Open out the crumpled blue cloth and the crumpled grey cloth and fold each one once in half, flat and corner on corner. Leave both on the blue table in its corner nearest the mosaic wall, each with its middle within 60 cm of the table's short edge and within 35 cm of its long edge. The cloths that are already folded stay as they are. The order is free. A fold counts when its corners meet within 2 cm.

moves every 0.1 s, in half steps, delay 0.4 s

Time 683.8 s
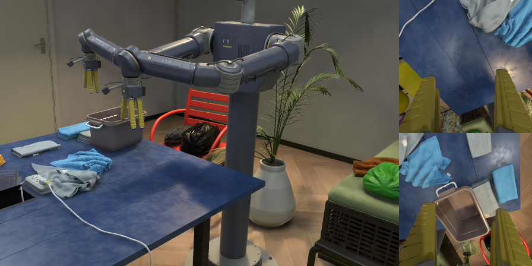C518 R373604727500600500457500590110e441563678 L440610612500600500457500590110e525562612

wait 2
R497498502503498501500
R493498507504496502500
R488496511507494503500
R483492514511492505500
R480490516515490507500
R476488521517488508500
R470484523520486508500
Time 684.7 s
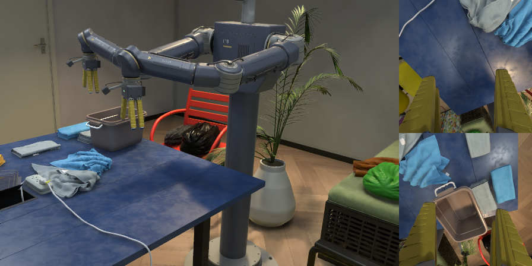C518 R371604728499600503455497589110e441564678 L440610612500600500457500590110e525562612

R464480525526482509500
R462476526528480510500
R457472525531478510500
R452466526535476512500e497532514
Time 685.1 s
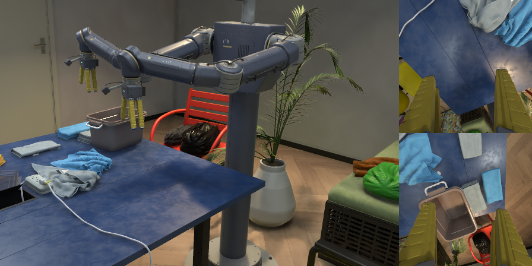C518 R366601732493599514448484584110e440568680 L440610612500600500457500590110e525562612

R449464521538474513500
R445458516541472513500
R441454509545468513500
R440448500550466512500
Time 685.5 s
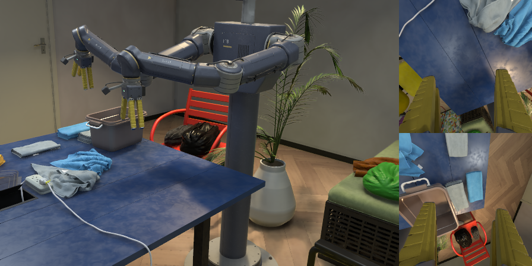C518 R357595737483592534438463569110e439575683 L440610612500600500457500590110e525562612

R439446489552464513500
R436446474557462512500
R437446458558460511500e499560534
R439450443563460510500
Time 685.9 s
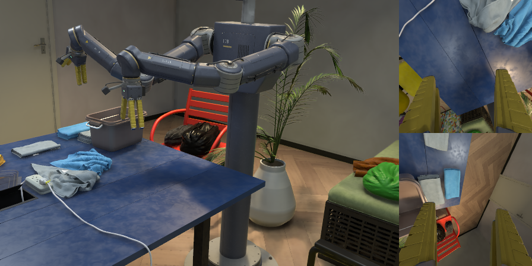C518 R345585739466576555430440539110e438583687 L440610612500600500457500590110e525562612

R442458423564456509500
R446468404569454509500e507564542
R455480385571452507500e508566548
R462496373577452506500e507568553
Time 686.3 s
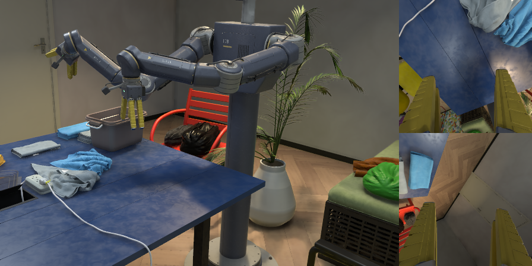C518 R332574731444547569430429491110e438594693 L440610612500600500457500590110e525562612

R471504377589454499500e504568563
R482504403605462494500e496566575
R489494442610478490500e489556580
R495484472605492491500e484544579
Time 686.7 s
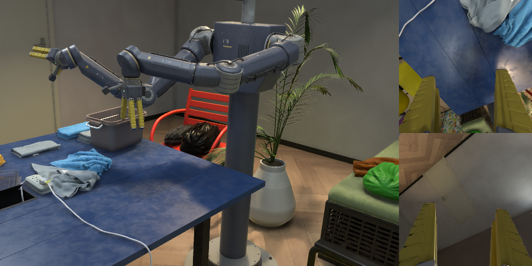C518 R323569709421510561445445437110e439606702 L440610612500600500457500590110e525562612

R501478487602502493500e482534576
R506478488599508495500e483530575
R509480484598510498500e483526575
R512486472603512502500e482522576
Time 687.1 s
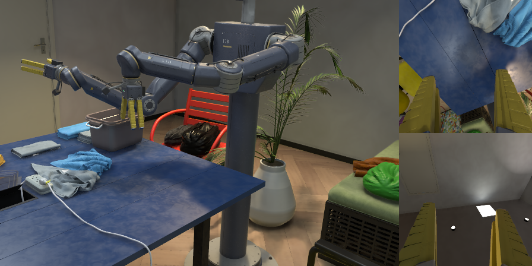C518 R320568694412477541456509411110e437616716 L440610612500600500457500590110e525562612

R516486453611514509500e478516581
R525484413620508519500e467502586
R531488372621496528500e458486580
R535504350611482531500e453472569
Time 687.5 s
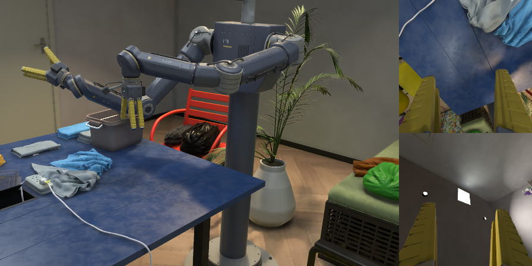C518 R322565690413455522451566443110e434622731 L440610612500600500457500590110e525562612

R535526350600474529500
R534548363590470525500
R533568378585470522500
R529576398578470514500
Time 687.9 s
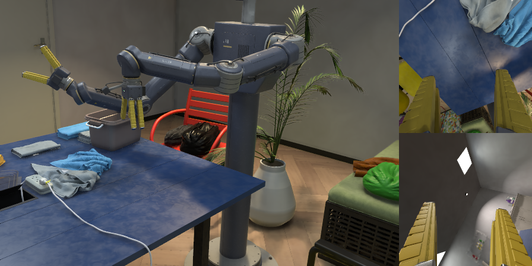C518 R328563667424440477437577506110e426620745 L440610612500600500457500590110e525562612

R528572413568470507500
R524562425560470500500
R520554438555470496500
R519548450552474494500
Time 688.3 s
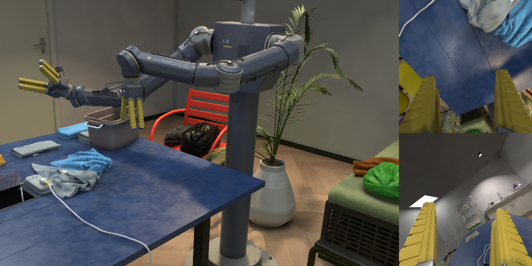C518 R335576641441457431422553533110e418612753 L440610612500600500457500590110e525562612

R515546468550478492500
R517546479549480490500e470442502
R508544497548484492500e467436505
R504544509548488492500e470440506
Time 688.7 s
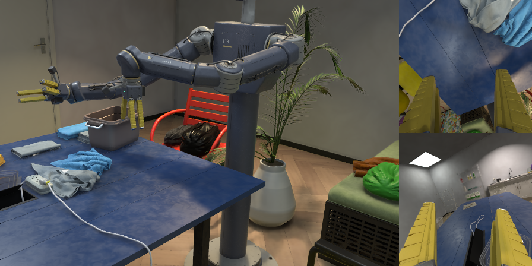C518 R340588628456489411416540536110e409600755 L440610612500600500457500590110e525562612

R499544520546490493500e475444505
R497542531544492494500e478446508
R493542539542494493500e481450508
R488536547542498493500e483454507
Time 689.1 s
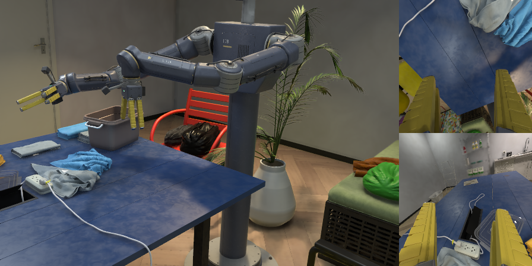C518 R342598626467523408413531539110e404589756 L440610612500600500457500590110e525562612

R487534552540498494500e486456507
R486530558537500494500e487458509
R486526561535500495500e490462510
R485520559534502496500e491464508
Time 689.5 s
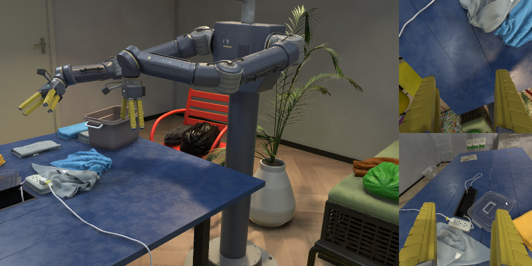C518 R340607634472550418413523544110e400579757 L440610612500600500457500590110e525562612

R485518559531502496500e491468508
R486516558528504495500e493470507
R485512556527504496500e494474509
R486508553523502499500e496476508
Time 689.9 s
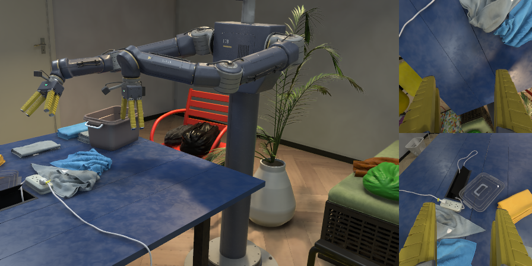C518 R337613646473570433414514549110e397571760 L440610612500600500457500590110e525562612

R488508547519502496500e496480508
R491506543518504498500
R492502537516504499500
R493502532513502498500
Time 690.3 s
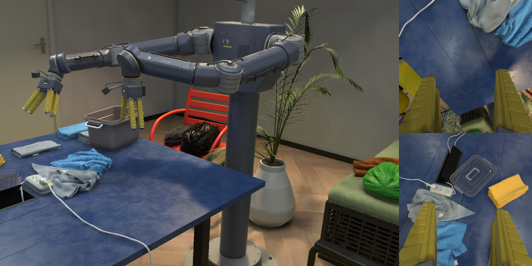C518 R334615658474581448415506552110e396566762 L440610612500600500457500590110e525562612

R495502525511502498500
R497502517
R497500509504500499500
hold
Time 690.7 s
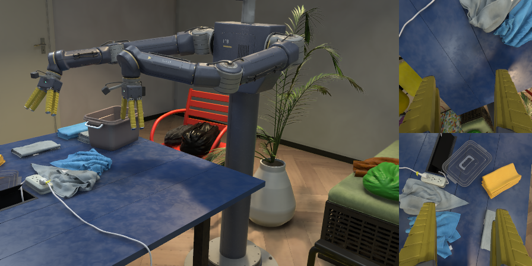C518 R333616666474587458416501555110e395563763 L440610612500600500457500590110e525562612

R500500500
hold
hold
R499510496498504501460
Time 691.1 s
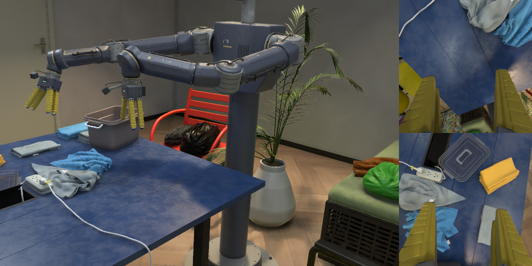C518 R332616669474588461417500555110e395563763 L440610612500600500457500590110e525562612

R498524489495506503460
R495550479491510508460
R494570473488514511500
R491588465486520515500e510544483
R490600461484522516500
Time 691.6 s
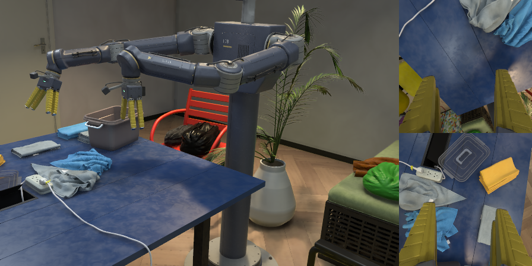C518 R332618668473588461418500557110e395564763 L440610612500600500457500590110e525562612

R491606458482522517460
R489606459482522517470
R489600466484520516500
R494594473487516513500
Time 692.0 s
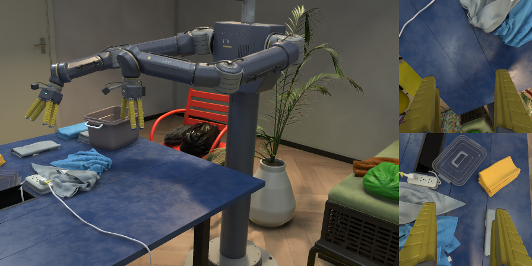C518 R330633662462582457424499565101e398573759 L440610612500600500457500590110e525562612

R496582483491510508500
R498570489496506505500
R498556497
R499544498
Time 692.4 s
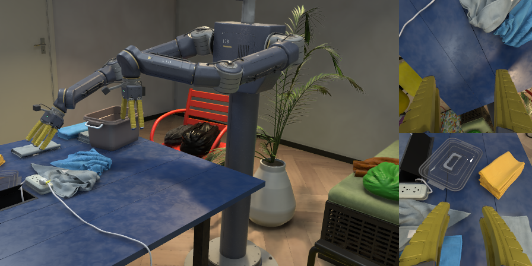C518 R328654654448573455434500576066e403587750 L440610612500600500457500590110e525562612

R498530501
R501520502
R501510502
R501508502500500500500
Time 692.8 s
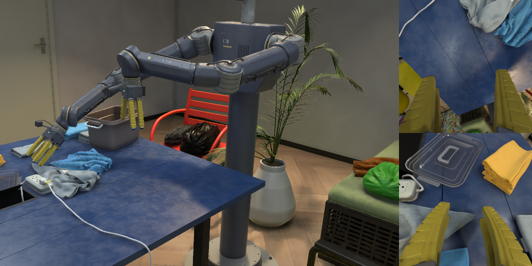C518 R328667652444570455437500578066e408594743 L440610612500600500457500590110e525562612

hold
hold
R501508502503500501494
hold
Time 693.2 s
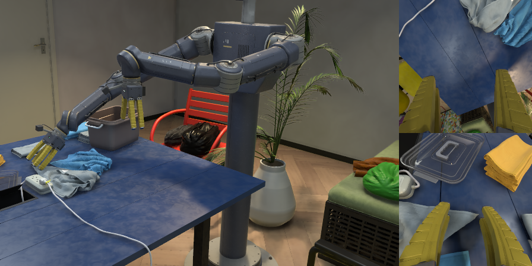C518 R328670652444569455437501578065e409595742 L440610612500600500457500590110e525562612

R500506500
hold
hold
hold
R498506504501500502460
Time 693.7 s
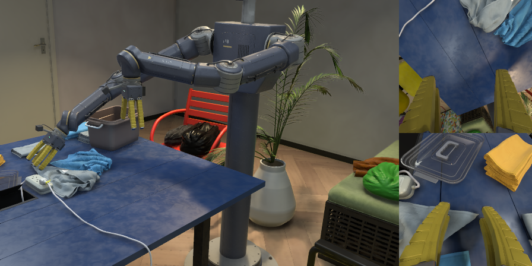C518 R328670652444569454437501578065e409595742 L440610612500600500457500590110e525562612

R498506504501500502460
R498508504504500502460
R498508504504500502490
R498508504503500501490
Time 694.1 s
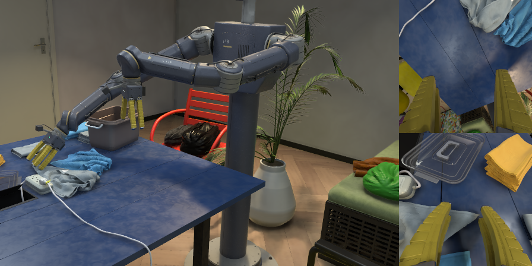C518 R328670652445570454437501578059e409595742 L440610612500600500457500590110e525562612

R497508507503500501490
R496506505503500501490
R499508503501500502490
R498508504502500503490
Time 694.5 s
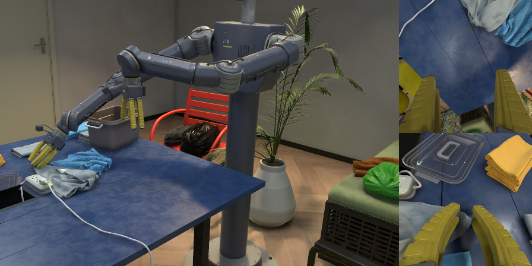C518 R328670652444569454437501578023e409595742 L440610612500600500457500590110e525562612

R498506504504500502493
R498506504503502501493
R499508503501500502491
R498508504501500502494
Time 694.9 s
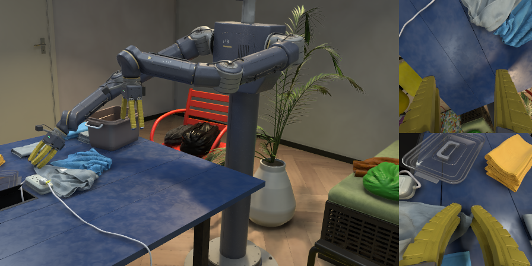C518 R328670652445569454437501578014e409595742 L440610612500600500457500590110e525562612

hold
R499506503503500501495
R499506503503500501494
R499508503503500501494
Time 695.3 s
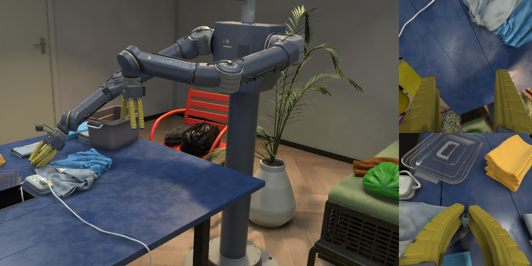C518 R328670652444569454437501578007e409595742 L440610612500600500457500590110e525562612

hold
R498506504
hold
hold
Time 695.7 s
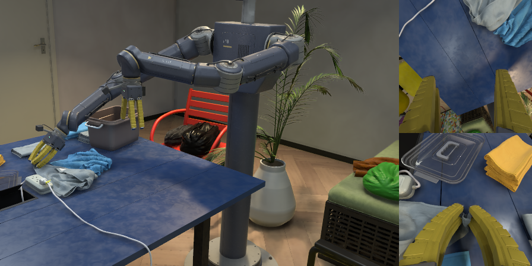C518 R328670652444569454437501578003e409595742 L440610612500600500457500590110e525562612

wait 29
R499504503
R502496503
R509482503e488488521
R518454502e480478538
R528428498e476470550
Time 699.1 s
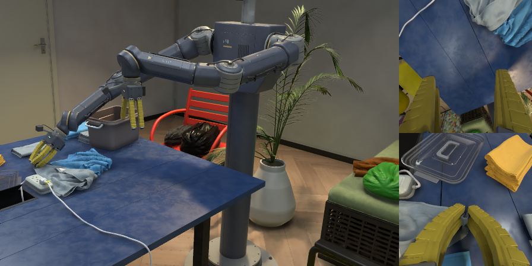C518 R328670652444569454437500578004e409595742 L440610612500600500457500590110e525562612

R537412497e474466554
R543402495 L502500499500500500460
R543394492500496500500 L508502494501504504460
R544392489502492499500 L515504490502508506460
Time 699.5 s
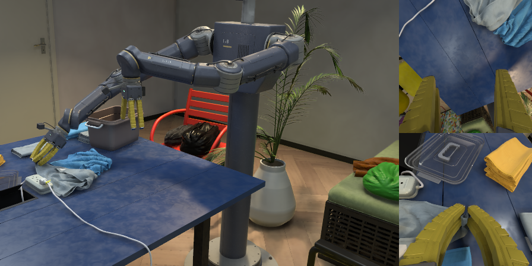C518 R331664652444569455437500578004e406591749 L440610612500600500457500590110e525562612

R543394485504486499500 L525508480502510511460
R544394479504482499500e480446516 L532510476503514515460
R545394477504478499500e481442511 L538512471504516517460
R545396477506476498500 L538514471505518518466
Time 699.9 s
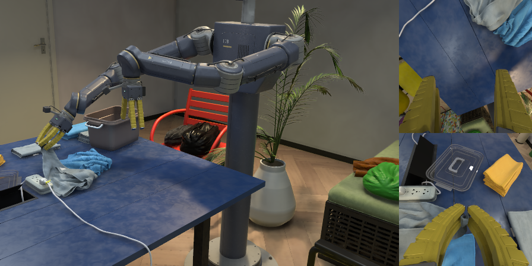C518 R339644651444569454436499577004e401584758 L441610611498600500459499591105e528563610

R543396475507476500500 L539514468505518518500
R543394475507476500500 L542514469505518518500
R543394475506476501500 L540514470504518519500
R543396478504476499500 L541514472504520519500
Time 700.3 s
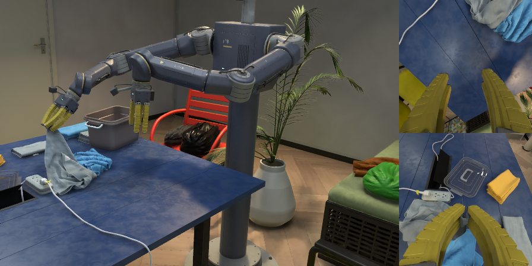C518 R348622647450571450427497568004e397573761 L447612606488599503468493595054e541571603

R545396474506476498500 L540514470504520517500
R545396474507476500500 L542514469504518517500
R543396475507476500500 L540514470505518518500e561546497
R543396478506478501500 L542512469505518518500
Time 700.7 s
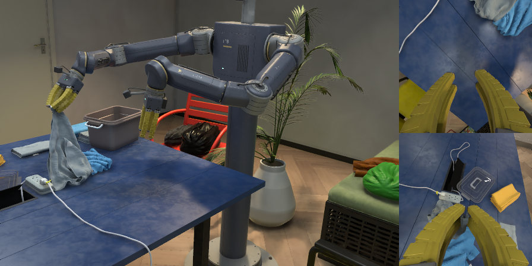C518 R357601642458572445417494555004e395563760 L456615600475597508483487598041e556580598

R543396475504478499500 L540512470505518518500
R543398475506476498500 L540512470504518519500
R545396477507476500500e505436465 L541514472504518519500
R547400477506476501500 L540514473504518519500
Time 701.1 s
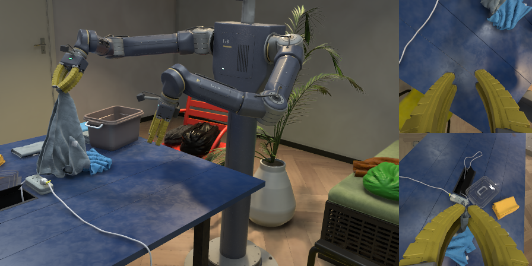C518 R367579638468575442409491540004e395552755 L464617594465592516498483598041e568589597

R555410477506478501500 L533516477504520519500
R563424476507476500500 L525520483504522519500
R578442473510474500500 L514526493503524522500
R591458474513474501500 L507528503501524526500
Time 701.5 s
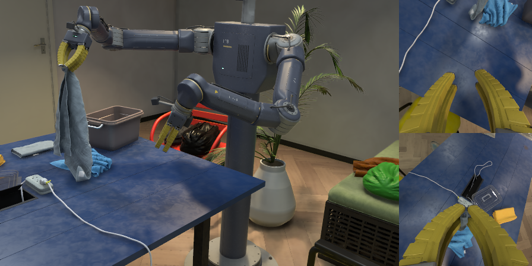C518 R376558633477577441403490524004e395540748 L473620588455586523514481597041e580595597

R603472473513474501500 L500530507499524527500
R608478474513474501500 L496530512499526527500
R608482474513474501500 L493532515501526526500
R608480474513474501500 L495532513501526526500
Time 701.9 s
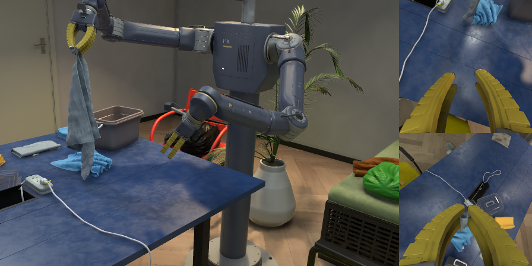C518 R390543628487581442401488506004e398531739 L477624585447578533532482593041e585603600

R605486476511474502500 L495530511500524524500
R594494482510476500500 L495526511499522523500
R575508490507482500500 L497520509500516517500
R557520495506488501500 L497514507501510512500
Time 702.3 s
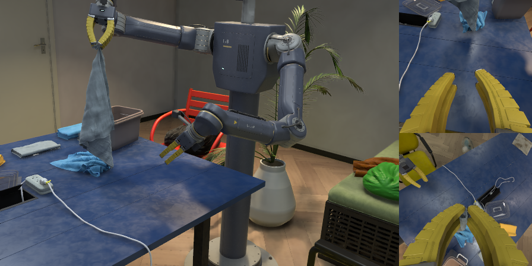C518 R413539622496585448402487487004e402524729 L477631587440567544552490585041e584610606

R539536504504494499500 L498506501499506506500
R526546509
R518550512
R517546510
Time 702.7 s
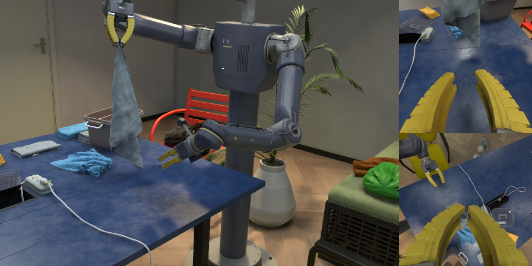C518 R431538619502589454405488471004e406521722 L476636590438558553564499577041e581614609

R516538509
R512528506
R506516505
hold
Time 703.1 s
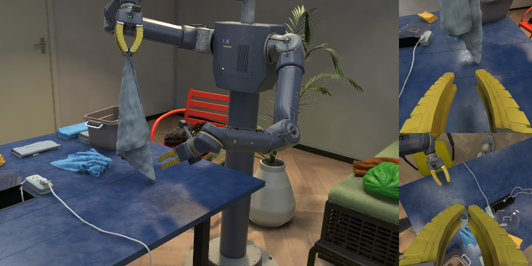C518 R436548621503589455405488470004e404526723 L476636590438557554565500576041e581614609

R500500500
hold
hold
hold
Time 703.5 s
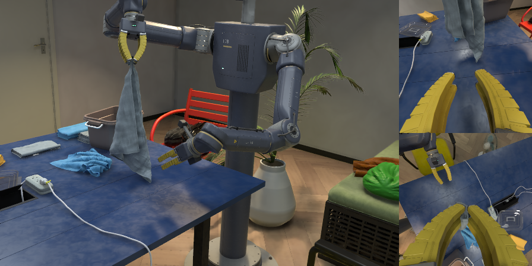C518 R438553622503589455405488470004e404528724 L476636590438557553565500576041e581614609

hold
hold
hold
hold
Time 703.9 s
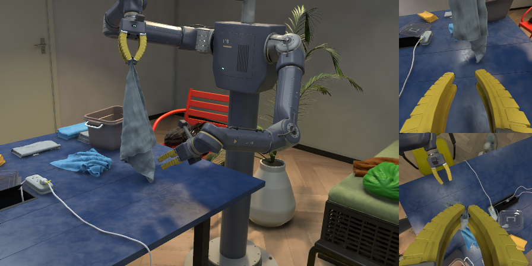C518 R438553622504589455405488470004e404528723 L476636590438558553565500576041e581614609

hold
hold
hold
hold
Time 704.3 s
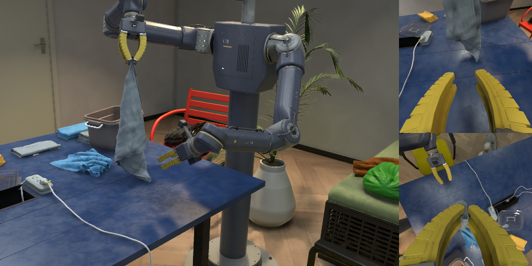C518 R438553622504589455405488470004e404528723 L476636590438558553565500576041e581614609

hold
hold
hold
hold
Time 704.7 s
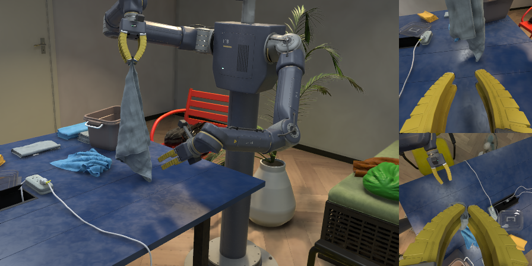C518 R438553622504589455405488470004e404528723 L476636590438558553565500576041e581614609

hold
hold
hold
hold
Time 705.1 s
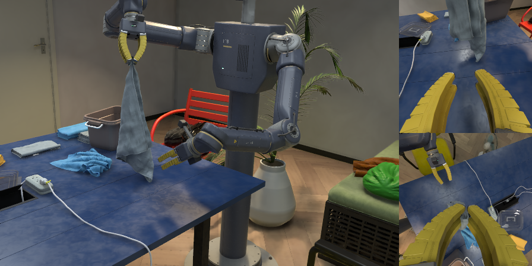C518 R438553622504589455405488470004e404528723 L476636590438558553565500576041e581614609

hold
hold
hold
hold
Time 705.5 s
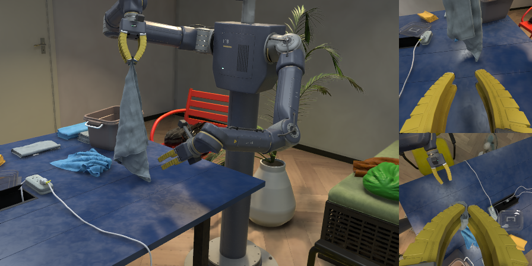C518 R438553622504589455405488470004e404528723 L476636590438558553565500576041e581614609

hold
hold
hold
hold
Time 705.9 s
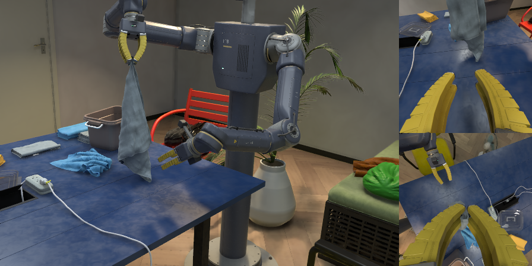C518 R438553622504589455405488470004e404528723 L476636590438558553565500576041e581614609

hold
hold
hold
hold
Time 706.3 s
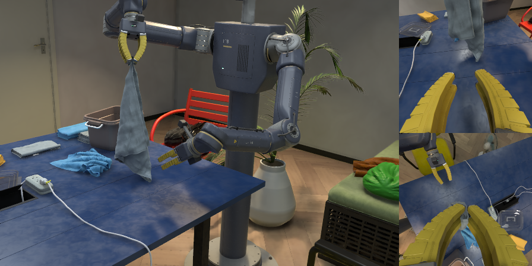C518 R438553622504589455405488470004e404528723 L476636590438557553565500576041e581614609

hold
hold
hold
hold
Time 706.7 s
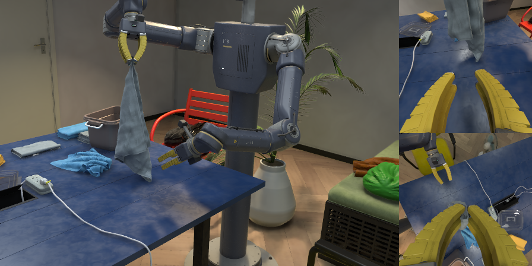C518 R438553622504589455405488470004e404528723 L476636590438557553565500576041e581614609

hold
hold
hold
hold
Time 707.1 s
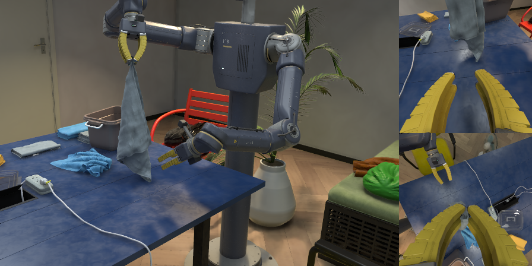C518 R438553622504589455405488470004e404528723 L476636590438557553565500576041e581614609

hold
hold
hold
hold
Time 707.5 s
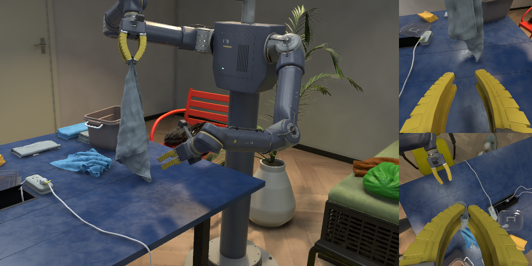C518 R438553622504589455405488470004e404528723 L476636590438557553565500576041e581614609

hold
hold
hold
hold
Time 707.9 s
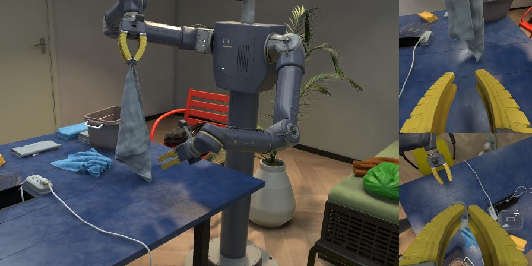C518 R438553622504589455405488470004e404528723 L476636590438557553565500576041e581614609

hold
hold
hold
hold
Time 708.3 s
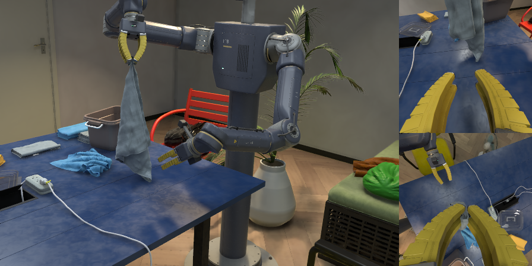C518 R438553622504589455405488470004e404528723 L476636590438557553565500576041e581614609

R500498500500504500500 L499498503501498502489
R498498501500508500500 L496496505502498503500
R498498501500514500500 L492494510503498505500
R496498501500520500500 L487492513505496507500
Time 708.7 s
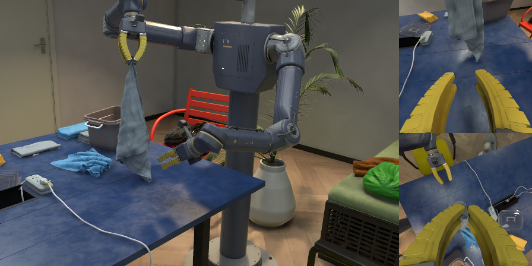C518 R438553622504589455405488470004e404528723 L476636590438557553565500576041e581614609

R496496501500526500500 L485490517507494510500e498520518
R496496501500530500500 L485486520508494512500e498522521
R496496501500532500500 L483486521508496512500e496522519
R496496501500532500500 L485486520507494510500
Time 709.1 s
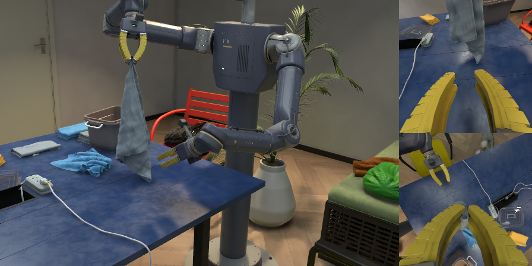C518 R438552622499589455403488479004e404526724 L474635591435554553564500577031e581615610

R497494499500530500500 L484486519510494510500
R496496501501530502500 L483486521510494510500
R496494501501532502500 L482486520508494512500
R496494501500532500500 L483486521508494512500
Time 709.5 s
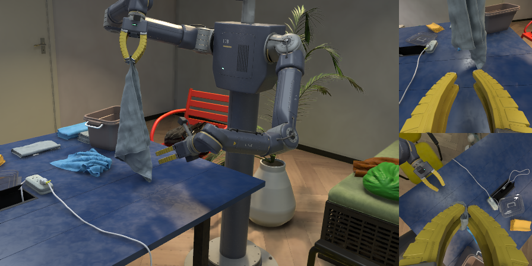C518 R437552622489589456401489501004e405520723 L471632595429546553561501579031e581620614

R496494501500532500500 L485486520508494512500
R494496502500532500500 L483486521508494512500
R497496502500532500500 L483486521508496512500
R496496501500532500500e517474486 L485486520508494512500
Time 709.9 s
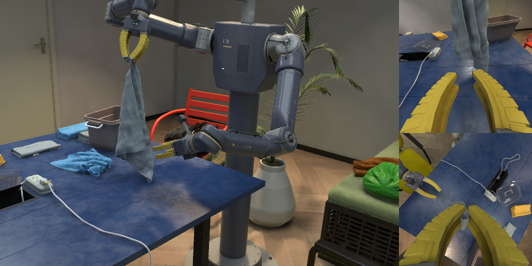C518 R436550622479589459403488523004e408514721 L467629600424537553557501582031e581624618

R496496501500530500500 L484486519507494510500
R496496501500528500500 L485488517507494510500
R497496502500522500500 L486490515506496508500
R498498501500518500500 L492492510505498507500
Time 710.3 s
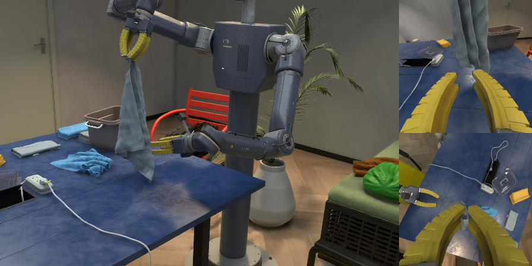C518 R435550622471589465411488544004e412507718 L464626604419528552554501584031e580628623

L495494506
hold
hold
R500498500
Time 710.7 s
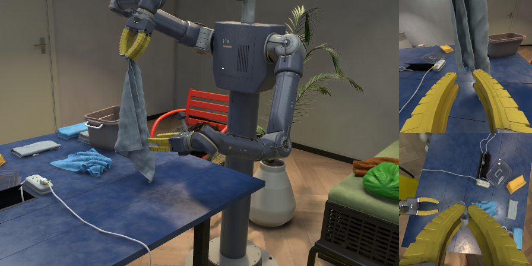C518 R434549623465589470420489559004e415503716 L461624607416521550551500586031e579631627

hold
hold
hold
hold
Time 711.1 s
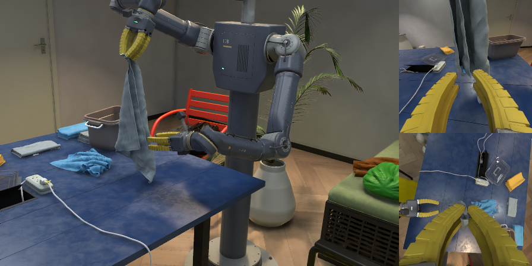C518 R434549623465589471421489560004e415502716 L461624607416521550551500586031e578631627

hold
hold
hold
hold
hold
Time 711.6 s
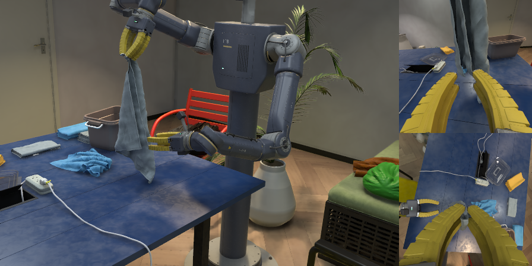C518 R434549623465589471421489560004e415502716 L461624607416521550551500586031e578631627

L501500504500498500500
L498502511
L496502519500496500500
L494502526500494500500
L493502532500492500500
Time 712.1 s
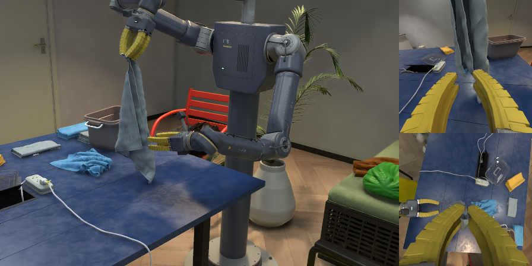C518 R434549623465589471421489560004e415502716 L461624607416521550551500586031e579631628

L490504536500494500500
L485506532500494500500e494520531
L482506527e488516528
L479504519
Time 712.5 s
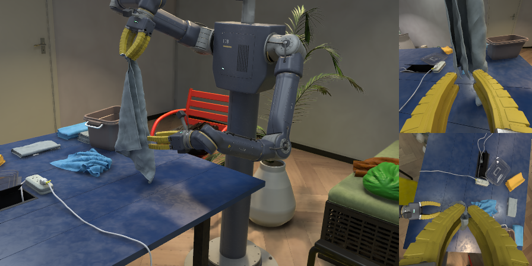C518 R434549623465589471421489560004e415502716 L460624613414521546548500588031e580634632

L476506514
L475506513
L475506513
L476506511
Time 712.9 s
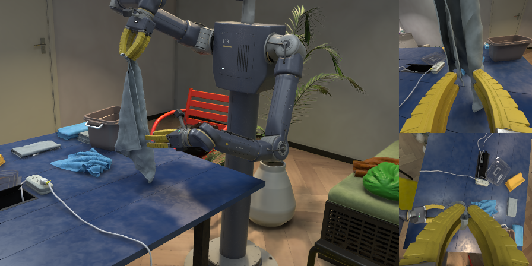C518 R434549623465589471421489560004e415502716 L456625618413521544545500589031e578637637

L476506511
L480504509
L485502506500498500497
L492502503
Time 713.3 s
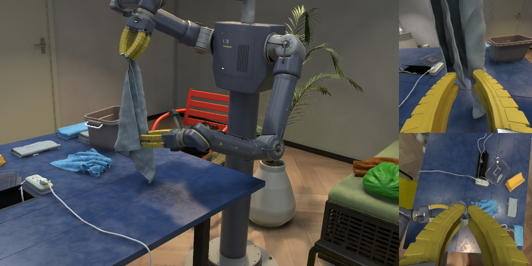C518 R434549623465589471421488560004e415502716 L451627621413521544545500589031e573637638

L497502502500500500500
L500500500500500500496
L500500500500500500510
hold
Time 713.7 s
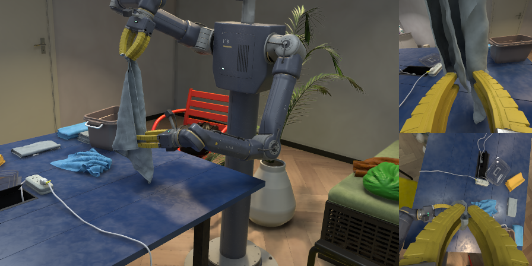C518 R434549623465589471421488560004e415502716 L448627622412521544545500590030e571637640

hold
L500500500500500500492
L500500500500500500490
hold
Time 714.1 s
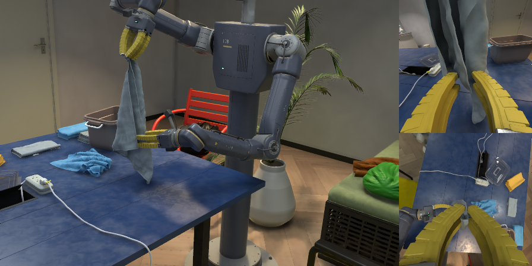C518 R434549623465589471421489560004e415502716 L448627622413521544545500589034e571637640

hold
hold
L500500500500500500497
hold
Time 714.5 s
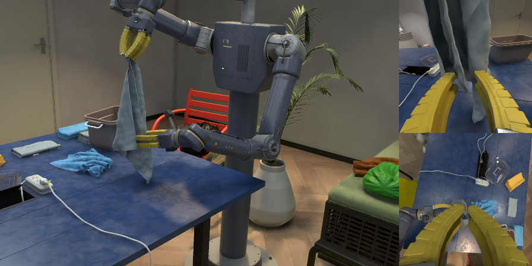C518 R434549623465589471421489560004e415502716 L448627622413521544545500589028e571637640

hold
L500500500500500500490
L500500500500500500505
L500500500500500500507
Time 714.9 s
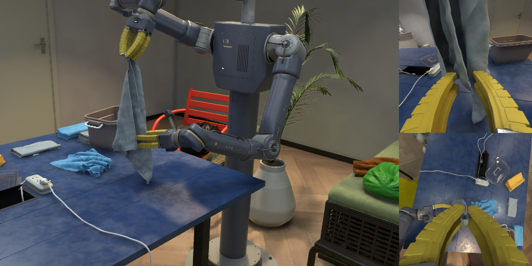C518 R434549623465589471421489560004e415502716 L448627622413521544545500589030e571637640

hold
hold
hold
hold
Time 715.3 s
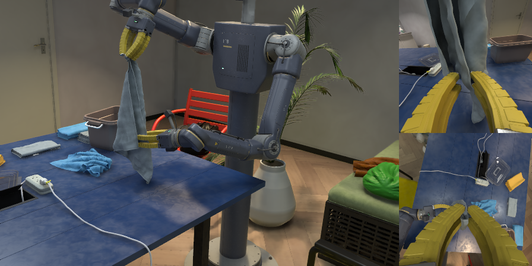C518 R434549623465589471421489560004e415502716 L448627622413521544545500589023e571637640

hold
hold
hold
hold
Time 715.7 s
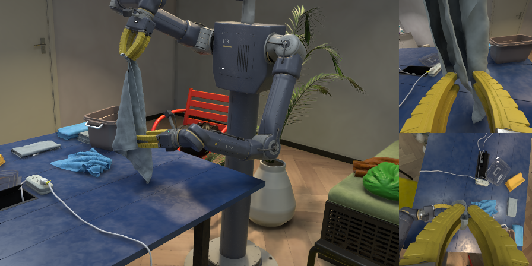C518 R434549623465589471421489560004e415502716 L448627622413521544545500589030e571637640

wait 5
L500500500500500500490
L500500500500500500490
L500500500500500500490
L500500500500500500490
L500500500500500500490
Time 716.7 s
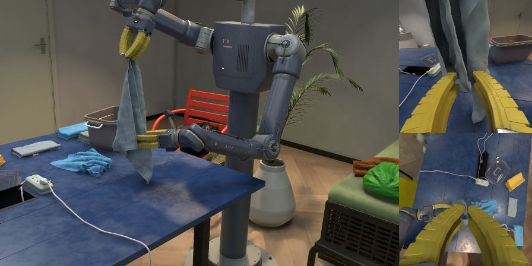C518 R434549623465589471421489560004e415502716 L448627622413521544545500589030e571637640

L500500500500500500490
L500500500500500500490
hold
L500500500500500500493
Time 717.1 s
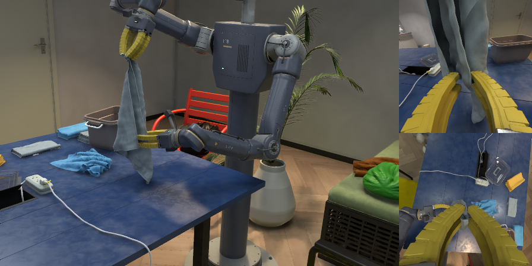C518 R434549623465589471421489560004e415502716 L448627622413521544545500589022e571637640

L500500500500500500493
hold
hold
hold
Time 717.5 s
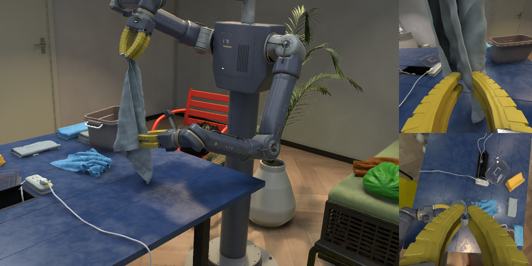C518 R434549623465589471421489560004e415502716 L448627622413521544545500589007e571637640

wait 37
L503498498499500498500
R500502500 L507492493497500495500
R499506498 L515484483492500491500
R496510498 L523474470487500485500
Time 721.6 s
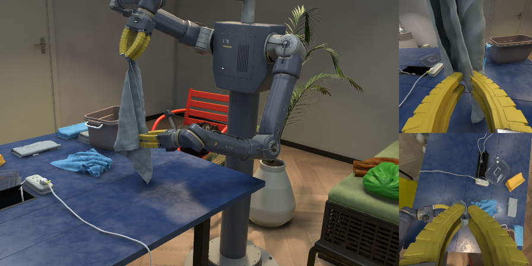C518 R434549623465589471421489560004e415502716 L448627622413521544545500589005e571637640

R495512496 L534466457480498478500e522460434
R493514497 L543456449476498473500e524446418
R494516499 L546452444474500469495e523432409
R493518497 L547450441473500468500e520418406
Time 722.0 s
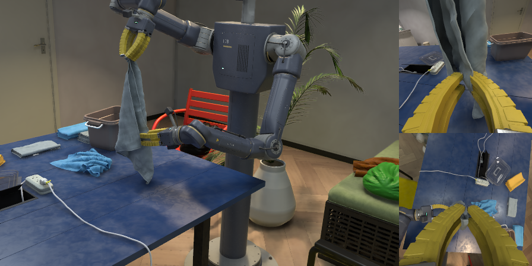C518 R434550623465589471421488560004e415503716 L451624619414529542545502590005e573634634

R492518496502500499500 L547448441472498466500e515410409
R491520494502500496500 L544444441469498465500e509402414
R493522493501498494500 L540438441468500464500e499392418
R492526491500496490500 L537434441468498464500
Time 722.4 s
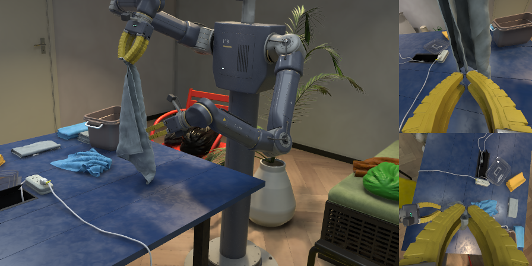C518 R433553622465589471421488560004e414505716 L460615608422553534545509589005e578621616

R490528490501496487500 L534430440465498463500
R489528488501496487500 L530434445468498464500
R494516492 L519460468480500478500
L508486490
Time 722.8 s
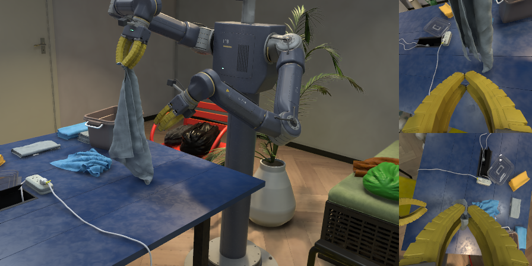C518 R431558620469591471419491559004e412510715 L468602596438576518546518587000e579600599

L501502502
hold
hold
L502500499
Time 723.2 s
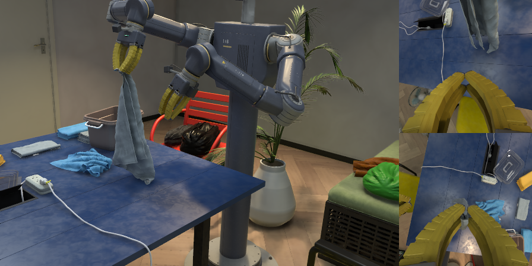C518 R430562619475592471418495557004e411514715 L473594588451587504549523584000e577584592

hold
L500500500
hold
hold
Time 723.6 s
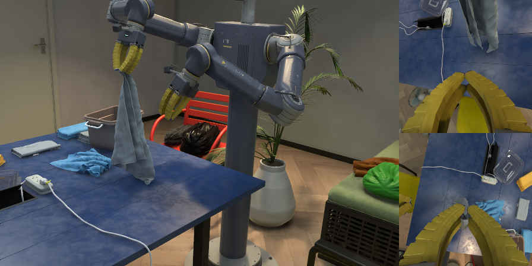C518 R430561619475592471418495557004e411514715 L473594588451587505549523584000e577584592

hold
hold
hold
hold
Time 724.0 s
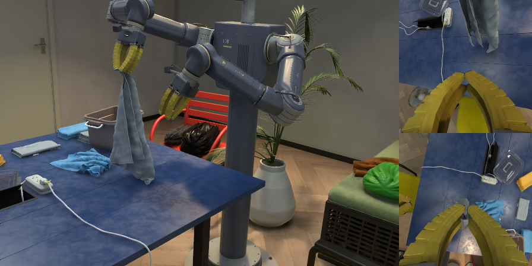C518 R430561619475592471418495557004e411514715 L473594588451587505549523584000e577584592

hold
hold
hold
hold
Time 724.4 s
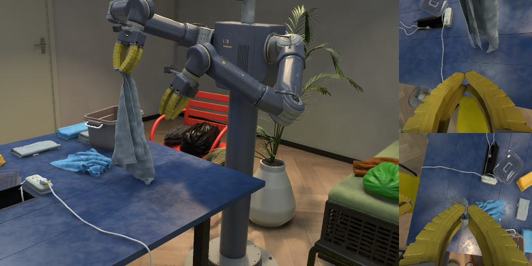C518 R430561619475592471418495557004e411514715 L473594588451587505549523584000e577584592

hold
hold
hold
hold
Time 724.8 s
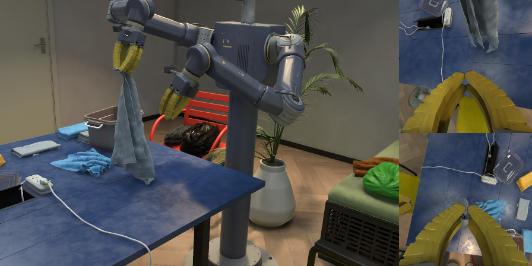C518 R430561619475592471418495557004e411514715 L473594588451587505549523584000e577584592

hold
hold
hold
hold
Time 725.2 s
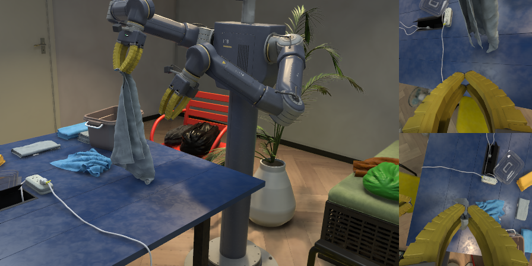C518 R430561619475592471418495557004e411514715 L473594588451587505549523584000e577584592

hold
hold
hold
hold
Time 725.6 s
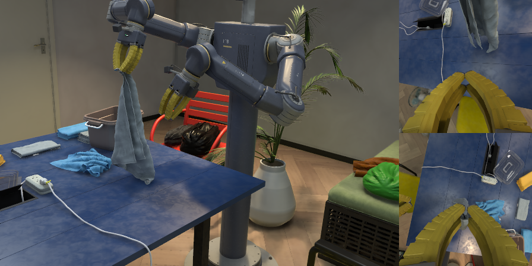C518 R430561619475592471418495557004e411514715 L473594588451587505549523584000e577584592

hold
hold
hold
hold
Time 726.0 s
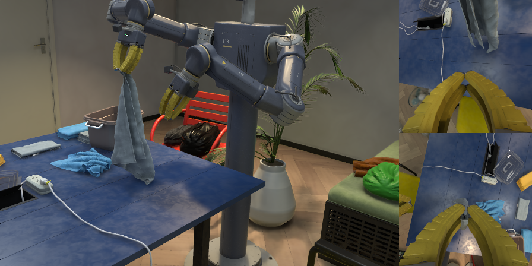C518 R430561619475592471418495557004e411514715 L473594588451587505549523584000e577584592

hold
hold
hold
hold
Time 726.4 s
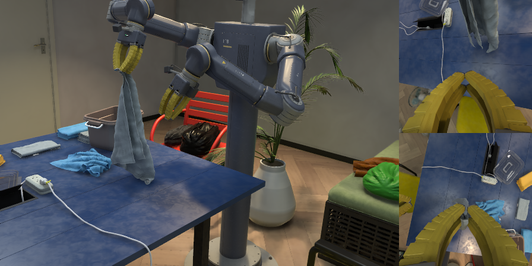C518 R430561619475592471418495557004e411514715 L473594588451587505549523584000e577584592

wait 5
L496508505504500502530
L492520513507500507500
L485540525513498513500
L481558535521498517500
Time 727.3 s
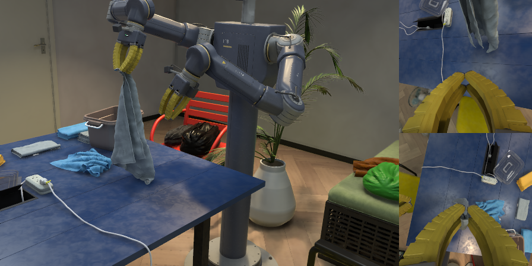C518 R430561619475592471418495557004e411514715 L473594588451587505549523584000e577584592

L475574544527498522500
L471582549531498527500e513612564
L469584553532498529500e509616576
L469584553531498527500e507608580
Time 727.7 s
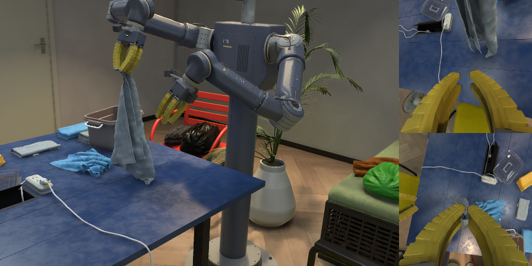C518 R430561619475592471418495557004e411514715 L470601593445582512547518586030e578593596

L466578550529498524500
L465570544524496520500
L463556535515498514500
L462544529508498509500
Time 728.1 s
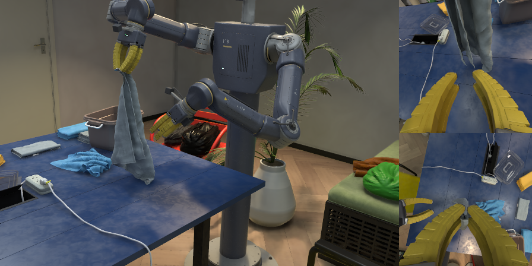C518 R430561619475592471418495557004e411514715 L464618603430566529543507590031e580615610

L461532522
L463526520501500502500
L469522514
L469518512
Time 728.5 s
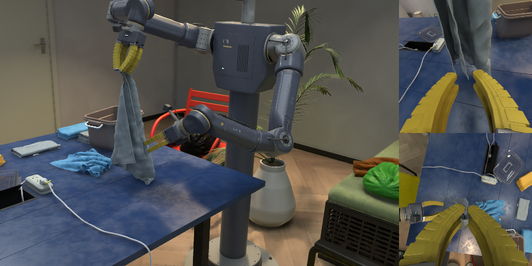C518 R430561619475592471418495557004e411514715 L456630611423554535542500591031e577626622

L472516509e472506519
L472516509
L474516508
L474514508
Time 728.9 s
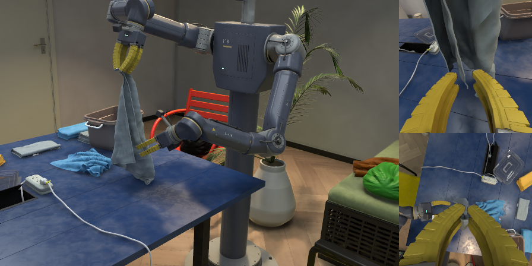C518 R430561619475592471418495557004e411514715 L449635614423553536542500591031e571628626

L480512506
L485508506500500500469
L492504503
hold
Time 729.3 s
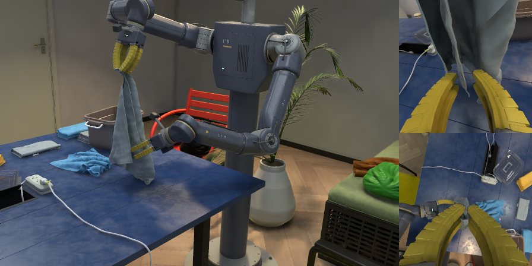C518 R430561619475592471418495557004e411514715 L443638616423553536542500591031e565628629

hold
L500500500
hold
hold
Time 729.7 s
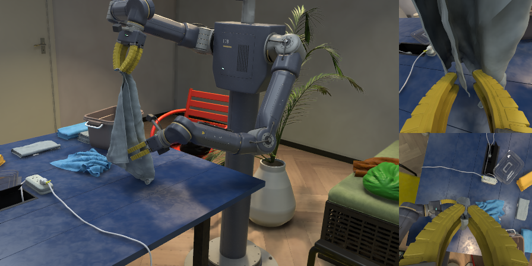C518 R430561619475592471418495557004e411514715 L441640617423553536542500591024e564628630

hold
hold
hold
hold
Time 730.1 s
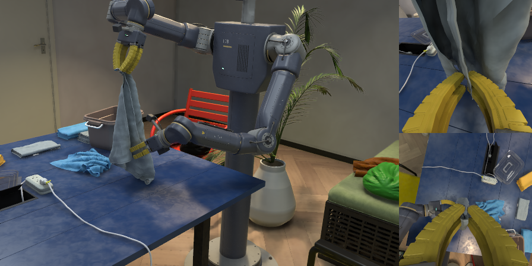C518 R430561619475592471418495557004e411514715 L441640617423553536542500591000e564628630

hold
hold
hold
hold
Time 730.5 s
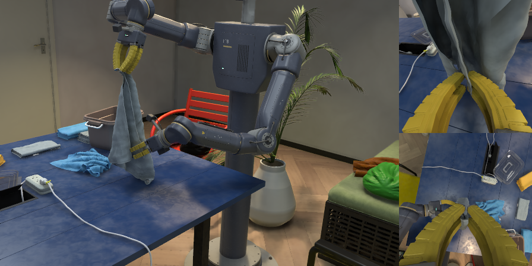C518 R430562619475592471418495557004e411514715 L441640617423553536542500591000e564628630

hold
hold
hold
hold
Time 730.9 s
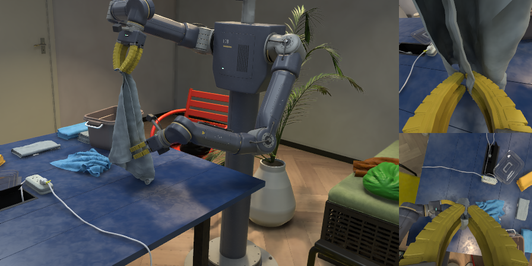C518 R430561619475592471418495557004e411514715 L441640617423553536542500591000e564628630

hold
hold
hold
hold
hold
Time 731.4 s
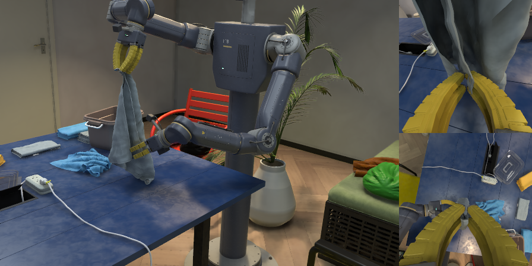C518 R430561619475592471418495557004e411514715 L441640617423553536542500591000e564628630

hold
hold
hold
hold
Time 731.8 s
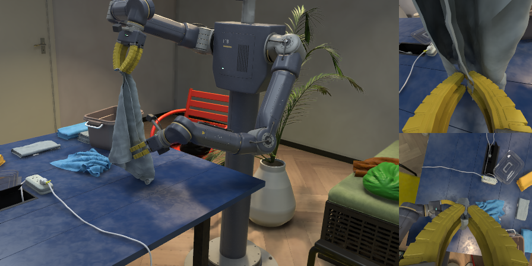C518 R430561619475592471418495557004e411514715 L441640617423553536542500591000e564628630

hold
hold
hold
hold
hold
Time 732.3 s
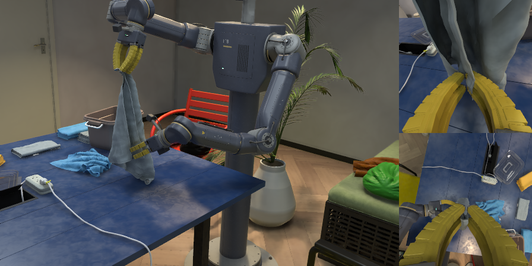C518 R430561619475592471418495557004e411514715 L441640617423553536542500591000e564628630

hold
hold
hold
hold
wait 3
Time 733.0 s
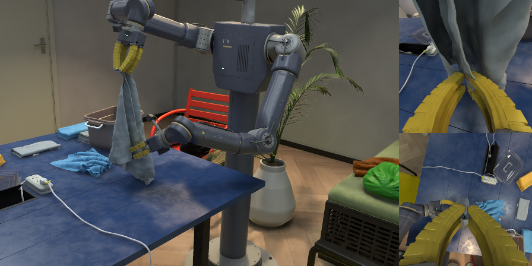C518 R430561619475592471418495557004e411514715 L441640617423553536542500591000e564628630

hold
hold
hold
hold
hold
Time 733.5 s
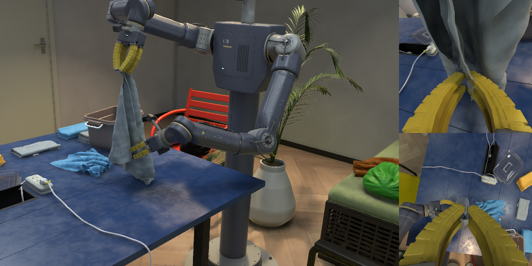C518 R430561619475592471418495557004e411514715 L441640617423553536542500591000e564628630

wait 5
R500506500 L503506498499498498500
R502514499 L506512498498498497500
R504528499 L512524497498500494500
R506540498 L517534493497500492500
R506554498 L522544490495498489500
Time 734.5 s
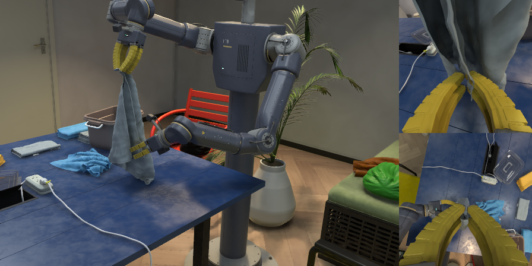C518 R430562619475592471418495557004e411514715 L441640617423553535542500591000e564628630

R506560498 L523550491494498487500
R506560498 L525550490494498487500
R506558498 L528548488495498486500
R506556498 L533540487495498486500
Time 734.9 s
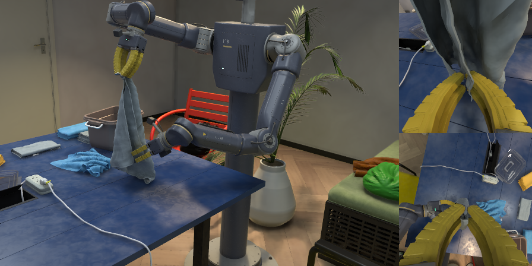C518 R431568619475592471418495557004e410518714 L444645616425557534541500591000e566629630

R507552500 L538534488494498487500
R506546501 L543524488495498489500e529506497
R504542499 L549518486495498489500e533506495
R503540501 L549516486497496488500
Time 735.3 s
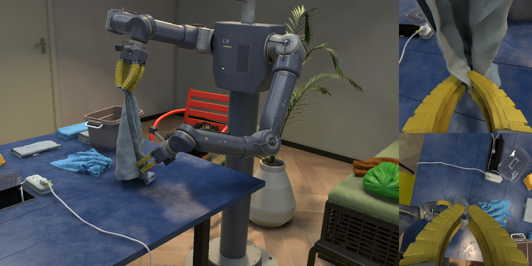C518 R432581618475592471418495557004e409526713 L450655613430565530540500592000e570630629

R504540499 L549516486495496489500
R506540501 L550516485495498489500
R506542501 L550514485497498488500
R503540501 L549512486497498488500
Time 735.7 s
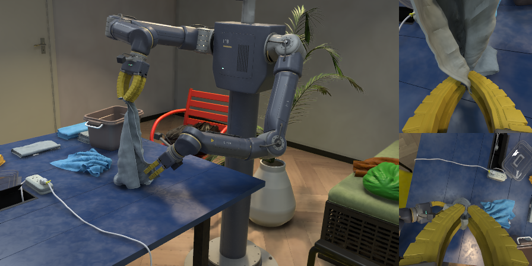C518 R433590618475592471418495557004e409531712 L459660611436572526538500592000e577631628

R502540503 L547512487497498488500
R502542503 L544510487497500488500
R502542503 L543506485497500488500
R502540503 L540502484495500489500
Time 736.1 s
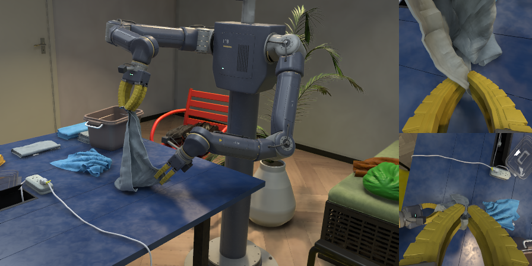C518 R434599618475592471418495557004e409537711 L469663608441578522536500593000e584630625

R504534502 L539504486495500489500e519494489
R501530502 L531504488496500491500
R501522502 L523504491497500492500
R501512502 L514502495
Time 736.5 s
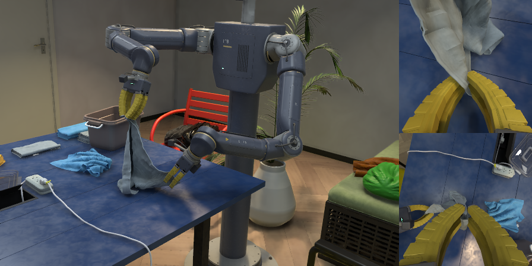C518 R434607619475592471418495557004e409542711 L478665605448583520535500594000e590629622

hold
L500500500502500499500
hold
hold
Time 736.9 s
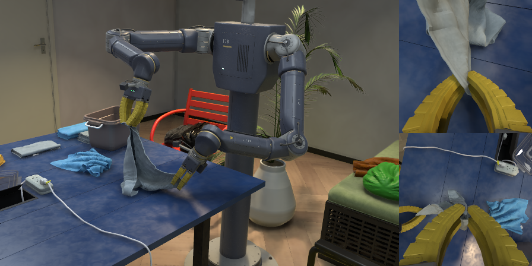C518 R435613619475592471418495557004e409545711 L485666603453586517535501594000e593628621

hold
hold
hold
hold
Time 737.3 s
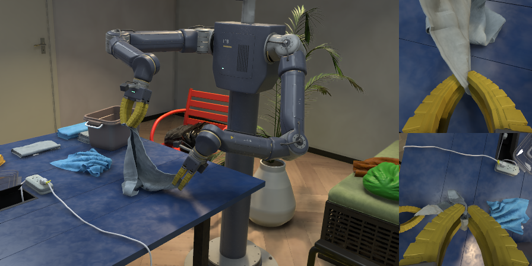C518 R435613619475592471418495557004e409545711 L485666603453587518535500594000e593627620

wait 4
L500500500500500500540
L500500500500500500540
L500500500500500500540
L500500500500500500540
L500500500500500500536
hold
hold
hold
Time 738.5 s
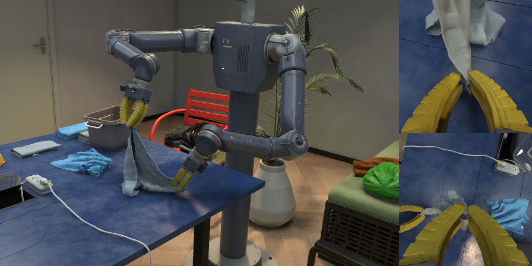C518 R435613619475592471418495557004e409545711 L485666603453587518535500594025e593627620

hold
R499502498 L503498498498500497500
R498506497 L507496495495500493500
R499514496 L514492488494502485500
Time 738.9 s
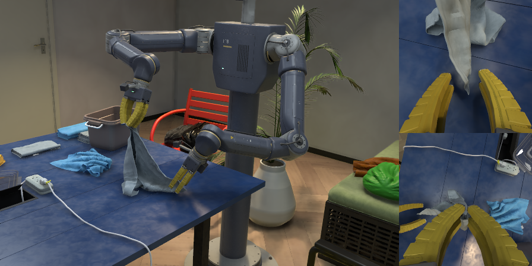C518 R435613619475592471418495557004e409545711 L485666603453587518535500594056e593627620

R500522493 L524488481491504477500
R499526491 L527480476487504467500
R498526489 L526474477484506462500
R497522492 L513470484484508462500
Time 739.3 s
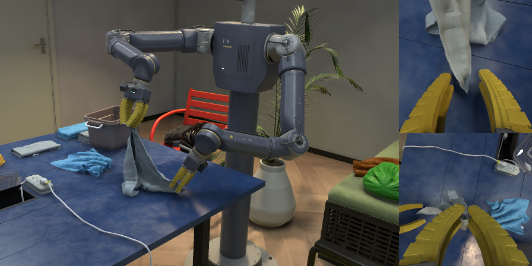C518 R435614619475592471418495557004e409546710 L486665602456588516535500594056e592626618

R498516494 L503468491484508462500
L496470498487506467500
L491472501490506475500e444462485
R500500500 L492484503494504485500
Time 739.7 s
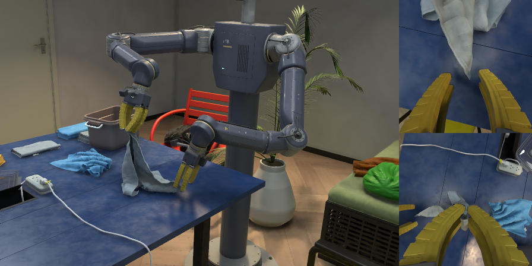C518 R434619617475592471418495557004e410550709 L491661598478597508539501592056e586616610

L495492503497502492500
hold
L500500500
hold
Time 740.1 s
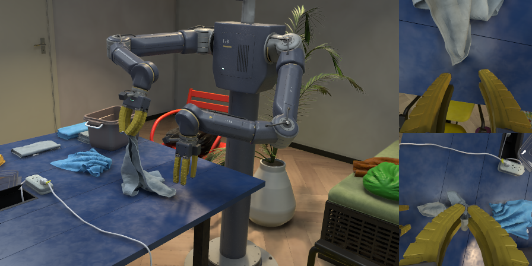C518 R434620616475592471418495557004e410551709 L490655597498600501543500590056e575608606

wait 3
L490508500500506500497
L480516499500512500500
L466530499500518500500
L459542497500524500500
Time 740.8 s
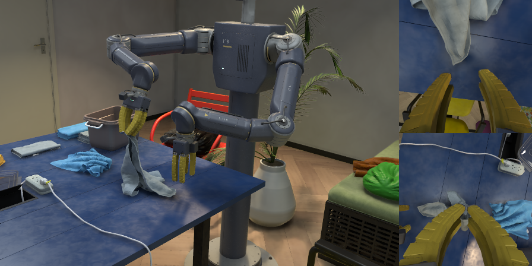C518 R434621616475592471418495557004e410551709 L490655597500600500543500590056e575607606

L457552498500524500500
L464556498498520501500
L477552499498514501500
L490544500
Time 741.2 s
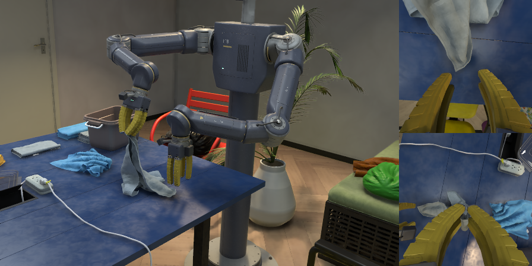C518 R434620616475592471418495557004e410551709 L484660597500600501554499584054e568610609

L497530499
L500520500498500501494
L502510499
L500506500498500501490
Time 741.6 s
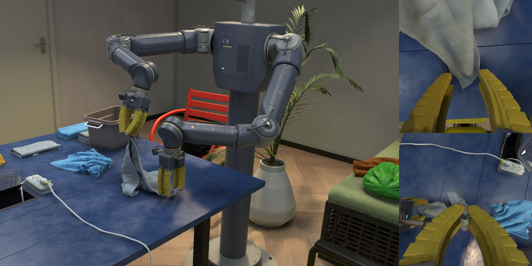C518 R434621616475592471418495557004e410551709 L478671597501600501562499578054e562613614

hold
L502508499500500500490
L503508501
L503508501
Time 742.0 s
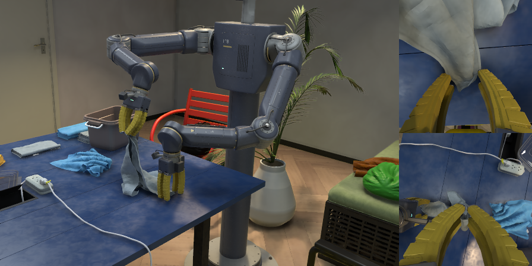C518 R434620616475592471418495557004e410551709 L478673597500600500563500578048e562614615

L503508501500498500490
L503508501500498500490
L502506499499500498490
L502506499499500498490
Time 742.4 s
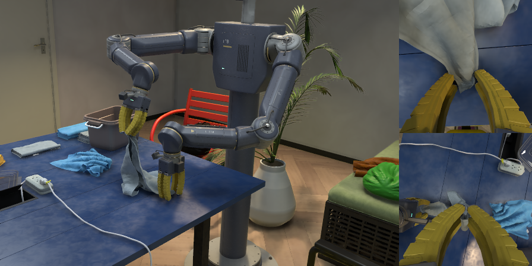C518 R434620616475592471418495557004e410551709 L478673597500600500563500578039e563614615

L502506499499500498490
L502506499500500500490
L500504500500500500490
L503504501500500500490
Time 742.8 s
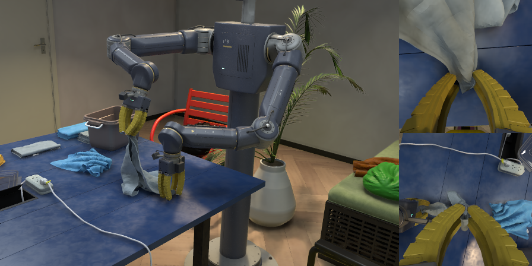C518 R434621616475592471418495557004e410551709 L478674597500600500562500578030e563614615

L503504501499500498491
L502502499499500498492
L500502500500500500495
hold
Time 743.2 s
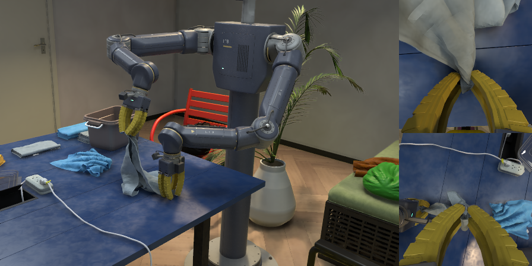C518 R434621616475592471418495557004e410551709 L478674597499600500563500578015e563614615

hold
hold
hold
hold
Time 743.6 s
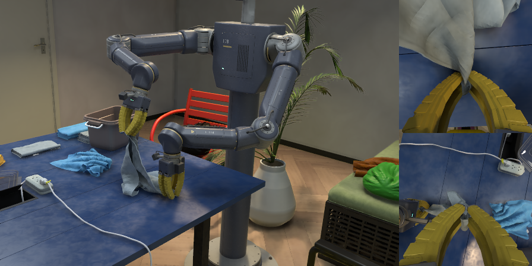C518 R434620616475592471418495557004e410551709 L479674597500600500563500578002e563614615

hold
hold
hold
hold
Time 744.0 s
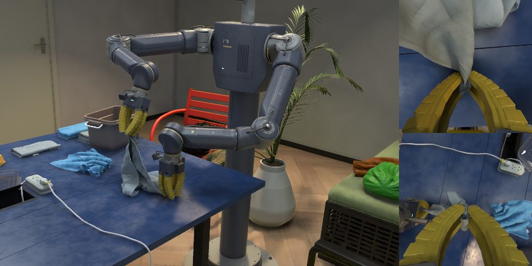C518 R434621616475592471418495557004e410551709 L479674597500600500563500578002e563614615

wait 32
R500496500 L501490497
R499492498 L501478497
R497482499 L501456494
R496476501 L502438492
R496468501 L504420488
R497466499 L506412488e501462470
R496462498 L504406485e502456467
R494462499 L503404483498500501500e501450466
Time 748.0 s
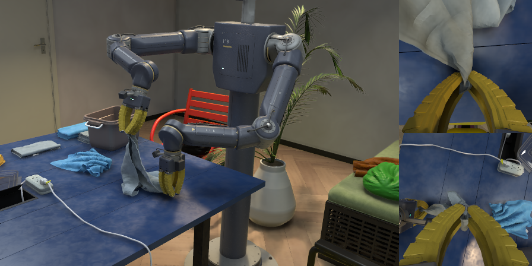C518 R434618616475592471418495557004e410549709 L479668596500600500563500578002e564611612

R492460498501500497500 L504402478497502502500e504444463
R491458497502498496500 L504400473493504505500e508442463
R489454495502498496500 L501396466491504508500e510442464
R489454495501498494500 L500394461490506510500e509444467
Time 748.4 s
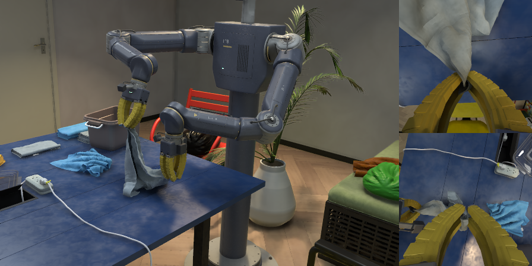C518 R433611616475592471418496557004e409544710 L480650593499600500563501578002e565602605

R488452494501498494500 L499394460488506511500e508444470
R488452494501498494500 L499394460488506511500e510444472
R488454494501498494500 L501394458488506511500e509446474
R488452494501498494500 L501394458488508511500e507446478
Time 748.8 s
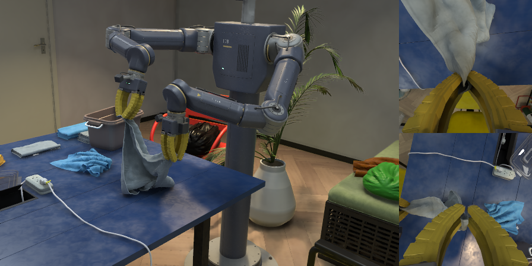C518 R431602616477593472417497556004e409539711 L480628587494600494564508576002e567591598

R488454494501498494500 L499396460488508511500e505448479
R490454492501496494500 L500400461488508511500e503450483
R486456490 L501410463490508507500e500452486
R485460489501496497500 L501420463492508503500e497454488
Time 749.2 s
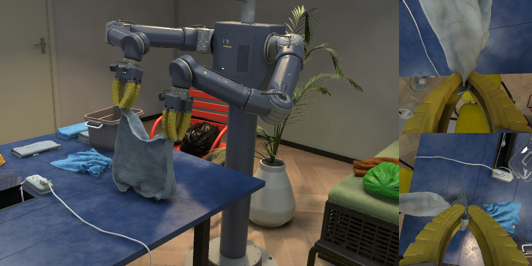C518 R429592614482594472416500555004e409534711 L480606579486598485567520572002e569579593

R487464487502496499500 L502434464496508501500
R487468487 L503446469496508498500
R489476488499498503500 L504458473496508498500
R490484490499498503500 L501468480496506498500
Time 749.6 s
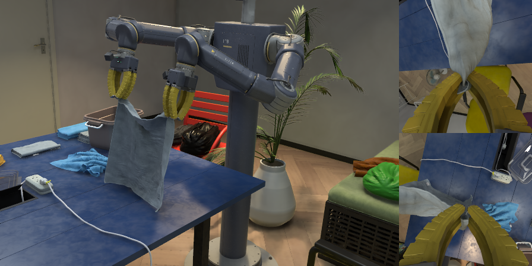C518 R426583612485595472415502553004e410530711 L480586571479596479569529566002e568569590

R495490496 L500484490
hold
hold
L500500500
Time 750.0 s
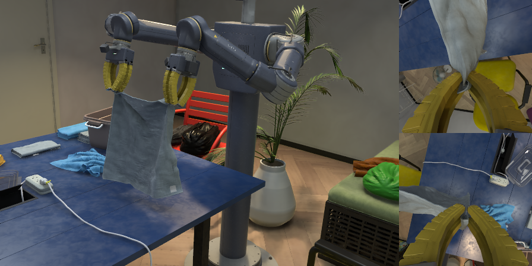C518 R423577610486595472414502551004e411527710 L481576564479595478573530561002e567562589

hold
hold
hold
hold
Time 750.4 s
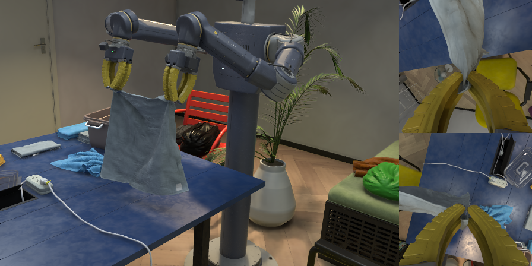C518 R423576610485595472414502551004e411527710 L481574564479595477574531560002e567561589

hold
hold
hold
hold
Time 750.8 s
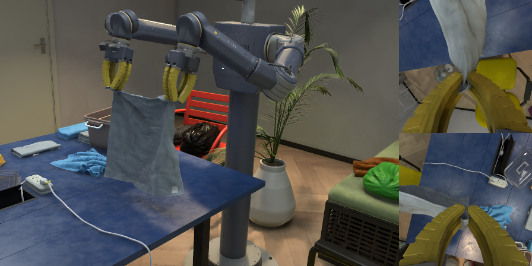C518 R423576610485595472414502551004e411527710 L481574564479595477574531560002e567561589

hold
hold
hold
hold
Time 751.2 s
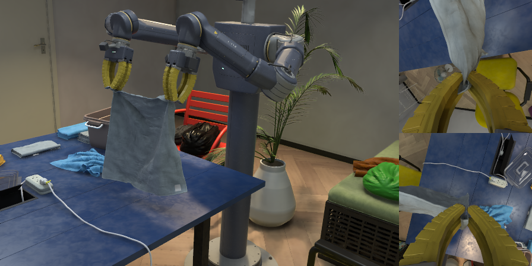C518 R423576610485595472414502551004e411527710 L481574564479595477574531560002e567561589

hold
hold
hold
hold
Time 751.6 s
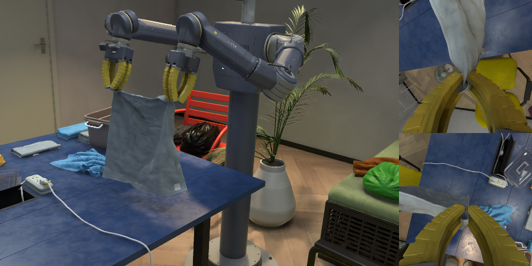C518 R423576610485595472414502551004e411527710 L481574564479595477574531560002e567561589

hold
hold
hold
hold
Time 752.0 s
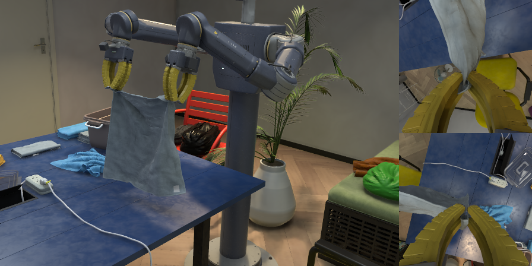C518 R423576610485595472414502551004e411527710 L481574564479595477574531560002e567561589

hold
hold
hold
L500500500500502500500
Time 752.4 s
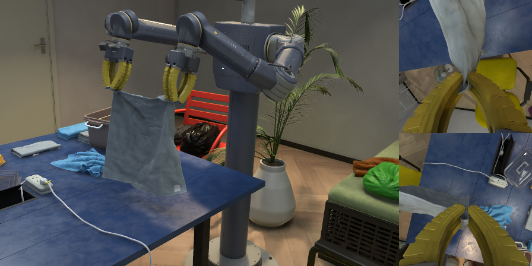C518 R423576610485595472414502551004e411527710 L481574564479595477574531560002e567561589

L500502500499508498500
R499500498 L499504498498514497500
R499502498 L497506499494526495500
R500504500 L496506498492536491500
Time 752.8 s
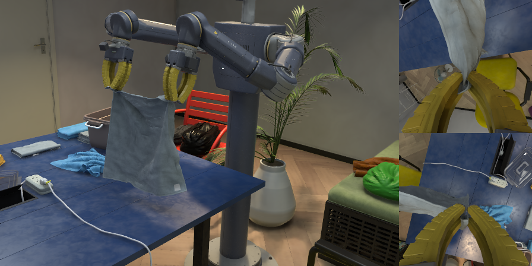C518 R423576610485595472414502551004e411527710 L481574564479595477574531560002e567561589

R499504503 L494508499489548488500e495508503
R498504501 L494510499488554486500e495508503
R498504501 L494512499487558487500
R498504501 L494512499487558487500
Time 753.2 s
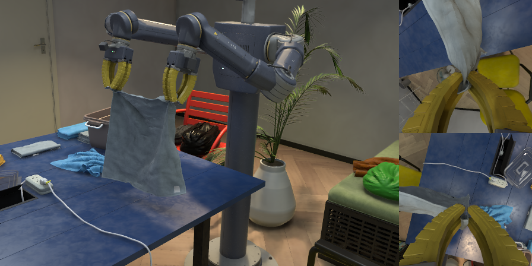C518 R423576610485595472414502551004e411527709 L481575563479595477582530548002e566563589

R498504501 L494512499487558487500e497508502
R498506501 L493512497485556486500e498502501
L493510497488554486500e493510505
R498504501 L493510500489552488500
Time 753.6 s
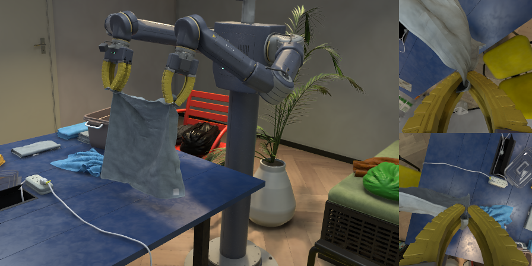C518 R423577610485595472414502551004e411527710 L480577563479595478596524511002e564566590

R498504501 L496508501490544490500
L497508499493532493500
L499504498495518496500
hold
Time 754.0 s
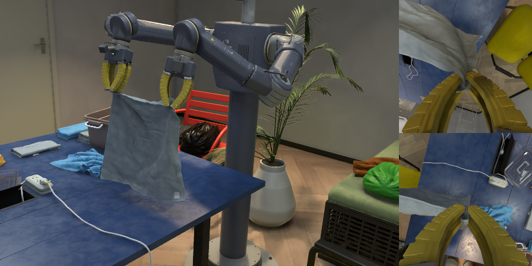C518 R422578610485595472414502551004e410528710 L478580563479595478594514470002e563568591

hold
hold
hold
hold
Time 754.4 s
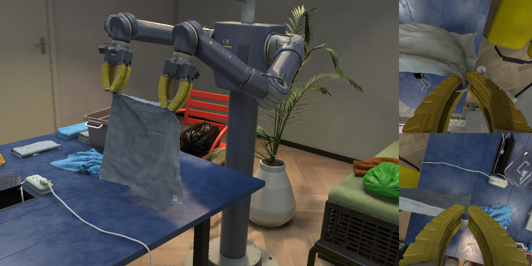C518 R422578610485595472414502551004e410528710 L478581563479595477587508451002e562570592

hold
hold
hold
hold
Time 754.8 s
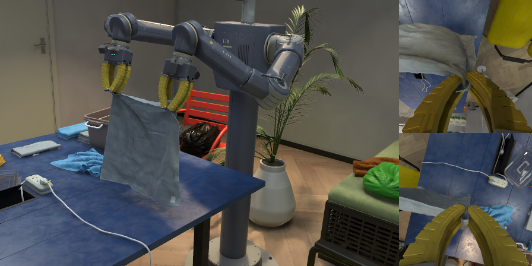C518 R422578610485595472414502551004e410528710 L478581563479595477587508451002e562570592

hold
hold
hold
hold
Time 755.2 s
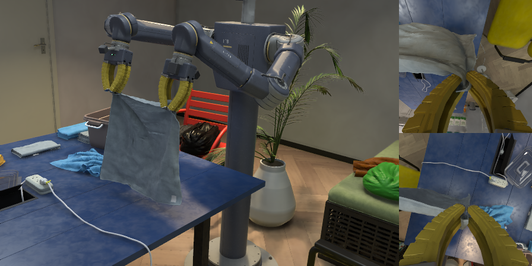C518 R422578610485595472414502551004e410528710 L478581563479595477587508452002e562570592

hold
hold
hold
hold
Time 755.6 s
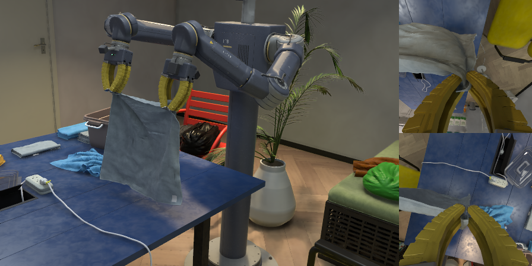C518 R422578610485595472414502551004e410528710 L478581563479595477587508452002e562570592

hold
R502506503 L502504503
R505514507 L505510507
R510528510499502498500 L510520510500496500500
R514538517499504498500 L515530514501494502500
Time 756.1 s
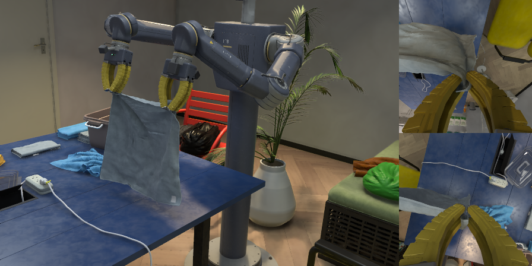C518 R422578610485595472414502551004e410528710 L478581563479595477587508452002e562570592

R521550527499504498500 L524540525501494502500
R528556534497502499500 L531548535499496503500e540546502
R537558543496502501500 L537552543498498504500
R543556548494502502500e479536534 L541556549496500505500
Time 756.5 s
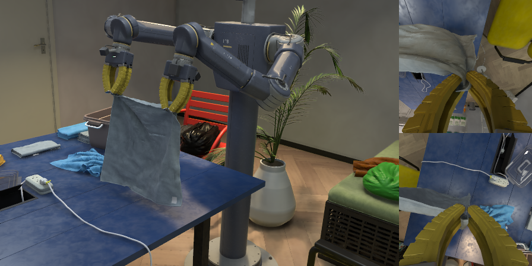C518 R424582612486595472414502552004e409531712 L479584564479595477588508453002e565573592

R548558556494500502500 L549558554496500505500
R551560560493500500500 L551560560496500505500
R553562563493500500500 L553560563496500505500e565558516
R557562565493498500500 L557562565496500505500e565560521
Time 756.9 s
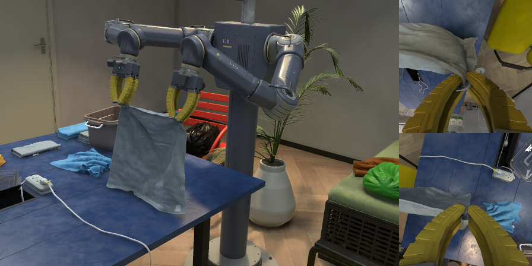C518 R430594619485594470416503553004e405537718 L486594572477594475589510455002e575583592

R559564569493498500500 L558566567496500505500e567560524
R560564570493500500500 L559566569498500504500e568556528
R559566569493500500500 L559566569498500504500e567556534
R559566569494500499500 L559566569496500505500e568558538
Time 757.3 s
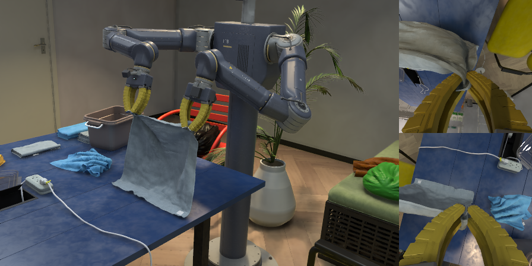C518 R441606632484592464415506553004e402545725 L496606585473592471588512455002e589596596

R558566567494498499500 L558566567496500505500e565558545
R557566565493498500500 L556566564495500503500e565560552
R552568559491500501500 L551568560495500506500
R547568555488500501500 L547568555493500507500
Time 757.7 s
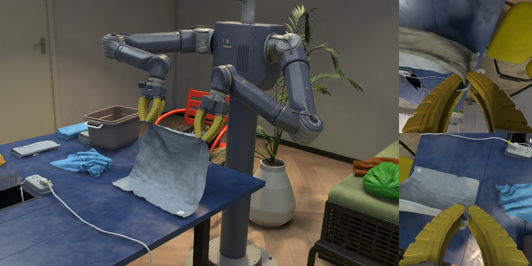C518 R453620646484590459415508552004e401556729 L509620599469590469588514455002e604608603

R545570552487498502500 L545570552491500508500
R541570549487498502500 L540570548490500510500
R539570546486500500500 L539570546490500510500
R538568544486500500500e524584542 L539568543490500510500
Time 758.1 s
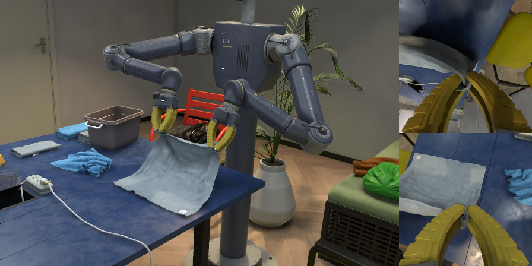C518 R464633659484587454415511551004e402571733 L520634612465587465587516454002e618620615

R536564541484498501500e526576541 L534562539491502511500
R531556535484498501500e524566539 L531558535491502511500
R525552529486500500500e522556539 L525552529491500511500
R519546524487500502500e520546532 L521544524490500510500
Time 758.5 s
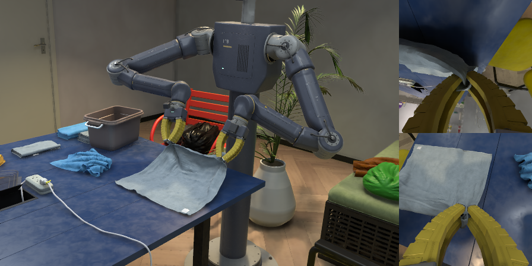C518 R473648669483582445415516549004e407589740 L528648622460582459586519453002e634627629

R515536519489498502500 L516534516493500507500
R512526514491498501540 L511526512495500506540
R507514507494500499540 L506514505496500505540
R501504502497500499540 L502506503499500503540
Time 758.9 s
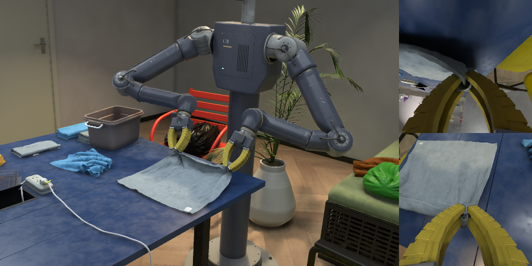C518 R479660676483575437414520547004e411601748 L534660629453575454584522451002e646627637

R500500500500500500537 L500500500500500500540
L500500500500500500530
R500500500 L500500500
hold
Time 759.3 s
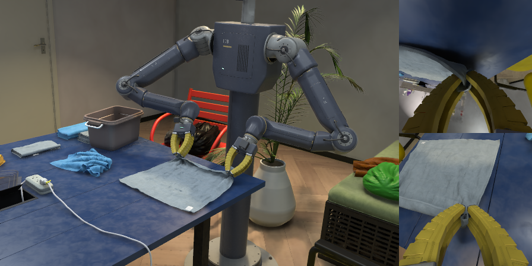C518 R481664678483572432414522545014e413605751 L536664631450572451583524450008e649627640

hold
L500498500502500499500
R501496502506500498500 L501496502504500495500
R502492503512500497500 L502492503509500489500
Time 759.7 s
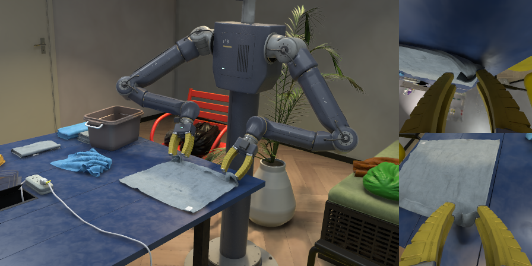C518 R481664678483572433414522545046e413605751 L536664631450572451583524450046e649627640

R506486505521500495500 L506488505519500482500
R508480509529500492500e489470459 L508482509526500475500
R510476508535498491500e485456447 L508478509530498470500
R508476509538496491509e485448443 L508476512532498466509
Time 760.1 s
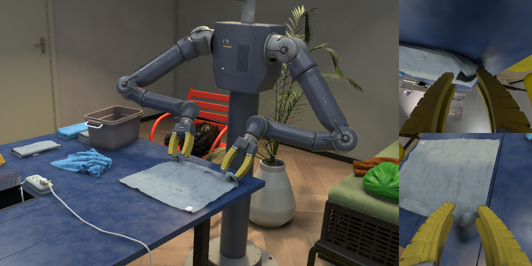C518 R481664679484574434414522546046e412604750 L536664631452574453584523451046e648627639

R502476506536490492500 L505478504532492469500
R494478499534480496500 L498480494531482474500
R482484488529468500500 L489484481526470482500
R473488478524456503500 L481488469519458489500
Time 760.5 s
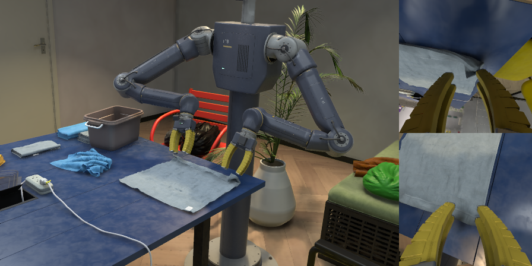C518 R483660680488586451414516549046e410596741 L538660633467588467588516455046e638629633

R465492473518448505500 L477492463514452495500
R462494470515446507500 L474494459512450497500e459482465
R462494470512444506500 L474494459511448498500e461480468
R461494468512442506500 L474494459511448498500e464478469
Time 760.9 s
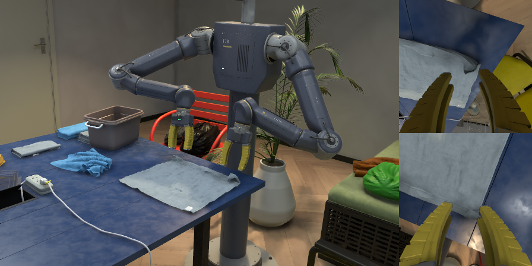C518 R481656679496595470407508536056e406582733 L537656631485597483595510472056e625626624

R460494469513442505500 L474494459511448498500e469476468
R461496468513442508500 L474494459512448499500e470476470
R462494470513442508500 L473494458510448500500e472476473
R464494472513444508500 L473494458509448499500e471478476
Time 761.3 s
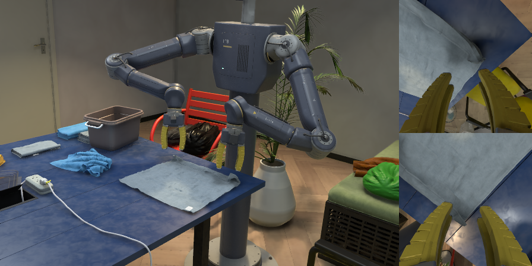C518 R473654673502598479400501498056e403571731 L532655623492599487599509509056e616622617

R461494471512446506500 L473494460509450499500e471480479
R464496472512446506500 L475494464509452499500e474480479
R467496477511452505500 L480494468509458499500e480482485
R475496481508462504500 L484496472507466500500
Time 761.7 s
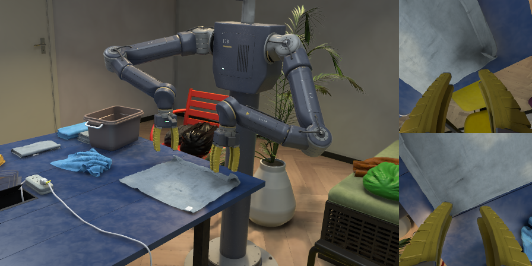C518 R465653667503599489409498458056e403563726 L527654614497600493589506545056e610617611

R484498487505478504500 L489498484503478501500
R494500495502490503500 L495498493
hold
hold
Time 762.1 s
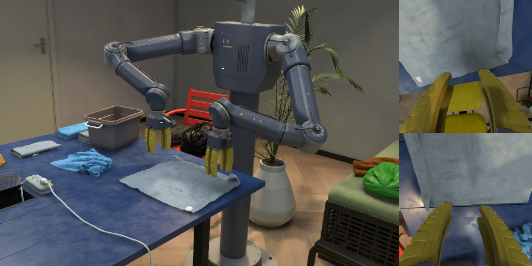C518 R458652662502600498430500429056e404559722 L522652607500600499570500572056e605613607

hold
R501506497 L503506501
R501514497 L503514501
R502526496500498500500 L504526502500498500500
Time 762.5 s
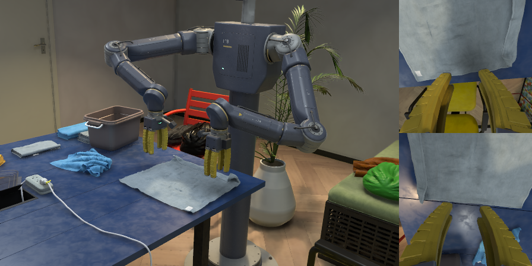C518 R456652660500600500435500424056e405559720 L521652605500600500565500576056e605613607

R501536494500496500500 L504536502500496500500
R502546492500496500500 L507546503500496500500
R502552492500496500500 L508552502500496500500e510538536
R502552492500496500500 L508554504500496500500e509540538
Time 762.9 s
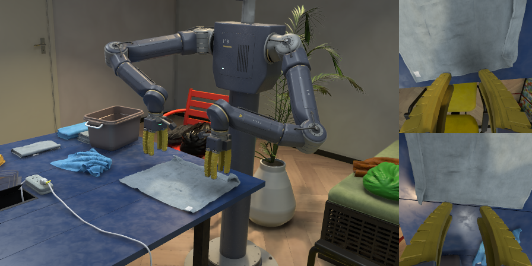C518 R457655660500600500435500424056e405561720 L521655605500600500565500576056e605615608

R502548492498496501500 L507550503500496500500e508534533
R503542493 L506542501
R502534496 L503534501
R499524498 L501524502
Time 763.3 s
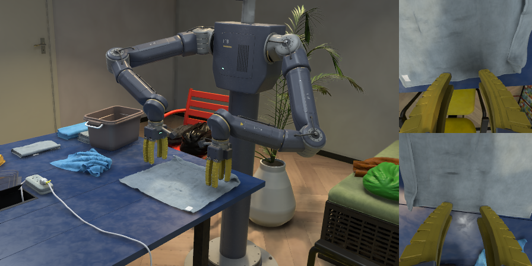C518 R457665658500600501438501422056e408569718 L523665606500600500562500578056e607622615

R500516500 L500516500
R500508500 L500506500498498501497
R498506501500498500497 L500504500500498500508
hold
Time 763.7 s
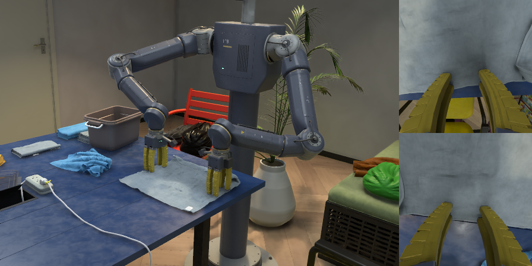C518 R457673657500600500439500421056e410574717 L524673606500600500561500579056e608626619

R500506500500500500490 L500504500500500500490
L501506502
hold
R499506503 L501506502500500500497
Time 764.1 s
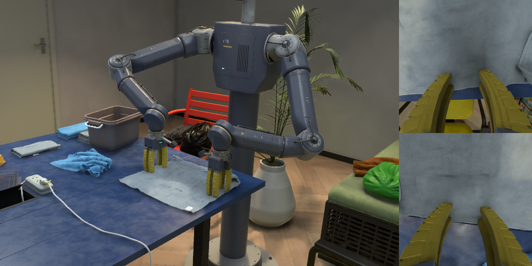C518 R457673657500600500439500421056e410574717 L524673606500600500561500579056e608626619

R499506503500500500497 L500506500500500500497
R499508503
hold
hold
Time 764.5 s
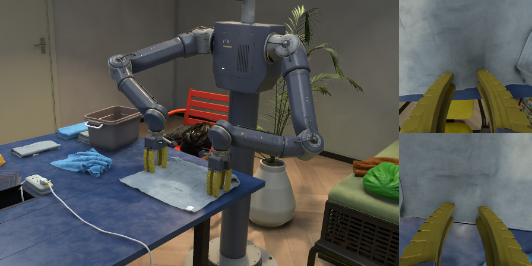C518 R457673657500600500439500421047e410574717 L524673606500600500561500579047e608626619

hold
hold
R498508501502500499492 L501506502500500500493
L501508502
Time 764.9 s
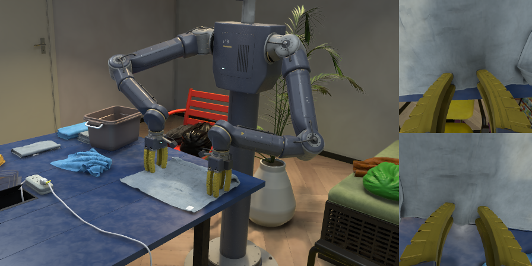C518 R457673657500600500439499421046e410574717 L523673606500600500561500579045e608626619

hold
hold
hold
hold
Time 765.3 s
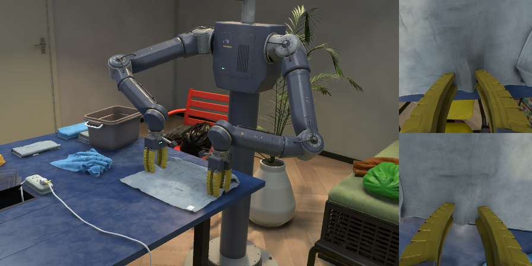C518 R457673657500600500439500421045e410574717 L523673606500600500561500579040e608626619

R499508503500500500496 L501508502500500500494
R499510503500500500496
hold
hold
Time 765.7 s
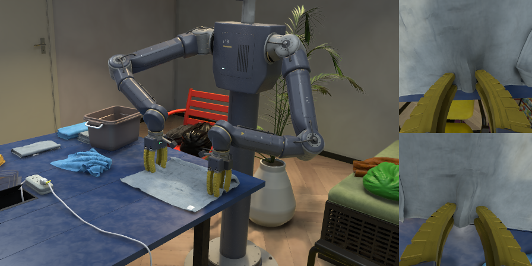C518 R457673657500600500439500421039e410574717 L523673606500600500561500579040e608626619

R501510502500500500492 L500508500502500499494
hold
L501508502500500500500
R499510503
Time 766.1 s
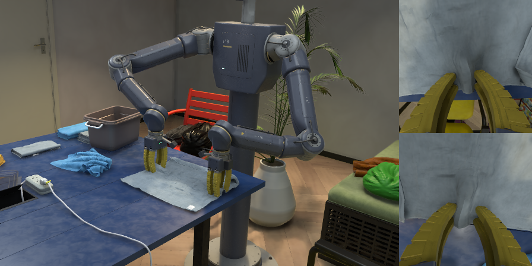C518 R457673657500600500439500421037e410575718 L523673606500600500561501579035e608626619

R499510503502500499490 L503508501500500500490
R499510503502500499490 L503508501500500500490
R499508503500500500490 L501508502500500500490
R499508503500502500490 L501508502502500499490
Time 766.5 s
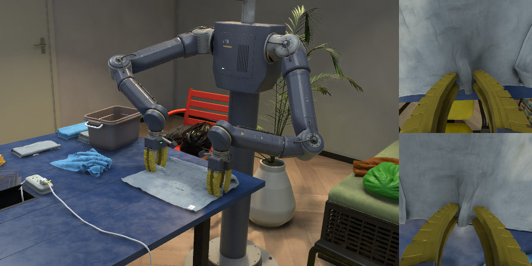C518 R457673657500600499439499421030e410575718 L523673606500600500561500579030e608626619

R499508503500502500490 L500506500502500499491
R501508502500500500490 L500506500500500500492
R501506502500500500493 L501504502
R501506502502500499495
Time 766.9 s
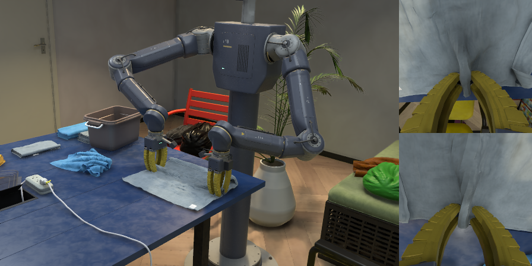C518 R457673657500600499439500421018e410575718 L523674606500600500561500579014e608626620

hold
hold
hold
hold
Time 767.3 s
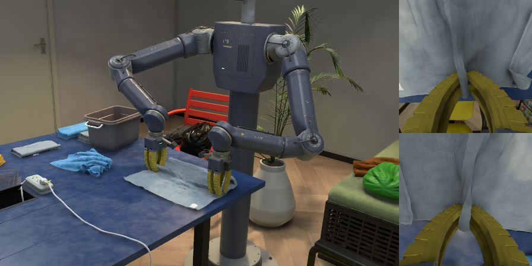C518 R457674657500600500439500421003e410575718 L523674606499600500561500579005e608626620

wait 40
R499496503 L501496502
R499488503 L501486502
R500472500 L502470499
R500456500 L502456499e497480478
R499442498 L499444498e495472472
R500436500 L498436501e495464465
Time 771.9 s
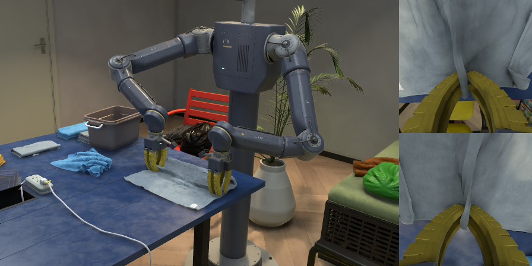C518 R457673657500600500439500421003e410574718 L524673606500600500561500579005e608626619

R502430499 L500432500e497454456
R502430503 L504432502503500498500e496448455
R507432510505500497500 L508430509505502497500e496442452
R512430518508500494500 L513430515507502493494e498434451
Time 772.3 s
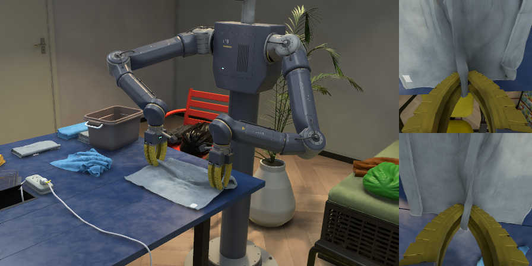C518 R457664657500600500439500421003e407567718 L524664606499600500561501579005e608620613

R521428527512502492500 L520428522510502490500e498426448
R525426533515502490500 L524426527515500490500e499420450
R529426538516502489500 L529424531516502489500e500416451
R530424540515502487500 L530424533518502488500e499418457
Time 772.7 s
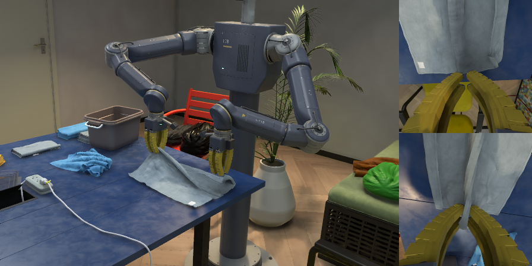C518 R458649659502600501439502421003e405556719 L525649607501600501561499579005e608609604

R532428543517502486500 L531428535517502486500e498422462
R533436545517502486500 L532436539519502485500
R533456541516500489500 L530456537515502487500
R519480524 L517480522510500493500
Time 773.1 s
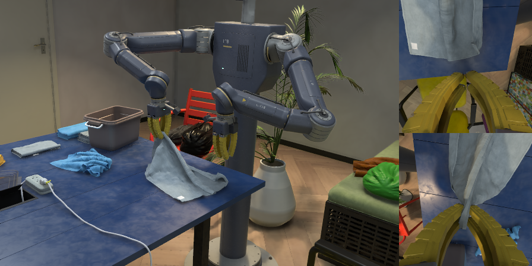C518 R463634666508599510438513422003e404544720 L530634613508599510562487578000e608592594

hold
L500500500
R500500500 L500500500500500500500
hold
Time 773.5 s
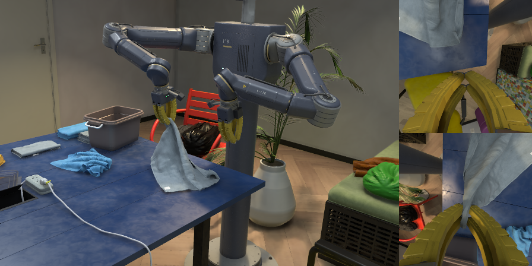C518 R470623674516597520439526425003e404538721 L536623621517597519561474575000e609582590

hold
hold
hold
hold
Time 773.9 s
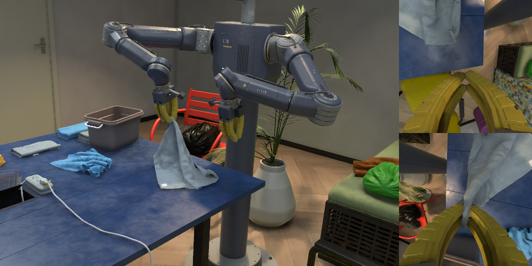C518 R470622675517596521439527425003e404538721 L536623621517596520561474575000e609582590

hold
hold
hold
hold
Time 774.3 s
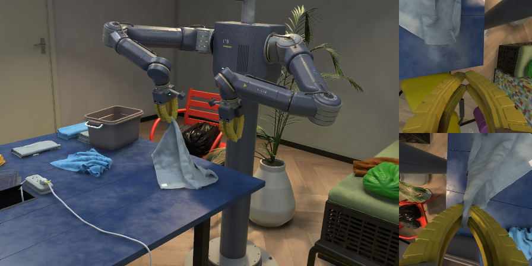C518 R470622675517596521439527425003e404538721 L536623621517596520561474575000e609582590

hold
hold
hold
hold
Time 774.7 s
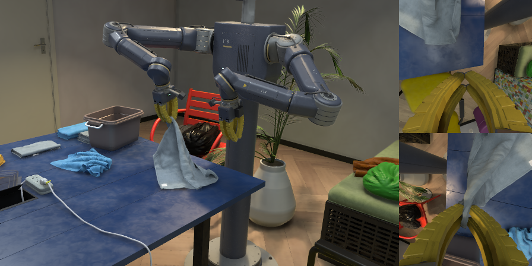C518 R470622675517596521439527425003e404538721 L536623621517596520561474575000e609582590

hold
hold
hold
hold
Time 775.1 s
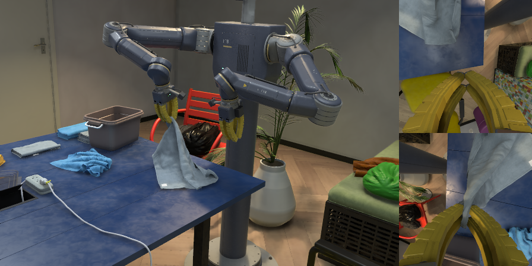C518 R470622675517596521439527425003e404538721 L536623621517596520561474575000e609582590

hold
hold
hold
hold
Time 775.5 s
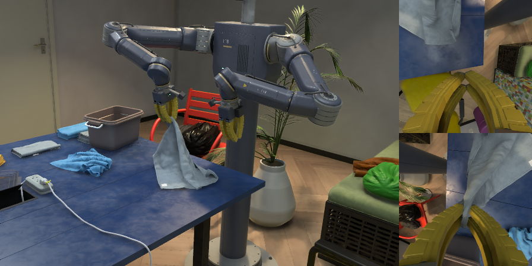C518 R470622675517596521439527425003e404538721 L536623621517596520561474575000e609582590

hold
hold
hold
hold
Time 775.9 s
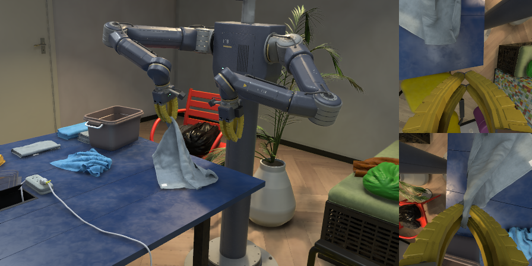C518 R470622675517596521439527425003e404538721 L536623621517596520561474575000e609582590

hold
hold
hold
hold
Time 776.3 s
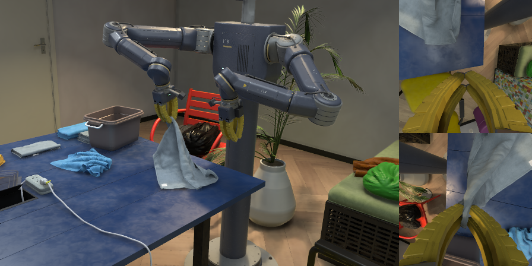C518 R470622675517596521439527425003e404538721 L536623621517596520561474575000e609582590

hold
hold
hold
L494506502498502501540
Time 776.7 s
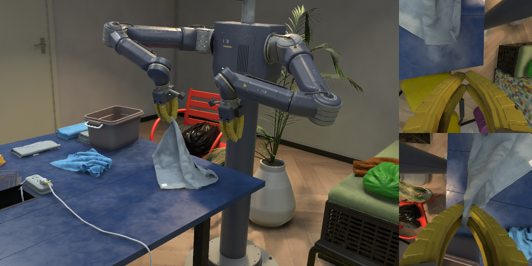C518 R470622675517596521439527425003e404538721 L536623621517596520561474575000e609582590

L487514502497504502540
L474528501496506505540
L462540502495510506540
L453552503493512507540
L446558503490514510540e461570532
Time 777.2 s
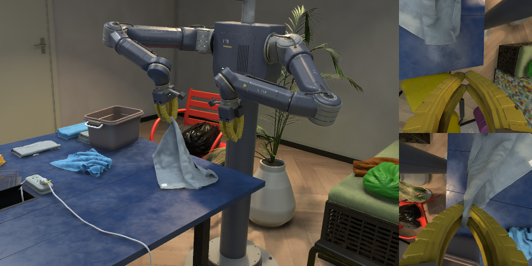C518 R470622675517596521439527425003e404538721 L536623621516597520562474575000e608583590

L443562502489514512535
L445562504491514511500
L445562504491514511500e466558535
L443560502489514512500e467556537
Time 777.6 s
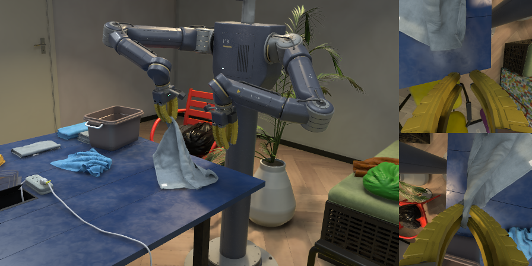C518 R470622675517596521439527425003e404538721 L527632621514598515568480571031e601593594

L446558503489514512500
L449554503490514510500
L458546502491512508500
L468536503493508507500
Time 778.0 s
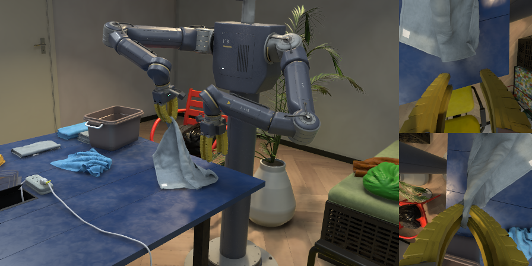C518 R470622675517596521439527425003e404538721 L516645622507599508576490564061e593606602

L484520501496504505500
hold
hold
L500500500
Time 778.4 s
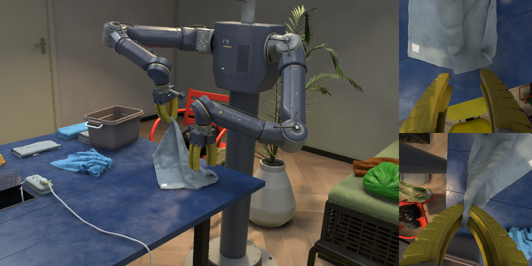C518 R470622675517596521439527425003e404538721 L506656622502600501582498557061e588617610

hold
L498506501500502500500e498510511
L497514502
L492526506500504500500
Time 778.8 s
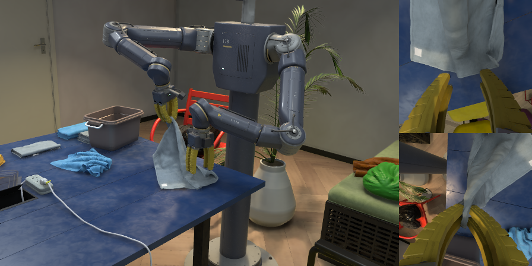C518 R470622675517596521439527425003e404538721 L505657623500600500582500557061e588618611

L488536503498504501500
L487546506500506500500
L489548505
L491544504500504500500e497532534
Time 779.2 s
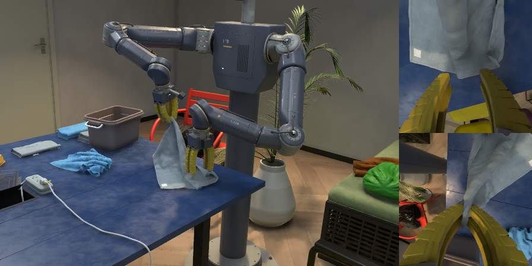C518 R470622675517596521439527425003e404538721 L504659623500600500583500556061e587621614

L494534502
L497526502
L500516500498500501509
L501508502
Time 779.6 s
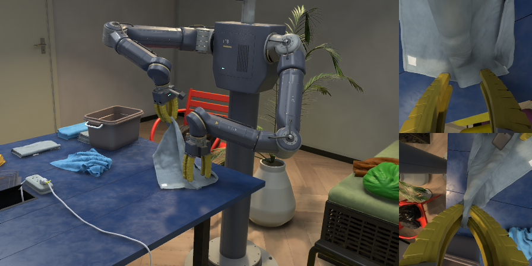C518 R470622675517596521439527425003e404538721 L502668624501600501585499553061e586627621

L500504500
hold
hold
hold
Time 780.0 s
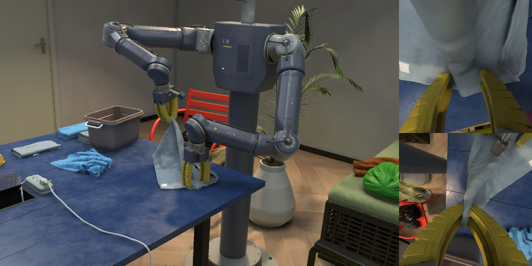C518 R470622675517596521439527425003e404538721 L501673624500600500585500552061e586629623

L503502501500500500509
L503504501
hold
hold
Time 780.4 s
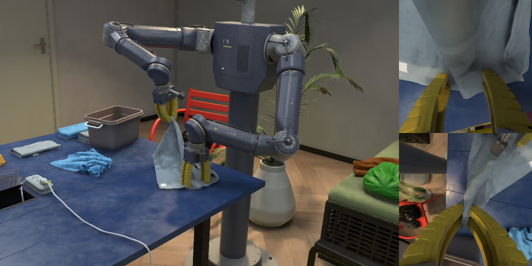C518 R470622675517596521439527425003e404538721 L501673624500600500585500552070e586629623

L500504500500500500510
hold
L500504500500500500512
L500504500
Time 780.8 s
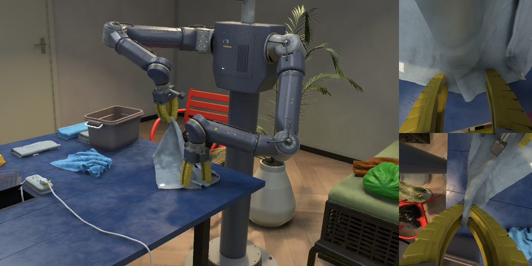C518 R470622675517596521439527425003e404538721 L501673624500600500585500552080e586629623

L500504500500500500512
L500506500
L500506500
hold
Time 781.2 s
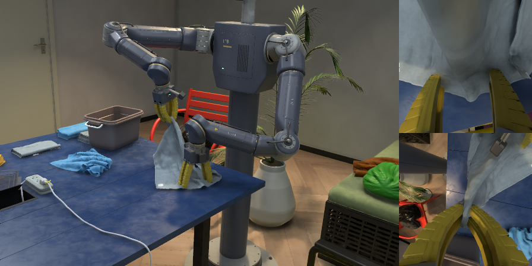C518 R470622675517596521439527425003e404538721 L501674624500600500585500552100e586629624

L500504500
hold
hold
L500500500
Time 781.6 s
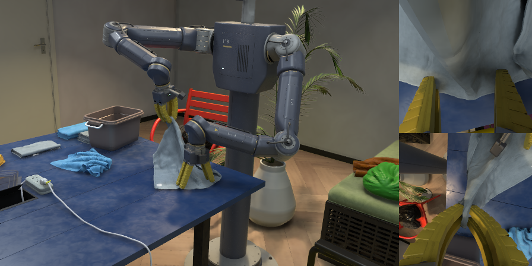C518 R470622675517596521439527425003e404538721 L501675624500600500585500552110e586630624

L500492500500500500490
L499478498500500500490
L498464494500500500490
L499458491500500500463e494480477
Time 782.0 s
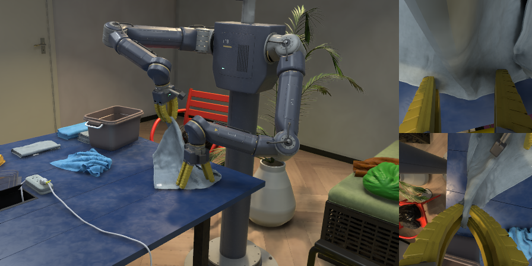C518 R470622675517596521439527425003e404538721 L501675624500600500586500552110e586630624

L498458489
L496462491
L496470491
L498484494
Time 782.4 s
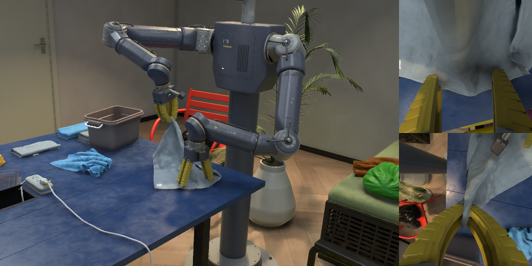C518 R470622675517596521439527425003e404538721 L501669623500600500586500552098e585626620

hold
hold
L503506501
L508514502500502500500
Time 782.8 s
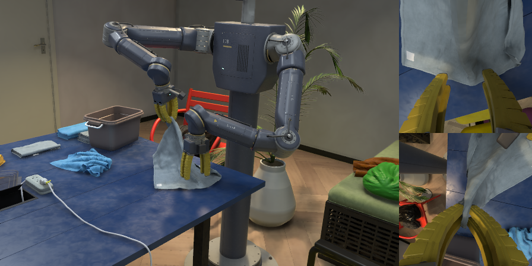C518 R470622675517596521439527425003e404538721 L500662621500600500586500552070e584622616

L515526504
L518534505500504500500e521526524
L519538506500504500500e522528529
L515538504e518526526
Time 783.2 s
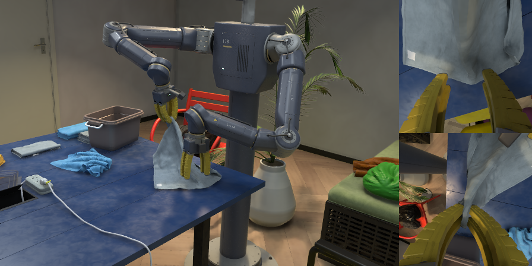C518 R470622675517596521439527425003e404538721 L501663622500600500586500551070e585623617

L508530502500502500500
L504522502
hold
hold
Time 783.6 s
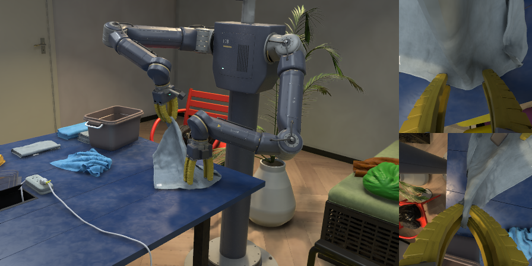C518 R470622675517596521439527425003e404538721 L505671622500600500587500550070e589628622

L500504500500500500492
hold
hold
hold
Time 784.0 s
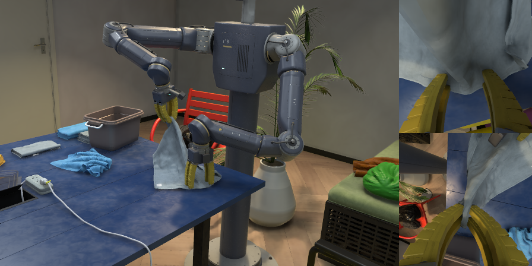C518 R470622675517596521439527425003e404538721 L505673623500600500587500549070e590629623

hold
hold
L501506502500500500496
hold
hold
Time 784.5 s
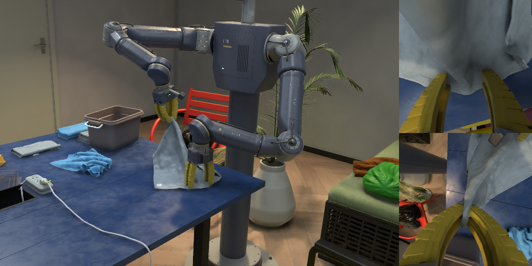C518 R470622675517596521439527425003e404538721 L505673623500600500587500549063e590629623

hold
L501508502500500500493
hold
hold
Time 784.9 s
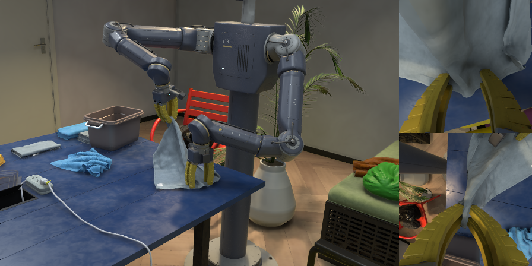C518 R470622675517596521439527425003e404538721 L505673623500600500587500549061e590629623

hold
L501508502500500500494
hold
hold
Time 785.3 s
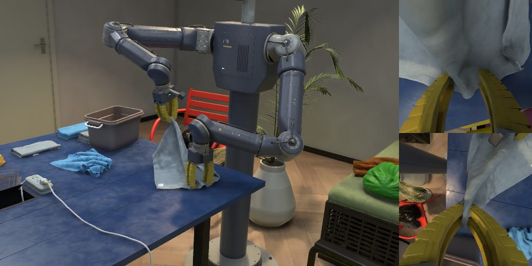C518 R470622675517596521439527425003e404538721 L505673623500600500587500549055e590629623

hold
L501510502500500500495
hold
L503510501500500500490
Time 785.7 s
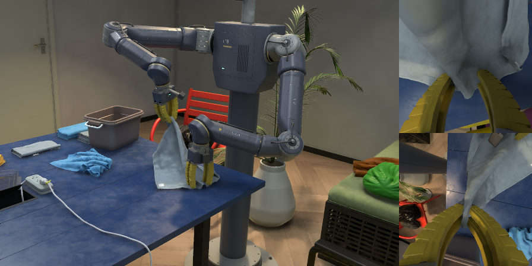C518 R470622675517596521439527425003e404538721 L505673623500600500587500549050e590629623

L503510501500500500490
L501510502500500500490
L501510502500500500490
L501508502500500500490
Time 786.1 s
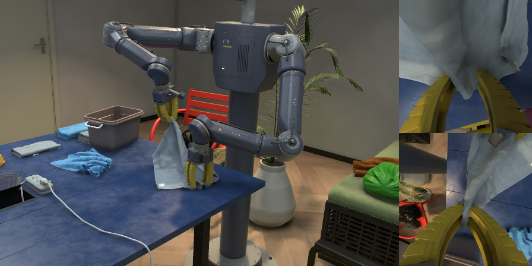C518 R470622675517596521439527425003e404538721 L505673622500600500587500549040e590630623

L501508502500500500490
L501508502500500500490
L501506502502500499490
L501506502502500499492
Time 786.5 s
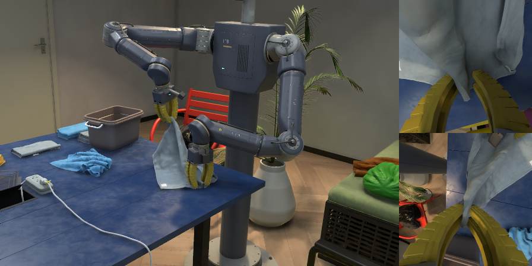C518 R470622675517596521439527425003e404538721 L505673622500600500587500549024e590630623

L500506500500500500493
L501504502500500500495
hold
hold
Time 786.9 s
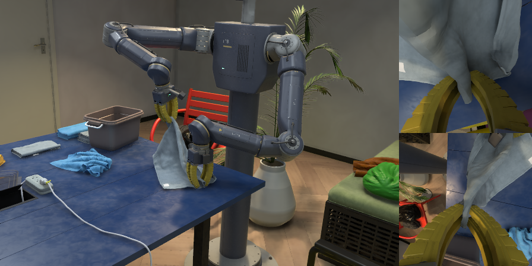C518 R470622675517596521439527425003e404538721 L505674622500600500587500549008e590630623

hold
hold
hold
hold
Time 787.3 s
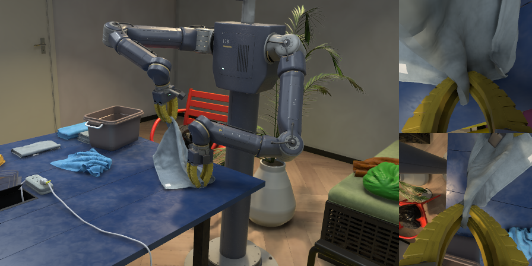C518 R470622675517596521439527425003e404538721 L505674623500600500587500549002e590630624

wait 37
L503496501500498500500
L506488501500496500500
L511472502500494500500
L514460503500490500500
L517448503500488500500e509472467
L518442502500486500500e507464461
L522438504501486497500e510456454
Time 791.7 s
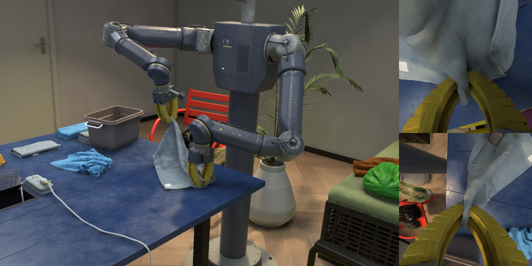C518 R470622675517596521439527425003e404538721 L506671623500600500586500551002e591628622

R501498502 L524436503502486496500
R503496505 L531434506504488492500
R506494505 L536432507505488489500
R508494509502502499500 L544428511507488485500
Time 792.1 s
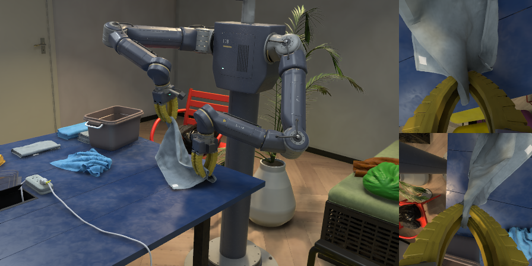C518 R470622675517596521439527425003e404538721 L510660624500600499581501559002e593621614

R510492510 L550426512511488480500e503402437
R511490512503502498500 L555424513511488478500e502400443
R513490513503502498500 L557424512510488476500e504398449
R516490516502502496500 L558426514512490475500
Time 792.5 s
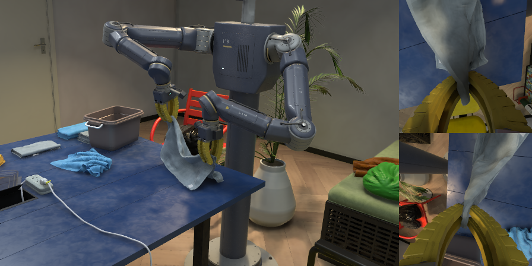C518 R471621676517596521439527425003e404537721 L517646625506600502575494566002e595606601

R518492519504502495500 L556432518513492477500
R524494527507502493500 L557446526514492478500e510412469
R534498535512502492500 L558464535514494478500
R543502545514500488500 L561482546516498477500
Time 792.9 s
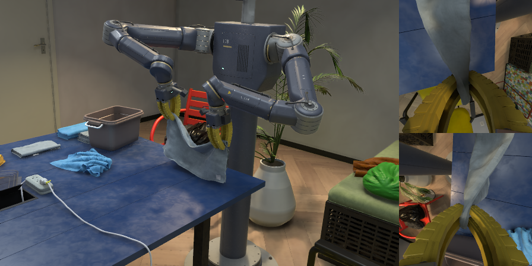C518 R474620679519596523439530427003e404536722 L529631628521597509568479570002e596586591

R549506554517500486500 L562494555517500479500
R554508560519500485500 L562502559518500480500e513506501
R555508562519500485500 L560506559518502480500e513516505
R552508559518500483500 L557508558518502480500e511520505
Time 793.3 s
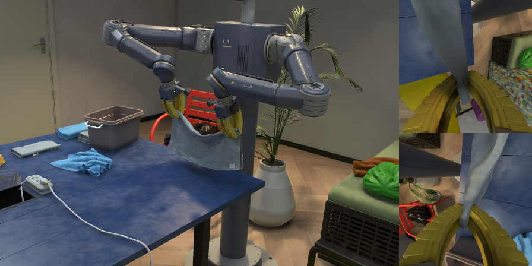C518 R481619686525592529440538430003e404537721 L541622635534592519561463570002e598572586

R547508555516500484500 L555506555515502483500e511518505
R541506545515500487500 L545504544513502487500
R531504535510500490500 L534504532510500490500
R517502518505500494500 L517502518505500494500
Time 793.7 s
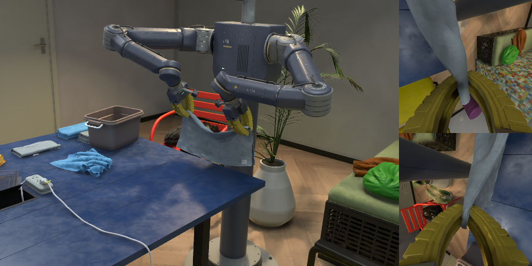C518 R491621698534585540445553436003e404543720 L553623647546584529555447564002e601574587

R507500507 L507500507
L500500500502500499500
hold
hold
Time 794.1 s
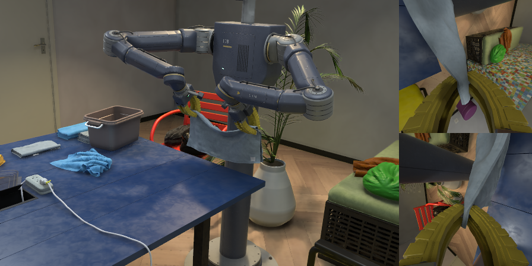C518 R498622706540579546449561440003e404548720 L561624654552578534552439560002e603577588

hold
hold
hold
hold
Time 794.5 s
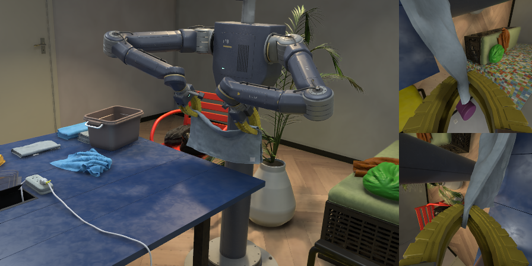C518 R498622706540579547449562440003e404548720 L561624654553578535551438560002e603577588

hold
hold
hold
hold
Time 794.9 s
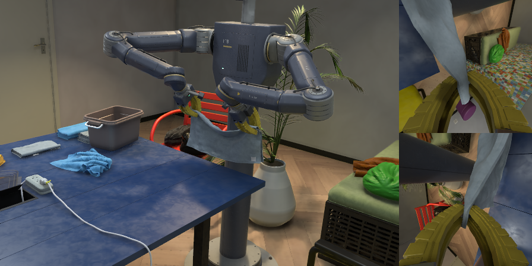C518 R498622706540579547449562440003e404548720 L561624654553578535551438560002e603577588

hold
hold
hold
hold
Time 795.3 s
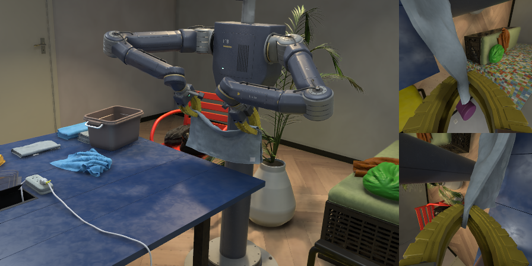C518 R498622706540579547449562440003e404548720 L561624654553578535551438560002e603577588

hold
hold
hold
hold
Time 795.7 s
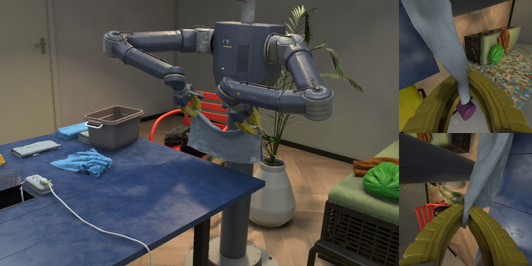C518 R498622706540579547449562440003e404548720 L561624654553578535551438560002e603577588

hold
hold
hold
hold
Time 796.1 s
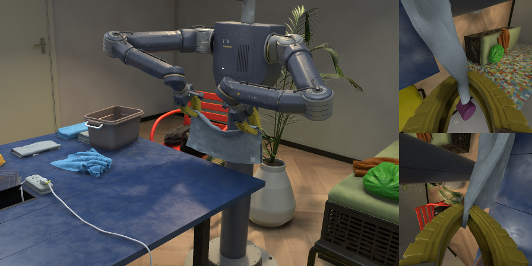C518 R498622706540579547449562440003e404548720 L561624654553578535551438560002e603577588

hold
hold
hold
hold
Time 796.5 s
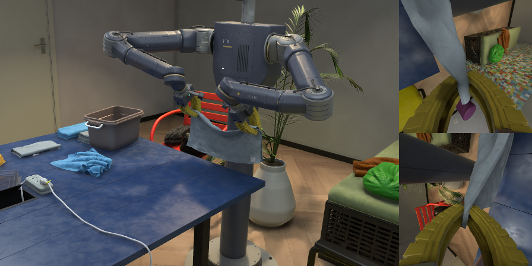C518 R498622706540579547449562440003e404548720 L561624654553578535551438560002e603577588

hold
hold
hold
hold
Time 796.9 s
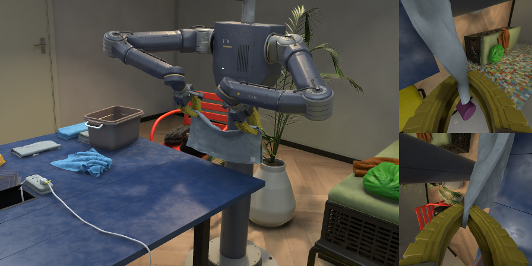C518 R498622706540579547449562440003e404548720 L561624654553578535551438560002e603577588

R496504498 L498504497501498502500
R495510496 L495510493502496503500
R490522492 L493522490503494505500
R484530487 L490530485506494505500
R478536481 L484536477507492507500
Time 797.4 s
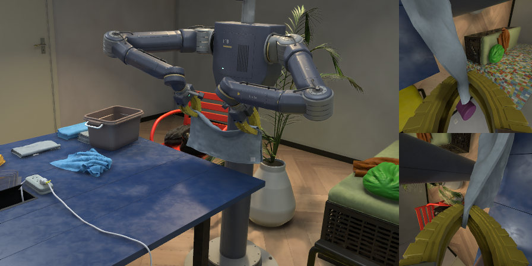C518 R498622705540579547449562440003e404548720 L561624654552578535551438560002e603577588

R476540475502500499500 L478540471507492507500
R471542469503500498500 L473540468507494503500e509532513
R468540464503500498500 L470540463506498501500
R463538460503500498500 L466538461504500499500
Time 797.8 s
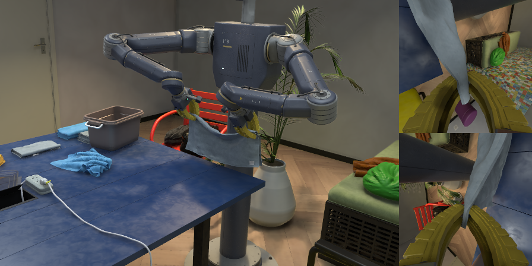C518 R495627703541579547449562440003e404552721 L558630651548578541551438560002e608582590

R463538457503500498500 L463538457503500498500
R461542454503500498500 L459540455502500496500
R460544452503500498500 L461542454502500496500
R461544454503500498500 L461544454503500498500e464524510
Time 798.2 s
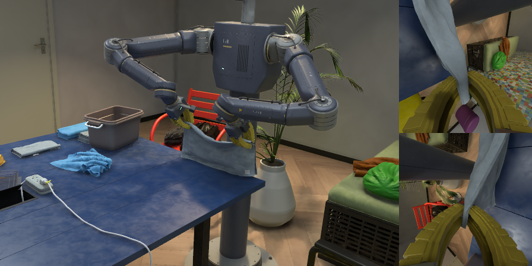C518 R488636696542576549450565442003e405557720 L552638643546576546550435558002e608587592

R461546454503500498500 L461546454503500498500
R461548454504500495500 L461548457503500498500e456512506
R462548456504500495500 L461548457502500496500e449504503
R463546457503500498500 L463544457502500496500
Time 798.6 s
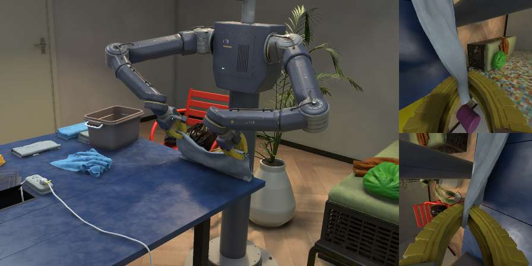C518 R480645686544574551452568444003e407563717 L544647634548573548548432556002e600590593

R466544461503500498500 L466542461503500498500
R468542464503500498500 L468540464503500498500
R470538467503500498500 L470538467
R473534468 L474534469502500499500
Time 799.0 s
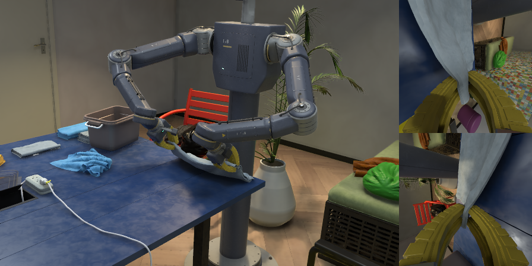C518 R472654677546570554454571447003e412570712 L536657625550570551545429553002e590593594

R475532471502500499500 L475532471502500499500
R480526475 L479524476
R486520483 L484518484500502500500
R492508491 L493510490
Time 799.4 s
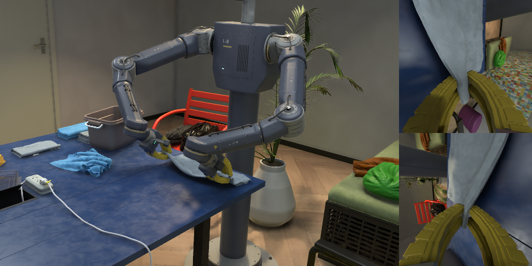C518 R466662669548568556456574449003e417576706 L530665618552568553544426551002e580596597

hold
R500500500
hold
hold
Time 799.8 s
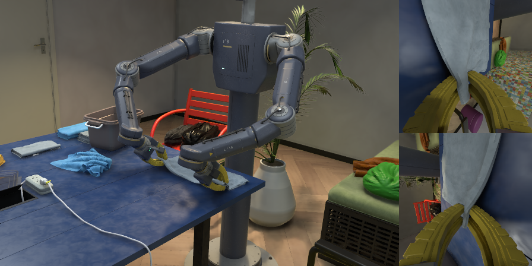C518 R463667666549567556457574449003e421580703 L527669614552567553544425550002e574598600

hold
R498500497 L498500497
R494500492e504510499 L493500493
R489500488498500501500e506514501 L488500486498498501500
R484502484e506512498 L485500481497498502500
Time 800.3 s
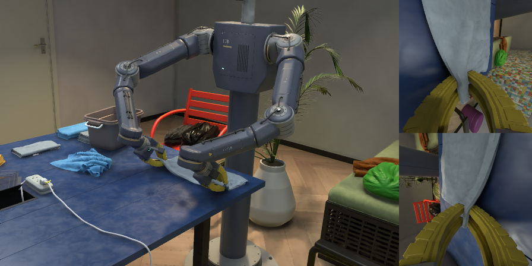C518 R463667666548567556456574449003e421579703 L527669614552567553544426551002e575598599

R479500480497500502500 L481500476497500502500
R477500474497500502500 L479500473498500504500
R475500474498500504500 L478500471498500504500
R476500473498500504500 L479502473495500503500
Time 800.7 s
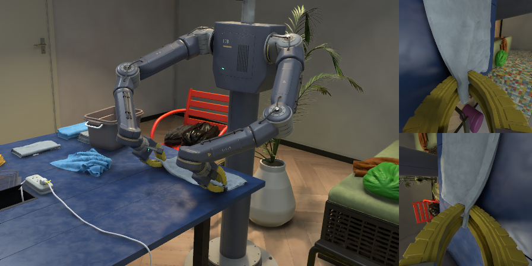C518 R461667663548568556456573448003e421581703 L525669611551568553544427552002e573597600

R476500475495500503500e510508490 L477502474495500503500
R477500477e511516495 L479500476
R482502481497500502500e509512496 L485500479498498504500
R488502486 L487500485
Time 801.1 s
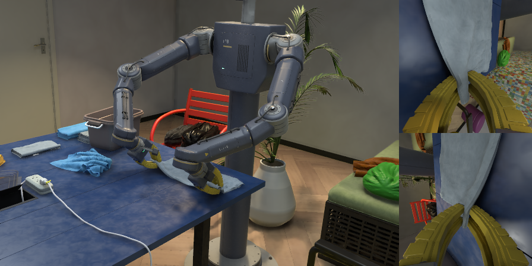C518 R456667658547570554454572447003e424581700 L520669605550570551546429553002e567597601

R493500493 L496500491498500501500
L496500498
hold
hold
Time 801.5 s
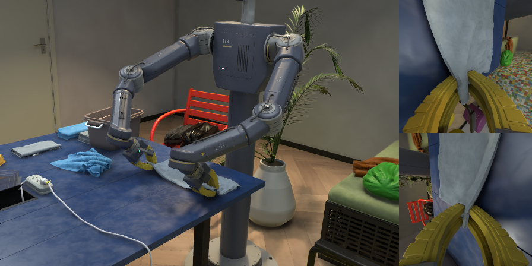C518 R452667654546572553454570446003e426584699 L517669601548572551547430555002e563596602

hold
R500494500495500503500 L499492498495500503500
R499484498488500508500 L498484497490500510500e535502488
R496466498479502515500 L497468495484498519500
R495452496470502520500 L495456493476498526500
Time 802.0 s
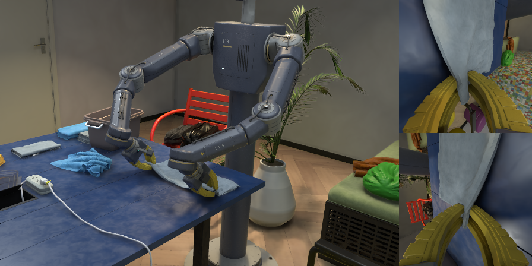C518 R452667654546572553454570445003e426584698 L517669601548572550547431555002e563596602

R495438496460504527500 L494442492468496534500
R494430495455504531500 L492434491464496539500
R491426494454502532500 L489428488463498542500
R490424490457502532500 L486426483462498540500e575500492
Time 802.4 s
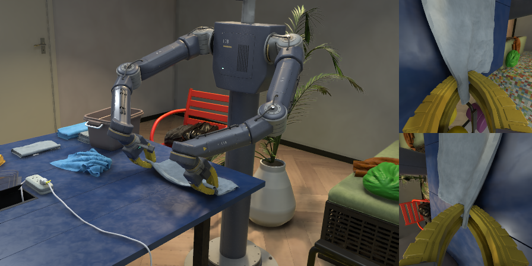C518 R451662653540580544448560439003e417576706 L516665600541580544552440561002e574595598

R486422483457502532500 L483426478461498539500
R483422478456500535500 L477422474460500537500
R479422476456500535500 L475420471458500538500
R475422474457500537500 L473422468458500538500
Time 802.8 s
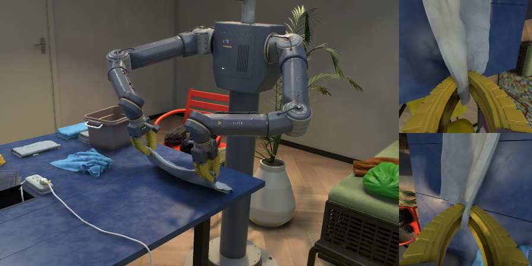C518 R450648652520597515437525426003e406563720 L514651598515597520563475573002e593594595

R472430470459500536500 L471430464459500536500e526518509
R470442467461500534500 L467440462461500534500
R467458462462500533500 L464456459462500533500
R466472461465500531500 L466472458465500531500
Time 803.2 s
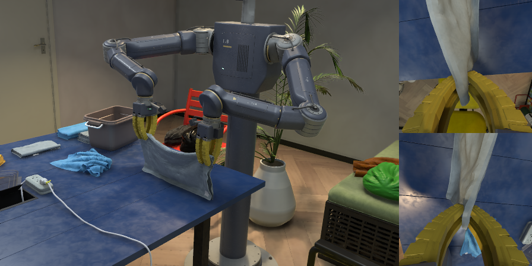C518 R446631647496599484435485425003e401554728 L510634592487599490564516575002e602594594

R469488465471500525500 L468486464471500525500
R475496474478500520500 L474496469476500519500
R485500486488500511500 L486500483
L495502493495500503500
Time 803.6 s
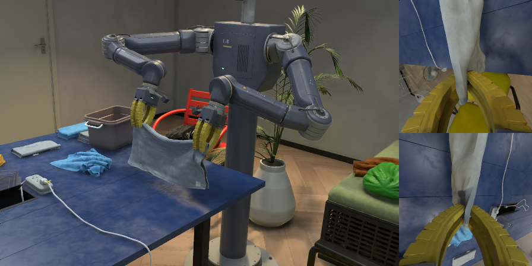C518 R440620640473586458444450434003e400553730 L503623584465587464556550566002e605600598

hold
hold
hold
hold
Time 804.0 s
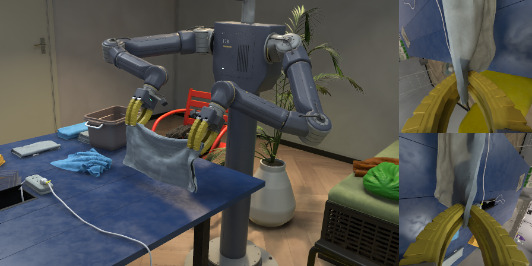C518 R435619635464577447450436442003e400557730 L498621579456577454550564558002e606603600

hold
hold
hold
hold
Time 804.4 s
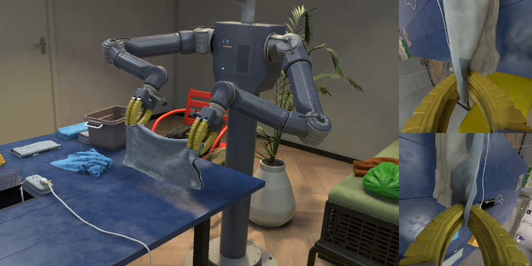C518 R435619636464577447450436442003e400557730 L498621579456577453550564558002e606603600

hold
hold
hold
hold
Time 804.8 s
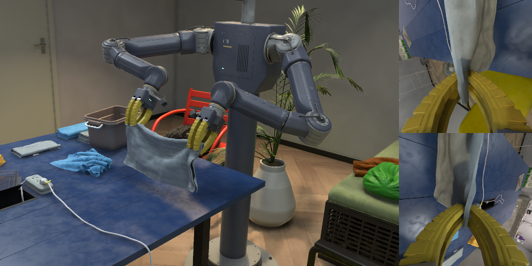C518 R435619636464577447450436442003e400557730 L498621579456577453550564558002e606603600

hold
hold
hold
hold
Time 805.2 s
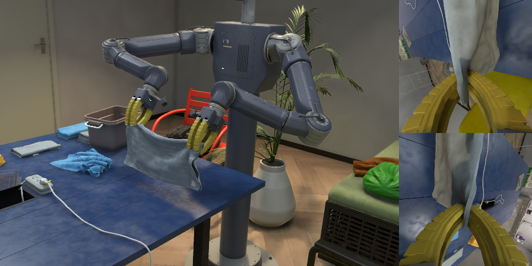C518 R435619636464577447450436442003e400557730 L498621579456577453550564558002e606603600

hold
hold
hold
hold
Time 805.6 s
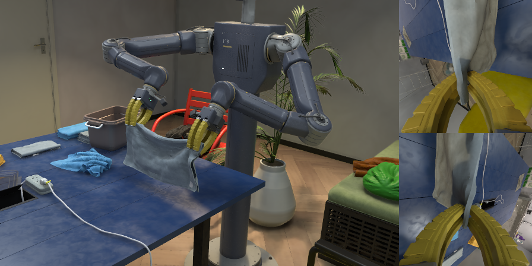C518 R435619636464577447450436442003e400557730 L498621579456577453550564558002e606603600

hold
hold
hold
hold
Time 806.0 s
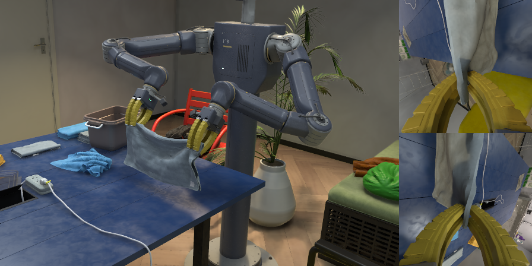C518 R435619636464577447450436442003e400557730 L498621579456577453550564558002e606603600

hold
hold
hold
hold
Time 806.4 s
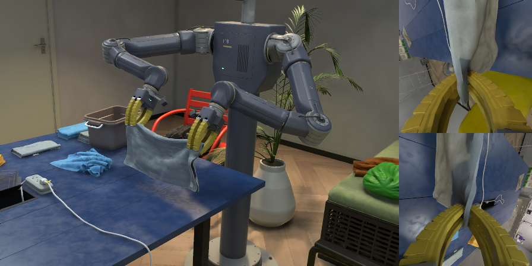C518 R435619636464577447450436442003e400557730 L498621579456577453550564558002e606603600

hold
R501506502 L502508503
R503514505 L505516507
R508528512 L510528510
R514538520 L515536514
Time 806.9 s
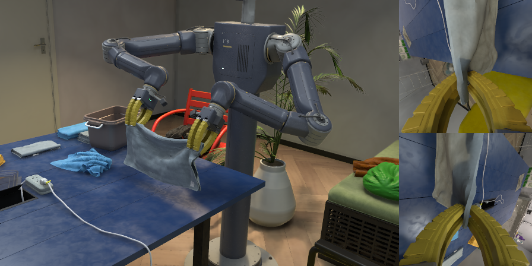C518 R435619636464577447450436442003e400557730 L498621579456577453550564558002e606603600

R523544530 L527544525
R534546542502500499500 L539546539502500499500
R548542556503500498500 L550544555505500497500
R559538569507500495500 L558538567507500495500
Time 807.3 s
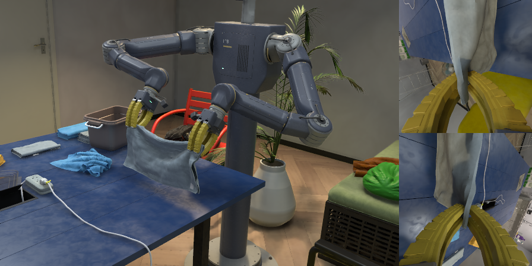C518 R436623637464577447450436442003e401561731 L500626580456577453550564558002e609606602

R563536573507500493500 L565536574508500494500
R563536573507500493500 L566538576507500493500
R560540570510500493500e509532499 L561540572509500492500e543518527
R558544567512500492500e511530495 L558544567510500490500
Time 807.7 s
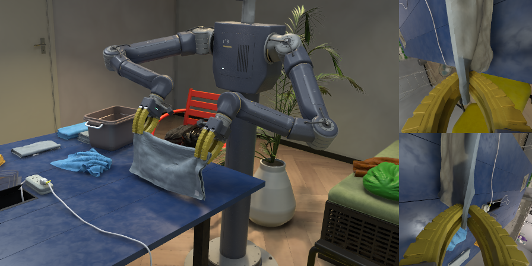C518 R444632647465578448449438441003e402568733 L508634589457578455551562559002e618610606

R554546560512500492500 L554550560512500489500
R548550556510500490500 L550552558510500490500
R546552553507500493500 L546552553507500493500
R544554550507500495500 L544552550507500495500
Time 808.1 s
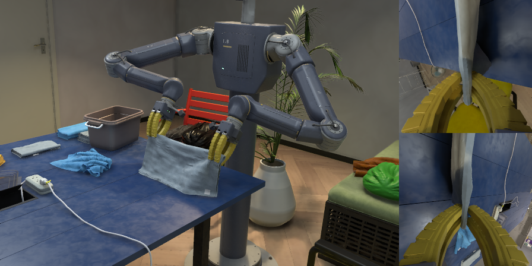C518 R457640662469582453446444437003e403575733 L521642605461582459554557563002e628613612

R543552548 L543552548505500497500
R541548545503500498500 L539550546
R538544544502500499500 L537544543
R534542539500500500500e523548509 L534542539
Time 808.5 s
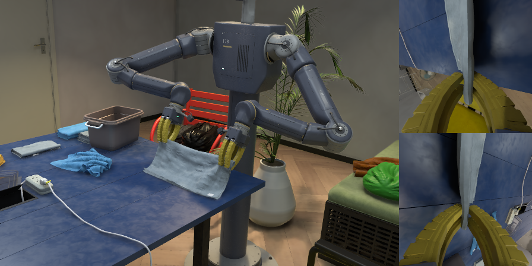C518 R467650674474587458443451434003e406585735 L532653616465587464557550566002e636616617

R532538536498500501500e523546509 L532538536498500501500
R527534532497500502500e522544511 L527534532497500502500
R524528527e520538511 L524528527
R516520520498500501500 L518520519498500501500
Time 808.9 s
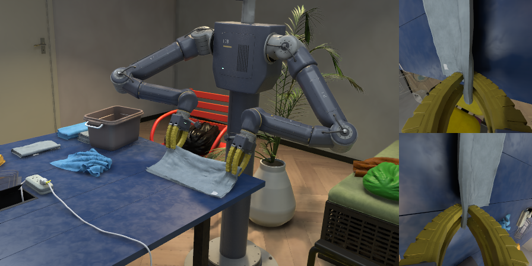C518 R475660683474588459443452433003e411596737 L540663626466588466557548567002e643618624

R510512510 L510510510
hold
R500500500
L500500500
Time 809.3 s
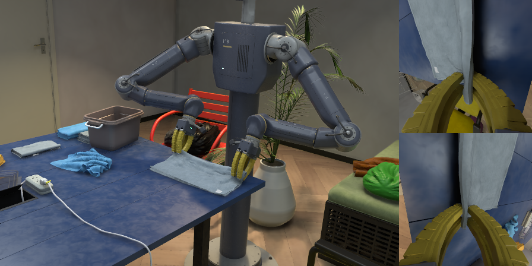C518 R481667689473587458443451434003e415604739 L545669632465587465557550566002e649619629

hold
R500500500500500500537 L500500500500500500538
hold
hold
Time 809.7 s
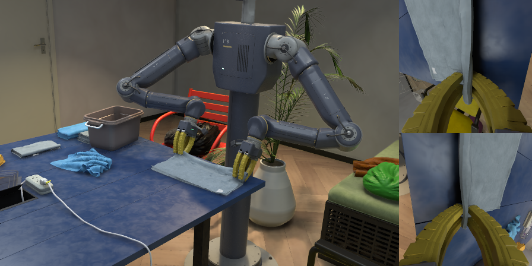C518 R482668690473587458444450434003e415604739 L546670633465587464557550566002e649620630

hold
hold
hold
hold
L502506503
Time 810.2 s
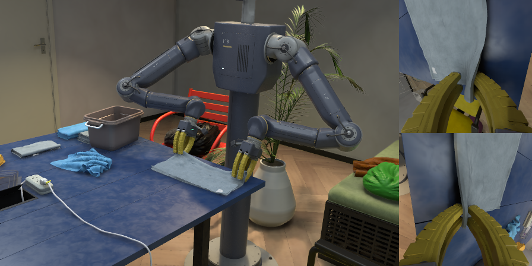C518 R482668690473587458444450434014e415604739 L546670633465587464557550566027e649620630

hold
R501500502 L503504505
R505498504503500498500 L508502509503500498500
R510494510507500495500 L513500515508500494500
R514490517510500490500 L517496522513500491500
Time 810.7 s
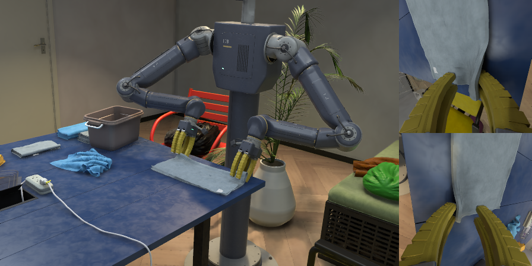C518 R482668690473587458444450434041e415604739 L545670633465586464557550565039e649620629

R519484524515500487500 L520488522515500487500
R520480525520500484500 L523480523519500482500
R517474522526500477500 L520474522526498477500
R512466518531500474500 L519468521531498474500
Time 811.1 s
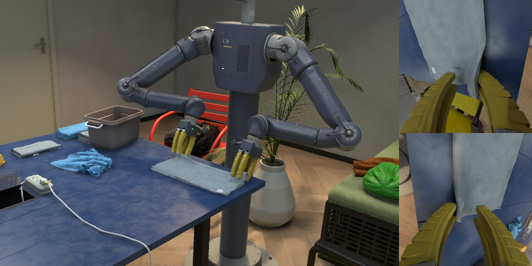C518 R483667692475588460442454433041e415604739 L547670635467589467558546567041e649619629

R510460515536500471500 L516462516536500471500
R510456510536500468500 L513456513538500467500
R506460508533500470500 L511460509533500470500
R502468506527500476500 L508468509527500476500
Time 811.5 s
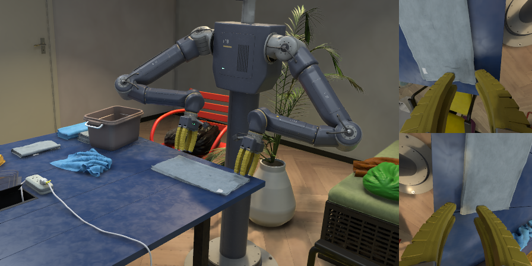C518 R487662697488596475437473427041e411596737 L552665640479596481562528573041e645617624

R502480503519500485500 L506480505519500485500
R500492500
hold
hold
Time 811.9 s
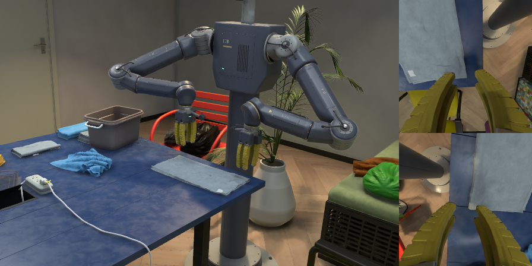C518 R488654699507600498435503424041e406584736 L554657642499600504565497576041e635609611

R492494496498504501514 L492494496500500500514
R482486488499508503500 L482486491497498499500
R467476477499516506500 L463474484496496501500
R453468467498522508500 L446464479492494503500
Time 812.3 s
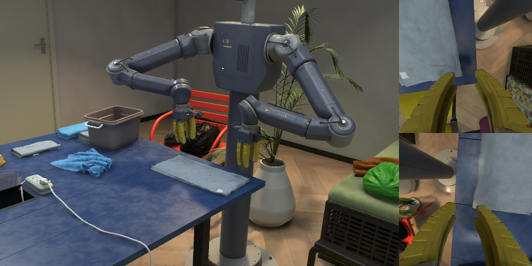C518 R488652699512599504435511424041e405582736 L555655643504599510565490576041e634608610

R440458459500528510500 L433454473491492504500
R429452454499534513500 L425450472491492504500e419476466
R420454451498536511500 L416454470495492506500e419482473
R412460453497538509500 L411462476497492509500e424490482
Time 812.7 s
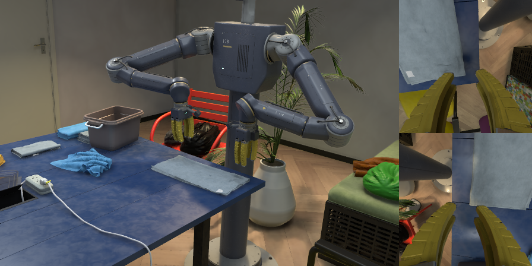C518 R484649696510600502429508430051e403576736 L550652640503600508563492577055e626605605

R402470453493538507500 L406474480501490512500e431502494
R391478454492540506500 L402484485503490515500e437518507
R383482454489542505500 L400490489505490518500e442530518
R381484453489542505500 L397494491509492520500e444538524
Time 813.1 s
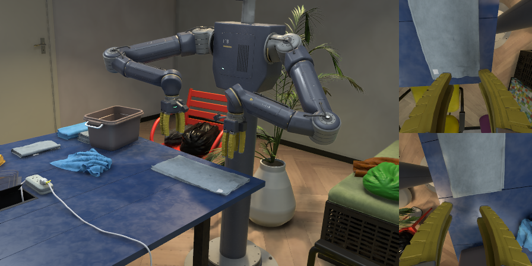C518 R469639686502600499414502449056e399564739 L534642635499600503559498581056e609601599

R380486452489542505500 L397496491509492520500e444540528
R379486454489542505500 L396496489509490520500e442540532
R379486454487542506500 L397496491508490522500e442540535
R380488456487542506500 L397498491508490522500e442540540
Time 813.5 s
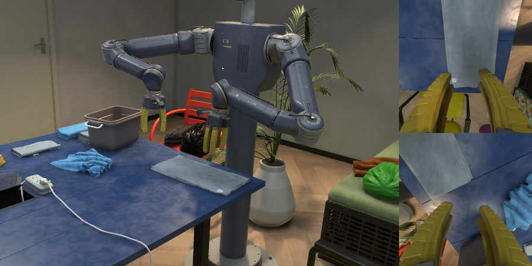C518 R446635677498600493403496476056e396559749 L513639631489599505553502585056e596606601

R384494461489540505500 L396502494508490522500e438538545
R385502470488538503500 L394506498509492520500e436538549
R389514484486536505500 L391514504508492519500e432538554
R395526495486532505500 L389520508507492517500e431536559
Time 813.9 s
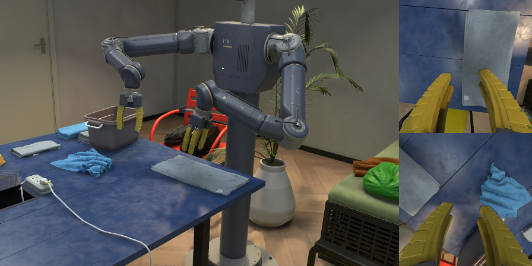C518 R421632667492599488401493507056e395557754 L491638629475596511547502588056e583613608

R399534504486530505500 L390528513505494518500e432536564
R401540507486530505500 L389532515505494518500e433530565
R400540510486528505500 L389532515508494519500e434522562
R401542512488528503500 L389530515508494519500e434514560
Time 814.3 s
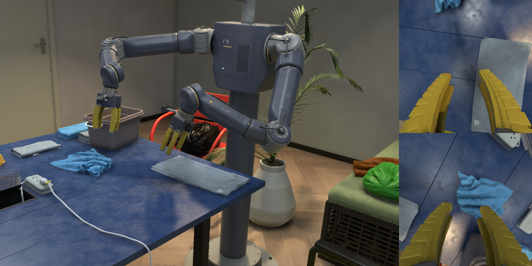C518 R397633662486597483406492534056e395559757 L469639629463591515542502591056e568620618

R401542512488528503500 L389532515505492518500
R405540510487528506500 L389532515505492518500
R407540510489528505500 L394530515507494517500
R414538508488526503500 L401528512506494515500
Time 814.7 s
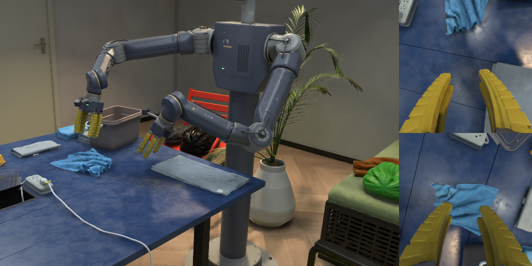C518 R376640663480595478416494553056e395564760 L446645632452586519538501592056e554623630

R427532507491520504500 L417524511505494514500
R446524506492514503500 L438518509502496511500
R474514501495508503500 L468510503500496507500
hold
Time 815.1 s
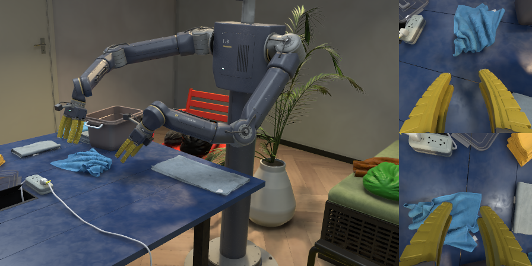C518 R356648666473593475428498570056e397569759 L423651635442579522535499594056e539621639

R502502499 L502502499
R502500499500500500500
hold
hold
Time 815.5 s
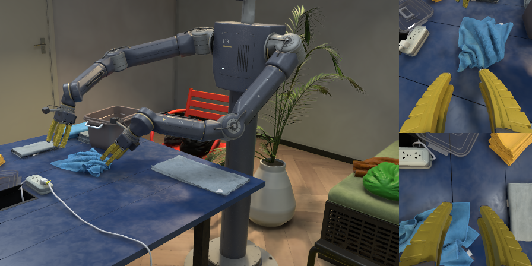C518 R346652667469591473435500576056e397572758 L412654636437575522532500595056e534619643

R499506498 L496504501500500500485
R498512497 L487510502
R499524491500498500500 L477518501501498502500
R498532489 L468524503501498504500
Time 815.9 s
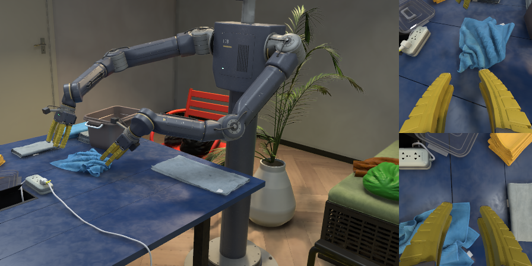C518 R346652667469591473435500576056e397572758 L413654636437574521532500595056e534619643

R498542487500498500500 L459530504501498504500
R497544485500498500500e508520470 L455534504501498504500
R497546485500496500500 L455536504501496504500
R498544487 L461536503501496504500
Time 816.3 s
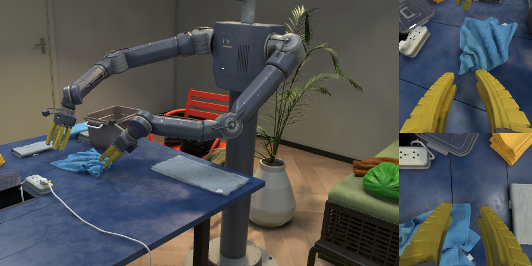C518 R346656665469591473435500576056e398574755 L408658637436574521531500595042e530617645

R499540491 L470532502
R500532493 L480530502
R501524497 L488522501
R499518498500498500496 L497516499500498500494
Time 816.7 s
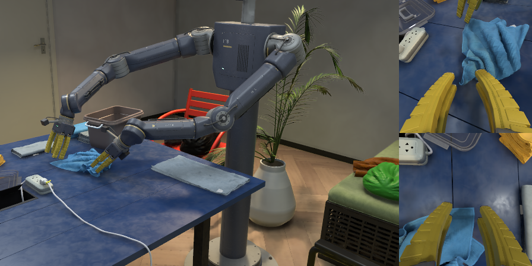C518 R345666662470592473433500574056e401579749 L399665638433571521530500596042e521610650

R500510500 L499510498
R500506500501500502492 L500506500500500500490
L500502500
R499506503500500500490 L500502500500500500487
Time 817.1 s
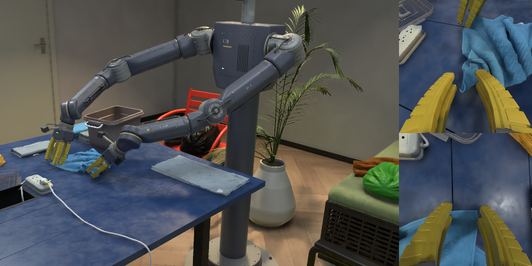C518 R345671661470592473433500574056e402583746 L397670638433571520529500596042e515605652

R499508503 L500504500
R499508503501500502496 L500504500500500500497
L500504500
hold
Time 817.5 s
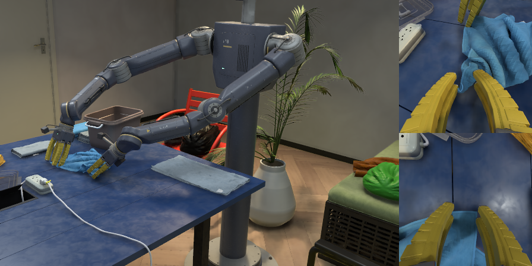C518 R345671661470591472433501574046e403583746 L397670638433571520529500596029e515604653

R498508504
R498508504503500501490 L500504500500500500490
R498508504503500501490 L500504500500500500490
R499508503501500502490 L500504500500500500490
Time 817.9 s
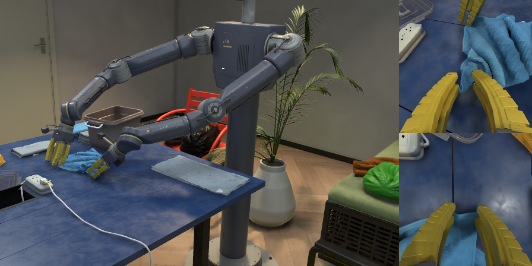C518 R346671661470591472433501574043e403583746 L397670638432571520529500596028e515604653

R499506503501500502490 L500504500500500500490
R499506503501500502490 L500504500500500500493
R499508503501500502490 L500504500500500500494
R499508503501500502490
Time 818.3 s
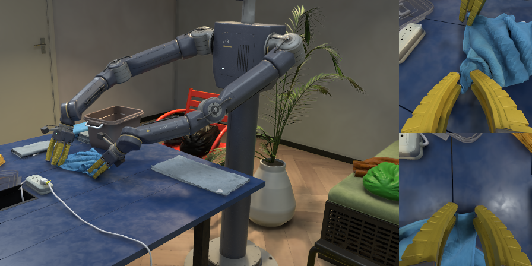C518 R345672661470591472433501574035e403583746 L397670638432571520529500596014e515604653

R499506503502500499490
R499506503502500499490
R498506501501500502491
R500506500501500502492
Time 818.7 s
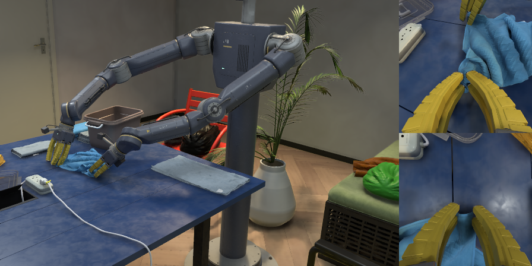C518 R345672661470591472433500574023e403583746 L397671638432571520529500596004e514604653

R501506502501500502495
hold
R499504503
hold
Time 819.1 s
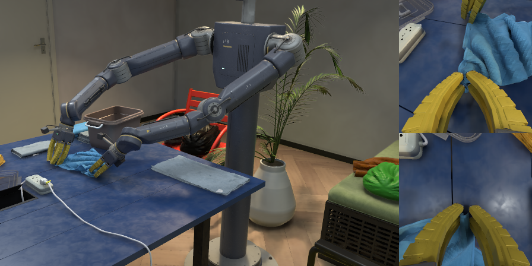C518 R345672661470591472433500574006e403583746 L397671638432571520529500596004e514604653

hold
hold
hold
hold
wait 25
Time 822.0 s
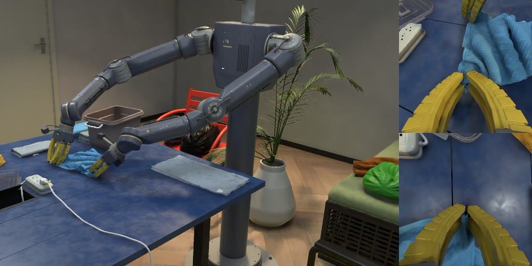C518 R345672661470591472433500574003e403583746 L397671638432571520529500596004e514604653

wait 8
L504500499
L508498497
L512494492
L517488486
L525486483499502498500
L531488481497504495500e536522471
L532488480495506493500
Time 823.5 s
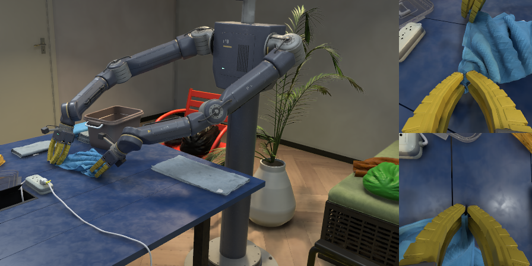C518 R345672661470591472433500574003e403583746 L398670637433571520529500596004e517607652

L536490478494508492500
L537490480494508492500
L535492481492508491500
L530494484494506492500
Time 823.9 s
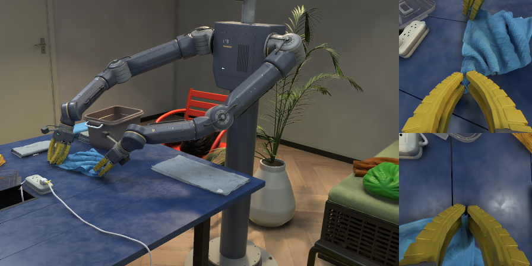C518 R345672661470591472433500574003e403583746 L404667633435573520531502595004e524611646

L522496490497504495500
L511498495498502497500
L503500498499502498500
hold
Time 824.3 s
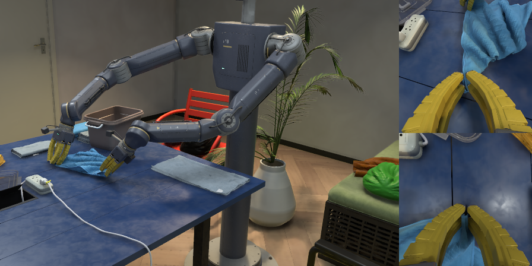C518 R345672661470591472433500574003e403583746 L411666629440578519536504593004e529613642

hold
hold
R501496502 L499492498
R503484498 L501482497
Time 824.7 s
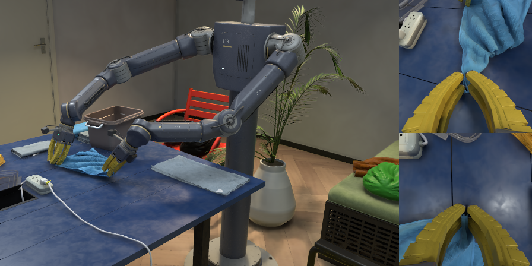C518 R345672661470591472433500574003e403583746 L413665628442579519537505593004e530614641

R507466495500500500500 L501464494
R510446493 L502450492
R512430492 L499436488
R515422490e482454517 L501428487
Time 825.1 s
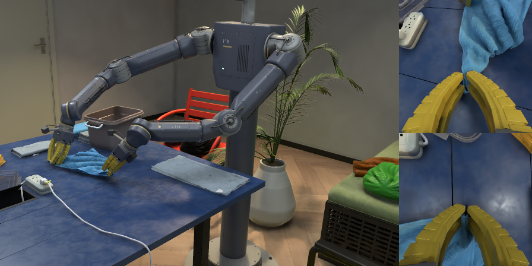C518 R346671661470591473433500574003e402582746 L413664628442579519537505593004e530613640

R514418488e483450514 L500422486
R515418487 L501422487
R514418488 L499420484499500498500
R515414487502498499500 L499420481495500496500
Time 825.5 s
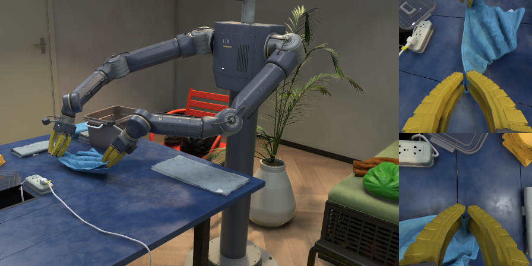C518 R348657660469591472433500574003e399575750 L413651626442579519537505593004e531611637

R513410484503496498500 L500416476490502492500
R512406482505496497500 L499414474486502490500
R512404479505496497500 L500412471482502488500
R512402479506494498500 L498412470481502486500
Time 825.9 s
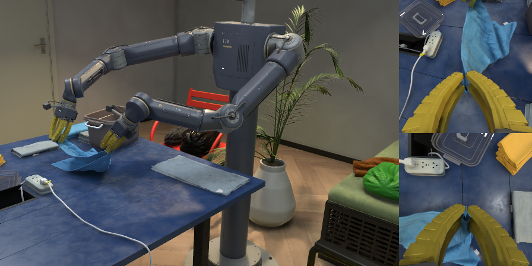C518 R351640657470591473432500574003e397566753 L413635623442580518537506593004e529605631

R512402479506494498500e497444478 L499410467481502486500
R514402478506494498500 L499410467479502488500
R513400477506496498500 L499410467478502486500
R513402477505496497500 L499410467478502486500
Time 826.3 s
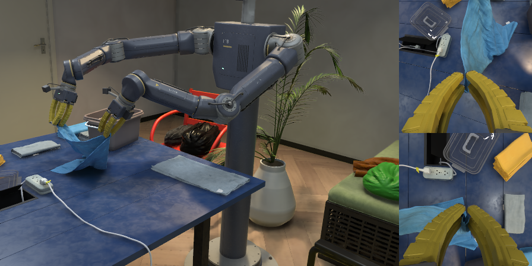C518 R354620653472593475430498571003e395557750 L413617617449586509539514591004e524591626

R511402478505496497500 L499410467479502488500
R512404479506494498500 L501412466479502488500
R520410469504494499500 L506418459482502488500
R523422460504494499500 L513428452483502490495
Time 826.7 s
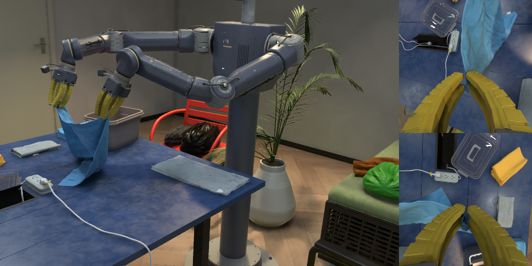C518 R357600649474594477427497569003e396546745 L413598610458591496542523588004e518574624

R530438445502492499500 L527444440484504494500
R538454432500492500500 L538456428485504496500
R543466425498492501500 L545468418486506497500
R547470417497490502500 L547470417489506498500
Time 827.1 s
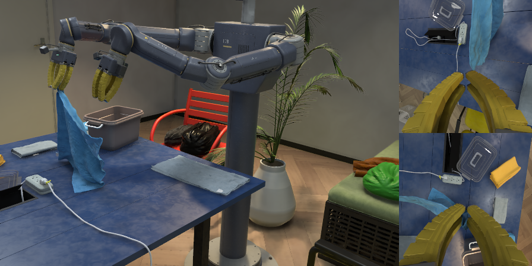C518 R360581643476595479425495566003e398536737 L414581601465593485546531584004e514558624

R547472417497490502500 L552474416490506500500
R549472416497490499500 L550474414488508501500
R537478438497494499500 L538482435490506500500
R517490471 L517490471
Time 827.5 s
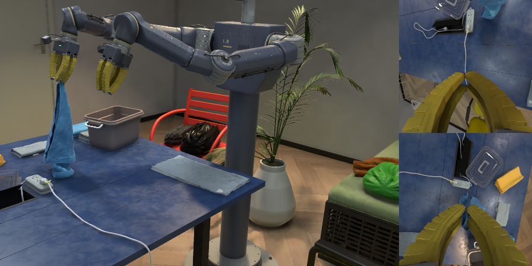C518 R369573627477595477420496561003e403532724 L423573586467592478550537578000e519554617

hold
hold
hold
hold
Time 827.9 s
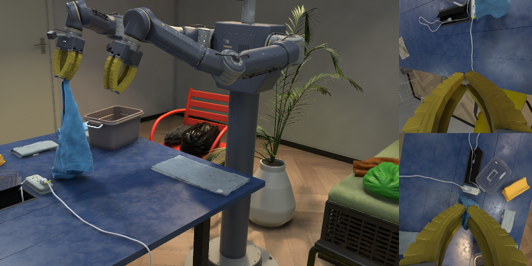C518 R376569615478594474418496557003e409530713 L430569573466590474553542574000e525553611

hold
R500500500 L500500500
hold
hold
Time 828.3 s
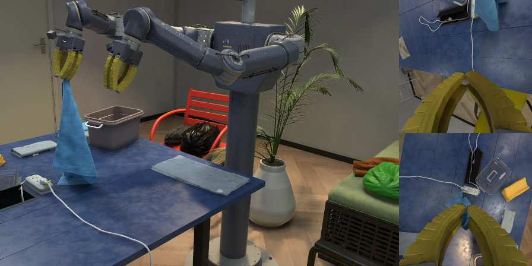C518 R376569615478594474418497557003e409530713 L430569573466590473553542574000e525553611

hold
hold
hold
hold
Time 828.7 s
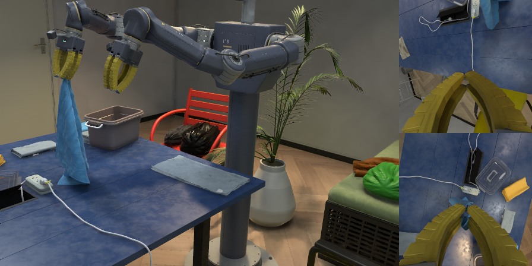C518 R376569615478594474418497557003e409530713 L430569573466590473553542574000e525553611

hold
hold
hold
hold
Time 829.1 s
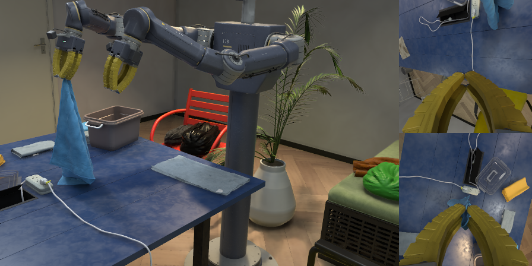C518 R376569615478594474418497557003e409530713 L430569573466590473553542574000e525553611

hold
hold
hold
hold
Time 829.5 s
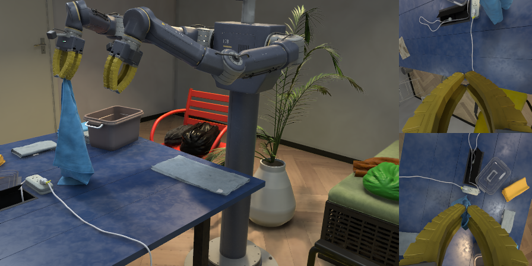C518 R376569615478594474418497557003e409530713 L430569573466590473553542574000e525553611

hold
hold
hold
hold
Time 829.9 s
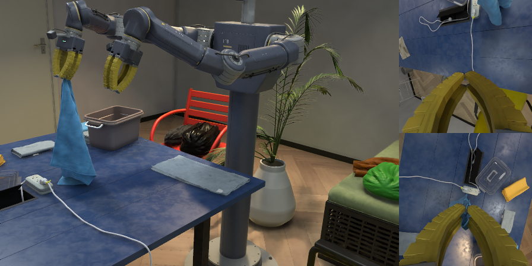C518 R376569615478594474418497557003e409530713 L430569573466590473553542574000e525553611

hold
hold
hold
hold
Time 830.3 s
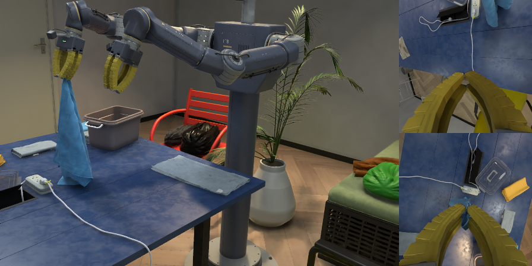C518 R376569615478594474418497557003e409530713 L430569573466590473553542574000e525553611

hold
hold
hold
hold
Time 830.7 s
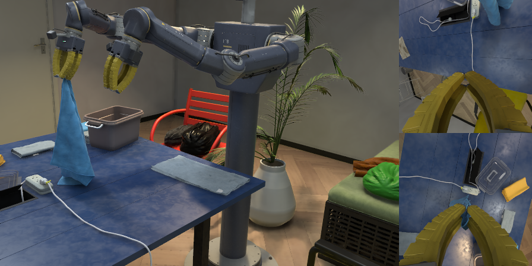C518 R376569615478594474418497557003e409530713 L430569573466590473553542574000e525553611

hold
hold
hold
hold
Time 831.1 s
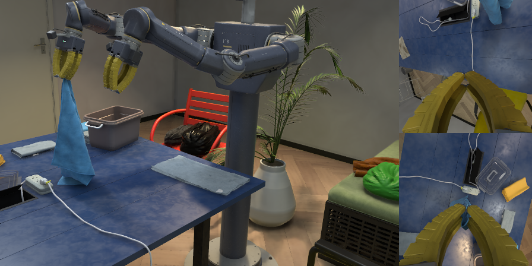C518 R376569615478594474418497557003e409530713 L430569573466590473553542574000e525553611

hold
hold
hold
hold
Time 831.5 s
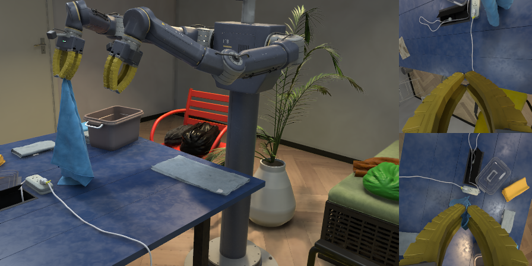C518 R376569615478594474418497557003e409530713 L430569573466590473553542574000e525553611

hold
hold
hold
hold
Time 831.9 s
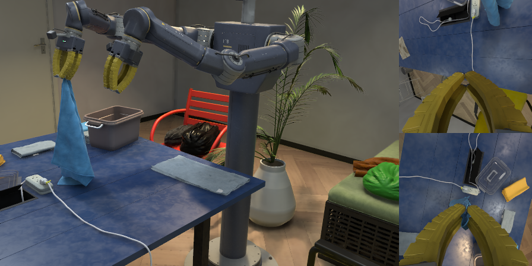C518 R376569615478594474418497557003e409530713 L430569573466590473553542574000e525553611

hold
hold
hold
hold
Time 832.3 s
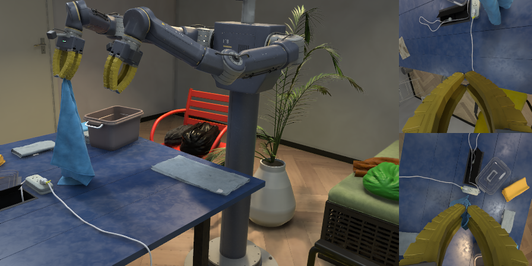C518 R376569615478594474418497557003e409530713 L430569573466590473553542574000e525553611

hold
hold
R509500499500496500500 L509506499502500499540
R521500495500490500500 L522514497502500496540
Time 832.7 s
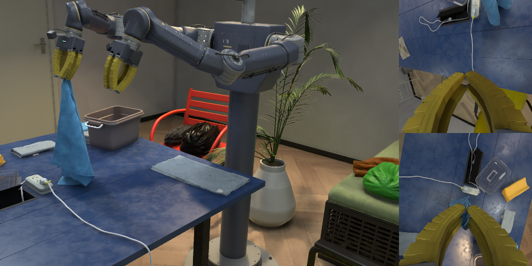C518 R376569615478594474418497557003e409530713 L430569573466590473553542574000e525553611

R539502493501482502500 L540528492504500492540
R555504489503474501500 L556540490506502488540
R569504487504466502500 L574552488510502486540
R579504485504460502500 L585556486509500484540
R582504485503458501500 L588560483510500483531
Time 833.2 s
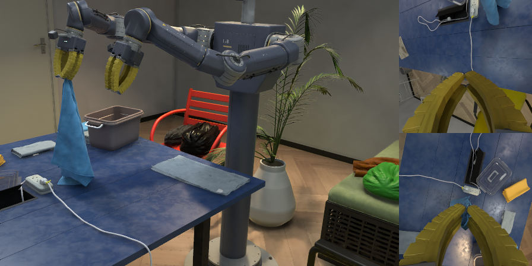C518 R379569615479594473415496553003e408530714 L433571573467591474553540574002e528556609

R582504485503460501500 L587560486512502482500
R582506485503460501500 L587560486512502482500
R585506483503460501500 L587562486510502483500
R585510483504460499500 L583562487513500487500
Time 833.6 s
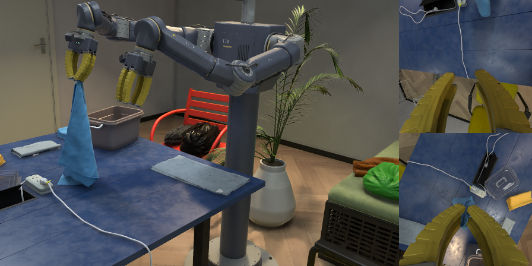C518 R394570612484594471405494530003e408532713 L449582570476595479557531576054e539565602

R585514483504462499500 L577566488513500491500
R587518482503464501500 L573566489514502495500
R588520480502466499500 L568570492516502499500e560552493
R587522479503468498500 L565570492517500500500e559556498
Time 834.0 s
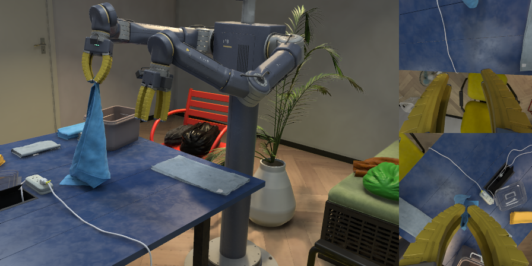C518 R411571609492595469400492502003e410534710 L466594568487598487561518577066e552572597

R586524480503468498500 L563572493516500501500
R587524482503468498500 L563570493514500503500
R587524482502470499500 L560568493514502503500
R583524479502476499500 L550562492513502501500
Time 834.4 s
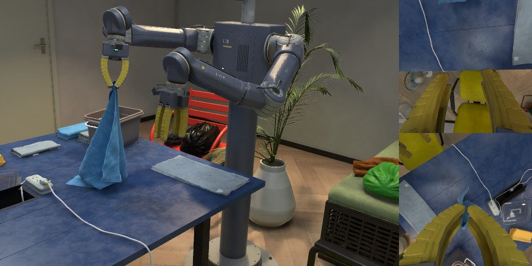C518 R429575605500595470403492476003e413537704 L481608566489599497562509578066e565582595

R576524480502482499500 L540556494510500500500
R569524480502488499500 L527546496506500501500
R564526480 L517538496e509528513
R560526481500498500500 L508532494
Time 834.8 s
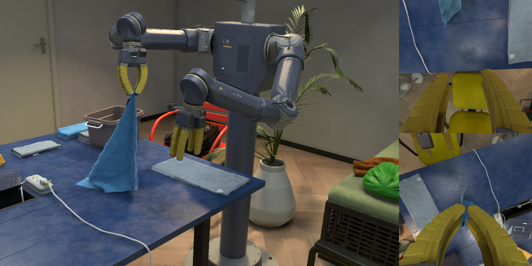C518 R447580601507596473411494455003e418541697 L494623564488599508563502578066e576591596

R555524482 L507530495500500500500
R547520484 L504524495
R537516487 L502520496
R523512491 L502514499
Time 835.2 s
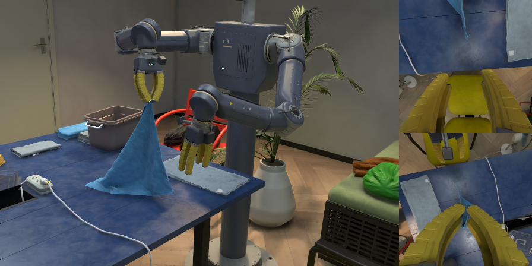C518 R461585597509596474414494449003e424543690 L499632563487598511563499578066e579597598

R512508497
R500508500
R492512503
R482522505 L498502501
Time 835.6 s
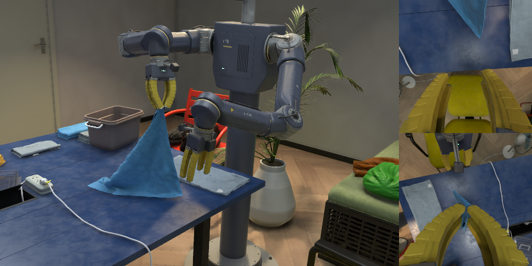C518 R470589594509596474414494449003e429545686 L500637562487598512562499578066e579599599

R474530508 L496504501
R469536512 L492508503
R465540512 L489512505
R461546514 L483518507
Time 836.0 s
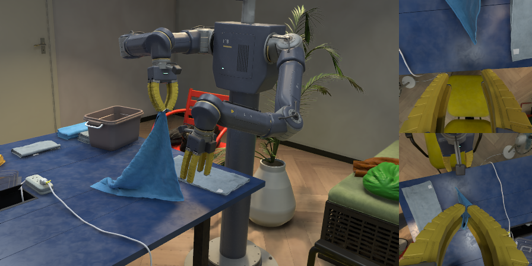C518 R470591594509596474414494449003e428547686 L500637562487598511562499578066e579599599

R457546515 L477522509
R457548515 L474526511499500498500
R454546514 L473528514498500497500
R455548516 L470528513494500495500
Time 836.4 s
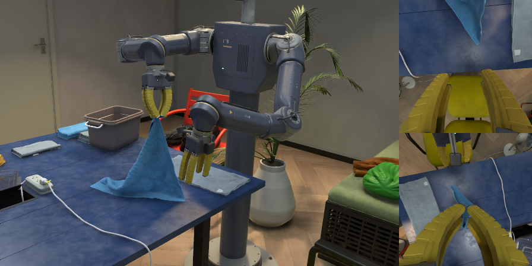C518 R463599596509596474414494449003e424553691 L498639563487598511563499578066e577600600

R454548514 L467528515492500491500
R459548514 L465528517489500488500
R460544513 L465528517488500486500
R469536512 L473524514488500489500
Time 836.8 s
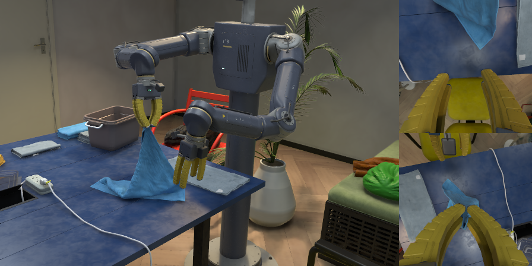C518 R454609599509596474414494449003e420560696 L493644565488599511562499578066e571602603

R476526507 L479518512492500491500
R486514505 L489510505
L496502501498500497500
hold
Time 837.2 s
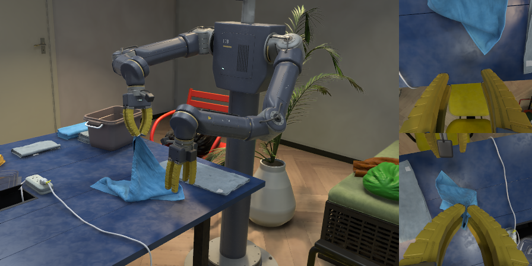C518 R446618602509596474414495449003e418566701 L486650568497600503563499578066e563603606

hold
hold
hold
hold
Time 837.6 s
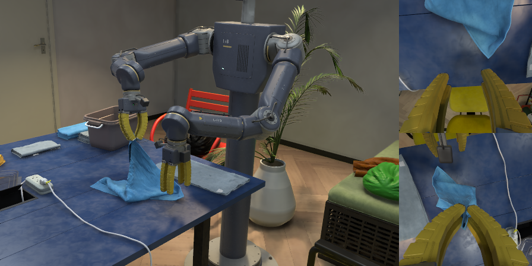C518 R443621603509596474414494449003e418567702 L484652569501600500563500578066e560602607

hold
hold
hold
hold
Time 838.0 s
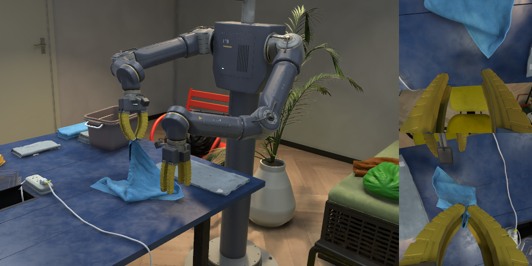C518 R443621603509596474414494449003e418567702 L484652569501600500563500578066e561602607

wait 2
L497504507500502500494
L493508515
L488516528501506502500e496520515
L484520537500508500500
L481526547500510500500
L479528551500512500500
L484532547500510500500
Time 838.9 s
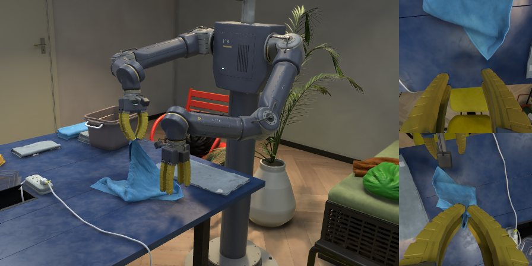C518 R443621603509596474414494449003e418567702 L483654572500600500564500577066e560604609

L491532540500508500500
L503534532500506500500
L511534524
L515534519
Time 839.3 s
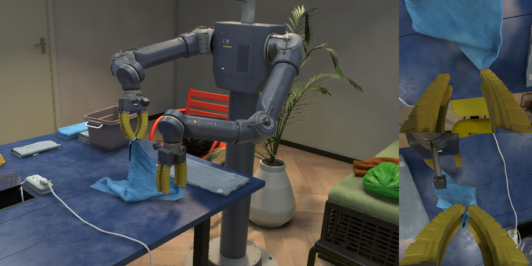C518 R443621603509596474414494449003e418567702 L479659582500600500570500572061e559609613

L517534518
L515532514
L512530514
L508522509
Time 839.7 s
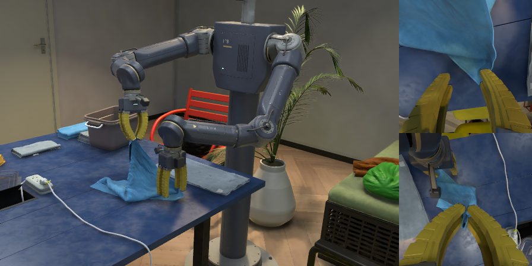C518 R443621603509596474414494449003e418567702 L480666588500600500572500570061e561614616

L506516505
L504508502
hold
L502502499500500500497
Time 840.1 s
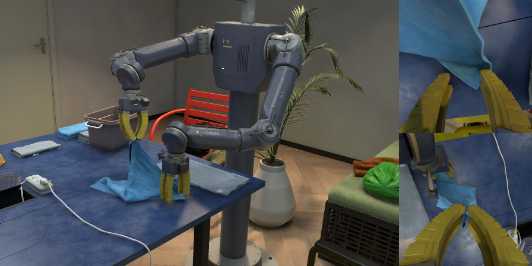C518 R443621603509596474414494449003e418567702 L483672590500600500571500570061e564618618

L502502499500500500508
hold
hold
hold
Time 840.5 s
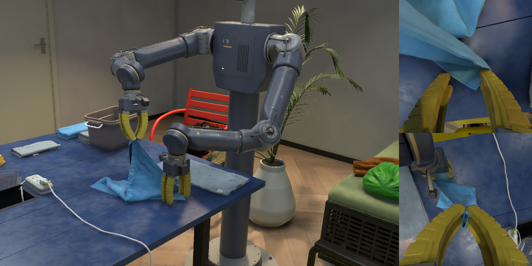C518 R443621603509596474414494449003e418567702 L483673591500600500572500570060e565618618

hold
hold
hold
hold
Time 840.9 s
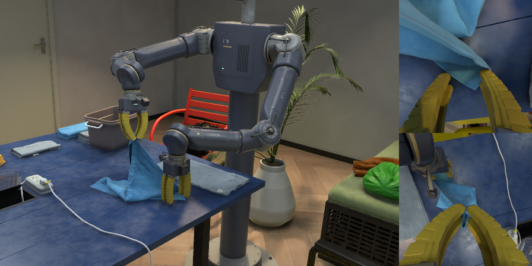C518 R443621603509596474414494449003e418567702 L483673591500600500571500570059e565618618

L500502500500500500493
L500504500
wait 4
L502504499498500501495
hold
hold
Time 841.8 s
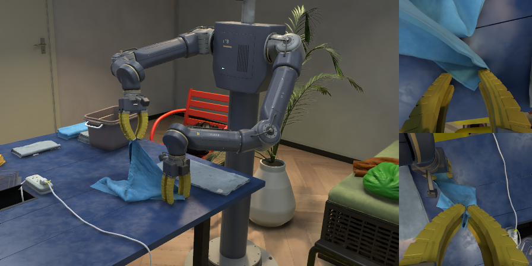C518 R443621603509596474414494449003e418567702 L483673591500600501572499570054e565618618

hold
L502506499499500498493
hold
L499506498
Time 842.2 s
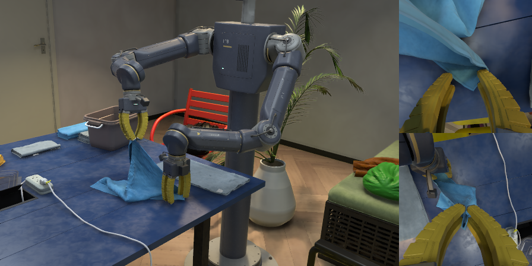C518 R443621603509596474414494449003e418567702 L483673591500600501572500570050e565618618

hold
L500506500498500501495
hold
hold
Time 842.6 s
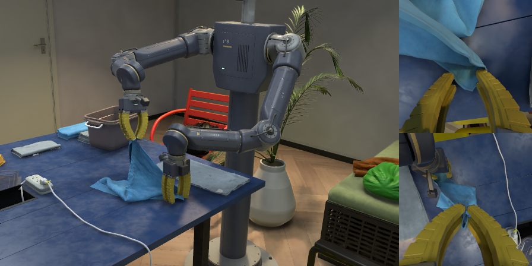C518 R443621603509596474414494449003e418567702 L483673591501600501572499570044e565618618

hold
L502506499498498501490
L502506499498498501490
L502506499500500500490
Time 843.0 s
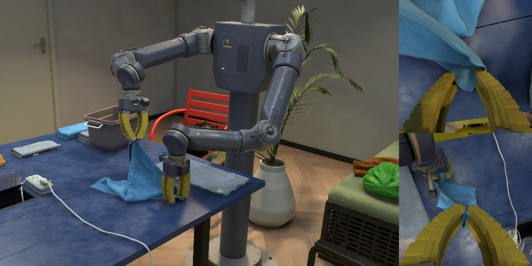C518 R443621603509596474414494449003e418567702 L483673591500600500572499570040e565618618

L500506500500500500490
L499504498500500500490
L500504500497500499490
L500504500497500499491
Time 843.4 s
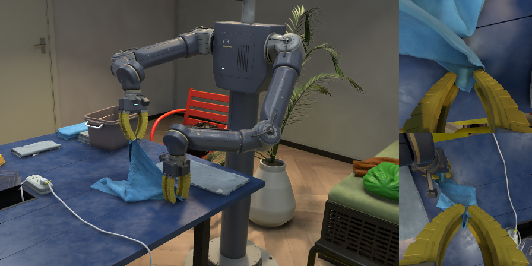C518 R443621603509596474414494449003e418567702 L483673591500600500571500570030e565618618

L500502500500500500492
L499502498500500500494
hold
hold
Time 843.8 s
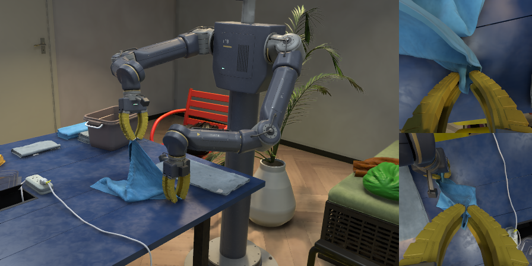C518 R443621603509596474414494449003e418567702 L483674591500600500572500570013e565618618

hold
hold
hold
hold
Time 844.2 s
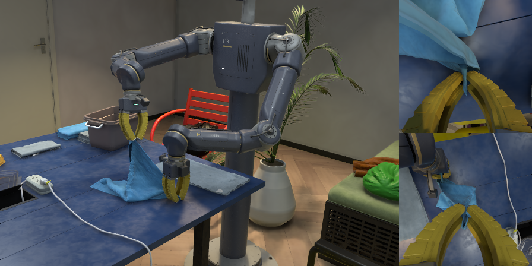C518 R443621603509596474414494449003e418567702 L483674591500600500572500570002e565618618

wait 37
R497496499500502500500 L502492499500498500500
R493490500500506500500 L499480496498494501500
R487480499500510500500 L497458492498490504500
R483472500500514500500 L495440489498486504500
R478466500500520500500 L494424487496482505500
R476462500500524500500 L493416486496480505500e497474478
R474456498501524497500 L493410483496478505500e494470477
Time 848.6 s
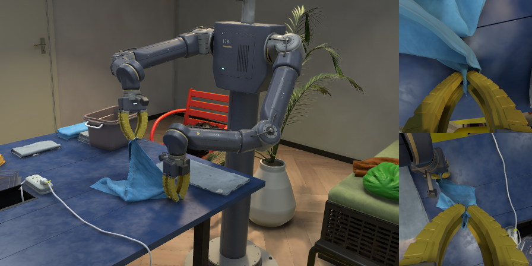C518 R442620603508596474413494451003e417566702 L483671590500600499570501572002e565617617

R474456498501524497500 L492410481496478505500
R472454498500524500500 L489410476496476505500
R471454496501524502500 L485412471497474507500
R470450492498524501500 L482412466497472509500
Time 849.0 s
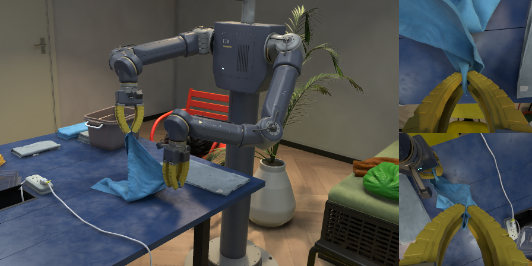C518 R438612602505596473407494464003e415560702 L482655587496600496560506580002e566612612

R470448492498524501500 L480410463498470511500
R470446492498524501500 L477410460498468511500e481450476
R470446492498526501500 L478410457499468513500e479450480
R470446492498526501500 L477412460497468514500e480450482
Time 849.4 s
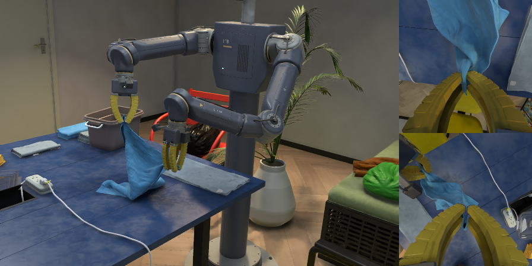C518 R432603602500596472402495481003e415552702 L479637582492599492544510589002e564602605

R470444492498524501500 L477410460496466512500e479444480
R469446490498524501500 L477410460496468512500e477442484
R469448490498526501500 L476410458496468512500e475442485
R468448488498526501500 L475414457497466514500
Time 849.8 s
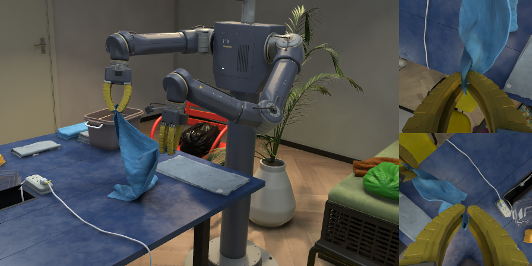C518 R426592600495596471400494499003e415544701 L475618574486598489522514597002e560591601

R464450483497524502500 L472418456499466516500
R454456476491524501500 L466428453498464518500
R449460467487526502500 L456438450496462522500
R440468459484526501500 L447450447495460525500
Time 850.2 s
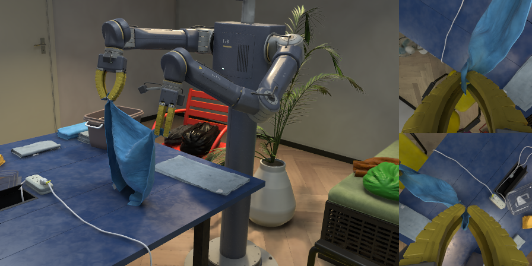C518 R419580598489595472402494517003e417536699 L470599565481597482497517598002e555579598

R436472452481526504500 L443458445495460528500
R433476449476522504500 L442466443494462531500
R436478449473520506500 L444472444490468531500
R442484450471514510500 L446480442484476533500
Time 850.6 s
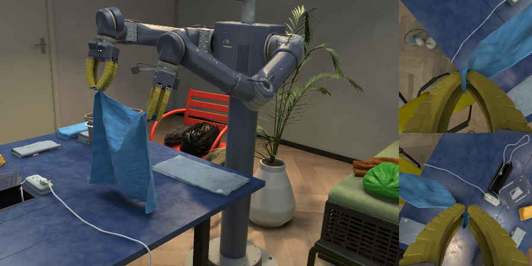C518 R410571592483593468406495535003e421532695 L462585555473593475469516594002e548569598

R447486451470510516500 L452488444478484535500
R452490455468506517500 L455496446475490534500
R458490456468504517500 L459498451475492531500
R466492465472502516500 L467500459479494526500
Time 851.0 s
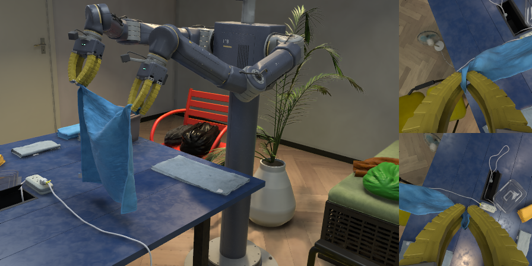C518 R396566582475587457413500549003e424533691 L450578544463585463444511582002e542564600

R475494474480500514500 L475500471483498521500
R487498485488500508500 L486502483489500512500
hold
R500500500
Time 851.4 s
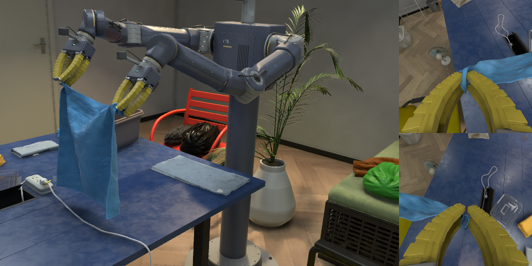C518 R387564573465573441415502553003e424536691 L441576533449569448435509575002e543568601

hold
hold
R500500500
hold
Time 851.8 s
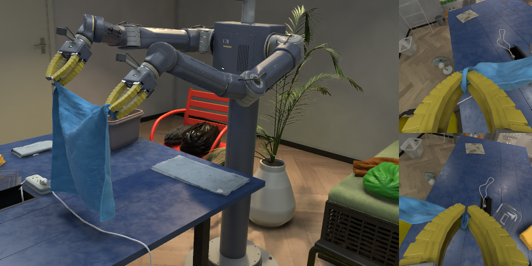C518 R385564570461567437415501553003e423537691 L439577530445562444434509575002e543570601

hold
hold
hold
hold
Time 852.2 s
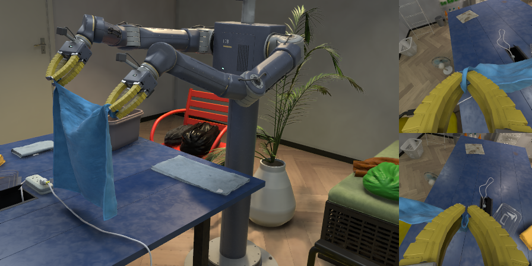C518 R385564570461567437415501553003e423538692 L439577530445561444434509575002e543570601

hold
hold
hold
hold
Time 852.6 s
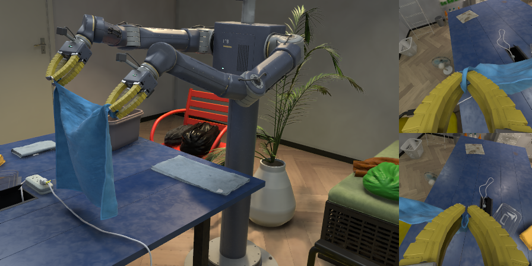C518 R385564570461567437415501553003e423538692 L439577530445561444434509575002e543570601

hold
hold
hold
hold
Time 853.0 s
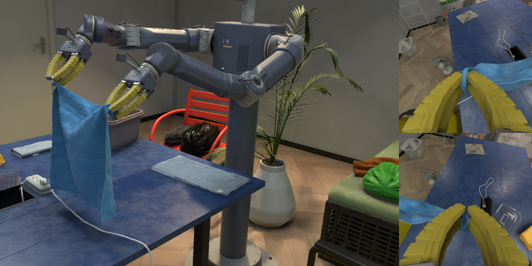C518 R385564570461567437415501553003e423538692 L439577530445561444434509575002e543570601

hold
hold
hold
hold
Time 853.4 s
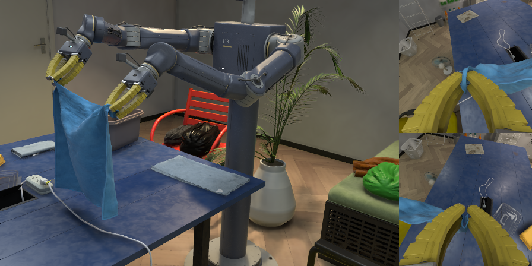C518 R385564570461567437415501553003e423538692 L439577530445561444434509575002e543570601

hold
hold
hold
hold
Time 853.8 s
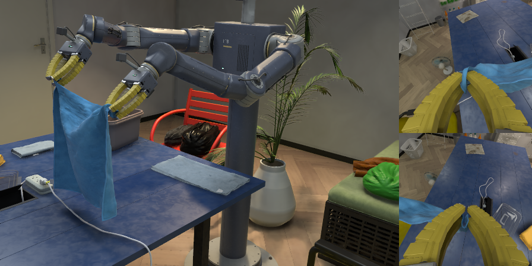C518 R385564570461567437415501553003e423538692 L439577530445561444434509575002e543570601

hold
hold
hold
hold
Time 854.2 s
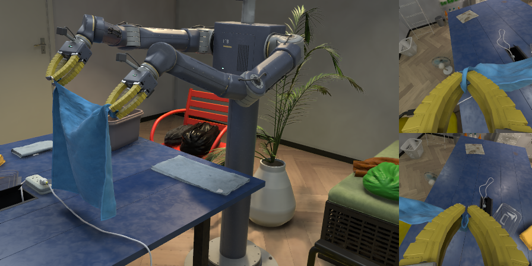C518 R385564570461567437415501553003e423538692 L439577530445561444434509575002e543570601

hold
hold
hold
hold
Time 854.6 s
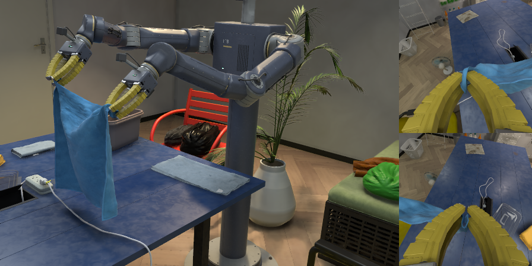C518 R385564570461567437415501553003e423538692 L439577530445561444434509575002e543570601

hold
hold
hold
hold
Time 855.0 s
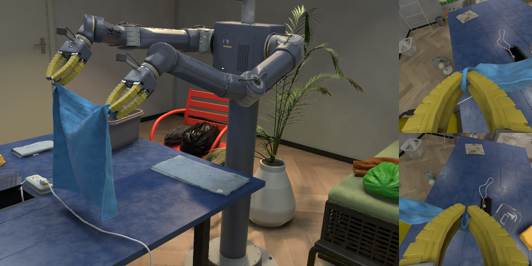C518 R385564570461567437415501553003e423538692 L439577530445561444434509575002e543570601

hold
hold
hold
hold
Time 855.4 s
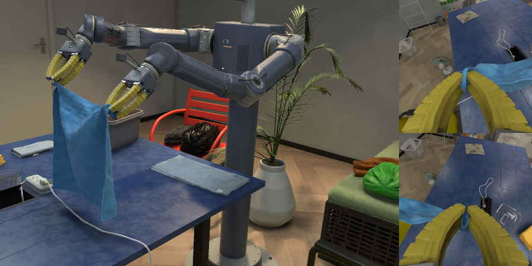C518 R385564570461567437415501553003e423538692 L439577530445561444434509575002e543570601

hold
hold
hold
hold
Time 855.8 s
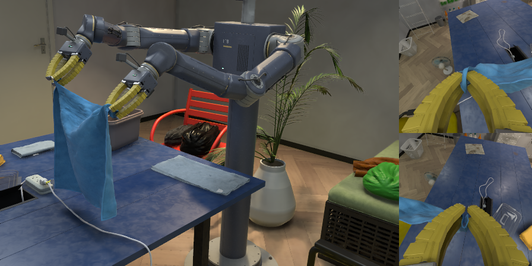C518 R385564570461567437415501553003e423538692 L439577530445561444434509575002e543570601

hold
hold
hold
hold
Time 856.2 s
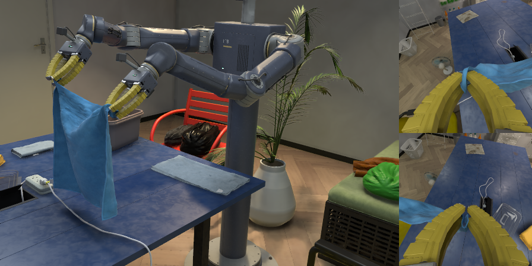C518 R385564570461567437415501553003e423538692 L439577530445561444434509575002e543570601

hold
R500502500 L502502499501498502500
R500504500 L503504498504494502500
R501508502501500497500 L506506498508492504500
R501510502501502497500 L506508498510488508500
R502512503502502496500 L509510496512486511500
R502516503 L509514496515484511500
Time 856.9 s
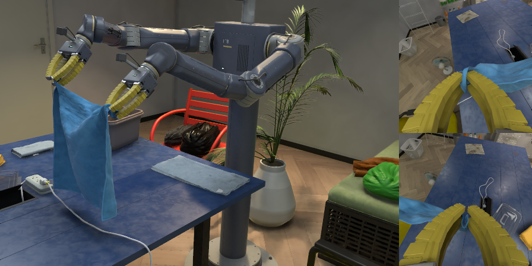C518 R385564570461567437415501553003e423538692 L439577530445561444433508574002e543570601

R502516503502502496500 L512514497515482511500
R502516503 L511514498515482511500
R504514502503502498500 L511512498514484510500
R501516504503502498500 L509512496514484510500
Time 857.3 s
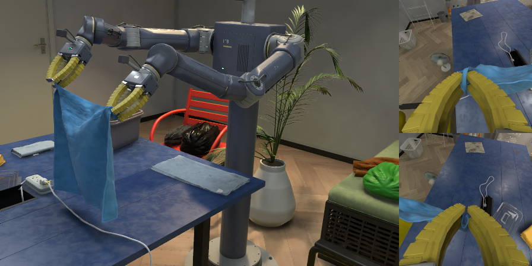C518 R385566571462568437416503554003e423539692 L441579529446563444427498568002e543572601

R501512502 L508510497513486508500
R501508502501500497500e498496501 L508508497509490506500
R501504502
L502502499
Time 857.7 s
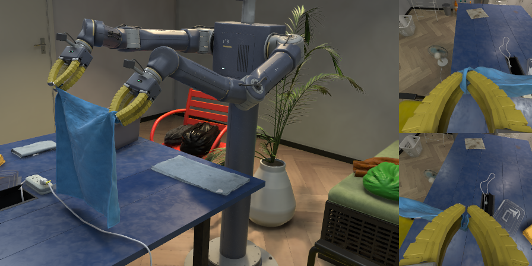C518 R385569571463570439417503555003e423540691 L443581528448565444420485558002e543574602

R500502500
hold
hold
hold
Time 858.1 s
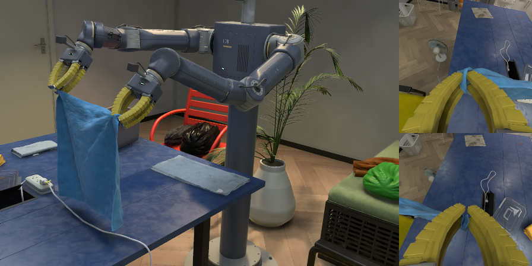C518 R386571572463571439417504555003e423540692 L444583528449566444417479552002e543575602

hold
hold
hold
hold
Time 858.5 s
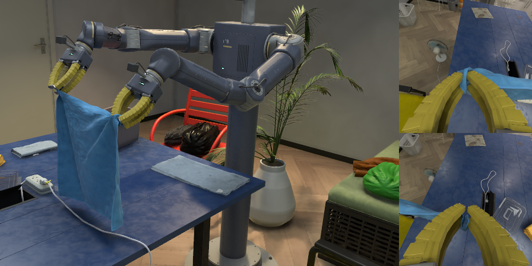C518 R386571572463571440417504555003e423540692 L444583528449566444417480552002e543575602

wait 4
L500502500501496502500
R500502500502500499500 L501502502503494501500
R501506502503500498500 L501504502504488502500
R502508503505500497500 L501504502506484501500
R502508503507500495500 L502508503506478501500
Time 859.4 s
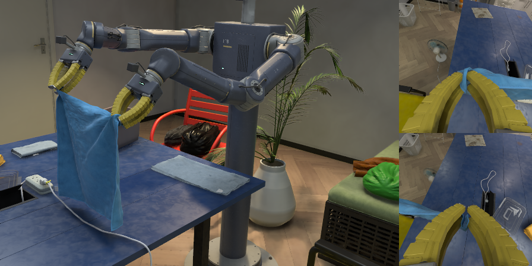C518 R386571572463571440417504555003e423540692 L444583528449566444417479551002e543575602

R502510503508500497500 L502508503507476503500
R502510503508500497500 L502510503508474502500
R502510503507500495500 L502508503508474502500
R502510503508500494500 L501506504508474502500
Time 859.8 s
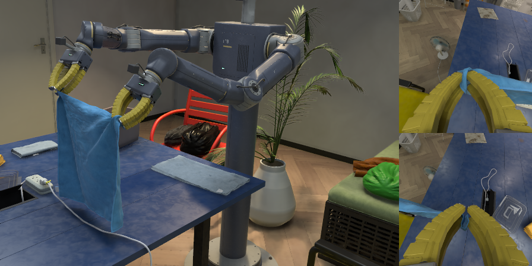C518 R386572572465574442417504555003e424540690 L444584528455567441412477541002e541575604

R502510503507500495500 L502508503507476503500
R501508502505500497500 L501506502506480501500
R499506503505500497500 L499504503504486499500
R501502502 L501500502502492499500
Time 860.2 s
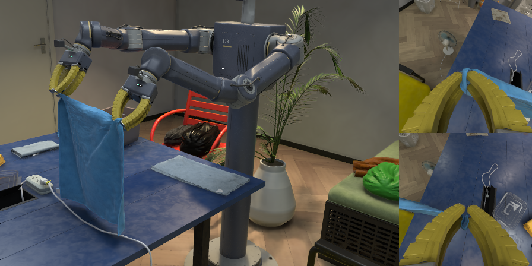C518 R386574573467578446417504556003e427539688 L445586529465570438406473523002e536573607

hold
L500502500
R498500501
hold
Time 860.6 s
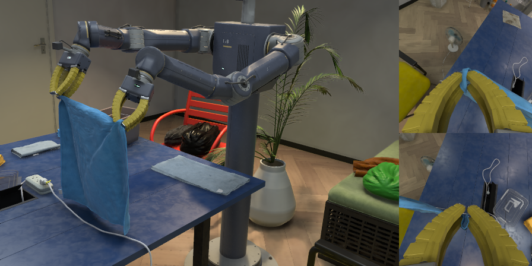C518 R387576573469580448417504555003e429539686 L445587529471572437405472512002e532571609

hold
hold
hold
hold
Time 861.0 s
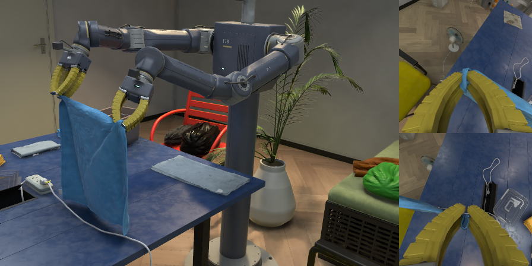C518 R387576573469580448417504556003e428539686 L445587529471572437405472512002e532571609

hold
hold
hold
hold
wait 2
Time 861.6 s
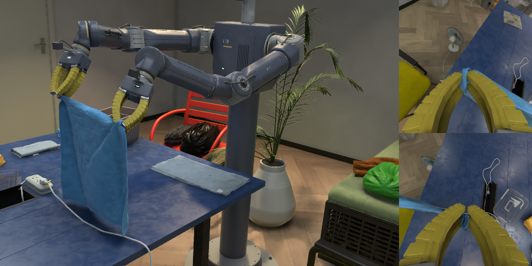C518 R387576573469580448417504556003e428539686 L445587529471572437405472512002e532571609

hold
R501504502 L501504502503500501500
R502510503502500499500 L503510505504500499500
R506520508506500498500 L506520508508500497500
R512530511509500496500 L511528512509500496500
R518538519510500493500 L519534521513500494500
R524544527512500492500 L526540531519498492500e510524500
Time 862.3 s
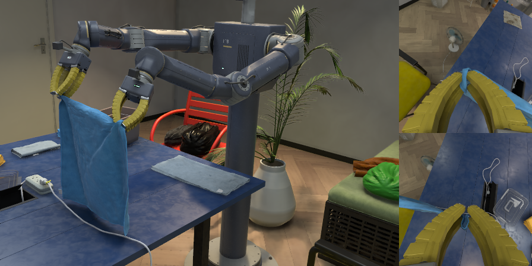C518 R387576573469580449417504556003e428540686 L445587530471573438405472511002e532572609

R532548539512500492500 L533544541522500490500
R539552543512500492500 L539548546524500489500
R541552549512500492500 L544550550522500490500
R545554552510500493500e465518544 L545550554518500490500
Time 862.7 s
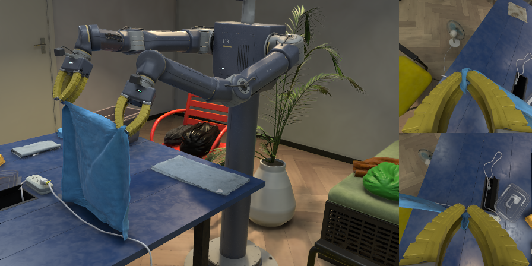C518 R389583576472584453417503556003e426543688 L448593533474578443404475509002e533576610

R548556556505500494500 L547554555513502494500
R551556560 L547556555507502495500
R552556561 L549558554501504497500e546590524
R555558562497498499500 L550558555497504499500e553590527
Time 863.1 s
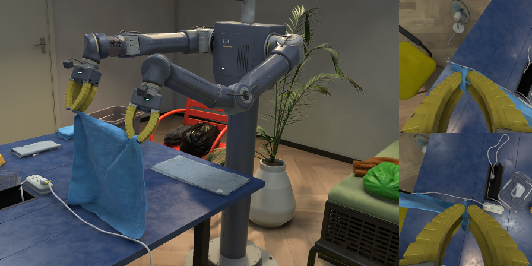C518 R397593586476589460417503556003e419548696 L456603543479587456402480506002e536586612

R555558562 L550558555496504501500
R555560562496500501500 L548558556494504502500
R554558560496500501500 L549558554494504502500
R555560562494498499500 L549558554496506501500
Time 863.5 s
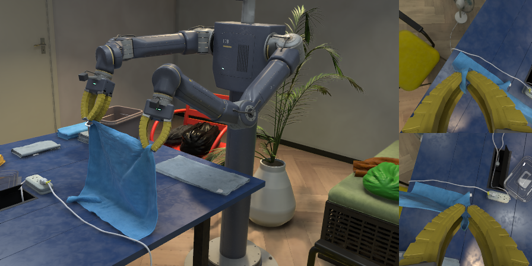C518 R408605598477589461417503556003e411554708 L466614554480589459402482508002e545605617

R551558560 L545556554496506501500e563560532
R548562556497500499500 L544558550497506499500
R544560550496500501500 L541558545497508499500
R539562546496500501500 L536558541499510498500
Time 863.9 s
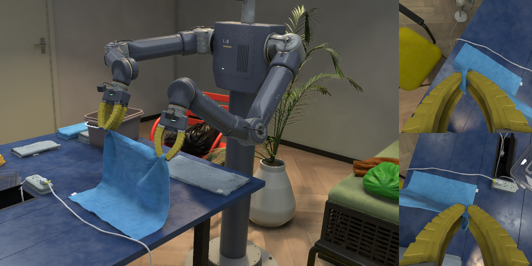C518 R419617611476587457417505556003e406561719 L476626566477587456403480512002e557621625

R537562543496500501500 L533556538499510498500
R537562540496500501500 L534556535501510497500
R536562541496498501500 L532556536499512496500
R534562539496498501500 L532556536499512496500e561522514
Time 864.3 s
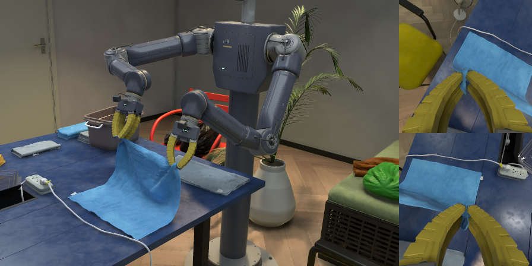C518 R429630622476586454417507555003e404570727 L485638576475585455404481518002e571631631

R532562539496500501500e507542524 L531552535499510498500e561518511
R529558536496500501500 L530550530499510498500
R527552532 L526546528498512497500
R524548527496500501500 L523544526499512496500
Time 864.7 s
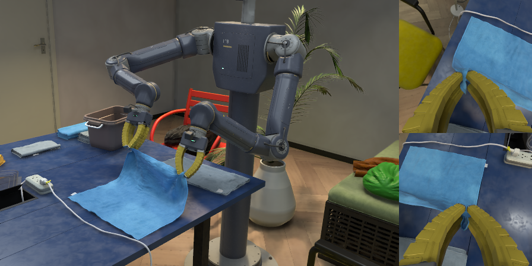C518 R436643631476584452417508555003e405580732 L491650584473586456405483526002e582637635

R520544522 L519538521499512496500
R518540519496500501500 L517534518498512497500
R515532514 L515528514498510497500
R511524512 L512520511499506498500
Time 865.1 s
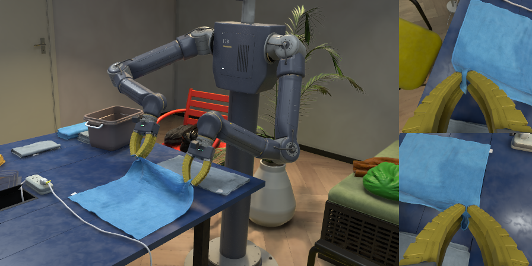C518 R442654638476583449416509554003e407588737 L497660590471586457407485533002e593640637

R505512507 L505510507
L502504503500502500500
hold
hold
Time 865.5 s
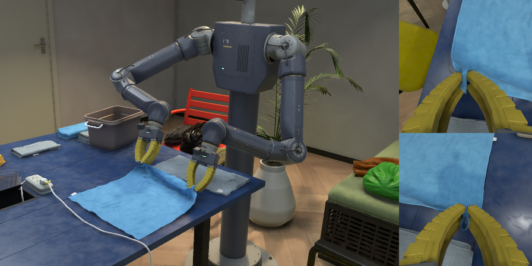C518 R446662642475581447417510554003e409594740 L501666593470586458409488540002e599641638

hold
hold
R500500500498500501500
hold
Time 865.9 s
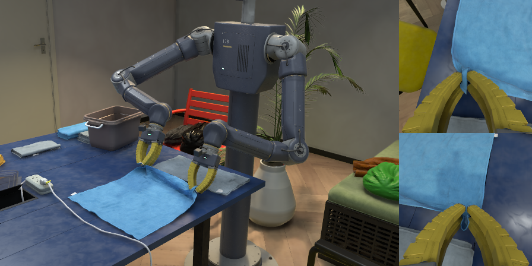C518 R446663642475581447417510554003e409595740 L501667594470586458410488541002e600641638

R501502502
R501504502 L501502502499502498500
R503508505502500499500 L504502502501504497500
R506512508503500498500e499498498 L506504505501506494500
R510514510 L509504506501508494500
R511516512503500498500 L507504507502508492500
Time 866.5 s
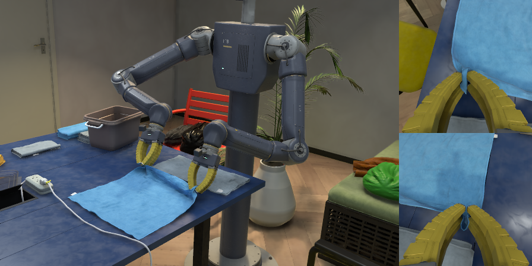C518 R446663642475581446416510554003e409595740 L501667594470586458410489542002e600641638

R511516512 L509504506502508492500
R507512507502500499540 L505504507501506494540
R505508504502500499540 L505502504501504497540
R501502502502500499540 L501500502502502499540
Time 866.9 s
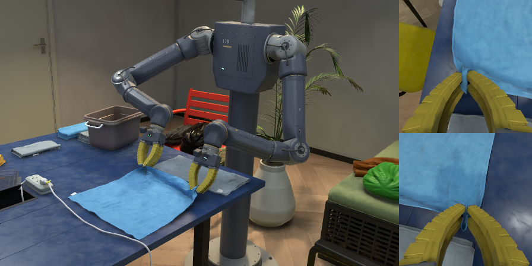C518 R448666644476582448417510554003e410596740 L503668595471587460412492546002e600640638

R498500501500500500540 L500500500500500500540
R500500500500498500540 L500500500500500500539
R501500502500500500532
R500500500
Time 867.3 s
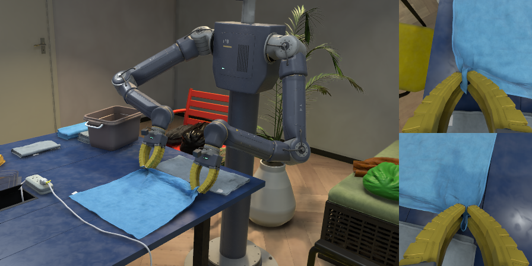C518 R449668646477583449417510554003e410597741 L504669596473588462413494549005e601640637

R500500500500500500500
hold
R500492500502500499497 L501494502502502499500
R502482503506500498500 L503486505502504496500
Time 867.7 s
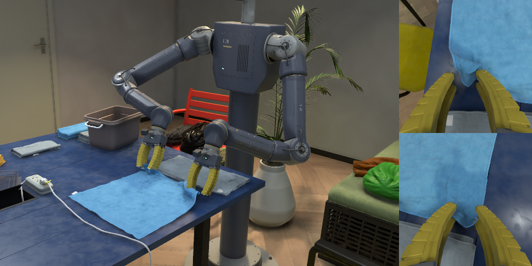C518 R449668646477583449417510554044e410597741 L504669596473588462413494549046e601640637

R502464503514498495500 L507472507505508494500
R505446504520496491524e480442470 L508460509509514489524e487484475
R500440500525490490500 L508454502511522485500
R493446493527482494500 L503458493510532483500
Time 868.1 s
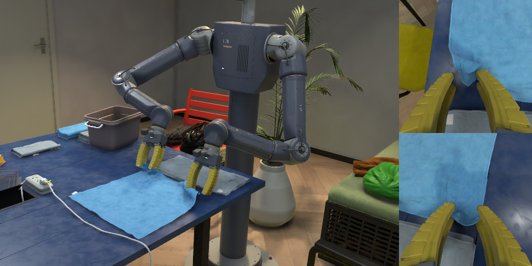C518 R449666646478584451417510554046e410595740 L504667597473589463414495550045e601640637

R482462481525470497500 L492468481508542483500
R474478472520458501500 L482480466505550482500
R465492466517452503500 L476488458503554483500
R463498464515452504500 L476492454503556486500
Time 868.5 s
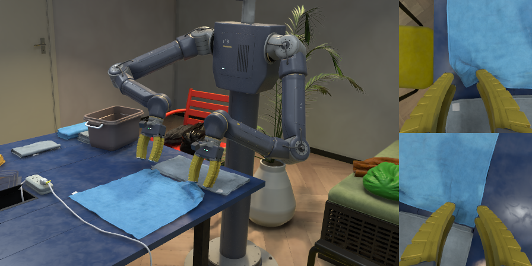C518 R449655646485592463413506549049e406583734 L505659597476593473422498563053e598635630

R464500462515450504500 L474494452501558487500e468464464
R464498462514450503500 L474494452501558487500e461466468
R462498463512450504500 L473494453501558487500
R462498463513450505500 L473494453501556487500
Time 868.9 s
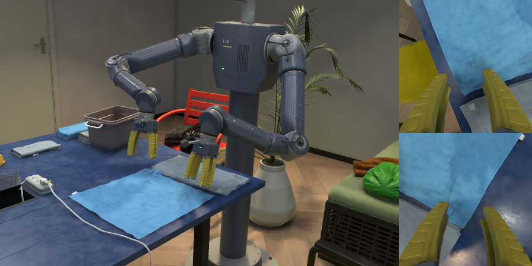C518 R442652639493596472402499520071e405575729 L501656589480597484451504587070e592626619

R465500463513448505500 L473494453501556487500
R463500464513450505500 L476494454501558487500
R463500464513450505500 L476492454499558488500
R462500463513450505500 L473492453499558488500
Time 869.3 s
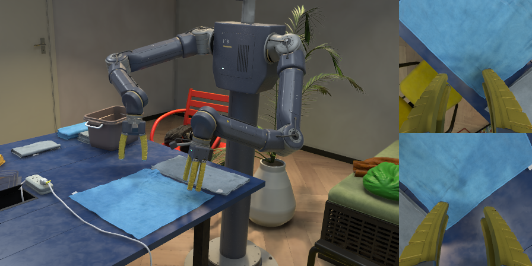C518 R435652632500598480401496484071e407572722 L496655579484598492491506599070e583618612

R463500464513450505500 L474494455498556487500
R465500466512452506500 L475494457498554487500
R470500470511460505500 L481494462498546489500
R476500475508468504500 L484494470500536493500
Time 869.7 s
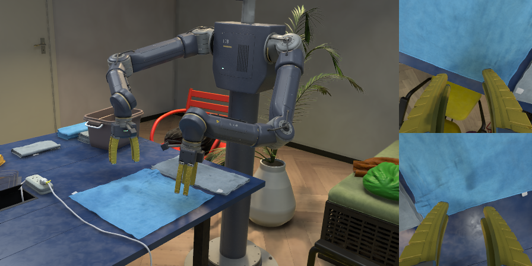C518 R427652624502600491414497450071e412572712 L490653570491600499532504595070e572609608

R485498486505480504500 L490498482499524496500
L494498492
R499500498
hold
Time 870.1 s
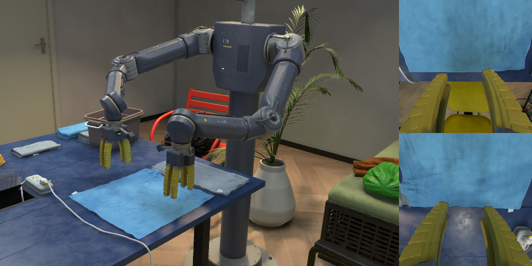C518 R421652618501600499432500427071e419572702 L486652562499600501562500579070e560600606

hold
R500504500 L500504500
R499510503 L500510500
R499520503 L502522503
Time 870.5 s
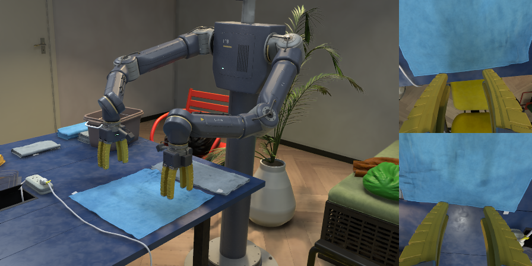C518 R420652617500600500435500424071e420572700 L485652561500600500565500576070e559599606

R501532504 L503532505
R502544506500498500500 L503542508
R503552508 L502550506
R501552509 L503554508
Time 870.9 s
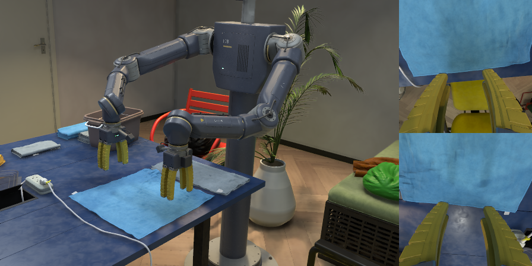C518 R420654617500600500435500424071e420573701 L485654561500600500565500576070e559600606

R503550508 L505552507
R502544506 L503544505
R501538504 L501536502
R499528503 L501528502
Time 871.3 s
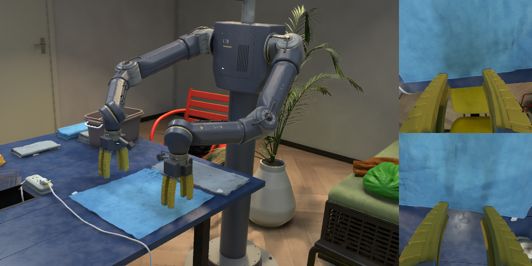C518 R420664619500600500435500424071e422580701 L486664562500600500565500576070e559604609

R501520502 L501520502
R502512499 L500512500
hold
R500506500500500500497
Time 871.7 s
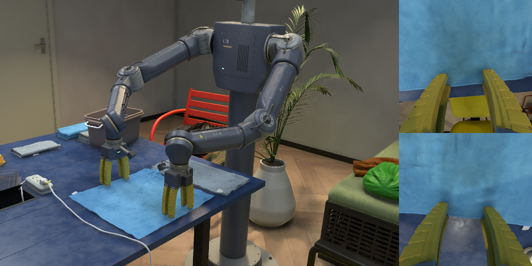C518 R420672620500600500435500424071e425584701 L486672563500600500565500576070e558606611

R501506502500500500490 L500504500500500500495
L500504500500500500491
hold
hold
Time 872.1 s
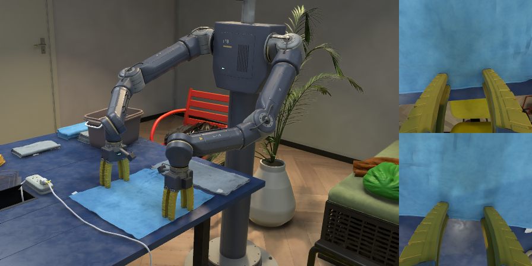C518 R421673619500600500435500424071e425585701 L486673563500600500565500576070e558606611

hold
hold
R500508500500500500497 L501506502500500500497
hold
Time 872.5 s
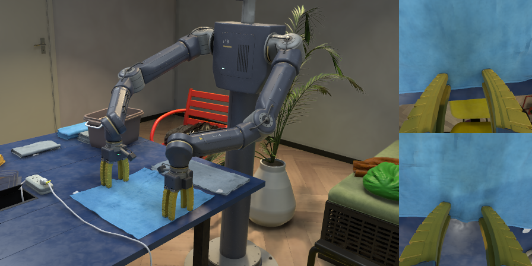C518 R421673619500600500435500424062e425585701 L486673563500600500565500576063e558606611

hold
hold
R499508503500500500493 L500506500500498500493
hold
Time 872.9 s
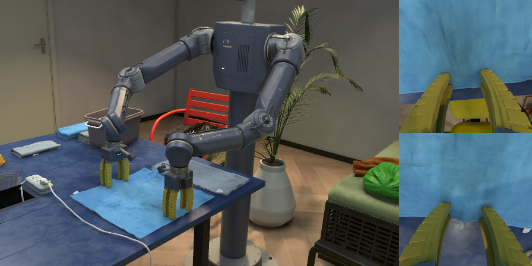C518 R421673619500600500435500424062e425585701 L486673563500600500565500576061e558606611

R498510501
R500510500500500500495 L501508502500500500495
hold
R499510503500500500493 L501508502500500500493
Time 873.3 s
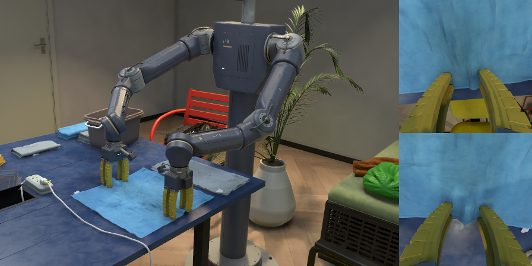C518 R421673619500600500435500424055e425585701 L486673563500600500565500576055e558606611

hold
R499512503500500500490 L500510500500500500490
R499512503502500499490 L500510500500500500490
R499512503502500499490 L501510502500500500490
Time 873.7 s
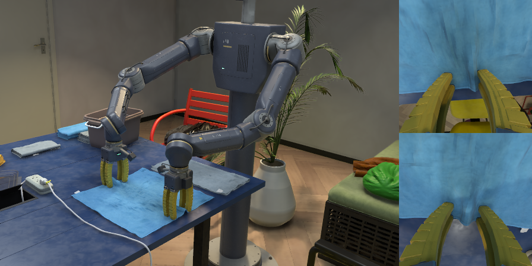C518 R421673619500600500435500424046e425585701 L486673563500600500565500576046e558606611

R499510503500500500490 L503508501502500499490
R499510503500502500490 L503508501502500499490
R498510501500502500490 L503508501500500500490
R501508502500500500490 L501506502500500500490
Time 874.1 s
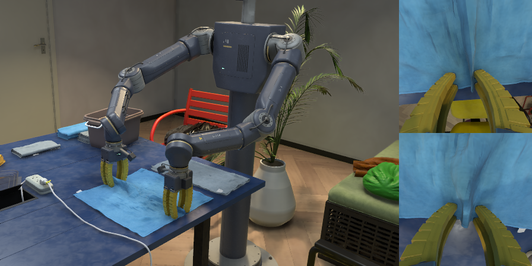C518 R421673619500600500435500424031e425585700 L486673563500600500565501576031e558606611

R501508502500500500490 L501506502500500500490
R498506501500500500492 L500506500500500500492
R498506501501500502494 L502504499500500500494
hold
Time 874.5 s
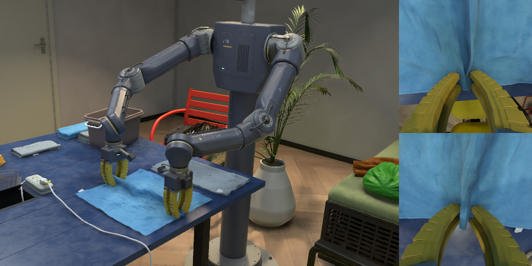C518 R421673619500600499435500424015e425585701 L486674563500600500565500576015e558606611

hold
hold
hold
L501502502500500500490
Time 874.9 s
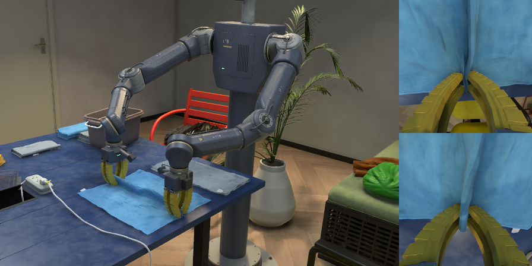C518 R421674619500600500435499424005e425586701 L486674563500600500565500576005e558606611

hold
hold
hold
hold
hold
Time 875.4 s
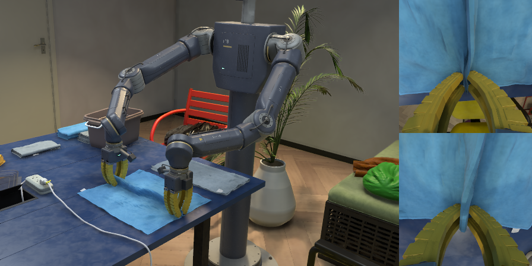C518 R421674619500600500435499424005e425586701 L486674563500600500565500576003e558606611

hold
hold
hold
hold
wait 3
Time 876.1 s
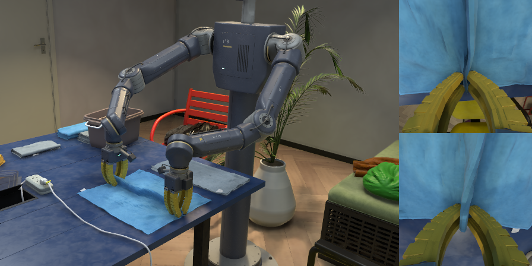C518 R421674619500600500435499424005e425586701 L486674563500600500565500576003e558606611

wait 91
R501502502 L500500500
R501498502 L500498500
R498494501e496490498 L500494500
R498492501 L500492500
L500494500
R502498499501500497495
hold
R500500500500500500500
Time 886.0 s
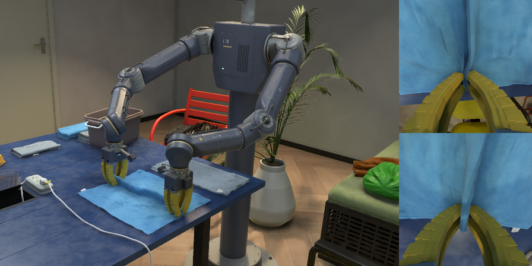C518 R420673620499600500435499424005e425584701 L486673563500600500565500576003e558606611

hold
hold
hold
hold
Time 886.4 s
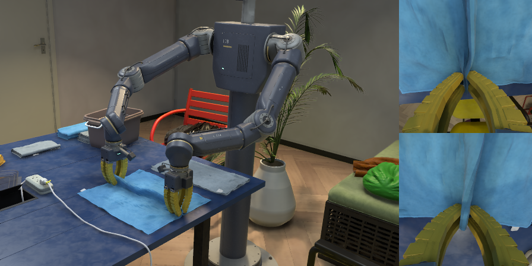C518 R421673619501600500435500424005e425584701 L487673563500600500565500576003e558606611

hold
hold
hold
R500500500502500503500 L500502500
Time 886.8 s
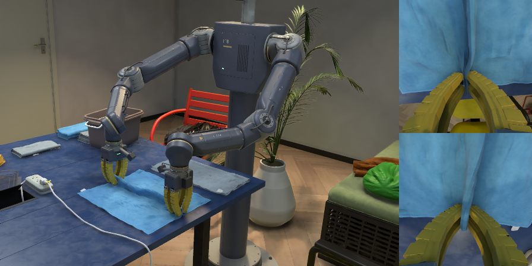C518 R420673620500600500435500424001e425584701 L486673563500600500565500576003e558606611

R500498500503500505500 L500504500
R500498500506500505500 L500506500
R498498501507500507516 L500508500500500500540
L500504500500500500540
L500500500500500500540
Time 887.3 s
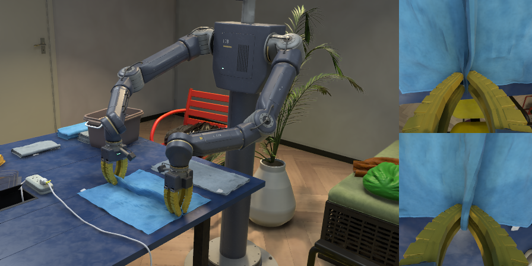C518 R421673620499600501435500424001e425584700 L486673563500600500565500576003e558606611

L500500500500500500540
L500498500500500500540
L500498500500500500540
L500500500500500500540
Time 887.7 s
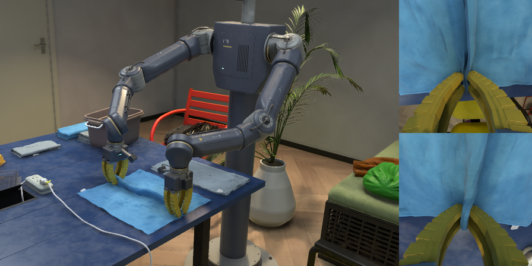C518 R420672620495600504435500424010e427583698 L486674563500600500565500576003e558606611

R500500500500500500483 L500502500500500500533
hold
hold
hold
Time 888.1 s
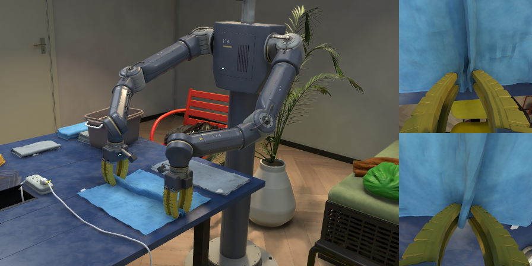C518 R420672620495600504435500424017e427583698 L486673563500600500565500576041e558606611

hold
hold
hold
hold
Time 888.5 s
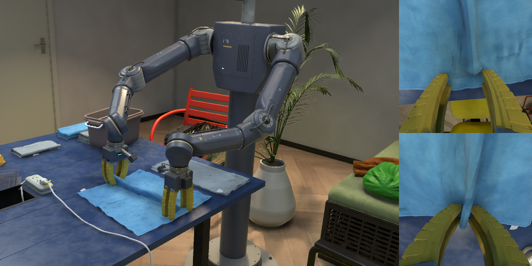C518 R420672620495600504435500424013e426583698 L486673563500600500565500576070e558606611

hold
hold
hold
hold
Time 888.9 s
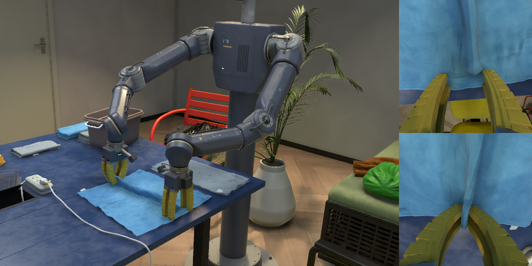C518 R420672620495600504435500424001e426583698 L486673563500600500565500576070e558606611

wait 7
R502500499497484495525 L501504502500500500492
R502500499492472488500 L501504502500500500490
R500502500493478490500
L502506499
L502506499
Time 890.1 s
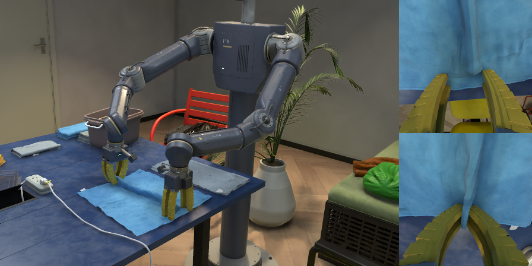C518 R421672620496600503438500422001e426583698 L486673563500600500565500576070e558606611

L502506499500500500492
R500504500500498500500
R500506500 L501508502500500500494
R500508500
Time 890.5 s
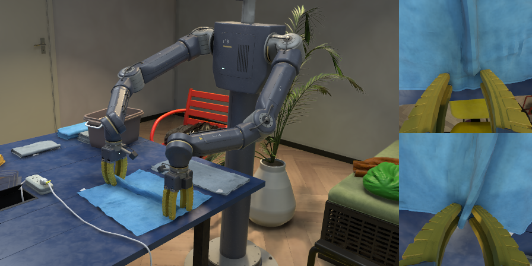C518 R421672620500600500446500416026e425584701 L486673563500600500565500576061e558606611

R500506500500502500490 L501508502500500500494
R500506500500502500490
R500506500500500500490 L501510502500500500490
L501510502500500500490
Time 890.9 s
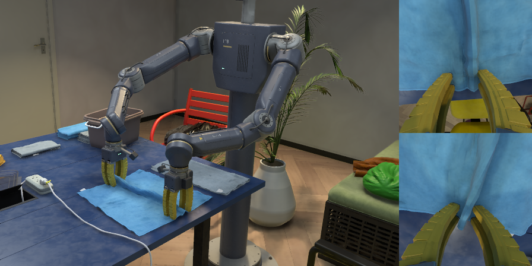C518 R421673620500600500447500415026e425585700 L486673563500600500565500576050e558606611

R500506500500500500490 L501510502500500500490
R498506501500500500491 L501508502500498500490
R498506501500500500491 L501508502502498499490
R498506501500500500491 L500508500502500499490
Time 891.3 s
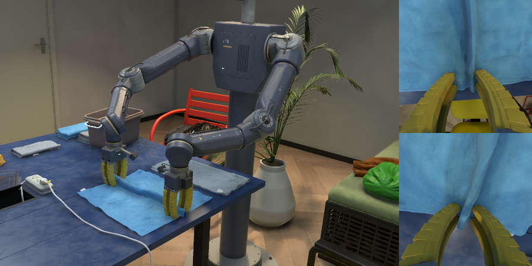C518 R421673619500600500446500416018e425585700 L486673563500600500565500576037e558606611

R498506501500500500492
R500504500500500500495 L503508501500500500490
R501504502500500500495 L503508501500500500490
R501504502500500500495 L503508501500500500490
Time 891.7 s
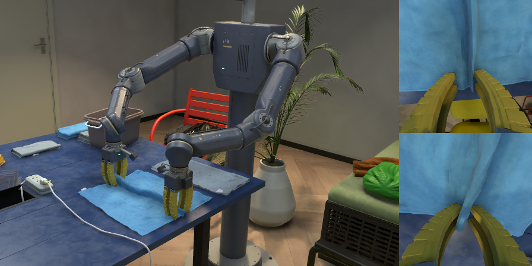C518 R421674619500600500446500416009e425585701 L486673563500600500565500576034e557606611

R498504501 L501508502500500500490
L501506502500500500490
L501506502500500500492
L501504502500500500493
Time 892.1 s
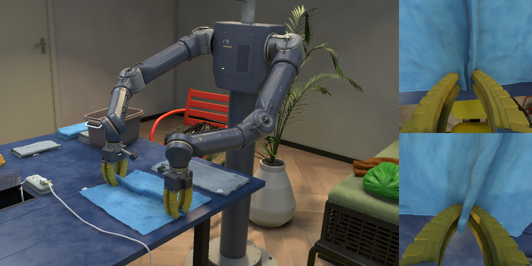C518 R421674620500600499447500416003e425585701 L486673563500600500565500576020e558606611

L502504499500500500495
hold
L500502500
hold
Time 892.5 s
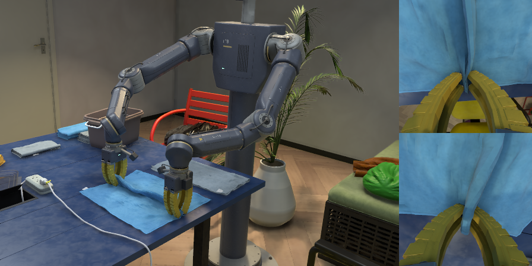C518 R421674620500600499447500415003e425585701 L486674563500600500565500576005e558606611

L500502500500500500490
hold
hold
hold
hold
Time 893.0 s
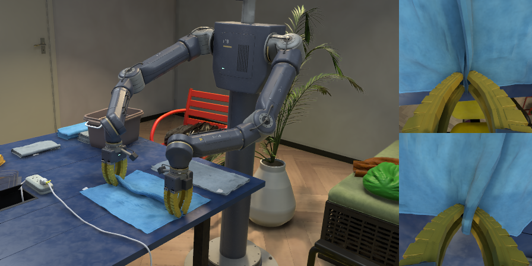C518 R421674620500600499447500415003e425585701 L486674563500600500565500576004e558606611

hold
hold
hold
hold
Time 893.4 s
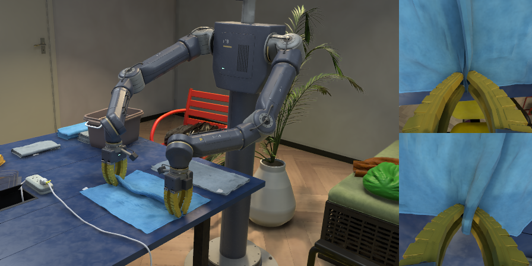C518 R421674620500600499447500415003e425585701 L486674563500600500565500576003e558606611

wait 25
L500502500502500499540
L500502500502500499540
L500500500500500500540
L501500502500500500540
L500498500500500500540
L500498500500500500540
L500500500500500500540
L500502500500500500531
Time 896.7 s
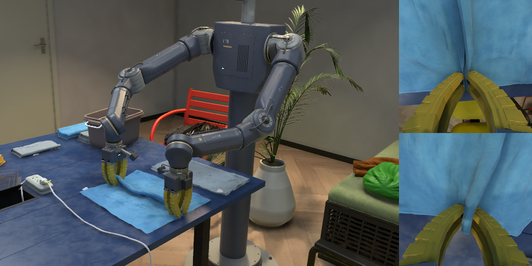C518 R421674620500600499447500415003e425585701 L486674563500600500565500576008e558606611

hold
hold
hold
hold
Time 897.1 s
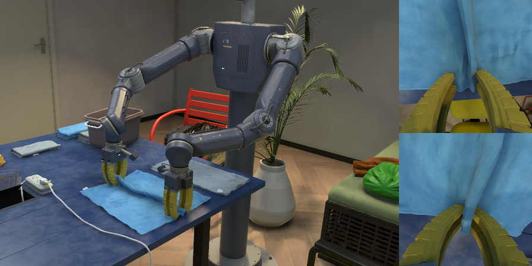C518 R421674620500600499447500415003e425585701 L486673563500600500565500576042e558606611

L500494500500500500497
L500488500500500500490
L501488502500494500490
L501492502500488500475
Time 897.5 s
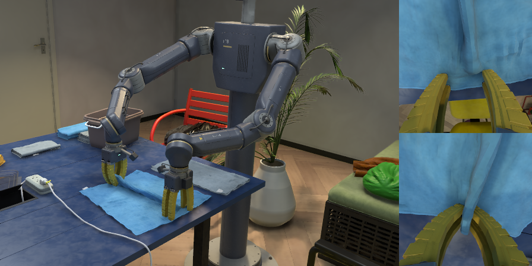C518 R421674620500600499447500415003e425585701 L486673563500600500565500576070e558606611

L501498502500490500500
hold
hold
L500502500
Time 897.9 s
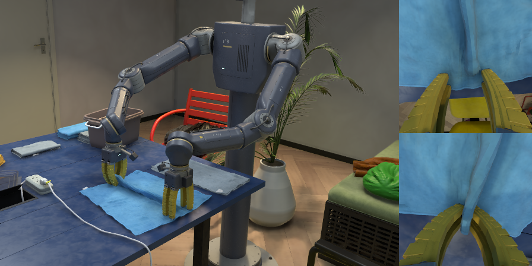C518 R421674620500600499447500415003e425585701 L487671563500600500563500578062e559606611

L500510500
L500516500500500500493
L500514500
L499506498500500500490
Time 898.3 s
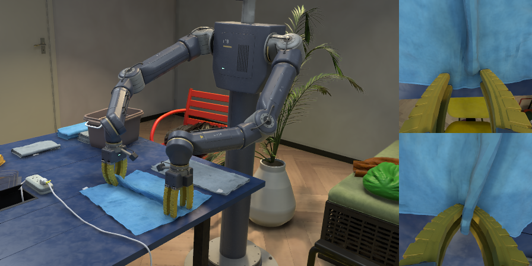C518 R421674620500600499447500415003e425585701 L487671563500600500560500580053e559606611

L500506500500500500490
L500508500500500500493
hold
L501508502
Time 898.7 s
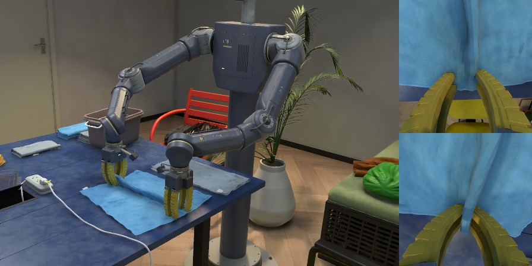C518 R421674620500600499447500415003e425585701 L487673563500600500560500580039e558606611

R500502500 L501508502500500500490
L501508502500500500490
L501508502500500500490
L501506502500500500490
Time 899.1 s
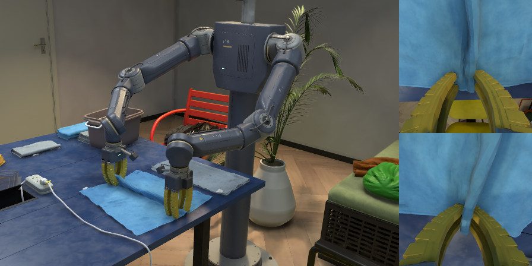C518 R421674620500600499447500415003e425585701 L487673563500600500560500580032e558606611

L501506502500500500490
L500506500502500499490
L500506500502500499490
L500506500500500500492
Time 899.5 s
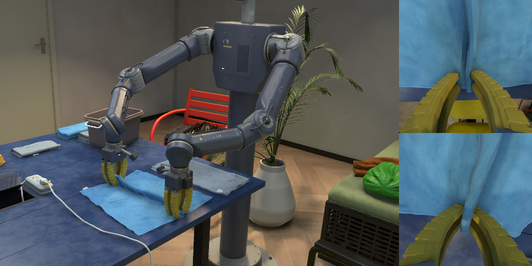C518 R421674620500600499447500416003e425585701 L487673563500600500561500580024e558607611

L501504502500500500493
hold
hold
hold
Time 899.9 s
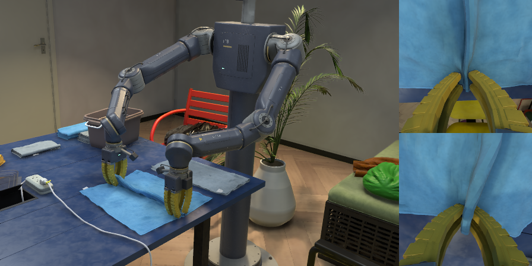C518 R421674620500600500447500416003e425585701 L486674563500600500561500580010e557606611

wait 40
L502502499500500500530
hold
L500500500
hold
L500498500
hold
hold
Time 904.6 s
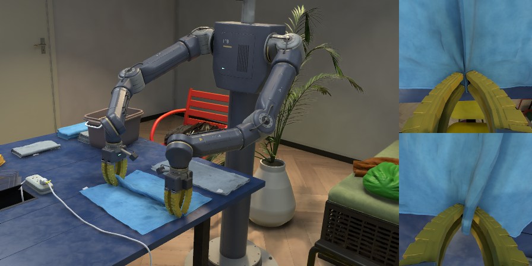C518 R421674620500600500447500416003e425585701 L487674563500600500561500580004e558606611

L501502502
hold
hold
L500504500500500500491
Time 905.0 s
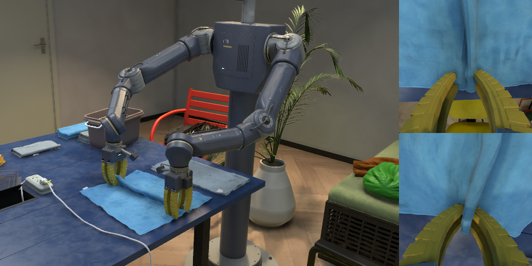C518 R421674620500600500447500416003e425585701 L486673563500600500561500580035e558606611

hold
L500506500
hold
L500508500
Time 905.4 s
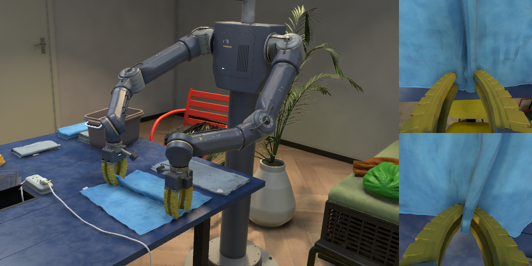C518 R421674620500600500447500416003e425585701 L487673563500600500561500580035e558606611

L501508502500500500490
L501508502500498500490
L503506501500498500490
L502506499500500500505
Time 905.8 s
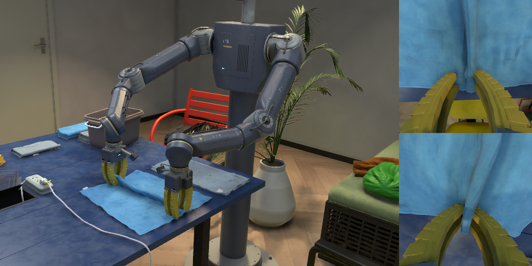C518 R421674620500600500447500416003e425585701 L486673563500600500561500580028e558606611

L500504500500500500493
L500504500500500500493
L501506502500500500491
L501506502500500500490
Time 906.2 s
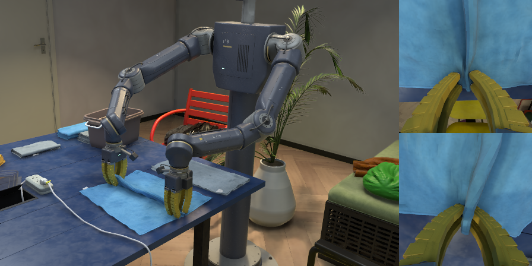C518 R421674620500600500447500416003e425585701 L487674563500600500560500580013e558607611

L501506502500500500490
L500504500500500500495
L502504499502500499494
L502504499502500499491
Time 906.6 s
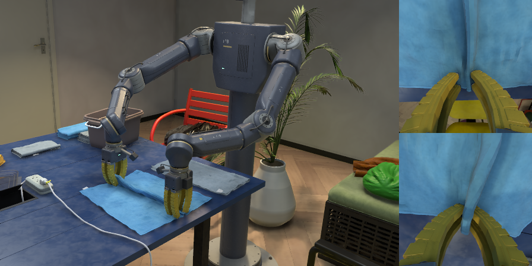C518 R421674620500600500447500416003e425585701 L487674563500600500560500580014e558607611

L500504500500500500494
L498502501500500500495
hold
hold
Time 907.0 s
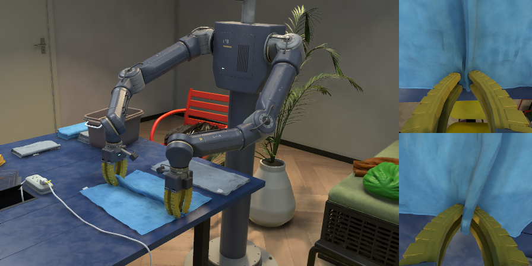C518 R421674620500600500446500416003e425585701 L487674563500600500560500580007e558606611

hold
L500502500
hold
hold
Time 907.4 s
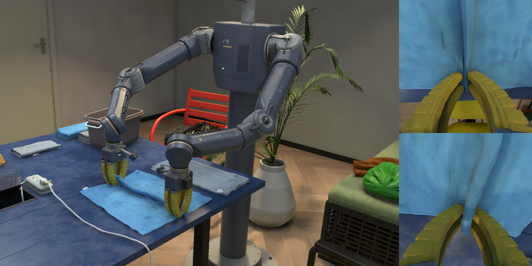C518 R421674620500600500447500416003e425585701 L487674563500600500560500580006e557606611

hold
R498500501501504502500 L500498500
R498498501501506502500 L502494499500502500500
R498494501500508500500 L502486499500504500500
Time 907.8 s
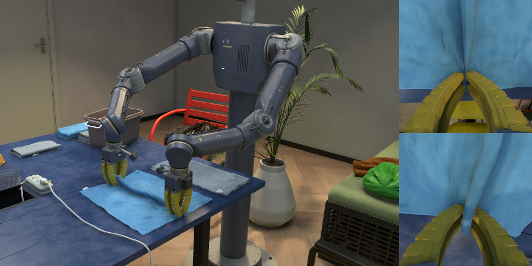C518 R421674620500600500447500416003e425585701 L487674563500600500560500580001e557606611

R498490501500510500500 L502480499500506500500
R498488501500512500500 L500478500500506500500
R500490500500512500500 L500478500500506500500
R498492501500510500500 L502480499
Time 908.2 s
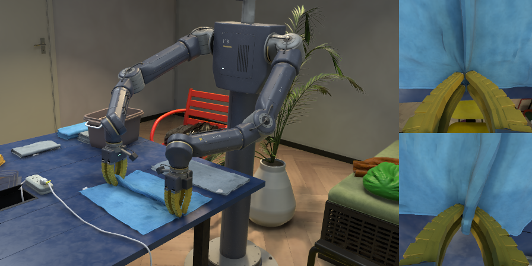C518 R421674620500600500444500417003e425585701 L487673563500600500561500579001e558606611

R498494501500508500500 L502484499500504500500
R500496500500506500500 L502492499
R500498500
hold
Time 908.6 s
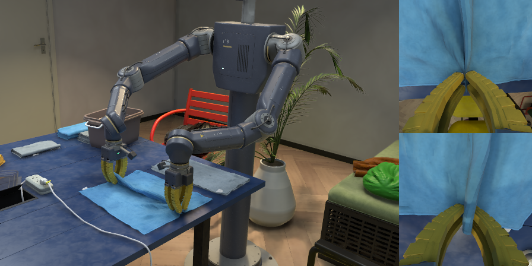C518 R420671620500600500438500422003e424584701 L487669563500600500564500577001e559606610

hold
hold
R500496500 L500494500
R499492503 L501490502
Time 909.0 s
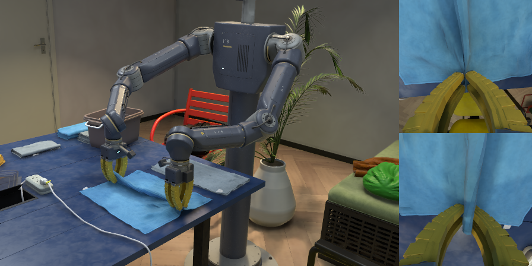C518 R420671620500600500435500424003e424583701 L487667563500600500565500576001e560605610

R499488503 L503484501
R499486503 L506480501
R499484503 L504478499
R499482503 L506478501
R499486503 L504480502
R499488503 L504484499
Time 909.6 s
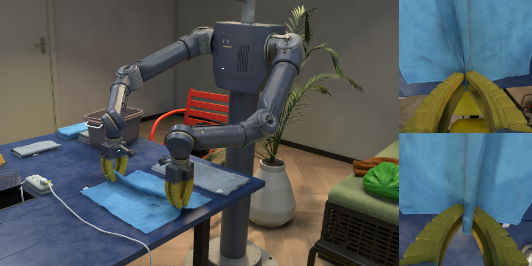C518 R420669620499600500435499424003e422582702 L487665563500600500565500576001e561605609

R499494503502500499500 L502490499
hold
hold
hold
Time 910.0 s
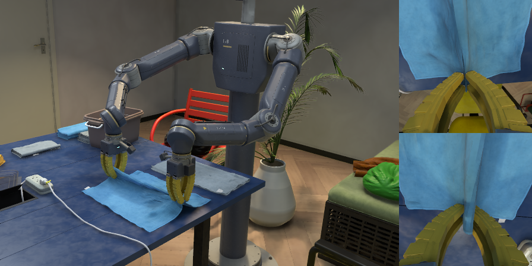C518 R420666621499600500435499424003e421580703 L488660564500600500565500576001e562605608

hold
hold
hold
hold
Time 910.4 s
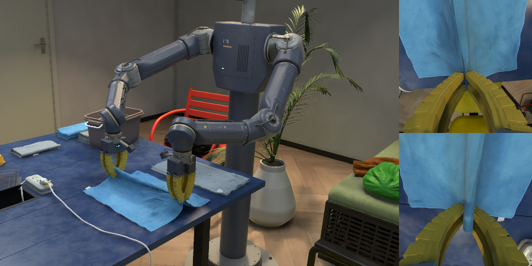C518 R420665621500600500435500424003e421580703 L489660563500600500565500576001e562604608

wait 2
L499506503500500500532
L499512503
L498528504
L496542505
L496548508
L496540505
L497528502
L498518501
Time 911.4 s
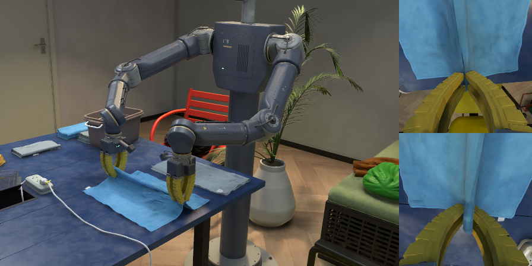C518 R420665621500600500435500424003e421580703 L488663564500600500565500576005e562606609

L499510503
hold
L500500500
hold
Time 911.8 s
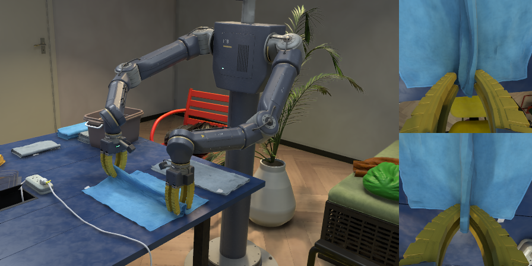C518 R420665621500600500435500424003e421580703 L488671565500600500565500576033e560607611

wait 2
L498502497500508500491
L497502495500514500500
L498502497500512500500
hold
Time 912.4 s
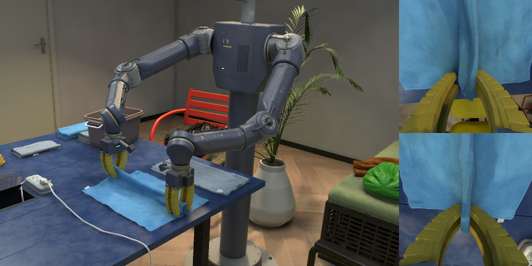C518 R420665621500600500435500424003e421580703 L488672565500600500565500576033e560608611

L500504500
L500506500
L500508500
L500506500500500500493
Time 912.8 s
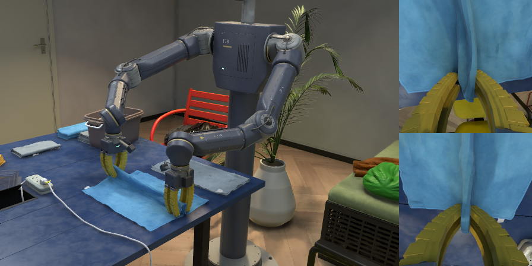C518 R420665621500600500435500424003e421580703 L487672564500600500570500571025e559607611

L500504500
L500504500500500500490
hold
L500504500500500500490
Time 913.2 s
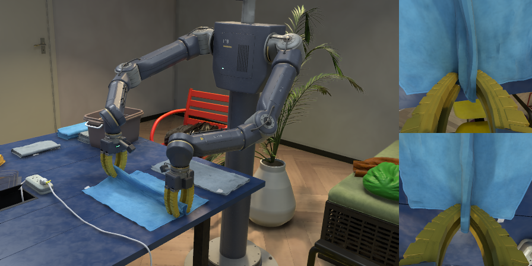C518 R420665621500600500435500424003e421580703 L487673564500600500570500571025e559607611

L500504500500500500491
L500502500500500500493
hold
hold
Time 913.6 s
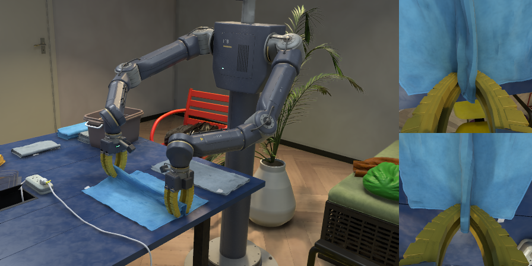C518 R420665621500600500435500424003e421580703 L487674564500600500570500571013e559607611

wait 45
R500496500 L500496500
R500494500 L500492500500498500500
R500488500 L502482499
R500484500 L501474497500498500500
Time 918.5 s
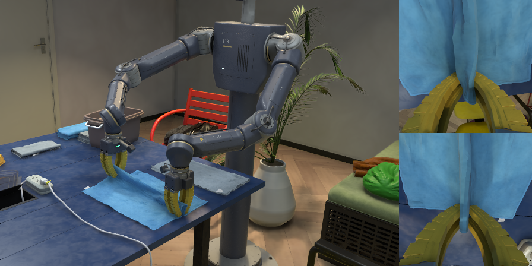C518 R420665621500600500435500424003e421580703 L487674564500600500570500571005e559607611

R500476500e489480502 L501468497500496500500
R498474501e489478502 L501464497500496500500
R498472501 L502462496500496500500
R500476500 L501460497500494500500
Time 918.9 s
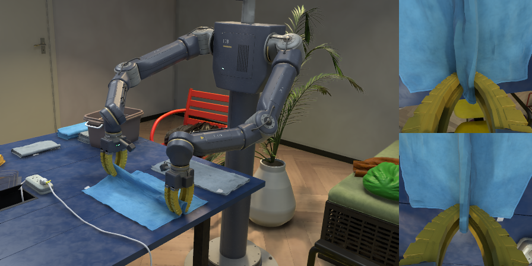C518 R420663621500600500435500424003e420579704 L487670564500600500570500572005e560607610

R499474498 L501462497
R498476501 L501466497502496499500
R498480501 L501472497
R500486500 L500478500500498500500
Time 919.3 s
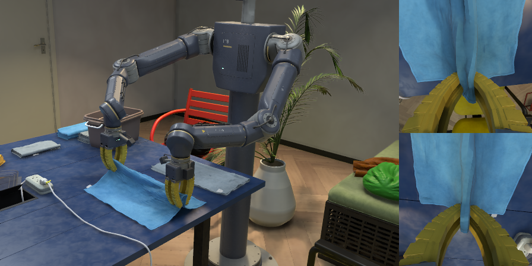C518 R420658621500600500435500424003e418575704 L487663563500600500567500574005e561605609

R500492500 L500488500
hold
L500500500
hold
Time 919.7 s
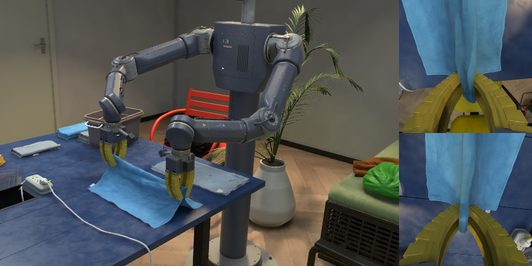C518 R420653621500600500435500424003e417573705 L487657563500600500565500576005e561603607

hold
hold
hold
R499494498498500501500 L499492498
R499484498 L499484498498500501500
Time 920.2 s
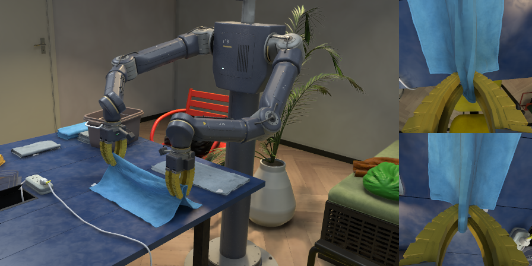C518 R420653621500600500435500424003e417572705 L488656563500600500565500576005e562603607

R498468497497500502500 L497470495497500502500
R497456495497500502500 L498458494497500502500
R493446493495500503500 L494444492496500505500
R494440492493500505500 L494438492495500506500
R493436493493500505500 L493436490493500505500
R492436491495500506500 L492436488493500505500
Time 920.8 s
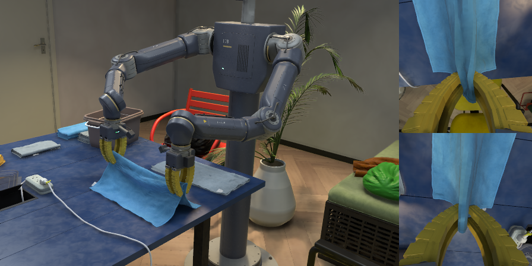C518 R419649621499600499435498424003e415569706 L487652562499600498565502576005e562601606

R486442483491500508500 L488444482491500508500
R480450475488500511500 L479450473488500511500e497488495
R471462464483500514500 L470460463483500514500
R462470456479500519500 L461468454479500519500
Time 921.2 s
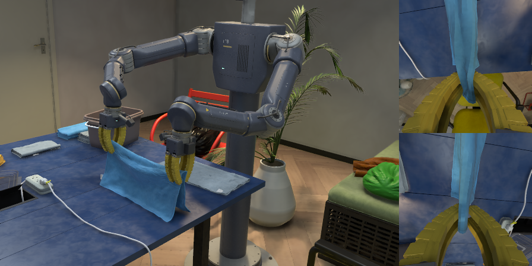C518 R418636619495600494435493424003e412562708 L486639561495600494565507575005e564597603

R459480451476500521500e500496500 L458480446476500521500
R458486449476500521500 L457486445476500521500
R456496450476500519500 L457496447476500519500
R460504452478500517500 L458502449478500517500
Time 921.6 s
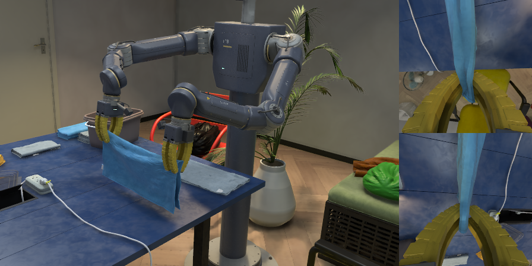C518 R413627613487598484436479426003e412558708 L481629554487598484564520574005e562595602

R461512454480500516500 L459510451481500518500
R461514454481500515500 L460512452481500518500
R463516457483500514500 L462514456481500515500
R466514461483500514500 L464512459483500514500
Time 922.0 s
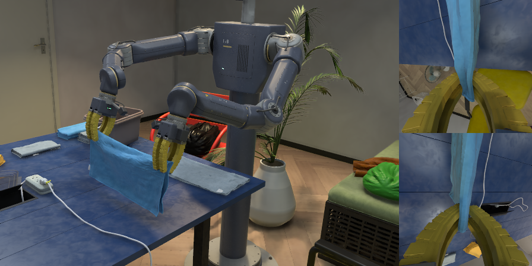C518 R404624603474591469440459431003e413560706 L472627543474592469560540569005e560594602

R471514469486500512500 L469510465486500512500
R479510476490500510500 L477510474490500510500
R488506486495500506500 L488506486492500506500
L497502495
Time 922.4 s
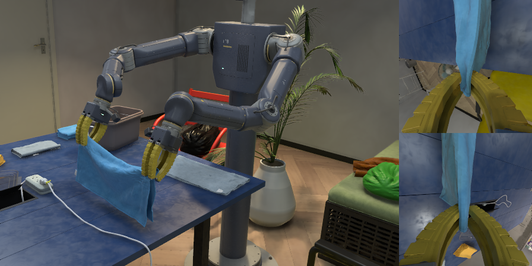C518 R397627594465584459445446436003e416565703 L464629534464584459555555563005e557593603

R502500499498500501500
R500500500
hold
hold
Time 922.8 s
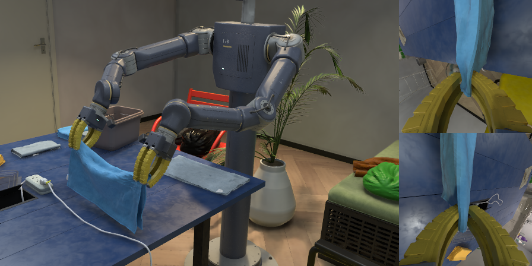C518 R393628590460579454448439440003e417567702 L460631529460579453552561560005e556593604

hold
hold
hold
hold
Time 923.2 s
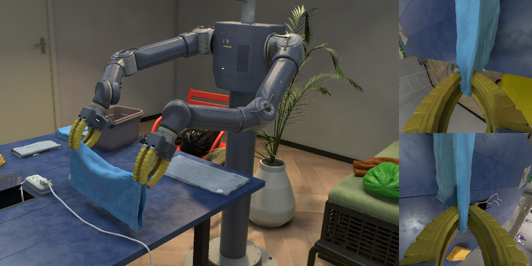C518 R393628590460579453449439440003e417567702 L460631529460579453552562559005e556593604

hold
hold
hold
hold
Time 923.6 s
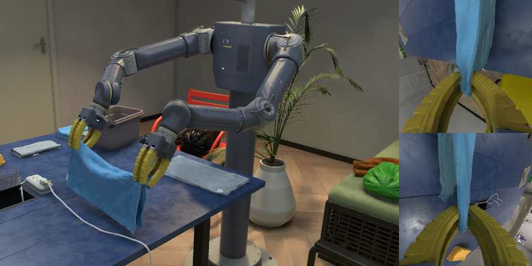C518 R393628590460579453449439440003e417567702 L460631529460579453552562559005e556593604

hold
hold
hold
hold
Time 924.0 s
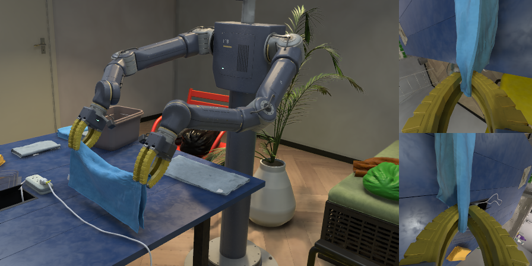C518 R393628590460579453449439440003e417567702 L460631529460579453552562559005e556593604

hold
hold
hold
hold
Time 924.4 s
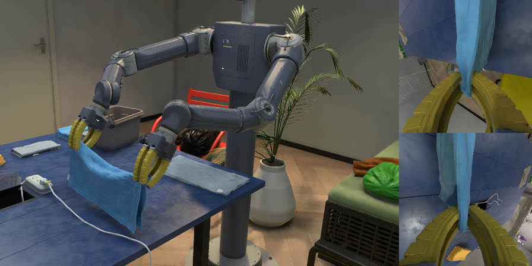C518 R393628590460579453449439440003e417567702 L460631529460579453552562559005e556593604

hold
hold
hold
hold
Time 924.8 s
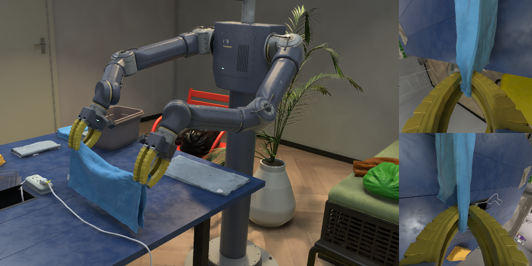C518 R393628590460579453449439440003e417567702 L460631529460579453552562559005e556593604

hold
hold
hold
hold
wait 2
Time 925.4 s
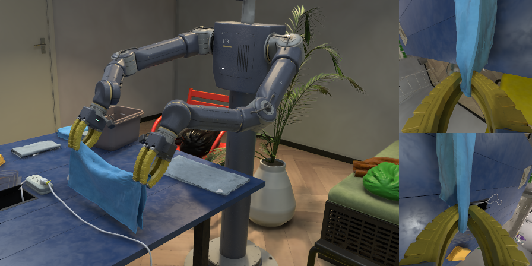C518 R393628590460579453449439440003e417567702 L460631529460579453552562559005e556593604

hold
R503500505502500499500 L505500504503500498500
R510500510507500495500 L510498510507500495500
R518496519510500490500 L519494521510500490500
R525494526515500487500 L526490531515500487500
R529494536519500482500 L534490539522500483500
R534494539524500479500e494474499 L538490544524500479500
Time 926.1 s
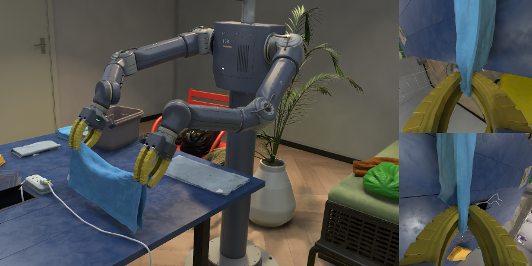C518 R394629591461580455448440439003e417567702 L461631530461580455552560561005e556593604

R535496544524500479500 L539492546524500479500
R537498543525500480500 L537494547524500479500
R537502543524500481500 L538498544522500480500
R537506540522500480500 L535502544521500481500
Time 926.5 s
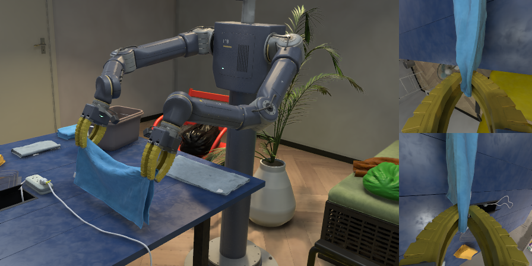C518 R400628597471589466442455432003e415563703 L468629538471589466558545568005e557592603

R534510542521500481500 L537506543522500483500
R533510541522500483500 L536508541522500483500
R534510539520500484500 L534508539522500483500
R532510536520500484500 L532508539519500482500
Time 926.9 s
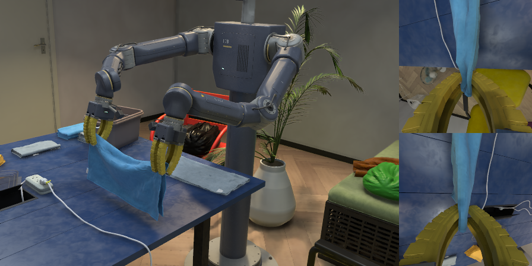C518 R407628606484597480437474426003e415560703 L475628547483597480563526573005e557592602

R524508532517500486500 L524506532517500486500
R520506522512500489500 L519504524514500488500
R511502512 L512502514
R503502505503500498500
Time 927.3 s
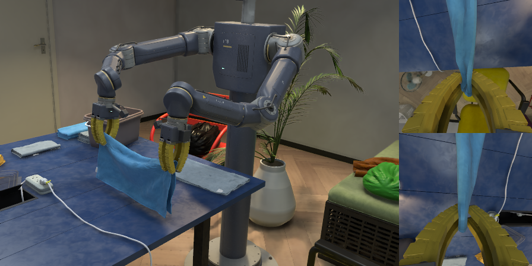C518 R414630614495600494435492424003e415560703 L483630555495600494565508575005e557592603

hold
hold
hold
hold
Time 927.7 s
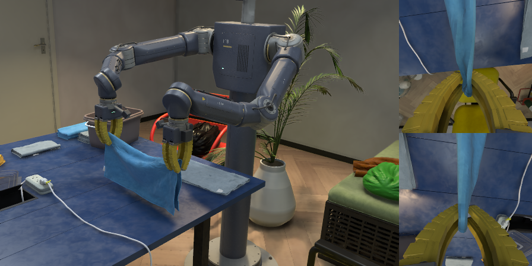C518 R417631617500600500435500424003e415560703 L485631559500600500565500576005e557592602

hold
hold
hold
hold
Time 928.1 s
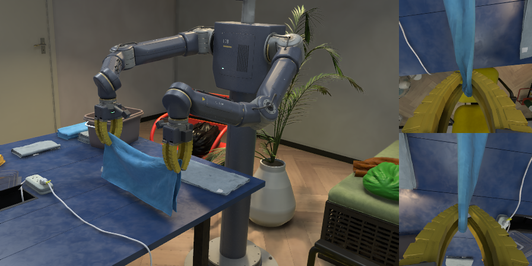C518 R417631617500600500435500424003e415560703 L485631559500600500565500576005e557591602

hold
hold
hold
hold
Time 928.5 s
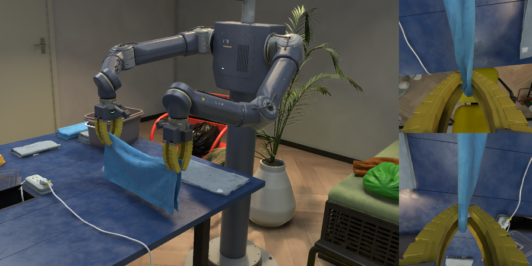C518 R417631617500600500435500424003e415560703 L485631559500600500565500576005e557591602

hold
hold
hold
hold
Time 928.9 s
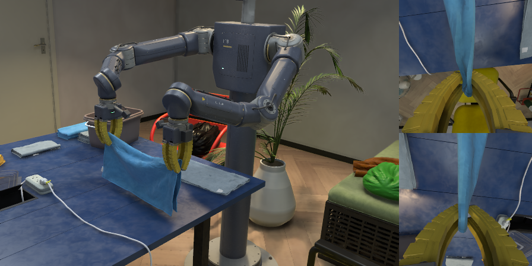C518 R417631617500600500435500424003e415560703 L485631559500600500565500576005e557591602

hold
hold
hold
hold
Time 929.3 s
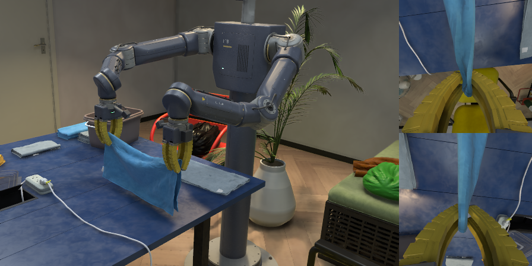C518 R417631617500600500435500424003e415560703 L485631559500600500565500576005e557591602

hold
hold
R502506503 L500506500
R505514504 L500512500
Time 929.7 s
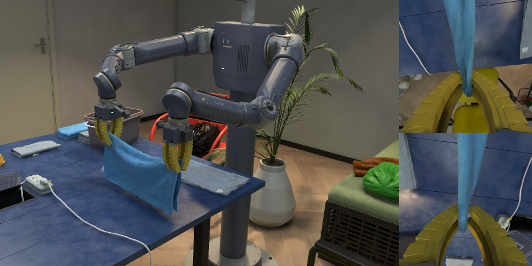C518 R417631617500600500435500424003e415560703 L485631559500600500565500576005e557591602

R507524507 L501518502
R506528505 L502520503
R500526500 L511520512
R493520493 L516516520
R490516485 L521514524
R487514485 L521512524
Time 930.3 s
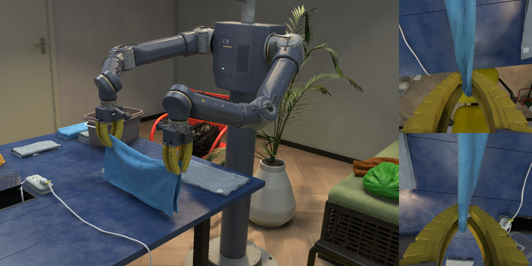C518 R418634618500600500435500424003e415563704 L485633559500600500565500576005e557593603

R488514486 L518516519
R493514493 L510516510
R500514500 L497516495
R507512507 L485512481
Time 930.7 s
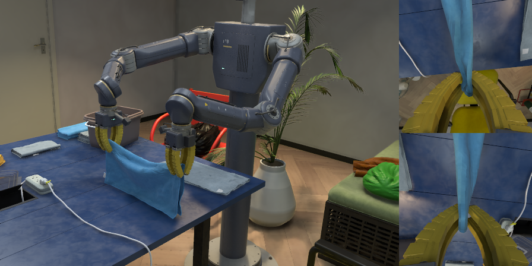C518 R416638617500600500435500424003e418565701 L489637563500600499565500576005e563598603

R511512512 L477512474
R510512515 L477512474
R508516512 L483516482
R507518507 L490518490
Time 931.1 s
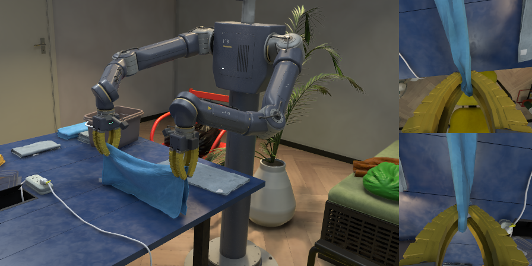C518 R415641615500600500435500424003e418567701 L490640564500600500565500576005e562599604

R504520502 L498520497
R500518500 L503518501
R500512500 L504512502
hold
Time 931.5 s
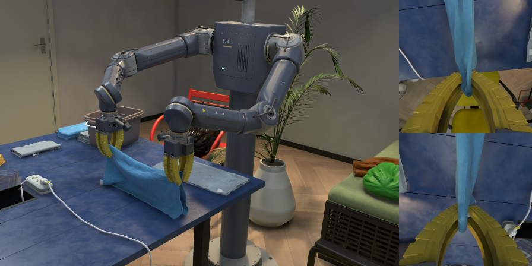C518 R417644618500600500435500424003e417569703 L486643559500600500565500576005e557597605

hold
hold
hold
hold
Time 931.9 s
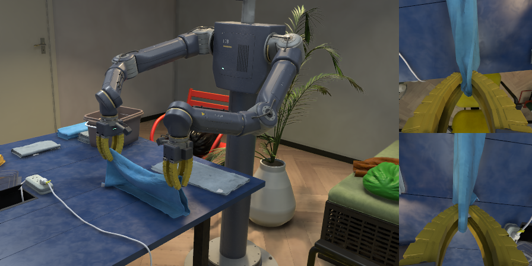C518 R418647618500600500435500424003e418571703 L486646559500600500565500576005e558598606

R503502505498500501500e493494507 L502504503498500501500
R508506509495500503500 L507508510495500503500
R513510515491500508500 L514514517493500507500
R517512522488500511500 L520520522488500511500
R521516527486500512500 L524524525486500512500e561558519
R524518527485500510500 L525526529486500512500
R523522526485500510500 L524526527487500513500
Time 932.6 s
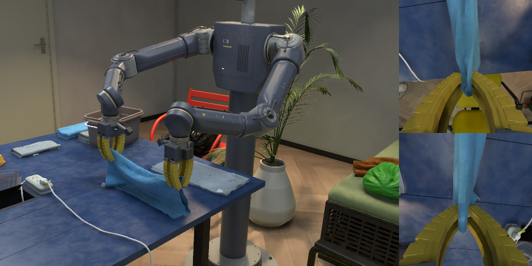C518 R419648619498600498435497424003e416570706 L487647561498600498565503576005e562602606

R520524522485500513500 L523528526486500515500
R516528520485500513500 L521530524483500514500
R517532518485500513500 L519534524483500514500
R515532519483502514500 L519534524486500515500
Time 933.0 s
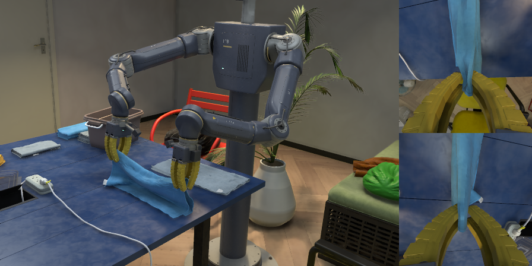C518 R423651625490599488436484425003e411573715 L491652566490599488564516575005e575614610

R517532518483500514500 L520532522486500515500
R512526514486500512500 L518526519486500512500
R508520512490500510500 L513520515490500510500
R506510505 L507510507
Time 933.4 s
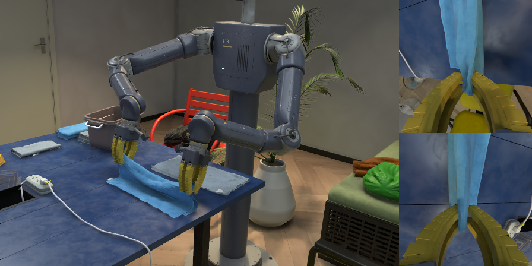C518 R427657629480595477438470428003e409578721 L496658571480595476562531572005e588623616

L502504503498500501500
hold
R500500500
hold
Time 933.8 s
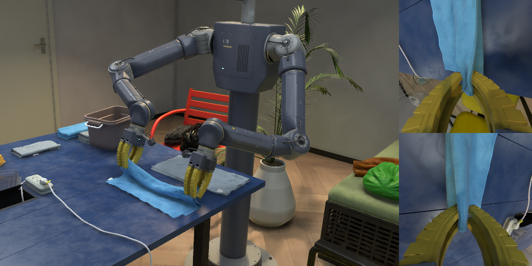C518 R429662632473591468441458431003e409583724 L499663575473591468559542569005e596627620

hold
R502502503498500501500 L502502503
R505506507 L506504505498500501500
R511510512498500501500 L511508512497500502500
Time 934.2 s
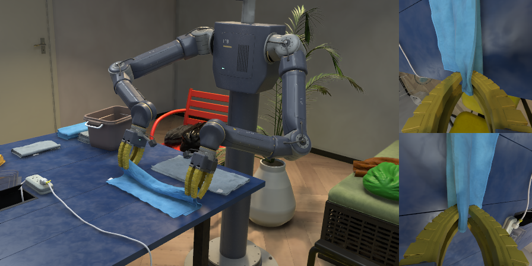C518 R429662632473591468441458431003e409583724 L499663575473591468559542569005e596627620

R514512517497500502500 L514510517497500502500
R517516522495500503500 L519514521497500502500
R519518524 L520514522498500504500
R515516519498500504500 L518514519498500504500
R512510514498500504537 L512510514497500502535
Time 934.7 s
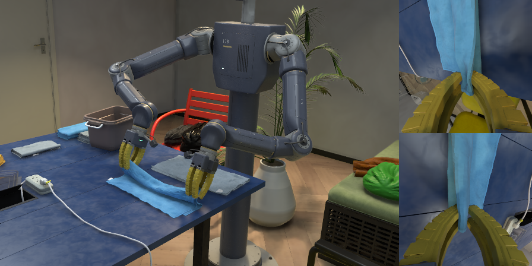C518 R431664633472590467441457432003e409584726 L500664577472590467559544568005e599629622

R508506509 L507506507
L502502503
hold
R499500498
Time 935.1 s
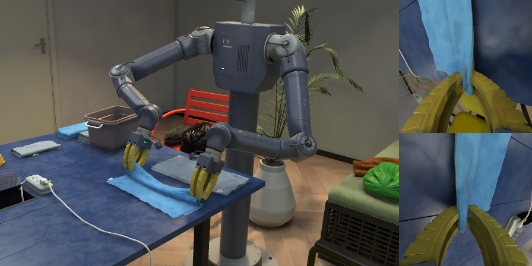C518 R434667638470589465443453433003e410588729 L504667581470589465558546567005e604631624

hold
hold
hold
hold
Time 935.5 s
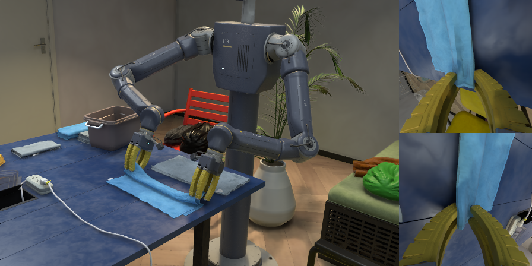C518 R435667638469588464443453433028e410588729 L505667582470588464558547567041e604631625

R502496503502500496500 L502498503502500499500
R508492509505500494500 L508492509505500497500
R513484515509500492500e491476494 L515484514510500490500
R519478521514500488500 L518476519514500488500
R516464520515500487500 L516464520515500487500
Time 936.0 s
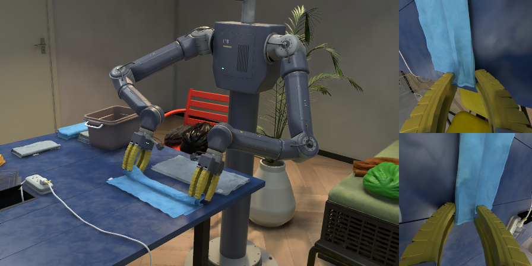C518 R435667638470589465442454433041e410588729 L505667582470589465558546567041e604631625

R515452519517500486500 L514452517517500486500
R506444508514504488500 L505444507515494490500e469476473
R498444497508512490511 L496444498511488495511e469478475
R490454485499524491500 L485454489509478503500e466484482
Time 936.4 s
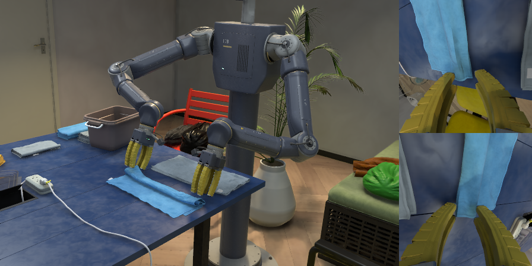C518 R438662642477593472439464429041e408582728 L508662586476593472561537571041e603629622

R483470478492534491500 L474468479508466509500
R476486473486544490500 L466486475509454513500
R473494468483552490500 L464494472507448517500
R475500467483556490500 L462500473506444520500
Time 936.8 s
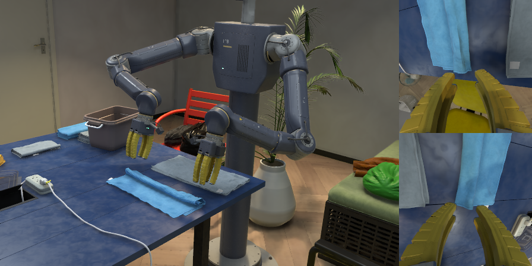C518 R438651642482596478431472433041e405574726 L508651585481596479556528578041e597625617

R475502467482556491500 L461500471506444520500
R475502467482556491500 L460502469506444520500e454512522
R472504466482556491500 L461504468506444520500
R470508463482556491500 L460510469506444520500
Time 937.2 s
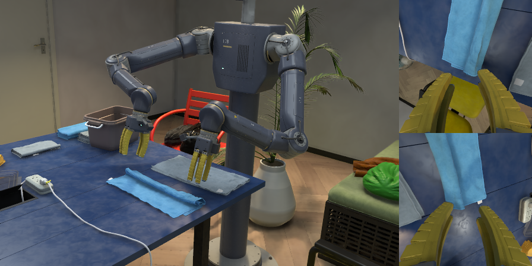C518 R433650636481595475410473465053e406575725 L500649580478595477521528594053e590625618

R470516463480556489500 L459514468508444522500
R467524459478554489500 L457522466508446522500
R464526459477552487500 L459524465509446523500
R466526461479552488500 L460526467509448523500
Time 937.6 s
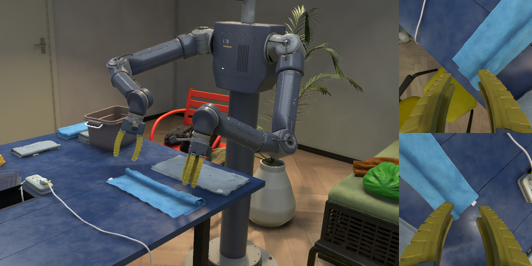C518 R427650629476593472403477507053e408578723 L492651573475593473478522595053e580627622

R470524463480548489500 L462524470508452522500
R476520468482540491500 L469522475505460518500
R480516478485530493500 L478516481503470515500
R489508488492516496500 L488508489500484507500
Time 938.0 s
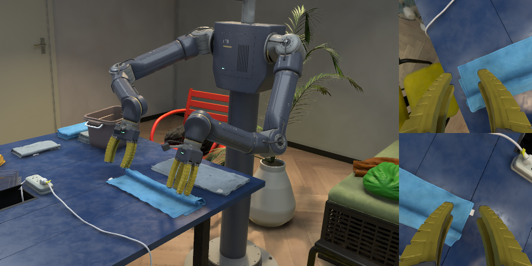C518 R420656620473591468412490546053e412585720 L483655566472591469441509580053e571628626

R497502495 L497502495499494503500
hold
hold
L500508500
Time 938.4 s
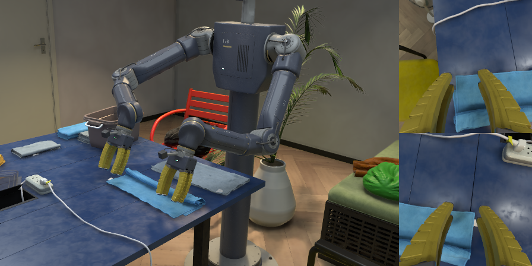C518 R416659615471589466424500565053e415589718 L479659562471589466424500565053e566628628

L500516500
L500530500
L502538499
L501544502
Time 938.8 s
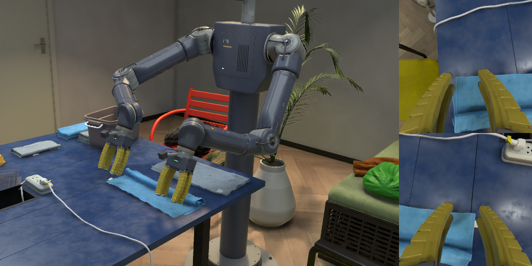C518 R416659615471589466424500565053e415589718 L478659562470589465424500565053e566628628

L500540500
L500530500
L500520500500500500494
L502512499
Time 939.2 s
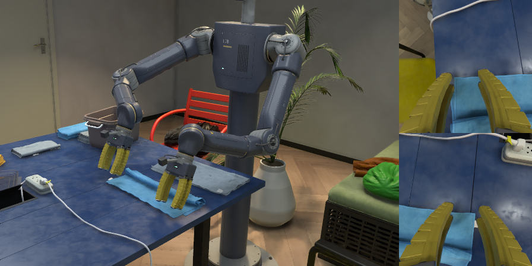C518 R416659615471589465424500565053e415589718 L478666562470589466424500565053e567629629

L500506500500500500490
hold
L500504500500500500490
L500504500500500500490
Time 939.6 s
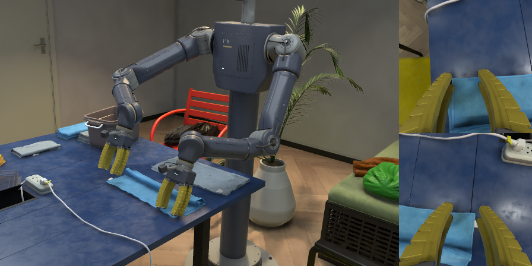C518 R416659615471589465424500565053e415589718 L478671562471589466424500565053e567629629

L500506500500500500490
L500506500500500500490
L502504499500500500490
L502504499499500498490
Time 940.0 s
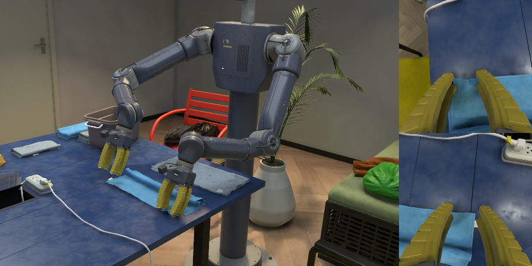C518 R416659615471589465424500565053e415589718 L478671562470589466424500565037e567629629

L502504499499500498490
L500504500500500500490
L502504499500500500490
L502504499499500498493
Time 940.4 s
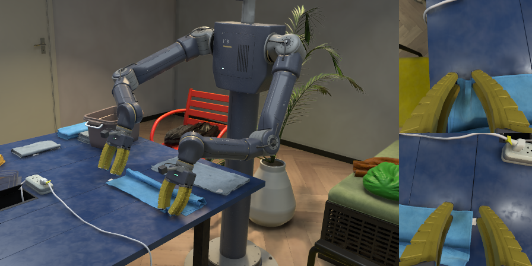C518 R416659615471589465424500565053e415589718 L478672562470589466424500565021e568629630

L502502499499500498495
hold
hold
hold
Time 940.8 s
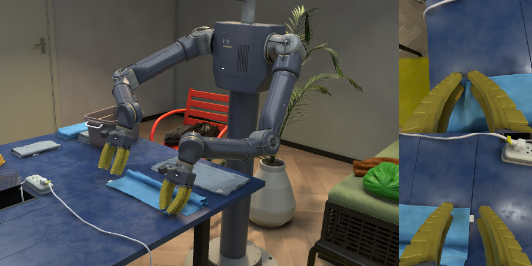C518 R416659615471589465424500565053e415589718 L478672562470589466424500565004e567629630

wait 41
R499506496503500498500
R499512491507500495500
R499520481512500489500
R500528476517500486500
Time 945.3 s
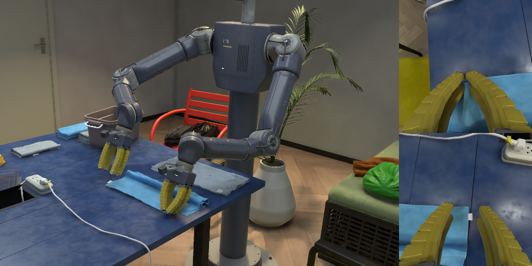C518 R416659615471589465424500565053e415589718 L478672562470589466424500565002e567629630

R498536472522500483500 L500502500
R499540474522500483500
R500536478517500486500
R503532486510500490500
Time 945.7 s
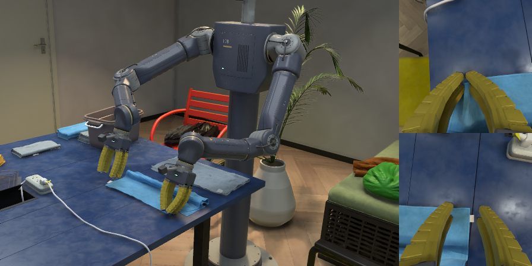C518 R416663612477593473424500565053e419589711 L478672562471589466424500565002e567629630

R500524493
R501518497502502499492
R502508496
R507504493500500500490
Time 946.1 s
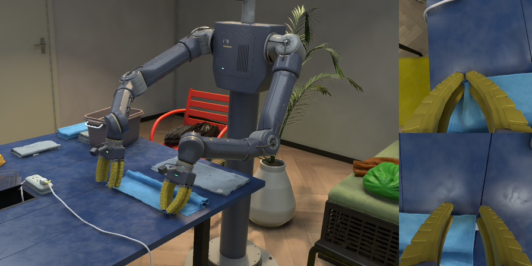C518 R416670607487598485424500565053e429590699 L478672562471589466424500565002e567629630

R509506492
R512506492
R510506493499500503490
R510506493499500503490
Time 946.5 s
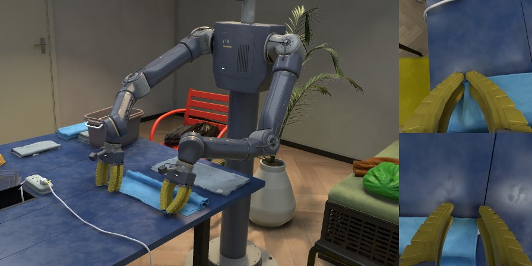C518 R416672606488598486424500565052e431591697 L478672562471589466424500565002e567629630

R510506493500500500490
R510506493500500500490
R510506493501500502490
R510506493501500502490
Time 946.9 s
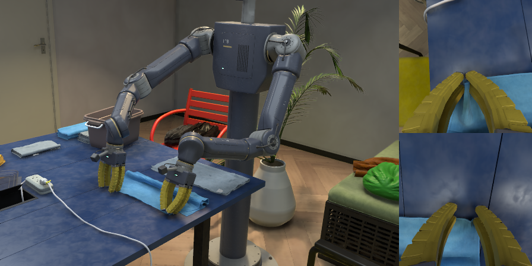C518 R418672604488598485424500565034e433591696 L478672562470589466424500565002e567629630

R507504495500500500490
hold
R500504500
R500504500501500502493
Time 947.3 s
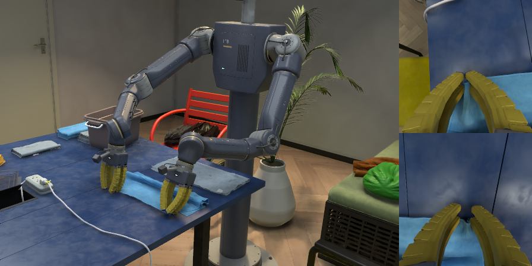C518 R420673603488598486424500565017e435591694 L478672562470589466424500565002e567629630

R500504500501500502493
R498502501
hold
hold
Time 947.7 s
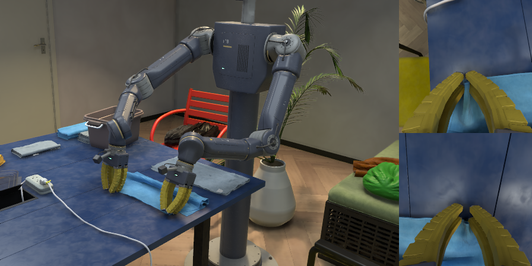C518 R421673603488598486424501565007e435591694 L478672562470589466424500565002e567629630

hold
hold
hold
hold
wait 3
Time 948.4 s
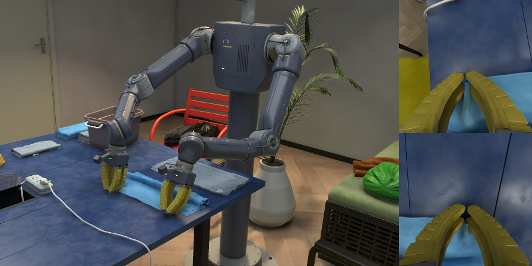C518 R421673603488598486424500565004e435591693 L478672562470589466424500565002e567629630

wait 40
R499498503498500501500 L500498500
R501492502 L501492502
R502482503e483486507 L499480503502500499500
R505470504 L498472504503500498500
R506466505498500501500 L496466505
R508466504 L496466505503500498500
R501464502 L496466501502500496500
R498464497500500500500 L493468497504500495500
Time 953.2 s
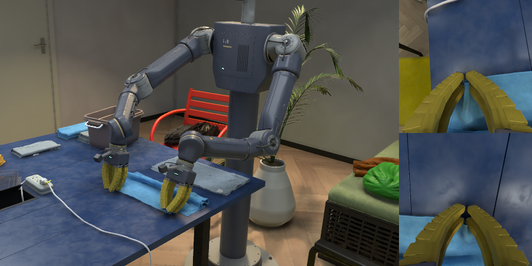C518 R421670603487598485424500565004e432589695 L479669562471590466424500565002e567629629

R494468495 L491468494505500497500
R493470493 L490468490505500497500
R492474491 L492474491504500495500
R494478495500500500495 L491480494504500495500
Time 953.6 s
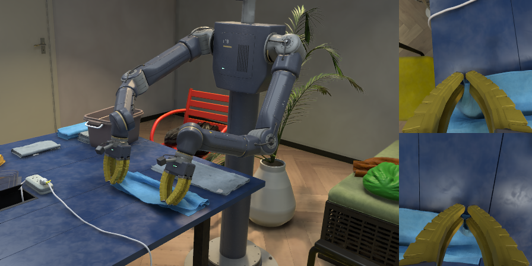C518 R422663604487598484424500565004e429586697 L478662563473591468424500565002e563627628

R498488497 L495490496
hold
hold
L500500500
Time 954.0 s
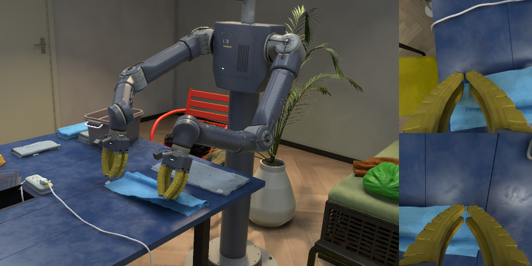C518 R421657602487598484424500565004e428583696 L476656562475592471424500565002e559623626

hold
hold
hold
hold
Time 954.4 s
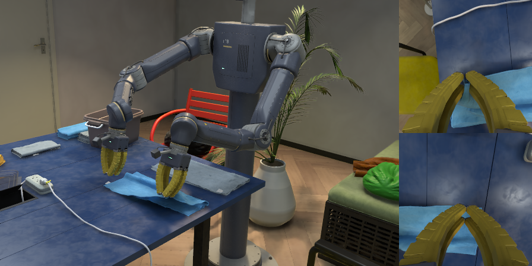C518 R421656602487598484424500565000e428582696 L475656561476593472424500565002e558622626

R498502501498500501540
R496504505495500503540
R491508511491500508540
R487512513486500512540
R486520515485500513540
R484526516485500513539
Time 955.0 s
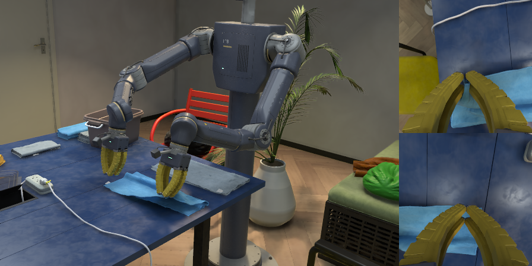C518 R420656602486598483424500565000e427583697 L475656561476593472424500565002e558622626

R487534513486500512500
R494540509491500508500
R496542505
R498542501498500501500
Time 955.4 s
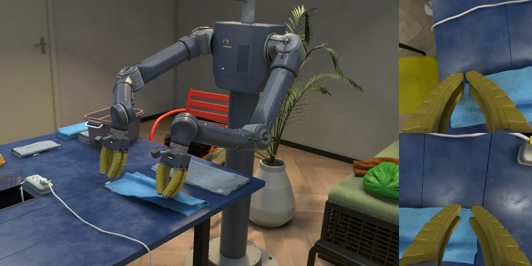C518 R418660605478594475424500565033e422587705 L475656561476593472424500565002e558622626

R498532501
R500522500500500500491
R505510497
R509504492500500500490
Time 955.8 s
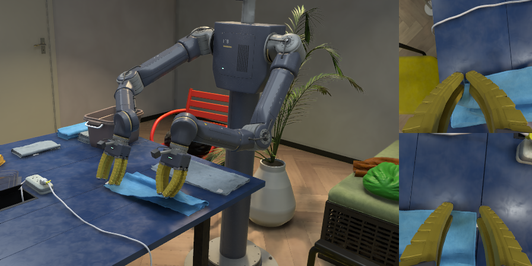C518 R416668607474592470424500565053e424592707 L475656561476593472424500565002e558622626

R509504492
R509504492500500500490
R508504494500500500490
R510506493500500500490
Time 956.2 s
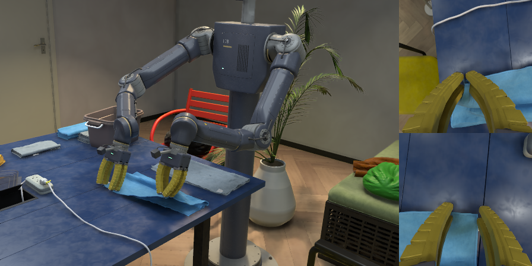C518 R417671606474592469424500565053e425593707 L475656561476593472424500565002e558622626

R510506493501500502490
R510506493501500502490
R509506492500500500490
R510506493500500500490
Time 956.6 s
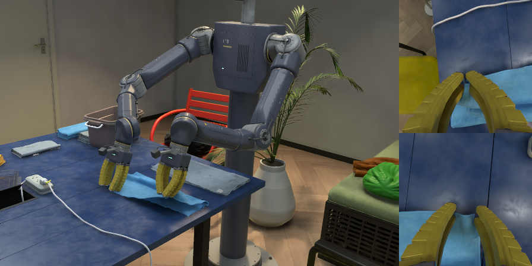C518 R419672604474591469424501565034e426594705 L475656561476593472424500565002e558622626

R507506495
R503504498501500502496
hold
R500506500500500500493
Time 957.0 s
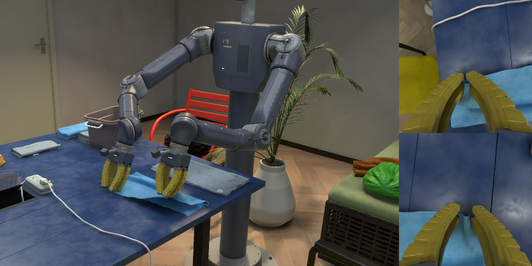C518 R420672603474591469424501565017e428594704 L475656561476593472424500565002e558622626

R498506501500500500493
hold
hold
R499504503
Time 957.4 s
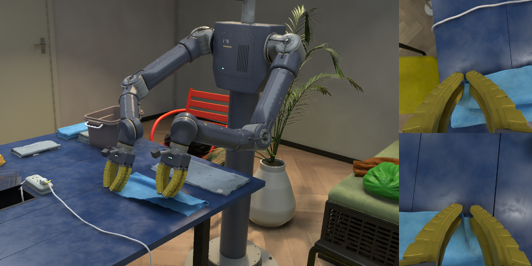C518 R421672602474591469424500565012e428594703 L475656561476593472424500565002e558622626

hold
hold
hold
R498504501
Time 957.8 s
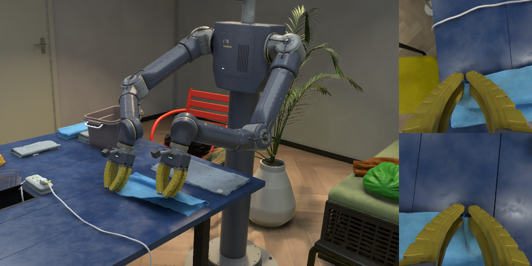C518 R421672602474591469424500565006e428594703 L475656561476593472424500565002e558622626

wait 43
R496500501
R494496499 L496502498
R493490497 L495504496
R494482492 L494506495
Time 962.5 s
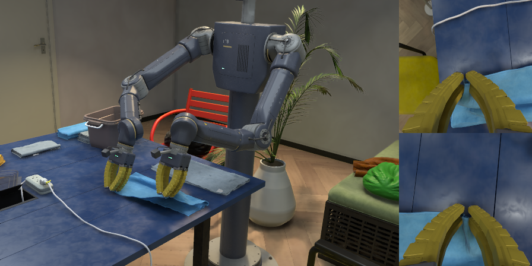C518 R421672602474591469424500565006e428594703 L475656561476593472424500565002e558622626

R493476490 L494506495
R493476490e493480493 L492506496
R492476491 L492506496
R492476491 L492506496
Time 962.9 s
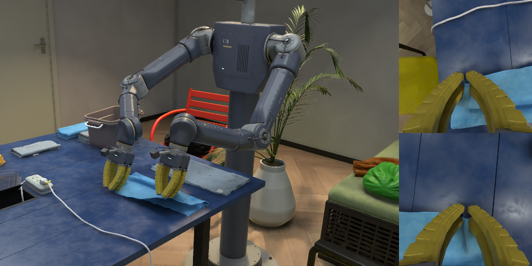C518 R420670602474591469424500565006e428593703 L475656561476593472424500565002e557622625

R493480493 L494506495
R495486496 L495502496
R498492497 L498502497
hold
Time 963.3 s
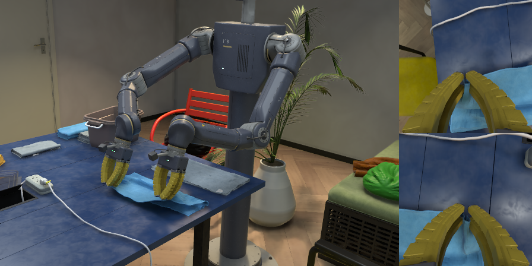C518 R419665600474591469424500565006e427589701 L473658559476593472424500565002e556620625

hold
hold
hold
R500492500 L498494501
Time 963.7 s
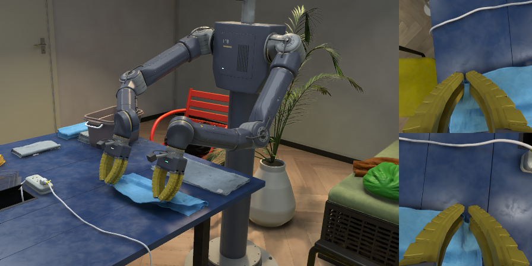C518 R418663599474591469424500565006e427588701 L472658559476593472424500565002e556620625

R499482503499500498500 L497484499499500503500
R499464503 L496470498
R499450506498498497500 L495460496
R501436504497498495500 L491448497
R498430508497498495500 L492442498499500503500
R499424506497498495500 L492438496
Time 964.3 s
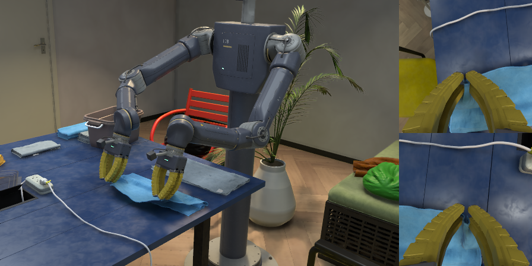C518 R418659599474591469424501565006e425587702 L472655559475592471424500565002e555619624

R499422506497500495500 L494436495499500503500
R499424506497500495500e475456513 L491436494
R497422502497500495494 L490434492499498503500
R492416496497500495500 L488426489498496504500
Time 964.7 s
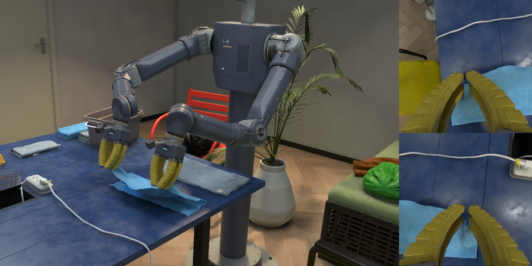C518 R418645601477591466423505564006e419581706 L470643558473592471424499565002e552616623

R488412489496502498500 L485418486498494504500
R483406482494504499500 L484410480498492504500
R479404476494504502500 L481406476496492505500
R476402475494504502500 L480402475496490505500e470440477
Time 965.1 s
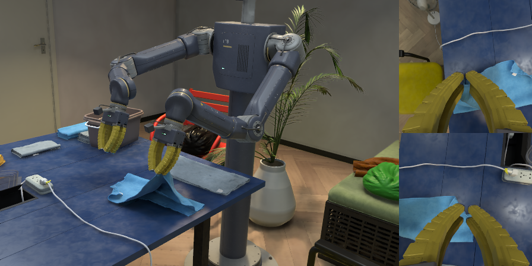C518 R417628601480591463424509564006e415572708 L468629556472591470423497564002e548611621

R477402474494504502500 L477400474496490505500
R482426481496504501500 L484426480496492505500
R493466490 L493466490
hold
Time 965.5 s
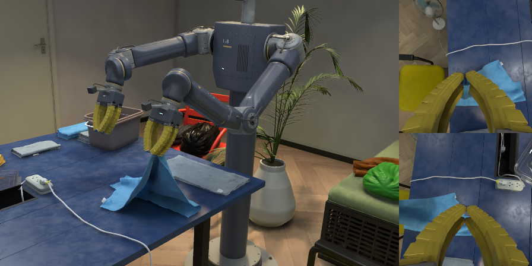C518 R413609597479589460425512565000e414562705 L465610552470589466420496560002e541601617

hold
R500500500 L500500500
hold
hold
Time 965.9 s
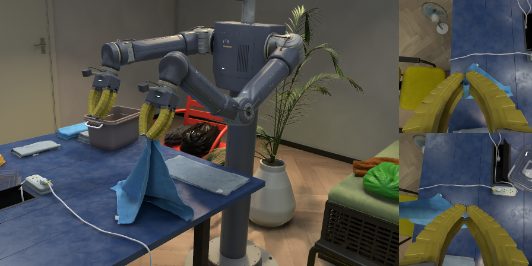C518 R411599594478589459426513566000e414556704 L463600549470588464418495557002e538594615

hold
hold
hold
hold
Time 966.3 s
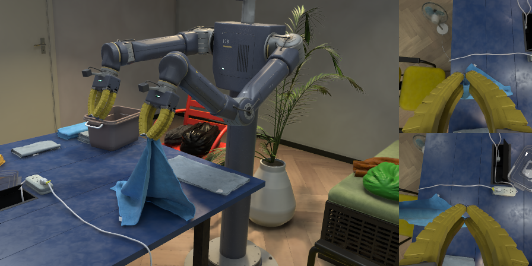C518 R411599594478588459426513566000e414556704 L462600549470588464418495557002e538594615

hold
hold
hold
hold
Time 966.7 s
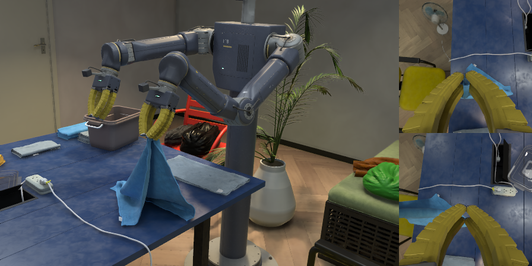C518 R411599594478588459426513566000e414556704 L463600549470588464418495557002e538594615

hold
hold
hold
hold
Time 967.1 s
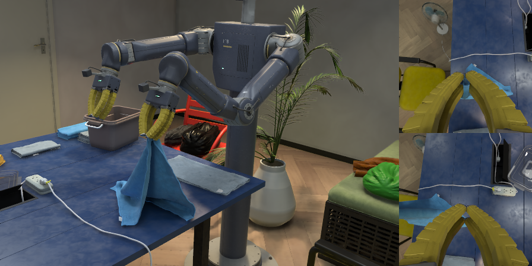C518 R411599594478588459426513566000e414556704 L463600549470588464418495557002e538594615

hold
hold
hold
hold
hold
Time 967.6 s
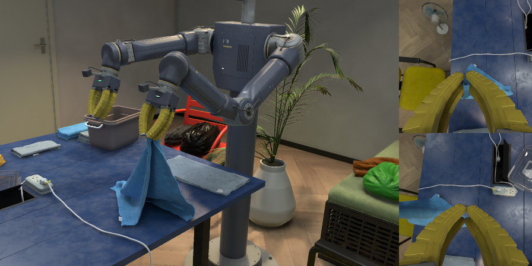C518 R411599594478588459426513566000e414556704 L463600549470588464418495557002e538594615

R495504511500496500540 L497500507502502499500
R490508524501490502540 L495498513
R478516546502482503540 L490496524502504496500
R471522564503476505540 L487498533505508494500
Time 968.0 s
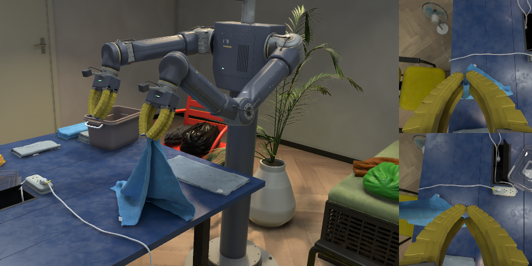C518 R411599594478588459426513566000e414556704 L463600549470588464418495557002e538594615

R462532579503470505540 L482496544507510493500
R459536589505464507540 L479496551507510493500
R462538586503462505539 L478496556505508494500
R469536575503464505500 L477498559505508494500
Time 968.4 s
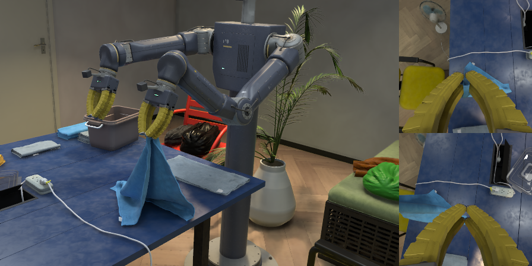C518 R407602603481589458419510558008e409559713 L461600554471590467420496560002e535594617

R480538555501466504500 L477500562
R488538540501466504500 L476500565
R494538531499466503500 L475502570502502499500
R498538526499468503500 L475500570e471516549
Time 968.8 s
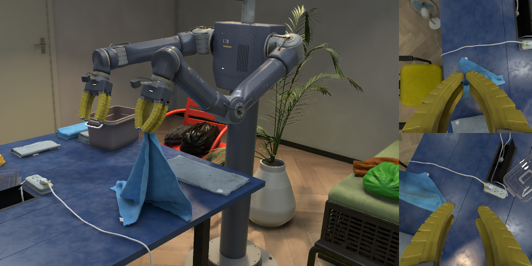C518 R399609620488589456407505535061e401565732 L456599565472592473424496564002e529595623

R499538523499468503500 L474500571e471514549
R500536522499468503500 L475500570e471514554
R499536520498470501500 L476500567e471512554
R499532520498474501500 L480500560e475510549
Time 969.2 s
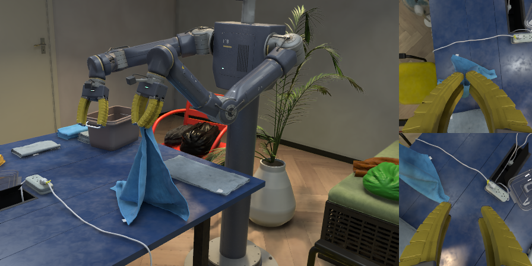C518 R398617627496589454401502512061e400571740 L451599579472593474425496566002e523598633

R499526516499480503500 L485502545e484506533
R500516510499486503500 L490500531e492504517
R501510504500492500500 L499502516e501504502
L507504503e508506494
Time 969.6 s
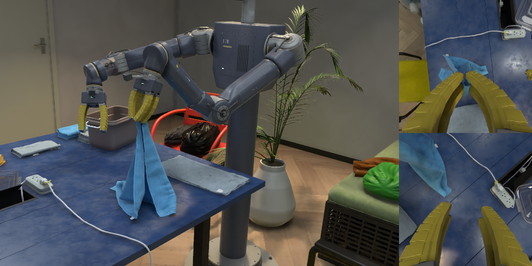C518 R398625631505588453400501490061e400575745 L447599593473593474425496566002e517601644

L520510491e513512494
L533514485e516520499
L549520479e521530502
L558524475e524534503
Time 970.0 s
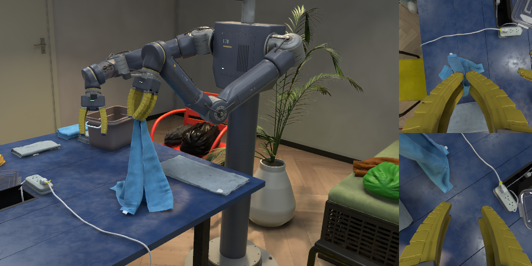C518 R397627633508588453401500483061e400576746 L446600597473593474425496566002e517602645

L565526470e527536504
L565526470e527532504
L565526470e523530509
L564528473e516528516
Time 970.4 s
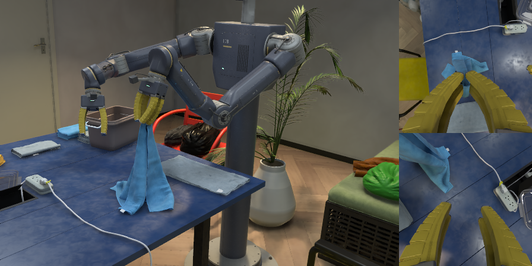C518 R398627633508588453401500484061e400576746 L455603593473593474425496566002e522608645

R505504494 L562528474e512524518
R513508487 L560530474501498497500e515524514
R524514474 L557532473499498496500e519522506
R531518464 L555536474501500494500
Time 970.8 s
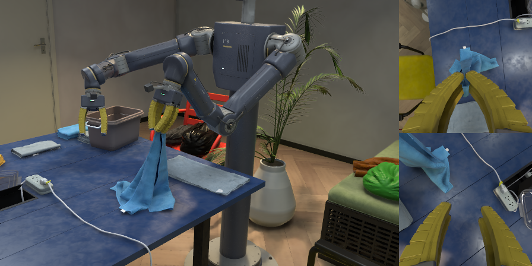C518 R398627633508588453401500484061e400576746 L469609587472593474425496566002e527615647

R540522453 L553538475501500494500
R544524448 L552542477501498494500
R546526447 L552540477501498494500
R546528447 L550540478502500496500
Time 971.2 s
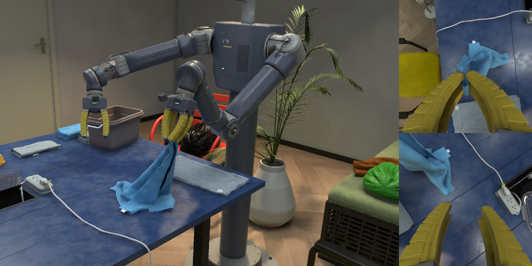C518 R402630628508588454401500483061e402578741 L481615582474593474425497566002e531620649

R544526448 L549538479502500496500e548524482
R542524452 L545538481502500496500e548524482
R534520462 L539530483
R524516471 L528522488502500499500
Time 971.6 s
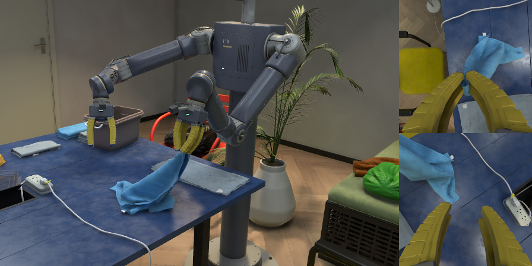C518 R411635617508588454401500483061e407582731 L491624577478594475424499565002e539625647

R513508484 L515512494
L505504497
hold
hold
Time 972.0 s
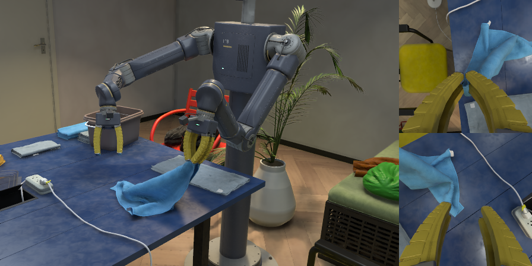C518 R418639608508588454401500484061e411584722 L499630573479595476424500565002e547629644

hold
hold
hold
hold
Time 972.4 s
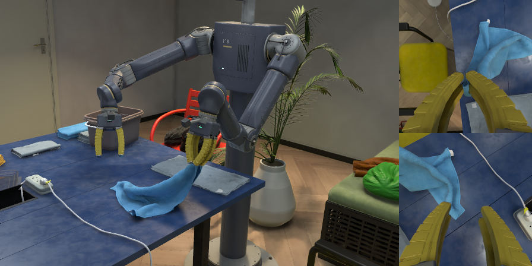C518 R419639608508588453401500484061e412585721 L500631573479595477424500565002e548629643

hold
hold
hold
hold
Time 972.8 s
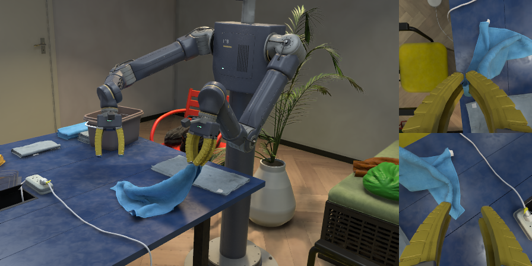C518 R419639608508588453401500484061e412585721 L500631573480595477424500565002e548629643

R495498506 L493492500
R487496516 L483480497
R474494530 L468462495498500501500
R465492541 L454448493498500504500
R456488552 L439432493498500504500
R451486560 L432422493498500504500e445440480
R450486561 L429418493496500505500e450438476
R452488557 L431420491496500505500e456438475
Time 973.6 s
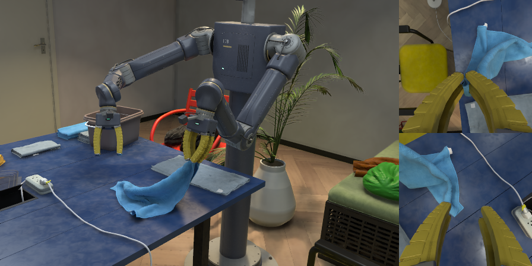C518 R415639612508588453401500484061e409584727 L496626572479595476424499565002e541624642

R458490548 L429424495497502507500
R467492537 L430428500497502507500
R481494522 L432434508497500507500
R491498511 L431438513497500507500
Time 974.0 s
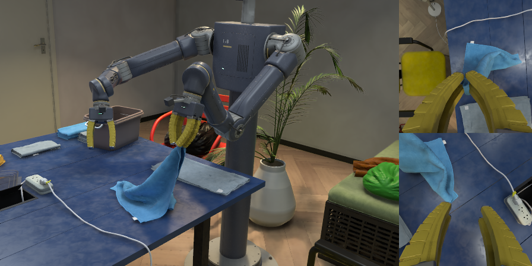C518 R405636624508588453401500484061e404582739 L482610570476594475424498565002e530611638

R498500504 L432444518496500508500
L435448518496502508500e482458488
L440456522e484464491
L445466526498504504500
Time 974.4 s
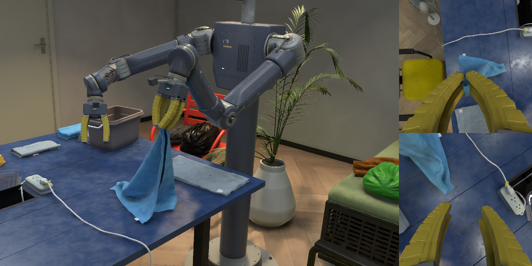C518 R400634631508588453401500484061e402581744 L467595571472592473425496566002e522599635

L452480533498506504500
L460492537499508503500
L464500539500508500500e495498506
L467502537500508500500e504500495
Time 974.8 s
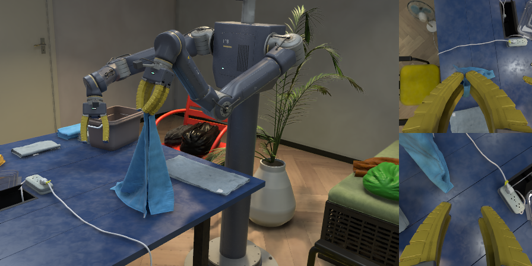C518 R399634631508588453401500484061e402581745 L454585575468591472425495566002e518591634

L476504529498506501500e506500491
L481502522501504502500e504500495
L489502512500504500500
L498500504500502500500
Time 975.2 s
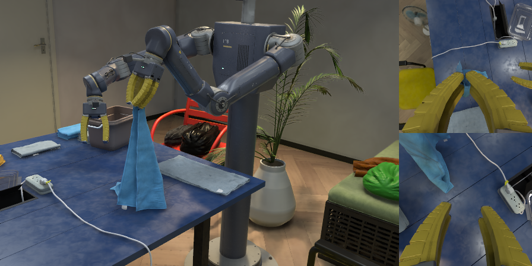C518 R399634631508588453401500484061e402581745 L445584583466590472429495570002e516590635

L500500500
hold
hold
hold
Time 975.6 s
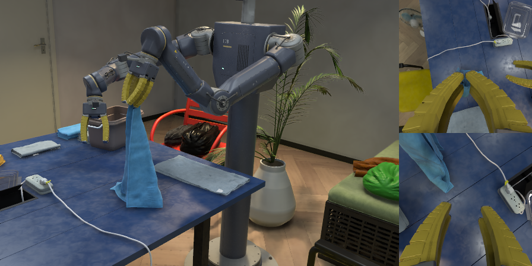C518 R399634631508588453401500484061e402581745 L442584587465590473431495572002e517590634

hold
hold
hold
hold
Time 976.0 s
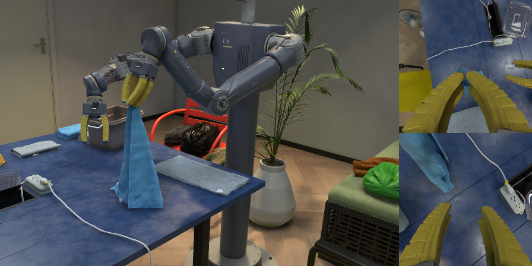C518 R399634631508588453401500484061e402581745 L442584587465590473431495572002e517590634

hold
hold
R499500503 L496502498e506498491
R496500505 L491504497e512494479
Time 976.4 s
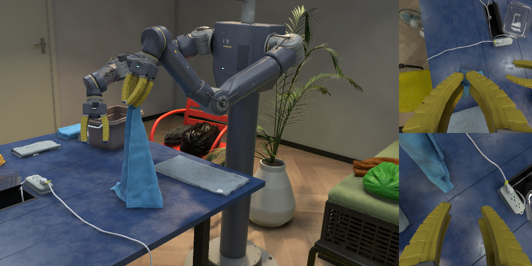C518 R399634631508588453401500484061e402581745 L442584587465590473431495572002e517590634

R494500509 L481510494501500502500e517488469
R492500513 L470514492499500503500e514486474
R491500516 L463518489499500503500e506484481
R488500518 L459518489501502504500
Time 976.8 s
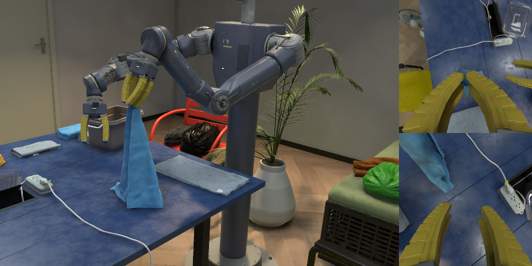C518 R399634631508588453401500484061e402581745 L441584586465590473431495572002e518589632

R489500520 L458518488
R490500517 L460518488498500504500
R493500515 L466514489498500504500
R494500512 L475512493
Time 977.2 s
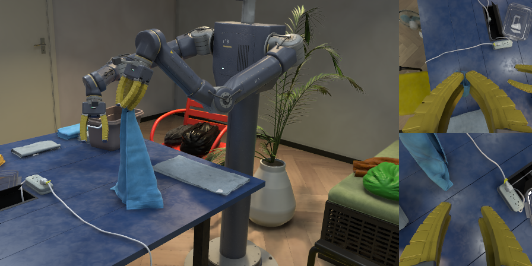C518 R398634634508588453401500484061e401580748 L435587584464589473431494572002e519586628

L487506495
R498500501
hold
hold
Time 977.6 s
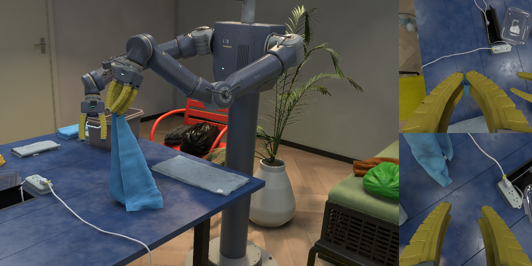C518 R396634637508588453401500484061e401580751 L427591582462589473431493572002e518582627

hold
hold
hold
hold
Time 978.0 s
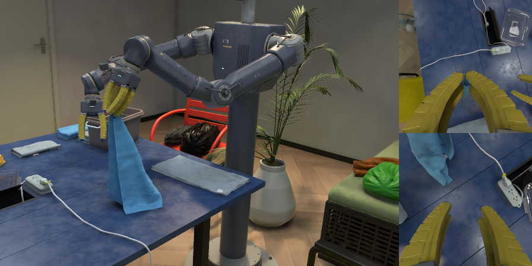C518 R395634638508588453401500484061e401580751 L426591582462588473431493572002e518581627

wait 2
L507500500500498500500
L517500496500496500500
L530500491503494501500
L544500487504490499500
L556500483504486499500
L564498480503484498500
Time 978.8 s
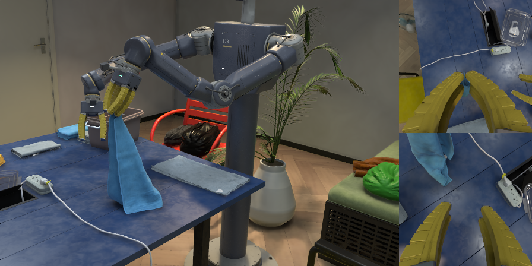C518 R395634638508588453401500484061e401580751 L428591581462588472430493572002e519583627

L566502479504484499500
L565502477504484499500
L566508476506482498500e520528498
L565512475506480498500
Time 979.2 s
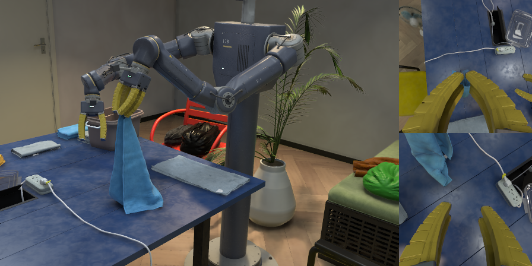C518 R395634638508588453401500484061e401580751 L439591578465589471425491565002e523589626

L564516473504480499500
L562516474504480499500
L561516475504480499500
L556514476504482499500
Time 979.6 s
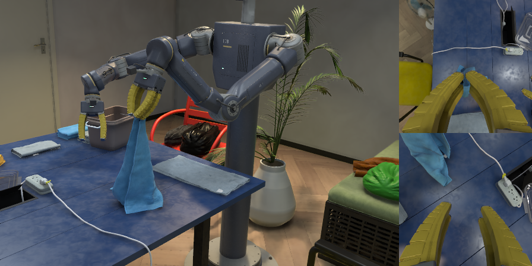C518 R395634638508588453401500484061e401580751 L452592573468590471417488555002e527595626

L545512481504486499500
L534508486502488499500
L519506492
hold
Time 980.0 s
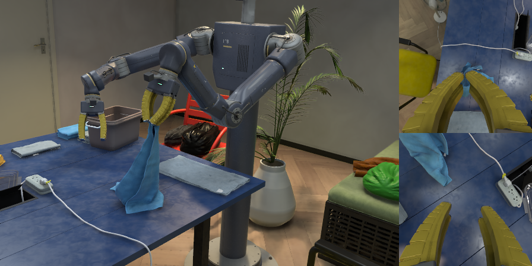C518 R395634638508588453401500484061e401580751 L465596568471591469411486542002e530601627

L502500499502500499500
hold
hold
hold
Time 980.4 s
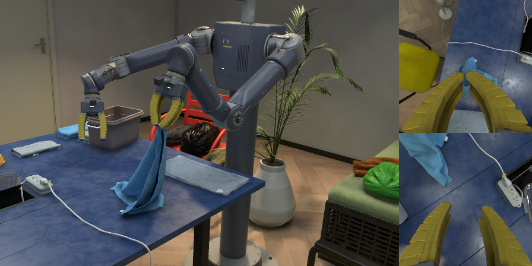C518 R395634638508588453401500484061e401580751 L470597566473591469408486538002e530602628

hold
hold
hold
hold
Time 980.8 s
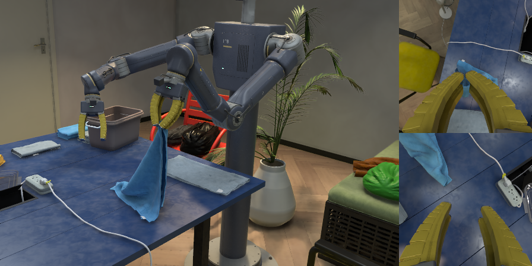C518 R395634638508588453401500484061e401580751 L470597566474591469408486537002e530602628

hold
hold
hold
hold
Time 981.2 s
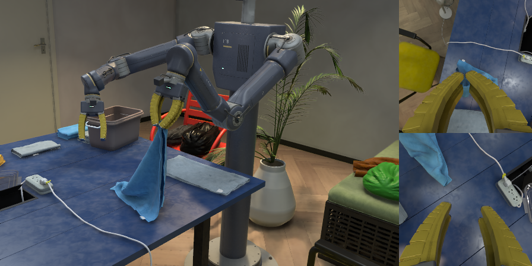C518 R395634638508588453401500484061e401580751 L470597566474591469408486538002e530602628

hold
hold
hold
hold
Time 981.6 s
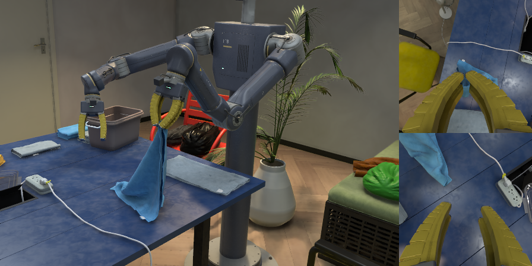C518 R395634638508588453401500484061e401580751 L470597566474591469408486538002e530602628

hold
hold
R507506493500504500460 L500496500498500501500
R516514481501508502460 L501490502498500504500
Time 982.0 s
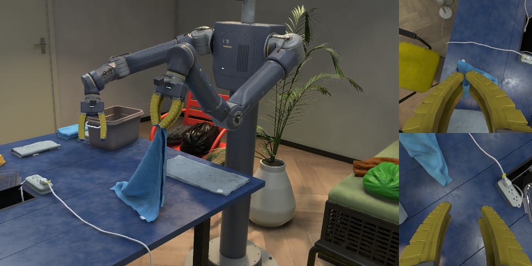C518 R395634638508588453401500484061e401580751 L470597566474591469408486538002e530602628

R531526464503512501460 L506482501496500508500e508504494
R541534450504518499500 L507474500495502511500e511506495
R554546437504524499460 L508466502495502513500e509506496
R559550428506530501460 L509460503494502516500
R564554424506530501464 L511458502494502516500
R564552424503530501500 L511460502494502516500
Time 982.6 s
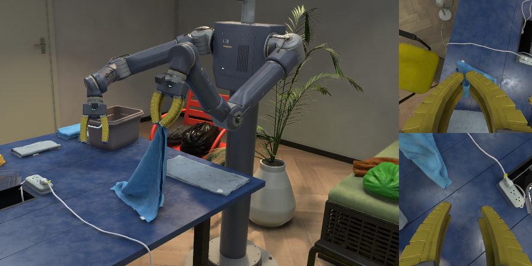C518 R400638633505589454400500490055e403583744 L470594567470590467409484538002e531603628

R558556433503528501500 L508464502493500515500
R550554442503524501500 L507470503495500513500
R537556458503518501500 L506478501497500509500
R524556474503512501500 L504486502497502507500
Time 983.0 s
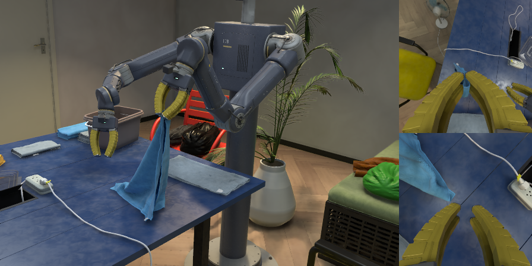C518 R412649618496590458401501510022e411589727 L472586567460584464412475540002e532604628

R509554489 L501492502
R504548495e514516493
R500542500
R498530501
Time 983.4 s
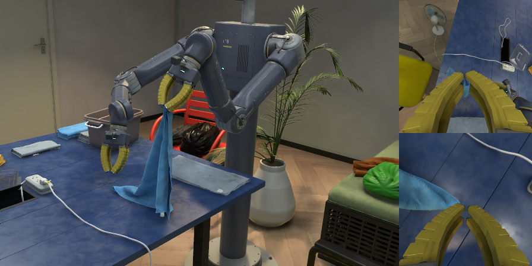C518 R421660607490591461403500526000e421595715 L474580567453579461414470541002e533605627

R500520500
R498512501
R499506503 L499500503
R496504508 L497500507
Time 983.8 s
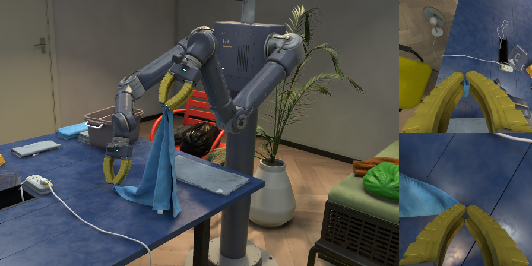C518 R422670606489592461404500527000e424598713 L474580568452579461415469542002e534605627

R490502517 L493500515498500501500
R483500529 L489500522497502502500
R476500543 L487498533495502503500
R472500551 L482498541495502503500
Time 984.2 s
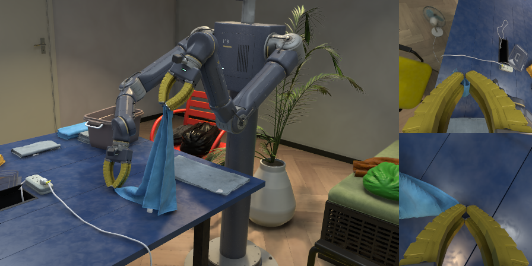C518 R422672606489591461404500527000e424599714 L474580568452579461415469542002e533605628

R468500556 L481498547495504503500e494516523
R466500557 L480500548495504503500
R466500557 L481500547495504503500
R468502559 L480500548496504505500
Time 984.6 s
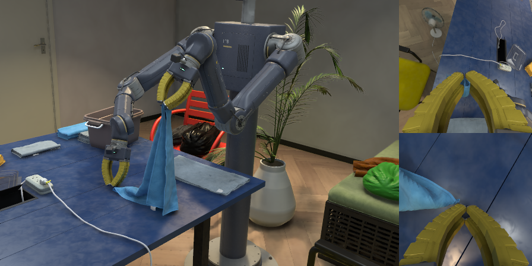C518 R418672613489591461404500527000e419599722 L472579573450577459416469544002e532608631

R468502559500500500500 L480500548496504505500
R466500557 L480498548495504503500
R469500553 L479498544495504503500
R473500545 L483500539495502503500
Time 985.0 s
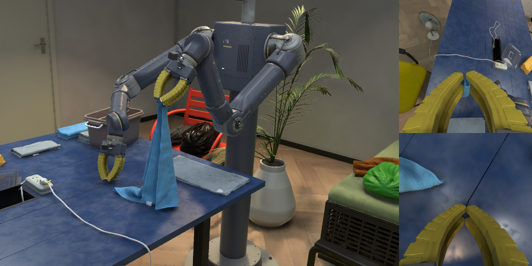C518 R411672625489591461404500527000e414599734 L467579583447574458418468547002e531611637

R482500534 L488500528497502502500e503508508
R485500525 L492500520
R494496512 L496500508
R497490502
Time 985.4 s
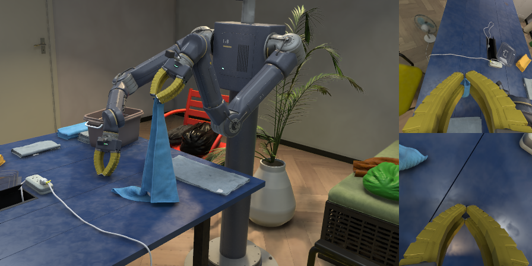C518 R405672636489591461404500527000e410597744 L463579593444571457420468551002e530614641

R499480498
R502470499500496500540 L502500499
R504458499500488500540
R511446498499478498540
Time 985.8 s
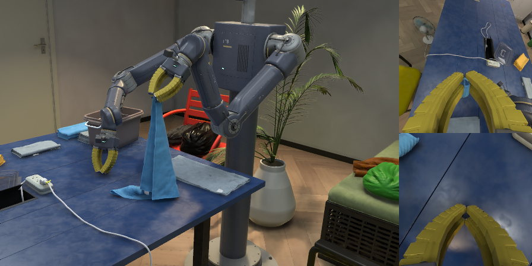C518 R402672641489591461404500527000e408597748 L462579596443570456421468552002e529614642

R515434497497464499540
R519426496497452499540
R523426494497446499537
R523430494497444499500e483458500
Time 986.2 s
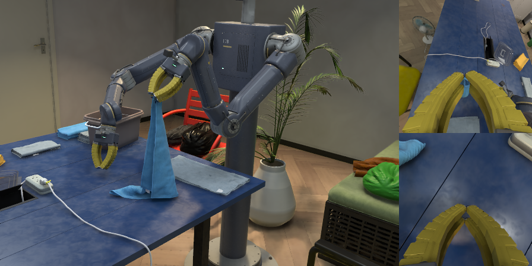C518 R403665640491591460402500521004e406592749 L462579596443570456421468552002e529614642

R518442495497452499500
R513456498499464498500
R509476499499482498500
R502490499500494500500
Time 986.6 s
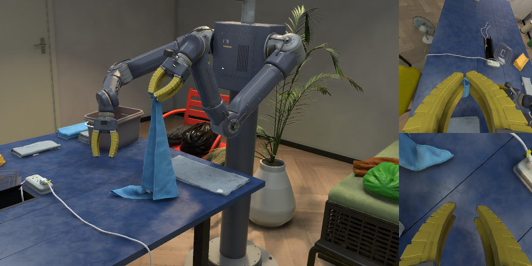C518 R407650639505590457401500488056e402584750 L462579596443570456421468551002e529614642

hold
hold
hold
hold
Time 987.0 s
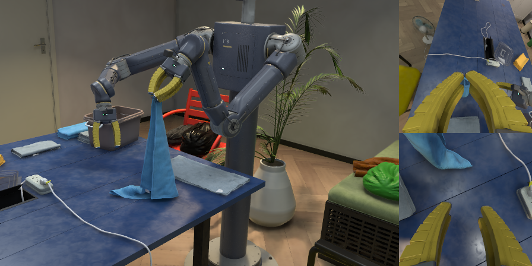C518 R410642639514590458406500467060e401581750 L462579596443570456421468551002e529614642

hold
R496500505 L498488494496502501500
R490496510 L498474487492506498500
R480492516 L496452476486512497500
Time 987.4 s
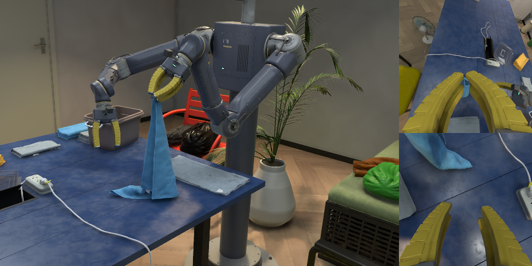C518 R410642639514590459406500467060e401581749 L462579596443570456421468551002e529614642

R474490523 L493432468479516495500
R466488528 L492414457472520495500e511440424
R462486533 L493404451469524494500e519430414
R461486532 L497402446468526493500
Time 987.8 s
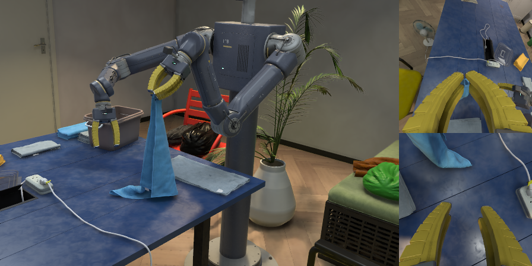C518 R408641641514590459406500467060e401580751 L461574594442568455423471557002e529611638

R467488530 L503406447466526489500
R476490521 L514420447465524485500
R485494513 L526436446466524482500
R492498506 L535454449466522479500
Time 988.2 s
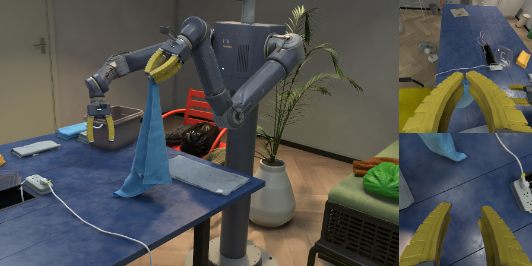C518 R400638647514590459406500467060e399578757 L460555584438561451432488572002e532597622

L537472455468520478500
L527494469474518479500
R500500500 L513514484480516485500
L494534502489512488500
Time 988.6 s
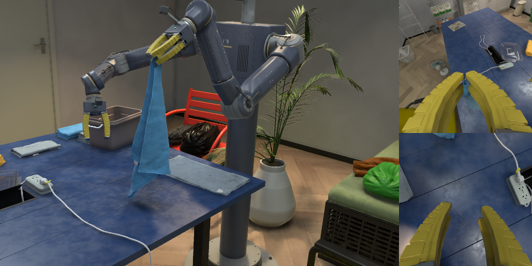C518 R396637650514590459406500467060e399577760 L464541573437557448446516582002e539585609

L478548517496508491500
L464554529501506494500
L458554538505504497500
L452554543509504499500
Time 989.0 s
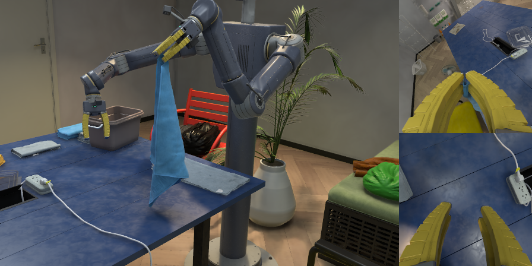C518 R396637650514590459406500467060e399577760 L468543569438557446458534584002e546585605

L448552545511504498500
L450554544511504498500
L450550544511504498500
L452550543511504498500
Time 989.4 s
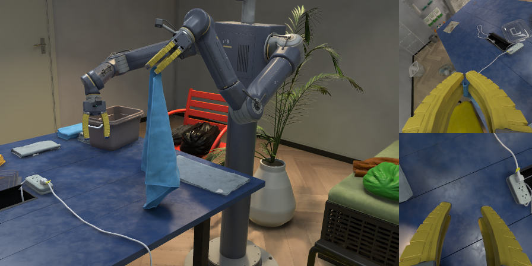C518 R396637650514590459406500467060e399577760 L459554576438560450462533587002e543591609

L451548541509502499500
L452546540509502499500
L453544542509504499500
L457542539509504499500
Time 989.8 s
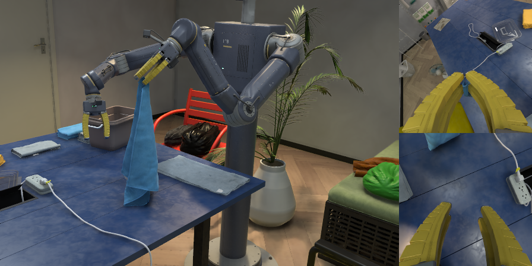C518 R396637650514590459406500467060e399577760 L449565585438565457465527590002e538595616

L457542537508502497500
L464534529508502497500
L474524523
L487512513
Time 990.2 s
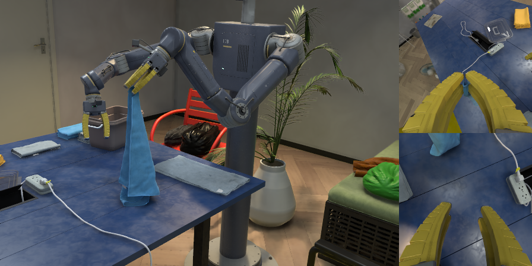C518 R396637650514590459406500467060e399577760 L439575593438568462467521592002e534598621

L495504506
hold
hold
hold
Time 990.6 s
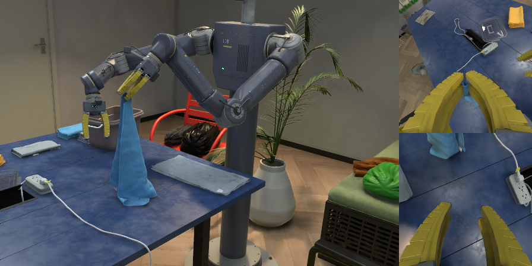C518 R396637650514590459406500467060e399577760 L433580598438571465468519593002e531599625

hold
hold
hold
hold
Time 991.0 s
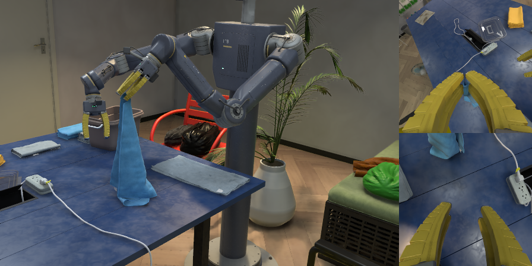C518 R396637650514590459406500467060e399577760 L433580598438570465468519593002e531599625

hold
hold
hold
hold
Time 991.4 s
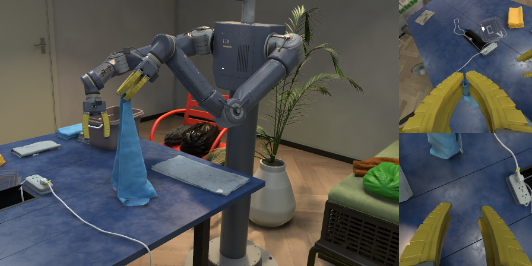C518 R396637650514590459406500467060e399577760 L433580598438570465468519593002e531599625

hold
hold
hold
hold
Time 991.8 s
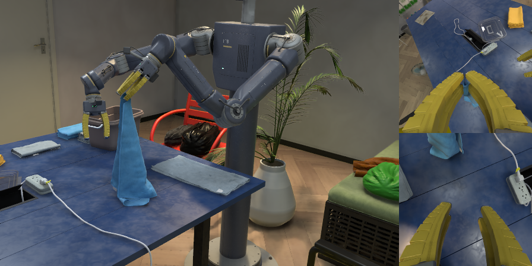C518 R396637650514590459406500467060e399577760 L433580598438570465468519593002e531599625

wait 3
R498500501 L497504502
R496500505 L493510507502502499500
R491500508 L486518515501504497500
R486500512 L479524519499506498500
R483500514 L473530524498506497500
R481500515 L470534528498506497500
R483500514 L476534529498508497500
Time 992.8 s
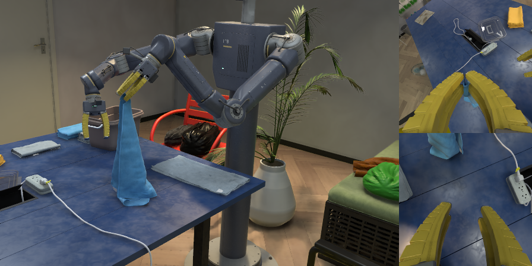C518 R396637651514590459406500467060e399577761 L432581599438571466469518593002e530599626

R486500512 L486536529498508497500
R491500508 L499532527498508497500
L512530528497508495500
R498500501 L525532522498508494500
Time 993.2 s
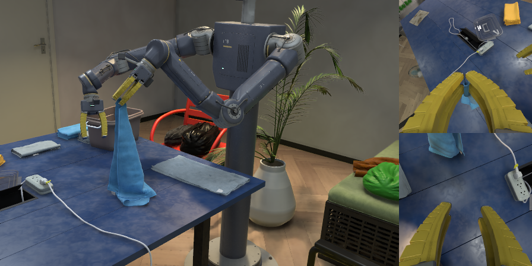C518 R392637654514590459406500467060e398576763 L427588604439572467474521594002e529601628

L531534517498508494500
L538538510501506494500
L547542504502504492500
L553546495502500492500
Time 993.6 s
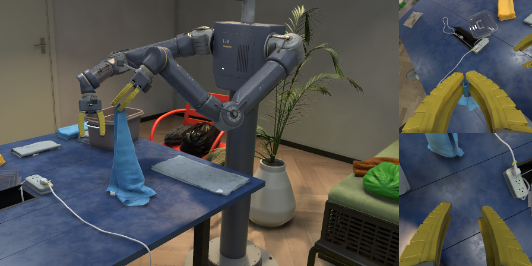C518 R391637655514590459406500467060e398576764 L427595610439573469480523595002e531606630

L556548490502500492500
L558550489503500491500
R501500497 L558548489503500491500
R503504491500502500500 L556548486503498491500
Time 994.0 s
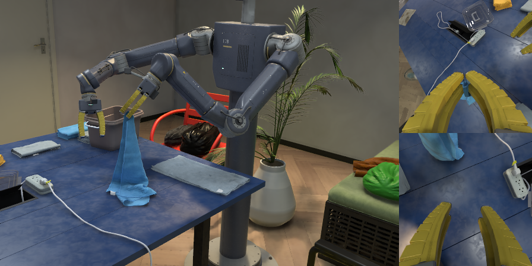C518 R391637655514590459406500467060e398576764 L436603612441576472485524596002e539613630

R506510481500504500500 L555550482503498491500
R511516470500508500500 L552550477503500491500
R513520462500512500500 L551550472503500491500
R517524454500512500500 L550550470505500489500e543518495
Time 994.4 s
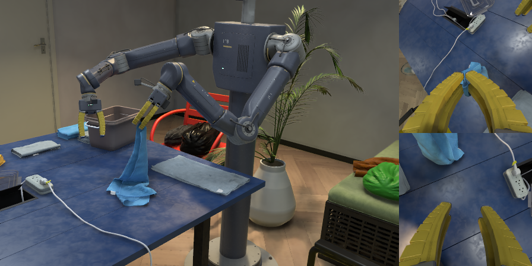C518 R391637655514590459406500467060e398576763 L448613610446580473486523596002e549620629

R516526453500512500500 L550548470505500489500
R516524453500512500500 L548548472503500491500
R514522457500512500500 L545544474503500491500
R512518465498510501500 L537536477502500492500
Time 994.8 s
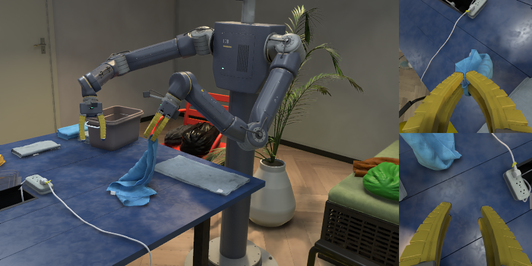C518 R393641648512590458404500473060e400579757 L459623605451584474486522597002e558624628

R509514474498508501500 L526528482503500493500
R505508487 L515516490
R503504493
hold
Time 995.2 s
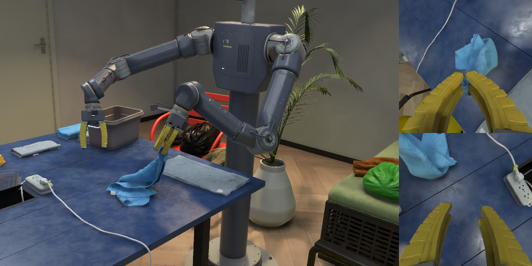C518 R396645639509590457402501481060e402582749 L468632599457587477488520597002e566627626

hold
L500500500
hold
L496498505
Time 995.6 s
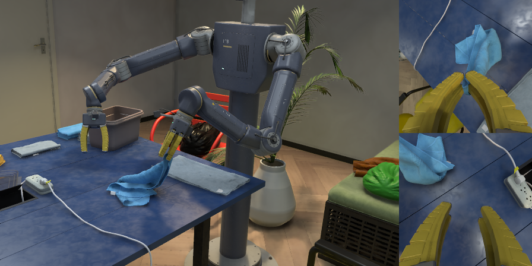C518 R397647636507590456401500484060e402583747 L471635597459588477488520597002e568627626

L492496513
L483490524499500503500
L475486534501500504500
L468484546501500504500
L465482551499500506500
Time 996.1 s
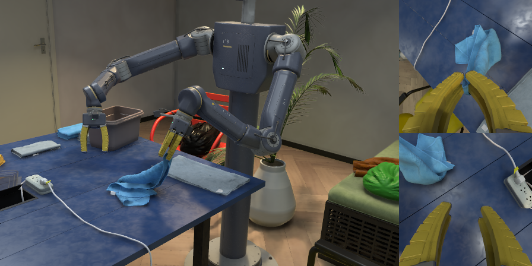C518 R397647636507590456401500484060e402583747 L470635599459588477488520597002e567627626

L462480555500502507500e464506529
L463480552502502506500
R503502493500496500500 L462484555502502506500
R506506484501490502500 L464486554502500506500
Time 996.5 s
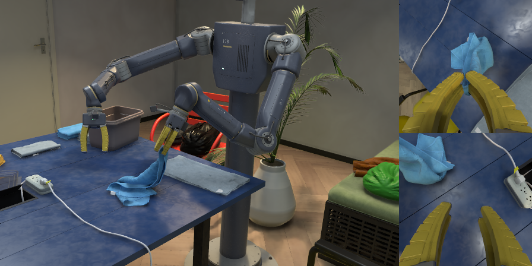C518 R397647636507590456401500484060e402583747 L464632607456587477488519597002e562627630

R512510472503482501500 L465490555502500506500
R516514463503476501500 L464494557503502505500
R515518455503470501500 L464498557503502505500
R518520451501468502500 L465498555503502505500
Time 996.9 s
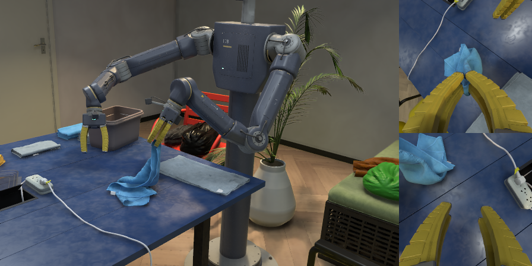C518 R398647635508590457402500480060e403584745 L457628618452585478488518598002e555628636

R518520451501468502500 L465500555505502504500
R517518454501470502500 L469500553505502504500
R514514461501476502500 L473500543
R512510472501482502500 L483500531502502503500
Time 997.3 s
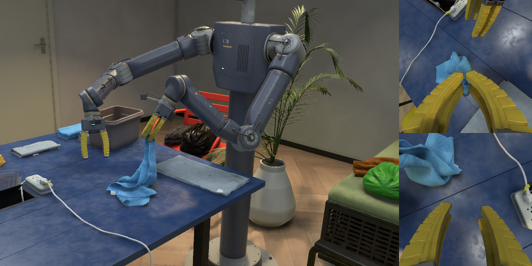C518 R401651626517591461408500461060e407586733 L449627630449584481488515598002e549629642

R505506487501490502500 L490500517
R501502494 L497500507
hold
R500500500 L500500500
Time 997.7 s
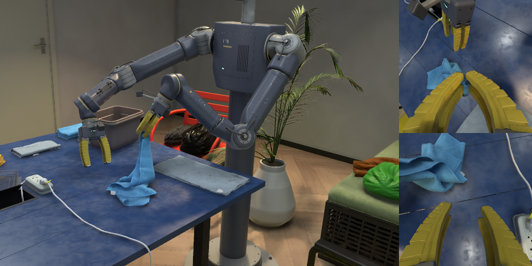C518 R404654618523591466417500445060e413587721 L444627639447583483489513599002e545629647

hold
hold
hold
L499492496498498501500
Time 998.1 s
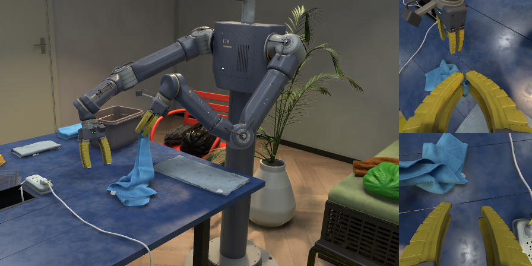C518 R404654617523591466417500444060e413587720 L443627640446583484489512599002e544629647

L499480491
L499460481497500502500
L498444472494500502500
L497430463492498503500
L496422462492498506500
L495416457492498506500
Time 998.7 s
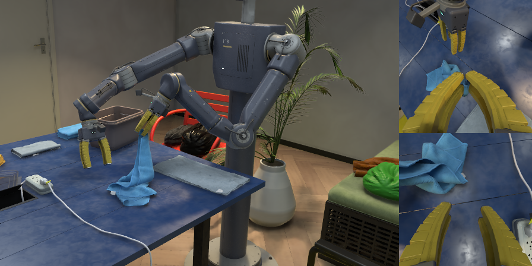C518 R404654617523591466417500444060e413587720 L443625639446582483488513598002e543628646

L496418459492498506500
L496422462493498505500
L497428463495498503500
L495434467
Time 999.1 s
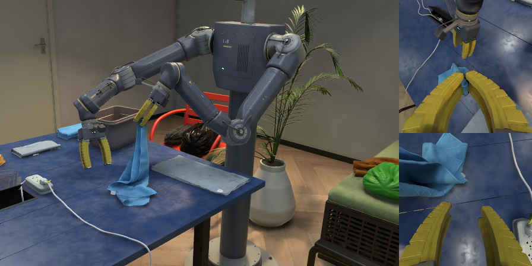C518 R404654617523591466417500444060e413587720 L442610631444580478487518598002e538621641

L496438469498500501500
L497442471
L498448472
L497458478
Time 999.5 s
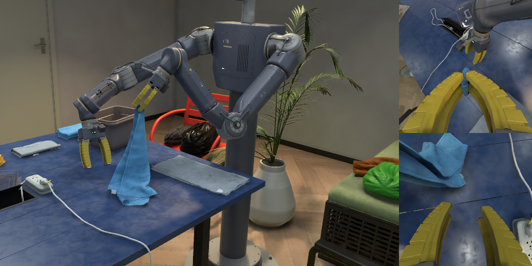C518 R404654617523591466417500444060e413587720 L442594623442577474485521597002e533612635

L498468482
L499482491e490490500
hold
hold
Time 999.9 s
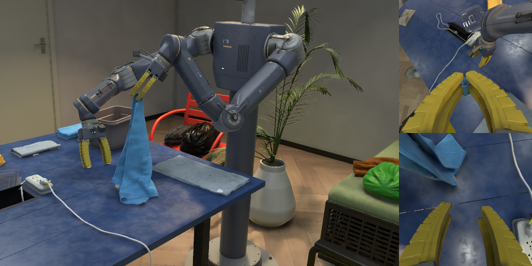C518 R404654617523591466417500444060e413587720 L441582617441577474485522596002e529604631

hold
hold
hold
hold
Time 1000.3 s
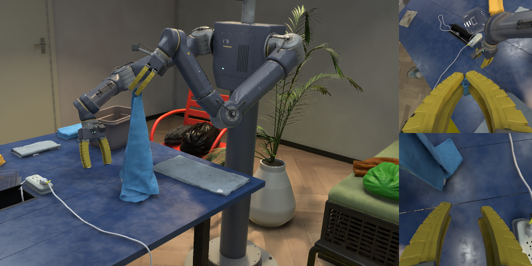C518 R404654618523591466417500444060e413587720 L441579616441577474485522596002e528602631

hold
hold
hold
hold
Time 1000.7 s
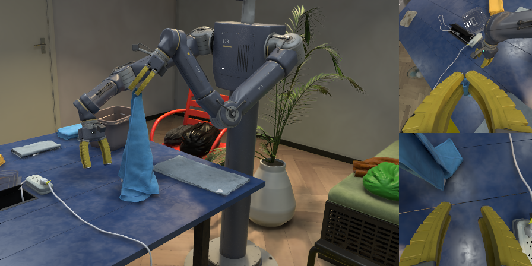C518 R404654617523591466417500444060e413587720 L441579616441577474485522596002e528602631

hold
hold
hold
R506502501499498498473
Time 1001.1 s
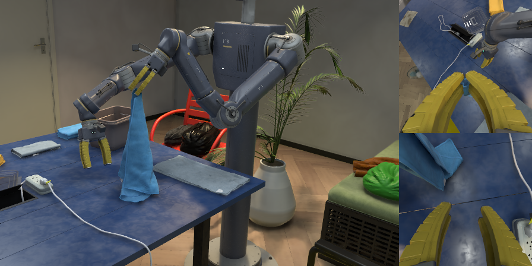C518 R404654617523591466417500444060e413587720 L441579616441577474485522596002e528602631

R513504505494496495500
R524508510489494491500
R533512513484490487500
R542514515480488485500
R546514517479488483500
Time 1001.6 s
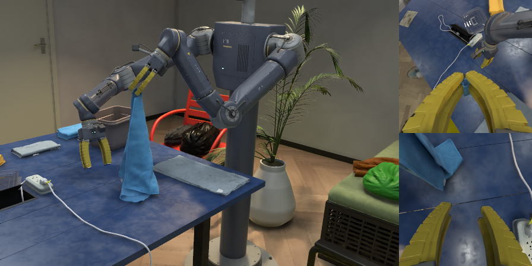C518 R405655618524591466418500443060e413588721 L441579616441577474485522596002e528602631

R540512516480490485500
R530508511484492487500e502524530
R516506506
hold
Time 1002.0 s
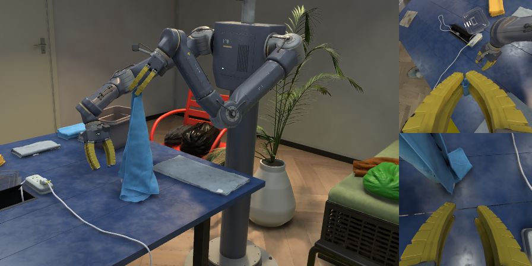C518 R413657620535584458422500437035e413595729 L441579616441577474485522596002e528602631

hold
hold
R503500498496500498490
R508500494493500493500
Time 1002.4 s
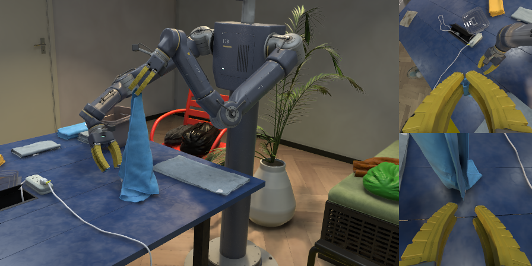C518 R418659622542577452425500434035e414598733 L441579616441577474485522596002e528602631

R515500490488500489500
R519500485484500487500
R524500481483500485500
R526502477485500486500
R525500476489500491500
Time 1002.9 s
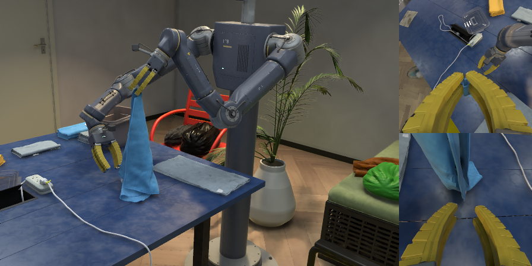C518 R419659622545574449425500434030e415601734 L441579616441577474485522596002e528602631

R521502478
R520498479
R520500479
R518500480
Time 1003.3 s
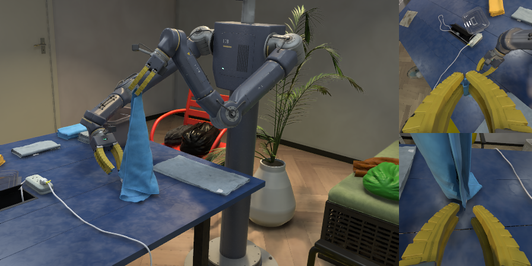C518 R424659618552563442425500433026e419606733 L441579616441577474485522596002e528602631

R516500481
R513498484
R509500489
hold
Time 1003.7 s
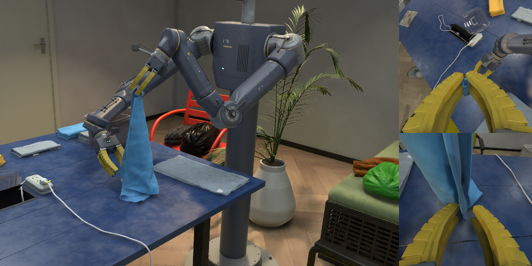C518 R428659613552562441425500433026e421607729 L441579616441577474485522596002e528602631

hold
R500500500499500498474
hold
hold
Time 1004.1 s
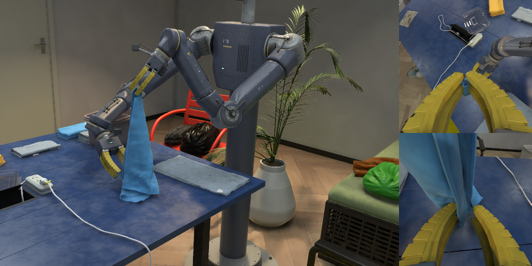C518 R430659610552562441425500434026e422607727 L441579616441577474485522596002e528602631

hold
hold
hold
hold
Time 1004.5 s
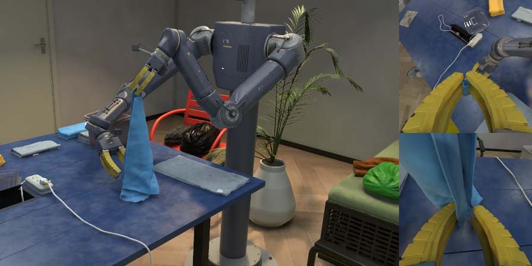C518 R430659610553561441425500434020e422607727 L441579616441577474485522596002e528602631

hold
hold
hold
hold
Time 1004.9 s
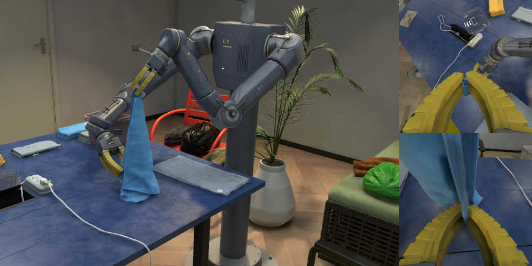C518 R430659610552561441425500434000e422607727 L441579616441577474485522596002e528602631

hold
hold
hold
hold
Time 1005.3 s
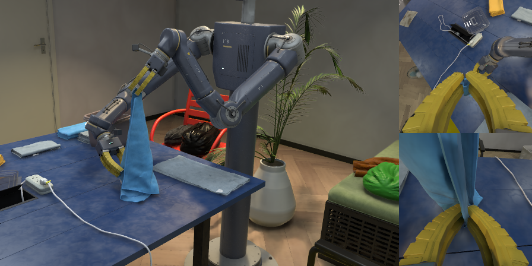C518 R430659610552561441425500434000e422607727 L441579616441577474485522596002e528602631

hold
R498498504501500502500 L502502499500498500500
R495494506505500504500 L504504495
R491488511506500505500 L510508490501496502500
R486482515508500509500 L514512485504492502500
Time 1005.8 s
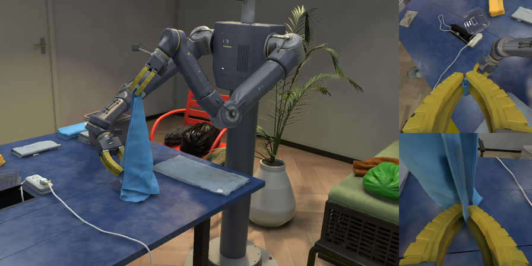C518 R430659610552561441425500434000e422607727 L441579616441577474485522596002e528602631

R480478521512500511500 L518516483504490502500
R480472521512500511500 L520518479504490502500
R483472521513500513500 L525518476504488502500
R485470520513500513500 L527516472504488502500
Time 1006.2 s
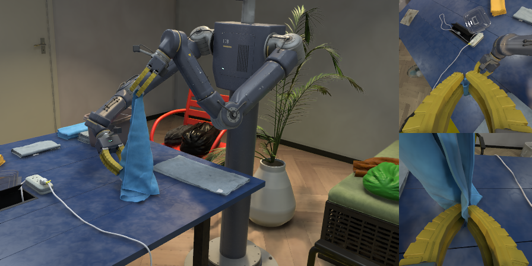C518 R429657613550566443425500434000e419604729 L442581614442576473482521596002e529604631

R487468516513500513500 L528516466503488501500
R492468513513500513500 L531516460503488501500
R495468511512500514500e479456498 L531516460504488502500
R494466512512502514500 L532514459504488502500
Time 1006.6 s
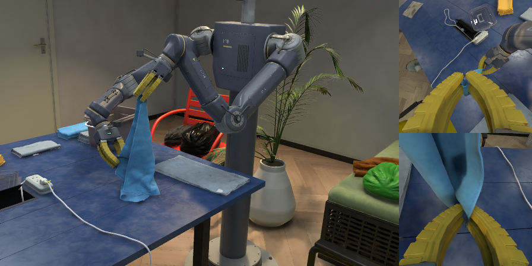C518 R425651617543575450425499434000e414597731 L447584609443576470474518595002e533608630

R494464512511502512500 L532514459503488501500
R495466511511500512500 L532514459503488501500
R495468511512500514500 L531516460504488502500
R496470508511500512500 L529514461504490502500
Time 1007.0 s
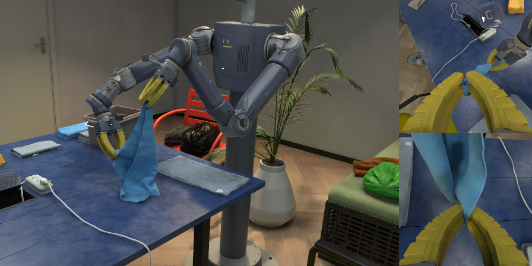C518 R423644619535583456424497435000e409588731 L454588601444576467466515593002e539610627

R495472506508500509500 L525510469501492502500
R497480507507500507500 L517508476501494502500
L509504489
L504502495500498500500
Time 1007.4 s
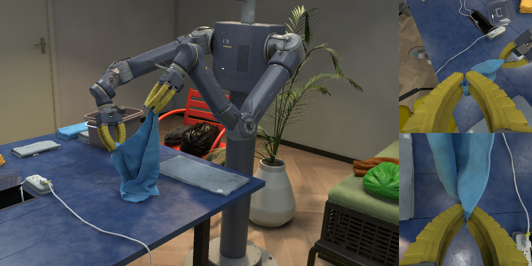C518 R422637622527589462424495435000e406581730 L460591592446577465458512590002e545613625

R500500500
hold
hold
hold
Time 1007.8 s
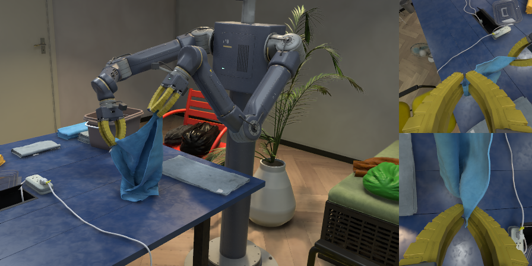C518 R422635622524591465424495435000e406578729 L462592589447576464455511589002e547613624

hold
hold
hold
hold
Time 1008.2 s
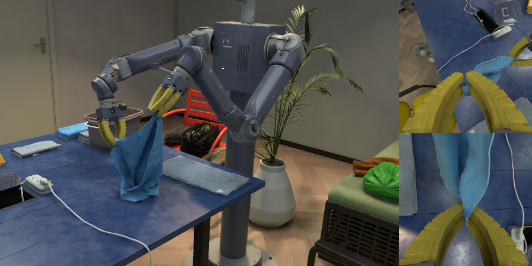C518 R422634622524591465424495435000e406578729 L462592589447576463455511589002e547613624

hold
hold
hold
hold
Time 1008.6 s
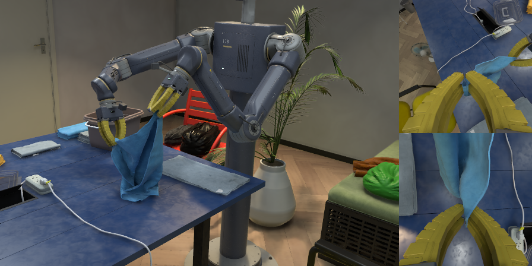C518 R422634622524590465424495435000e406578729 L462592589447576463455511589002e547613624

hold
hold
hold
hold
hold
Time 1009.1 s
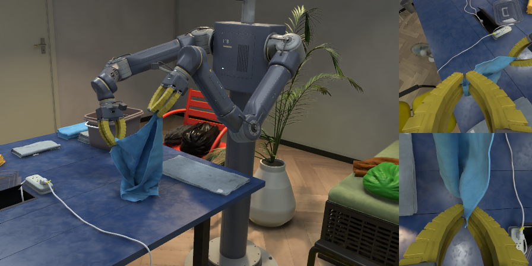C518 R422634622524590465424495435000e406578729 L462592589447576463455511589002e547613624

hold
hold
hold
hold
hold
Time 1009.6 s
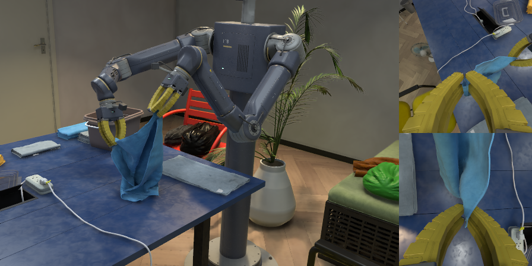C518 R422634622524590465424495435000e406578729 L462592589447576463455511589002e547613624

hold
hold
hold
hold
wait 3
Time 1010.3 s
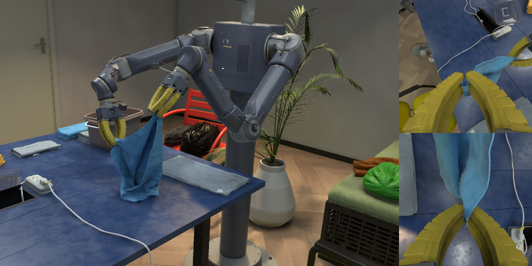C518 R422634622524590465424495435000e406578729 L462592589447576463455511589002e547613624

hold
hold
hold
hold
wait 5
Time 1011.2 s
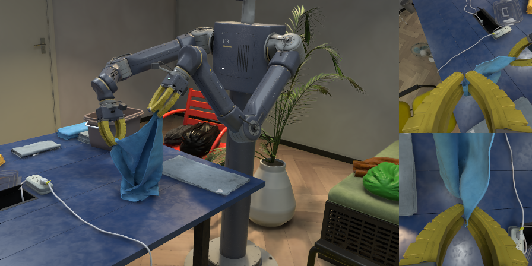C518 R422634622524590465424495435000e406578729 L462592589447576463455511589002e547613624

hold
hold
R499492498501500502500 L499500496500498500500
R497482495501500504500 L501498487502496499500
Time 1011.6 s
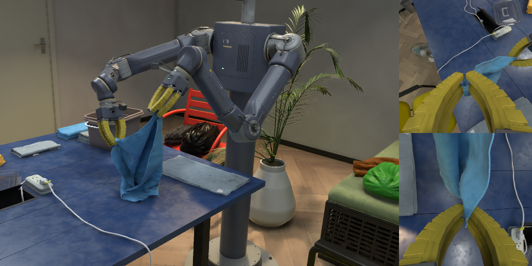C518 R422634622524590465424495435000e406578729 L462592589447576463455511589002e547613624

R497466488501500509500 L501498477503492501500
R493454483502500513500 L503496469503488501500
R491440477502500518500 L506496459503482501500
R491434477504502519500 L507496454503480501500
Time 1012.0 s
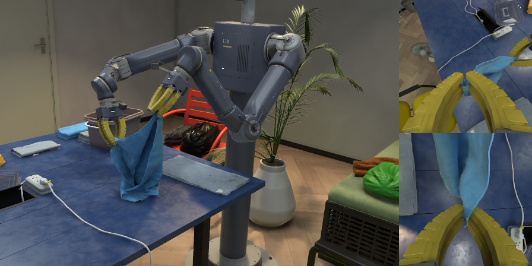C518 R421633622523591465424494435000e405577729 L462592588448577463454511588002e547613624

R490428475502502520500 L506496452504480502500
R489426474502502520500 L505496451502480503500
R490428475504500519500 L505494451501480502500
R490428475505500521500 L505496451503480501500
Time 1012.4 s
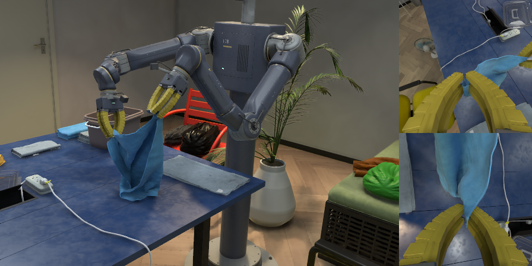C518 R420621618512593466425486435000e405569724 L463591580452577459445509583002e546610622

R490428475503500522500 L506496452504480502500
R489428474502502520500 L504494453504480502500
R486430473501502519500 L500488454504480502500
R480434470500502517500 L494480453503478505500
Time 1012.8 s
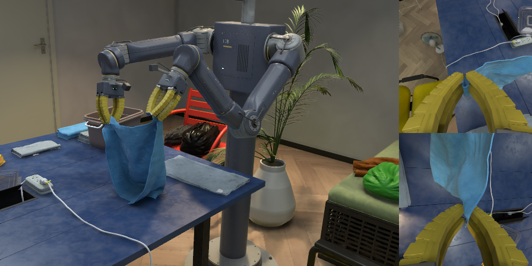C518 R418606613498595468428477435000e406557716 L464590570457578455433506574002e545606619

R473438468497502517500 L487468453506476508500
R468440464496500515500 L482460452508474512500
R465444463493500515500 L476450454509472513500
R462446463492502513500 L474448455509472513500
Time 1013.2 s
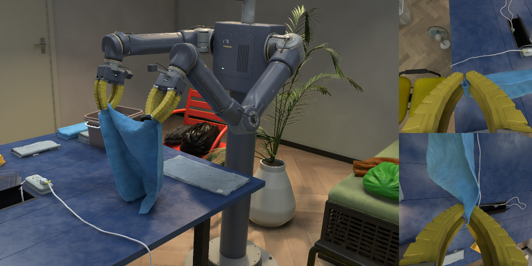C518 R415592607485594469431467436000e409547710 L464588560462579451423503564002e543601616

R461448461491502511500 L469446455507474514500
R459450458491502511500 L470450453505474514500
R459462458489500512500 L468460454505476514500
R458472456489500512500 L466472453502478513500
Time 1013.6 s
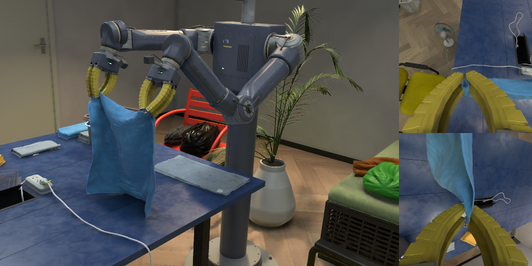C518 R408580599475591465434458437000e413541704 L460579550465579450412492547002e536589614

R457486452489500512500 L462484451498482511500
R458494449489502512500 L460492449495486511500
R459500451488502511500 L460496452494488512500
R459500455490500510500 L461498454494488512500
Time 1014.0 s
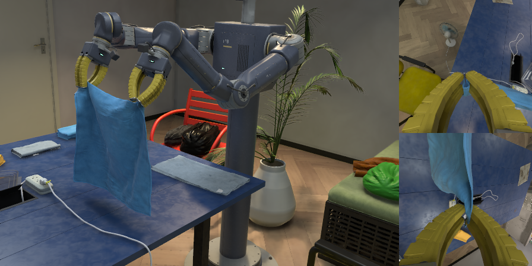C518 R399572591469586460437449441000e417538699 L453570540467578447407482531002e531574611

R467500462491500508500 L470498463494490509500
R475500471493500507500 L478498471495492506500
R488500482 L487500485
R495502493497500502500
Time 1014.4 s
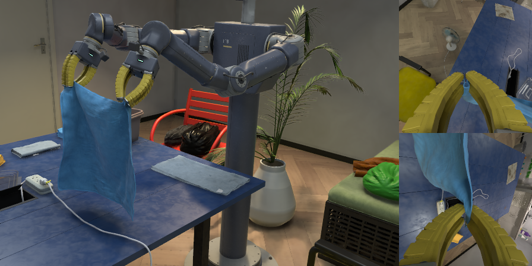C518 R391570581462581454441441445000e423539692 L445569530468574441405476522002e528563610

hold
hold
L500500500
hold
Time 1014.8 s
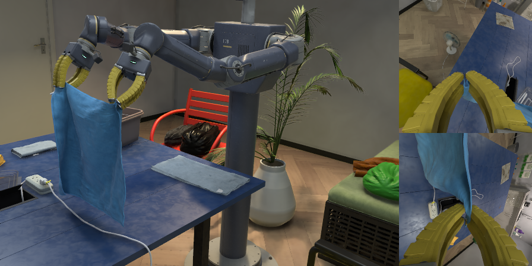C518 R387570576460578452443438447000e426539689 L442569526468572438405474519002e526557611

hold
hold
hold
hold
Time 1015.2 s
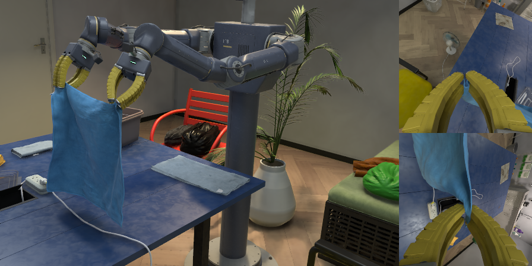C518 R387571577460578452443437447000e425539689 L442569526468572438405474519002e526558611

hold
hold
hold
hold
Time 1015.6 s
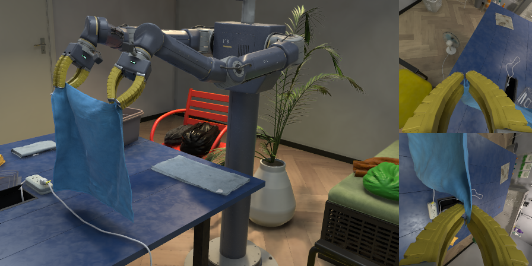C518 R387571577460578452443437447000e425539689 L442569526468572438405474519002e526558611

hold
hold
hold
hold
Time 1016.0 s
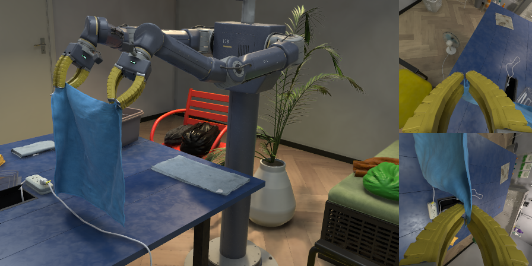C518 R387571577460578452443437447000e425539689 L442569526468572438405474519002e526558611

hold
hold
hold
hold
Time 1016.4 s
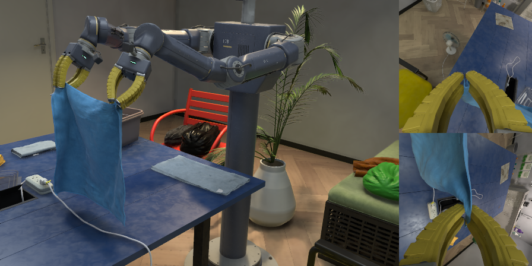C518 R387571577460578452443437447000e425539689 L442569526468572438405474519002e526558611

hold
hold
hold
hold
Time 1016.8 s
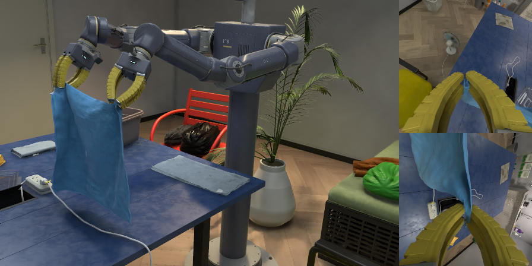C518 R387571577460578452443437447000e425539689 L442569526468572438405474519002e526558611

hold
hold
hold
hold
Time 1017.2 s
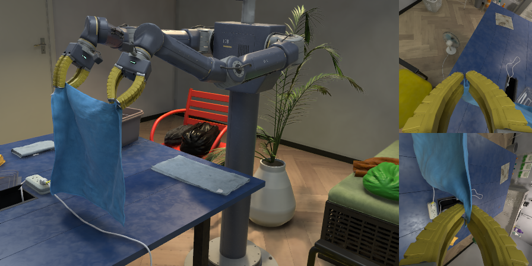C518 R387571577460578452443437447000e425539689 L442569526468572438405474519002e526558611

hold
hold
hold
hold
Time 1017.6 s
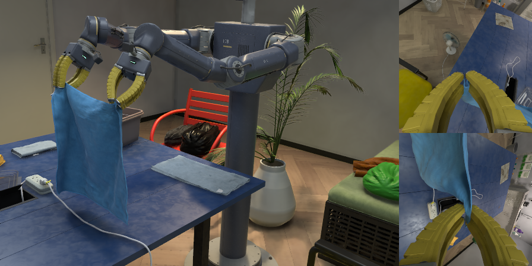C518 R387571577460578452443437447000e425539689 L442569526468572438405474519002e526558611

hold
hold
hold
hold
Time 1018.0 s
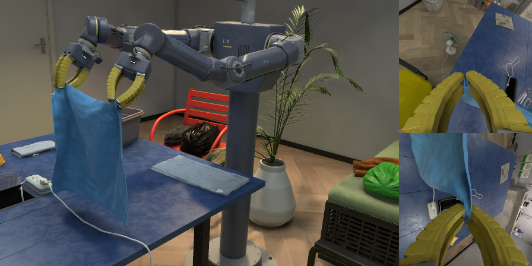C518 R387571577460578452443437447000e425539689 L442569526468572438405474519002e526558611

hold
hold
hold
hold
hold
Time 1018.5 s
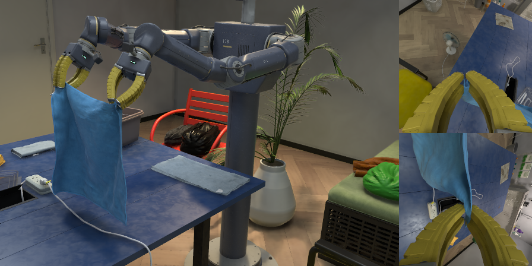C518 R387571577460578452443437447000e425539689 L442569526468572438405474519002e526558611

hold
hold
hold
hold
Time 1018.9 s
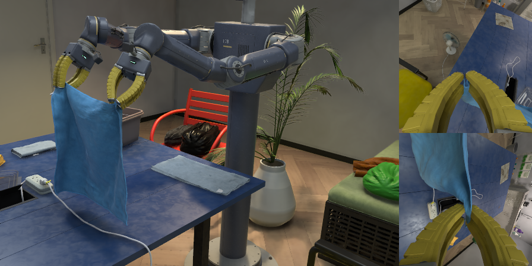C518 R387571577460578452443437447000e425539689 L442569526468572438405474519002e526558611

hold
hold
hold
hold
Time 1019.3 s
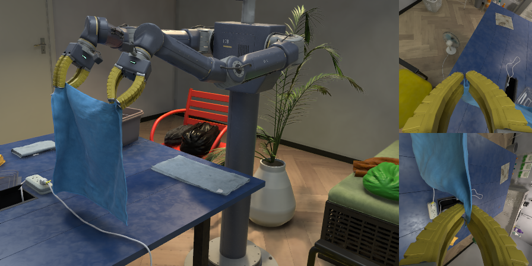C518 R387571577460578452443437447000e425539689 L442569526468572438405474519002e526558611

hold
hold
hold
hold
hold
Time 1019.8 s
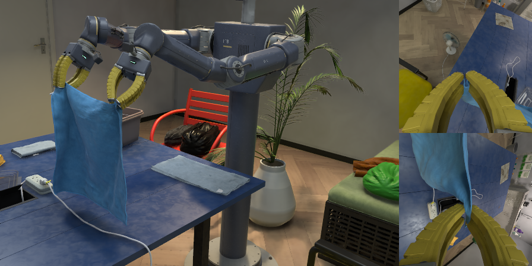C518 R387571577460578452443437447000e425539689 L442569526468572438405474519002e526558611

hold
hold
hold
hold
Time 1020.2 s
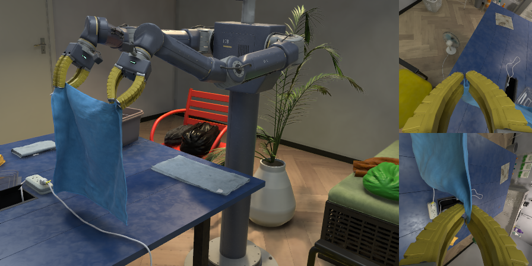C518 R387571577460578452443437447000e425539689 L442569526468572438405474519002e526558611

hold
hold
hold
hold
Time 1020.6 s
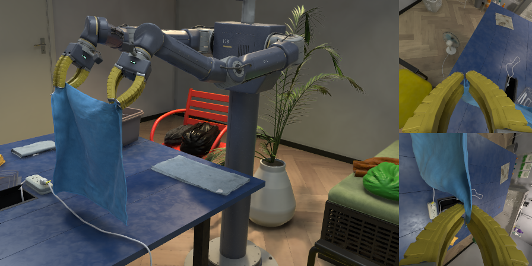C518 R387571577460578452443437447000e425539689 L442569526468572438405474519002e526558611

hold
R501502502499504496500 L501502502502500499500
R502504503499510491500 L504504502504500499500
R504506509497520485500 L506508505509500496500
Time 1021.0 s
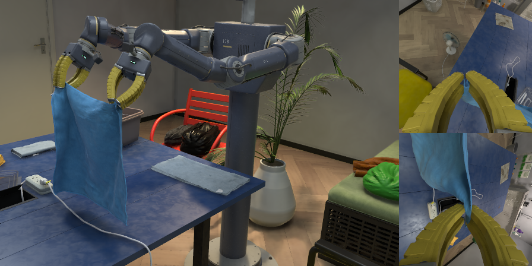C518 R387571577460578452443437447000e425539689 L442569526468572438405474519002e526558611

R506510513498530480500 L512512506513500494500
R507512517496536473500 L514514510514500493500
R509512516495538472500e509490492 L516514509514500493500
R507512514496534476500 L513512508513500491500
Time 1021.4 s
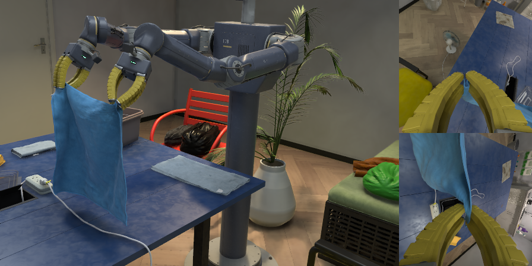C518 R388571577461580454435440452000e426539689 L443570527469574441405475518002e526557611

R507508510498526482500 L508508509510500493500
R505506507499514488500 L505506504
hold
hold
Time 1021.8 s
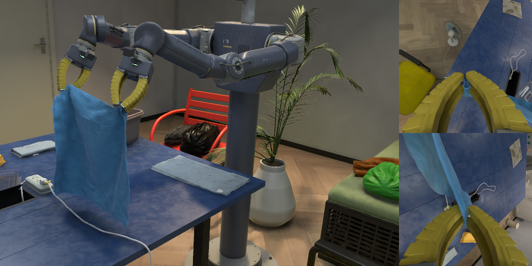C518 R389574581465585461416453473000e427538687 L446573529473581448404478516002e525553611

hold
hold
hold
hold
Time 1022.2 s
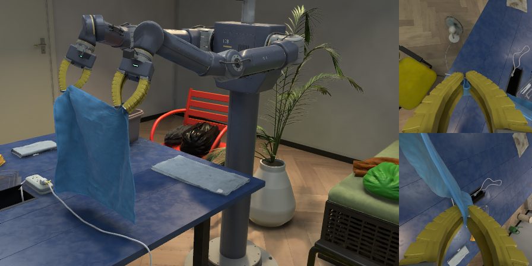C518 R390575582467587462412457479000e428538687 L446574529474583450404479516002e524552611

hold
hold
hold
hold
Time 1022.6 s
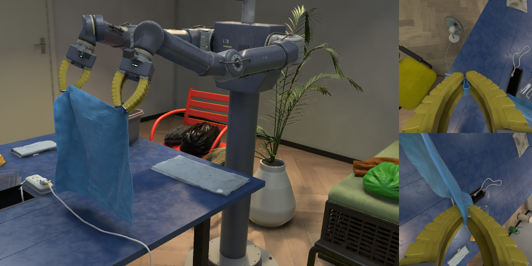C518 R390575582467587462412457478000e428538687 L446574529474583450403479516002e524552612

hold
hold
hold
hold
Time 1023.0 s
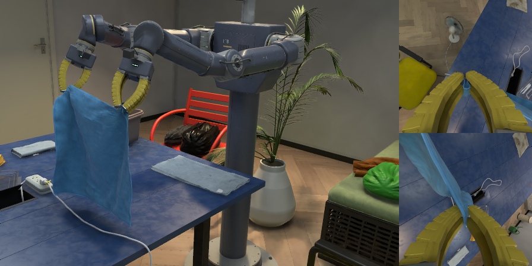C518 R390575582467587462412457478000e428538687 L446573529474583450403479516002e524552612

hold
hold
hold
hold
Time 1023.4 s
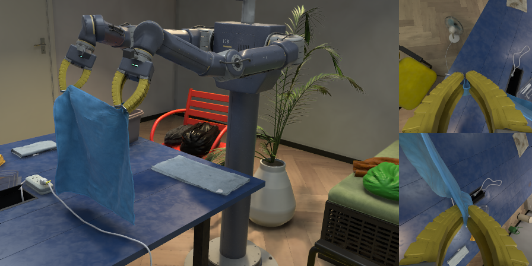C518 R390575581467587462412457478000e428538687 L446573529474583450403479516002e524552612

hold
hold
hold
hold
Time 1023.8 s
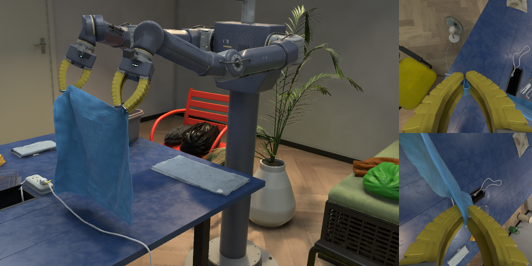C518 R390575582467587462412457478000e428538687 L446573529474583450403479516002e524552612

hold
hold
hold
hold
hold
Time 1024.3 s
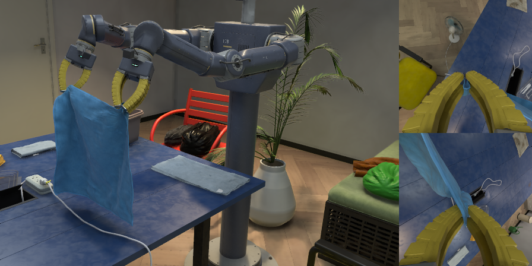C518 R390575582467587462412457478000e428538687 L446573529474583450403479516002e524552612

hold
hold
hold
hold
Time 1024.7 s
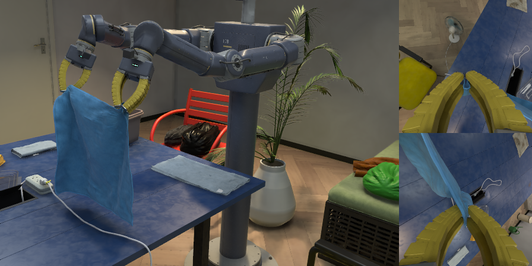C518 R390575582467587462412457478000e428538687 L446573529474583450403479516002e524552612

hold
hold
hold
hold
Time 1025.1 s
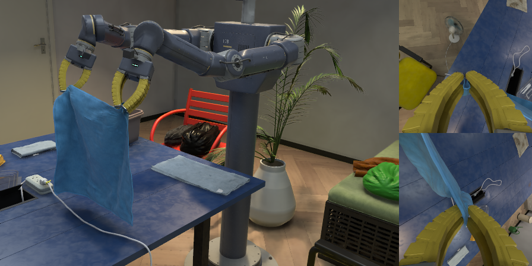C518 R390575582467587462412457478000e428538687 L446573529474583450403479516002e524552611

hold
hold
hold
R500500500502500503500 L501500502502500499500
R500500500506498505500
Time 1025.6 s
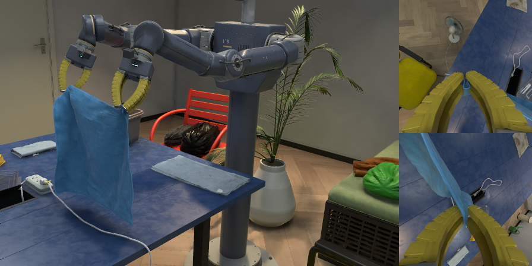C518 R390575582467587462412457478000e428538687 L446573529474583450403479516002e524552612

R503500501511494509500 L501500502503500501500
R503500505517490515500 L502500503503500501500
R506498505522486519500 L503500505504500499500
R505498504526486521500 L502500506504500499500
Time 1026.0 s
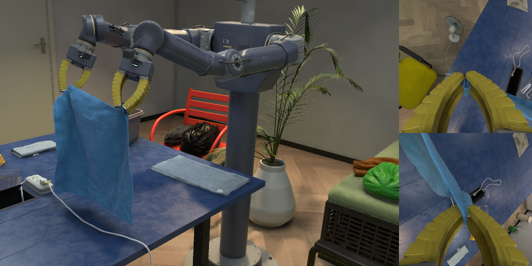C518 R390575581466587464413456477000e429538686 L446574530474583451403480516002e524551612

R503498505526486521500 L502500506504500499500
R505500504526486521500 L505502507504500499500
R505500507527486522500 L505502507506500501500
R506500505527486522500 L503502505507502500500
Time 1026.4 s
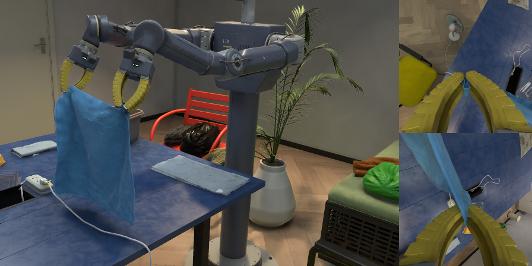C518 R390574582458587473421451463000e434536681 L447574530474584453403479515002e524551612

R503500505525486522500 L503500505
R503500505522486519500 L502498506504500499500
R503500505520488515500 L502502506
R504500502515492511500 L502500503503500501500
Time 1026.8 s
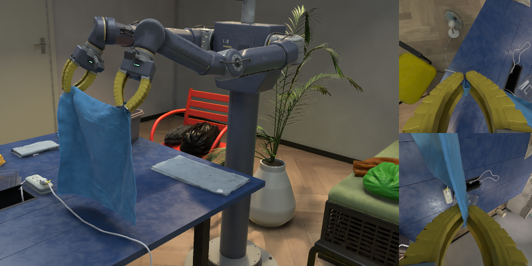C518 R391574583447583485434448445000e441536676 L448574531474586456403479515002e524550611

R503500501507496507500
R500500500
hold
hold
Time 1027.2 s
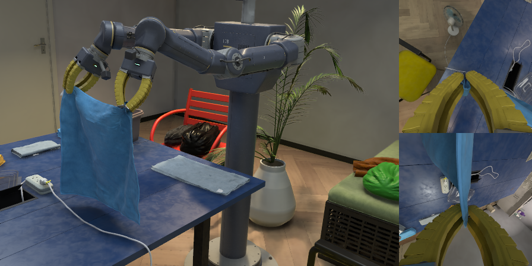C518 R392574584439579491445450433000e444536674 L448574533474587458403478514002e524550611

hold
hold
hold
hold
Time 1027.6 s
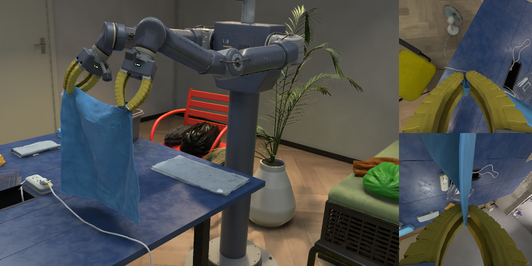C518 R392574584438578492446450432000e444536674 L448574533474587459403478515002e524550611

hold
hold
hold
hold
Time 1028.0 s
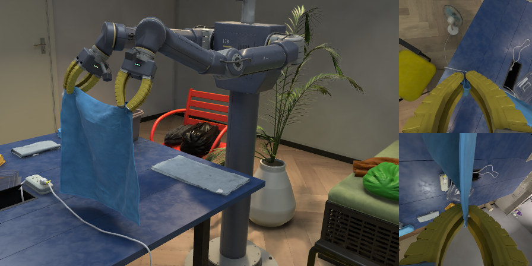C518 R392574584438578492446450433000e444536674 L448574533474587459403478514002e524550611

hold
hold
hold
hold
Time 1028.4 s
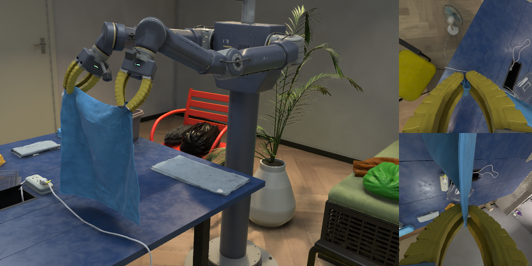C518 R392574584438578492446450433000e444536674 L448574533474587459403478515002e524550611

hold
hold
hold
hold
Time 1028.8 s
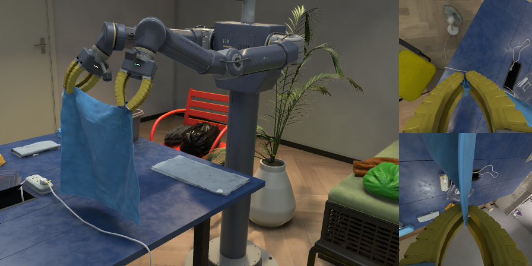C518 R392574584438578491446450433000e444536674 L448574533474587459403478515002e524550611

hold
hold
hold
hold
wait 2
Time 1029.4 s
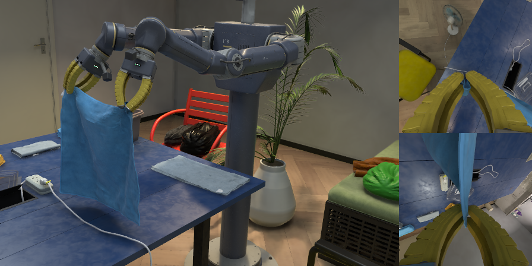C518 R392574584438578492446450433000e444536674 L448574533474587459403478515002e524550611

hold
hold
hold
hold
hold
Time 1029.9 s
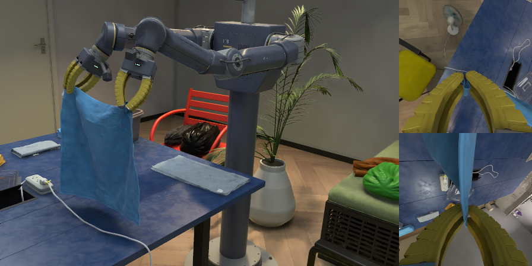C518 R392574584438578492446450433000e444536674 L448574533474587459403478515002e524550611

hold
hold
hold
hold
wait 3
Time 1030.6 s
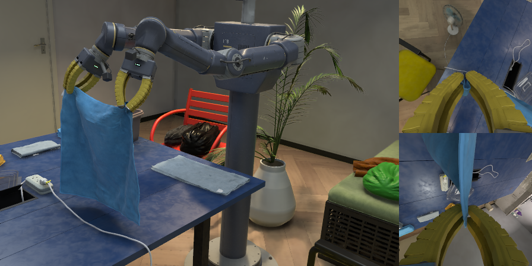C518 R392574584438578492446450433000e444536674 L448574533474587459403478515002e524550611

hold
hold
hold
hold
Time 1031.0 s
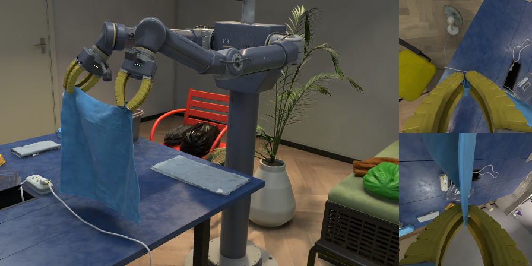C518 R392574584438578492446450433000e444536674 L448574533474587459403478515002e524550611

hold
hold
hold
hold
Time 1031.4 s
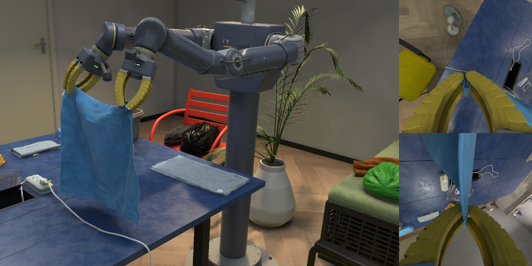C518 R392574584438578492446450433000e444536674 L448574533474587459403478515002e524550611

hold
hold
hold
hold
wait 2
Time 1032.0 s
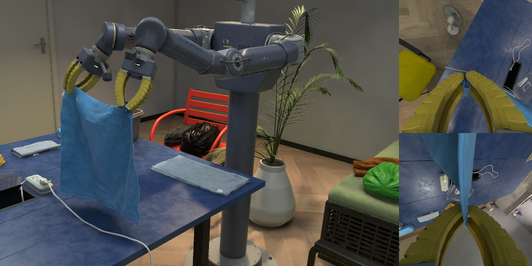C518 R392574584438578491446450433000e444536674 L448574533474587459403478515002e524550611

hold
hold
R499502498 L499502498
R497504495497498502500 L497504495497500499500
R490508490495498506500 L493506490494500502500
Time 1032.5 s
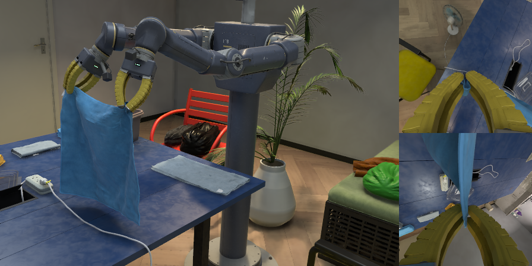C518 R392574584438578492446450433000e444536674 L448574533474587459403478515002e524550611

R485510489493498507500 L488510486492500506500
R486514483492498506500 L489514484490500507500
R485518486492496506500 L490518482490500507500
R489526491493496505500 L491522487493500505500
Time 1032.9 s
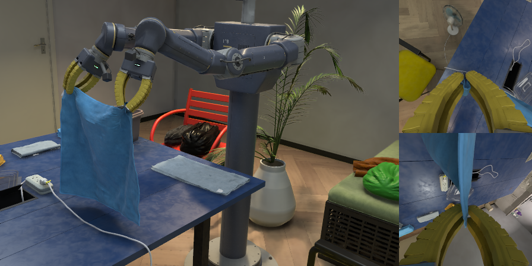C518 R392575584437577490447448433000e444537674 L448574532474587458403478515002e524550611

R495530496495498503500 L495530493497500502500
R503536505499500498500e485512510 L505534504501502497500
R513538515502502496500 L515542514504502495500
R521542527505502494500 L523544526507504493500
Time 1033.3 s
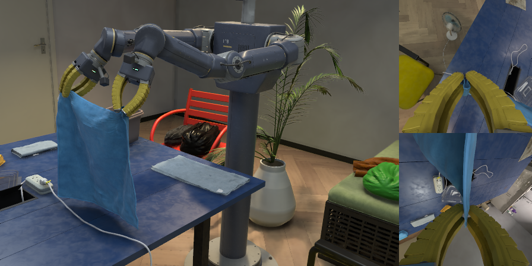C518 R388578581434573485451442435000e442540675 L445578529470583452404475516002e525554611

R531544535508502490500 L528546534510506490500e518560498
R534546542509502489500 L533546541512506489500
R538546544508502490500 L536548546512508489500
R540548548506502491500 L538550549508508490500
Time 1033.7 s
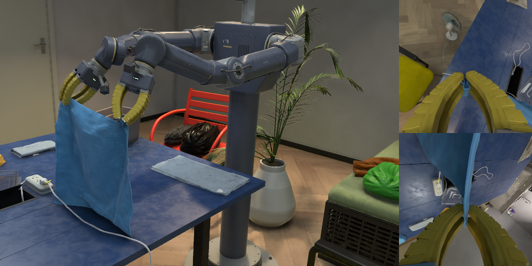C518 R390586583435574485450443435000e438543678 L447585530472584453404477517002e527563611

R542548551504502492500 L543552548504510492500
R546552553503500493500 L542552551502510496500
R546554553501500494500 L545554554501510497500
R547556555498500494500e464518539 L546554556499510498500e538594530
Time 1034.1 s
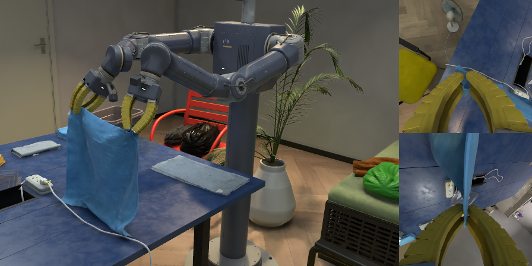C518 R397595591439579489446449433000e430548685 L454595539475589461404482521002e531578613

R548556556 L547556555497510499500
R550554555498500497500 L547556555497510499500
R550556555498500497500 L544556557497510499500
R548556556499500496500 L544554557498512501500
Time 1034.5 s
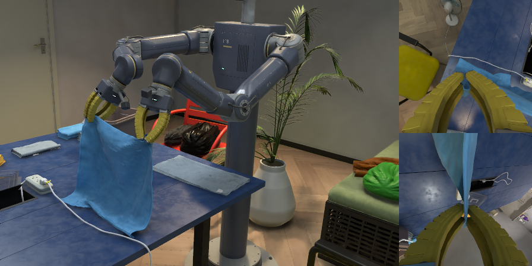C518 R406606602442581490444452433000e422553693 L463605550475589463405484527002e537599619

R547556555498498494500 L546556556498512501500
R546556553497498495500 L545556552499510498500
R542558551495500496500 L541558549499508498500e553556534
R541556545493500497500 L536558546499508498500
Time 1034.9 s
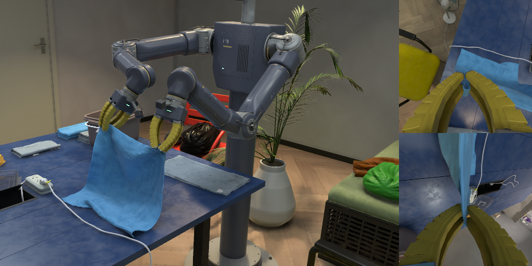C518 R416617614444582488444451433000e416558700 L472617561471588462407485535002e547616627

R538560542493500497500 L534560542501508497500
R534560539492500498500 L532558539503508498500
R532560536492502498500 L532560539503508498500
R532560536492502498500 L533560538502506499500
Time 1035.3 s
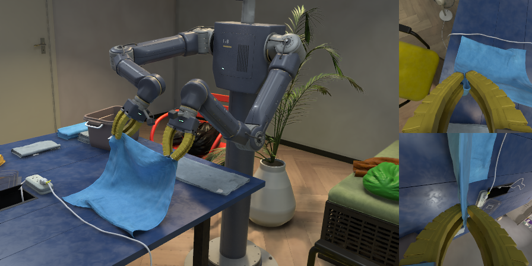C518 R426629624446583484443450435000e413564706 L481628572469587463410485541002e558629635

R532560536491500497500 L530560537501506497500
R532558536491500497500 L529558536502506496500
R532556536491500497500 L529556536503506498500
R527554532491500497500 L527552532502504499500e551522521
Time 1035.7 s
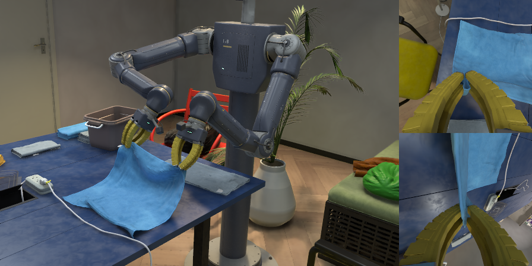C518 R433641632447582479442447438000e413573711 L488640580468588465412486546002e568637641

R525548529491500497500 L525548529
R523542526491502497500 L521542524502502499500
R520538522492502496500 L520536522
R515530519492500496500 L515528519
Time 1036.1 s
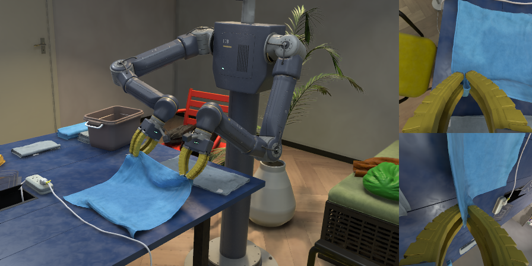C518 R440653640448582474441444442000e413583716 L494652588468589468414487549002e578643647

R511522512 L510522515
R507512507
R503504501499500498500 L503504501
hold
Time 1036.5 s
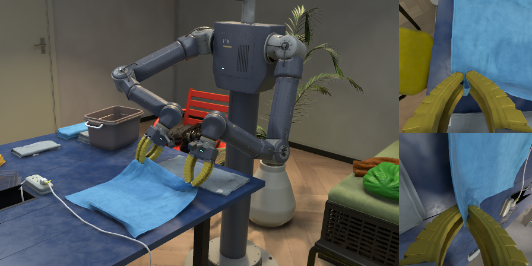C518 R444662645450581469439442446000e414589721 L499661593468589468414487550002e585646651

hold
hold
hold
hold
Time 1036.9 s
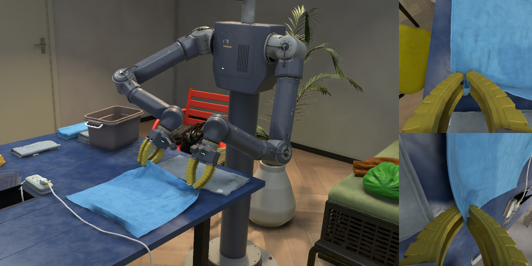C518 R445664646451581468438442447000e414591722 L499663594468589468414487550002e586646652

hold
hold
L500500500498500501500
hold
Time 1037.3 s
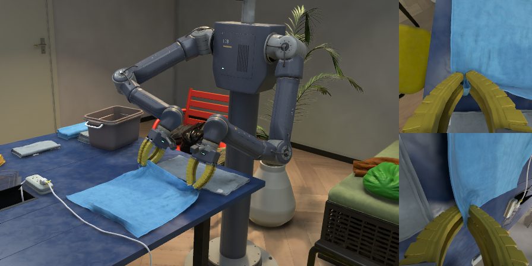C518 R445664646451581467438442447000e414591722 L500663594468589468414487550002e586646652

hold
hold
hold
hold
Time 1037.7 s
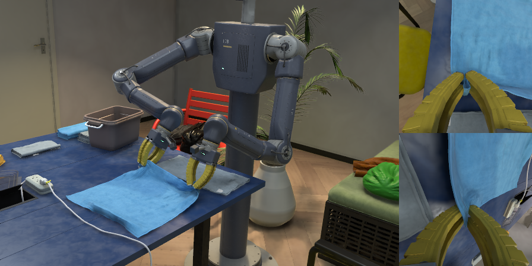C518 R445664646451581467438442447000e414591722 L500663594468589468414487550002e587646652

hold
hold
hold
hold
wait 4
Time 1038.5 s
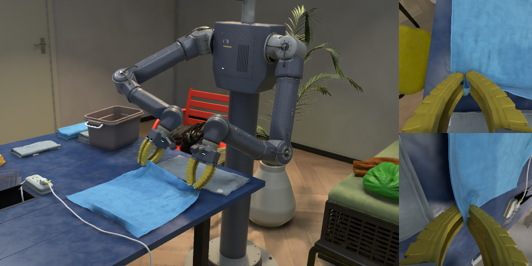C518 R445664646451581467438442447000e414591722 L500663594467589468415487550002e587646652

hold
hold
hold
hold
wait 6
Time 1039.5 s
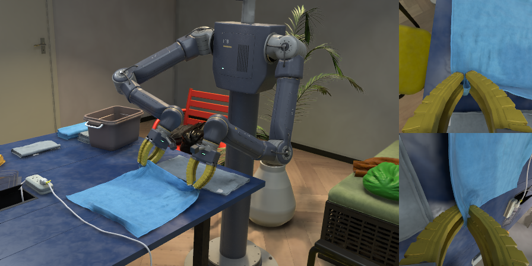C518 R445664646451581467438442447000e414591722 L500663594467589468415487550002e587646652

hold
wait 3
R501500502 L501502502
R502502503498500501500 L505504504497500502500
R505504507 L507508507495500506500
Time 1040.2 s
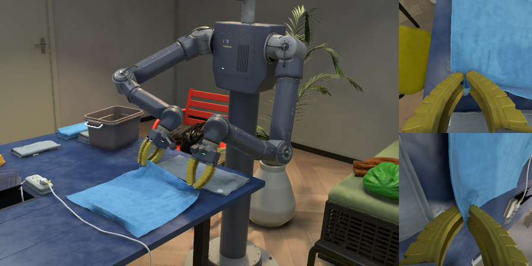C518 R445664646451581467438442447000e414591722 L499663594467589468415487550002e587646652

R506506508497500502500 L511510509491500508500
R508508509497500502500 L512512511490500510500
R510510510497500502500 L513512513488500511500
R507506507 L512510511490500510500
R505504507498500501530 L508506509493500507540
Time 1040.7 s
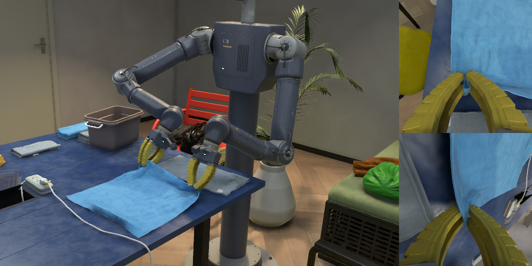C518 R446665647451581467439441447000e414592723 L501664595465587466415486550002e592647653

R502502503498498501500 L503504505496500505540
R501502502 L501502502498500501540
L500500500500500500540
L500500500500500500539
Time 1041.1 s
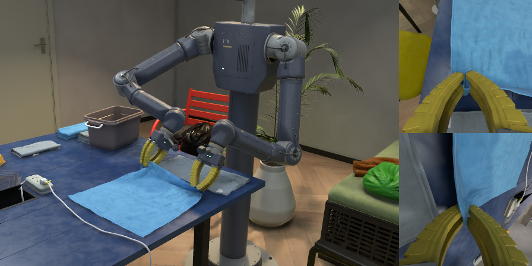C518 R447666649450579465440439449000e415594724 L503666597460582459416484551002e600649657

hold
L500500500
hold
hold
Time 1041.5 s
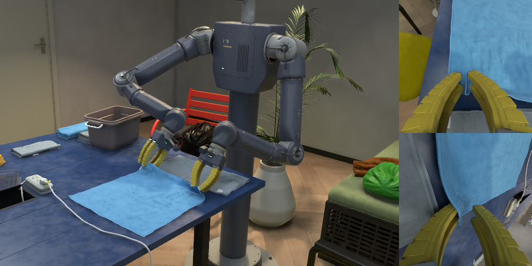C518 R447666649450579464440438449031e415594724 L503666598459581458416484552024e601649657

hold
hold
hold
hold
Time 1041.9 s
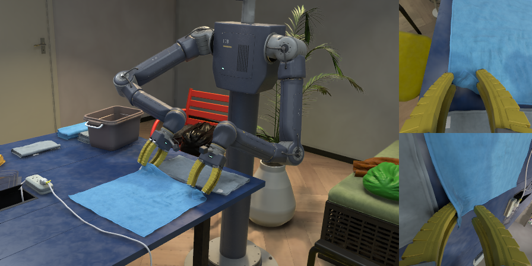C518 R447666649450579464440438449031e415594724 L503666598459581458416484552045e601649657

R501498504 L500496500502502499500
R504494509501500497500 L503492501502502496500
R507490517502500496500 L504484499503504493500
R510484522504500495500 L506478501503506491500
R514476527506500491500 L506470498505510487500
R511468526508500487500e481470508 L505464497506512484500
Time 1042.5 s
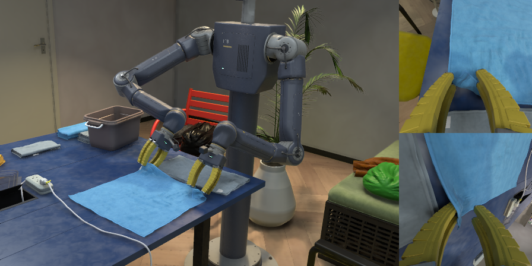C518 R448666650450579464440439448031e414594725 L503666598459581459416484552045e600649657

R505460518511498485500 L500462490505518479500
R503456508512496482539 L497464485505526475524
R494456495514494481500 L491468477505536475500
R485462481515494480500 L486474473503542476500
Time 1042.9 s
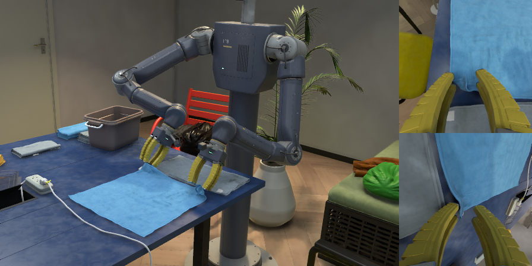C518 R450662654454582466437443447031e412591727 L505661598463585463418489556045e595647653

R473476465514494481500 L483484465501548477500
R464488454513494484500 L478492461502554479500
R458498449513492487500 L476498458502556482500
R457500445513492487500 L476500458503558483500
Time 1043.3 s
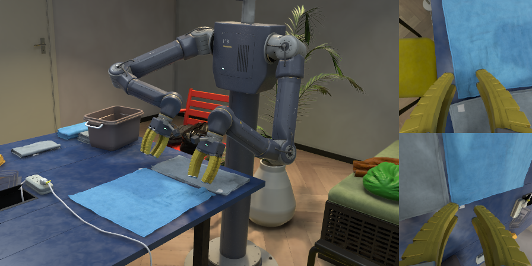C518 R449653655466590473433456440032e407581728 L504654594471592473431499572050e587642642

R457502445511492488500 L476500458501558484500
R457500445511494488500 L477498455500558483500
R457502447511494488500 L476500458500558483500
R455502446511492488500 L476498458501558484500e453454464
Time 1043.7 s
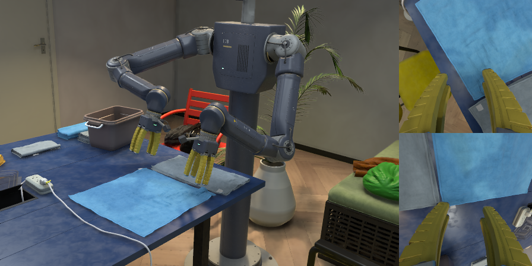C518 R442651646478596481432471433071e407577725 L499652586476596484463506593070e582632628

R455502446511492488500 L478500457501558484500e448454470
R457500445509494489500 L476500458500558483500
R458502449510494490500 L478500457499556484500
R462502451509494492500 L478498461500552486500
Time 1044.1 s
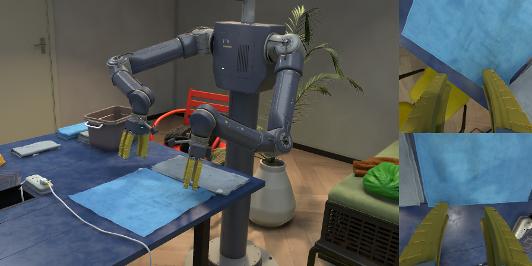C518 R433652635487599489433483428071e410575718 L494652577484599494506507600070e574622618

R467502459507494493500 L483498468499544488500
R475500471505496494500 L487498475499532491500
R487500485 L494500487499518496500
R495500493
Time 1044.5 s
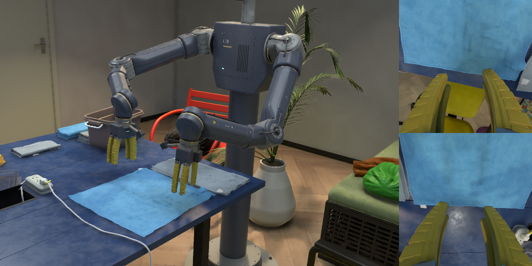C518 R424652623496600497436495423071e416575708 L490652568495600500546503589070e563611613

L500500500
hold
hold
R500506500 L501504502
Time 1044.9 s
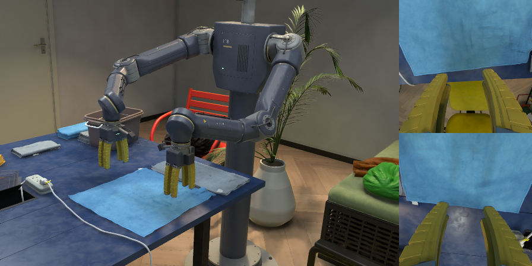C518 R420652618501600500438500422071e420575702 L487652564500600501563499578070e558606611

R498514501 L499512503
R499526503500498500500 L499526506
R498536504 L498538508
R499548506 L498548511500498500500
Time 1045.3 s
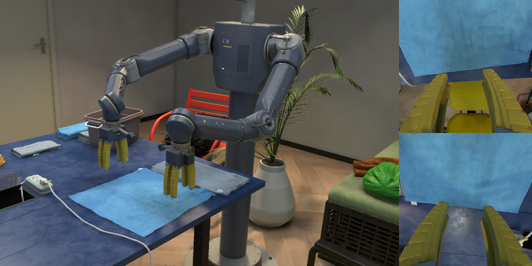C518 R420652618500600500438500422071e420576703 L487652564500600500562500578070e558607611

R499552506500498500500 L498552511
R499552506 L498552511
R499548503 L497550509498498501500
R498542501 L498542508
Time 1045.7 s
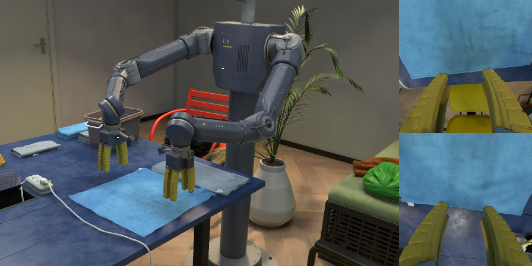C518 R420658619500600500438500421071e421580703 L487658565500600500562500578070e558609613

R498536501 L499534506
R498524501 L498524501500500500500
R501516502 L498516501
R500508500 L500506500
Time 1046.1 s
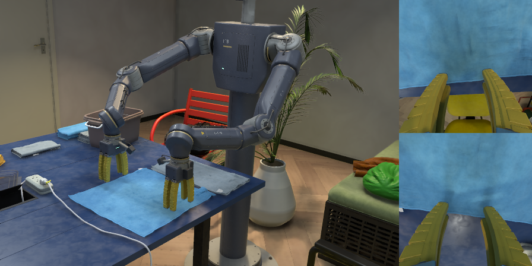C518 R420669619500600500439500421071e424586702 L487669568500600500561500579070e558612616

R500506500500500500497
R500506500500500500508
R501506502500500500490 L502504499500500500492
hold
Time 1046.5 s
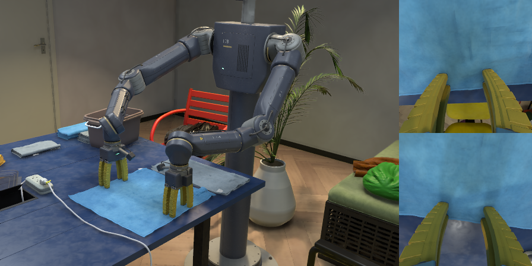C518 R419673620500600500439500421071e426588702 L486673568500600500561500579070e558613616

hold
R500506500500500500504
L500506500
hold
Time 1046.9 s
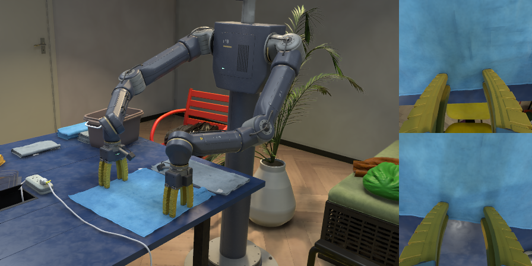C518 R419673619500600500439500421069e426588701 L486673568500600500561500579070e558613616

hold
R499506503500500500494 L503506501500500500496
hold
R499508503
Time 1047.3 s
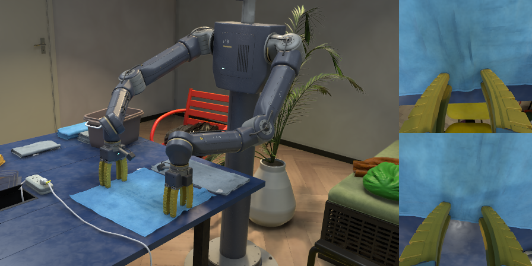C518 R419673619500600500439500421063e426588701 L486673568500600500561500579063e558612616

hold
R501508502500500500494 L502506499500500500493
hold
L502508499
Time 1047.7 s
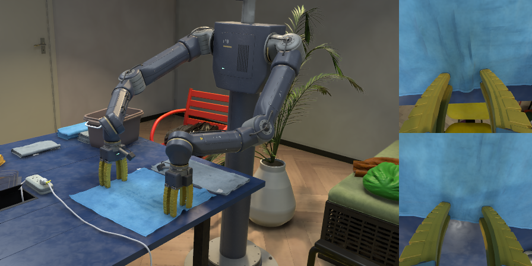C518 R419673619500600500439500421061e426588702 L486673568500600500561500579060e558613616

hold
R501510502500500500495 L501508502500498500495
hold
R501510502500500500493 L503508501500500500493
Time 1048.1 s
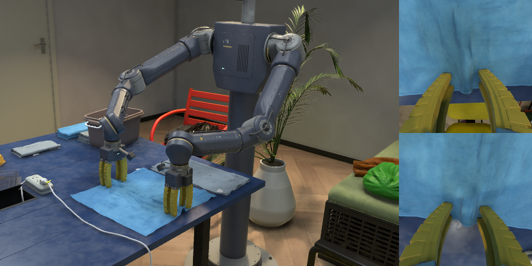C518 R419673619500600500439500421055e426588702 L486673568500600500561500579055e558613616

L502510499
hold
hold
R499510503502500499495 L503510501500500500495
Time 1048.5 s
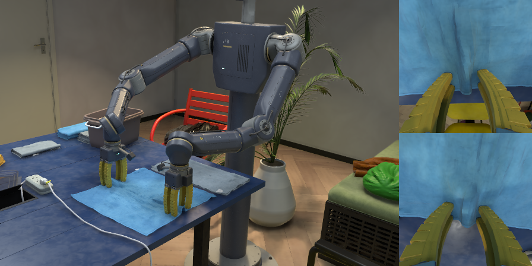C518 R419673619500600499439500421049e426588702 L486673568500600500561500580049e558613616

hold
R499512503500500500490
hold
R499510503500500500506
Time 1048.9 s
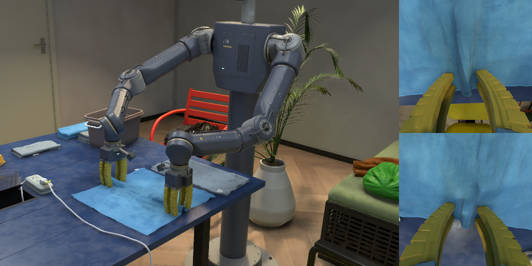C518 R419673619500600499439500421044e426588701 L486673568500600500561500579043e558613616

hold
hold
R501510502
hold
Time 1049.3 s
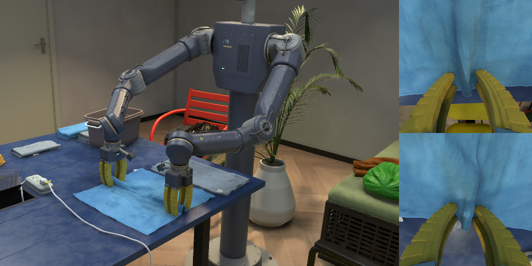C518 R419673619500600499439499421034e426588702 L486673568499600500561500579042e558613616

hold
R501510502502500499492 L503510501500500500493
hold
hold
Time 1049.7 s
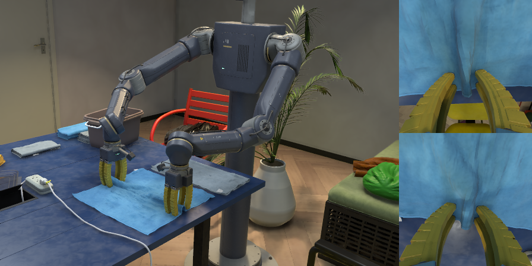C518 R419673619500600499439499421042e426588702 L486673568499600500561500579042e558613616

L503510501502500499504
hold
L503510501499498498510
R499510503500500500495 L503510501499498498495
L503510501500500500490
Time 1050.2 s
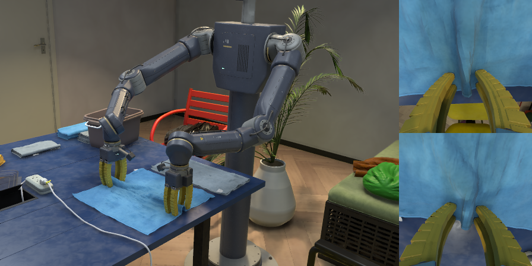C518 R419673619500600500439500421036e426588701 L486673568499600500561500579040e558613616

L503510501500500500490
L503510501500500500490
L503510501502500499490
L503510501502500499490
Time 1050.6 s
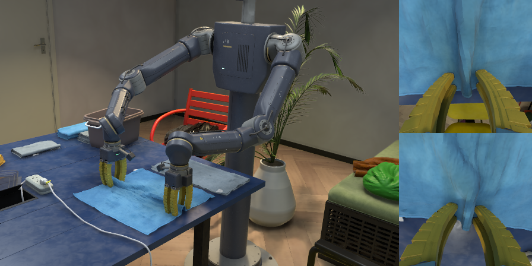C518 R419673619500600499439500421033e426588701 L486673568500600500561500579046e558613616

hold
hold
R501510502500500500493 L503510501500500500495
hold
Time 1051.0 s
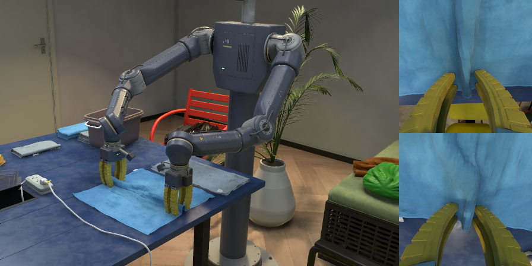C518 R419673619500600499439500421033e426588701 L486673568500600500561500579036e558612616

hold
R499510503502500499504
hold
R499510503500500500510
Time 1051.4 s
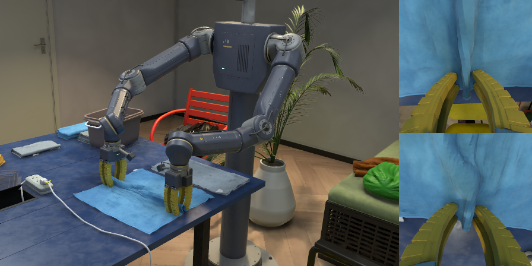C518 R419673619500600499439499421033e426588702 L486673568500600500561500579028e558613616

R499510503501500502493 L503508501500500500493
R502510503501500502490
R502510503502500499490
R499512503502500499490 L503508501501500497504
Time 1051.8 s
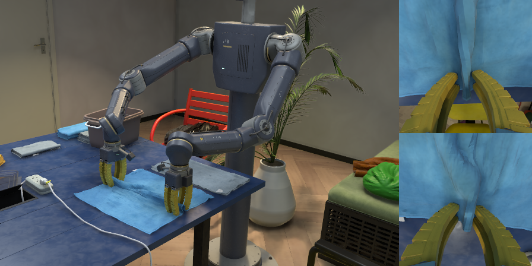C518 R419673619500600499439500421032e426588701 L486673568500600500561500579028e558613616

R499512503502500499490
R502510503500500500490 L502508499500500500510
R502510503500500500490
R499510503500500500496 L503508501500500500497
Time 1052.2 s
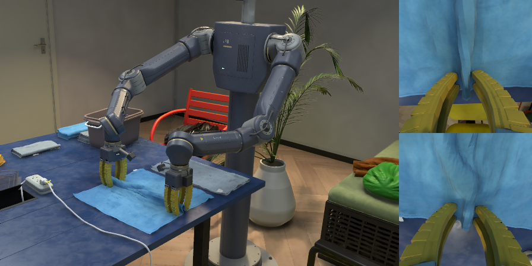C518 R419673619500600500439500421033e426588701 L486673568499600500561500579023e558613616

L503510501502500499490
hold
hold
hold
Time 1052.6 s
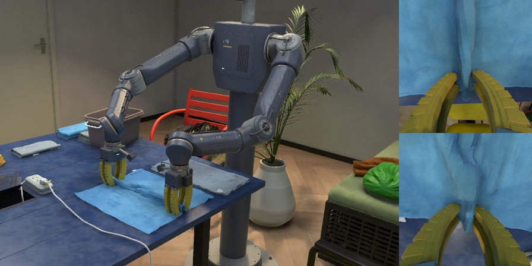C518 R419673619500600500439500421022e426588701 L486673568499600500561501579033e558613616

L503508501499498498497
hold
L501508502500500500500
hold
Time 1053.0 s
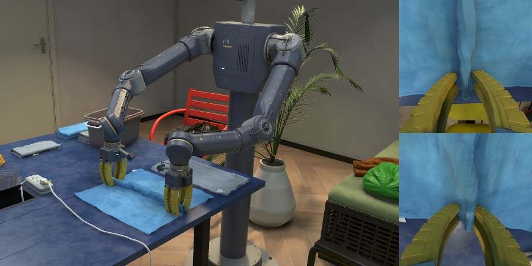C518 R419673619500600499439499421023e426588701 L486673568500600500561500579026e558612616

L503508501
hold
R501508502502500499493 L503508501500500500492
hold
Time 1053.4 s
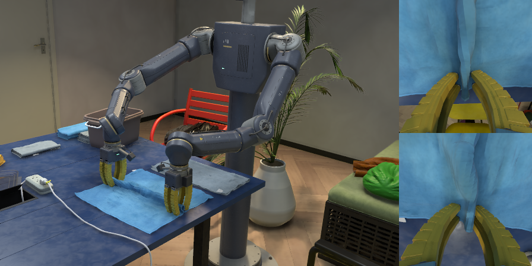C518 R419673619500600499439499421023e426588701 L486673568500600500561500579025e558613616

hold
R499510503500500500504
R499508503500500500510
hold
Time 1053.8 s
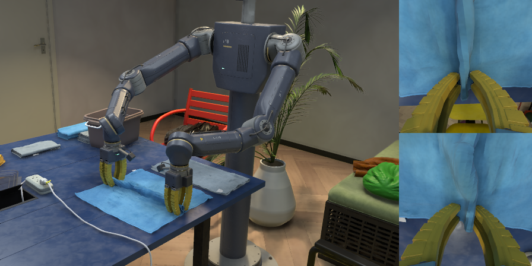C518 R419673619500600500439500421023e426588701 L486674568499600500561501579018e558613616

R499508503500500500490 L503508501502500499495
hold
L503508501500500500495
R501510502
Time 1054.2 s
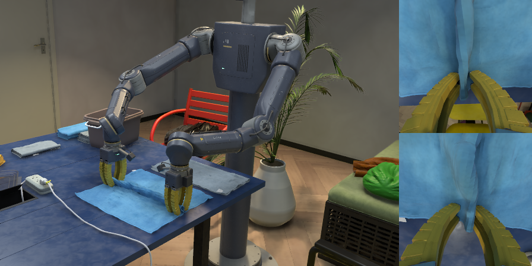C518 R419673619500600499439500421029e426588701 L486674568499600500561501579018e558613616

hold
L500506500501500497492
L500506500501500497492
R499508503 L502506499500500500492
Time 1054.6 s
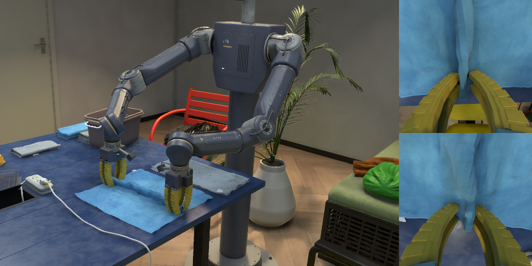C518 R419673619500600499439499421025e426588702 L486674568499600500561501579015e558613616

L503506501500498500510
hold
L500504500500500500508
hold
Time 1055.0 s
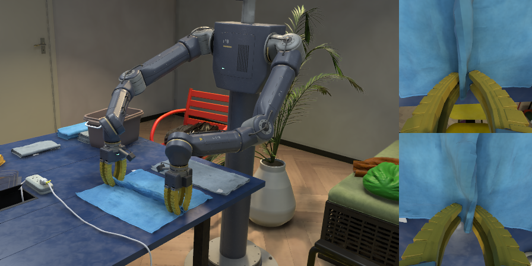C518 R419673619500600499439499421016e426588702 L486674568500600500561500579012e558613616

hold
L503506501
L503508501500500500492
hold
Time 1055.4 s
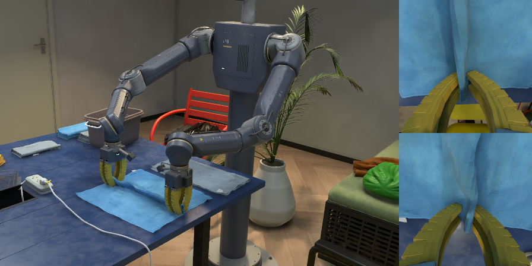C518 R419673619500600499439499421016e426588702 L486674568500600500561500579014e558613616

hold
R499506503503500501492 L503506501502500499497
R499506503503500501491 L503504501502500499493
R499506503500500500491 L502504499500500500493
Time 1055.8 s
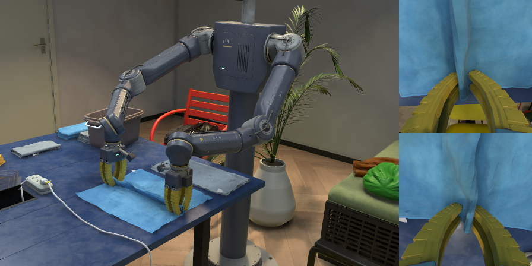C518 R419673619500600499439499421016e426588702 L486674568499600500561501579013e558613616

hold
L500502500
hold
hold
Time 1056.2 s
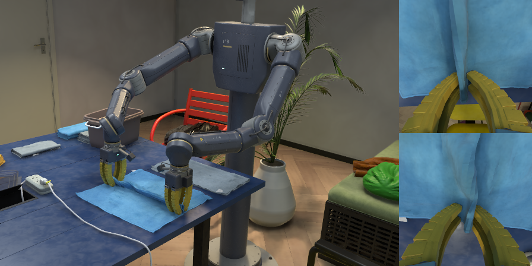C518 R419673619500600500439500421016e426588701 L486674568500600500561500579003e558613616

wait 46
R500502500
R500500500 L500498500
R500498500 L500496500
R500494500 L502494499
R500494500 L502494499
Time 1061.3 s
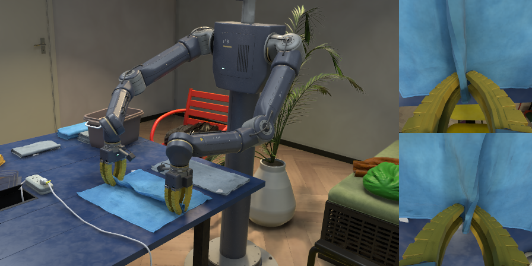C518 R419674620500600499439499421008e426588702 L486674568500600500561500579003e558613616

R500494500 L500494500
R500496500500500500492
L500498500
hold
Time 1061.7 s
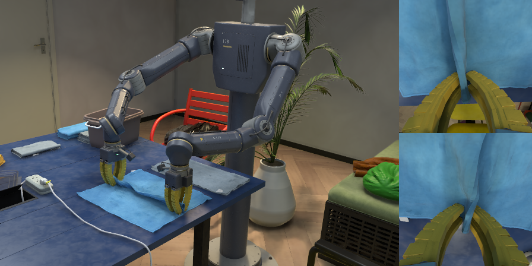C518 R419673620500600500439500421008e426588702 L487673568500600500561500579004e558613616

hold
hold
hold
hold
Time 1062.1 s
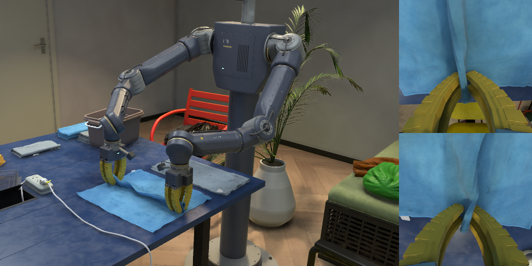C518 R419672620500600500439500421008e425587702 L487673568500600500561500579004e558613616

hold
hold
hold
hold
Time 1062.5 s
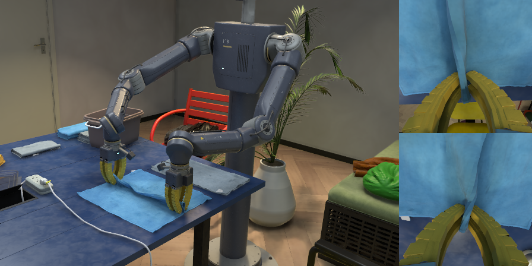C518 R419672620500600500439500421001e425587702 L487673568500600500561500579004e558613616

hold
hold
hold
hold
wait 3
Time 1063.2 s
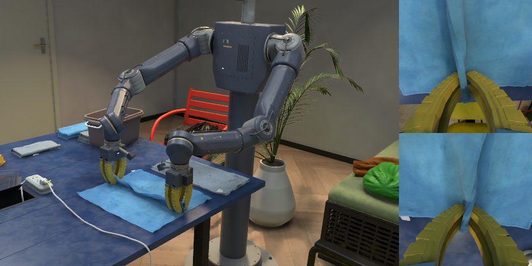C518 R419672620500600500439500421001e425587702 L487673568500600500561500579004e558613616

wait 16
R500496500 L500494500
R500488500 L500488500
R500478500 L500478500
R500470500 L500470500
R500462500e485472503 L500460500
R500456500 L500456500
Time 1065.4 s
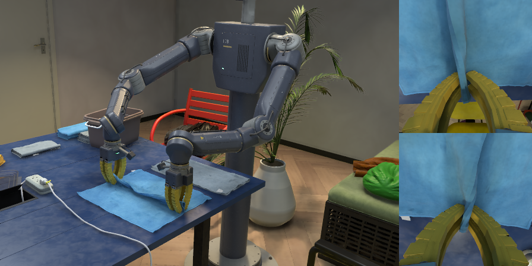C518 R419671620500600500439500421001e425587702 L487671568500600500561500579004e559613616

R500454500502500499500 L500456500
R500458500 L500458500
R500464500 L500466500
R500474500 L500474500
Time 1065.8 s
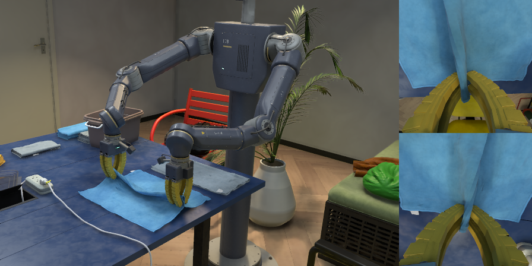C518 R419664620500600499439499421001e422582703 L487664568499600500561501579004e559612615

R498486501 L500486500
hold
hold
hold
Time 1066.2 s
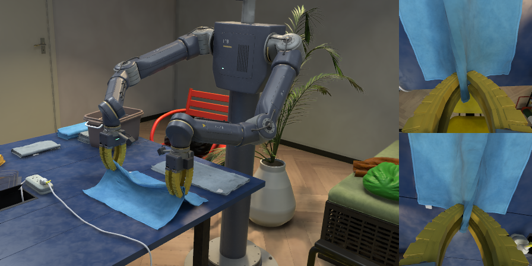C518 R419656620500600500439500421001e420578704 L487657568499600500561501579004e559610613

hold
hold
hold
hold
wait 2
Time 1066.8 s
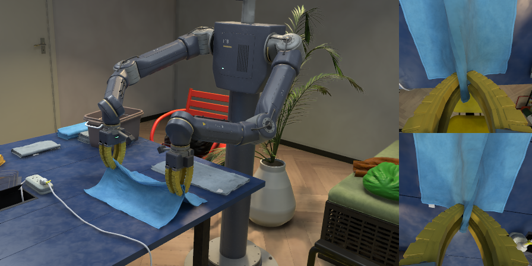C518 R419656620500600500439500421001e419578704 L487656568500600500561500579004e559610613

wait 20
R500494500 L500494500
R499486498498500501500 L499486498
R498474497 L498474497498500501500
R498464497498500501500 L498464497
R498452497497500502500 L497452495497500502500
R494446495495500503500 L495446493495500503500e497488492
R492442491492500506500 L492444488492500506500e497488492
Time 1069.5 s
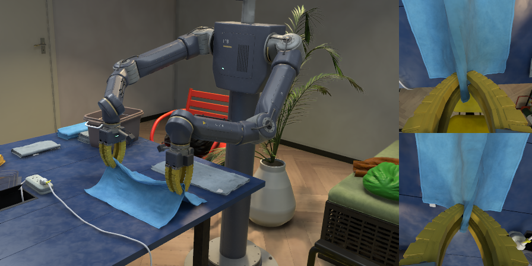C518 R419653619500600499439499421001e419576704 L486653568499600499561501579004e559609613

R488444486491500508500 L487444485491500508500e499486491
R486444483488502511500 L483442478488502511500e500486490
R484444480485502513500 L480444475484502511500
R481444479482502512500 L478446471482502512500
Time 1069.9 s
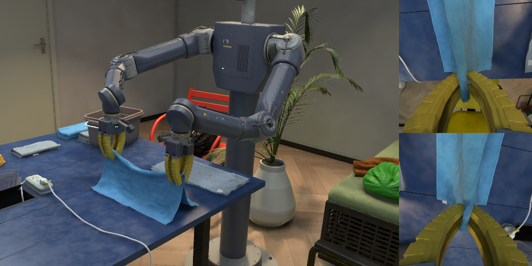C518 R418643618497600495439495421001e415570706 L485643566497600496561506579004e559607611

R481448476482502512500 L478448471483502514500
R479458473483502514500 L477458467483502514500
R477470470483502514500 L473470465483502514500
R472484466485502513500 L470484460485502513500
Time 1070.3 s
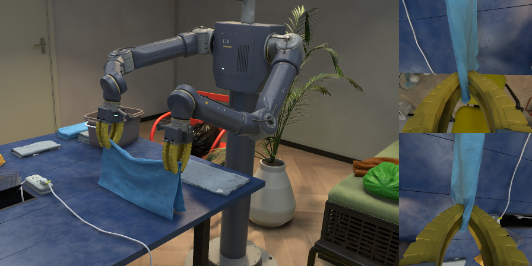C518 R415631614488598485439481423001e412565708 L481631561488598485561519577004e559604609

R470496463486502512500 L466496458485502513500
R470502460486502512500 L464502454485502513500
R470504460486502512500 L464506454485502513500
R469504458485502513500 L466506453486502512500
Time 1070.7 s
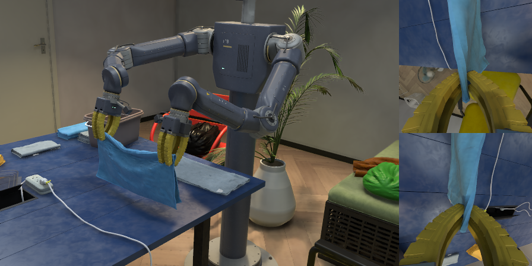C518 R410624608479594474441466427001e412563709 L476624554479594474560533573004e559601607

R467504459485502513500 L465508456486502512500
R468506461486500512500 L466506458486502512500
R472504463488500511500 L468506461486502512500
R478504469488502508500 L475504467488500511500
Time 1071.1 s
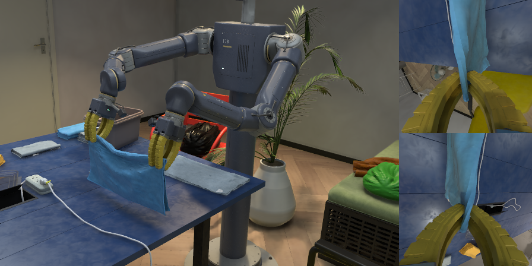C518 R403624600471589466443455431001e414565706 L469625544471589466557545568004e557598606

R483502478490502507500 L480504475490500507500
R490502490 L489502488
R497500495
R502500499498500501500 L500500500
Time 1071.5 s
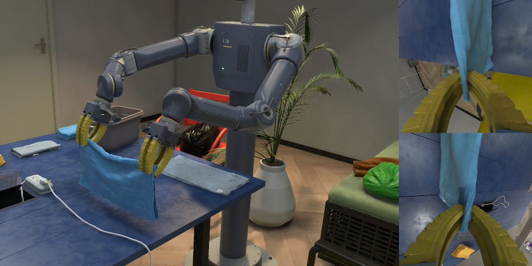C518 R398625592465584459446445436001e417568703 L462626536464584458554555564004e555596606

hold
R498500501
hold
hold
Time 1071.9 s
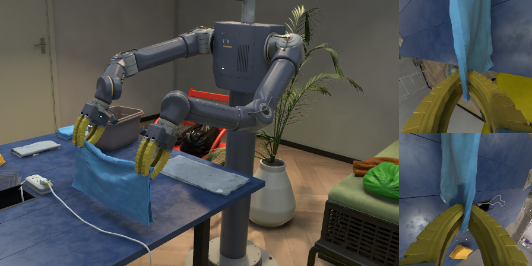C518 R396626590463582457447443438001e418569702 L461626534463582456554557562004e554595606

hold
hold
hold
hold
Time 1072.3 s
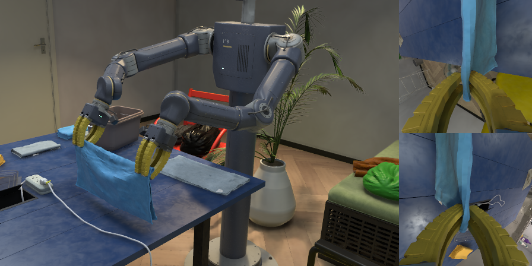C518 R396626591463582456447443438001e417569702 L461626534463582456554557562004e554595606

hold
hold
hold
hold
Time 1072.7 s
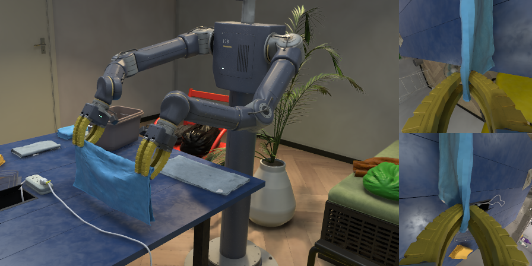C518 R396626591463582456447443438001e417569702 L461626534463582456554557562004e554595606

hold
hold
hold
hold
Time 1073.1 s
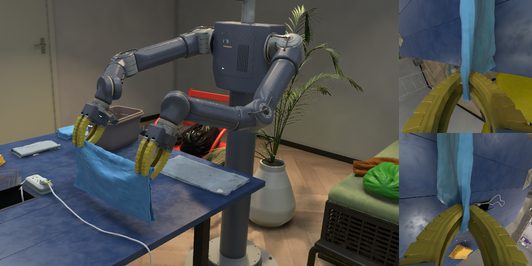C518 R396626591463582456447443438001e417569702 L461626534463582456554557562004e554595606

hold
hold
R499502498e499494498 L499504498499500503500
R498506497498500501500 L499508498
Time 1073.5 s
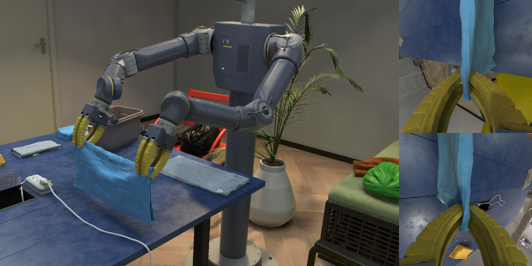C518 R396626591463582456447443438001e417569702 L461626534463582456554557562004e554595606

R498512497497500502500 L499514498497500502500
R501520502495500503500 L500516500495500503500
R508522509496500505500 L508522509495500503500
R518524519 L515524519
R526524531 L525522533
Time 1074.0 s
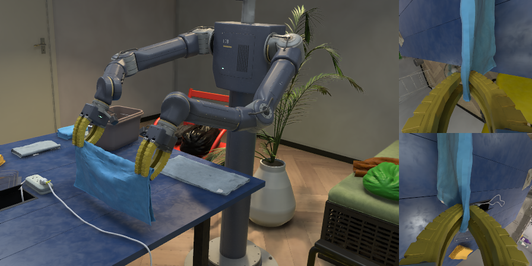C518 R396626590462581456447442438001e418569702 L461627534462581456553558562004e554596606

R531524542 L536522541
R539522546501500497500 L541522545502500499500
R543522548 L541522545
R540522548503500498500 L540522548503500498500
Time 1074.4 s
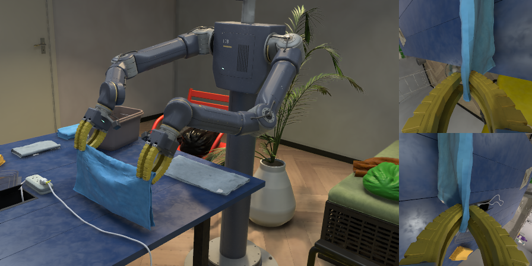C518 R399631593460579454448439440001e416572706 L463632537461580454552561560004e560603608

R540524548505500497500 L540526548505500497500
R541530545507500495500 L541528545507500495500
R539532546507500495500e491508523 L541532545507500495500
R541534545507500493500 L540536548508500494500
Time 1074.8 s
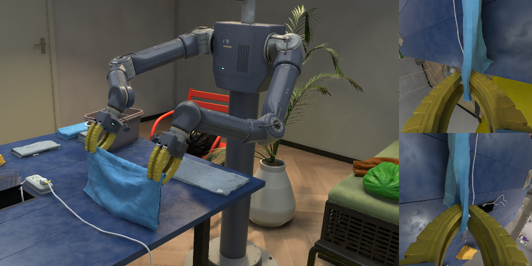C518 R406635602461580454448440440001e412576714 L471636546461580454552560561004e570612610

R539538546507500493500 L539540546507500493500
R539542546507500493500 L538540544507500493500
R538540544507500495500 L538542544507500495500
R537540543505500497500 L538542542505500497500
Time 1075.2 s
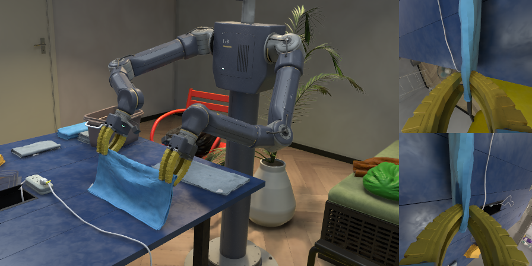C518 R415641612463582457446443437001e410578719 L479642556463583457554556563004e578619614

R537544543505500497500 L537544540505500497500
R534544539 L534542539e534530528
R533542538 L532542539
R532538536 L530538537
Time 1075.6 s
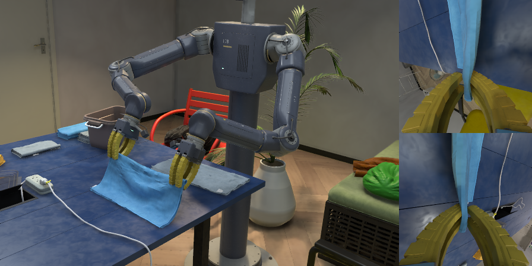C518 R423650621467586461444449435001e410583723 L487651566466586461556551565004e586625618

R530536533 L528536534
R526534531498500501500 L528534530498500501500
R524530527 L524530527
R519524524498500501500 L519524524498500501500
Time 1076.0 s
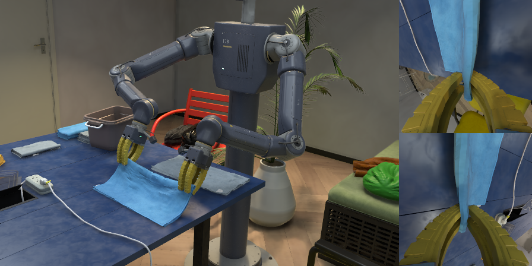C518 R430658630468587462443450434001e411588727 L494659574467587462556550566004e593630624

R514518517498500501500 L514518517498500501500
R507510510 L508510509
L504504502
hold
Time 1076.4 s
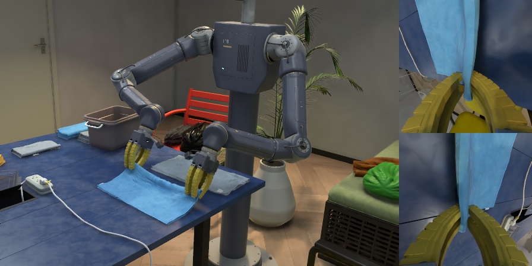C518 R435665636467586461444449435001e412593730 L500666580467586462556551566004e600634628

hold
hold
hold
hold
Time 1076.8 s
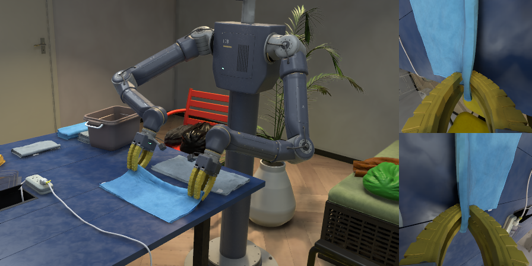C518 R436667638467586461444449435001e412594731 L501668582467586461556551565004e602634629

hold
hold
hold
hold
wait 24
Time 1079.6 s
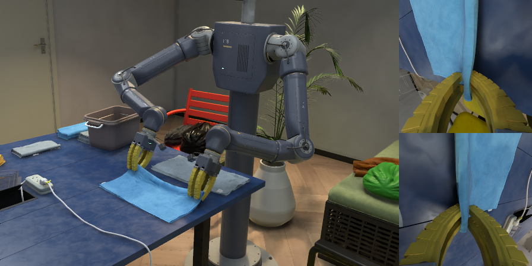C518 R436667637467586461444449435001e412594731 L501668581467586461556551565004e602634629

hold
hold
hold
hold
R500502500500500500538 L500500500500500500534
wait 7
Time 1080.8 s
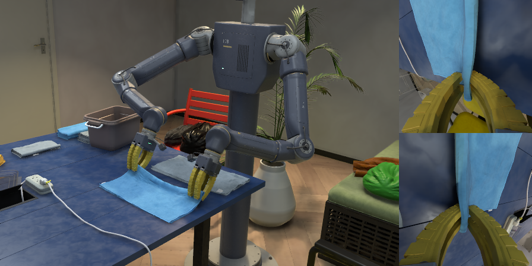C518 R436667637467586461444449435006e412594731 L501668581467586461556551565014e602634629

hold
R502498503502500499500 L502498503502500499500
R506496505503500498500 L505496507503500498500
R511492512507500495500 L511492512505500494500
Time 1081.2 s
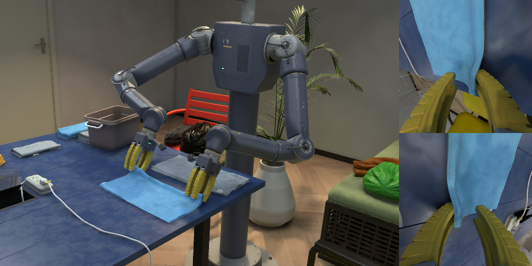C518 R436667637467586461444449435039e412594731 L501668581467586461556551565039e602634629

R514490517509500492500e492480496 L517488518509500492500
R517486522512500489500 L520484522512500489500
R519482521514500488500 L520480522514500488500
R519476521514500488500 L516474520514500488500
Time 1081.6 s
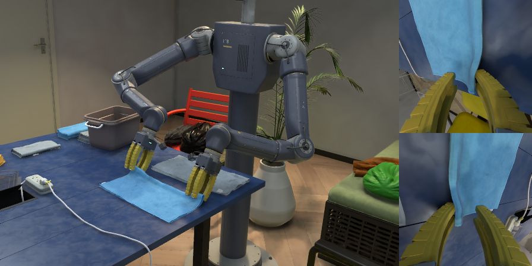C518 R438666639468587463443451434039e412594731 L502667583468587463557549566039e602634629

R513466515512500492500 L514466517512500489500
R511458512510500493500 L511458512509500492500
R507456507508500494500 L507456507507500493500
R503462505 L503462505e485488486
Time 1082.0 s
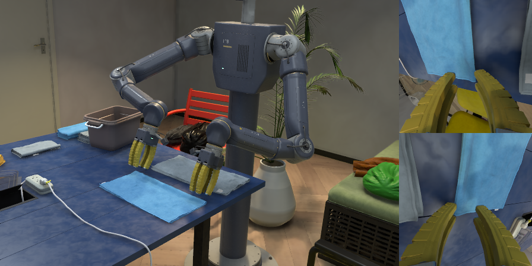C518 R441663643475592471440462430039e409589730 L506663587475592471560539570039e601633627

R502470503502500496500 L502470503503500498500e488492489
R501484502 L501484502503500498500
R497494499502500499500
hold
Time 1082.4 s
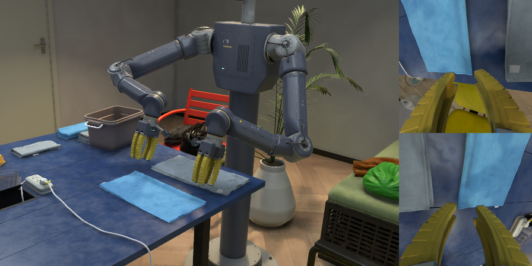C518 R443654645479595475438468428039e407582729 L508654589479595475561533572039e598630624

R500500500
R500498500500500500540 L500498500500500500540
R500490500498500501540 L500490500498500501540
R497476499497500502540 L501476497497500502540
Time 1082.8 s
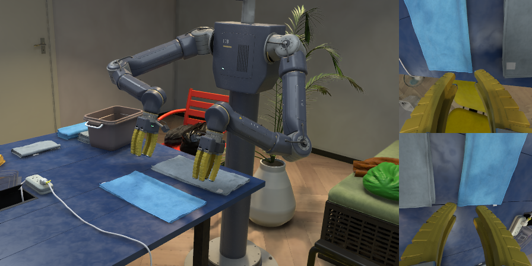C518 R443652645480595476438469428039e407581729 L508652589480595477562531572039e597630623

R494454502495500503540 L501454494495500503540
R491432501496500505540 L502432492496500505540
R489414502495500506538 L503416491495500506540e499470467
R489408502493500507500 L505406489492500506540e497462461
R488408503493500507500 L505406489492500506528e499456457
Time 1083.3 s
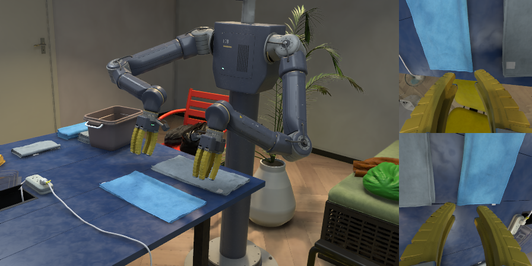C518 R443649645479594475439467428055e405578730 L508649589479595475561533572041e597628621

R489412502493500507500 L505412489493500507500e502450453
R493428500493500505500 L503430491495500506500e510444452
R494448502495500503500 L501448494495500503500e515444455
R496472501 L501472494
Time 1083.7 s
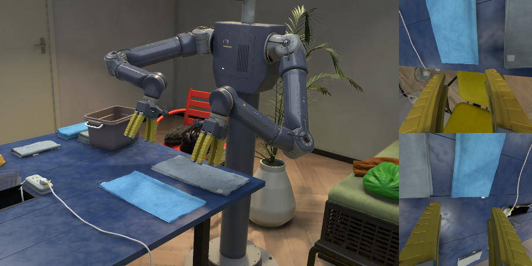C518 R441631646475592470440461430100e402567731 L509631587475592470560539570092e597620613

hold
hold
hold
hold
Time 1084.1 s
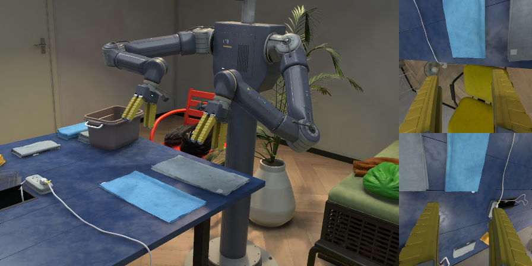C518 R439617646472590466442456432100e400560732 L509617586472590466558544568100e599610604

hold
hold
hold
hold
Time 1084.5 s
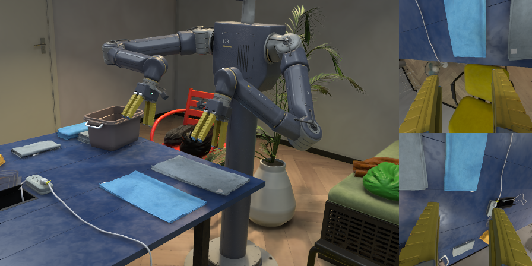C518 R439617646471590466442456432100e400559732 L510617586472590466558544568100e599610604

hold
hold
hold
hold
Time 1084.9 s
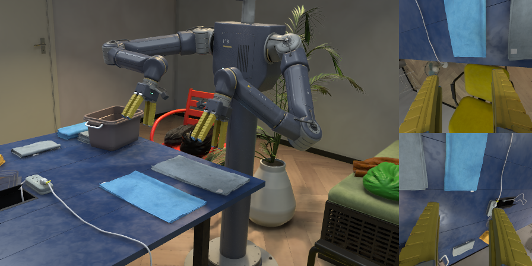C518 R439617646472590466442456432100e400559732 L510617586472590466558544568100e599610604

hold
hold
hold
hold
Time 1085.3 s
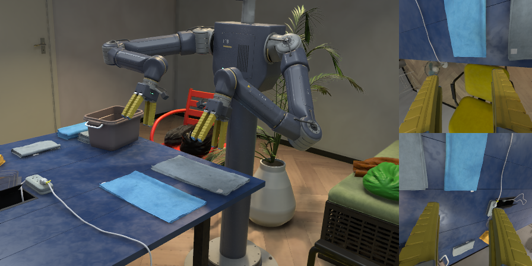C518 R439617646472590466442456432100e400559732 L510617586472590466558544568100e599610604

done
